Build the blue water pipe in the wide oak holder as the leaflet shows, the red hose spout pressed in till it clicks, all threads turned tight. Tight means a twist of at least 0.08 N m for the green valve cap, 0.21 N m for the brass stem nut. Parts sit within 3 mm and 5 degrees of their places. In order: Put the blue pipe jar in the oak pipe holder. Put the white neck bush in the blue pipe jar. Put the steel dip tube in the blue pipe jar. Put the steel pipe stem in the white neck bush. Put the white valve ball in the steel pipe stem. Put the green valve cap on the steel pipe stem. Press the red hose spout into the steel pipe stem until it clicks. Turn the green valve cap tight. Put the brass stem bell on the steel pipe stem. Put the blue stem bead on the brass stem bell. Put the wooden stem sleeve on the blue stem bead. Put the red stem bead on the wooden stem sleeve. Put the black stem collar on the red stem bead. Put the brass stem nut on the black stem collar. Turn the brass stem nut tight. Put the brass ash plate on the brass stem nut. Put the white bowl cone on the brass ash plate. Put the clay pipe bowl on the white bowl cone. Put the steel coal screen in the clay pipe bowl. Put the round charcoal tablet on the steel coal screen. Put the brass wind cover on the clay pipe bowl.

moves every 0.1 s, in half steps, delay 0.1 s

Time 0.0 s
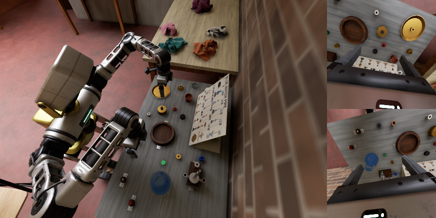C557 R462655307499600500521500598110e421612249 L490666394500600500522500598110e443622448

hold
R500496500 L500496500
R500486500e500486500 L500486500e500486500
R500472500e500470500 L500472500e500470500
R500460500e500460500 L500460500e500460500
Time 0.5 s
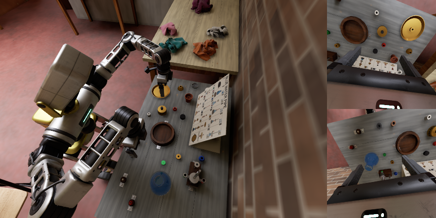C557 R462652307500600500521500598110e421608249 L490662394500600500522500598110e443619448

R500452500e500456502 L500452500e500456498
R500450500e500456502 L500450500e500456498
R500454500e500458500 L500454500e500458500
R500458500e500458500 L500458500e500458500
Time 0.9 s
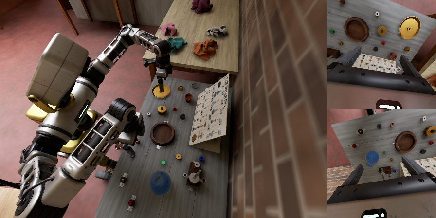C557 R462641307500600500521500598110e421599250 L490652394500600500522500598110e443610448

R500460500e500460500 L500460500e500460500
R500462500e500462500 L500462500e500462500
R500462500e500462500 L500462500e500462500
R500462500e500460500 L500460500e500460500
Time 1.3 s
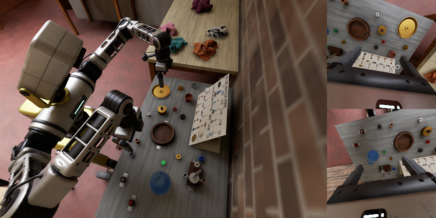C557 R462632307500600500521500598110e421590250 L490643395500600500522500598110e443601448

R500462500e500460500 L500460500e500460500
R500462500e500462500 L500462500e500460500
R500464500e500462500 L500466500e500462500
R500470500e500464498 L500470500e500464502
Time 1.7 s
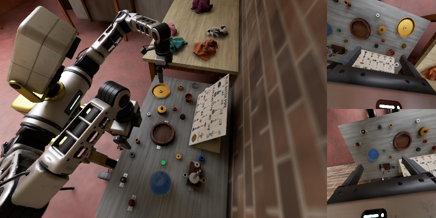C557 R462624307499600500521500598110e421581250 L490634395500600500522500598110e443592448

R500482500e502474496 L500482500e500474502
hold
hold
hold
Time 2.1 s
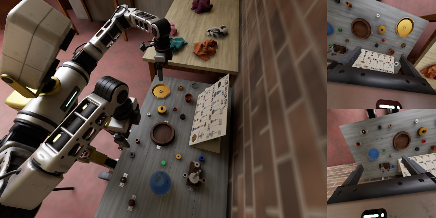C557 R462622307499600500521500598110e421578249 L490632395500600500522500598110e443589448

hold
hold
B497500500
B487500500
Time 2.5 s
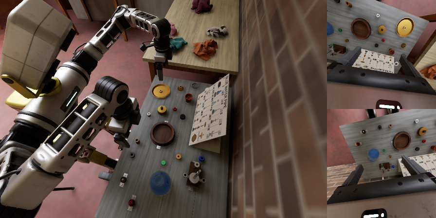C557 R462622307499600500521500598110e421578249 L490632395500600500522500598110e442589448

B473500500
B459500500
B449500500
B443500500
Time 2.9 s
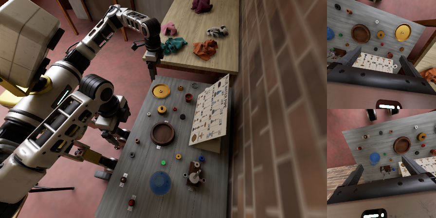C557 R446622311499600500521500598110e405578253 L474632398500600500522500598110e427589451

B442500500
B445500500
B453500500
B465500500
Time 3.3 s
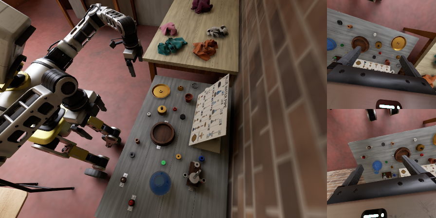C557 R422621316500600500521500598110e381578258 L450632403500600500522500598110e403589457

B479500500
B493500501
B501500507
B503500517
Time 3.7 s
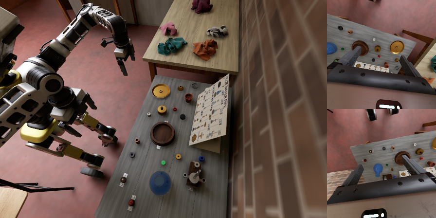C557 R418622318500600500521500598110e377578260 L444632405500600500521500598110e397589458

B502500527
L498500502 B501500537
R500500502 L498500502 B501500547
B501500555
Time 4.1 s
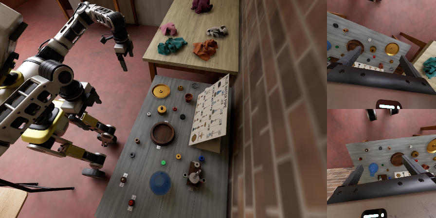C557 R422622328499600500510500600110e388578266 L439632418500600500510500599110e386589466

L500500502 B502500562
B503500568
B503500573
R501500503 L499500502 B503501576
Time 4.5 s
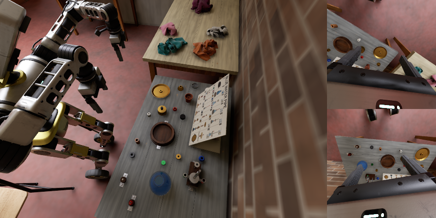C557 R427622348499600500489500599110e406578280 L425632440500600500490500599110e364589476

R499498502 B503501578
B503500579
B503500578
B503500575
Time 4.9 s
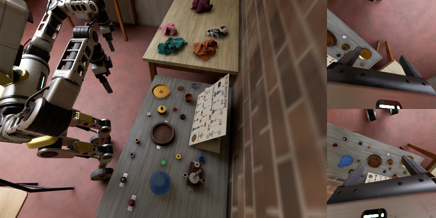C557 R427622373500600499466500594110e423578302 L403632462500600500466500594110e335589482

B503500570
B502500565
B502500559
L501500499 B502500552
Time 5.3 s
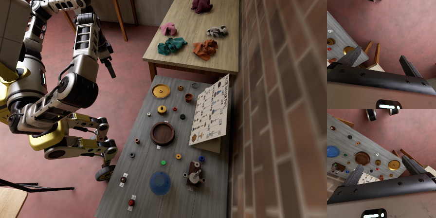C557 R422621395500600499446500584110e433578323 L379632476500600500446500584110e311589481

B502500543
B501500533
R500500497 B501500523
L502498499 B501500513
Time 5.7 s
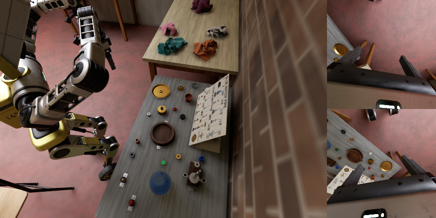C557 R419621403500600499439500579110e437578335 L369632480500600500439500579110e298589479

B501500502
R502500499 B503500491
B508500481
B512500471
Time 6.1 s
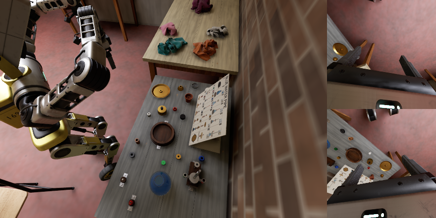C557 R421621402500600500440500580110e438578333 L373632480500600500441500580110e302589480

R503502500 L506502501 B516500461
B520499452
B524499445
B526499438
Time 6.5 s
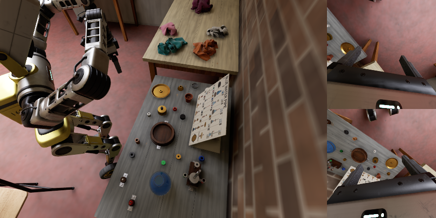C557 R434621394500600500452500588110e440578323 L398632478500600500453500588110e327589488

R501500499 B528498431
B530498427
L502500497 B532498424
B532498421
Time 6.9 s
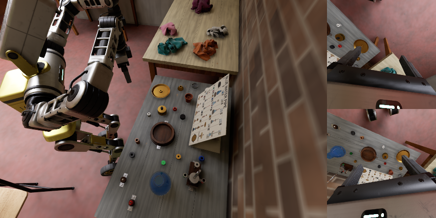C557 R450621377500600500473500596110e441578306 L434632467500600500473500596110e367589492

B532497421
B532497422
B532498424
B530498428
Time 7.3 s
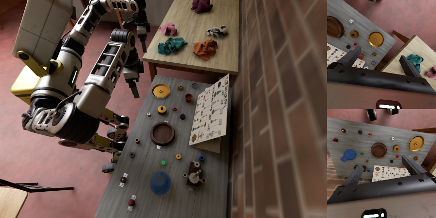C557 R464622355500600500496500600110e438578288 L469632446500600500497500600110e410589486

B528498433
B525498439
R500500500 B522499446
L498500502 B519500454
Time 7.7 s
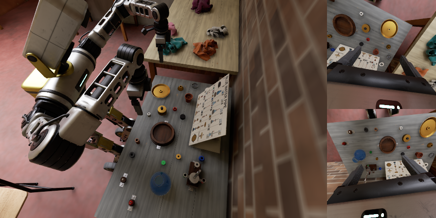C557 R470622335499600500515500599110e432578275 L493632424500600500516500599110e443589474

B515500463
B511500473
L498498502 B507500483
R500500504 L498498504
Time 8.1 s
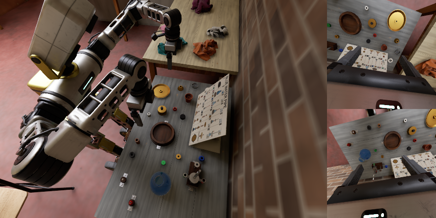C557 R472622326499600500524500597110e429578269 L502632412500600500524500597110e457589467

hold
L500500502
hold
R500500498
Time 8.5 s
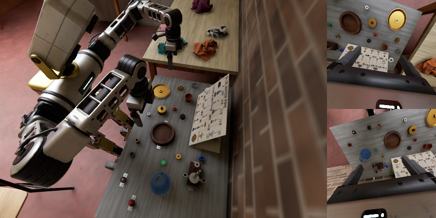C557 R472622326499600500524500597110e429578270 L502632413500600500525500597110e457589468

hold
hold
E498500
E484501
E462502
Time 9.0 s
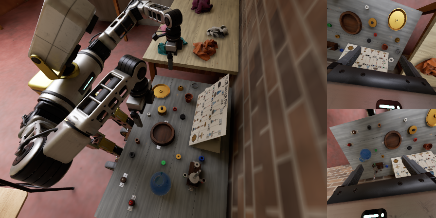C557 R472622326499600500524500597110e429578270 L502632413500600500525500597110e457589468

E446503
E449503
hold
hold
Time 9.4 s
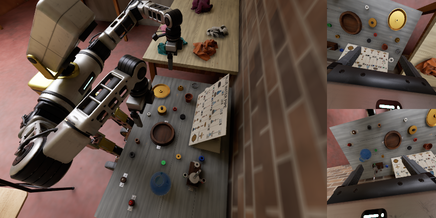C557 R472622326500600500524500597110e429578270 L502632413500600500525500597110e457589468

hold
hold
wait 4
L504502499500500498500
L509504496499502494500
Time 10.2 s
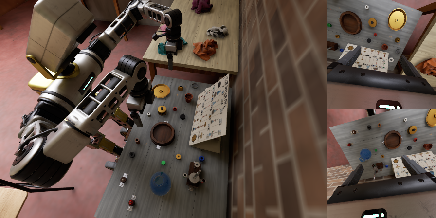C557 R472622326499600500524500597110e429578270 L503632413501600500525500597110e457589468

L516508490496502491500
L522510487495502489500
L529512485494504485500
L536514479493506479500
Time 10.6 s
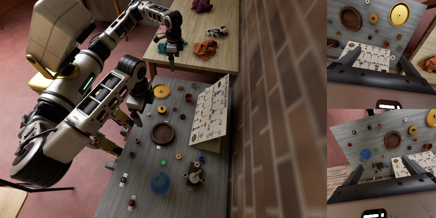C557 R472622326499600500524500597110e429578270 L506634411508600497526501597110e458590467

L542514476492508475500
L545512471489510472500
L550510468487512470500
L553506463486514466500
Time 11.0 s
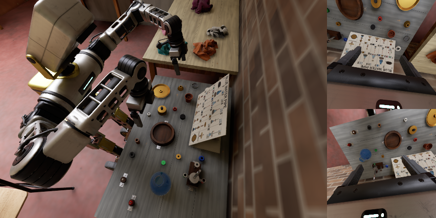C557 R472622326500600500524500597110e429578270 L516637405526596489533502594110e459593468

L553502457487516462500
L552496449484520459500
L546488442484524457500e505528505
L541480439483528455500
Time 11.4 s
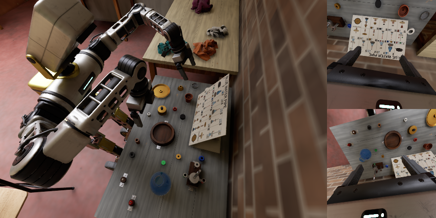C557 R472622326500600500524500597110e429578270 L527637395550583474546500589110e460597468

L531474433480532451500
L520466428480536449500
L504460423480540449500
L490452424479542447500
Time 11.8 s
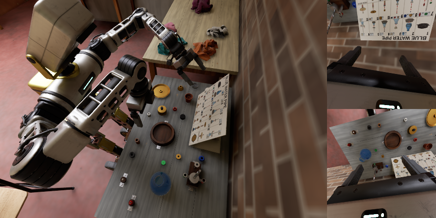C557 R472622326500600500524500597110e429578270 L533631379565556450565491575110e460603469

L480442431479542445500
L475432444479540445500
L477426462481538445500e494520510
L475424479482538443500e490510511
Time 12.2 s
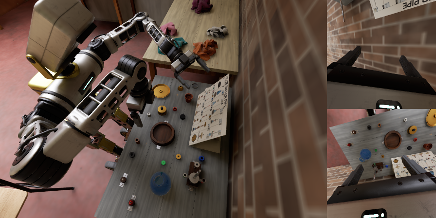C557 R472622326499600500524500597110e429578269 L529617366561520424578471555110e460608471

L469426491490538439500
L456438496501540434500
L441454495511540425500e492512510
L431478496520538421500e496522507
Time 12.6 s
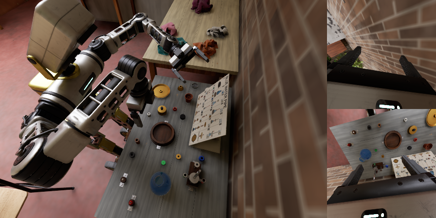C557 R472621326500600500524500597110e429578270 L521603364538493408569436534110e458609473

L427504497526536420500e494516508
L428520500530534419500e495512505
L433536505535534420500e495510505
L446550515537532423500e495508505
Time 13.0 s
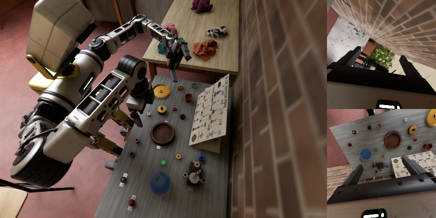C557 R472622326499600500524500597110e429578270 L505604363508499400523403503110e456612475

L458564524539532429500e497510505
L470572532542530433500e495508505
L482576539543528439500e497506505
L495574548544526444500e497506505
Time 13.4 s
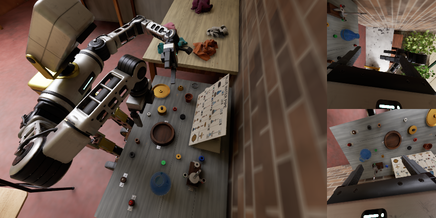C557 R472622326499600500524500597110e429578270 L497619369493530405467409474110e455614476

L507572556545522448500e495506505
Re502504501 L515568562545520455500e495506505
Re504502499 L519560565544518461500e495506503
L524554568543514465500e494506501
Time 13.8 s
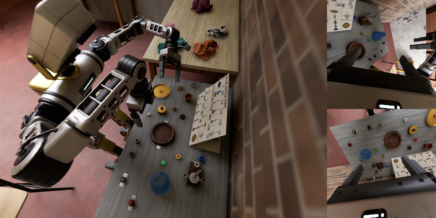C557 R472621326499600500524500597110e430579270 L498634382495562422432441457110e453615477

L526546568542512470500e493504506
L526538568539510472500e496502501
L526528566536508477500e495504503
L523524562535506482500e497502503
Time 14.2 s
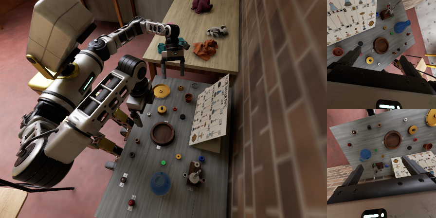C557 R472622326500600500524500597110e430579269 L504643397506583444418472450110e452616478

L521518555531504484500e498504500
L518512549526502488500
L514510542520502491500
L512506534517502492500
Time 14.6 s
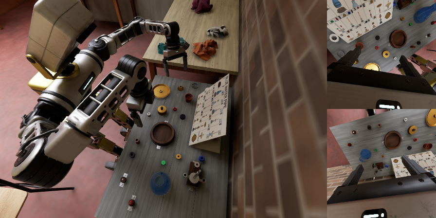C557 R472622326500600500524500597110e430579269 L509647410515592464414494449110e451616478

L508504525513502495500
L504502516508500498500
hold
L500500502502500500500
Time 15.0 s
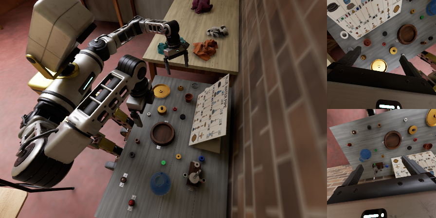C557 R472622326499600500524500597110e430579269 L510648414517594470414499449110e451616479

hold
hold
R502512489500506502460 L514506505497496497460
R503528479503512503460 L531514511494492493460
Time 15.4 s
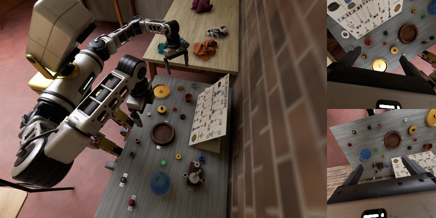C557 R472622326499600500525500597107e429579269 L510648414518594471414500449110e451616479

R506546464505520505472e487522470 L552522521490488492467
R507558451508526506500 L568528527487484489500
R510564446508530506500 L580532533486482485500
R510568444508532506500 L586534535486480485500
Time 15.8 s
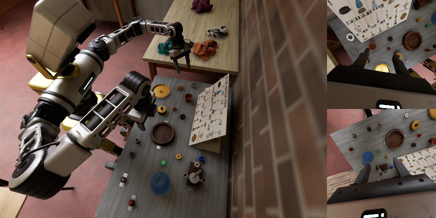C557 R474634316495600506543497590064e426586261 L525654420530589465421502439065e450619479

R510570444508534508500 L589536537484480483500
R510568444508534508500 L588536535484480483500
R510566446508532508500 L589534537484478483500
R510566446508532508500e482530475 L589534537484478483500
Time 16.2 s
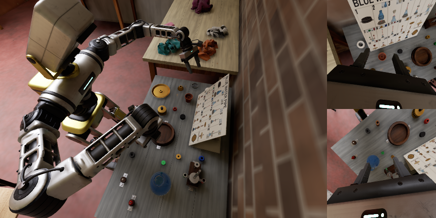C557 R476648305492599513562495578064e422596254 L542661427543581461430503429065e453623476

R510566446508532506500 L589534537486478483500
R510566444506532507500 L589534537486478483500
R510568444506532509500 L582530532486480483500
R512568446508534508500 L570526529487484487500
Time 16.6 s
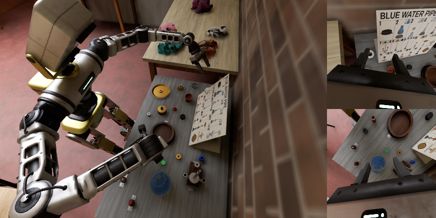C557 R478662293490597520580496560064e419603249 L561668435558571460443502418065e459629470

R509568444508534506500 L553520523491488490500
R510566444508532506500 L534512513494492493500
R510564446508530506500 L516506507
R509558453505526505500 L505502503500498498500
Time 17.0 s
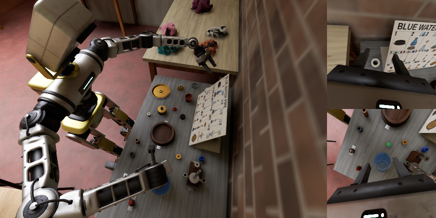C557 R480677281490595529592498538064e417611247 L571672439566565461449500414065e463632464

R508544465503520503500
R505526478503514503500
R504512491
R501504498
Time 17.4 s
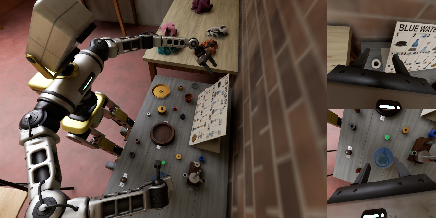C557 R481686274491594533597500525064e417615247 L571672439566564461449500414065e463632464

hold
hold
R499516502
R497534507e505506503
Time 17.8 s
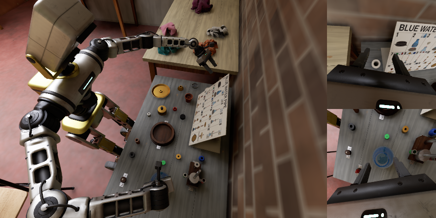C557 R481687275491594533597500525064e417615247 L571672439566564461449500414065e463632464

R498546509
R500546508
R497538507
R497526505
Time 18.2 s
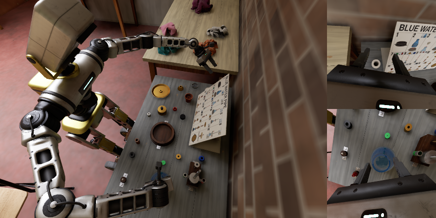C557 R481697276491594533597500525064e419618249 L571672439566564461449500414065e463632464

R499512502
R500504500
hold
hold
R500500500500500500460
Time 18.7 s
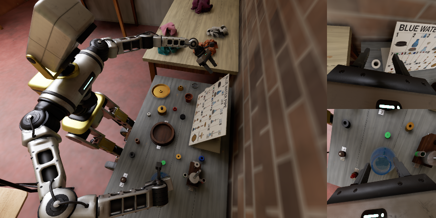C557 R481698277491594533597500525063e419619249 L571672439566564461449500414065e463632464

R500500500500500500460
R500500500500500500460
R500500500500500500490
R500496500500500500490
R500480502500500500490
R500462510500504500500
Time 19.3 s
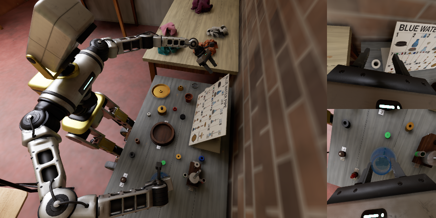C557 R481698276491594533597500525050e419619248 L571672439566564461449500414065e463632464

R504452542501512498500
R503452573502520500500
R502462594502524500500
R502474604500528500500e517474512
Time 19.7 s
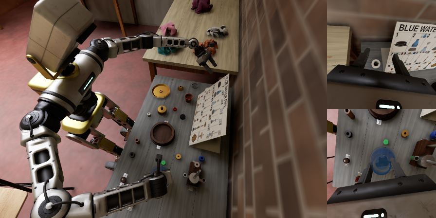C557 R481689288495594534599500514050e419614248 L571672439566564461449500414065e463632464

R501482609502530500500
R501482609502530500500
R501486609502530501500
R503488608502532501500
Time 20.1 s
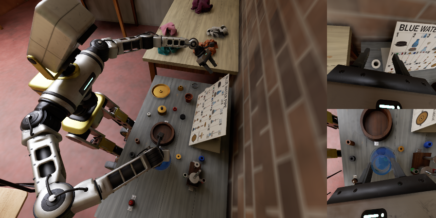C557 R481686311503594534600499492050e426610253 L571672439566564461449500414065e463632464

R503490608500532500500
R500492607500530500500e555474559
R499494601502528501500
R501494590502526501500
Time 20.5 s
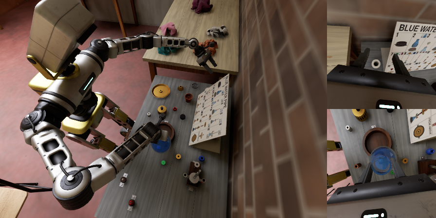C557 R482685335511594532595500469050e437605265 L571672439566564461449500414065e463632464

R500496568500520500500
R500496543500512500500
R500496518502506500500
hold
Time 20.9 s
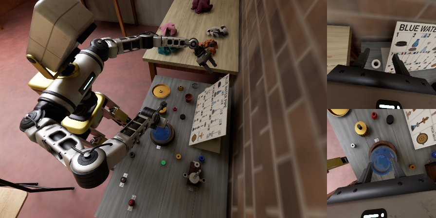C557 R482685348514594531591500458050e442604273 L571672439566564461449500414065e463632464

hold
hold
R502506510
R506516517
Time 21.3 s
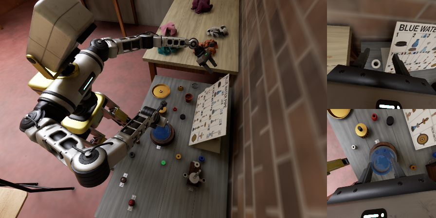C557 R482685348515594531590500457050e443605274 L571672439566564461449500414065e463632464

R504518516
R501514506
R500512502
R500512500
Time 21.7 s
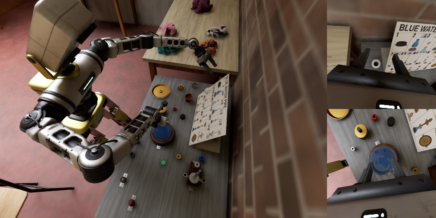C557 R483689351515594531590500457050e444607276 L571672439566564461449500414065e463632464

R500518500
R500522500
R498520499
R498512500
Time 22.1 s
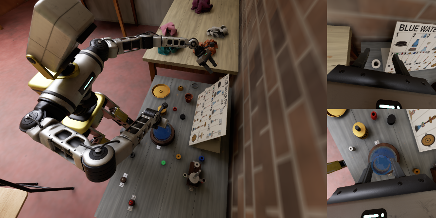C557 R483694351515594531590500457050e445610277 L571672439566564461449500414065e463632464

R500504500
hold
R500498500500500500500
hold
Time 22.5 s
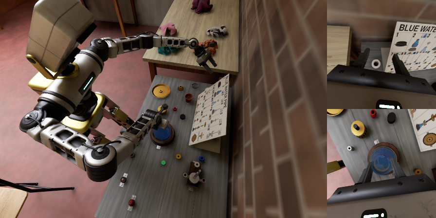C557 R483695351515594531590500457050e445611277 L571672439566564461449500414065e463632464

R500502500500500500511
hold
hold
hold
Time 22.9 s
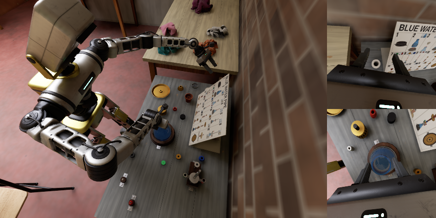C557 R483695351515594531590500457061e445611277 L571672439566564461449500414065e463632464

R498498499
R497482497
R496464493
R495442487e485460481
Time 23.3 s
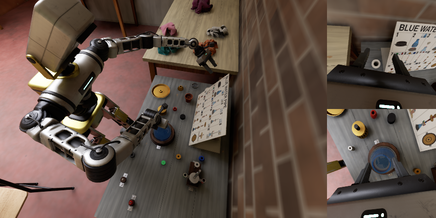C557 R483691350515594531590500457061e444609275 L571672439566564461449500414065e463632464

R490428476500502500500e477452473
R482430451502508500500e459456450
R477438427502514500500
R474442416502516500500 L500500498
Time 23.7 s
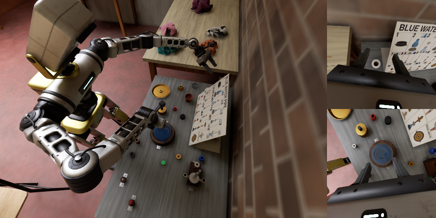C557 R479677340517594531588499452061e436599265 L571672439566564461449500414065e463632464

R474444416504516499500
R472446416502514500500
R472446414501514498500
R474444414501516498500e408490448
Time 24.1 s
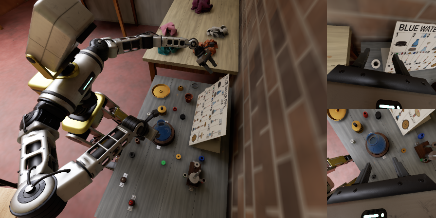C557 R472663319524592530581499441061e417595250 L571672439566564461449500414065e463632464

R474444414502516500500e407496456
R474446414502516500500e406506460
R474446414502516500500e410514468
R474446414502516500500e414518475
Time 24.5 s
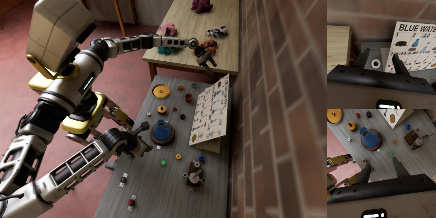C557 R467650300528591529573499431061e396596241 L571672439566564461449500414065e463632464

R474446414502516500500
R476448417502514500500
R478452425502512500500
R483466444500510500500
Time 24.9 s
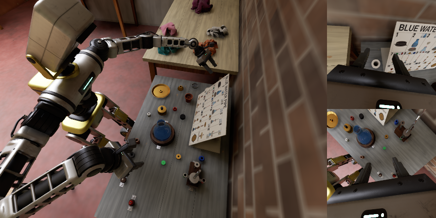C557 R462640285532591528566500425061e380602238 L571672439566564461449500414065e463632464

R490478465500506500500
R498490482
hold
R500500500
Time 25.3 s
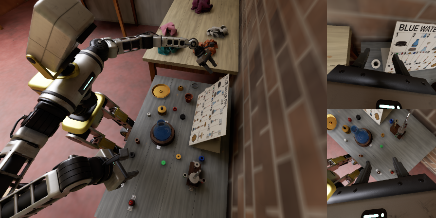C557 R461637280533590527564500423061e378603238 L571672439566564461449500414065e463632464

hold
hold
R500506500500502500500e500502500 L500506500e500508500
R500518500e500514500 L500518500e500518500
R500530500e500528500 L500530500e500530500
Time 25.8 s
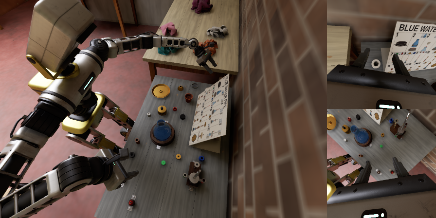C557 R460638281533590527563500423061e377605238 L571673439566564461449500414065e463634464

R502540500e500538500 L500538500e500538500
R500548500e500542500 L500548500e500544498
R500548500e500542500 L502548500e501542498
R500546500e500542500 L500544500e500542500
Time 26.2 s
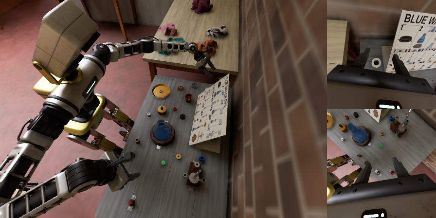C557 R460648281533591527563500423061e377613238 L571683439566564461449500414065e463643464

R500542500e500542500 L500540500e500542500
R500540500e500542500 L500540500e500540500
R500538500e500540500 L500538500e500540500
R500538500e500538500 L500538500e500540500
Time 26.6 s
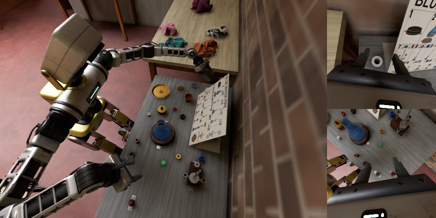C557 R461657281533590527563500423061e377623238 L571692439566564461449500414065e463652464

R500536500e500538500 L500538500e500538500
R500538500e500538500 L500540500e500538500
R500538500e500538500 L500538500e500538500
R500538500e500538500 L500538500e500538500
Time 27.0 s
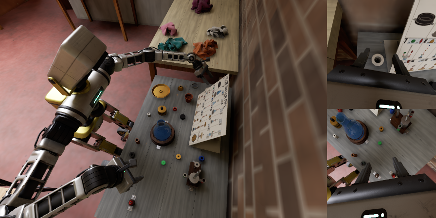C557 R461666281533590527563500423061e377631238 L571701439566564461449500414065e463661464

R500536500e500538500 L500536500e500538500
R500536500e500538500 L500536500e500536500
R500538500e500536500 L500536500e500536500
R500536500e500536500 L500536500e500536500
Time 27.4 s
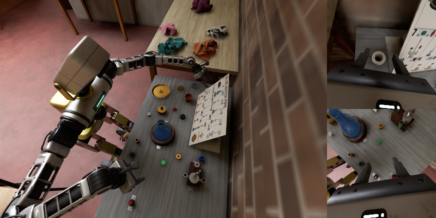C557 R461675281533590527563500423061e377639238 L571710439566564461449500414065e463669464

R500530500e500534500 L500532500e500534502
R500522500e502532501 L500522500e499530504
R500512500 L500510500
R500502500 L500502500
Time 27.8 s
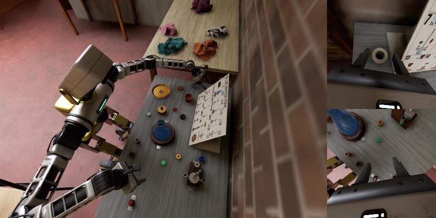C557 R460680281533591527563500423061e378646238 L571715439566564461449500414065e463675465

hold
hold
hold
L501514498
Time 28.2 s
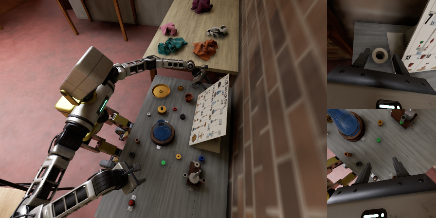C557 R460680281533590527563500423061e378645238 L571714439566564461449500414065e463674464

L505528495
L511534493
L513532493
L511526493
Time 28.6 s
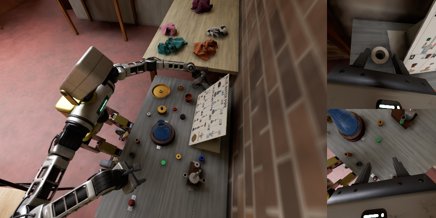C557 R460680281533590527563500423061e378645238 L573720438566564461449500414065e465677460

L507518496
L502510500
hold
hold
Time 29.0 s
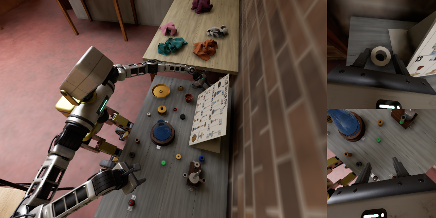C557 R460680281533590527563500423061e378645238 L574723437566564461449500414065e466678458

L500500500
L500500500500500500460
L500500500500500500460
L500500500500500500460
L500500500500500500490
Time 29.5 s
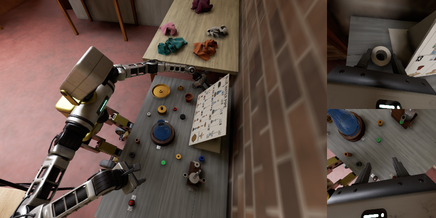C557 R460680281533590527563500423061e378645238 L574723437566564461449500414053e466678458

L500500500500500500490
L500500500500500500490
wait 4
R500498500 L500498500
R500488500e500488500 L500488500e500488498
R500476500e500474500 L500476500e501476498
R500466500e500464500 L500466500e501464498
R500458500e500458500 L500458500e500458502
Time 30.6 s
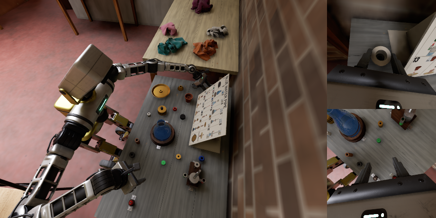C557 R460676281533590527563500423061e378640238 L574720437566564461449500414053e466674458

R500448500e502456501 L500444500e499452504
R500450500e502456500 L500448500e499454504
R500456500e500458500 L500456500e500458502
R500462500e500462500 L500464500e500462500
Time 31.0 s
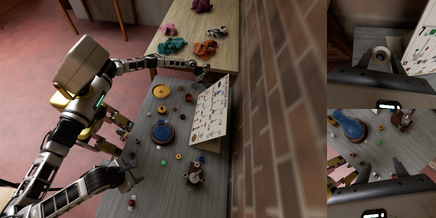C557 R461665281533590527563500423061e378631238 L574709437566564461449500414053e466664459

R498462500e500462500 L500460500e500462500
R500462500e500460500 L500458498e500462500
R500460500e500458500 L500458498e500460500
R500460500e500458500 L500460500e500458500
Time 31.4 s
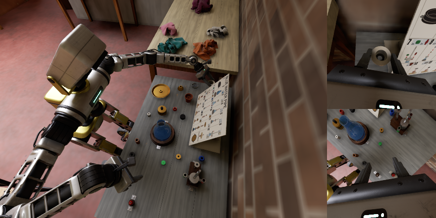C557 R461657281533590527563500423061e378622238 L574700437566564461449500414053e466655459

R500460500e500460500 L500460500e500458500
R500462500e500460500 L500462500e500460498
R500458500e500458500 L500460500e500458500
R500458500e500460500 L500460500e500460500
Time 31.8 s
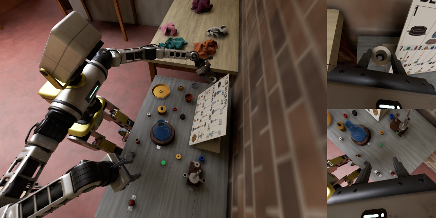C557 R461646281533590527563500423061e378613238 L574690437566564461449500414053e466646459

R500460500e500460500 L500458500e500460500
R500464500e500460500 L500462500e500460498
R500470500e498462500 L500470500e501462496
R500480500e498472500 L500482500e501474496
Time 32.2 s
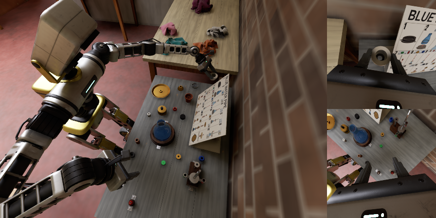C557 R461639281533590527563500423061e378604238 L574682438566564461449500414053e466637458

hold
hold
hold
hold
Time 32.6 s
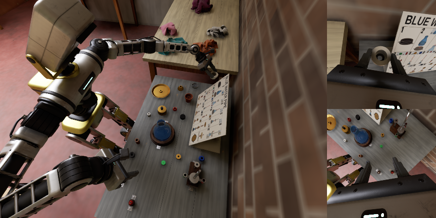C557 R461638281533591527563500423061e378603238 L574681437566564461449500414053e466636458

hold
R513510503500506500483 L485498487500504500500
R528522506500512500500 L469498472500510500500
R545538510500520498500 L448498453500518500500
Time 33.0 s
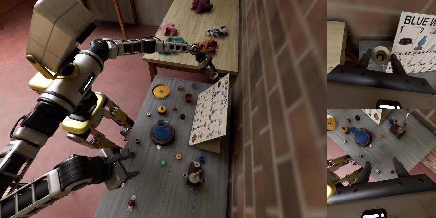C557 R463639281534591526561500421044e380602238 L572681435565564460448500415053e464636462

R563550514500528498500 L430498436498524500500
R572556516501534498500 L419498429498528500500
R574558516501536496500 L417498425500530500500
R574560516501536496500 L414498422500530500500
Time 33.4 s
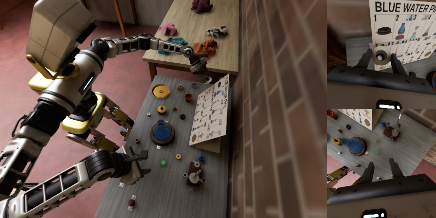C557 R476650284540590518542500409044e393599240 L556681422557564449433500425053e456635471

R574558516501534496500e580484526 L412498422500530500500
R574558516501534496500 L412498424498530500500
R574556516499536496500 L414498424498530500500
R574558516499536496500 L414498424500532500500
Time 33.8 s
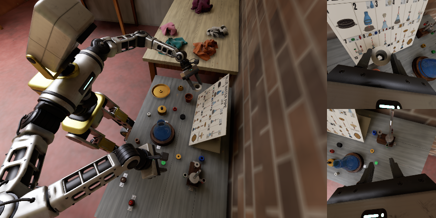C557 R492663287545589507518499402044e411597246 L537680405545564437419500442053e451635476

R574558516501536496500 L412498424500532500500
R571560514501536496500 L412498424500530500500
R571558514501536496500 L412498424500530502500
R574558516499536496500 L413498426500530502500
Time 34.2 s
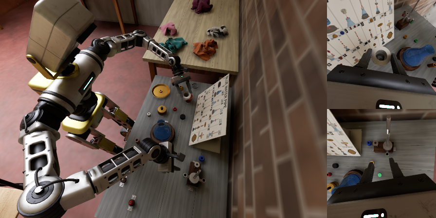C557 R508676291547588495491499400044e429602257 L518680388530564429408501462053e450635476

R574558516499536496500e572536571 L413498426500530500500
R569556515501534496500 L413496426498530500500
R562550512501530498500 L413496428498530500500
R545538508500522498500 L418500431500528500500
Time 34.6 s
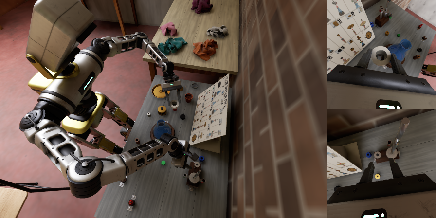C557 R525690295546587482463500407044e443611272 L496680370511564424401500486053e452638473

R528524506500516498500 L426498439500524500500e521510477
R515510503 L444496456500518500500
L464498471500510500500
L485500487
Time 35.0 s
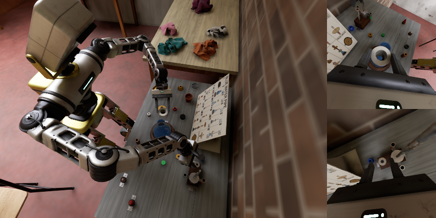C557 R529693295545587479457500410044e446615278 L485679361501564423400500499053e456640469

L495500497500502500500
L500500500
hold
R500502500 L501500498
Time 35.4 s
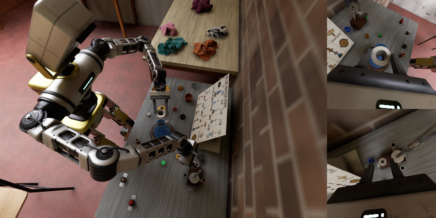C557 R529693295545587479457500410044e446615278 L483680360500564423400500501053e456640468

R501512498 L501500485
R505522497 L499504471
R507528496 L499506459
R506530499 L498506457
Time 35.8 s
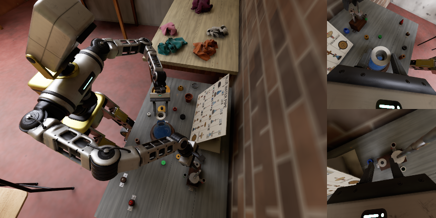C557 R530697295545587479457500410044e446618279 L483680354499564423400500501053e459642464

R505524497 L499510467
R503516497 L500512484
R502508500 L501514496
L500514500
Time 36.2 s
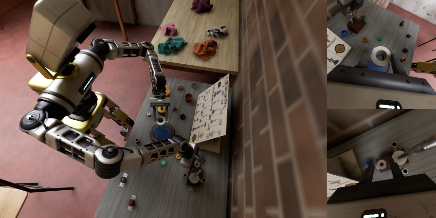C557 R531701295545587479457500410044e447621280 L483683349500564423400500501053e461645460

L498518500
L500524500
L500522500
L500514500
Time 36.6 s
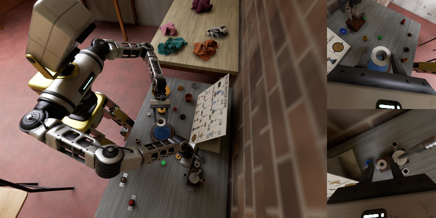C557 R531701295545587479457500410044e447621280 L483687349500564423400500501053e460647459

L500506500
L500502500
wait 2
R500500500500500500494 L500502500500500500515
hold
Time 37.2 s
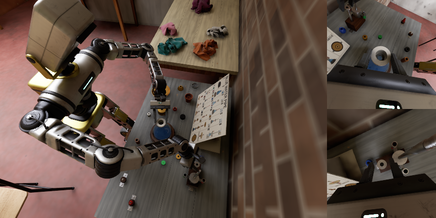C557 R531701295545587479457500410038e447621280 L483688349500564423400500501068e460647459

R500500500500500500494
hold
R500500500500500500494
hold
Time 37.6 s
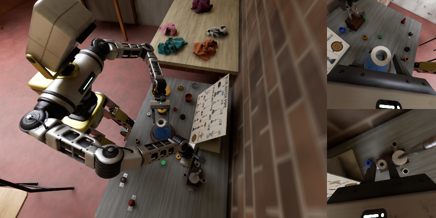C557 R531701295545587479457500410026e447621280 L483688349500564423400500501068e460647459

R500500500500500500494
hold
R500492500 L501490504
R500478500 L501472512
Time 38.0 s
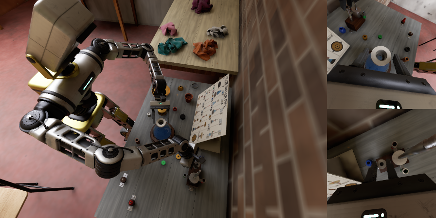C557 R531701295545587479457500410026e447621280 L483688349500564423400500501068e460647460

R500462500 L503458532502498501500
R500456500 L509450557509492502500
R500454500 L517450580515488503500
R500452500 L521460596519484504500
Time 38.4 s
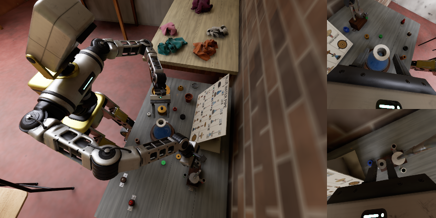C557 R531693295545587479457500410026e446615278 L485679359502568426400499497068e457638468

R494446508500496500500 L524468603522482505500
R481438523500488500500 L525470607524482505500
R466436537500480500500e479448472 L524468609526482504500
R453442552500470500500e475446471 L524466609526482504500
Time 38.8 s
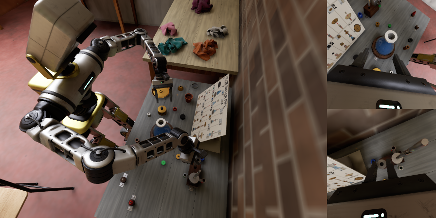C557 R528680298547587482463500407026e443606273 L490671382509579439401498483068e449628479

R444448560500466500500 L525468605524482505500
R443452563500464500500 L525470599521484503500
R445452562500464500500 L519476582519486504500
R445452562500464502500 L513484556513490503500
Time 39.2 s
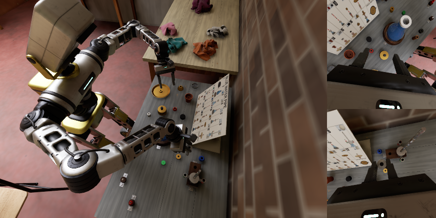C557 R516669311550586494488500401026e437597267 L495664404514588455405500470068e441621485

R443454563500464502500 L508492533507494503500
R440458561500464500500
R441464563500466500500e484472493 L500498502502500500500
R441470563500466502500e490474500 L500500500
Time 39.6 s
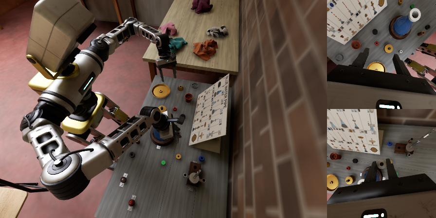C557 R501658326550586509517500402026e433591265 L496662410514590460406500466068e440620485

R441474565500464500500
R439482566500464500500
R439492564500466500500
R440500561500468500500
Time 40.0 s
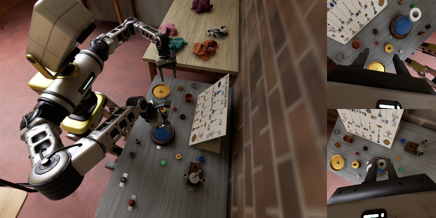C557 R490654338546586520540500408026e432589266 L496662410514591460406500467068e440620485

R450506551500472502500
R466508537500480502500e506496509
R480508521500490500500
R492504508500496500500
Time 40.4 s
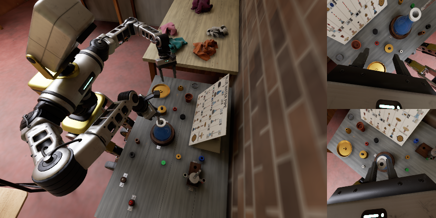C557 R480655348542587528556500417026e434588268 L496663410514591460406500467068e440620485

hold
hold
hold
R512504507
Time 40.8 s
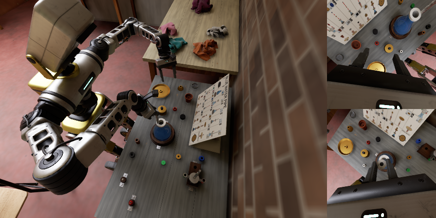C557 R480656349541587528557500418026e434588268 L496663410514591460406500467068e440620485

R522508513
R519512510
R510514506
R504516501
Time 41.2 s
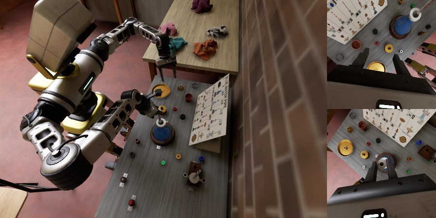C557 R483658351541587528557500418026e436590270 L496663410514591460406500467068e440620485

R502516500
R500522500
R500526500
R498524500
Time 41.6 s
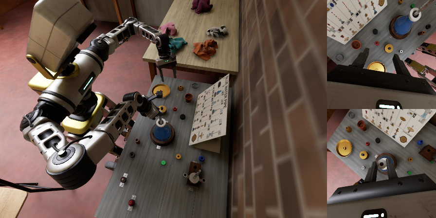C557 R484662351541587528557500418026e438593271 L496662410514591460406500467068e440620485

R500518500
R500514500
R500512500
hold
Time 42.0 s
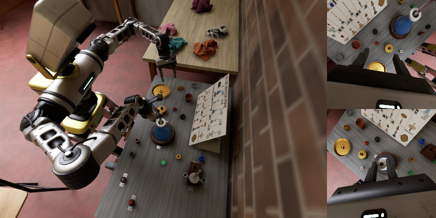C557 R484666351541587528557500418026e439595271 L496663410514591460406500467068e440620485

hold
hold
R500518500
R500538500e509518504
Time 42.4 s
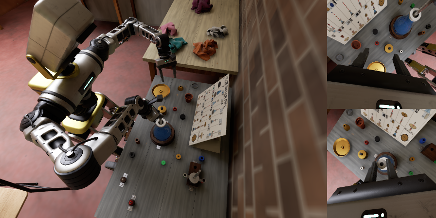C557 R484667351541587528557500418026e439596271 L496662410514591460406500467068e440620485

R500554500e512526505
R500560500e511534504
R500560500e512540505
R500552500e509536502
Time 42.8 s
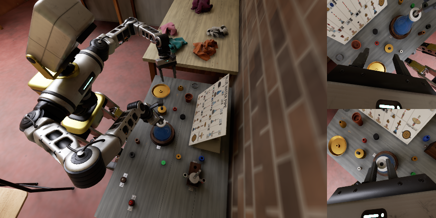C557 R484679351541587528557500418026e442603272 L496663410514591460406500467068e440620485

R500536500e507522504
R500520500e502512500
Le502496500
hold
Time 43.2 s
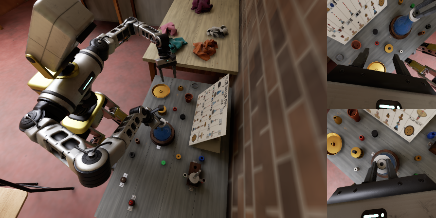C557 R484686351541587528557500418026e443607273 L496663410514591460406500467068e440619485

R500498500
hold
R500500500500500500514
hold
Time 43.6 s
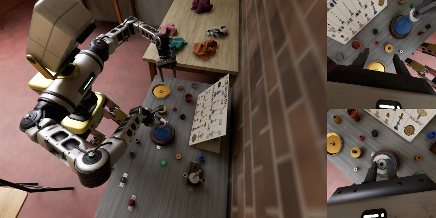C557 R484686351541587528557500418028e443607273 L496663410514591460406500467068e440619485

hold
hold
R500498498
R495486497
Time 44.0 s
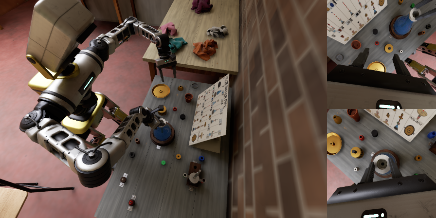C557 R484686351541587528557500418040e443607273 L496663410514591460406500467068e440619485

R494468493
R503454477
R513450458499500502500
R529458440497500505500
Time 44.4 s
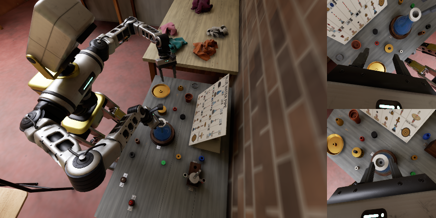C557 R484677346541587528557500418040e438600268 L496663410514591460406500467068e440619485

R544468424497500505500
R550474416497500505500e468482469
R552476416497500505500
R553476418495500505500
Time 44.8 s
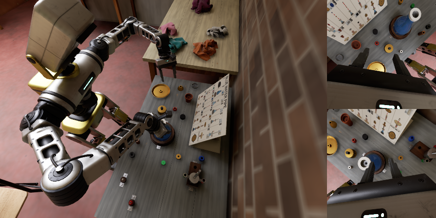C557 R496670326537589526556500417040e431597261 L496662410514591460406500467068e440619485

R552476416495500505500
R550476416497500505500
R550476416497500503500
R550476416495500503500
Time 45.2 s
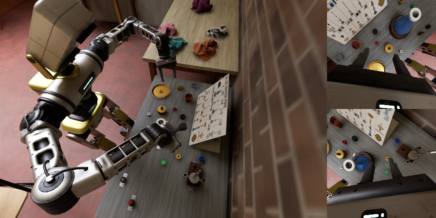C557 R506665310534591524556500417040e428599258 L496663410514591460406500467068e440619485

R550476416495500505500
R551476418495500505500
R551480418495500505500
R548482423
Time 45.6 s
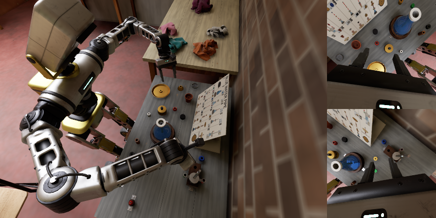C557 R517660292530593521557500418040e431601260 L496662410514591460406500466068e440619485

R543484430497500503500
R531492448497500503500
R519496469
R509498486
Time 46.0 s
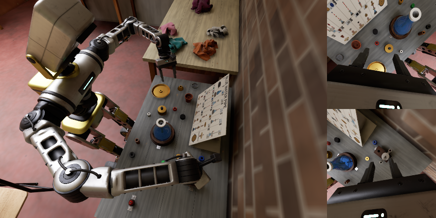C557 R524658280528594520557501418040e436603264 L496663410514591460406500466068e440619485

hold
hold
R504512499498500500494
R506526501
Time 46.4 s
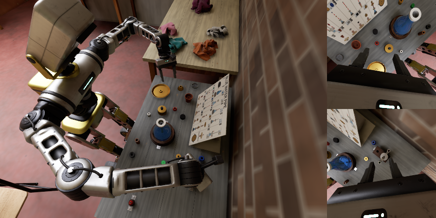C557 R524659280528594520557500418040e437604265 L496662410514591460406500467068e440619485

R507536503
R507540503
R507538504
R507534504500500500494
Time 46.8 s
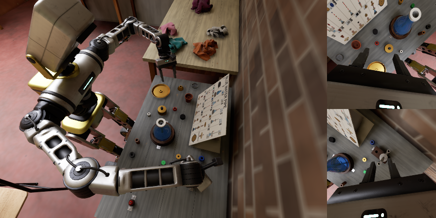C557 R526667281528594519557500418034e439608267 L496662410514591460406500467068e440619485

R505526503
R502518501500500500497
hold
R500502500
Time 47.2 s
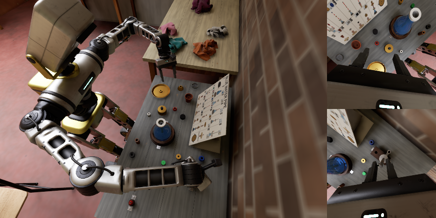C557 R527671281528594519557500418025e440610268 L496663410514591460406500467068e440619485

hold
hold
R500500500500500500475
hold
hold
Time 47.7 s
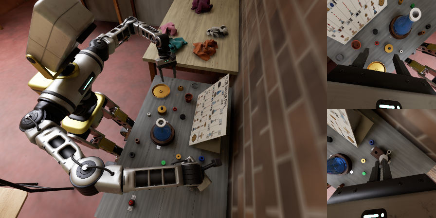C557 R527671281528594520557500418008e440611268 L496663410514591460406500467068e440619485

hold
R500492500
R500476500
R500458502500502498500
R499444504
R491438514502510500500
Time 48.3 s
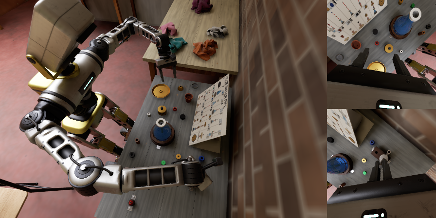C557 R526666281528594519556500417008e439607267 L496663410514591460406500467068e440619485

R481438533502522500500e478448485
R471446550500530500500
R466456557500532500500
R466462555502534500500
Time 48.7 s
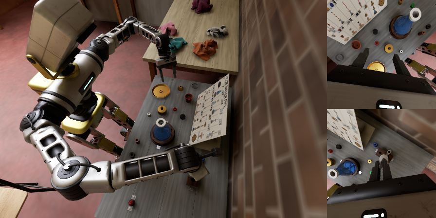C557 R522654289531594514541500409008e434596264 L496663410514591460406500467068e440619485

R466464555502536500500
R466462555502536500500
R466464557500536500500
R466464555500536500500
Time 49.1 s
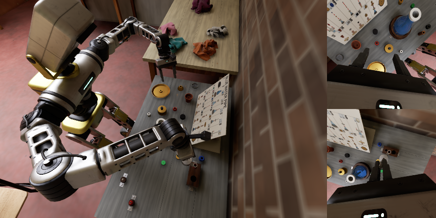C557 R514646301534594505516500401008e431586266 L496663410514591460406500467068e440619485

R464464556502536500500 L500500500
R464466556502536500500e498452535
R466466555500536500500
R466468555500536500500
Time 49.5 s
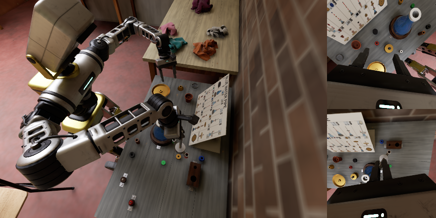C557 R506638315534594495485500401008e431576274 L496662410514591460406500467068e440619485

R464472556500536500500
R464474556500536500500
R464476558500536500500
R462480558502536500500
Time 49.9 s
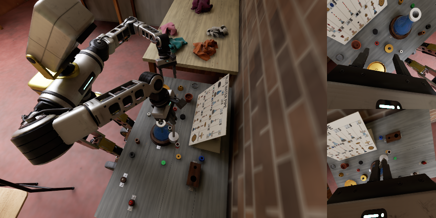C557 R498633327531594486459500409008e431568284 L496663410514591460406500467068e440619485

R460484559502536500500
R460488559500536500500
R461492561500536500500
R463498560500536500500
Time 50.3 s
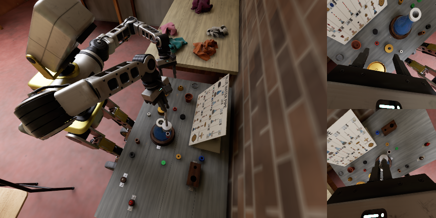C557 R489630340526594478435500424008e432564296 L496663410514591460406500467068e440619485

R463502560500534500500
R465506553500530500500
R474506539500522500500
R484504520500514500500
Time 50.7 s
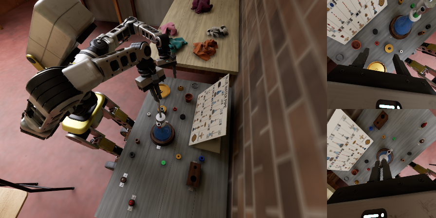C557 R482631351521594473421500439008e432562308 L496663410514591460406500467068e440619485

R494502508
hold
hold
hold
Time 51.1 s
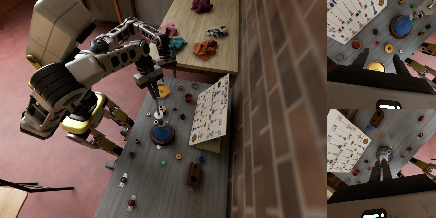C557 R481632353520594472418500442008e432562309 L496663410514591460406500467068e440619485

R505500488
R512506481500502500500
R510510483
R504510493e500500502
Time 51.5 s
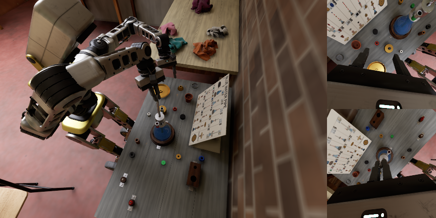C557 R483634350519594472418500443008e433563307 L496663410514591460406500467068e440619485

R500510498
R500512500
R500518500
R500522502
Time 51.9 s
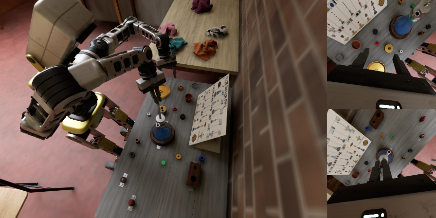C557 R483637349520594472418500443008e434563308 L496663410514591460406500467068e440619485

R500518502
R500512500
hold
hold
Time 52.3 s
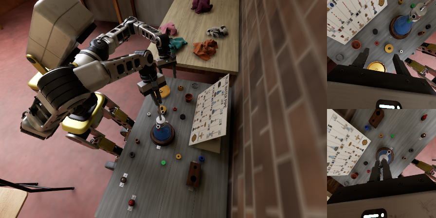C557 R483641350519594472418500443008e435565308 L496663410514591460406500467068e440619485

hold
R500500500500500500517
hold
hold
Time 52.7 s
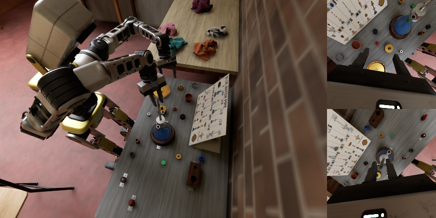C557 R483640350519594472418500443025e435565308 L496663410514591460406500467068e440619485

hold
R495494505
R489480515
R481462523
R470446528500502500500
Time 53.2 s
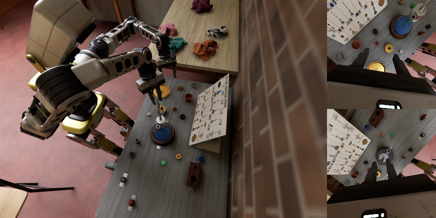C557 R481636352519594472418500443025e433563309 L496663410514591460406500467068e440619485

R460454505
R455484465500502500500
R454520437500504500500
R455550430500506500500
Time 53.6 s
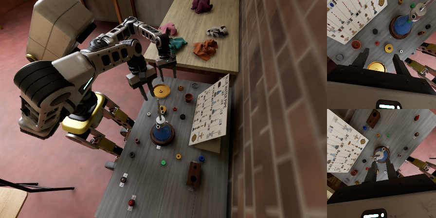C557 R472632347519594472417500445025e427558303 L496662410514591460406500467068e440619485

R456568436
R459574438500504502500
R459576438500506502500
R459578440
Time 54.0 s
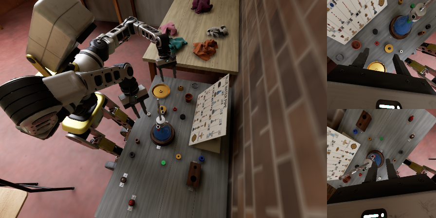C557 R462648333518594471415500448025e425559293 L496663410514591460406500467068e440619485

R462578441500504500500e502508481
R462578441500504500500e505510486
R460576442500504500500
R460576442500504500500
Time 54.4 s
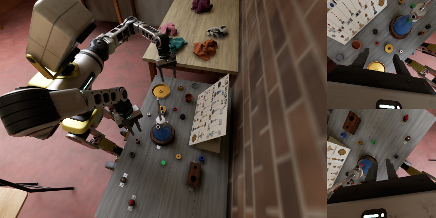C557 R454665320517594471413501450025e427562289 L496663410514591460406500467068e440619485

R460578442498504500500e529550458
R460578442498504500500e534582426
R461578439500504500500e522598411
R461576439500504500500e507606406
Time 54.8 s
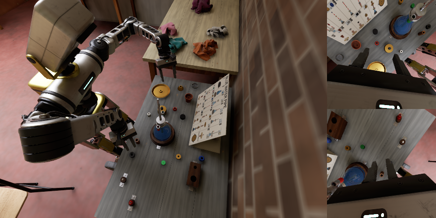C557 R445683307516594470412500453025e432577275 L496663410514591460406500467068e440619485

R462576441500504500500e488612406
R462578441500504500500e468616407
R462578441500504500500e449612413
R462578441e433604423
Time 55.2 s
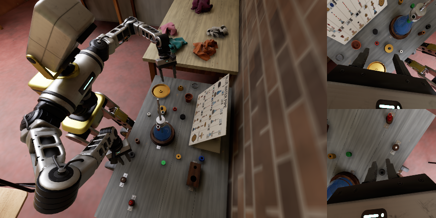C557 R436700294515594470410500456025e426602255 L496662410514591460406500467068e440619485

R464574443500502498500e419594435
R467568446500504498500e414580448 Le500500500
R471556455e424560464
R481538470500502500500e441540477
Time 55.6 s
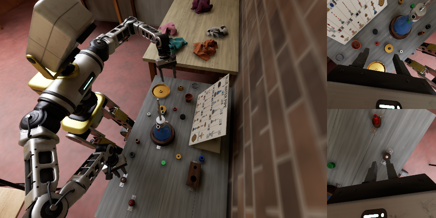C557 R429715282514594469409500458025e409619243 L496662410514591460406500467068e440619485

R490522484e469520489
R496508493e489508498
Re496502499
hold
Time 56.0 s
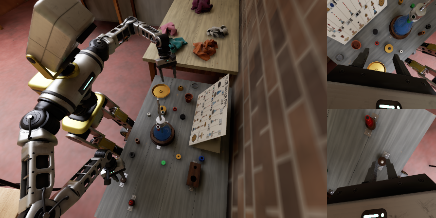C557 R427718280514594469409500458025e404622241 L496663410514591460406500467068e440619485

hold
R502512500
R503524497e501520504
R503530497e494526501
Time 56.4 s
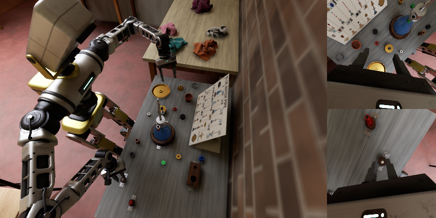C557 R428721280514594469409500459025e404624242 L496663410514591460406500467068e440619485

R503530495e490528502
R503524495e493524504
R501516498e490518500
R500508500e494508499
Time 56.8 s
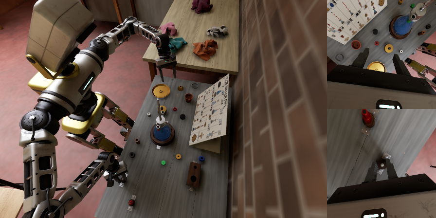C557 R428725279514594469409500458025e402629242 L496663410514591460406500467068e440619485

hold
hold
hold
R500500500500500500497
hold
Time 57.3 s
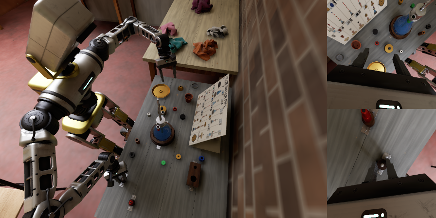C557 R428726279514594469409500458022e402629242 L496663410514591460406500467068e440619485

R500500500500500500497
hold
R500500500500500500497
hold
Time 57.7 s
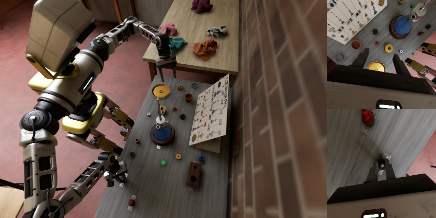C557 R428726279514594469409500458016e402629242 L496663410514591460406500467068e440619485

R500500500500500500497
hold
R500500500500500500497
hold
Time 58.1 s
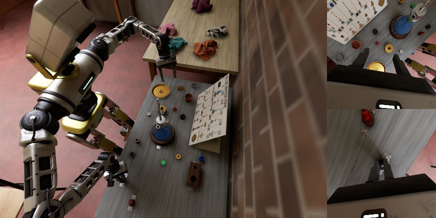C557 R428726279514594469409500458010e402629242 L496663410514591460406500467068e440619485

R500500500500500500497
hold
R500498500
R500482500e486496495
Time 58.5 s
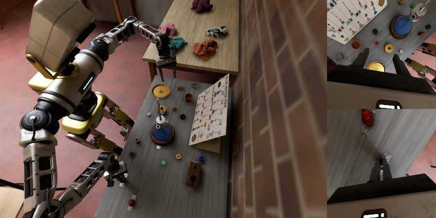C557 R428726279514594469409500458009e402629242 L496663410514591460406500467068e440619485

R500464508e475498491
R503452532500498500500e485512499
R507446558498496500500
R513450581500494500500
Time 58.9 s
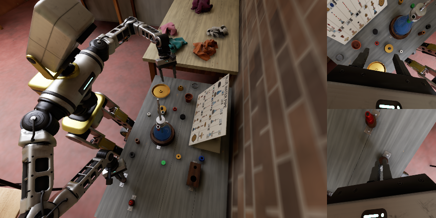C557 R429717284514594469409500458009e401631242 L496662410514591460406500467068e440619485

R516456593500494500500
R514458595500494500500e595524556
R513458598500492500500e596522566
R515458597500492500500e594518576
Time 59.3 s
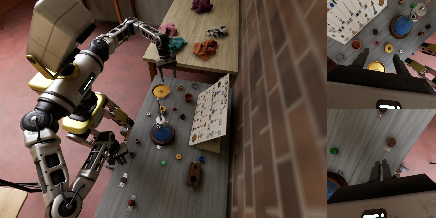C557 R432707304516594470412500453009e421636253 L496662410514591460406500466068e440619485

R515460597500494500500e592512587
R515458597500494500500e582510596
R515458597500492500500e570508595
R512458596500492500500e560502599
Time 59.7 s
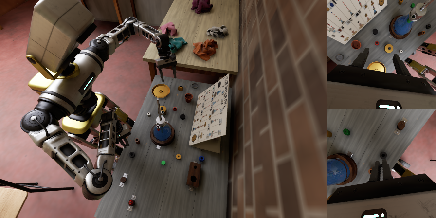C557 R435697328518594471415500448009e439638273 L496662410514591460406500467068e440619485

R514458595500494500500e561472603
R515458597500494500500e560440607
R515458597500494500500e548432606
R519458596502492500500e532432599
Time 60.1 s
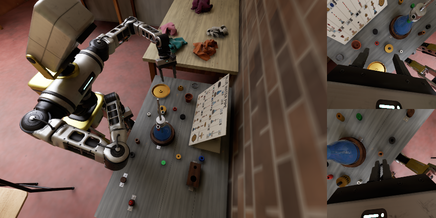C557 R438687349520594471417500444009e451628297 L496663410514591460406500467068e440619485

R526458593502492500500e518448586
R541458585500492500500e508466570
R559460575500490500500
R578466553502488500500
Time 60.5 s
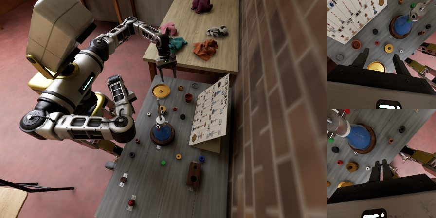C557 R445679366521594472421500439009e454619314 L496662410514591460406500467068e440619485

R593474529502488500500
R603482502502490500500
R605490484500492500500
R598496471500492498500
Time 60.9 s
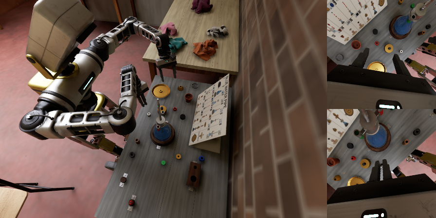C557 R465674371522594475426499433009e454615313 L496663410514591460406500467068e440619485

R587498467501494498500
R563500473501496498500
R541500482500496498500
R519500492
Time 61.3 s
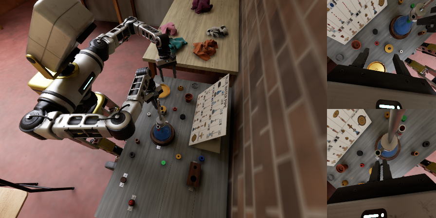C557 R481674366524594476428500430009e454614308 L496663410514591460406500467068e440619485

R505500497
hold
hold
R512504489
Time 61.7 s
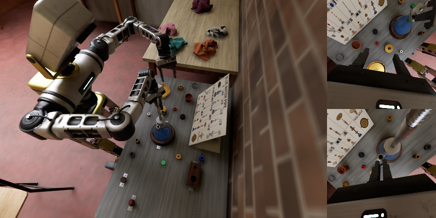C557 R483674365524594476429500430009e454614308 L496663410514591460406500467068e440619485

R522508480
R520512481
R511514487
R505512495
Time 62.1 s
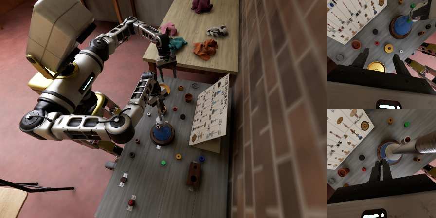C557 R487676361524594476429500430009e454615306 L496663410514591460406500467068e440619485

R501510498
R500506500
hold
hold
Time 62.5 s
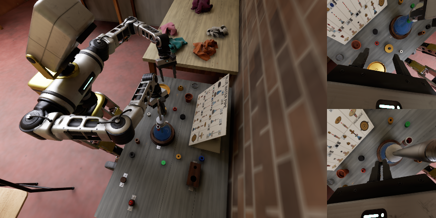C557 R487677361524594476429500430009e453616306 L496663410514591460406500467068e440619485

R500500500500500500521 L500500500500500500494
hold
L500500500500500500494
hold
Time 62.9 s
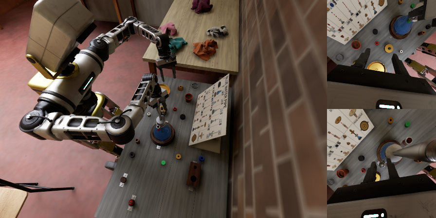C557 R487677361524594476429500430030e453616306 L496663410514591460406500467056e440619485

L500500500500500500494
hold
L500500500500500500494
hold
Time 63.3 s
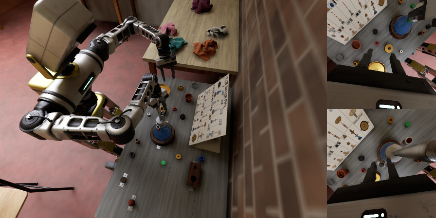C557 R487677361524594476429500430030e453616306 L496663410514591460406500467044e440619485

R500498500
R500482500
R498460500
R488436501500492500500
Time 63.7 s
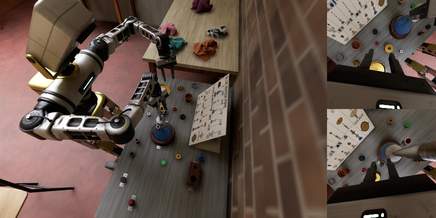C557 R487673361524594476429500430030e453614305 L496663410514591460406500467044e440619485

R474420502500482500500 L500500498
R457412500500470498500 L492500483500496498500
R447410500498464499500 L484500465498492499500
R442410499498460499500e482424475 L474498440498488499500
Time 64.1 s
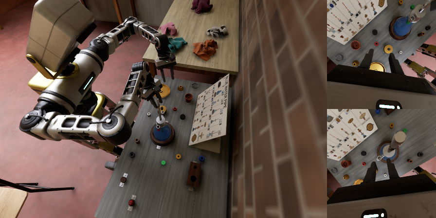C557 R478654361530593481445501417030e452603300 L495663406516590460407500464044e441619485

R439416496498456499500e478426466 L465500422498486499500
R437430476499448496500 L460500411498484499500
R438452453499440496500 L458498407497482497500
R447488430500440498500 L457498403495480497500
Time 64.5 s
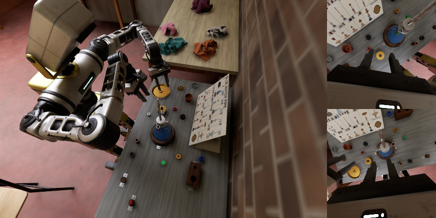C557 R465639356538592493481501402030e446592287 L486662388522589460412501453044e452623477

R460520417501444498500 L457500403496480499500
R472546414501448498500 L459500405496480499500
R480558416501454498500e425578380 L459498405495480497500
R485564417502458500500 L457502405495480497500
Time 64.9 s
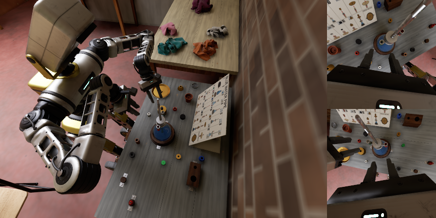C557 R458649336540591512524503403030e433604260 L476662364531587461421501439044e468630458

R487564417502460500500 L459506403495480497500
R487564417501458498500 L465512403497478497500
R487564419501458496500 L471522404497478497500
R487564417501458496500 L480534406495478497500
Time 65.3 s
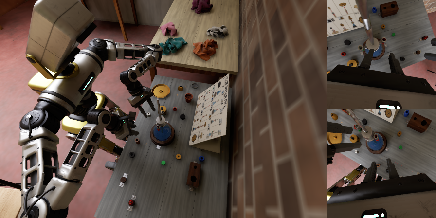C557 R455663318535590525553503415030e405617241 L469666343539585465432501427044e477636429

R487564417501458498500 L487546411495478497500
R487564417501456498500 L497560418495478497500
R487564417501456496500 L509570426497478497500
R485564417501456496500 L519578434497478497500e479526437
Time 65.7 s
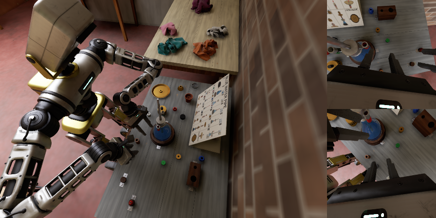C557 R452675302528589536574503433030e381619237 L469677327546583470444501417044e474643408

R485564417501456498500 L526584443497480495500e485510446
R486564415501458498500 L531588449497480495500e483512453
R484564415501458498500 L534588453497480497500e479512454
R484564415499458496500 L535590455497482497500e479500447
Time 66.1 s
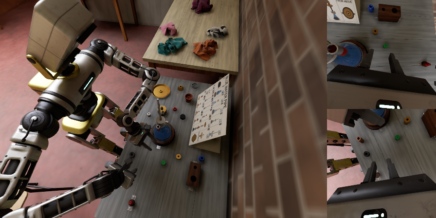C557 R449689283517588545592503460030e374620237 L475696315554581476458501409044e470646396

R485564417499458496500 L535590457497482497500e475500444
R485564417501460498500 L534584461498482499500e465516447
R484564415501462498500 L531576466498484499500
R485562419501464498500 L523556474498490499500
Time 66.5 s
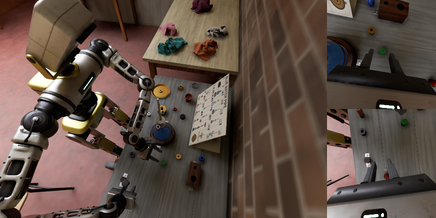C557 R445705262503587550600501492030e378623237 L483715305559579483472500404044e462649383

R487554427500468498500 L515536484498494499500
R490540447500476498500 L507520494
R494526466500484498500
R498512484
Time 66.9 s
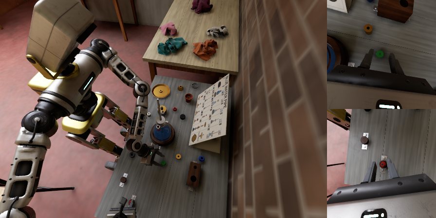C557 R443713253496586551600500507030e385628238 L484719304560578483473500404044e458651380

hold
hold
hold
L504512499
L508526500
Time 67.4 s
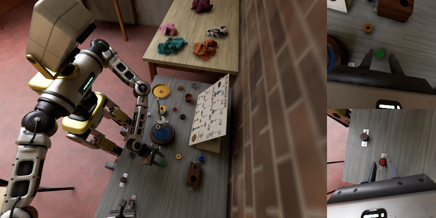C557 R443713252496586550600500508030e385628238 L484720304560578483473500404044e458651380

L510532498
L510532498
L508526498
L506518499
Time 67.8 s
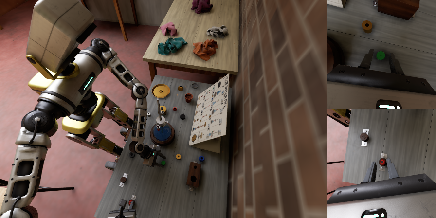C557 R443713252496586550600500508030e385628238 L486726303560579483473500404044e455654378

hold
hold
L502500500
hold
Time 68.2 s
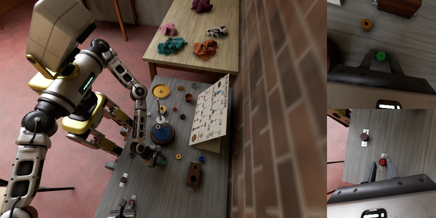C557 R443713252496586550600500508030e385628238 L487727303560578483473500404044e454654378

hold
L498500500500500500460
L498500500500500500460
L500500500500500500465
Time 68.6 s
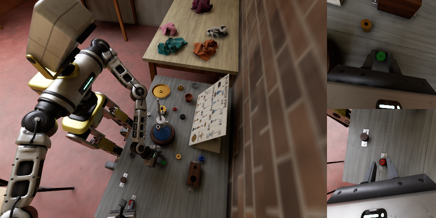C557 R443713252496586550600500508030e385628238 L487727303560578483473500404025e454654378

hold
L500498500
L500484502
L499466504
L488446517
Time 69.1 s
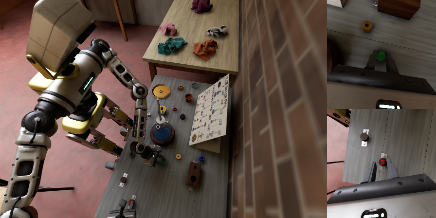C557 R443713252496586550600500508030e385628238 L487724303560578483473500404025e457653379

L477434534
L466430549500498500500e552456539
L460432559e548452540
L458434565502498501500e539464542
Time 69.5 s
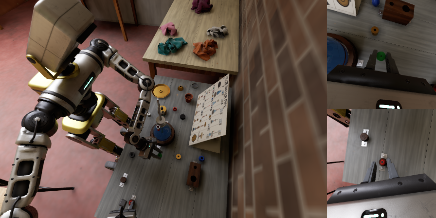C557 R443713252496586550600500508030e385628238 L480709313560578483473499404025e467645389

L456434566502498501500e532470542
L458434565e530458532
L458434565502498500500e528446524
L465434570e528430524
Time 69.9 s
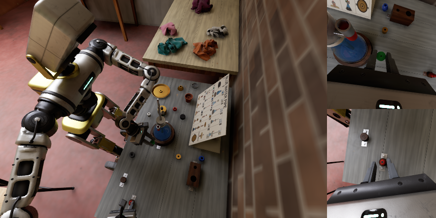C557 R443713252496586550600500508030e385628238 L470694327560579483474499403025e474636397

L474436574e526432533
L487438577e525426544
L502442580502496500500e522436557
L522448583e516448576
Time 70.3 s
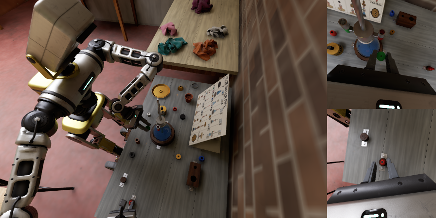C557 R443713252496586550600500508030e385628238 L467680344560578484475500403025e480621406

L538456582e513456600
Re502494500 L549468571500498502500e504464604
L553478559e493472594
L543486543
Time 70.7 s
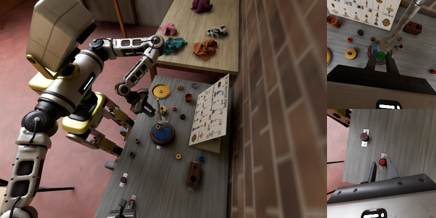C557 R443713252496586550600500508030e385628238 L478673361560579485477500403025e480612428

L529494526
L515496511
hold
hold
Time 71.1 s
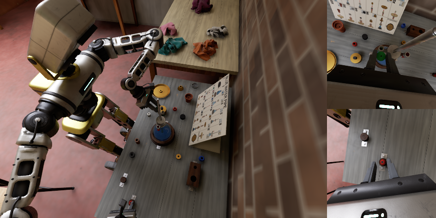C557 R443713252496586550600500508030e385628238 L481672363560579485476500403025e479611434

hold
R500514502 L518504496
R499526506 L534508494
R500534508 L536510494
R500534508 L527512494
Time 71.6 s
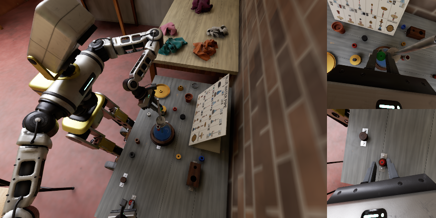C557 R443717253496586550600500508030e386630239 L485673362560579486477500403025e479612435

R499528506 L516514496
R499520506 L504514499
L500514500
R498502500 L500514500
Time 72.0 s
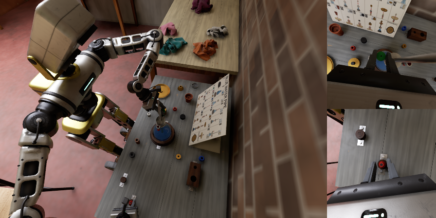C557 R443722254496586550600500508030e388633239 L488676362560579485476500403025e479614435

hold
hold
hold
R500500500500500500470
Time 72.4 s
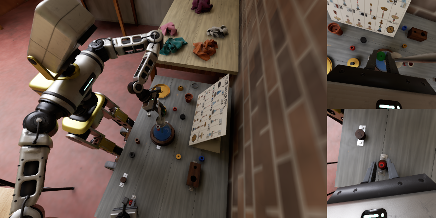C557 R443722254496586550600500508030e388632239 L488677362560579485477500403025e479615435

hold
hold
hold
R500492500 L500502500500502500500
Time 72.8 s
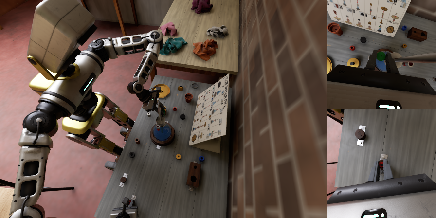C557 R443722254496586550600500508012e388632239 L488677362560579485476500403025e479615435

R500476500 L500502500500506500500
R503458503 L500502498500520500500
R507444513500502500500e490488494 L498502499500536500500e489486540
R515438536500508500500e482476494 L498502499500554500500
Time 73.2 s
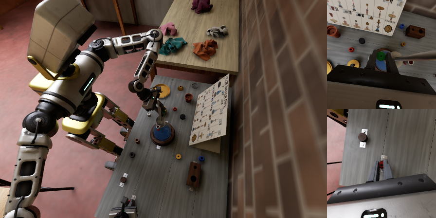C557 R444712256497587550600500506012e384629238 L488677361556578473458499409025e478613440

R525442562500516500500e486476495 L497502497502570500500
R534446582500520500500e491480496 L495502497502578500500
R537450588502522500500 L493504497502582501500
R533458579502520500500 L494502499502572500500e476462537
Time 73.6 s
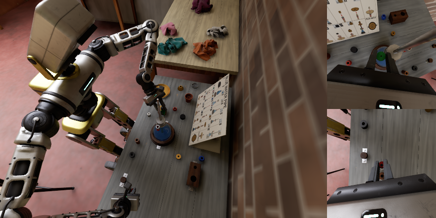C557 R451701274504587550600500491012e383625237 L487677361532579447415500448025e471608455

R526468560502514500500 L496502499500556500500e488452509
R521474546502512500500 L498502499500544500500e495448489
R518476543500512500500 L498502500502540500500
R518478541500510500500 L498502500502538500500
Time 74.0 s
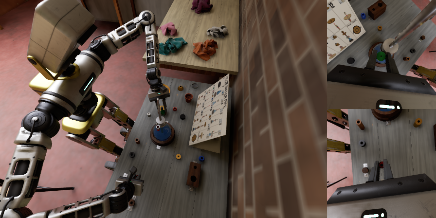C557 R455696283509587549599500483012e385624237 L486677360514579440403500476025e469597455

R515480540500508500500 L500502500501534498500e502504500
R515478538502510500500 L500502500500534498500
R517478537502510500500 L500502500500536500500e501558522
R517480537500510500500 L498502500500536500500e502562516
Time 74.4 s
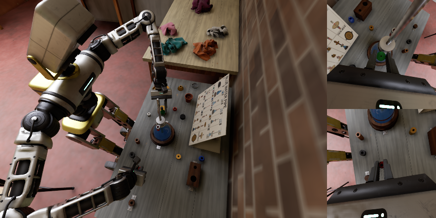C557 R458691292512586549597500476012e388624238 L486677360498579438400500502025e469602457

R523472552500512500500 L498502500502550500500e507564504
R532460575500518500500 L497502503500568498500
R537454586500522500500 L495502503500580500500
R537452588500522500500 L495502503500582500500
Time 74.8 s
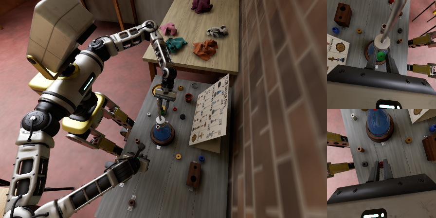C557 R465683307518587546593500464012e397624239 L486677361471579446412500547025e473614453

R537452588502522500500 L494502501500582500500
R535452588502522500500 L497502503500582498500
R534454582500522500500 L497502503500584498500e526506412
R532458577500520500500 L497502503500582500500
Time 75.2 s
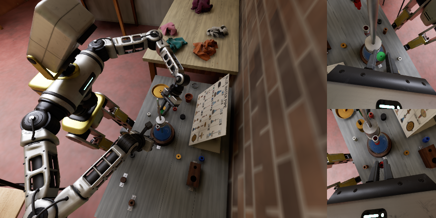C557 R474672328526587542585499448012e414622245 L485677362443579477463500593025e479617437

R524466560502516500500e557482532 L497502503500572500500
R517478539502510500500 L497502503500558498500
R509488520 L499502502500538498500
R504496507500502500500
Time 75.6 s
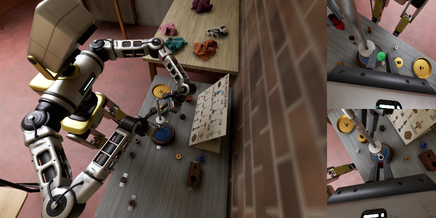C557 R477667335529586541582500442012e423620251 L485677362438579499499500600025e481618422

hold
hold
R507504511
R513506522
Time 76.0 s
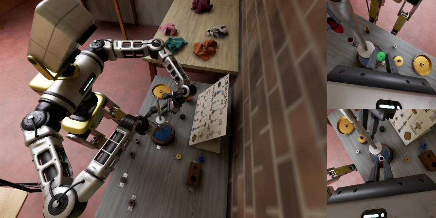C557 R477667336530586541581500442012e424620252 L485677362438579499499500600025e481618422

R514510523
R511512520
R507512511
R501512504
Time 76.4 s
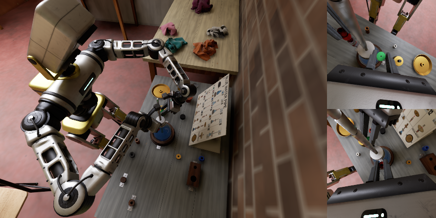C557 R480670340529586541581500442012e428621255 L485677362438579499499501600025e481618422

R500514500
R500516498
R500514498
R500512500
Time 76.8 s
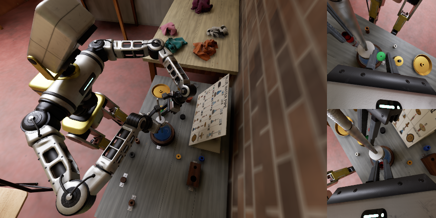C557 R480673340530586541581500442012e428623255 L485677362438579499499501600025e481618422

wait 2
R500506500
R500508500 L498504500
R500512500 L498506500
R500516500
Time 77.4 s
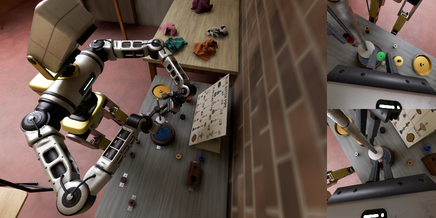C557 R480674340530586541581499442012e428623255 L485677362439579499499500600025e481618422

R500520500 L500508500
R500524500 L500510500
R500526498
R500528498 L500512500
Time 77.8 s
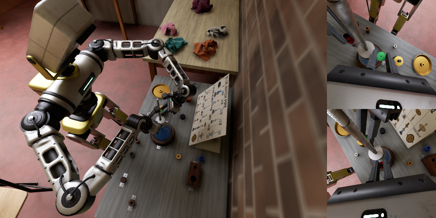C557 R480674340531585542581499442012e427624255 L485677362439579499499501600025e481618422

R498528500
R498526500
R498520500 L500510500
R498514500 L500508500
R498508500 L500506500
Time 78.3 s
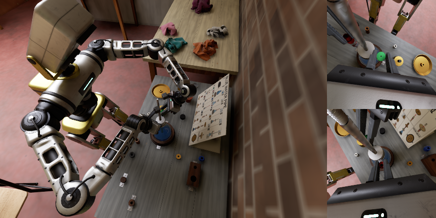C557 R480674340531586542581499442012e427624255 L485677362438579499499501600025e481618422

R498502500 L500504500
R498498500 L500502500
R498494500
hold
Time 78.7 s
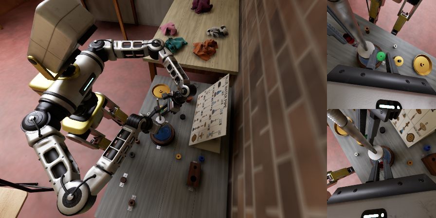C557 R480674340530586541581500442012e428624255 L485677362438579499499501600025e481618422

R500494500
L498502500502500500500
hold
R500496500500500500504 L498502500502500500512
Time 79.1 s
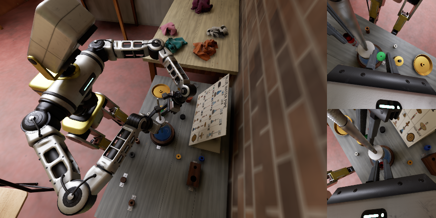C557 R480674340529587540581500442012e428623255 L485677362438579498499501600025e481618422

L498502500502494500500
R502498500 L500500498502484500500
R502500500 L501498498500464500500
R502502500 L501500498500444500500
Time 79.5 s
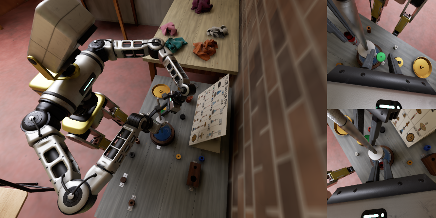C557 R480673340529587540581500442013e428623256 L485677362439579490485500599037e481618427

R502504500e500500500 L501502498500422500500e484492588
R502504500e500500500 L503500495500404500500
R502502500500500500500e500496498 L505498495500396500500
R500502502e502496501 L507498496498398500500
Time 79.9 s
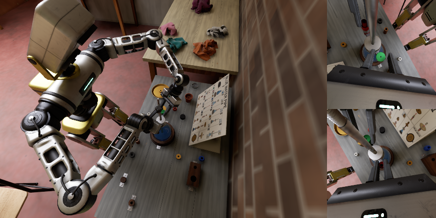C557 R481674340529586541581500442013e428623255 L485677361459579455426500567037e475616447

Re503502503 L505500497498410500500
L505500497500422500500e475460543
L506500499500430500500
L506498501498440500500e490446502
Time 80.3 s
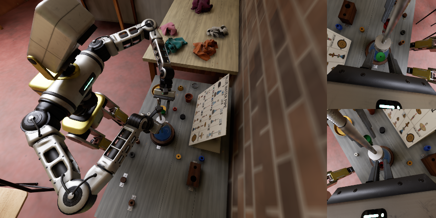C557 R481674340529586541581500442013e428623256 L486677360496579439400501507037e470608458

L504498501498450500500e496454491
L502500500500456502500e499476494
L500502500500458502500e499510504
L502502501500452502500e499542515
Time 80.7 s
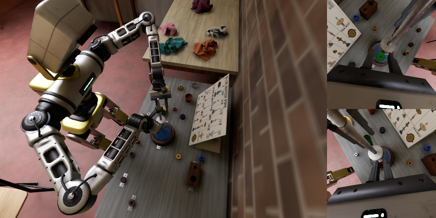C557 R481674340529586541581500442013e428623256 L486677360513579440402500478037e469603458

L507500503500440500500e504560507
L509500502500430500500
L509498502500422500500
L507498503500410498500
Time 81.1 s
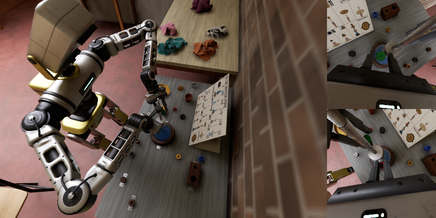C557 R481674340529586541581500442013e428623256 L488677361540579454425500434037e472614455

L505498503500404498500e544532406
L503500503500416498500
L503500503500440500500
L500500502500470500500
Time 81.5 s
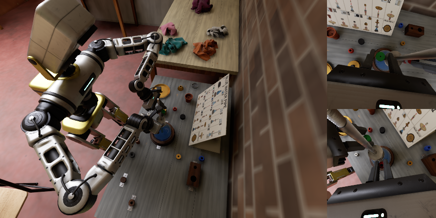C557 R481674340529586541581500442013e428623256 L488677362560579485476499403037e479620437

hold
hold
L500502500500506500493
L500502500500514500500
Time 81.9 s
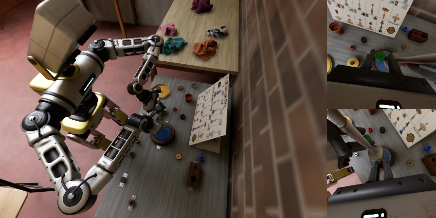C557 R481674340529586541581500442013e428623256 L488677362560578486478500402030e479621436

L500500500500528500493e492484535
L500500498500544500500
L499500496500562500493
L497500495500576500500
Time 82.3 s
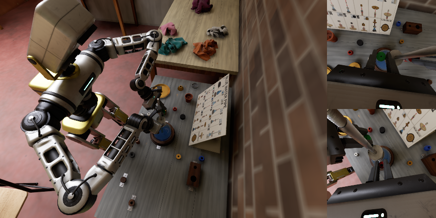C557 R481674340529586541581500442013e428623256 L488677361553578468448500415026e475617447

Re500500500 L495502495502582501500e466468572
L493502497502580501500
L495502497500568500500e482454527
L496502499500556500500
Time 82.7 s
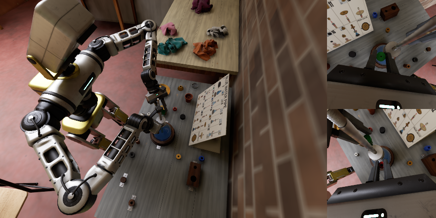C557 R481674340529587541581500442013e428623256 L487677361526579444410500457026e469609459

L496500499500552500500
L496500499500550498500
L498500499500548498500e500508502
L498500499500546498500e501540506
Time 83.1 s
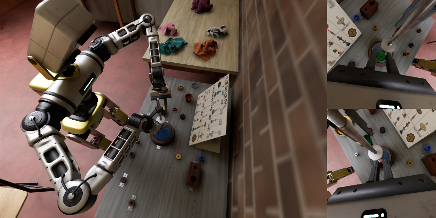C557 R481674340529586541581500442013e428623256 L487677360504579438400500493026e469606459

L498500500500552498500e504556501
L496500501500566500500
L496500501500578498500
L494500501500582498500
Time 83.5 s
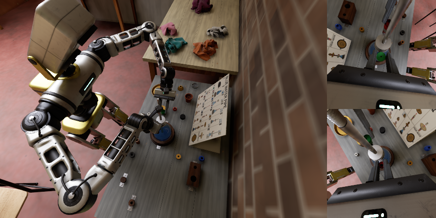C557 R481674341529587541581500442013e428623256 L486677361471579446412500547026e471616456

L494500501500582498500
L497500503500582498500
L497500503498582500500
L497500503498584499500
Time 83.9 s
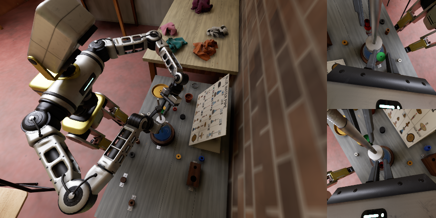C557 R481674340529587540581500442013e428623256 L485677361447579468449500586026e478620439

L497500505500580498500e518496411
L499500504500566498500
L500500502500548498500e506490445
L500500502500524500500
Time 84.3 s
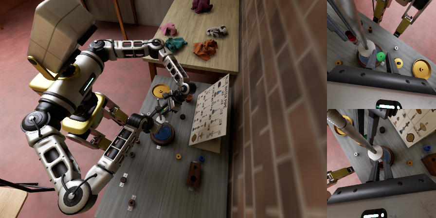C557 R481674340529587540581500442013e428623256 L485677362438579497496500600026e481619423

hold
hold
L500500500500494498511
L500500498500484498500
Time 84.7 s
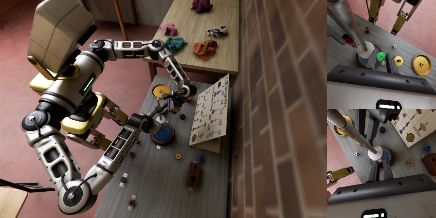C557 R481674340529587541581500442013e428623256 L485677362438579498497500600026e481619423

L501500498500464500500
L501502498500444500500
L501502498500422500500
L503500495500404500500e473492605
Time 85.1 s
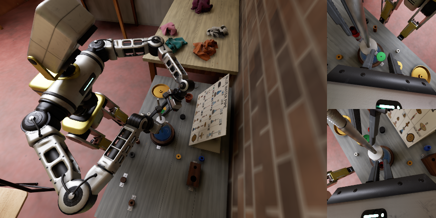C557 R481674340529587541581500442013e428623256 L485677362445579474458500591037e479619436

L505498495498396500500
L505500497498398500500
Re500502498 L505500497500410500500e467470567
L505498497500422500500e477454540
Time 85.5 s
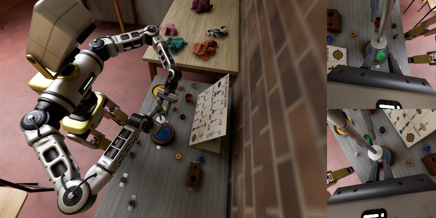C557 R481674340529587540581500442013e428623256 L486677361477579443408500538037e471615456

L506500499500430500500
L504500501498438500500
L502500501499446502500
L502500500500450502500e497492505
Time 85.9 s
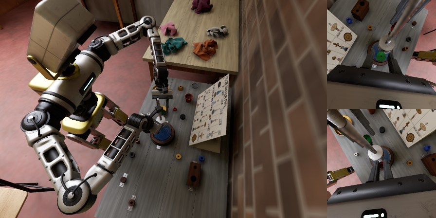C557 R481674340529587540581500442013e428623256 L487677361505579438400500492037e469606459

L502500500500452502500e498522509
L504500501500446500500
L506500501500440500500
L506500501500436500500
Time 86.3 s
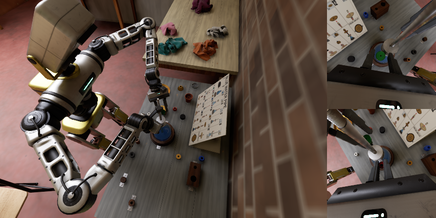C557 R481674340529587540581500442013e428623256 L487677361528579446411500454037e469612459

L507500503500428500500
L507500503500412500500e538532425
L505500503500406498500
L503498503500418498500
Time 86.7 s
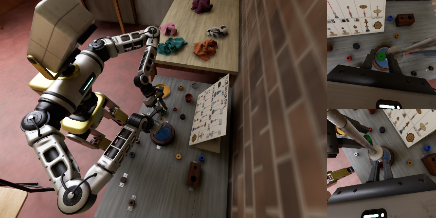C557 R481674340529587541581500442013e428623256 L488677361555579472455500411037e476619445

L501500504500442500500
L501500504500472500500
Le503492487
hold
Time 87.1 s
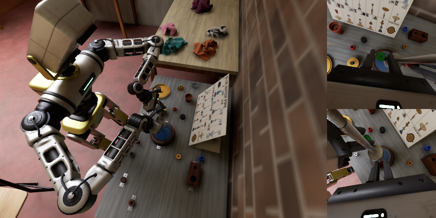C557 R481674340529587540581500442013e428623256 L488677362561578487480499402037e479621436

hold
hold
L500500500500506500493
L500502498500514500500
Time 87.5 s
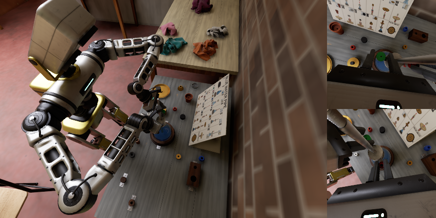C557 R481674340529587541581500442013e428623256 L488677362560579486478500402031e479620436

L500500498500528500493
L500500498500544500500
L497500497500562500493
L497500497500576500500e465474580
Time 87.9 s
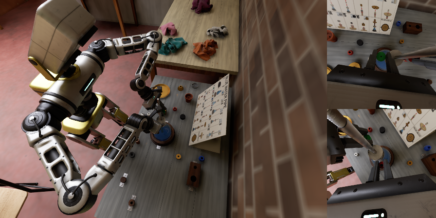C557 R481674340529587541581500442013e428623256 L488677361553579468448500415026e475619448

L495500497502582500500
L493502497502580500500
L495502497500570500500e482454527
L495502497500558500500
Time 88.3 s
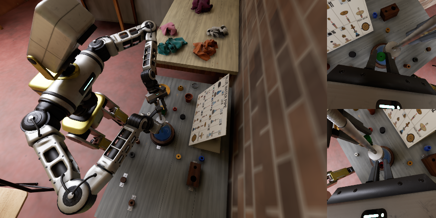C557 R481674341529587541581500442013e428623256 L487677361526579444409500457025e469610459

L496500499502552500500
L496500499502550500500
L498500499500548500500e502516500
L498500499500548498500e501544506
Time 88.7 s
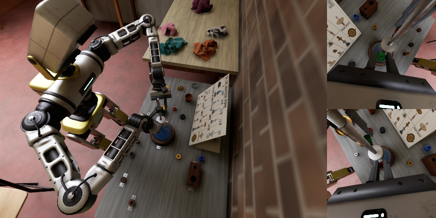C557 R481674340529586541581500442013e428623256 L487677360504579439400500494025e469607459

L498500500500556498500e504560501
L496500501500570500500
L494500501498580500500
L494500501498582499500
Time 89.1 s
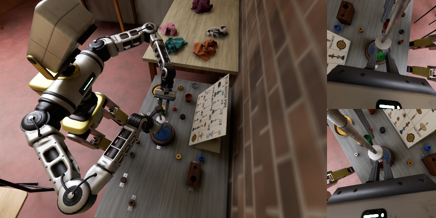C557 R481674341529587541581500442013e428623256 L486677361473579444410500543025e471618455

L494500501500582498500
L496500501500582498500
L497500503500582498500
L497500505500582498500
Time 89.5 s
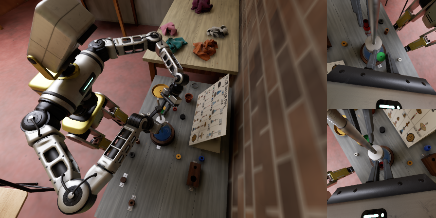C557 R481674340529587540581500442013e428623256 L485677361446579470451500587025e478621439

L499500504500576500500e517492414
L499500502500564500500
L500500502500544498500
L500500500498520499500
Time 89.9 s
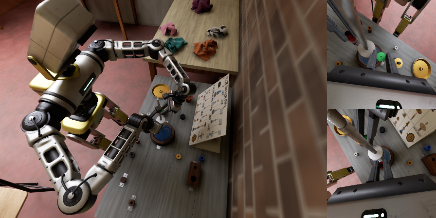C557 R481674340529587540581500442013e428623256 L485677362438579499498500600025e481620423

L500500500
hold
L500500500500500500500
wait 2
L500500500500494500512
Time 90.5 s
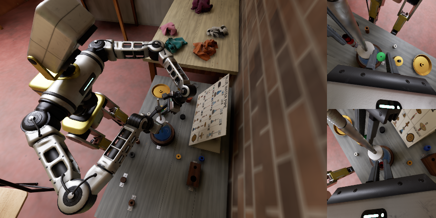C557 R481674340529587540581500442013e428623256 L485677362438579499499500600025e481620423

L500500498500484500500
L500502498500464500500e497494540
L501502498500444500500
L503500497500422500500
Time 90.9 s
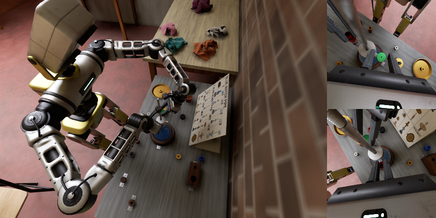C557 R481674340529587540581500442013e428623256 L485678362440579487479500598037e480620431

L503500495500404500500
L503498495500396500500e464482609
L505498497500398500500
L505498497498410500500
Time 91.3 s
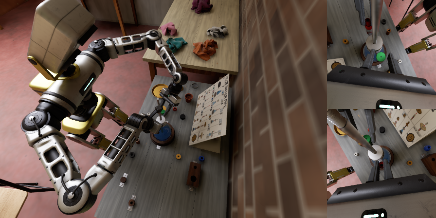C557 R481674340529587540581500442013e428623256 L485678361463579451420500560037e473617453

L506500499498422500500e474464545
L506500499500430500500
L506500499500438500500
L502500501500446500500e493474506
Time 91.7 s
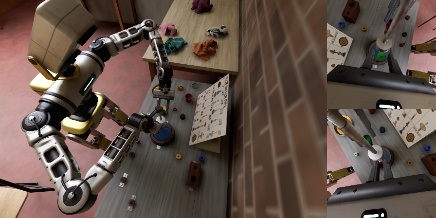C557 R481674340529587541581500442013e428623256 L486677360496579439400501506037e469608459

L502500501500450502500e496500507
L502500500500450502500e498528509
L504502501500444500500
L507500503500438500500
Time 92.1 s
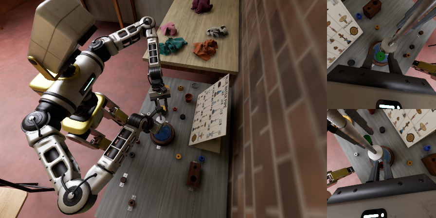C557 R481674340529587540581500442013e428623256 L486678361519579442405500469037e468612460

L506498501500434500500
L506500501500422498500
L507500503500406498500e542534416
L505498503498408500500
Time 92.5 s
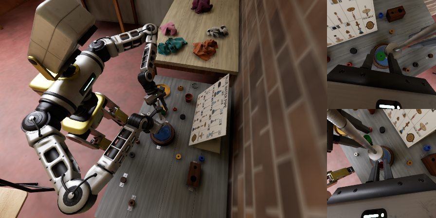C557 R481674340529587540581500442013e428623256 L488678361547579461436500424037e474619449

L501498504498422500500
L501502504500450500500
L500502502502478500500
L500500502
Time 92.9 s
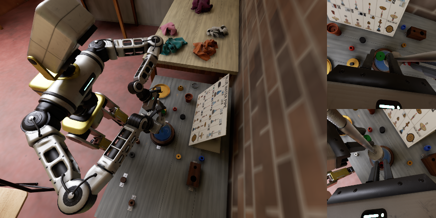C557 R481674340529587541581500442013e428623256 L488677362560579487479499402037e478623436

hold
L500500500500502500493
L500500500500504500500
L500500500500508500493
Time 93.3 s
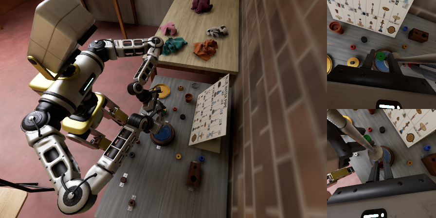C557 R481674340529587541581500442013e428623256 L488677362560579486478500402030e478623437

L500500500500522500500e493488524
L499500496500538500493
L499502496500556500500
L497502497500572500500e469474577
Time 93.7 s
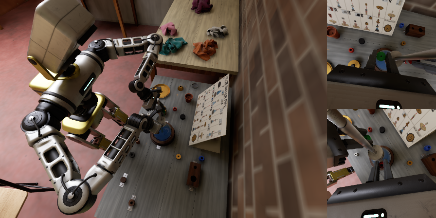C557 R481674340529587540581500442013e428623256 L488677362556579474459500409026e476621446

L497502495500580500500
L495502495502582501500
Re500500498 L495502497500574500500e478460536
L495502497500562500500
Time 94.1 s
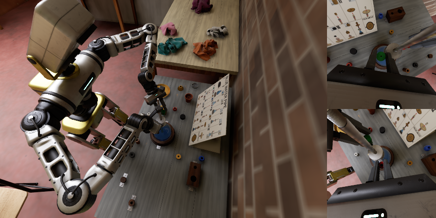C557 R481674340529587541581500442013e428623256 L488677361532579448415500448026e469613459

L495502497500556500500
L496502499500552500500
L496502499500550498500
L498502499500550498500e503522497
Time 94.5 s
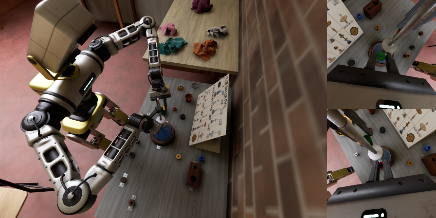C557 R481674340529587541581500442013e428623256 L487677361508579439401500486026e468608460

L498502499502554500500
L496502499501564498500
L494502499500572498500
L494502501498578500500
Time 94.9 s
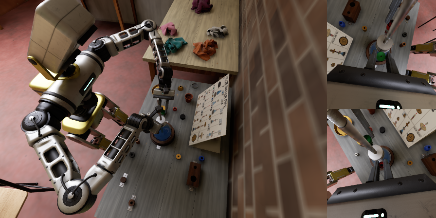C557 R481674340529587541581500442013e428623256 L486677361481579442405500530026e471615456

L494502501500582500500
L496502501500584498500
L497502503500584498500
L497502503500584498500
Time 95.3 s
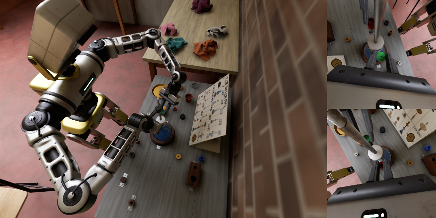C557 R481674340529587540581500442013e428623256 L485677361451579463440500580026e478620440

L497502503500580498500e521500407
L499502502500568500500
L499500502500554500500
L499500502500530498500
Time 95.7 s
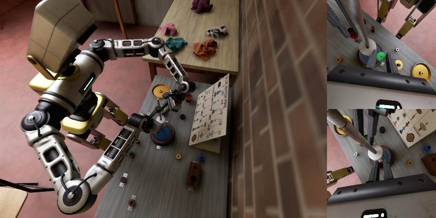C557 R481674340529587541581500442013e428622256 L485677362438578497494500600026e481620423

L498500500500510498500
hold
hold
L500500498500494500511
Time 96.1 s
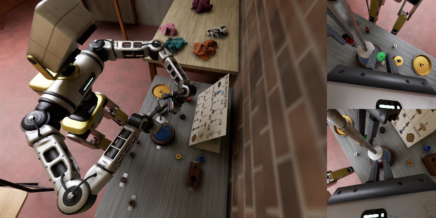C557 R481674340529587541581500442013e428622256 L485677362439579499498500600026e481620422

L500500498500484500500
L500502498498464500500
L501502498500444500500
L503500497500422500500
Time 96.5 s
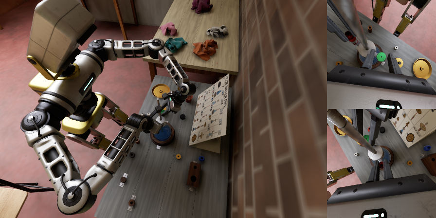C557 R481674340529587541581500442013e428622256 L485678362440579487479500598037e480620431

L503500495500404500500e475488602
L503500497500396500500
L505498497498398500500
L505498497498410500500e467476571
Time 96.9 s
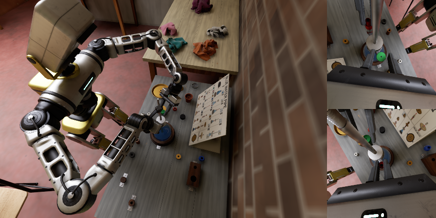C557 R481674340529587541581500442013e428622256 L485678361464579451420500560037e473617453

L506500499500422500500e475460543
L506500499500430500500
L504500499500438500500
L504500499499446502500
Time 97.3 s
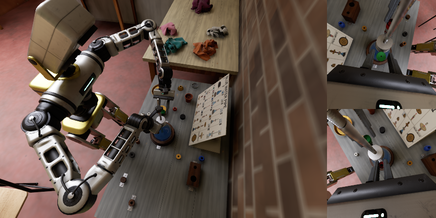C557 R481674340529587541581500442013e428623256 L486678361497579439400501506037e469609459

L502500500499450502500e497496505
L502500501500450500500e496532511
L505500503502444500500
L507500503500436500500
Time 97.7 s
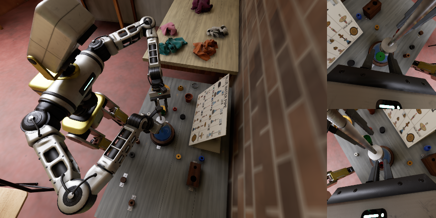C557 R481674340529587541581500442013e428622256 L487678361523579443407500463037e468612460

L506500501500434500500
L506500501500424500500
L507500503500408500500e540534419
L505498503498408499500
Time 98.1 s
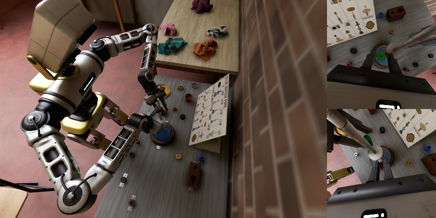C557 R481674340529587541581500442013e428623256 L488678361547579461435500424037e474620450

L503498503500422498500e532520408
L501500504500448500500
L500500502500478500500
hold
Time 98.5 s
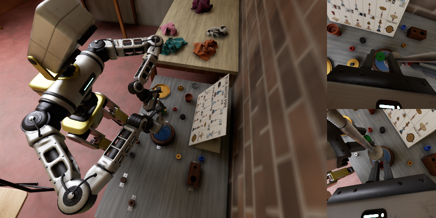C557 R481674340529587541581500442013e428623256 L488677362560579486479499402037e479623436

hold
L500502500502502500493
L500502500502506500500
L500500500500512500493
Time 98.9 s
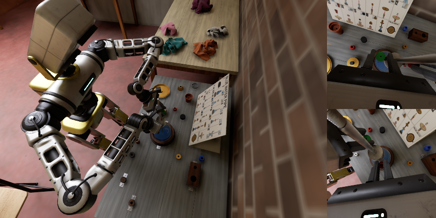C557 R481674340529587541581500442013e428623256 L488678362560579486477500403030e479623437

L500500500500526500500
L497500497500544500493
L497500497500564500500
L497500497500576502500e466474582
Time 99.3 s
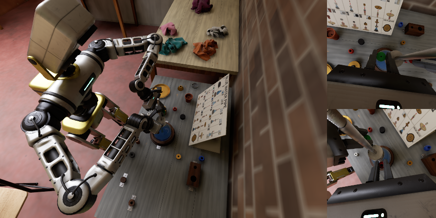C557 R481674340529587541581500442013e428623256 L488678361555579472454500411026e475621448

L495500497500580502500
Re500502500 L495502497500580500500e471460552
L495500497500570500500e482450529
L496500499500560500500
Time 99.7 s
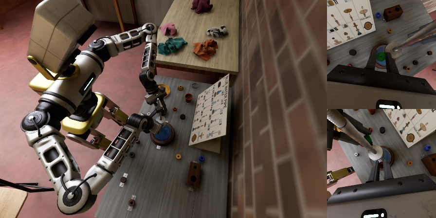C557 R481674341529587541581500442013e428623256 L487678361526579444410500457026e469612460

L496500499500554500500
L498500499500550500500
L498500499500550498500
L498500500500550498500e502532500
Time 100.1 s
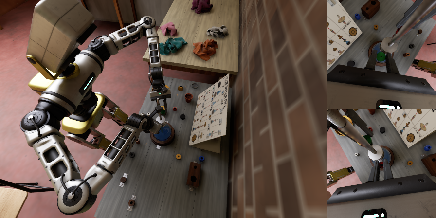C557 R481674341529586541581500442013e428623256 L487678360503579438400500495026e469608459

L496500501500558500500
L496500501500568500500
L496500501500576498500
L494500501500580498500
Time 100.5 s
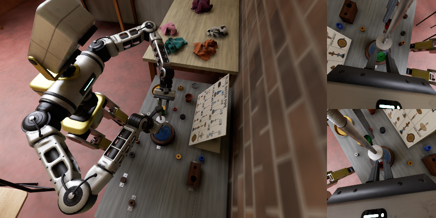C557 R481674341529586541581500442013e428623256 L486678361478579443407500536026e472617455

L494500501500582500500
L497500503500582498500
L497500503498582499500e529504413
L497500505500582500500
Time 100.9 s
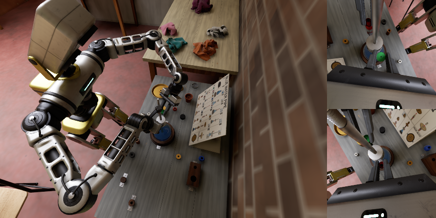C557 R481674340529587540581500442013e428623256 L485678361446579470452500588026e478620438

L497500505500576498500
L499500502500562498500
L500500502500544500500
hold
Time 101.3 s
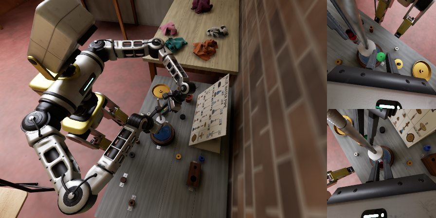C557 R481674340529587540581500442013e428623256 L485678362438579496493500600026e481620423

L500500500498506499500
hold
hold
L500500500500492500512
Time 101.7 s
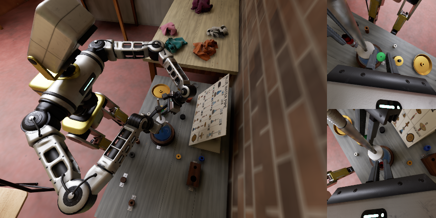C557 R481674340529587540581500442013e428623256 L485678362438579499499500600025e481620422

L500500498500482500500
L500500498500464500500
L501500498500444500500
L501500498500422500500e483492592
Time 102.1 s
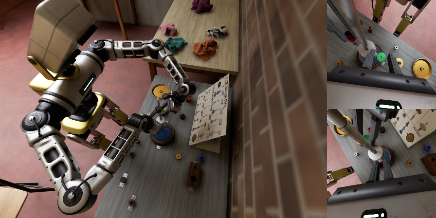C557 R481674340529587540581500442013e428623256 L485678362441579483473500596037e480620431

L503502495500404500500
L505500495500396500500
L505498497500398500500
L503498497498410500500e467470571
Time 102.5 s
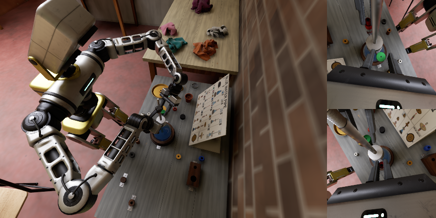C557 R481674340529587540581500442013e428623256 L486678361463579451420500560037e473618453

L506500499498422500500e475456543
L506500501500430500500
L504500499500438500500
L504500499500446500500e495474503
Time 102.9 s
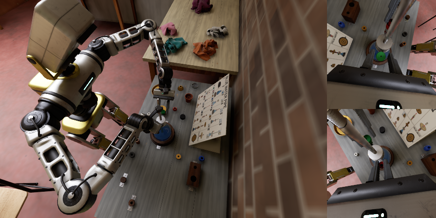C557 R481674340529587541581500442013e428623256 L486678361496579439400501507037e469608459

L502500500500450502500e497496505
L502500501500450502500
L504500501500444500500
L504502501500438500500
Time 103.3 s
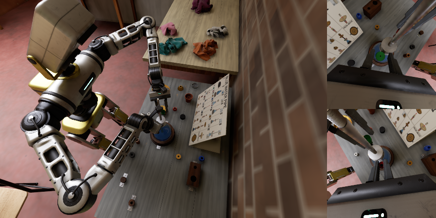C557 R481674340529587540581500442013e428623256 L487678361519579442405500469037e469610460

L506500501500436500500
Re500502500 L507498503500426498500e526530455
L507500503500410498500
L505500503498408500500e539530404
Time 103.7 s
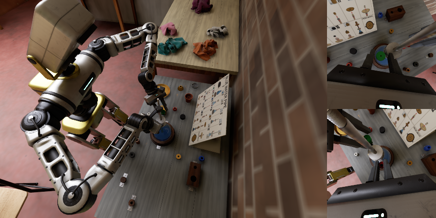C557 R481674340529587540581500442013e428623256 L488678361546579460434500425037e474618449

L503500503498420500500
L501500504500446500500
L499502504502476500500
L500500502
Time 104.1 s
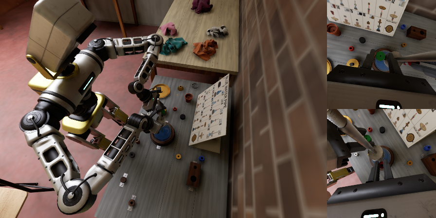C557 R481674340529587541581500442013e428622256 L488678362560579486478499402037e479621436

hold
hold
L500500500500506500493
L500500498500512500500
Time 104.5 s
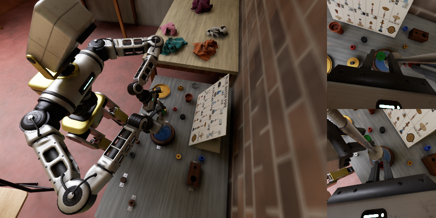C557 R481674340529587541581500442013e428622256 L488678362560579486477500403035e479621436

L500500498500528500500
L500500498500544500493
L500500498500562500500
L497500495500576500493e468468583
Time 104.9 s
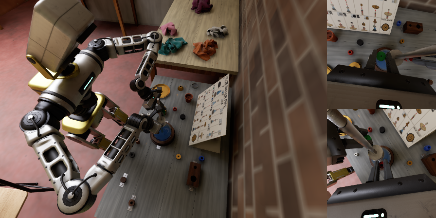C557 R481674340529587541581500442013e428622256 L488678361550579464442500419026e475619447

L495500495500582502500
L493502496500580502500
L493500497500570500500e482456527
L495500497500558500500
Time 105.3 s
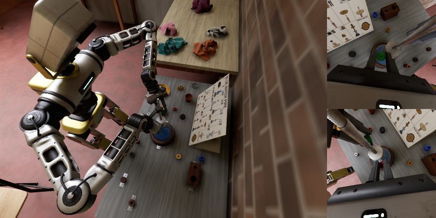C557 R481674340529587541582500442013e428622256 L487678361526579445410500457026e469610459

L495500497500552500500
L498500499500550498500
L498500499500548498500e501506498
L498500499500548500500e502538501
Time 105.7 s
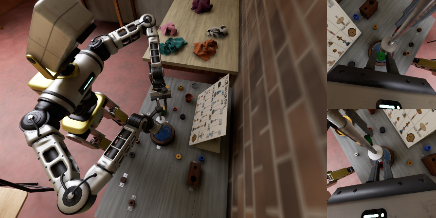C557 R481674340529587541581500442013e428623256 L487678361504579439400500493026e469606459

L498500499500554500500e504556501
L496500499500566498500
L494500499498578499500
L494500499498582500500
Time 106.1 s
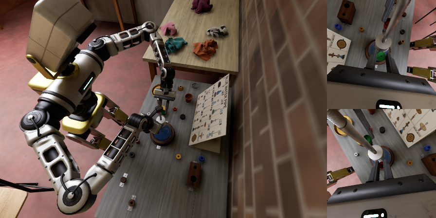C557 R481674340529587541581500442013e428622256 L486678361475579444409500541026e471616455

L494500501500584500500
L494500501500584498500
L496500501500584500500
L497500503500582500500
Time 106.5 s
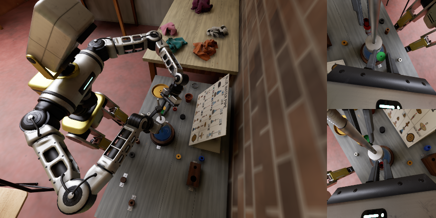C557 R481674340529587540581500442013e428622256 L485678361446579470450500587026e478620439

L497500503498578499500e518494411
L497500503500566500500
L499500502500546500500
L500500500500522498500
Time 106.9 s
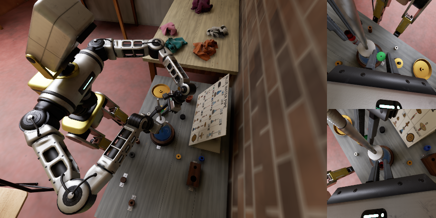C557 R481674340529587540581500442013e428622256 L485678362438578497496500600026e481619423

L500500500
hold
L500500500500500500500
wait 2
L500500500500494500511
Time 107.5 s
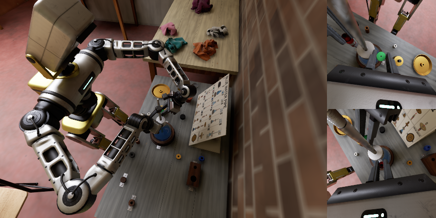C557 R481674340529587540581500442013e428622256 L485678362438579499499500600026e481619422

L500500498500484500500
L500500498500464500500
L501500498500444500500e494494561
L503500497500422500500
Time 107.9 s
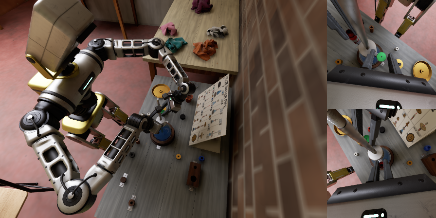C557 R481674340529587540581500442013e428622256 L485678362441579483473500596037e480619430

L503500495500404500500
L503500497500396500500
L505500497500398500500e462478593
L505500497498410500500
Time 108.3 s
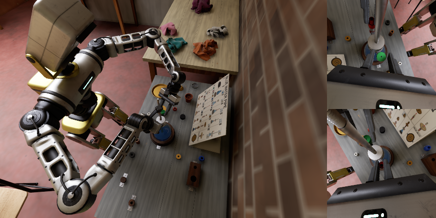C557 R481674340529587540581500442013e428622256 L486678361473579445411500545037e473616452

L506500499498422500500e475458543
L506500499500430500500
L504498499500440500500
L502500500500448500500e495470503
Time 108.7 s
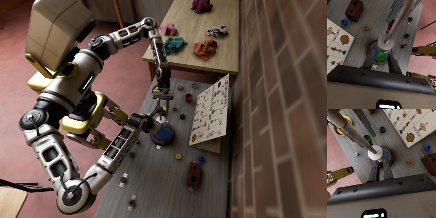C557 R481674340529587541581500442013e428622256 L486678360499579439400501502037e469607458

L502500501500452502500e495496505
L502500500500452502500e497526507
L504500501500446500500
L507500503500438500500
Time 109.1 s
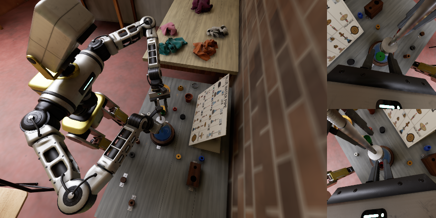C557 R481674340529587540581500442013e428622256 L487678361521579443406500465037e469610460

L506500501500434500500
L506500501500426498500
L507500503500410498500
L505498505498408500500e538532407
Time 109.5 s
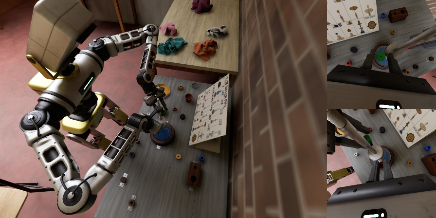C557 R481674340529587540581500442013e428622256 L488678361549579464440500420037e474619450

L503498503498420500500
L501500504500442498500
L499502502502472500500
hold
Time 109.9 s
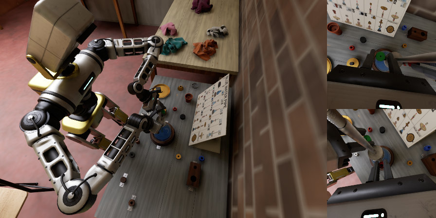C557 R481674340529587541581500442013e428622256 L488678362560579487479500402037e478623436

L502500501500500500500
L500500500
hold
L500500500500502500493
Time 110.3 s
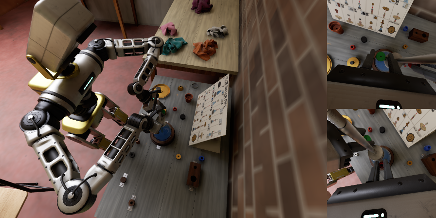C557 R481674340529587541581500442013e428622256 L488678362560579487479500402037e478623436

L500500500500508500500
L500500498500520500493
L500500498500536500500
L499502496500554500493e481478558
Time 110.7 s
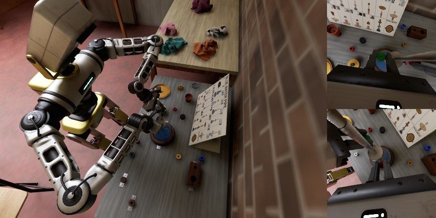C557 R481674340529587541581500442013e428622256 L488678362558579478465500406026e477622442

L499502494500570500500
L497502495500580500500
L495502497500582502500e468466565
Re500500498 L495502497500576502500e478452538
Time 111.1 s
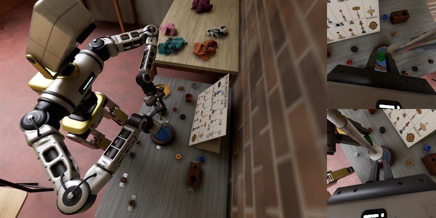C557 R481674340529586541581500442013e428622256 L488678361536579450420500440026e470615457

L495502497500564500500
L495502497500554498500e496460501
L496502499500548498500
L498502499502548500500
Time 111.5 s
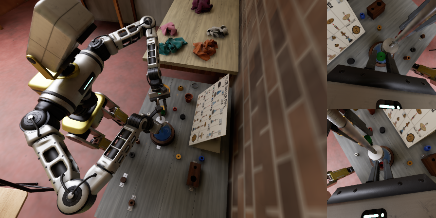C557 R481674340529586541581500442013e428622256 L487678361512578439402500480026e469606459

L498502499502548500500e505516495
L498502499500548498500e501546506
L498502499500552498500e506560499
L496502501500566498500
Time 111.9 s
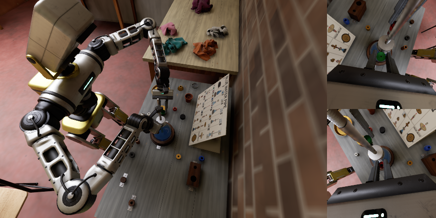C557 R480674340529587541581500442013e428622256 L486678360490579439401500516026e469613459

L494502501500576498500
L494500499500570500500
L494500499500554500504
L496500501500528500500
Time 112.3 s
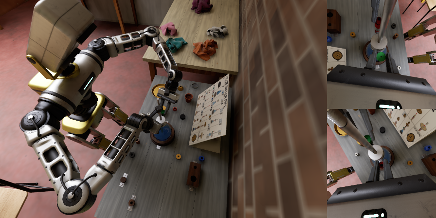C557 R480674341529587541581500442013e428622256 L486678361463579451420500560026e474619450

L498500500500510500500
R502500500500500500500
hold
hold
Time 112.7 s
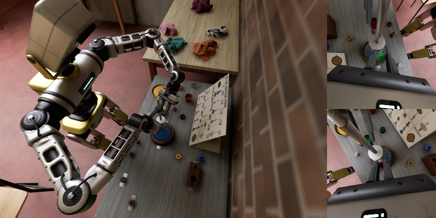C557 R481674341529587541582500442013e428622256 L485678361461578452423500563026e474619449

hold
L499502502500508500500
L499502502500518500500
L499502502502522500500
L499502502502522500500
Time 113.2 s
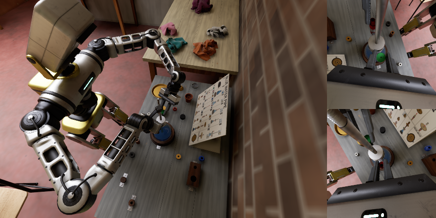C557 R481674341529587541582500442013e428622256 L485678361457578455428500569026e475620447

hold
hold
L500502502500502500500
hold
hold
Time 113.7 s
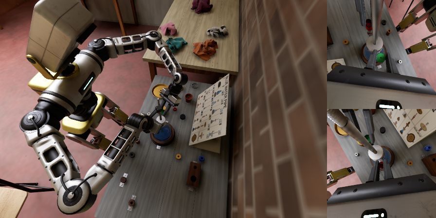C557 R481674341529587541582500442013e428622256 L485678361454578458433500574026e476620445

L499502504500528500500
L499502504501554498500
L499502506501562498500
L499502504500558500500
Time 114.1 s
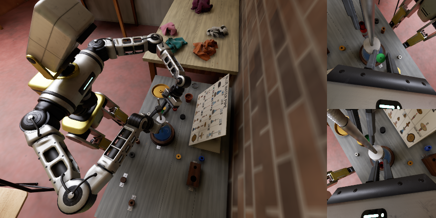C557 R481674341529586541582500442013e428622256 L485678362443579477464501593026e479621436

L499502502500538500500
hold
hold
hold
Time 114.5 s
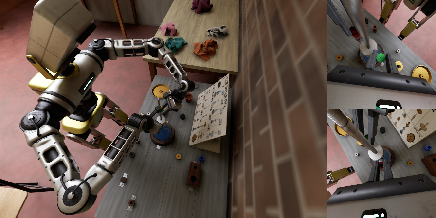C557 R481674341529586541581500442013e428622256 L485678362441579484474501597026e480621431

L500502500500494500511
L500502500500484500500
L502500500500464500500e494494536
L506498499500444500500
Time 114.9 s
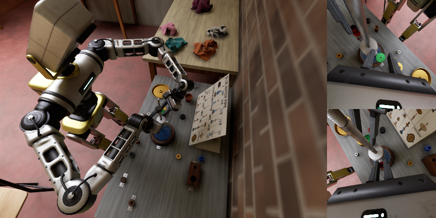C557 R481674340529586541582500442013e428622256 L485678362444579476461500592037e479621435

L508500498500436500500
L505500497500440502500
L504498499500462502500
L502498500
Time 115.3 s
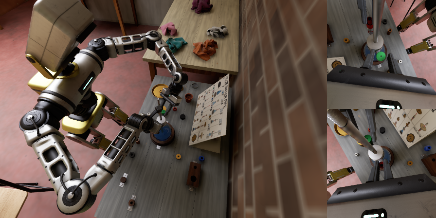C557 R481674340529586541581500442013e428622256 L486678361457579456428500569037e475620447

hold
hold
L500500500498500500493
hold
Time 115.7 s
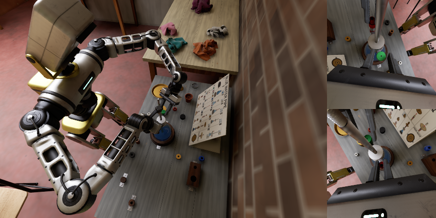C557 R481674340529586541581500442013e428622256 L486678361457578455427500568030e475620447

L500500500500500500493
hold
L500500500500500498493
hold
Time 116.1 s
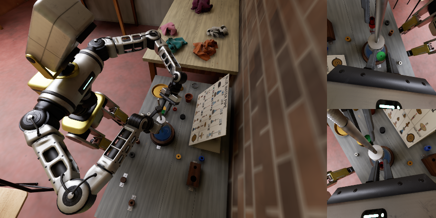C557 R481674341529586541581500442013e428622256 L486678361458579455427500568026e475620448

L500500500500504500500
L498500500500526500500
L497500503500550500500
L497500503500562500504e523498431
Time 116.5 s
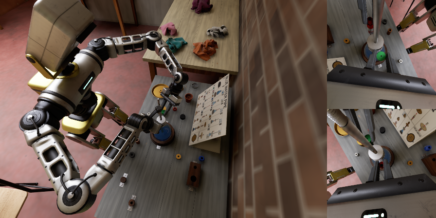C557 R481674341529586541581500442013e428622256 L486678361448578466446500584026e477621442

L497502503500560500500
L499500502500538500500
hold
hold
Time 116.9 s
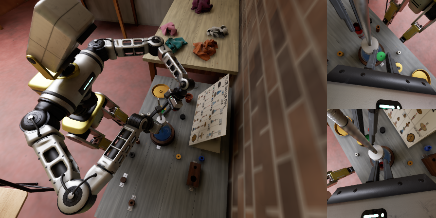C557 R481674341529586541582500442013e428622256 L486678362442578479466500594026e479621433

hold
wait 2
R500500498500500500513 L498502500500502500538
hold
R500500500 L500500500
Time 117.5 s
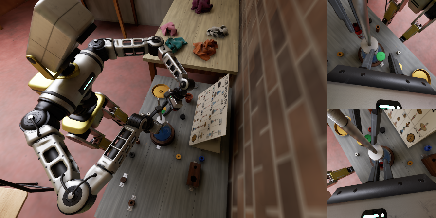C557 R481674340529586541582500442026e428622256 L486678362442578479467500594064e479621433

hold
R498492499 L504490501
R495478495 L509474502
R492460485500502500500 L516460517500488500500
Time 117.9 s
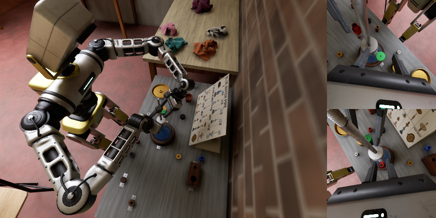C557 R480672340529586541582500442026e428621255 L486675362442578479467500594064e479620433

R487442470498504500500 L522456540500470500500
R480436451498506500500 L525464564497450503500
R476440434499508502500 L527476582495432505500
R475444422499508502500 L528488592496424507500
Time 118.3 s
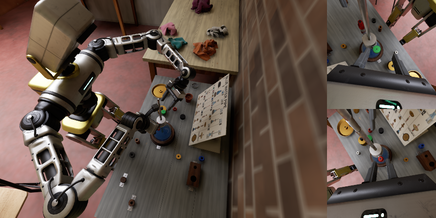C557 R477660332530587539579500439026e419615248 L491668372449577462442501581064e473617453

R475444420497510503500 L527490596496422507500e416492624
R475446420497510503500 L529490596495420503500e407490610
R473446420497510503500 L531490597492420502500
R473446420497510503500 L534490601492422502500
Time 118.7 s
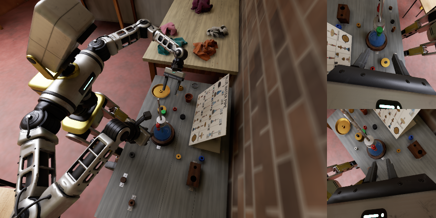C557 R471647312532588535574500433026e404611241 L498666396483573434403501526064e452616478

R475446420497510505500 L535490605492422502500
R476446417497510505500 L535490605494422499500
R474446418497512503500 L533492607494422499500
R475446422499510502500 L534490609493420497500
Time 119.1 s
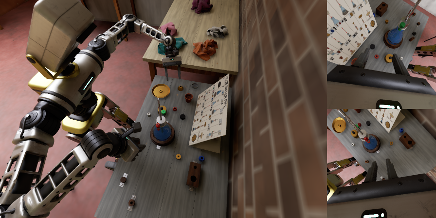C557 R466636296532589531569500428026e391609238 L505664416519570431403501474064e429615490

R477452429499508502500 L532490612495420497500e410498521
R483462444497508503500e470492497 L530490610495424497500e426498515
R489474462 L529490604495428495500e440498508
R495486479498504500500 L522494585495440495500
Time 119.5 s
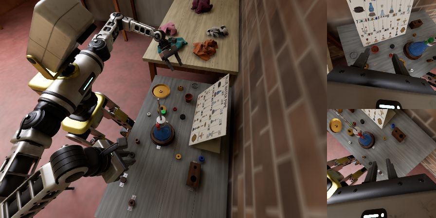C557 R461626282533590528564500424026e385607237 L513661443561565455440501420064e413614493

R498496490 L514496560498460499500
L508496535498478500500
L506500515500490500500
hold
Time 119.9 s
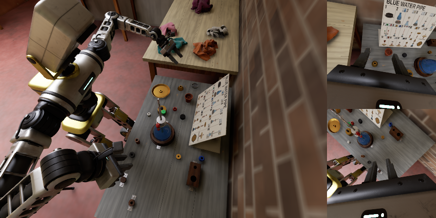C557 R460625281533590527563500423026e384607237 L515660452569564466457499410064e409614493

L500500498
hold
R500502500 L500502500
R500510500e500508500 L500510500e500512500
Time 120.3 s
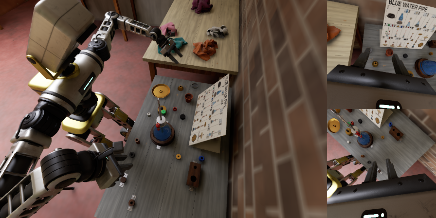C557 R460625281533590527563500423026e384607237 L515660452569564467457500410064e409613494

R500520500e500520500 L500522500e498522500
R500530500e500530500 L500530500e498530499
R500538500e500538500 L500538500e500538500
R500546500e500542500 L500546500e500542500
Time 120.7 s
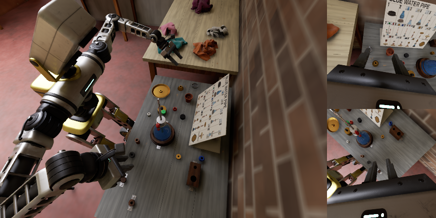C557 R460632281533590527563500423026e384614237 L515667452569564467457500410064e409620494

R500548500e498542500 L500548500e502540500
R500546500e498542500 L500546500e500540500
R500544500e500544500 L500546500e500544500
R500542500e502542500 L500542500e498542499
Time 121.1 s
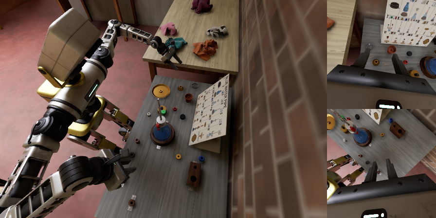C557 R460641281533591527563500423026e383623237 L515676452569564467457500410064e410629493

R500536500e500536500 L500536500e498536499
R500538500e500534500 L500536500e500534500
R500530500e500534500 L500532500e498534500
R500534500e500536500 L500534500e498536499
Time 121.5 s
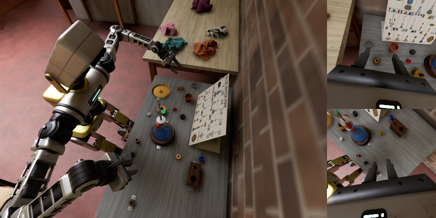C557 R460650281533591527563500423026e383631237 L515685452569564467457500410064e410637493

R500540500e502540500 L500540500e498538499
R500538500e502536501 L500536500e500536502
R500534500e500534500 L500534500e498534499
R500536500e500536500 L500538500e500538500
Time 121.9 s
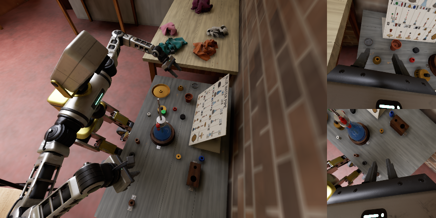C557 R460658280533591527563500423026e383639237 L515693452569564467457500410064e410645493

R500534502e500534500 L500534500e498538499
R500536500e500536500 L500534500e498536499
R500538500e502540500 L500538500e500538500
R500534500e500536500 L500536500e500536500
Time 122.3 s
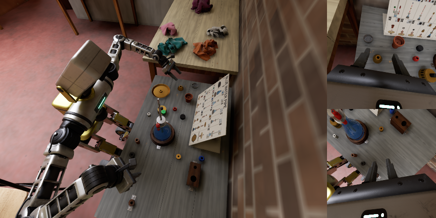C557 R461667281533590527563500423026e384648237 L515702452569564467457500410064e410654493

R500536500e500534500 L500536500e500534500
R500534500e500534500 L500534500e500534500
R500534500e500534500 L502532500e500532498
R500536500e500536500 L500536500e498536499
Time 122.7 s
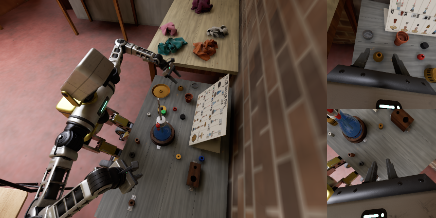C557 R461673281533590527563500423026e383655237 L515708452569564467457500410064e410661493

R500534500e502538501 L500536498e498540500
R500526500e506536501 L500526500e496540501
R500516500e504522501 L500516500e498526500
hold
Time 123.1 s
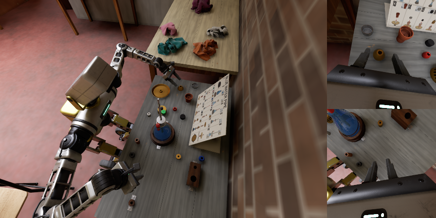C557 R461680281533591527563500423026e384662237 L515715452569564467457500410064e409669494

hold
hold
hold
hold
L504514499
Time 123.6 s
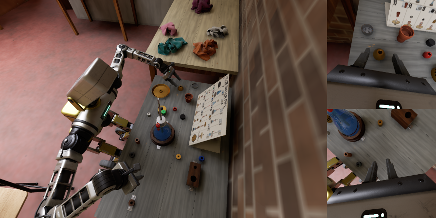C557 R461680281533590527563500423026e384662237 L515715452569564467457500410064e409669493

L510526498
L515536494
L517538492
L517538494
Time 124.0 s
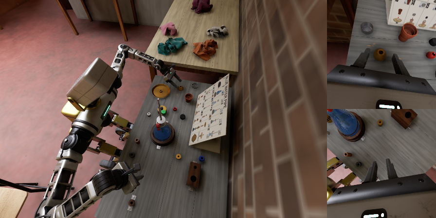C557 R461680281533590527563500423026e384662237 L518722451569564467457500410064e414669493

L513534493
L511526495
L507518496
L504510499
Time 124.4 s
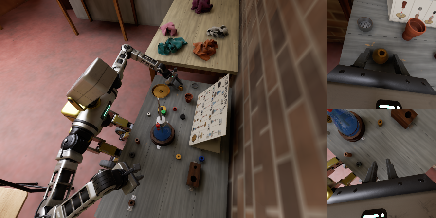C557 R461680281533590527563500423026e384662237 L520728450569564467457500410064e419669493

hold
L500500500
hold
L500500500500500500460
L500500500500500500460
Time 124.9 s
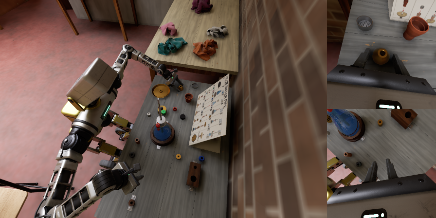C557 R461680281533590527563500423026e384662237 L520729450569564467457500410058e419669493

L500500500500500500460
L500500500500500500490
L500500500500500500490
L500500500500500500490
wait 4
R500498500 L500498500
R500492500e502492500 L500490500e498494500
R500480500e500480500 L500480500e498482500
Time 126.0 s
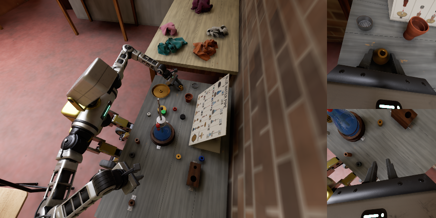C557 R461679281533591527563500423026e384661237 L520728450569564467457500410047e419669493

R500470500e500468500 L500470500e500468500
R500462500e500460500 L498462500e500460500
R500454500e500454500 L500452500e500454500
R500446500e502450501 L500446500e498452500
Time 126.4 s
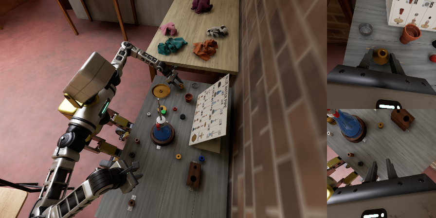C557 R461671281533591527563500423026e384653237 L520719450569564467457500410047e419661493

R500444500e504454501 L500446500e496456501
R500456500e504460501 L500456500e498462500
R500464500e500464500 L500464500e500464500
R500466500e500464500 L500466500e500462500
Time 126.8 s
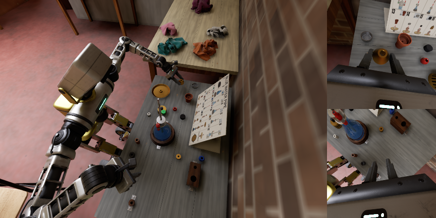C557 R461660281533591527563500423026e385644237 L520709450569564467457500410047e418652493

R500462500e500462500 L500460500e500462500
R500462500e500462500 L500460500e500462500
R500464500e500462500 L500462500e500462500
R500462500e500460500 L500460500e500460500
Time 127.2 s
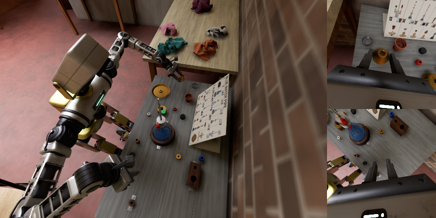C557 R461652281533591527563500423026e385635237 L520701450569564467457500410047e418643493

R500458500e500458500 L500456500e500458500
R498456500e500458500 L500456500e500458500
R500458500e500458500 L500458500e500458500
R500460500e500458500 L500460500e500458500
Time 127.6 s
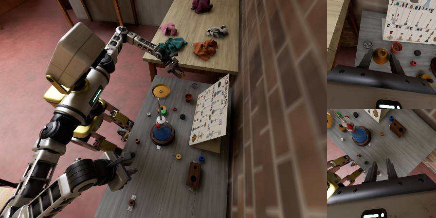C557 R460643281533591527563500423026e385626237 L520691450569564467457500410047e418634493

R500458500e500456500 L500458500e500458500
R500458500e500456500 L500458500e500456500
R500456500e500456500 L500456500e500454500
R500456500e500456500 L500456500e500454500
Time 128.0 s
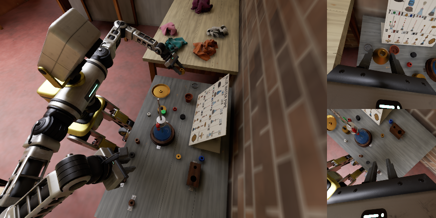C557 R461633281533591527563500423026e385617237 L520682450569564467457500410047e418624493

R500460500e498456500 L500458500e502456500
R500466500e498460500 L500466500e502460500
R500474500e496468499 L500476500e504466499
R500486500e496480499 L500486500e502482501
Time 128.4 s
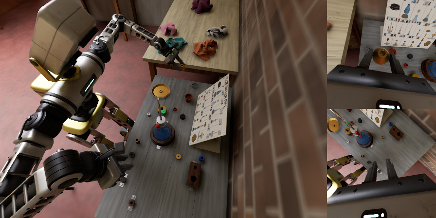C557 R461626281533590527563500423026e384608237 L520674450569564467457500410047e419616493

Le500494500
hold
hold
R515506505502498500526 L493488481500506500500
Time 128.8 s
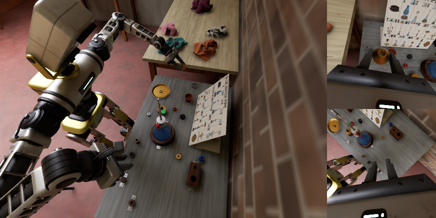C557 R461625281533590527564500423027e384607237 L520674449569564467457500410047e419615493

R536514512503498497500 L485478462500514500500
R562526518505498495500 L478468440500522500500
R580534526506498492500 L470458417500530500500
R591540530506498492500 L467452405500536500500
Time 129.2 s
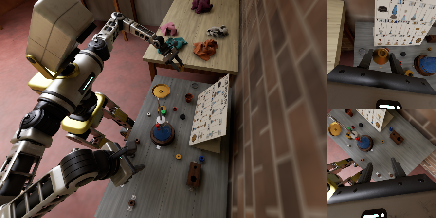C557 R473631285535588531565500424052e393608238 L516667437563564457443500418047e418614493

R596542531508498490500 L465448402498538500500
R596544533508496490500 L463448402498538500500
R596544533508496490500 L463450402500538500500
R598542532508498490500 L463450404500538500500
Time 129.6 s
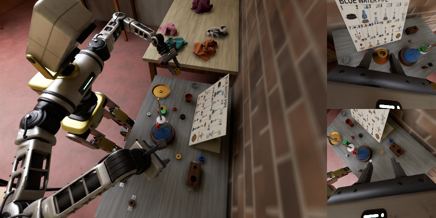C557 R494640292540584537567501426052e408611243 L508656416548564441422500437047e424614492

R598542532508498490500 L461450404498538500500
R598542532508498490500 L461450404498538500500
R598542530508498490500 L462450406500540498500
R598542530508498490500 L462450406500538498500
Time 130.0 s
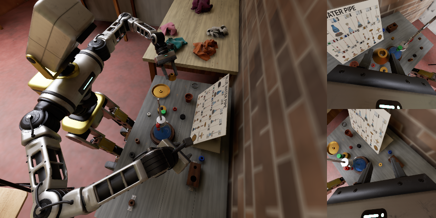C557 R515650299544579543568501427052e423617251 L499645395529564429407500462047e435614488

R596540531508498490500 L462450406500538500500e571488463
R591538530506498490500 L462448406500538500500e575480454
R583536528506498490500 L462450408498538500500e574476448
R562528520504500493500 L463452412498534500500e569480445
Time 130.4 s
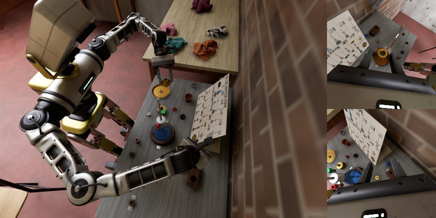C557 R535659306548574548570501429052e437622265 L490634374508564424400500490047e452610478

R540514513503500495500 L467456419500530500500
R520504506 L474468440500524500500
R506502501 L484478465498514500500
L492488483498506500500
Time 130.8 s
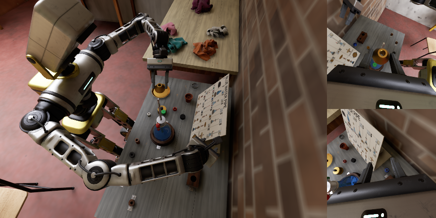C557 R540661307549572549570500429052e441624271 L485627361494564424400500508047e462608468

hold
hold
hold
L498502484
L498504466
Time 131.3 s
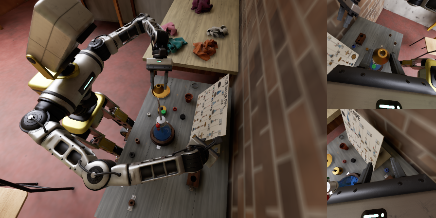C557 R540661307549572549570500429052e441624271 L484627360493564423400500509047e463607467

L497506453
L495506454
L497510470
L499514488
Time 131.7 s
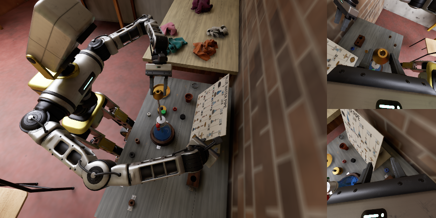C557 R540661307549572549570500429052e441624271 L484628350493564424400500509047e468606460

L500518498
L500520500
L500534500
L500550500
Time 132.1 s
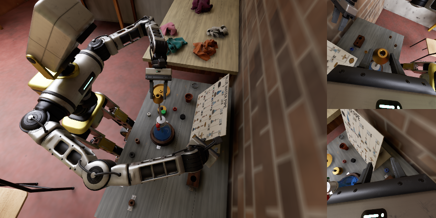C557 R540661307549572549570500429052e441624271 L484633349493564423400500509047e468609460

L500550502
L500542502e499512502
L500528500e500506500
L500520500e500506500
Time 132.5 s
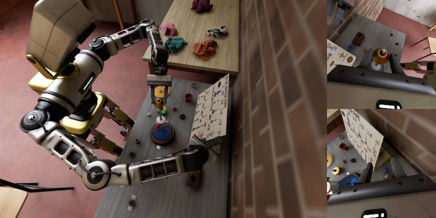C557 R540661307549572549570500429052e441623271 L484643350493564423400500509047e468612461

L500522500e500508500
L500530500e500510500
L500544500
L500558500
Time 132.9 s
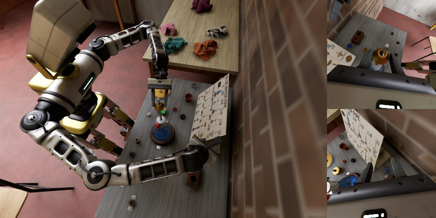C557 R540661307549572549570500429052e441624271 L484649349493564423400500509047e468615461

R500500500 L500568500
L500570500
L500570500
L500568500
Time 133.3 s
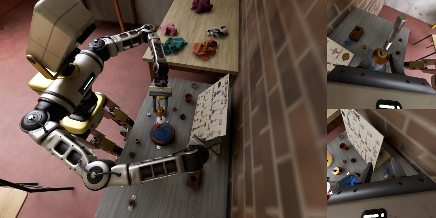C557 R540661307549572549570500429052e441624271 L484664349493564423400500509047e468621460

L500562500
L500554500
L500538500
L500522500e501502498
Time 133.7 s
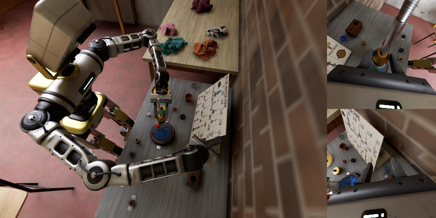C557 R540661307549572549570500429052e441624271 L484677349493564423400500509047e468627459

L500508500
hold
hold
L500502500500500500513
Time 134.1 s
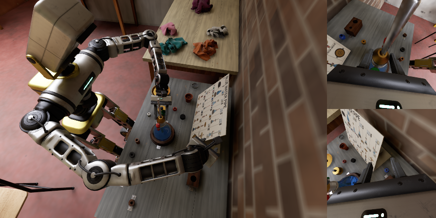C557 R540661307549572549570500429052e441624271 L484678349493564423400500509047e468626459

hold
hold
hold
L501492504
L500478510
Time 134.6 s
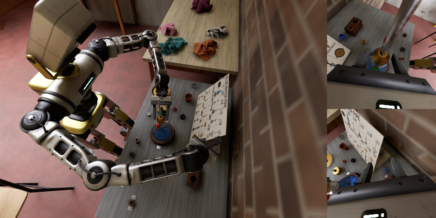C557 R540661307549572549570500429052e441624271 L484678349493564423400500509060e468626459

L504458524502498500500
L507442539506496501500
L511436555509492502500
L514438569513488503500
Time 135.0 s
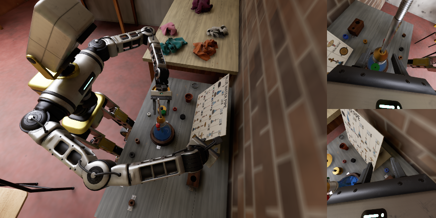C557 R540661307549572549570500429052e441624271 L485668356495566425400500507060e464620466

L515438574517484502500
L516438576519482502500
L518438578519482502500
L519438580517484504500
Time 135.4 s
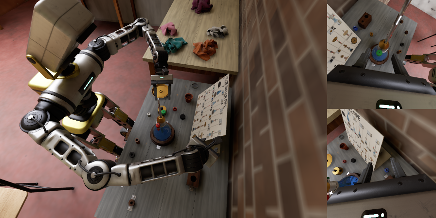C557 R540661307549572549570500429052e441624271 L488654373503575434400498494060e455613475

L517438580517484504500
L516438578519482502500
L518438578519482502500
L519438580517484502500e477480514
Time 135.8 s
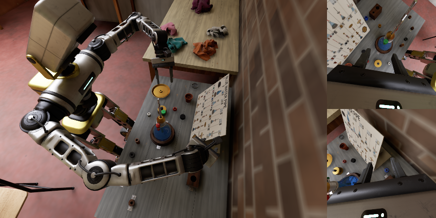C557 R540661307549572549570500429052e441624271 L492639392510584446402498479060e448609480

L518442578517484504500e485482508
L515446571517486502500e489482505
L513456556513488501500e494486501
L509468539509490502500
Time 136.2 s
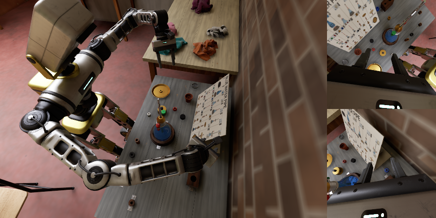C557 R540661307549572549570500429052e441624271 L495628406514589456405500470060e445605482

L505484521507494503500
L502494508
hold
hold
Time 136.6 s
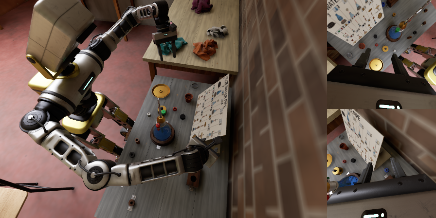C557 R540661307549572549570500429052e441624271 L496625410514591460406500466060e445605482

hold
R500506500e500502498 L500506498e500506500
R500514500e500510498 L500516500e500514500
R500524500e500524498 L500524500e500526500
R500532500e500534498 L502534500e500534500
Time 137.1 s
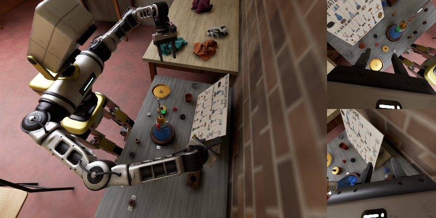C557 R540664307549572549570500429052e441626271 L496628410514591460406500466060e445608482

R500544500e500544500 L500542500e500544500
R502550500e500548500 L500550500e499548502
R500558500e500552500 L500558500e497550503
R500554500e500550500 L500554500e499550502
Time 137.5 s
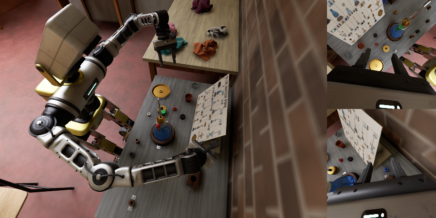C557 R540673307549572549570500429052e441637271 L496638410514591460406500466060e445618482

R500546500e500546500 L500546500e500546500
R500544500e500546500 L500544500e500544500
R500544500e500546500 L500546500e500546500
R500546500e500544500 L500544500e500546500
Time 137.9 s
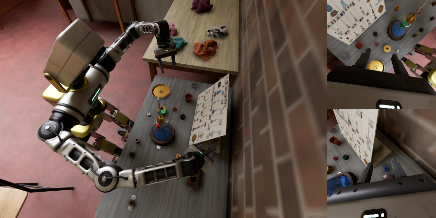C557 R540684307549572549570500429052e441647271 L496649410514591460406500466060e445628482

R500544500e500544498 L500542500e500544500
R500542500e500544498 L500542500e500544500
R500546500e500546500 L500546500e500546500
R500546500e500546500 L500546500e500546500
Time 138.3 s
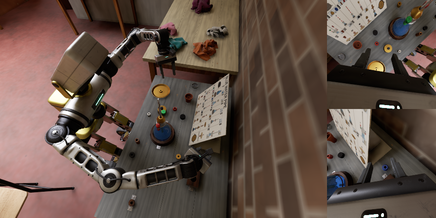C557 R540694307549572549570500429052e441657271 L496658410514591460406500466060e445638482

R500546500e500546500 L500546500e500546500
R500544500e500544500 L500544500e500544500
R500542500e500542498 L500542500e500544500
R500544500e500544500 L500544500e500544500
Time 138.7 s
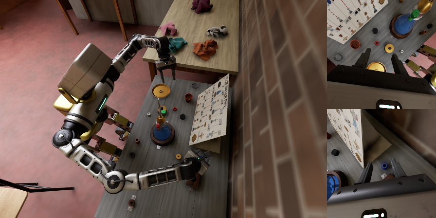C557 R540704307549572549570500429052e441667271 L496668410514591460406500466060e445648482

R500544500e500544500 L500544500e500544500
R500542500e500544500 L500542500e500544500
R500532500e500540498 L500534500e501542498
R500524500e500530498 L500524500e504532499
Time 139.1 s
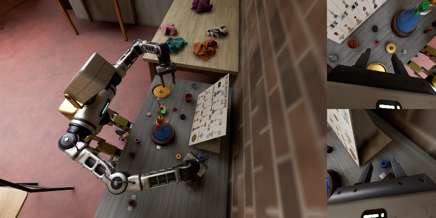C557 R540713307549572549570500429052e441676271 L496678410514591460406500466060e445658482

R500512500e500516500 L500512500
R500504500
hold
hold
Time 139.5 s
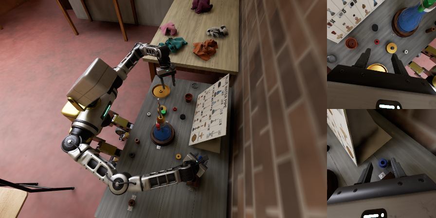C557 R540715307549572549570500429052e441678271 L496680410514591460406500466060e445660482

hold
R505516503
R510530506 L500502500
R511538510
R511538512
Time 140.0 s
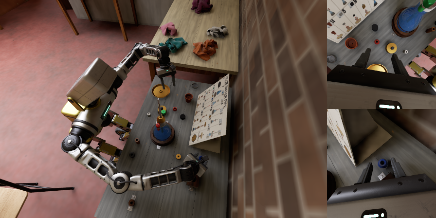C557 R541721309549572549570500429052e443680274 L496680410514591460406500466060e445660482

R508532508
R506522507
hold
hold
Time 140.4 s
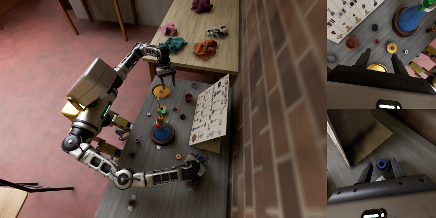C557 R543726310549572549570500429052e444683277 L496680410514591460406500466060e445660482

R500500500
hold
R500500500500500500460
R500500500500500500460
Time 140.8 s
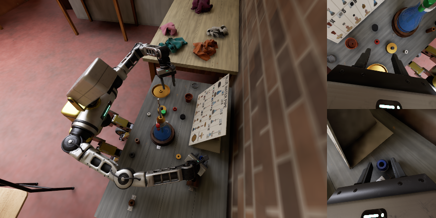C557 R543726310550572549570500429037e444683277 L496680410514591460406500466060e445660482

R500502500500500500463
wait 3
R500498500 L500498500
R500492500e500490498 L500490500e498490500
R500480500e500478500 L500480500e498478500
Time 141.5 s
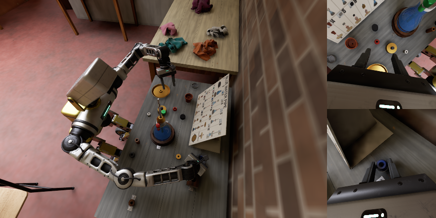C557 R543725310549572549570500429034e444682276 L496680410514591460406500466060e445659482

R500468500e500468500 L500470500e500470500
R500462500e500464500 L500462500e500464500
R500454500e500460498 L500454500e501462498
R500454500e500460498 L500456500e502462500
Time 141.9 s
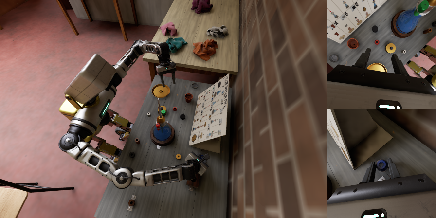C557 R543716310550572549570500429034e444674276 L496671410514591460406500466060e445651482

R500462500e500462500 L500462500e500464500
R500468500e500466500 L500468500e500466500
R500466500e500468500 L500468500e500466500
R500466500e500466500 L500466500e500466500
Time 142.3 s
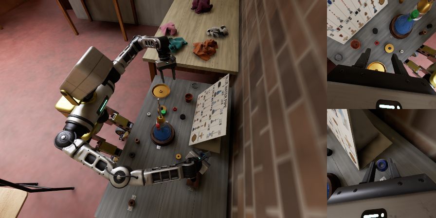C557 R543709310550572549570500429034e444666276 L496664410514591460406500466060e446644482

R500466500e500466500 L500464500e500466500
R500468500e500468500 L500468500e500468500
R500468500e500466500 L500468500e500468500
R500468500e500466500 L500470500e499468502
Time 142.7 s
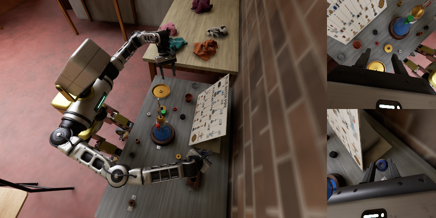C557 R543701310549572549570500429034e444659276 L496655410514591460406500466060e446636481

R500462500e500464500 L500464500e500464500
R498462500e500464500 L500462500e500462500
R500460500e500460500 L500460500e500460500
R500462500e500460500 L500462500e498462500
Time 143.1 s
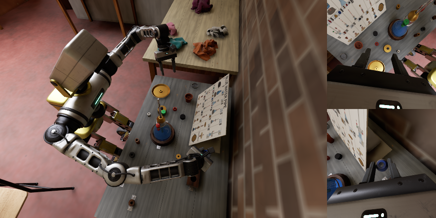C557 R543694310549572549570500429034e444650276 L496648410514591460406500466060e446628481

R500464500e500464500 L500464500e498464500
R500466500e500466500 L500466500e498464500
R500468500e500466500 L500468500e500466500
R500464500e500466500 L500464500e500466500
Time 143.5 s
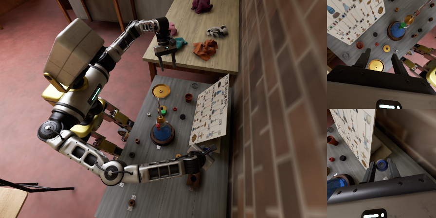C557 R543686310550572549570500429034e444643276 L496640410514591460406500466060e446620482

R500464500e500466500 L500464500e500466500
R500466500e500466500 L500466500e500468500
R500468500e500468500 L500470500e500468500
R500468500e500466500 L500468500e499466502
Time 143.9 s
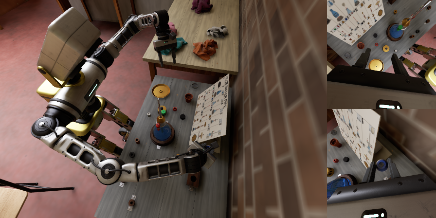C557 R543678310550572549570500429034e444635276 L496633410514591460406500466060e446613482

R500466500e500464500 L500466500e498464500
R500468500e500468502 L500470500e498468500
R500478500e499472502 L500478500e497470503
R500490500 L500488500
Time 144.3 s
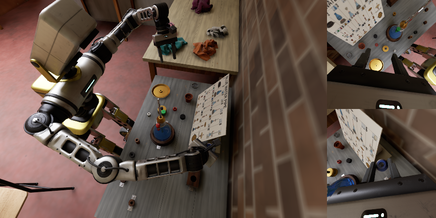C557 R543671310550572549570500429034e444628276 L496626410514591460406500466060e445605482

hold
hold
hold
hold
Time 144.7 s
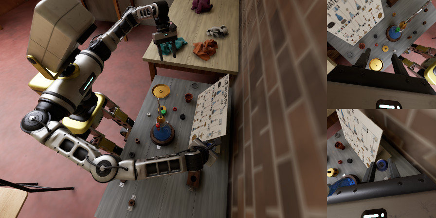C557 R543671310550572549570500429034e444628276 L496625410514591460406500466060e445605482

R499496502 L500502498500502500482
R487488507 L493512489500504498500
R473478515 L482526477498506499500
R453462526 L470546462498510500500
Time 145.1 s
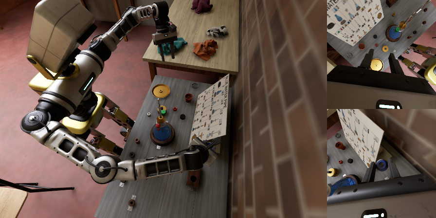C557 R541669311550572549570500429034e442627272 L495627408514590459405500468042e445606482

R436450535 L463562449496516501500
R427442540 L458570442496518501500
R424440543 L455572439496520501500
R422438543 L454574437494520499500
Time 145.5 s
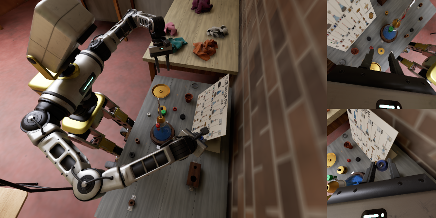C557 R527658319550572548570499428034e433620260 L487641397508589456402499480042e447608481

R422440543 L455576439494520499500
R422438545 L455574439496520501500
R422438545 L455574439496520501500e537508473
R422438543 L455574439494518499500
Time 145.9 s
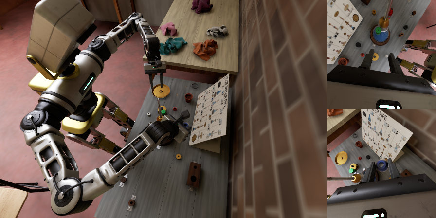C557 R510645328550572548570500428034e427613254 L477658383501588452400498495042e454611477

R424438543 L455574439494518499500
R422440545 L455576439496520501500
R422444545 L455576439496520501500
R426448542 L455574439494520499500
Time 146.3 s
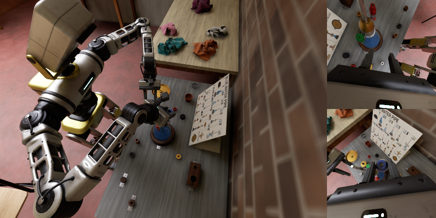C557 R493632338550572548570499428034e424605253 L467674370493586450401498510042e464618467

R431458539 L455574439494520499500
R448472531 L457574438496518499500
R466486520e499482502 L457576438496518499500
R484494510e498488500 L457574438496520499500
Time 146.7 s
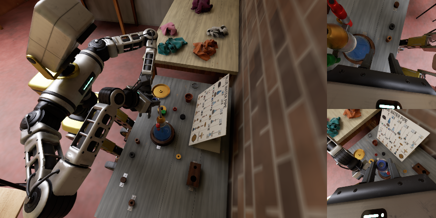C557 R479624345550572548570500428034e424600254 L455693354485584448404499527042e472629452

L457574440496520501500
L460570444496516501500e510550430
L464564451496514499500e504544437
L473546463496512499500
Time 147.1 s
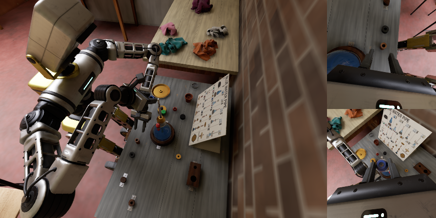C557 R478624346550572548570500429034e424599254 L447707343478582448408499538042e474640437

R500500500502500500500 L484528477498508499500
L493514489
hold
hold
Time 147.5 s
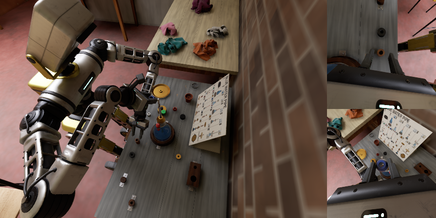C557 R478624346550572549570500429034e424599253 L444713338476582448410501543042e474643433

hold
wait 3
R511500512 L499516496
R524504523 L496534493
R529508528 L496546491
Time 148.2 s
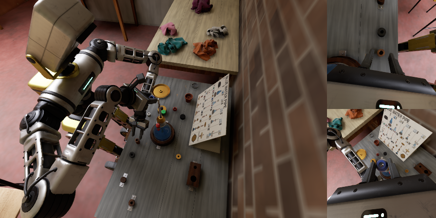C557 R481624348550572549570500429034e427599256 L443716338476582448410501543042e473645431

R526510525 L495548489
R516512515 L493538489
R505514505 L496524493
R500518500 L499512496
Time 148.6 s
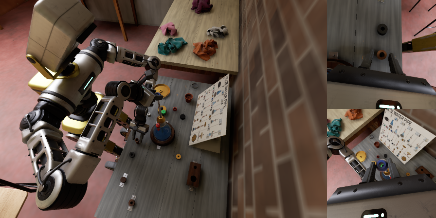C557 R484627352550572549570500429034e430600259 L442724336476582448410500543042e471650428

R500524500
R500540500
R500554500
R500546500
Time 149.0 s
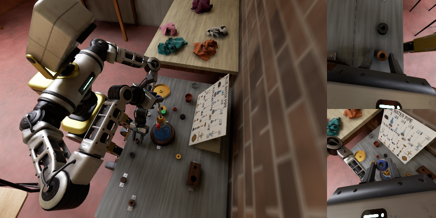C557 R484634352550572549570500429034e431605258 L442725335476582448410501543042e471650428

R500534500
R498524500
R500518500
R500524498e497504497
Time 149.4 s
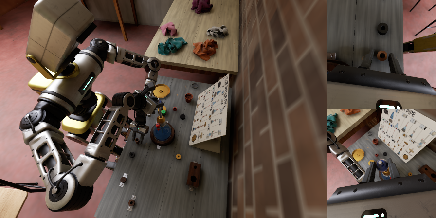C557 R484641352550572549570500429034e431608258 L442725335476582448410501543042e471650428

R500536498
R500550500
R500562502
R499568502
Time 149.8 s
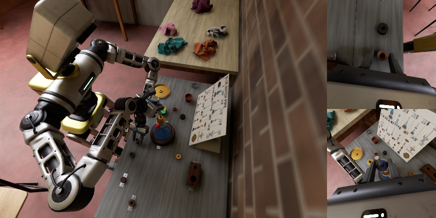C557 R484650352550572549570500428034e431613258 L442725335476582448410501543042e471651428

R498566500
R500562500
R500552500
R500536500e501514504
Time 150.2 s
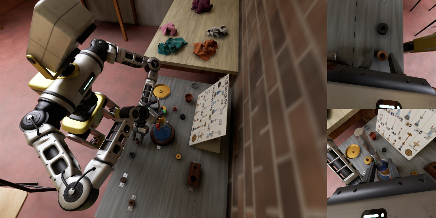C557 R484664352550572549570500429034e431622258 L443725335476582448410501543042e471650428

R500520500
hold
hold
R500502500500500500516 L500500500500500500460
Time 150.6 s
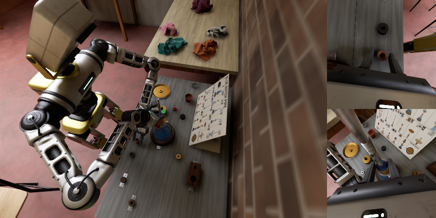C557 R484668352550571549570500429034e431622258 L442725335476582448410501543042e471650428

L500500500500500500460
L500500500500500500470
hold
hold
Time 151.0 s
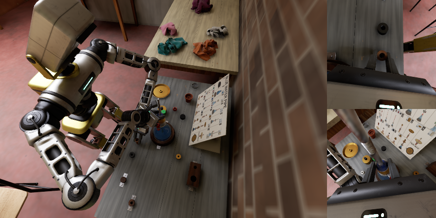C557 R484668352550571549570500429040e431622258 L442725335476582448410501543024e471650428

R500500500
R498496499
R495484495
R493472487498498500500
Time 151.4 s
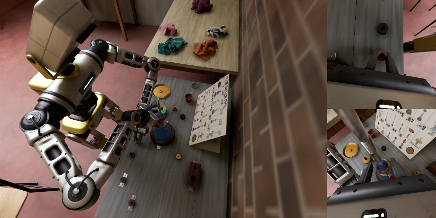C557 R484668352550572549570500428050e430622257 L442725335476582448410501543024e471650428

R489476470497496503500
R484492448497494505500
R480524433495492505500
R477554427491490506500 L500496500
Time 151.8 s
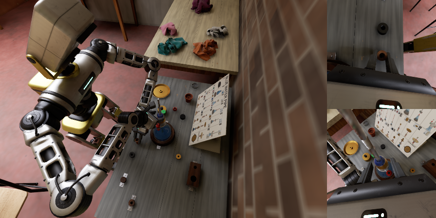C557 R481664343547574549572500431050e422619250 L442725335476582448410501543024e471650428

R467570432492488508500 L500480500
R459574440492488508500e450510473 L503460503
R450576446491488506500e454510478 L511438512500498500500e517460521
R445574451489488507500 L519418520500494502500e518446533
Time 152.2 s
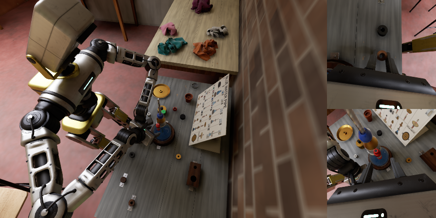C557 R473680329538579548578500438050e411621244 L443719336476582448409501542024e473646431

R442576456489488507500 L527406529500492502500e514440544
R441576460491488506500 L533404533500490500500e508440552
R436576464491488506500 L533406535500490500500e504436552
R433574469489490507500 L533404535500490500500
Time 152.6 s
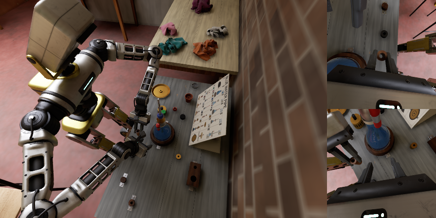C557 R459698318529584545584499446050e401625241 L450695344480582446406501535024e475632442

R429574478489490507500 L535404535500492500500
R426570484489488507500 L535404537500492502500
R426564493491488506500 L535404535500490502500
R434554499493490506500 L536404533500490500500
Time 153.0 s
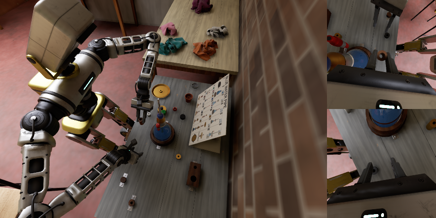C557 R445712315522588541588499453050e396630240 L457677351483582445404500529024e472620453

R451538503495494503500 L539404528500490500500
R468524503495496503500 L542404523500490500500e482450529
R484512502 L545404518500490500500
L548402513500490500500
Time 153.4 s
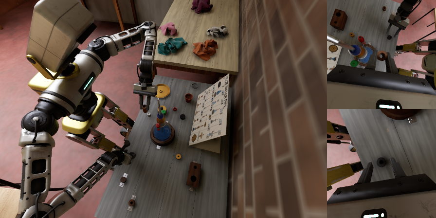C557 R435720315518591538590500457050e394633240 L466655357488582443402501521024e468609460

L551404507500490500500
L551406500500490500500
L550414494500490500500
L547422491500490500500
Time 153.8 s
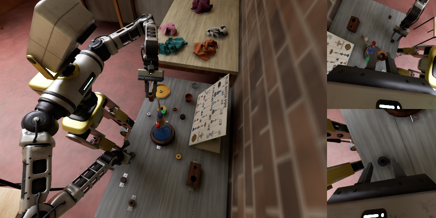C557 R435720315518591538590500457050e394633240 L477634358492582443401500514024e468602458

L537442491
L525464492500496500500
L513484495
hold
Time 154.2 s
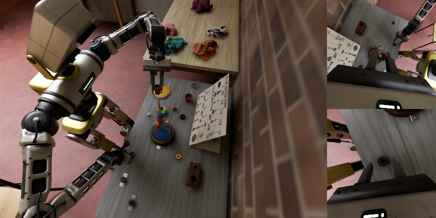C557 R435720315518591538590500457050e394633240 L484623356495582442400500510024e470599455

hold
L499504486
L499508469e511488475
L498510466
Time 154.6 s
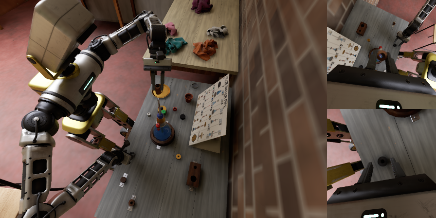C557 R435720315518591538590500457050e394633241 L484623354495582442400500510024e471598452

L498512474
L499514488
L501516496
L500522500
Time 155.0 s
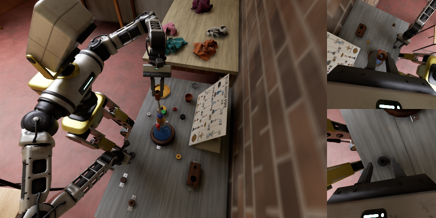C557 R435720315518591538590500457050e394633241 L484626349495582442400500509024e472598450

L500530500
L500544500
L500554500
L500544502
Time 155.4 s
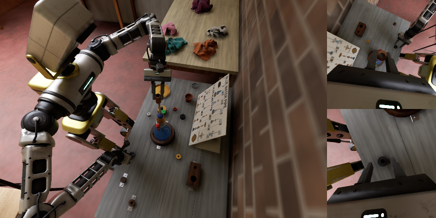C557 R435720315518591538590500457050e394633241 L484634349495582442400500509024e473602451

L500528500
L500520500
L500518500
L500526500
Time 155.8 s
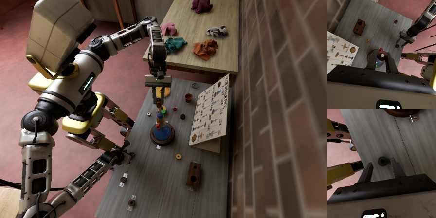C557 R435720315518591538590500457050e394633241 L484641349495582442400500509024e473605451

L500538500
L500554500
L500562500
L500560500
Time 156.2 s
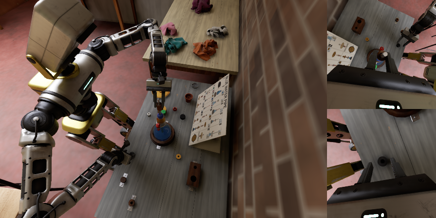C557 R435720315518591538590500457050e394633241 L484650349495582442400500510024e473610452

L500550500e501516498
L500534500e500504500
L500520500e500502500
Le500504500
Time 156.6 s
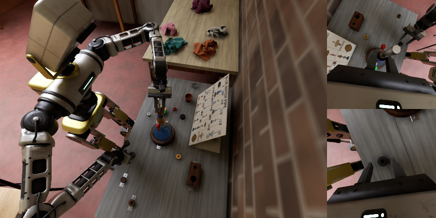C557 R435720315518591538590500457050e394633241 L484660349495582442400500509024e473612452

Re504496501
hold
hold
L500502500500500500524
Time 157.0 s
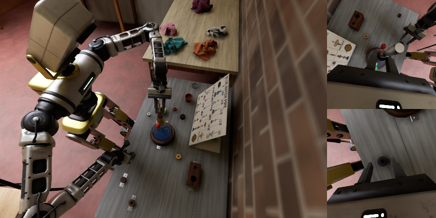C557 R435720315518591538590500457050e395632241 L484660349495582442400500509024e473612452

hold
hold
hold
L500496500
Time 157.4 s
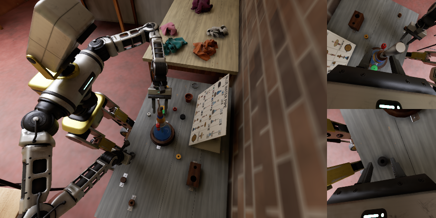C557 R435720315518591538590500457050e395632241 L484661349495582442400500509048e473612452

L501482506
L503468512
L505458523500498500500
L509462537500496500500
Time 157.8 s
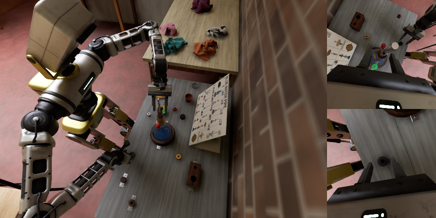C557 R435720315518591538590500457050e395632241 L484655352495582442400500509048e472610454

L515506548500494500500
L523558554500490500500
L526584558500488500500
L526586558500488500500
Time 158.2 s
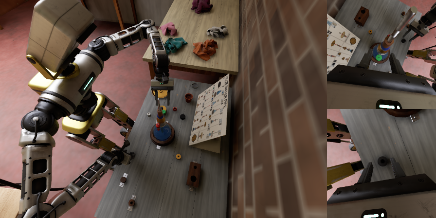C557 R435720315518591538590500457050e395632241 L489665365500581442400500501048e466614464

L526584558500488500500
L526584558500488500500
L526584558502488500500
L526584558502486500500e478520520
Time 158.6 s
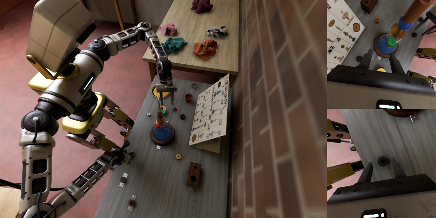C557 R435720315518591538590500457050e395632241 L494682376504582442400500493048e460621470

L526584558500486500500e481514517
L526584558500488500500e484520512
L526584558500488500500
L524582558500488500500
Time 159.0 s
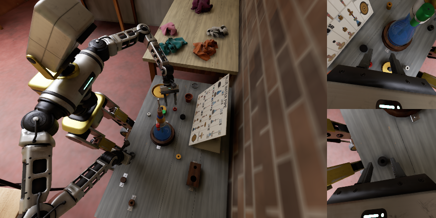C557 R435720315518591538590500457050e395632241 L500700389510582443401500483048e456626473

L523576554500488500500
L521568546500490500500
L516552533500492500500
L509532522
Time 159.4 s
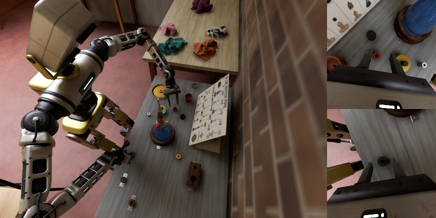C557 R435720315518591538590500457050e395632241 L504715399514582444403500476048e455631473

L505514511
L503504503502498500500
hold
hold
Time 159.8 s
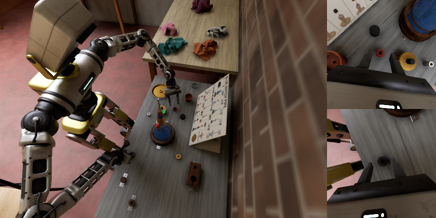C557 R435720315518591538590500457050e395632241 L505717400515582445403500475048e454632473

L501514496
L503530493
L504540489
L505540488
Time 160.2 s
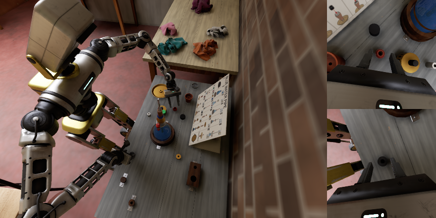C557 R435720315518591538590500457050e395632241 L506722399515582445403500475048e456635471

L502534491
L501524494
hold
hold
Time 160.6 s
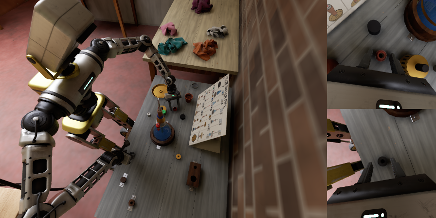C557 R435720315518591538590500457050e395632241 L506728397515582445403500475048e457639468

L500500500
hold
L500500500500500500460
L500500500500500500460
L500500500500500500460
L500500500500500500490
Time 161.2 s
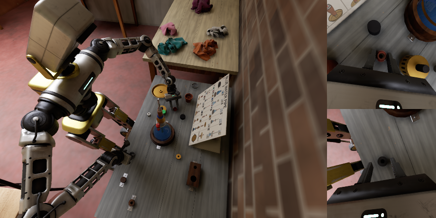C557 R435720315518591538590500457050e395632241 L506728397515582445403500475030e457639468

L500498500500500500490
L500482500500500500490
L500462498
L495436487500504500500
L486416477500506500500e500456516
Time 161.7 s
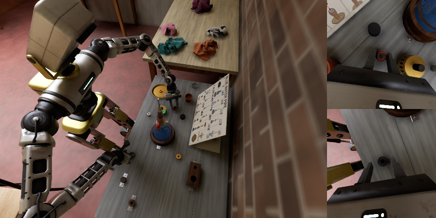C557 R435720315518591538590500457050e395632241 L506720396514582444403500476030e457634470

L482406467500508500500e501452514
L478406460498510500500e502456510
L478404458498512500500e501466506
L478402458500512500500
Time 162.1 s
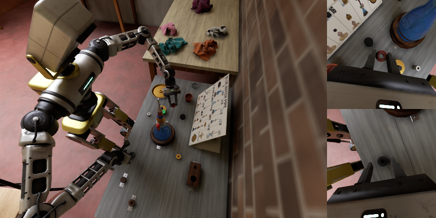C557 R435720315518591538590500457050e395632241 L502701389511582443402500481030e457625473

L478404458500510500500
L477404456500510502500
L477404456500510502500
L477404456500512500500
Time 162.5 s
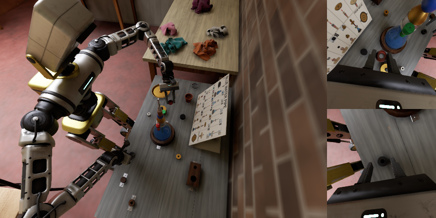C557 R435720315518591538590500457050e395632241 L497680380507582443401500489030e459619472

L476404458500512500500
L476404458500510500500e518464479
L477402456498510500500e522460472
L477404456498510500500e523460468
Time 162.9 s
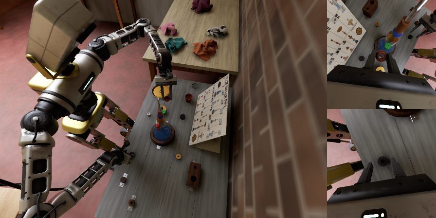C557 R435720315518591538590500457050e395632241 L492659371502582443400500497030e463611468

L478404458500510500500
L478404458500510500500
L478410460500510500500
L482418465500510500500
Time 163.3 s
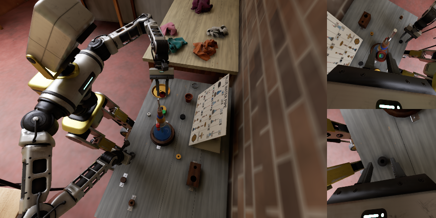C557 R435720315518591538590500457050e395632241 L487638361498582443400500505030e468603460

L486440475498508500500
L492462483
L496482493
L499494496500500500500
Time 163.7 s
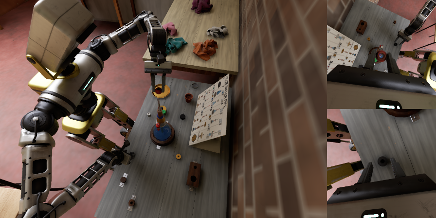C557 R435720315518591538590500457050e395632241 L484626356495582442400500509030e469599456

hold
hold
R502512501 L500504484
R502526501 L498508466e512490473
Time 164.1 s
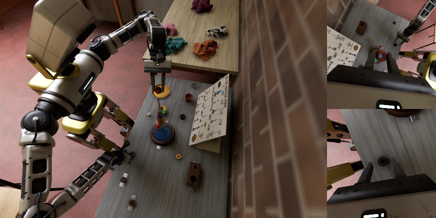C557 R435720315518591538590500457050e395633241 L484626356495582442400500509030e470599454

R503534503 L498512466
R503534505 L498512476
R504526507 L499514488
R501518504 L501518496
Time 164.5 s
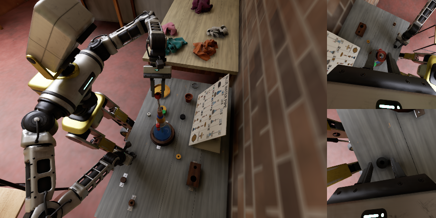C557 R436727316518591538590500457050e398637243 L484628349495582443400500509030e472598450

R500508502 L500528500
L500540500
L500550500
R500500500 L500552500
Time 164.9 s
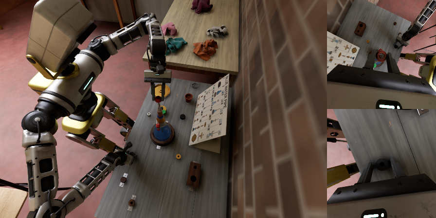C557 R436729317518591538590500457050e398638243 L484636349495582443400500509030e473602451

L500540500
L500524500
L500518500
L500522500
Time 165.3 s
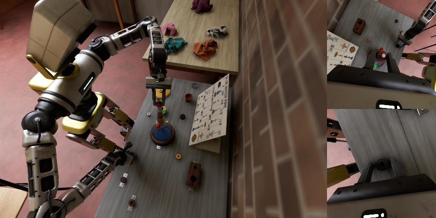C557 R436729317518591538590500457050e398638243 L484644349495582442400500509030e473605451

L500534500
L498544500
L500536500e500510502
L500522500e500502500
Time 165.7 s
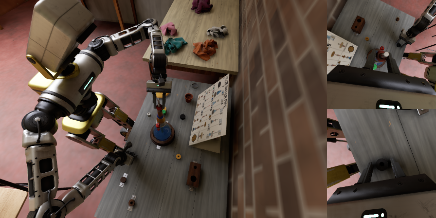C557 R436729317518591538590500457050e398638243 L483651349495582443400500509030e473608451

hold
L500502500
hold
hold
R500500500500500500460 L500502500500500500538
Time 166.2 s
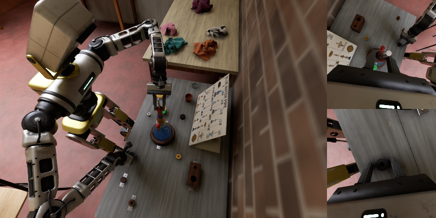C557 R436729317518591538590500457050e398638243 L484653349495582442400500509030e473608452

R500500500500500500460
R500500500500500500461
hold
R500490500 L500492502
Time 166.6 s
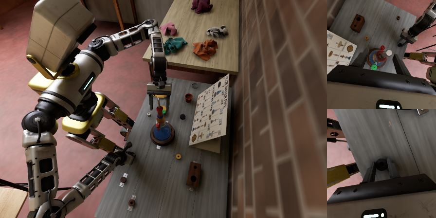C557 R436729317518591538590500457033e398638243 L484653349495582442400500509068e473608452

R502472500 L501478506
R509448504 L503470512498502500500
R519424512500502500500e506462490 L503474520492504502500
R527408520500504500500 L505498521484506504500
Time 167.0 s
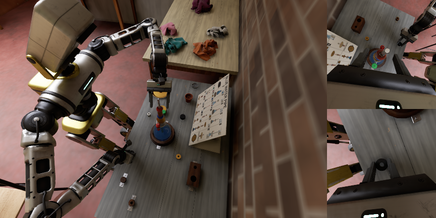C557 R438718318519591538590500456033e398633241 L484648352494580441401500511068e471607455

R535404527500504500500 L507536519477508505500
R541402527500504500500 L507560519473512506500
R542402529500506502500 L508566519470512505500
R542402529500506500500e544460510 L508566519470512505500
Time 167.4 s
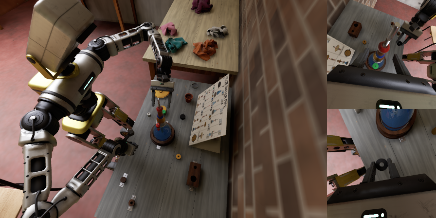C557 R446696324520591537588500453033e404626242 L486658356485567427402499518068e467619463

R542402529500504500500e546454512 L507568521471512507500
R541402527500504500500e542454515 L507566521471512507500
R541402527500506500500e541454517 L507562519470512505500
R544402529e541454519 L504552516476510504500
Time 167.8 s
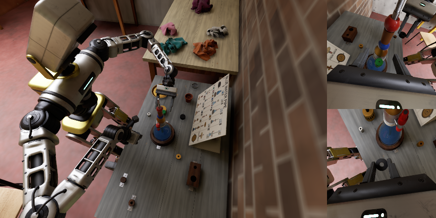C557 R455674330521591536586500449033e413615245 L487673360475548416404499528068e461633466

R544404529502504500500e541456527 L503536512482508502500
R544404529502506500500e540454530 L503520505490504500500
R544404531500506500500e541450534
R549404532500506500500e540448538
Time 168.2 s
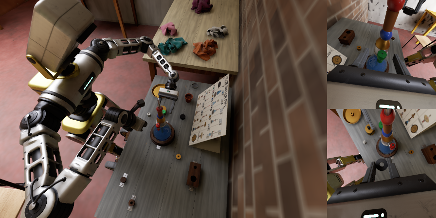C557 R465653336523591536584500446033e422605251 L488678362472540413405500531068e460639465

R551408533
R549412534500504500500
R549418534500506498500
R542434529
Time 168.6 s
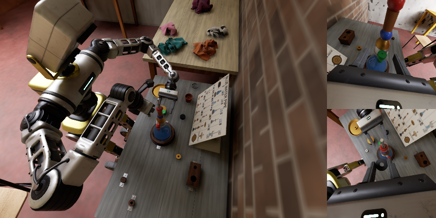C557 R476633344524591535582500443033e430595261 L488678362472541413405500531068e460639465

R529456520502502500500
R519476510502502500500
R509490504
hold
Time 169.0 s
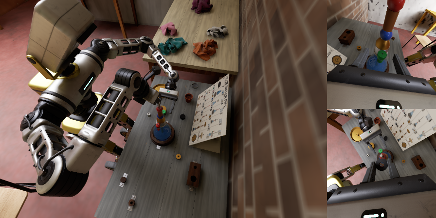C557 R480627347524591535581500442033e433592265 L488678362472541413405500531068e460639465

hold
hold
R509504512
R518508525
R520514526
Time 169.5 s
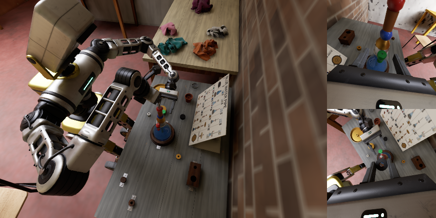C557 R482628349524591535582500442033e435592268 L488678362472541413405500531068e460639465

R514516517
R506514507
R500516502
R500528500
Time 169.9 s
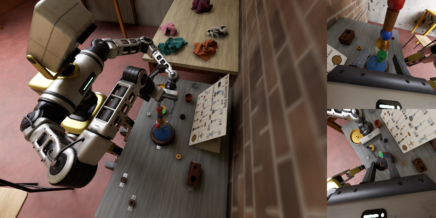C557 R484631352525590535582500442033e437593270 L488678362472541413405500531068e460639465

R500542500
R500550500
R500550500e501514494
R500538500e501510498
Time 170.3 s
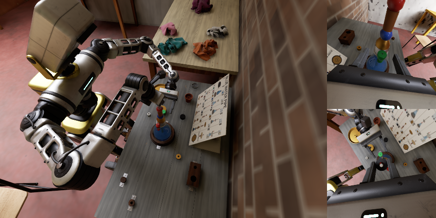C557 R484640352525590535581500442033e438597268 L488678362472541413405500531068e460639465

R500522500
R500518500
R500518500
R500518500
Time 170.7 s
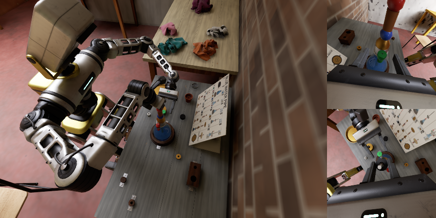C557 R484646352525590535581500442033e438600268 L488678362472541413405500531068e460639465

R500516500
hold
R500502500
hold
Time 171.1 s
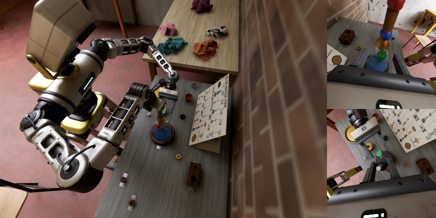C557 R484648352525590535581500442033e438600268 L488678362472541413405500531068e460639465

hold
R500502500500500500513
hold
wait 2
R498490499
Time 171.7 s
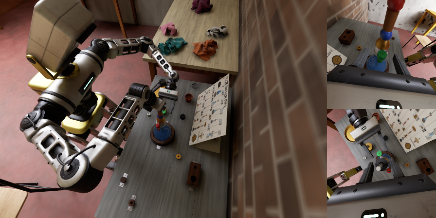C557 R484648352525590535581500442046e438601268 L488678362472541413405500531068e460639465

R497472495
R493470477498496500500
R485486452495490503500
R485518436491484506500
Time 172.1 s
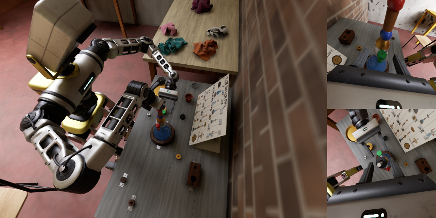C557 R483644348524591534583500444046e435599264 L488678362472541413405500531068e460639465

R494554430487480507500
R507580435485476506500
R520592444484476504500
R528598454484476504500
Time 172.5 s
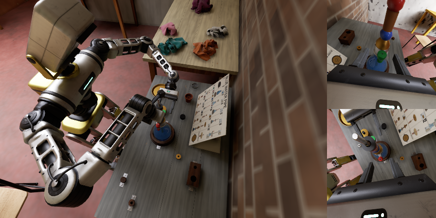C557 R483656334515595529591499458046e432607259 L488678362472541413405500531068e460639465

R534598461484476504500e515534513
R537598467484478504500e522532522
R540596468486478503500
R540596470486478501500
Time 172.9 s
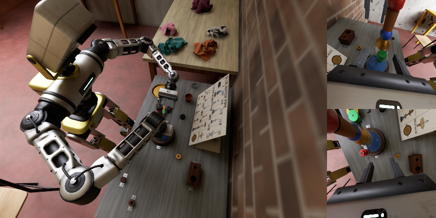C557 R490678325507598520597498475046e437615264 L488678362472541413405500531068e460639465

R542598470486478501500
R542598470484478502500
R540598470484478502500
R539592472486478501500
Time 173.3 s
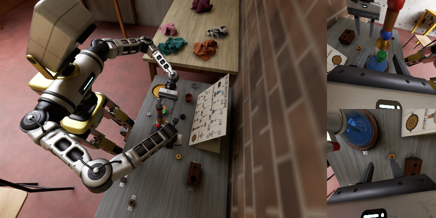C557 R499700319502600510600499492046e443626274 L488678362472541413405500531068e460639465

R539588472488480501500
R534572478490484500500
R523548484492488500500
R513526493
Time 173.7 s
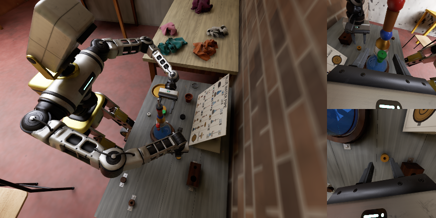C557 R506717313499600502600500506046e446635285 L488678362472541413405500531068e460639465

R506510499498498499500
hold
hold
hold
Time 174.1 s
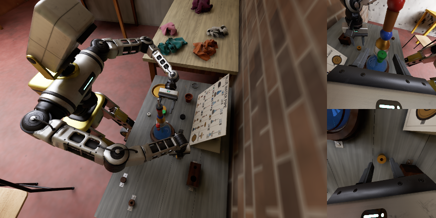C557 R507719313500600500600500508046e446636287 L488678362472541413405500531068e460639465

R501514498
R501528496
R500538498
R500538500
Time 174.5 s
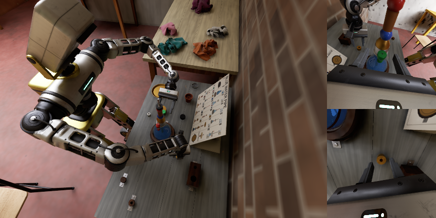C557 R508723312500600500600500508046e446639289 L488678362472541413405500531068e460639465

R500532500
R500522500
R500512500
hold
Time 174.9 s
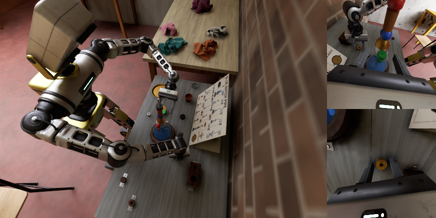C557 R507730312500600500600500508046e446642293 L488678362472541413405500531068e460639465

hold
R500500500500500500460
R500500500500500500460
R500500500500500500460
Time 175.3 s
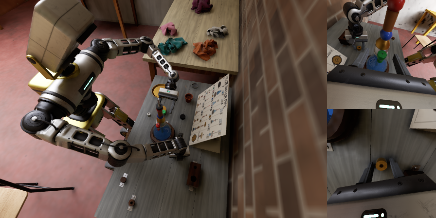C557 R507730312500600500600500508029e446642293 L488678362472541413405500531068e460639465

R500500500500500500490
R500496500500500500490
R500480500500500500490 L495506489
R500458502 L491510478
R498432511500496500500 L489514472
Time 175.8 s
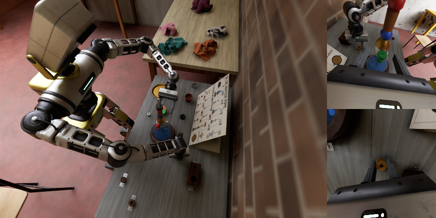C557 R508727312500600500600500508029e446640290 L487679360472541413405500531068e461640464

R495410522500490500500 L491516469500498500500
R495398530500488500500 L490516467
R494396534500488502500 L488514468500498500500
R493396539500486502500 L491514471
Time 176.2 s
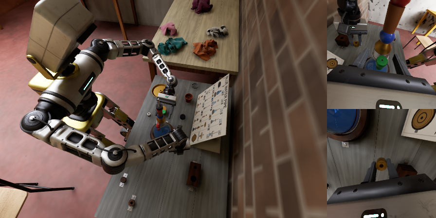C557 R507707317501600500599499515029e447627283 L485682353473540413405500530068e462643460

R493394539500484502500 L493510479
R493394539500486500500 L495506489
R495396538500486500500e506440507
R495396538500486502500
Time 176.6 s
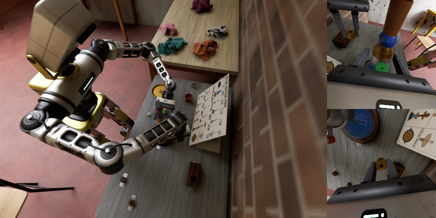C557 R505681327500600500596500527029e448615283 L483684349473541413405500530068e463643458

R495396538500486502500
R492398537500486500500
R492396537500486500500
R488396538500484500500 L500498500
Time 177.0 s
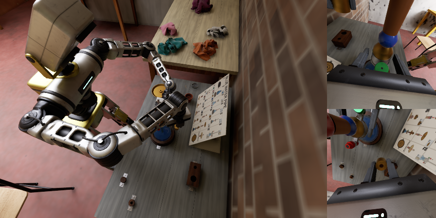C557 R504661334500600500593500536029e449603287 L483684349473541413405500530068e463643458

R484396539500484500500
R474400539500484500500
R462406540500484500500
R447422535500484500500
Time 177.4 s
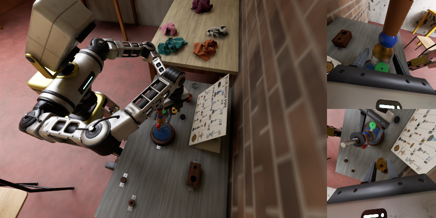C557 R499639342500600500588500547029e448592292 L483684349473541413405500530068e463643458

R437442529500484502500
R445468519500488502500
R460488512500494500500
R478498503
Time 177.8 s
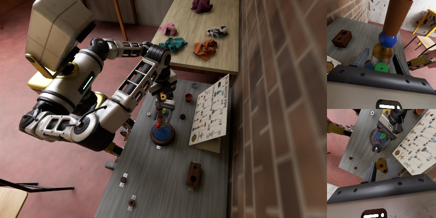C557 R487628348500600500583500556029e446588290 L483684349473541413405500530068e463643458

hold
hold
hold
R494506510e497496505
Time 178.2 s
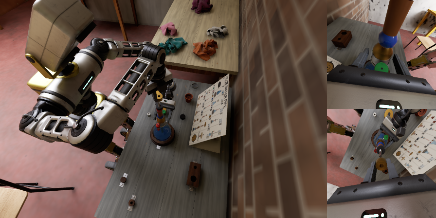C557 R485628348500600500583500556029e445588289 L483684349473541413404500530068e463643458

R488512517
R491514514500498500500
R497514505
R500518500
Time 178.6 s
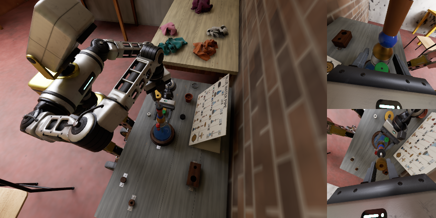C557 R483631351500600500582500557029e446588290 L483684349473541413405500530068e463644458

R500522500
R500532500
R500538500
R500530500
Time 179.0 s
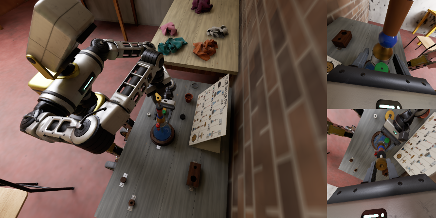C557 R483637351500600500582500557029e446591289 L483684349473541413404500530068e463644458

R500520500
R500516500
R500518500
R500518500
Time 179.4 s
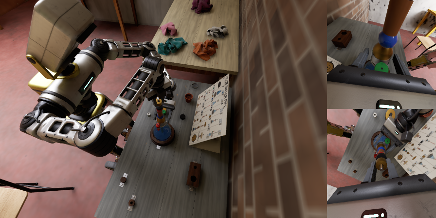C557 R483642351500600500582500557029e447593289 L483684349473541413404500530068e463644458

R500514500
hold
R500502500
hold
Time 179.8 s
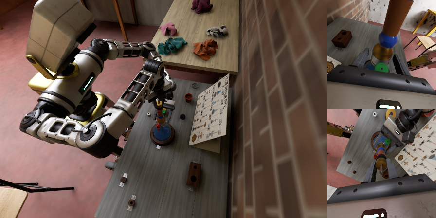C557 R483644351500600500582500557029e447594288 L483684349473541413404500530068e463644458

hold
R500502500500508500500 L500500500500500500460
R500502500500518500500 L500500500500500500460
R500502500500538500500 L500500500500500500460
R500502500500558500500 L500500500500500500490
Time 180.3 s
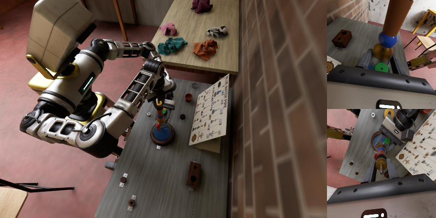C557 R483644351500600500592500538029e447594288 L483684349473541413405500530051e463644458

R500502500502582500500 L500500500500500500490
R500502500502600500500 L500500500500500500490
R500502500500608500500e495480503
R500502500500608500500
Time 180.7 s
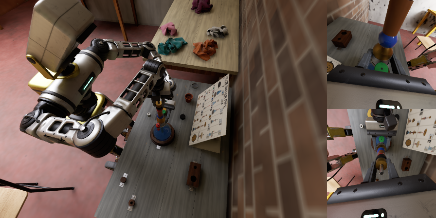C557 R483644351500600500597500475029e446591289 L483684349473541413405500530051e463644458

R500502500502608500500
R502502500502610500500
R502502500500610502500e493480506
R502502500500608500500
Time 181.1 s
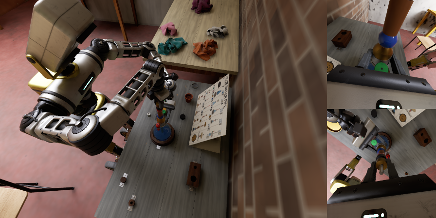C557 R483644351500600500538500408029e445587289 L483684349473541413405500530051e463644458

R500502500500608500500
R500502500500610500500
R502502500500610500500
R502502500502608500500e490474509
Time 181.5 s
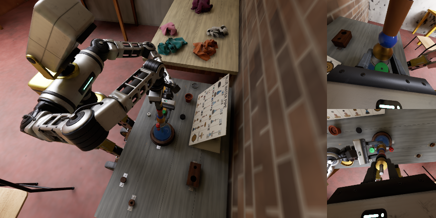C557 R483644351500600500458500409029e443583291 L483684349473541413404500530051e463644458

R502502500502608500500
R500502500500610500500
R502502500500610500500
R502502500502606500500
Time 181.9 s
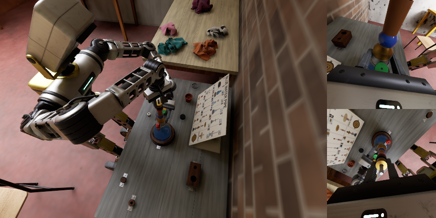C557 R483644351500600500408500460029e441577293 L483684349473541413404500530051e463643458

R502502500502590500500
R500502500500570500500
R500502500500540500500
hold
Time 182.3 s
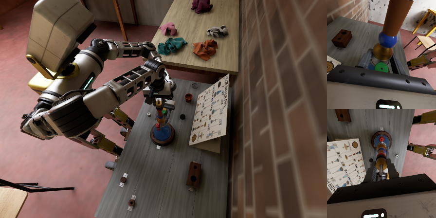C557 R483644351500600500401500511029e440574295 L483684349473541413405500530051e463644458

hold
R501502498500492500510
R500502498500482500509 L500498500
R500500500500464500500 L500498500500498500500
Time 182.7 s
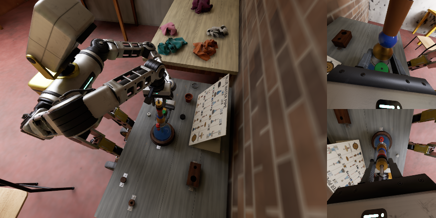C557 R483644350500600500400500506038e440574295 L483684349473541413405500530051e463644458

R500498500500444498500
R500500500500420498500 L500498500500496500500
R498500500500404500500
R499500502500398500500 L500498498500498500500
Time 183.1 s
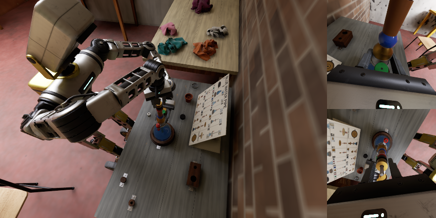C557 R483644350500600500413500451038e441578293 L483684349475541412404500527051e463643458

R500500500500396500500 L500498498498498500500
R500500500500394500500
R500500500500394500500e507516494 L500500500
R500500500500396498500 L498500500500500500500
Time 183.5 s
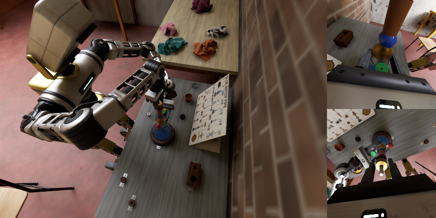C557 R483644351500600500483500401038e443583291 L483684349476541412404500527051e462643459

R500500500500396498500
R500502500498396500500
R500500500498396500500
R498500500500394500500
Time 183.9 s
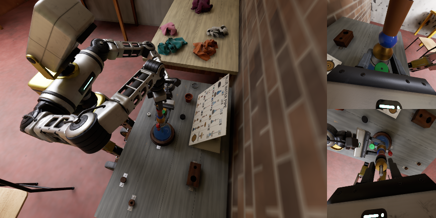C557 R483644351500600500550500413038e445587289 L483684349476541412404500526051e462643459

R500500500500394500500
R500500500500396500500
R500500500500396500500
R498500500500396498500
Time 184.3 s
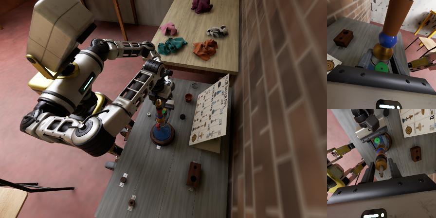C557 R483644350500600500597500475038e446592288 L483684349476541412404500526051e462643459

R498500500500396500500
R500500500500396500500e502508500
R500500500500396500500 L500500500
R498500500500394500500
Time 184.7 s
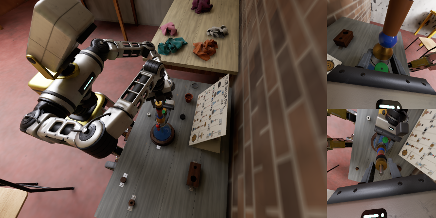C557 R483644351500600500580500560038e447594288 L483684349476541412404500526051e462644459

R500500500500398500500
R500500500500414498500
R500500500500434498500
R500500500498462500500
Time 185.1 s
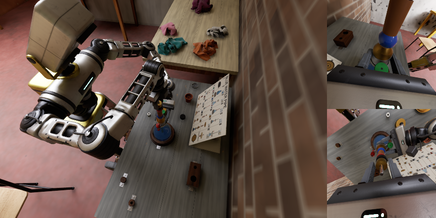C557 R483644350500600500534500594038e448597288 L483684349476541412404500526051e462644459

hold
R498500500500498500500
hold
hold
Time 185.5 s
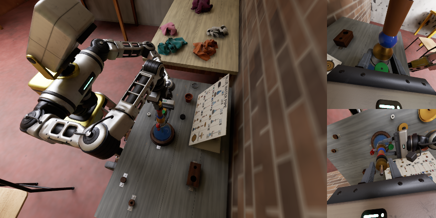C557 R483644351500600500531500595038e448597288 L483684349476541412404500526051e462644459

R500500500500508500462
R500500500500516500500
R500500500500536500500
R502500500500556500500
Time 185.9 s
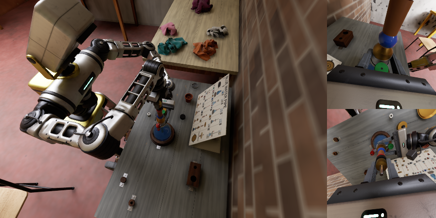C557 R483644351500600500544500590029e448597288 L483684349476540412404500527051e462644459

R502500500500578500500
R500500500500596500500
R500500500500604500500e494480499
R500500500502606500500
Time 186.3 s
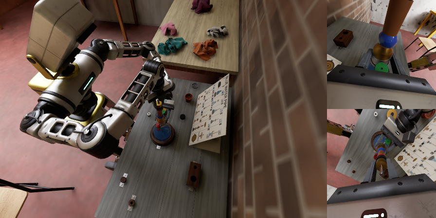C557 R483644351500600500591500542029e447594288 L483684349476541412404500527051e463644459

R500500498502604500500
R500500498500604500500
R500500500500606500500
R500500500500606500500
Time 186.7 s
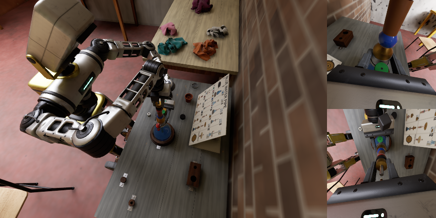C557 R483644351500600500593500464029e446591288 L483684349476541412404500527051e463643459

R500500500500604500500e493480504
R500500498502604500500
R500500498502604500500
R500500500500606502500
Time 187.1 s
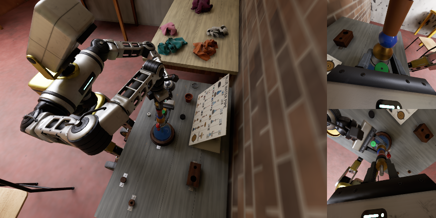C557 R483644350500600500531500405029e445587289 L483684349476541412404500527051e463643459

R500500500500606502500
R500500500500604500500e491476506
R500500500502604500500
R500500500502604500500
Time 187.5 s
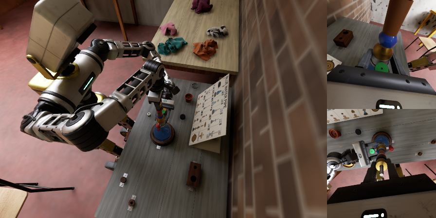C557 R483644350500600500463500407029e443582290 L483684349476541412404500527051e463643459

R500500500500604500500
R500500500500606500500
R500500500502606500500e489472513
R500500500502602500500
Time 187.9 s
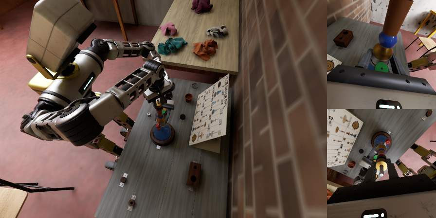C557 R483645350500600500404500471029e441577293 L483684349476541412404500527051e463643459

R500500500500586500500
R500500500500566500500
R500500500500538500500
hold
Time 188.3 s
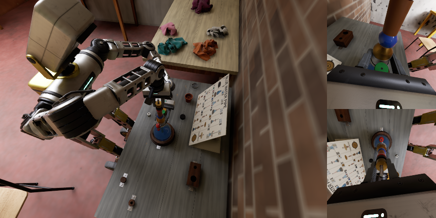C557 R483645350500600500401500511029e440574295 L483684349476540412404500527051e462644459

hold
R502500500500494500510
R502500500500484500509
R500500500500464498500
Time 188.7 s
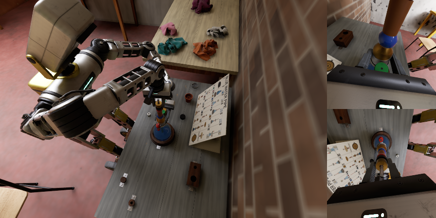C557 R483645350500600500400500506038e440574295 L483684349476540412404500527051e462644459

R500500500500444498500
R500500500500422500500
R500500500500404500500
R500500500500396500500
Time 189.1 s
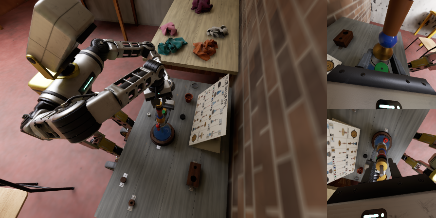C557 R483645350500600500413500451038e441578292 L483684349476540412404500527051e462644459

R500500500500396500500
R500500500500396500500
R500500500500394498500
R500502500500394498500
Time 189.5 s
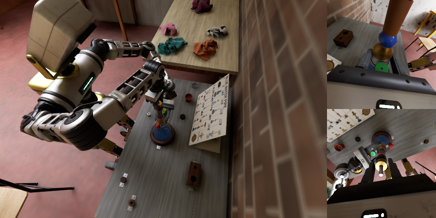C557 R483644350500600500474501404038e444584290 L483684349476540412404500527051e462644459

R500502500498396500500
R500500500498396500500
R500500502500396500500e503512497
R500500500500396500500
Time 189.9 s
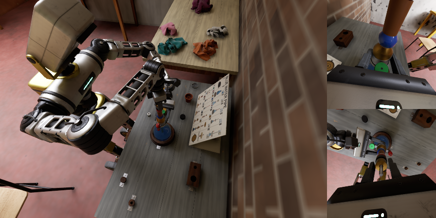C557 R483645350500600500550500414038e445588289 L483684349476540412404500527051e462644459

R500500500500396500500
R500500500500396500500
R500500500500394500500
R500500500500394498500
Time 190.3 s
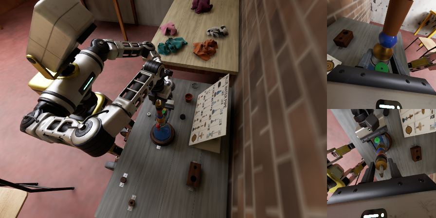C557 R483645350500600500597500475038e446592288 L483684349476540412404500527051e462644459

R500500500500396498500
R500500500500396500500
R500500500498396500500
R500500500500396500500
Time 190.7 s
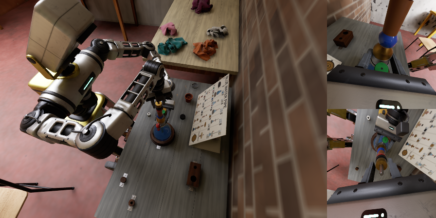C557 R483645350500600500586500552038e447595288 L483684349476540412404500527051e462644459

R498500500500398500500e502506500
R500502500500412500500
R500500500500432500500
R500500500500462500500
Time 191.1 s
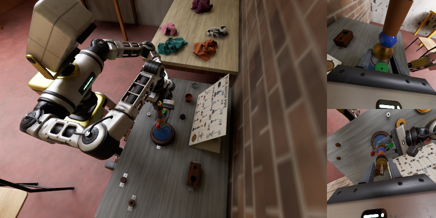C557 R483645350500600501536500593038e448597288 L483684349476540412404500527051e462644459

hold
hold
R500500500500508500462
R500500500500518500500
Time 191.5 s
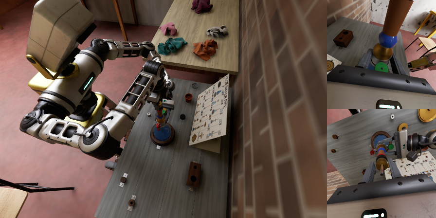C557 R483645350500600501533500594036e448597288 L483684349476540412404500527051e462644459

R500500500500536500500
R500500500500556500500
R500500500500578500500
R500500500500596500500
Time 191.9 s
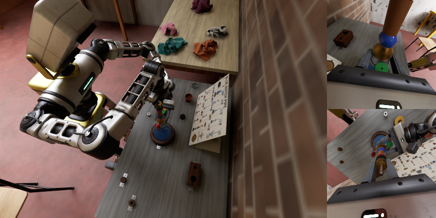C557 R483645350500600500568500573028e447596288 L483684349476540412404500527051e462644459

R500500500500604500500
R500500500500604500500
R500500500500604500500e494480501
R500500500500606500500
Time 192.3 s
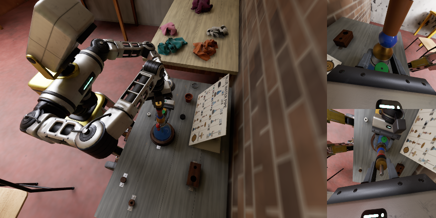C557 R483645350500600500600500494028e447593288 L483684349476540412404500527051e462644459

R500500500502606500500
R500500500502604500500
R500500500500604500500
R500500500500604500500
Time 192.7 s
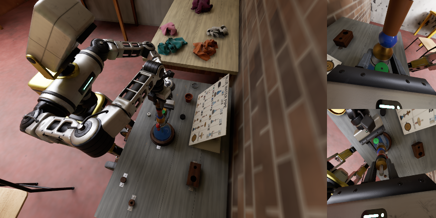C557 R483645350500600500565500424028e446590288 L483684349476540412404500527051e462644459

R500500500500606502500e493478506
R500500500500606502500
R500500500500604500500
R500500500500604500500
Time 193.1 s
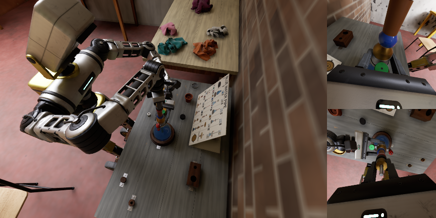C557 R483645350500600500502500400028e444585290 L483684349476540412404500527051e462644459

R500500500500606500500
R500500500500606500500
R500500500500604500500e490474511
R500500500500604500500
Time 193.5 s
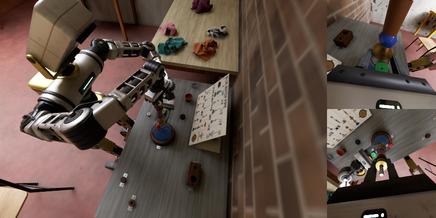C557 R483645350500600500430500429028e442580291 L483684349476540412404500527051e462643459

R500500500500604500500
R500500500500602500500
R500500500500588500500
R500500500500568500500
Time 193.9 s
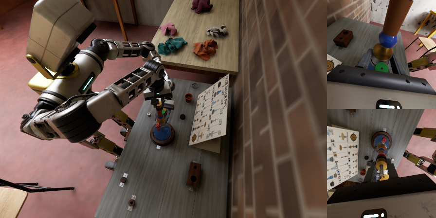C557 R483645351500600500400500495028e441576294 L483684349476540412404500527051e462644459

R500500500500538500500
hold
hold
R500500500500494500510
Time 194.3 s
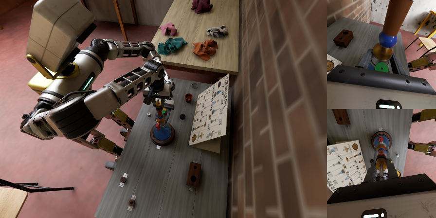C557 R483645351500600500401500512028e440575295 L483684349476540412404500527051e462644459

R500500500500484500500
R502500500500464498500
R502500500500442498500
R500500498500420500500
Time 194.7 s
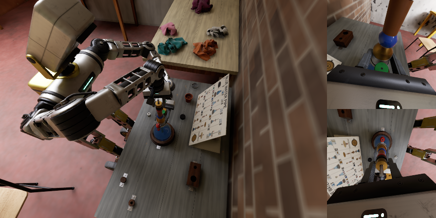C557 R483645350500600500401500485038e441576293 L483684349476540412404500527051e462644459

R498500500500404500500
R500500500500398500500
R500500500500396500500
R500500500500396500500
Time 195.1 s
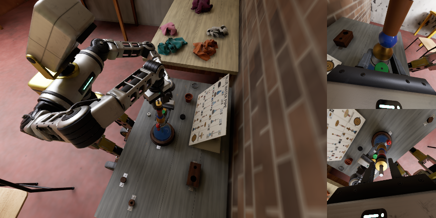C557 R483645350500600501438500421038e443582291 L483684349476540412404500527051e462644459

R500502500500396498500
R500500500500396498500e505514497
R500500500498394500500
R500500500498394500500
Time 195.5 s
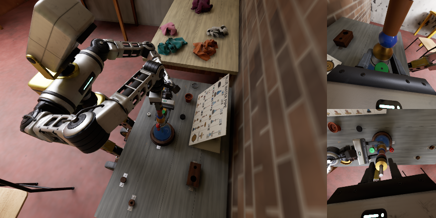C557 R483645350500600500523500403038e444586290 L483684349476540412404500527051e462644459

R500502500500396500500
R500500500500396498500
R500500500500396500500
R500500500500396500500
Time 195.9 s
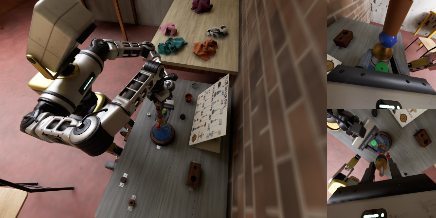C557 R483645350500600500580500440038e446590288 L483684349476540412404500527051e462644459

R500500500500396500500
R500500500500394500500
R500500500500394500500e501508498
R500500500500396498500
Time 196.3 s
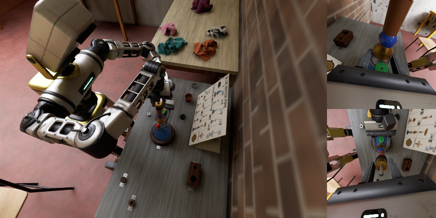C557 R483645350500600500599500515038e447594288 L483684349476540412404500527051e462644459

R500500500500396498500
R500502500498396500500
R500500500498398500500
R498500500500412500500
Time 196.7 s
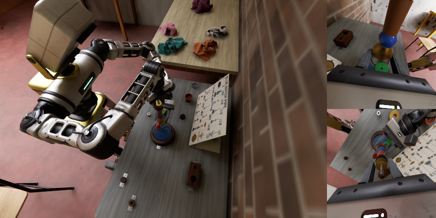C557 R483645350500600500560500580038e448596288 L483684349476540412404500527051e462644459

R500500500500432500500
R500500500500462500500
hold
hold
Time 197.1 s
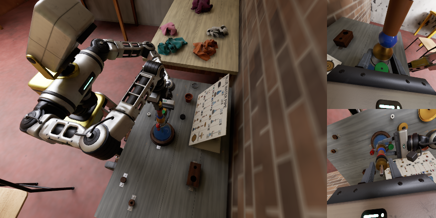C557 R483645350500600500531500595038e448598288 L483684349476540412404500527051e462644459

R500500500500508500462
R500500500500518500500
R500500500500536500500
R500500500500556500500
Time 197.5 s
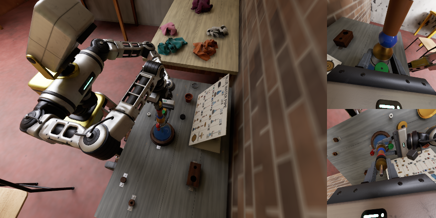C557 R483645350500600500545500590028e448597288 L483684349476540412404500527051e462644459

R500500500500578500500
R500500500500596500500
R500500500500604500500e494480499
R500500500500604500500
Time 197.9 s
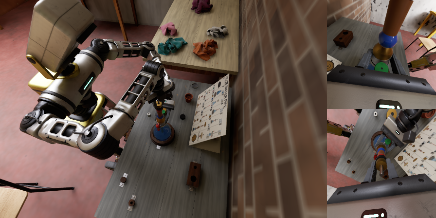C557 R483645350500600500595500532028e447595288 L483684349476540412404500527051e462644459

R500500500500604500500
R500500500500606500500
R500500500502606500500
R500500500502604500500
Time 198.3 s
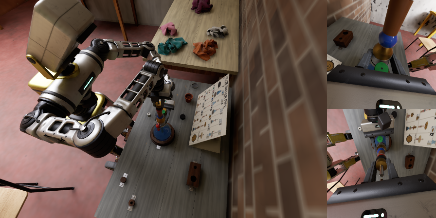C557 R483645350500600500593500464028e446592288 L483684349476540412404500527051e462644459

R500500500502604500500
R500500500500604500500e493478504
R500500500500606500500
R500500500502606500500
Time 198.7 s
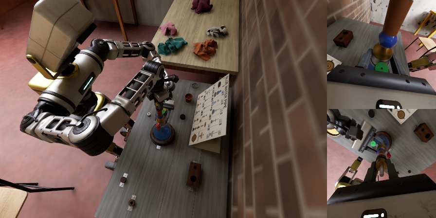C557 R483645350500600500540500408028e445588289 L483684349476540412404500527051e462644459

R500500500502604500500
R500500500500604500500
R500500502500606500500
R500500500500606500500e490474509
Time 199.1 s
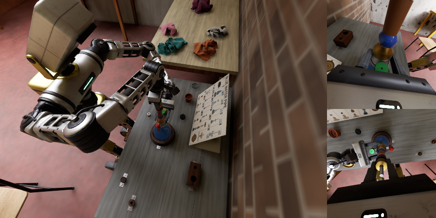C557 R483645350500600500463500407028e444584290 L483684349476540412404500527051e462644459

R500500500500604500500
R500500500500604500500
R500500500500604500500
R500500500500602500500
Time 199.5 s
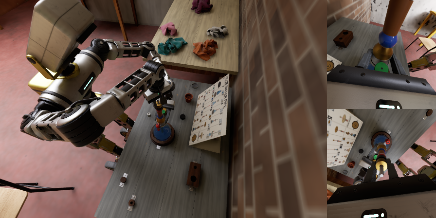C557 R483645350500600500408500461028e442579292 L483684349476540412404500527051e462644459

R500500500500588500500
R500500500500568500500
R500500500500538498500
hold
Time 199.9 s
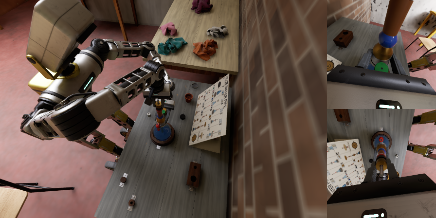C557 R483645350500600500401500511028e440575294 L483684349476540412404501527051e462644459

R502500500
hold
R502500500500498500510
R500500500500492498500
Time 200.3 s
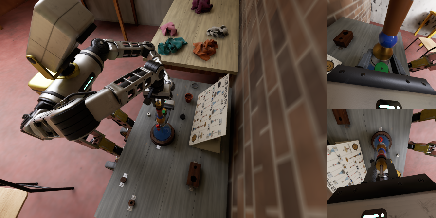C557 R483645350499600500401499511038e440576294 L483684349476540412404500526051e462644459

R500500500500484498500
R500500500500466498500
R500500500500444500500
R500500500500420500500
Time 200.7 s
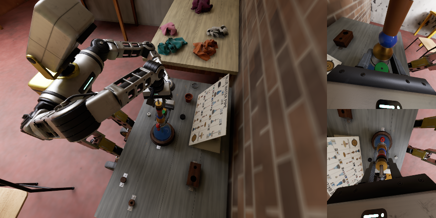C557 R483645351500600500401500485038e441577293 L483684349476540412404500527051e462644459

R500500500500404500500
R500500500500398500500
R500500500500396500500
R500500500500396498500
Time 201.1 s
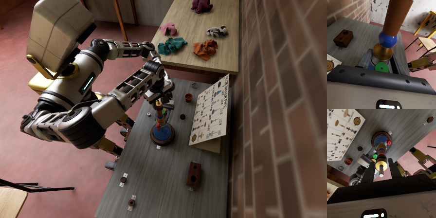C557 R483645350500600501438500421038e443582290 L483684349476540412404500527051e462644459

R500502500500396498500e505514495
R500500500498394499500
R500500500498394500500
R500500500500396500500
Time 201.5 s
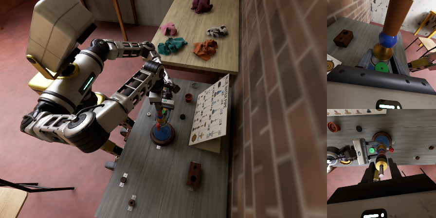C557 R483645350500600500523500403038e445586290 L483684349476540412404500527051e462644459

R500500500500396500500
R500500500500396500500
R500500500500396500500
R500500500500396500500
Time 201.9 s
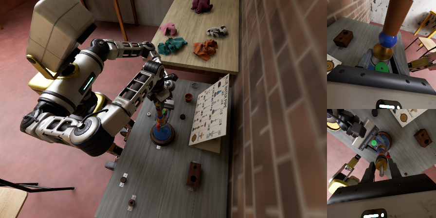C557 R483645350500600500580500440038e446591288 L483684349476540412404500527051e462644459

R500500500500394498500
R500502500500394498500
R500500500500396500500e502506500
R500500500498396500500
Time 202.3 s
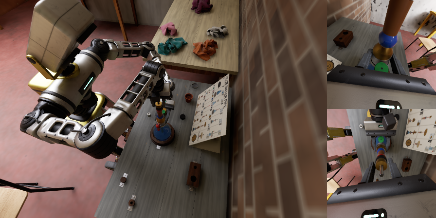C557 R483645350500600500599500515038e447594288 L483684349476540412404500527051e462644459

R500500500500396500500
R500502500500396500500
R500500500500398498500
R498500500500412500500
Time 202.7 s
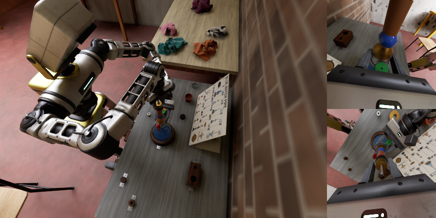C557 R483645351500600501560499580038e448597288 L483684349476540412404500527051e462644459

R500500500498432500500
R500500500500462500500
R500500500500488500500
hold
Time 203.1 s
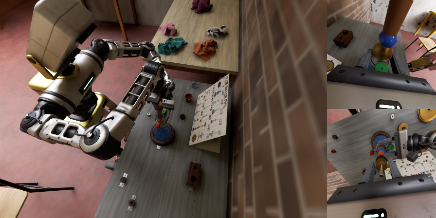C557 R483645350500600500531500595038e448598288 L483684349476540412404500527051e462644459

hold
R500500500500508500462
R500500500500516500500
R500500500500536500500
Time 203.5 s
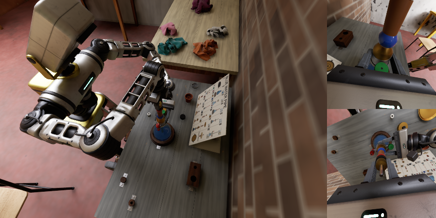C557 R483645350500600500536500593029e448598288 L483684349476540412404500527051e462644459

R500500500500556500500
R500500500500578500500
R500500500500596500500
R500500500500604500500
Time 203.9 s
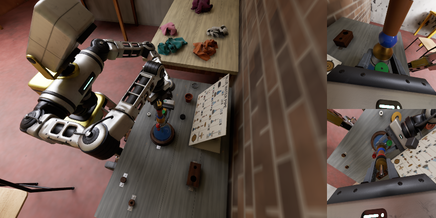C557 R483645350500600500581500559029e447596288 L483684349476540412404500527051e462644459

R500500500500606500500e494480501
R500500500502606500500
R500500500502604500500
R500500500500604500500
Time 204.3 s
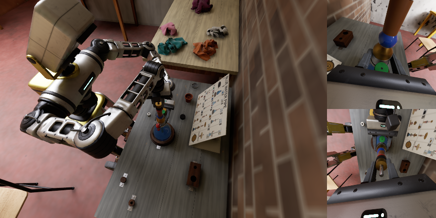C557 R483645350500600500599500484029e446593288 L483684349476540412404500527051e462644459

R500500500500604500500
R500500500500606500500
R500500500500606500500
R500500500500604500500e493478504
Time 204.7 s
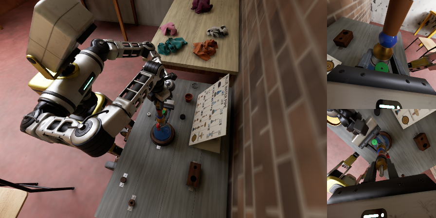C557 R483645350500600500557500418029e446590289 L483684349476540412404500527051e462644459

R500500500500604500500
R500500500500604500500
R500500500500606500500
R500500500500606500500
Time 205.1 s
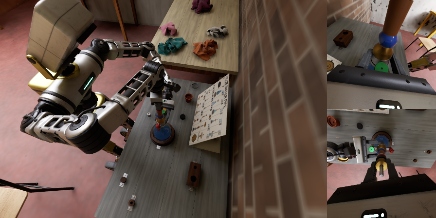C557 R483645350500600500482500402029e444585290 L483684349476540412404500527051e462644459

R500500500500604500500
R500500500500604500500
R500500500500604500500e490472511
R500500500500604500500
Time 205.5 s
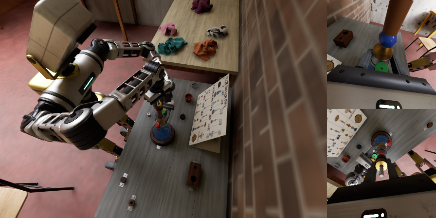C557 R483645350500600500417500444029e442580291 L483684349476540412404500527051e462644459

R500500500500602500500
R500500500500588500500
R500500500500568500500
R500500500500538500500
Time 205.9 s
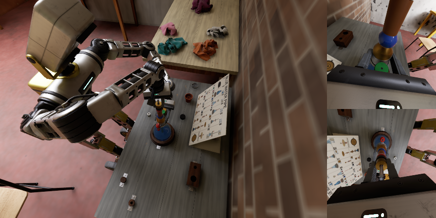C557 R483645350500600500400500506029e441576294 L483684349476540412404500527051e462644459

hold
hold
R500500500500494500510
R500500500500484498500
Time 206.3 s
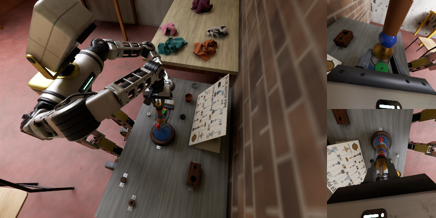C557 R483645350500600500400500510029e441576294 L483684349476540412404500527051e462644459

R500500500500464498500
R500500500500444500500
R500500500500420500500
R500500500500404500500
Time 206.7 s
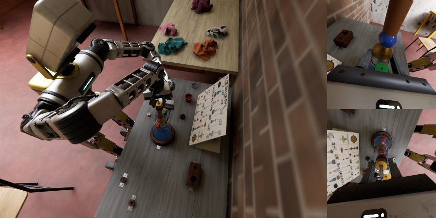C557 R483645350500600500405500469039e442579292 L483684349476540412404500527051e462644459

R500500500500398500500
R500500500500396500500
R500500500500394498500
R500500500500394498500
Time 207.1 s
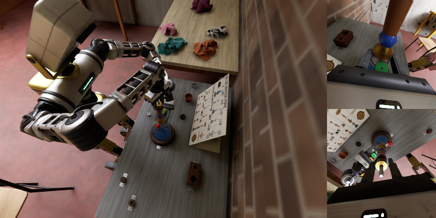C557 R483645351500600501455501411039e444584290 L483684349476540412404500527051e462644459

R500500500498396500500
R500500500498396500500
R500500500500396500500e503512497
R500500500500396500500
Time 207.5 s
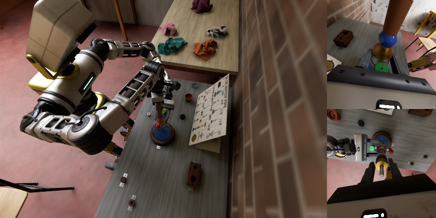C557 R483645350500600500541500409039e445588289 L483684349476540412404500527051e462644459

R500500500500396498500
R500502500500396498500
R500500500500394500500
R500500500500394500500
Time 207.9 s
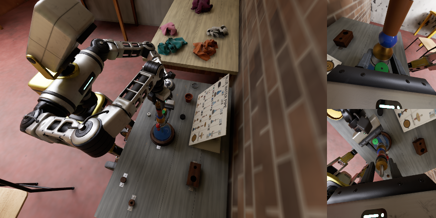C557 R483645351500600500594500466039e446592288 L483684349476540412404500527051e462644459

R500500500500396500500
R500500500500396500500
R500500500498396500500
R500500500500396498500
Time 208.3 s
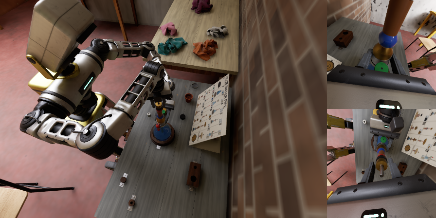C557 R483645350500600500594500534039e447595288 L483684349476540412404500527051e462644459

R500502500500394500500
R500500500498398500500e502508501
R500500502500414500500
R500500500500432500500
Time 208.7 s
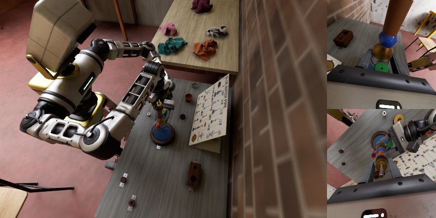C557 R483645351500600500547500588039e448598288 L483684349476540412404500527051e462644459

R500500498500462500500
hold
hold
R500500500500506500461
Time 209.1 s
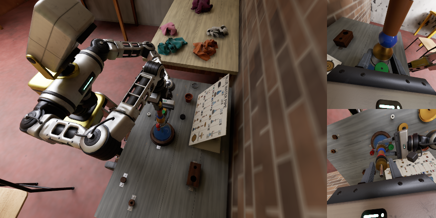C557 R483645350500600500531500595039e448598288 L483684349476540412404500527051e462644459

R500500500500518500500
R500500500500538500500
R500500500500560500500
R500500500500582500500
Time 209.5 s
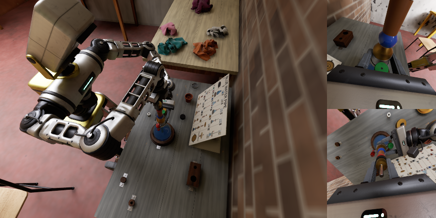C557 R483645350500600500556500583029e448598288 L483684349476540412404500527051e462644459

R500500500500600500500e496484501
R500500500500608500500
R500500500500610500500
R500500500500610500500
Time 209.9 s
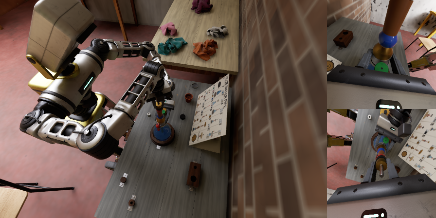C557 R483645350500600500598500518029e447595288 L483684349476540412404500527051e462644459

R500500500500610500500
R500500500500610500500e494480501
R500500500500610500500
R500500500500610500500
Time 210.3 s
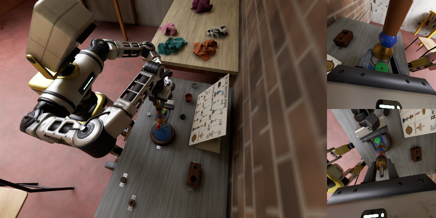C557 R483646350500600500580500440029e446591288 L483684349476540412404500527051e462644459

R500500500502610500500
R500500500502610500500
R500500500500610500500e491476506
R500500500500610500500
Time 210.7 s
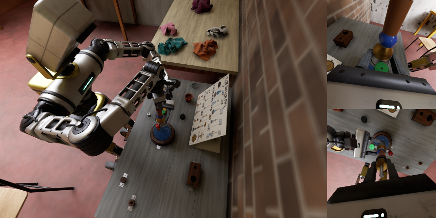C557 R483646350500600500509500400029e445587289 L483684349476540412404500527051e462644459

R500500500500610500500
R500500500500610500500
R500500500500608500500
R500500500502594500500
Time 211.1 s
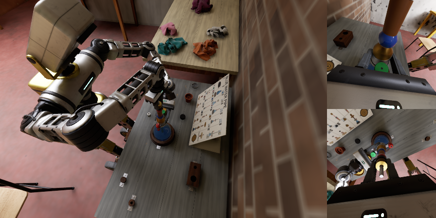C557 R483646350500600500433500426028e443583291 L483684349476540412404500527051e462644459

R500500500502572500500
R500500502500540500500
R500500502500516500500
hold
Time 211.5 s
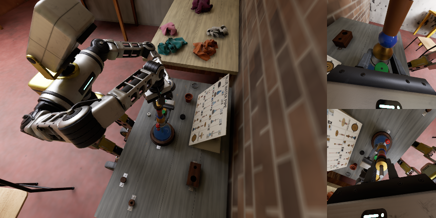C557 R483646351500600500413500451028e443581292 L483684349474540412404500528051e463644458

hold
R500500500502520500500
R500500500502536500500
R500500500500542500500
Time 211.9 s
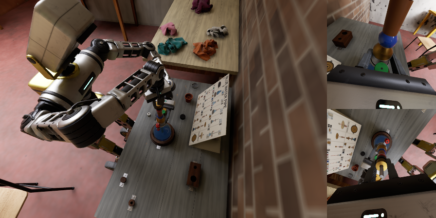C557 R483646350500600500408500462028e442580292 L483684349474540412404500528051e463644458

R500500500500540500500
R500500500500526500500
hold
R500500500500504500500
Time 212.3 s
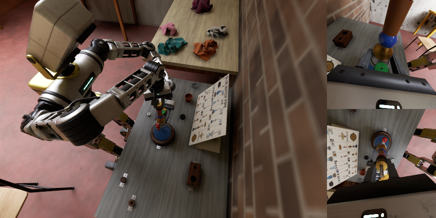C557 R483646351500600500402500479029e442579292 L483684349475540412404500528051e463644458

hold
R500500500500506500500
R500500500500518500500
R500500500500532500500e493486506
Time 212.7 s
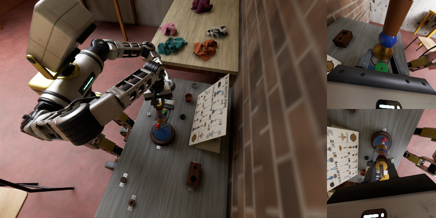C557 R483646351500600500401500484029e442579292 L483684349475540412404500528051e463644458

R500500500502540500500
R500500500502538500500
R500500500500524500500
hold
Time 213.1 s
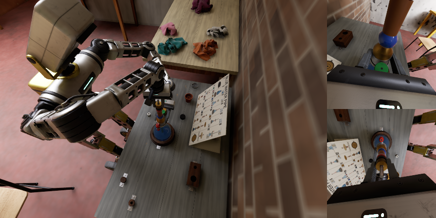C557 R483646350500600500400500510029e441576293 L483684349476540412404500527051e462644459

hold
R500500500
R500500500500500500516 L500500500500500500517
hold
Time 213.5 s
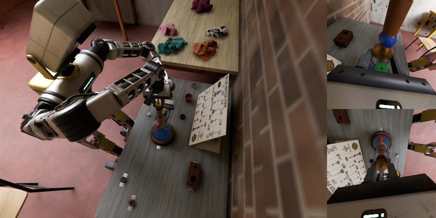C557 R483646350500600500400500510044e441576294 L483684349476540412404500527068e462644459

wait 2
R500498500 L500500502
R500482500 L504494516
R500460500500496500500 L509486531
R500434500500478498500 L513478546
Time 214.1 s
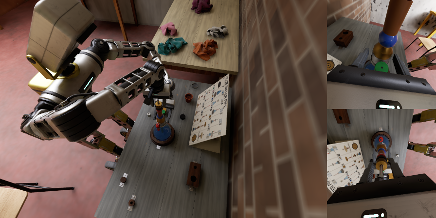C557 R483643350500600500400500510044e440575294 L484683352476540412404500527068e461643461

R499422494500458498500 L514476560502498500500e482470539
R490450465497442495500 L512486577506494501500
R481490435495430489500 L508504588513490501500
R476524415492424485500 L499528593519484502500
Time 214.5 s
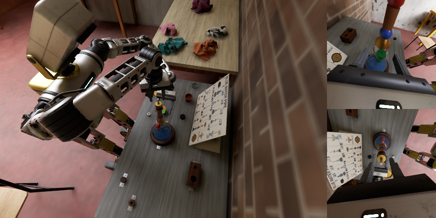C557 R482631345503600499403503475044e435573286 L487680367479543412403499523068e455636472

R473542410492424483500 L493546592525480502500
R472548408492422481500 L491552593528478504500
R472546408492420481500 L491552591528478504500
R473546410492418481500 L490552591530478503500
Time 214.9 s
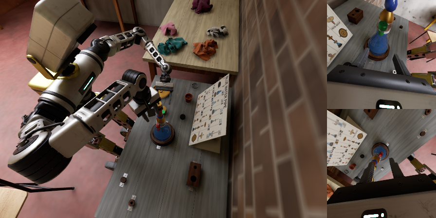C557 R476640326517598500435511425044e424580263 L485689387491559420400495507068e444629482

R473546412492418481500e416554405 L490552591530478503500
R471546412492418481500e404560414 L491552591527478502500
R469544413491418480500e394570424 L489550593527478502500
R469546411491418480500e387574438 L489550593530478503500
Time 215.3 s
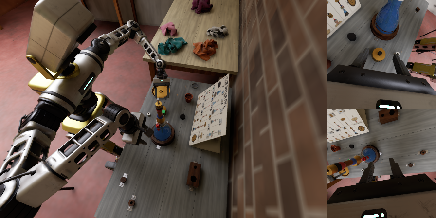C557 R470650306529595509493512401044e404594244 L483701407502574433401493489068e435623487

R469546411492422481500 L489550593530478503500
R470544417492430483500 L489552595527478502500
R474540424494438485500 L488550595527478502500
R480530443495454489500 L490546589527480502500
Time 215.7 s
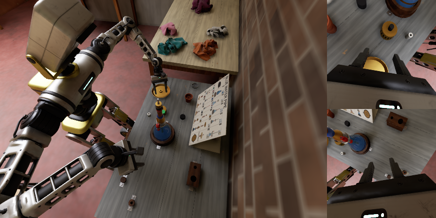C557 R462660286533591524553503415044e381608237 L480713430511588454405496469068e430619490

R485518464497472495500 L490542580523482503500
R494508483498488499500 L494532561517486502500
R499504494498496499500 L495520538513492501500
L498508517506496501500
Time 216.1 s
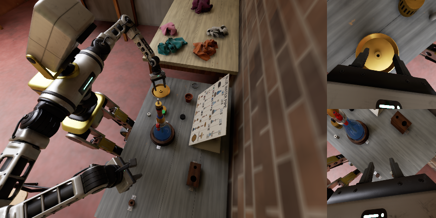C557 R460663281533590527563500423044e376610237 L479720443514593467409499459068e428618490

hold
hold
L500500500
L500502500500500500476
L502512500
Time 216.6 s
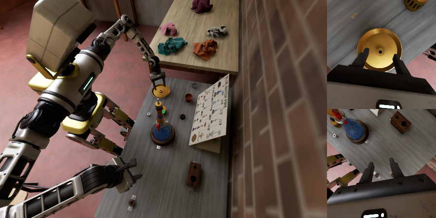C557 R460663281533590527564500423044e376610237 L478720444514594469409500458068e428618490

L502524500
L503532497
L503532495
L503526495
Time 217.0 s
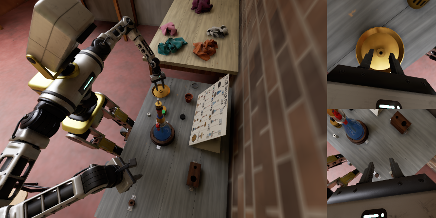C557 R460663281533590527564500423044e376610237 L479726444514594469409500458044e431622489

L501518498
L500508500
L500502500
hold
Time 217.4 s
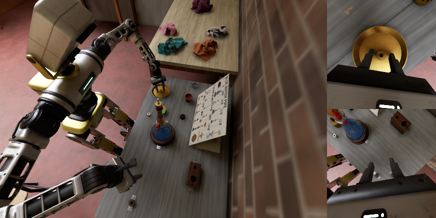C557 R460663281533590527564500423044e376610237 L479729444514594469409500458044e432623488

hold
L500500500500500500460
L500500500500500500460
L500500500500500500460
L500500500500500500490
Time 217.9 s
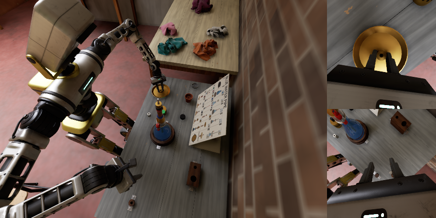C557 R460663281533590527564500423044e376610237 L479729444514594469409500458026e432623488

L500490498500500500490
L500472498500500500490
L501446487
L499424469
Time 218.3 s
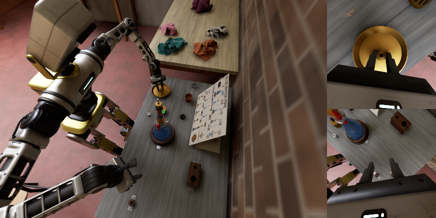C557 R460663281533590527564500423044e376610237 L479721442514594469409500458026e430620490

L497412451
L495410442
L495412435
L495412433
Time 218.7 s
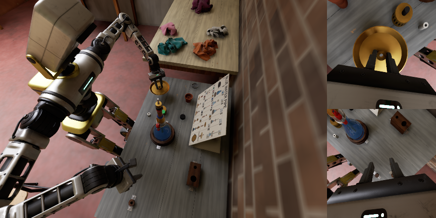C557 R460663281533590527564500423044e376610237 L478703430514594469409500458026e426615491

L495412433
L495412433
L497412433
L497410433
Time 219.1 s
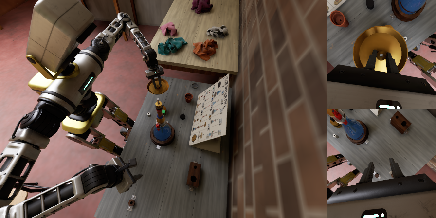C557 R460663281533590527564500423044e376610237 L477681414514594469409500458026e429616490

L495410433
L495412433e559510478
L497412433e569504469
L497412433e575498462
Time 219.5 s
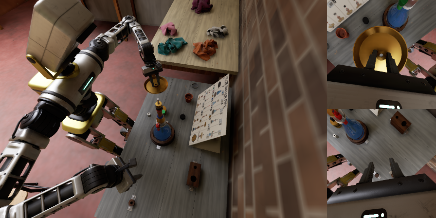C557 R460663281533591527564500423044e376610237 L476662399514594469409500458026e441618485

L495412433e579492453
L495412433e581484442
Re500500500 L495412433e579474432
L497412433e573466425
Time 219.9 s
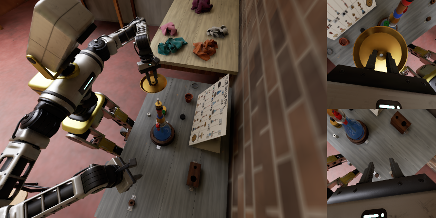C557 R460663281533590527564500423044e376611237 L475645387514594469409500458026e459614472

L497414435e563460426
R500498500 L496418439e549452429
L494432450e535458440
L496454466
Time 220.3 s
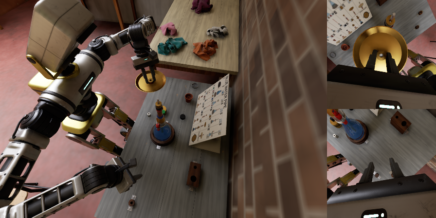C557 R460663281533590527564500423044e376611237 L474627374514594469409500458026e470605457

L499474480
hold
hold
hold
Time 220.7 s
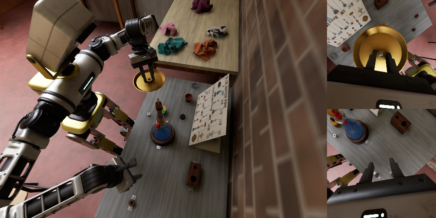C557 R460663281533590527564500423044e376611237 L474624371514594469409500458026e471603454

hold
L507502486
L514504470
L519504460
L521506456
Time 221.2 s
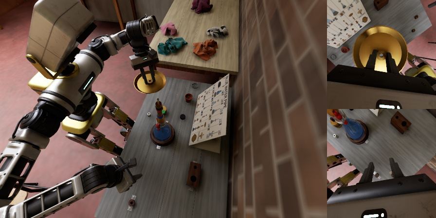C557 R460663281533590527564500423044e376611237 L476625367514594469409500458026e474603449

L522506454
L522506452
L522506452
L520506456
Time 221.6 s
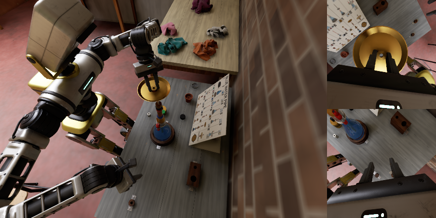C557 R460663281533590527564500423044e376611237 L481626357514594469409500458026e477602439

L515510468
L510516479
L505516488
L501514496
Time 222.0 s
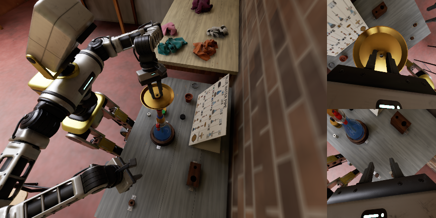C557 R460663281533590527564500423044e376611237 L484629350514594469409500458026e478604435

L500516500
L500522502
L500532502
L500536500
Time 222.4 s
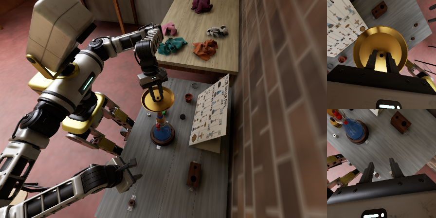C557 R460663281533590527564500423044e376611237 L484634350514594469409500458026e479606436

L498528500
L498516500
L500508500
hold
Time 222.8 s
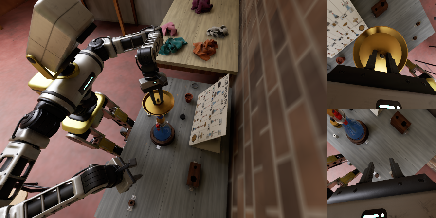C557 R460663281533590527564500423044e376611237 L484639350514594469409500458026e479609436

hold
L500500500500500500514
hold
hold
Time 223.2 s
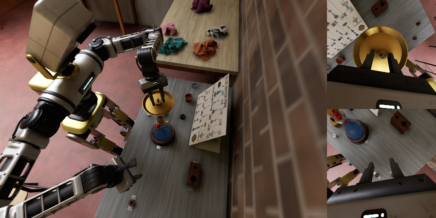C557 R460663281533590527564500423044e376611237 L484640350514594469409500458040e479609436

hold
L500490502
L499474504
L494462520500502500500
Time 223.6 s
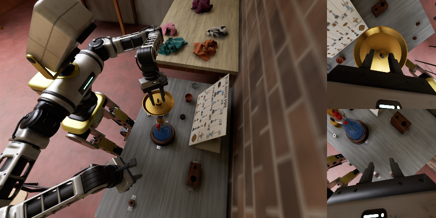C557 R460663281533590527564500423044e376611237 L484637351514594469409500458040e479608436

L488458546500506500500
L482468572500508500500
L479486593500510500500
L478508598500514500500
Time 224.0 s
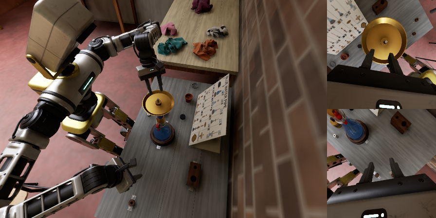C557 R460663281533590527564500423044e376611237 L480630365513594467407500463040e474607449

L473530595500516500500
L472554581502518500500
L471578562502518501500
L475594541500516502500
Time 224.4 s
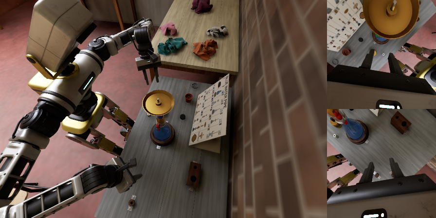C557 R460663281533590527564500423044e376611237 L474641383509594466403500476040e462614468

L475600526500514500500e455530544
L477602516500514500500
L477604507500514500500
L479606505500514500500
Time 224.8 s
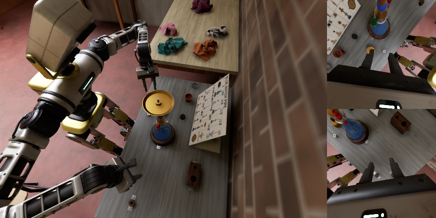C557 R460663281533590527564500423044e376611237 L469664386505594466401500486040e454622476

L478604503500514500500
L478604503500512500500
L480604503500512500500
L480604503500512500500
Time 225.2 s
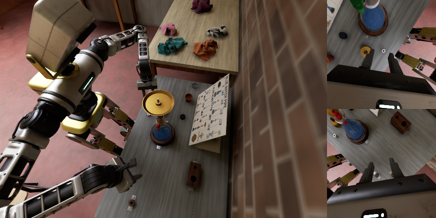C557 R460663281533590527564500423044e376611237 L464687387501594465400500496040e451630477

L479604505500512500500e496530493
L481600505500512500500
L482594502500512500500
L484576502500510500500
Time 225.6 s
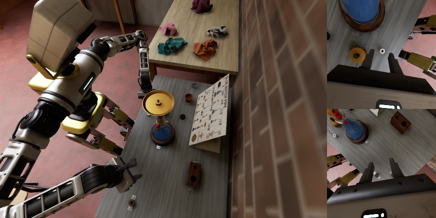C557 R460663281533590527564500423044e376611237 L460710388498594465400500506040e450637475

L488552503500506500500
L494528501
L498510500500502498500
L500502500
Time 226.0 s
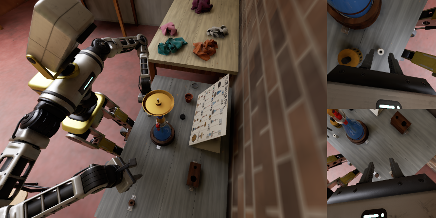C557 R460663281533590527564500423044e376611237 L458717388497594465400500509040e450640474

hold
hold
L502514500
L501530498
L499538496
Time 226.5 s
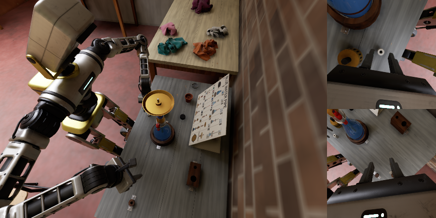C557 R460663281533590527564500423044e376611237 L459719388497594465400501510040e450642473

L499540494
L501532494
L499522496
hold
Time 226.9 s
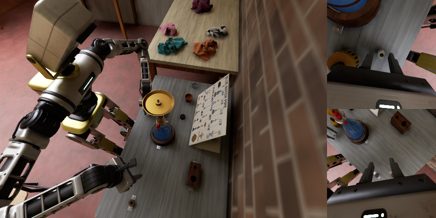C557 R460663281533590527564500423044e376611237 L458727387497594465400500510040e450646470

L500502500
hold
hold
L500500500500500500460
hold
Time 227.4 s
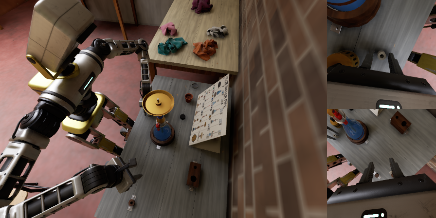C557 R460663281533590527564500423044e376611237 L458728387497594465400501510035e450646470

hold
hold
L500490500
L500474500
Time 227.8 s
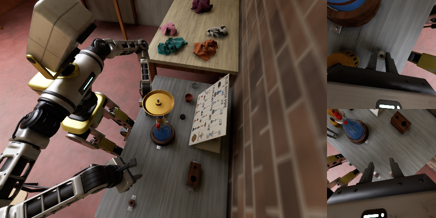C557 R460663281533590527564500423044e376611237 L458727387497594465400501510022e450646471

L501448498
L503424497
L505408495e509460512
L506400492e514456507
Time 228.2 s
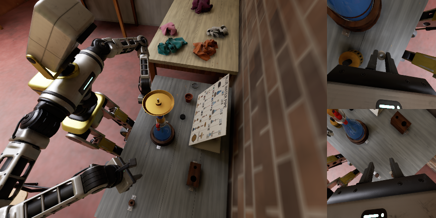C557 R460663281533590527564500423044e376611237 L459709386498594465400501510022e451639473

L506396490
L506394490500500502500
L506394490
L508394490
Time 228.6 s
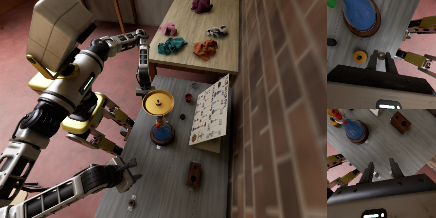C557 R460663281533590527564500423044e376611237 L460688384497594465400500509022e454631474

L508396490
L506396490
L508394490
L507394488e526460481
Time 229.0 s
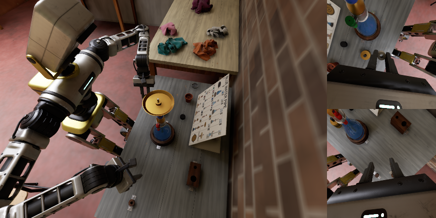C557 R460663281533590527564500423044e376611237 L462665382497594465400500509022e458623472

L511396485e530458472
L516398480e534458463
Re500498500 L524402470e540458454
L531410458
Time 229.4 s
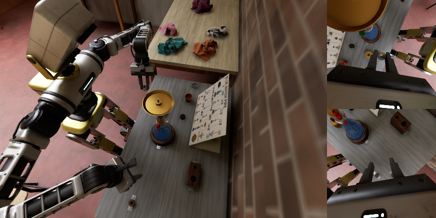C557 R460663281533590527564499423044e376611237 L465642378497594466400500509022e465614465

L542424445
L550438435
L555454429
L555472428
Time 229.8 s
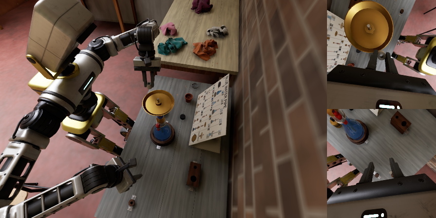C557 R460663281533591527564500423044e376611237 L476628364496594466400499510022e475607448

L545486440
L533496457
L519500477
L510500489
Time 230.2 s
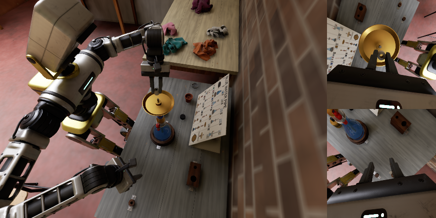C557 R460663281533590527564500423044e376611237 L483626354496594466400500509022e478605438

hold
L500500500
hold
L499502494
L500506482
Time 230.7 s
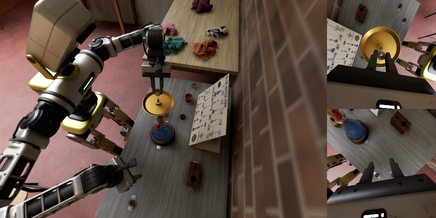C557 R460663281533590527564500423044e376611237 L483626354497594465400500509022e478605437

L499512478
L498514484
L498514492
L500514498
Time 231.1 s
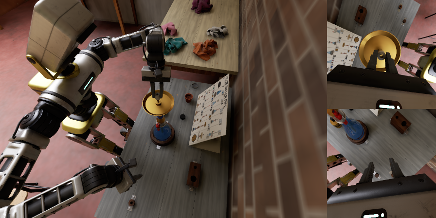C557 R460663281533590527564500423044e376611237 L483629350497594465400500510022e479606435

L500518500
L500524502
L500526502
L500520500
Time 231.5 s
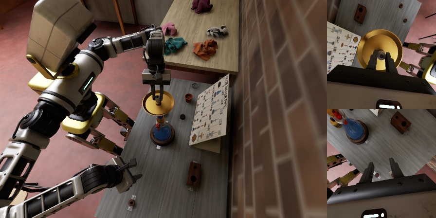C557 R460663281533590527564500423044e376611237 L483634350497594465400500509022e479609436

L500512498
hold
L500502500
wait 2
L500502500500500500540
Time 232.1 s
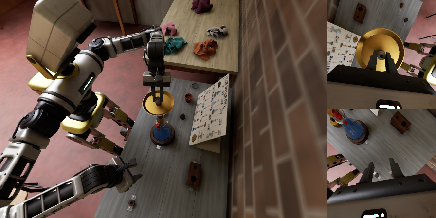C557 R460663281533590527564500423044e376611237 L483635350497594465400500509022e479609436

L500502500500500500540
L500500500500500500538
hold
hold
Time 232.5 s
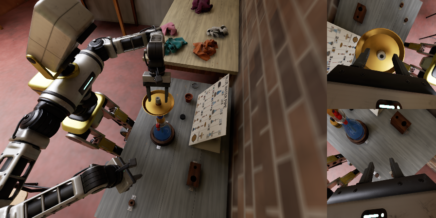C557 R460663281533590527564500423044e376611237 L483635350497594465400500509075e479609436

hold
L500490502
L501474504
L508462517500498500500
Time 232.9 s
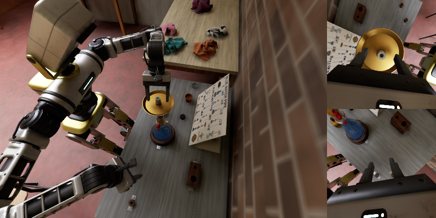C557 R460663281533590527564500423044e376611237 L483632350497594465400500509075e479608436

L521458538
L538472559500496500500
L550498572500492500500
L553528576500490500500
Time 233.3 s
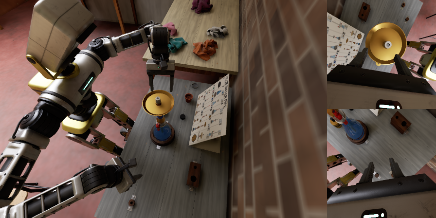C557 R460663281533590527564500423044e376611237 L492628364499594465400500505075e476607444

L552552574502490500500e477526559
Re502492501 L547566567502492500500e474528553
L543572560500492500500
L540578556500490500500
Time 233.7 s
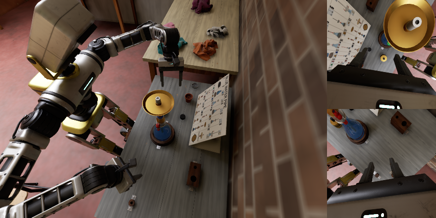C557 R460663281533590527564500423044e376610237 L501640377501594465400500499075e471614456

L538584555500490500500
L537582553500492500500
L537582551500492500500
L537584551500492500500
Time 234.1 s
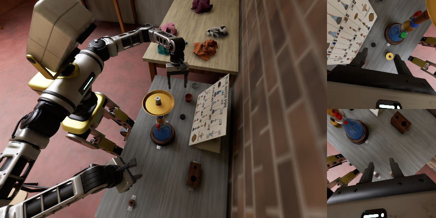C557 R460663281533590527564500423044e376610237 L510659389503594465400500492075e465621464

L537584551500492500500
L537584551500490500500
L537584551502490500500
L537584551501492498500
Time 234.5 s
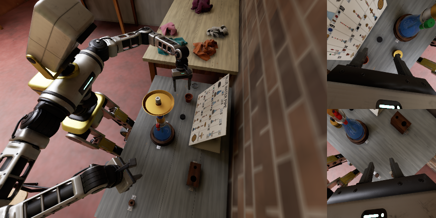C557 R460663281533590527564500423044e376610237 L518677400504594466401500486075e462627467

L537582551500492498500
L537582551500492500500
L537582551500492500500
L534580549500492500500
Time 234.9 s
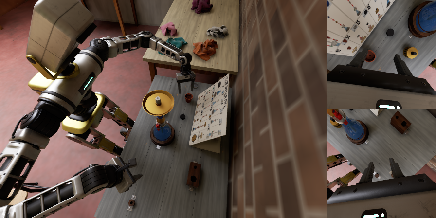C557 R460663281533590527564500423044e376610237 L526696411507594466402500480075e461633466

L531576546500492500500
L527562537500492498500
L518540525
L510520514502498500500
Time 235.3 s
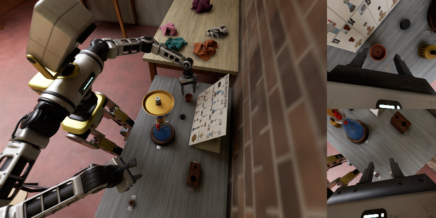C557 R460663281533590527564500423044e376610237 L531709419509594466403500475075e462638463

L503508505
hold
hold
L502512500
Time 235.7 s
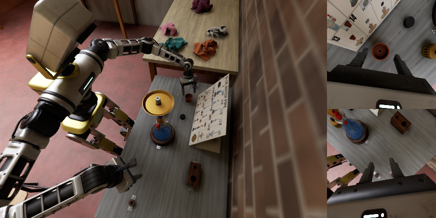C557 R460663281533590527564500423044e376610237 L532710420508594467403500475075e462638462

L504526499
L503534495
L503534493
L501528496
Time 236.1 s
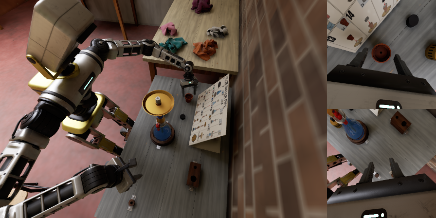C557 R460663281533590527564500423044e376610237 L533717419508594467403500475075e463642459

L500520498
hold
hold
hold
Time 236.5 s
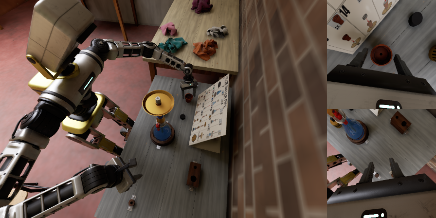C557 R460663281533590527564500423044e376610237 L533719419508594467403500475075e463643458

L500500500500500500460
L500500500500500500460
L500500500500500500460
L500500500500500500490
L500490498500500500490
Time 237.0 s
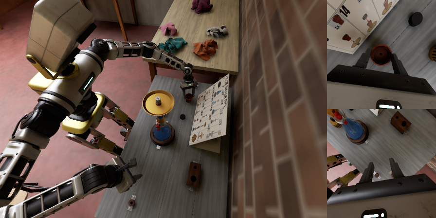C557 R460663281533590527564500423044e376610237 L533719419508594467403500475058e463643458

L500472498500500500490
L496448493e495468524
L486428483
L475414471500502500500
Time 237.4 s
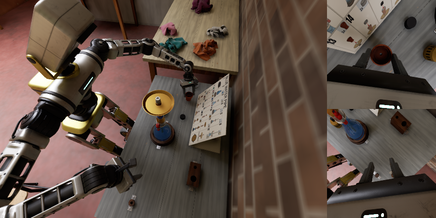C557 R460663281533590527564500423044e376610237 L530706416509594467403500475058e463637462

L469410462500504500500
L465408457498506500500
L465408455
L465410455500504502500
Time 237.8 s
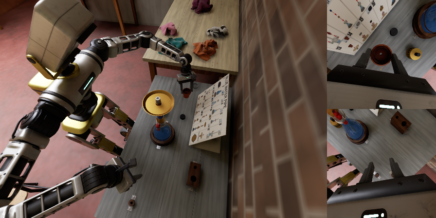C557 R460663281533590527564500423044e376610237 L524689408508594466403501478058e461630468

L463410455500506502500
L465408457
L465408457498504500500
L465408455500504500500
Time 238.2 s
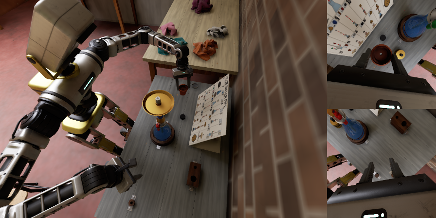C557 R460663281533590527564500423044e376610237 L516669399507594466402500481058e462624468

L465410455500504500500
L465410455500506500500
L463410455
L463410455500504502500e523460476
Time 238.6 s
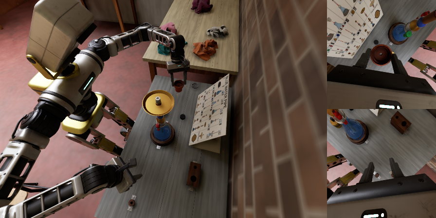C557 R460663281533590527564500423044e376610237 L507646387506594466401501484058e466618464

L462410453499504502500
L462414451498504500500
L459418448500506500500
L453424441500506500500
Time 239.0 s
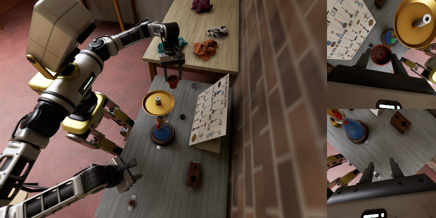C557 R460663281533591527564500423044e376610237 L499630378504594466401500488058e471609456

L448432434500504500500
L445446433500504500500
L445460433500504500500
L454476443498504500500
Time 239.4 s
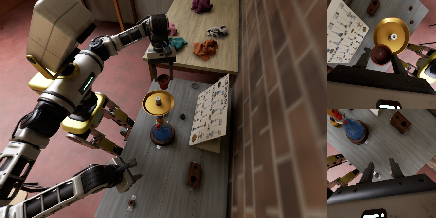C557 R460663281533591527564500423044e376610237 L487618364503594466400500491058e475601444

L468488458
L482496477
L494500491
hold
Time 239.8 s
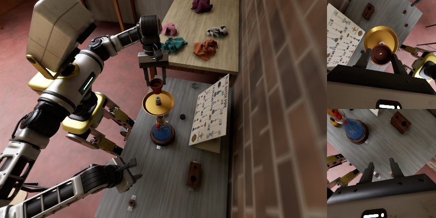C557 R460663281533590527564500423044e376610237 L483616358503594465400500492058e476599440

hold
L500502484
L503506469
L504510464
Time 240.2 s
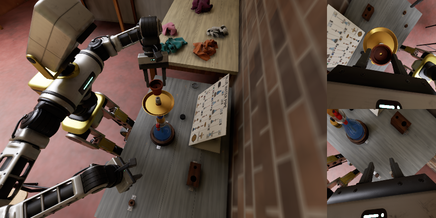C557 R460663281533590527564500423044e376610237 L483617354503594466400500492058e477599437

L504512472
L501512485
L499514496
L500520500
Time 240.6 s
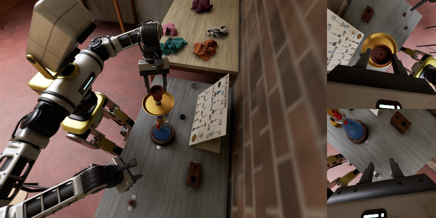C557 R460663281533590527564500423044e376610237 L483620350503594465400500492058e478600434

L502524500
L500522500
L500516500
L500508500
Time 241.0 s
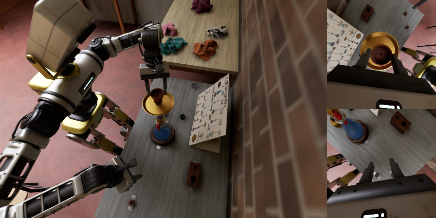C557 R460663281533590527564500423044e376610237 L483625350503594465400500492058e478603435

hold
hold
L500502500500500500513
hold
hold
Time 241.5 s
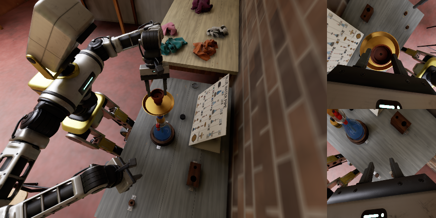C557 R460663281533590527564500423044e376610237 L483625350503594465400500492070e478603435

hold
L500496500
L501482504
L502468510
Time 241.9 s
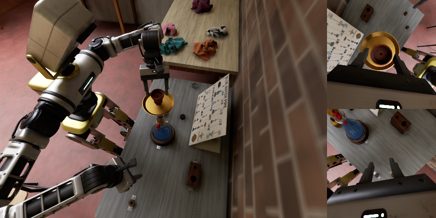C557 R460663281533590527564500423044e376610237 L484623350503594465400500492071e478602435

L513466530500492500500
L526474551500484500500
L541498570498476499500
L551522578496470499500
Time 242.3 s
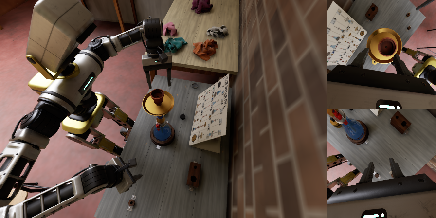C557 R460663281533590527564500423044e376610237 L489619361507593465402500481071e476601443

L554538582498466499500e471526579
L552548580498466499500e467522571
L548556575498468499500
L548564571500468498500
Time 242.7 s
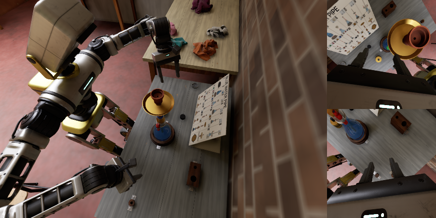C557 R460663281533590527564500423044e376610237 L502631380518592466411500454071e469607459

L545568570500468498500
L543570568499466496500
L542574564499466496500
L541576562497468497500
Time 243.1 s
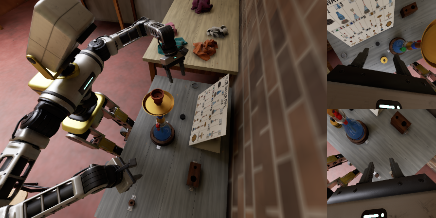C557 R460663281533590527564500423044e376610237 L510645393527592471424502435071e461614469

L541576562497468497500
L540576565499466496500
L540576565499466496500
L539576563499466496500
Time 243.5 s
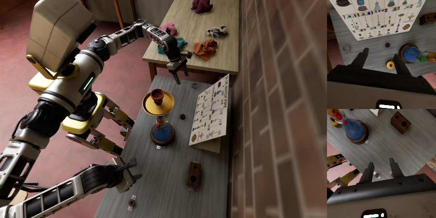C557 R460663281533590527564500423044e376610237 L519662407536591477442502418071e455619476

L539576563499466496500
L539576563499466496500
L540576565499464496500
L538576565499464496500
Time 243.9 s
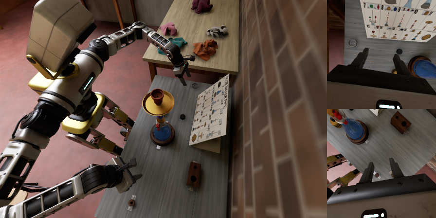C557 R460663281533590527564500423044e376610237 L529681423544589488469502405071e452624477

L537576563497466497500e500514498
L537576563499468496500
L539576563499468496500
L537578563499466496500
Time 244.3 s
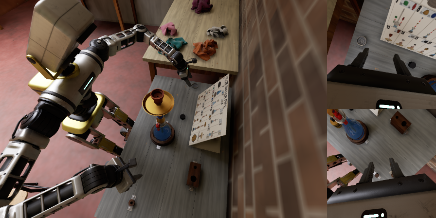C557 R460663281533590527564500423044e376610237 L536695435547588497491502400071e453628476

L538576565499466496500
L537574563499468496500
L534570558499470496500
L530564550500474498500
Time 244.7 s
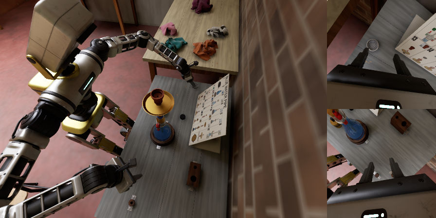C557 R460663281533590527564500423044e376610237 L544712449549587508515501401071e457635470

L523546538500482498500
L514528523500488498500
L507514511
hold
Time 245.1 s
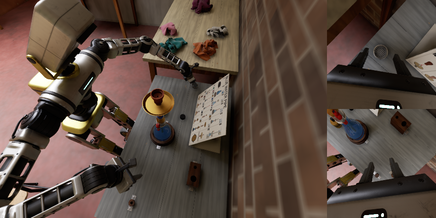C557 R460663281533590527564500423044e376610237 L548719455548587512525500403071e459640466

hold
L500498500
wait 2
L504510501500500500494
L507522503
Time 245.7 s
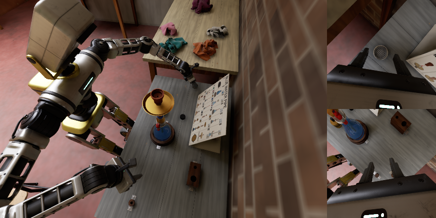C557 R460663281533590527564500423044e376610237 L548719455548587513525500403071e459640465

L506530501
L507528503
L507524503
L504516501
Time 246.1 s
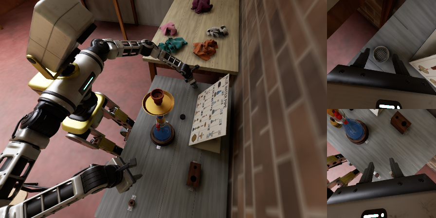C557 R460663281533590527564500423044e376610237 L549725456548587513525500403065e461644461

L502508500
hold
hold
hold
L500500500500500500491
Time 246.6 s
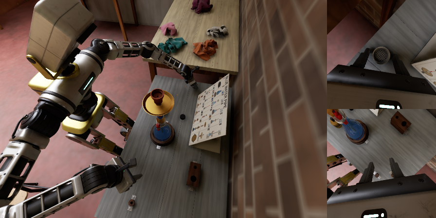C557 R460663281533590527564500423044e376610237 L550727456548587513525500403065e461644460

hold
L500500500500500500491
hold
L500500500500500500491
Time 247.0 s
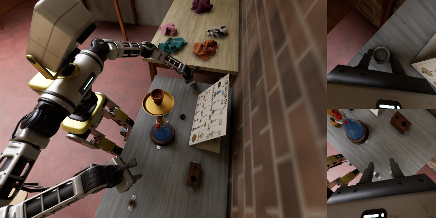C557 R460663281533590527564500423044e376610237 L550727456548587513525500403050e461644460

hold
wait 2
L500492500500500500491
L500474498
L493452489500504500500
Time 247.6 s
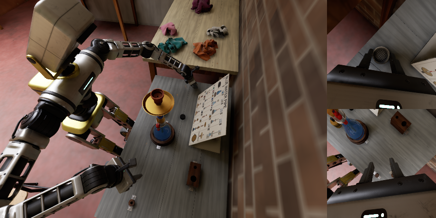C557 R460663281533590527564500423044e376610237 L550725456548587513525500403047e461643461

L483434473498510500500e483458543
L471426457500518500500e480454546
L464424445500524500500
L461426437498528500500
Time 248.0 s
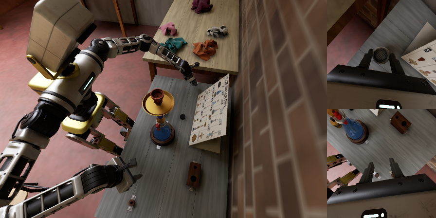C557 R460663281533590527564500423044e376610237 L545711449550586508515500401047e456634471

L460426435498528500500
L458426436500528502500
L458424436500530502500
L458424436500530500500
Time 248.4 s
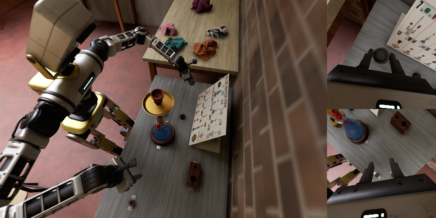C557 R460663281533590527564500423044e376610237 L535693433550587496491500400047e452627477

L458426436500530500500
L460426433500530500500
L460424433499530502500
L458424434499530502500
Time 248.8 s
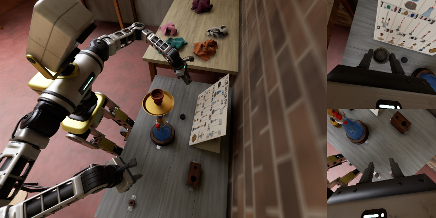C557 R460663281533590527564500423044e376610237 L527678421549586486472500404047e450623479

L458424436500532500500
L458426436500532500500e509480496
L456426436500530500500e518478488
L456426436500530500500e521478485
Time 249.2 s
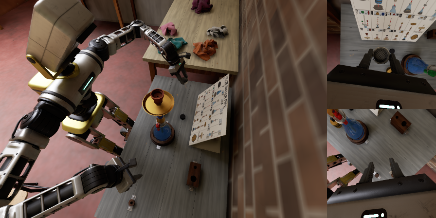C557 R460663281533590527564500423044e376610237 L518661407544586475451500413047e452619478

L458426436499530502500e525480482
L458424436499530502500e527482477
L456424436500530500500
L456426436500530500500
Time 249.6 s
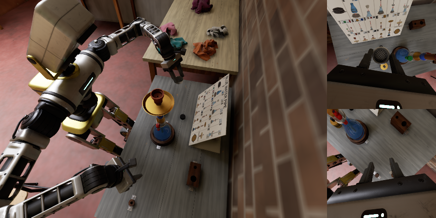C557 R460663281533590527564500423044e376610237 L508645393537587466432500427047e458614473

L456426436500530500500
L456426436500528500500
L456428436500528500500
L453432433500530500500
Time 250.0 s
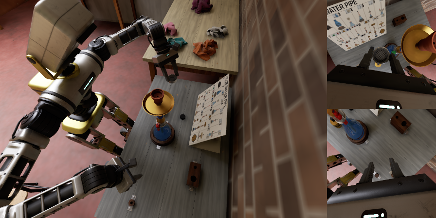C557 R460663281533590527564500423044e376610237 L499629379529587459418500443047e466609464

L451438429498532500500
L448448428498530500500
L449466430500530500500
L457484440500526500500
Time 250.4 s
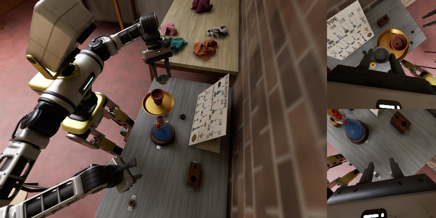C557 R460663281533591527564500423044e376610237 L488616363518586453407500464047e473602451

L471500457500516500500e512490471
L485506479498508500500
L494504493
hold
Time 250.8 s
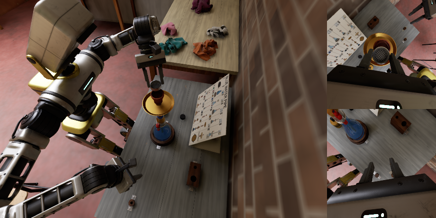C557 R460663281533590527564500423044e376610237 L482616356513586451403500475047e474601446

hold
L500500500
L502502491
L507504478
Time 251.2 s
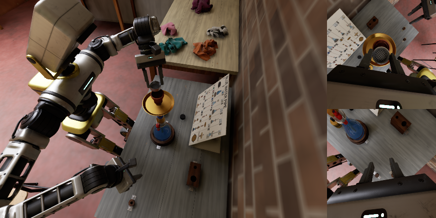C557 R460663281533590527564500423044e376610237 L482616354513586451403500474047e475601446

L510508471
L509512475
L505514486
L503514495
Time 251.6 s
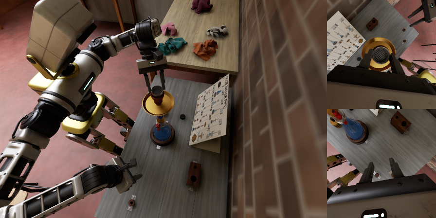C557 R460663281533590527564500423044e376610237 L484618350513586451403500474047e476602442

L500514498
L498514500
L500512500
hold
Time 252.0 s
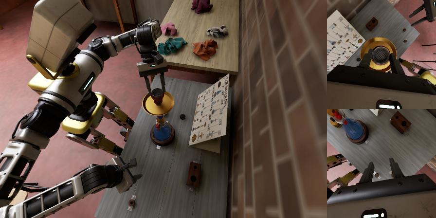C557 R460663281533590527564500423044e376610237 L484621350513586451403500474047e476603442

hold
L500500500500500500513
hold
hold
hold
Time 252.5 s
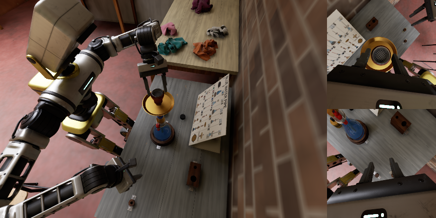C557 R460663281533590527564500423044e376610237 L484621350513586451403500474060e476603442

L500498500
L499484504
L497470513
L491478531502500500500
L487500550
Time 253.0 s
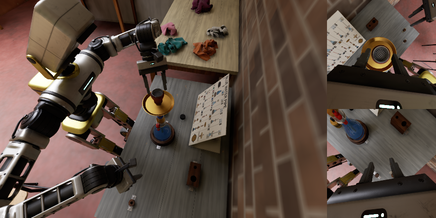C557 R460663281533590527564500423044e376610237 L483617352513586451403500474060e475602444

L485534565504500501500
L484562572
L489578568504502501500
L496584563504500501500
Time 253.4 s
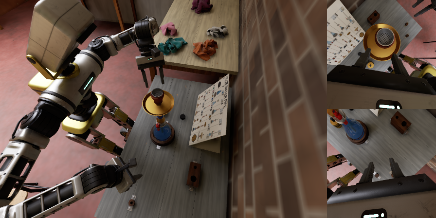C557 R460663281533590527564500423044e376610237 L480626366513588453403500474060e469609459

L506588552505500503500
L518592543505500503500
L528596532506500501500e474530529
L534596523506500501500e483526516
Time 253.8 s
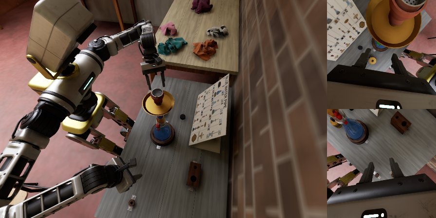C557 R460663281533590527564500423044e376610237 L483646377511589456403500475060e462618469

L541594515504500501500
L546594512504500501500
L549594507
L548592503504500499500
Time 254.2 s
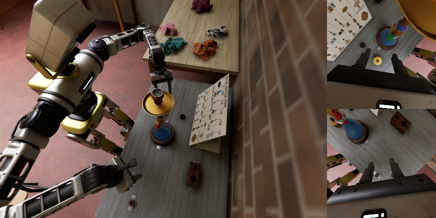C557 R460663281533590527564500423044e376610237 L492667380510591460403500475060e461625469

L548592503504500501500
L550592503504500501500
L550592503
L550592503504498499500
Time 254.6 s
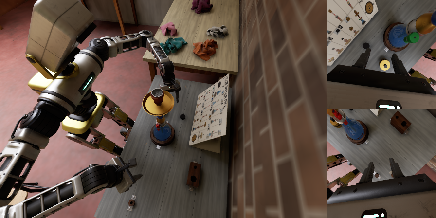C557 R460663281533590527564500423044e376610237 L502688381509592462403500475060e463633464

L550592503504498501500e518530463
L549590501504500501500
L548582501
L541574501502500500500
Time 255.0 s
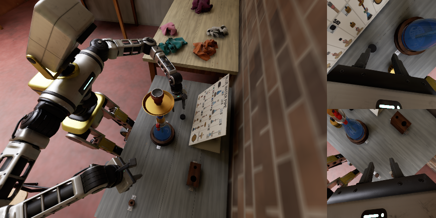C557 R460663281533590527564500423044e376610237 L513708381508593465403500475060e467640455

L531556501502498500500
L518536500502498500500
L510514500
hold
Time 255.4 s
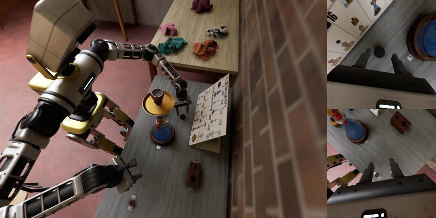C557 R460663281533590527564500423044e376610237 L519719382508594467403500475060e468644450

L500500500
hold
L500502500500500500493
L500510500
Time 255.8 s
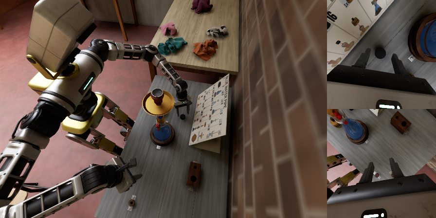C557 R460663281533590527564500423044e376610237 L519719382509594466403500475053e468644450

L502520500
L501526498
L501526496
L501520496
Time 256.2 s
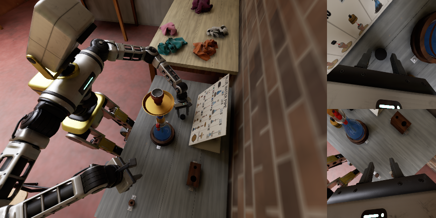C557 R460663281533590527564500423044e376610237 L520725381509594466403500475053e468646447

L501516498
hold
hold
hold
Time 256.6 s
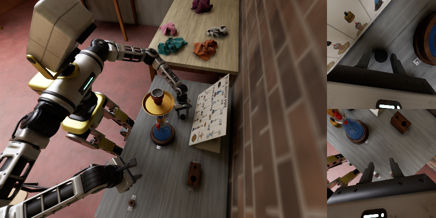C557 R460663281533590527564500423044e376610237 L520726381509594466403500475053e468647446

L500500500500500500494
hold
hold
L500500500500500500494
hold
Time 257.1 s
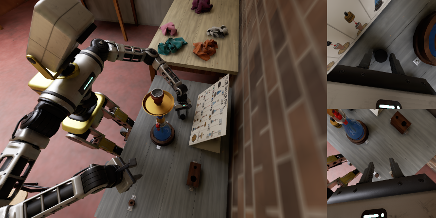C557 R460663281533590527564500423044e376610237 L520726381509594466403500475041e468647446

L500500500500500500494
hold
L500500500500500500494
hold
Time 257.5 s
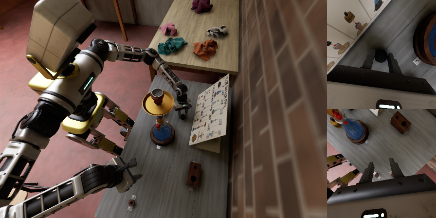C557 R460663281533590527564500423044e376610237 L520726381509594466403500475036e468647446

hold
L500490500
L500472500
L498448499
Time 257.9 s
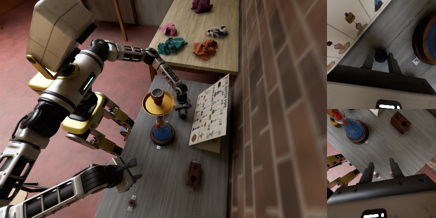C557 R460663281533590527564500423044e376610237 L520724381509594466403500475036e468646447

L493424496500502500500
L490408492
L485400489500504500500
L482396486500504502500
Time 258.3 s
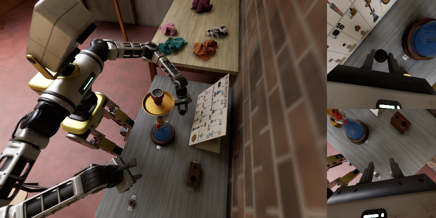C557 R460663281533590527564500423044e376610237 L517705379509594466403501476036e468638453

L482396486500504502500
L485396487500504502500
L485396487500504500500
L482396486500504500500e509456502
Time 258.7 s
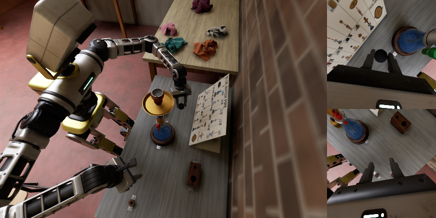C557 R460663281533590527564500423044e376610237 L514681376508594466402500479036e470630455

L482396486500504500500e510454498
L482398486500506502500e511454493
L482398486
L485396487500504500500
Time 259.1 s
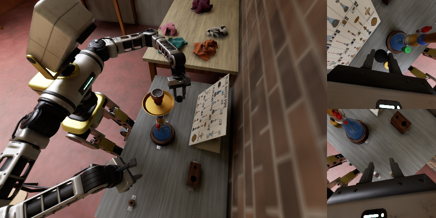C557 R460663281533590527564500423044e376610237 L510659373506594466402500482036e472620454

L485396487500504500500
L482396486500504500500
L480396484500504500500
L477400481500504500500
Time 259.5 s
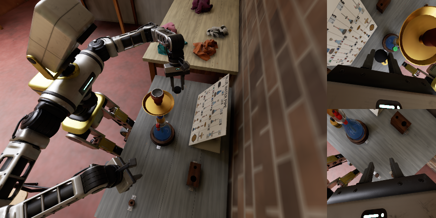C557 R460663281533590527564500423044e376610237 L506635370505594466401500485036e474610450

L470404476500504500500
L459412466500506500500
L447422457500506500500
L437446449500506500500
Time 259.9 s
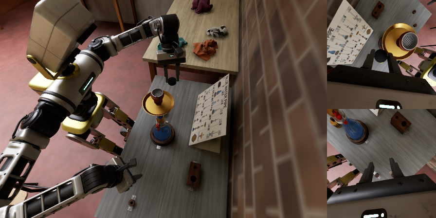C557 R460663281533590527564500423044e376610237 L497616363504594466401500489036e476600442

L432472446
L442492454500504502500
L459502466
L477506481
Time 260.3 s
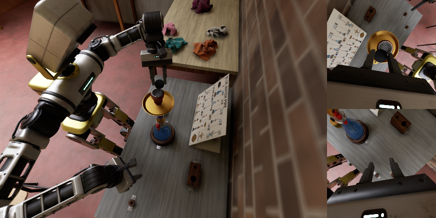C557 R460663281533590527564500423044e376610237 L484613353503594466400500492036e477596435

hold
hold
L500500500
hold
L501504494
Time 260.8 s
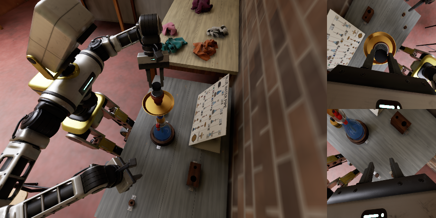C557 R460663281533590527564500423044e376610237 L483613352502594466400500492036e477596434

L502508481
L501512479
L501514487
L499516496
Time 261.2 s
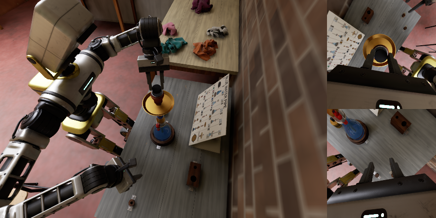C557 R460663281533590527564500423044e376610237 L484615349502594466400500492036e478597432

L500516500
L500514500
L500514500
L500512502
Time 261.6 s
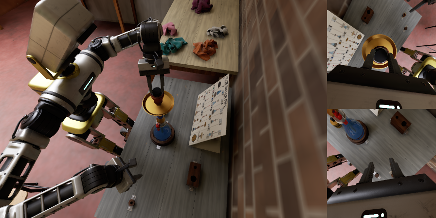C557 R460663281533590527564500423044e376610237 L483618349503594466400500492036e478599432

hold
hold
hold
L500500500500500500514
hold
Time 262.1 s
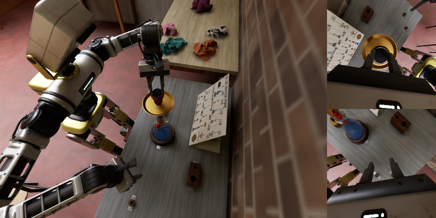C557 R460663281533590527564500423044e376610237 L484620349503594466400500492036e478599433

hold
hold
L500490500
L499472504
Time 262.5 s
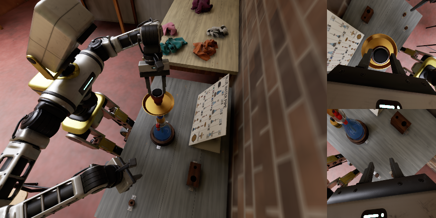C557 R460663281533590527564500423044e376610237 L484619349503594466400500492050e478599433

L497458523
L498458552500496498500
L497476577498494499500e481496568
L495506592498492500500e474514590
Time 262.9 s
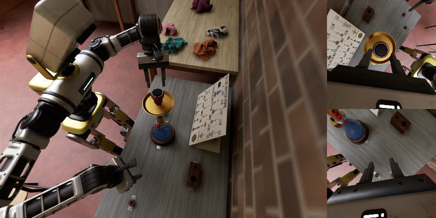C557 R460663281533590527564500423044e376610237 L483611357504594465401501490050e475596441

L494540590498490500500
L497572573498490500500
L498592554498490500500
L499602541498490500500
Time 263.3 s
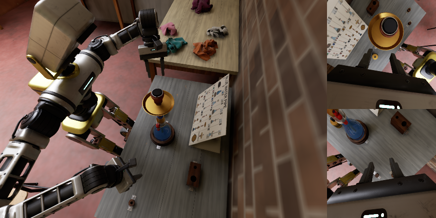C557 R460663281533590527564500423044e376610237 L482622374507593464401500483050e468606460

L498604535498490500500
L499606529498490499500
L500606525498492499500
L500606525498492500500
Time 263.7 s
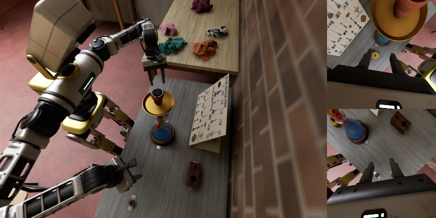C557 R460663281533590527564500423044e376610237 L482646382510592463403500475050e460617471

L500608527498490500500
L500608525498490499500e462524531
L498606525498492499500
L498604525498492500500
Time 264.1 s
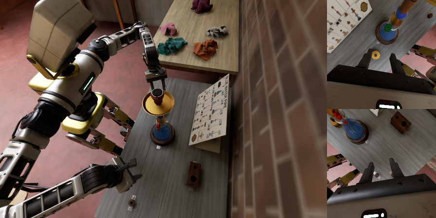C557 R460663281533590527564500423044e376610237 L482669387513591462405500469050e452623477

L500606525500490500500
L502606524500490498500
L500602525498492499500
L500598525498492499500
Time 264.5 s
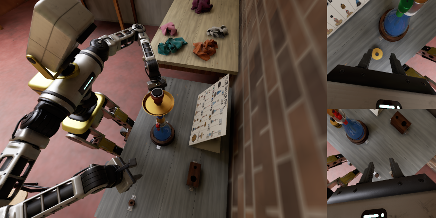C557 R460663281533590527564500423044e376610237 L482693392515591462407500463050e448629480

L498580519498492499500
L499554513
L500530508500498500500
hold
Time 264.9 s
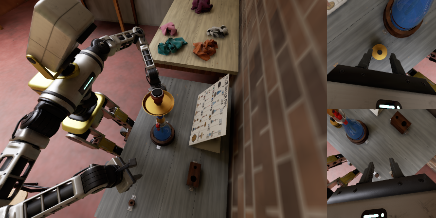C557 R460663281533590527564500423044e376610237 L482708396518590461409500459050e446632480

L500502500
hold
hold
L501514498500500500494
L503528495
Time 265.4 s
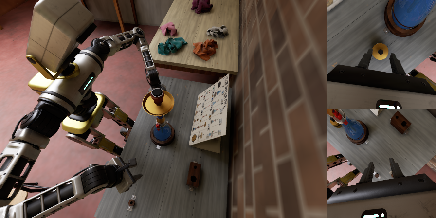C557 R460663281533590527564500423044e376610237 L482709396518591461409500459050e446633479

L503538493e513514487
L504540493500500500494
L504532493
L501522496500500500496
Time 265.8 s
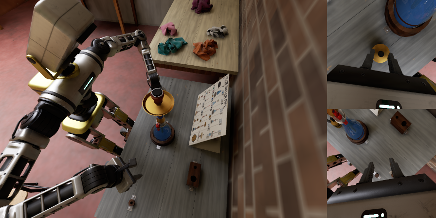C557 R460663281533590527564500423044e376610237 L483717395517591461409500459038e449637476

hold
L500502500
hold
hold
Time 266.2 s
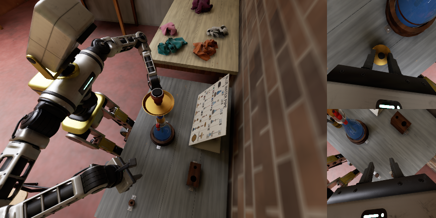C557 R460663281533590527564500423044e376610237 L483719394517591461409500459034e449638476

L500500500500500500466
hold
hold
hold
L500490500
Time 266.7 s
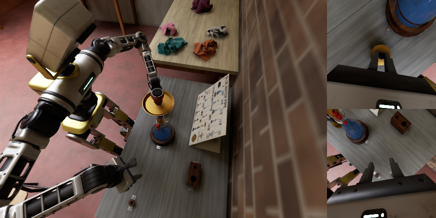C557 R460663281533590527564500423044e376610237 L483719394517591461409500459017e449638476

L500472500
L501446498
L501422494500502500500
L499404488500506500500
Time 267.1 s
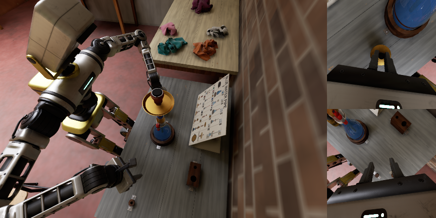C557 R460663281533590527564500423044e376610237 L483708394517591461409500459017e448633478

L499396486500508500500
L500394484500510500500
L500394484500510500500
L500394484500508500500e512464499
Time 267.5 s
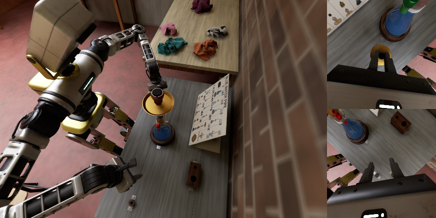C557 R460663281533590527564500423044e376610237 L482682390514591460406500466017e449627479

L500394484500508500500
L500394484500510500500
L500394484498510500500
L500394484498508500500
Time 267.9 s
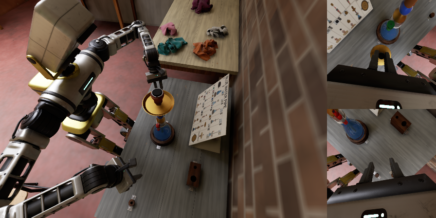C557 R460663281533590527564500423044e376610237 L482662387512591459404500472017e452620477

L500394484500508500500
L500394482500510500500
L500394484500510500500
L500394482500508500500
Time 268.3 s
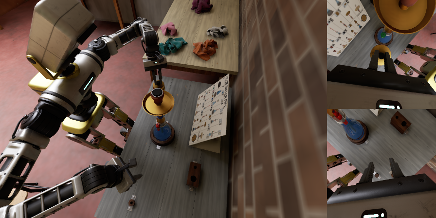C557 R460663281533590527564500423044e376610237 L482638384509591459402500479017e459613472

L500396475500508500500e534456461
L500398467500510500500e536448451
L501402459500510500500
L500414449500510500500
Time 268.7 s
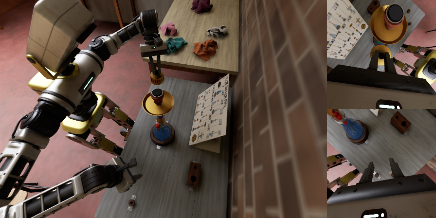C557 R460663281533590527564500423044e376610237 L482616377506591458401500486017e467603461

L501432436500510500500
L501456436498508499500
L501480451498504499500
L501494471500502500500
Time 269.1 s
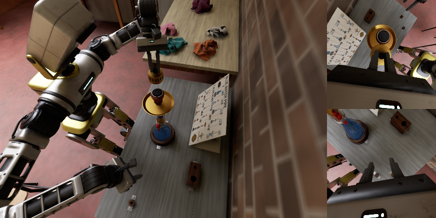C557 R460663281533590527564500423044e376610237 L482605364504591458400500491017e473596447

L502498489
hold
hold
hold
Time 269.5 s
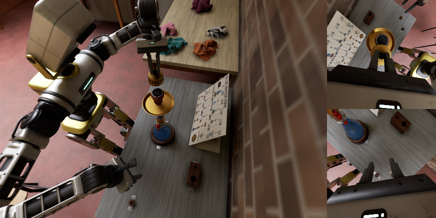C557 R460663281533590527564500423044e376610237 L483605363503591458400500492017e473595445

L500502484
L502502467
L504502454
L505504452
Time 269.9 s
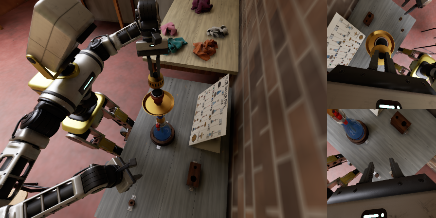C557 R460663281533590527564500423044e376610237 L483606357503591458400500492017e475594440

L504506458498500499500
L501510471
L501512485
L501512496
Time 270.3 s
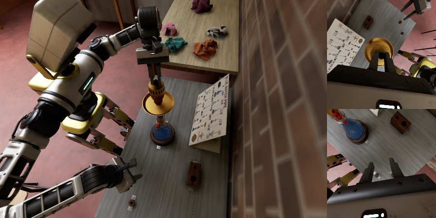C557 R460663281533590527564500423044e376610237 L484608350504590457400500492017e476595435

L500514500
L500514502
L500514502
L500514500
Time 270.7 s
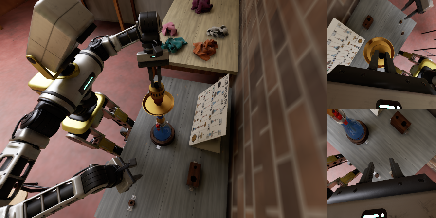C557 R460663281533590527564500423044e376610237 L484611350504590457400500492017e477596436

L500512498
L498512499
hold
hold
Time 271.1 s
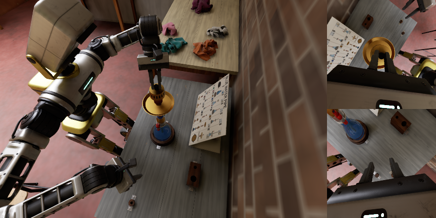C557 R460663281533590527564500423044e376610237 L483613350504590457400500492017e477598437

hold
L500500500500500500513
hold
hold
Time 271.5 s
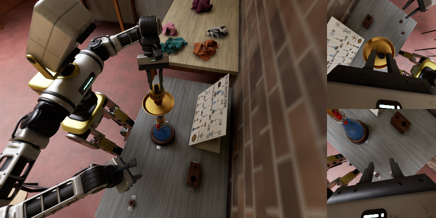C557 R460663281533590527564500423044e376610237 L483613350504590457400500492030e477598437

hold
L500490502
L499472506
L502470524500498500500
L508486550500496500500
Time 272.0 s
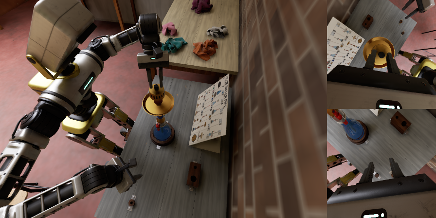C557 R460663281533590527564500423044e376610237 L483610351504590457400500492030e476596438

L515514571500494500500
L517544582500492500500
L520562586500490500500
L520568586500490502500e459540588
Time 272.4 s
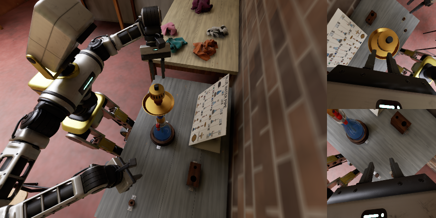C557 R460663281533590527564500423044e376610237 L487617369507590457401500485030e471603454

L517572582500490502500
L516576578502490500500
L518580576502490500500
L517580574500490500500
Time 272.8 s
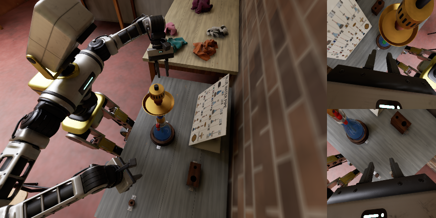C557 R460663281533590527564500423044e376610237 L491631384509590458402500479030e460612471

L515582572500490500500
L514586569500490500500
L515584564500490500500
L515578562500490500500
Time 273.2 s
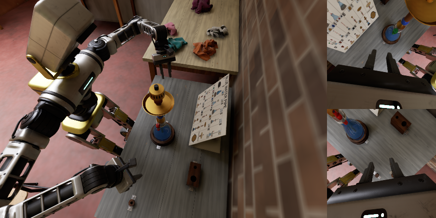C557 R460663281533590527564500423044e376610237 L494650400512590459404500471030e446617482

L512564553502492500500
L508544535
L505526519500498500500
L502510508500498500500
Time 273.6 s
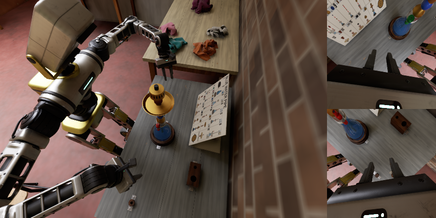C557 R460663281533590527564500423044e376610237 L496662410514590460406500467030e440618485

hold
hold
hold
hold
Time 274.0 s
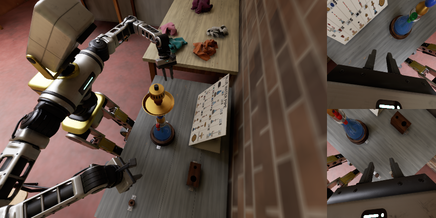C557 R460663281533590527564500423044e376610237 L496663410515590460406500466030e440618486

hold
hold
hold
hold
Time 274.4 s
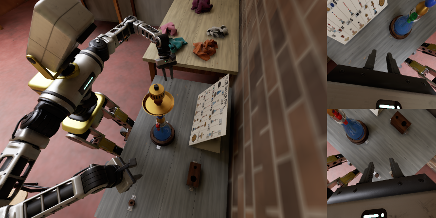C557 R460663281533590527564500423044e376610237 L496663410515590460406500466030e440618486

hold
hold
hold
hold
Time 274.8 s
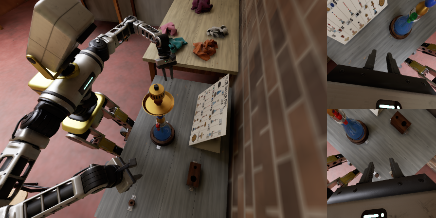C557 R460663281533590527564500423044e376610237 L496663410515590460406500466030e440618486

done
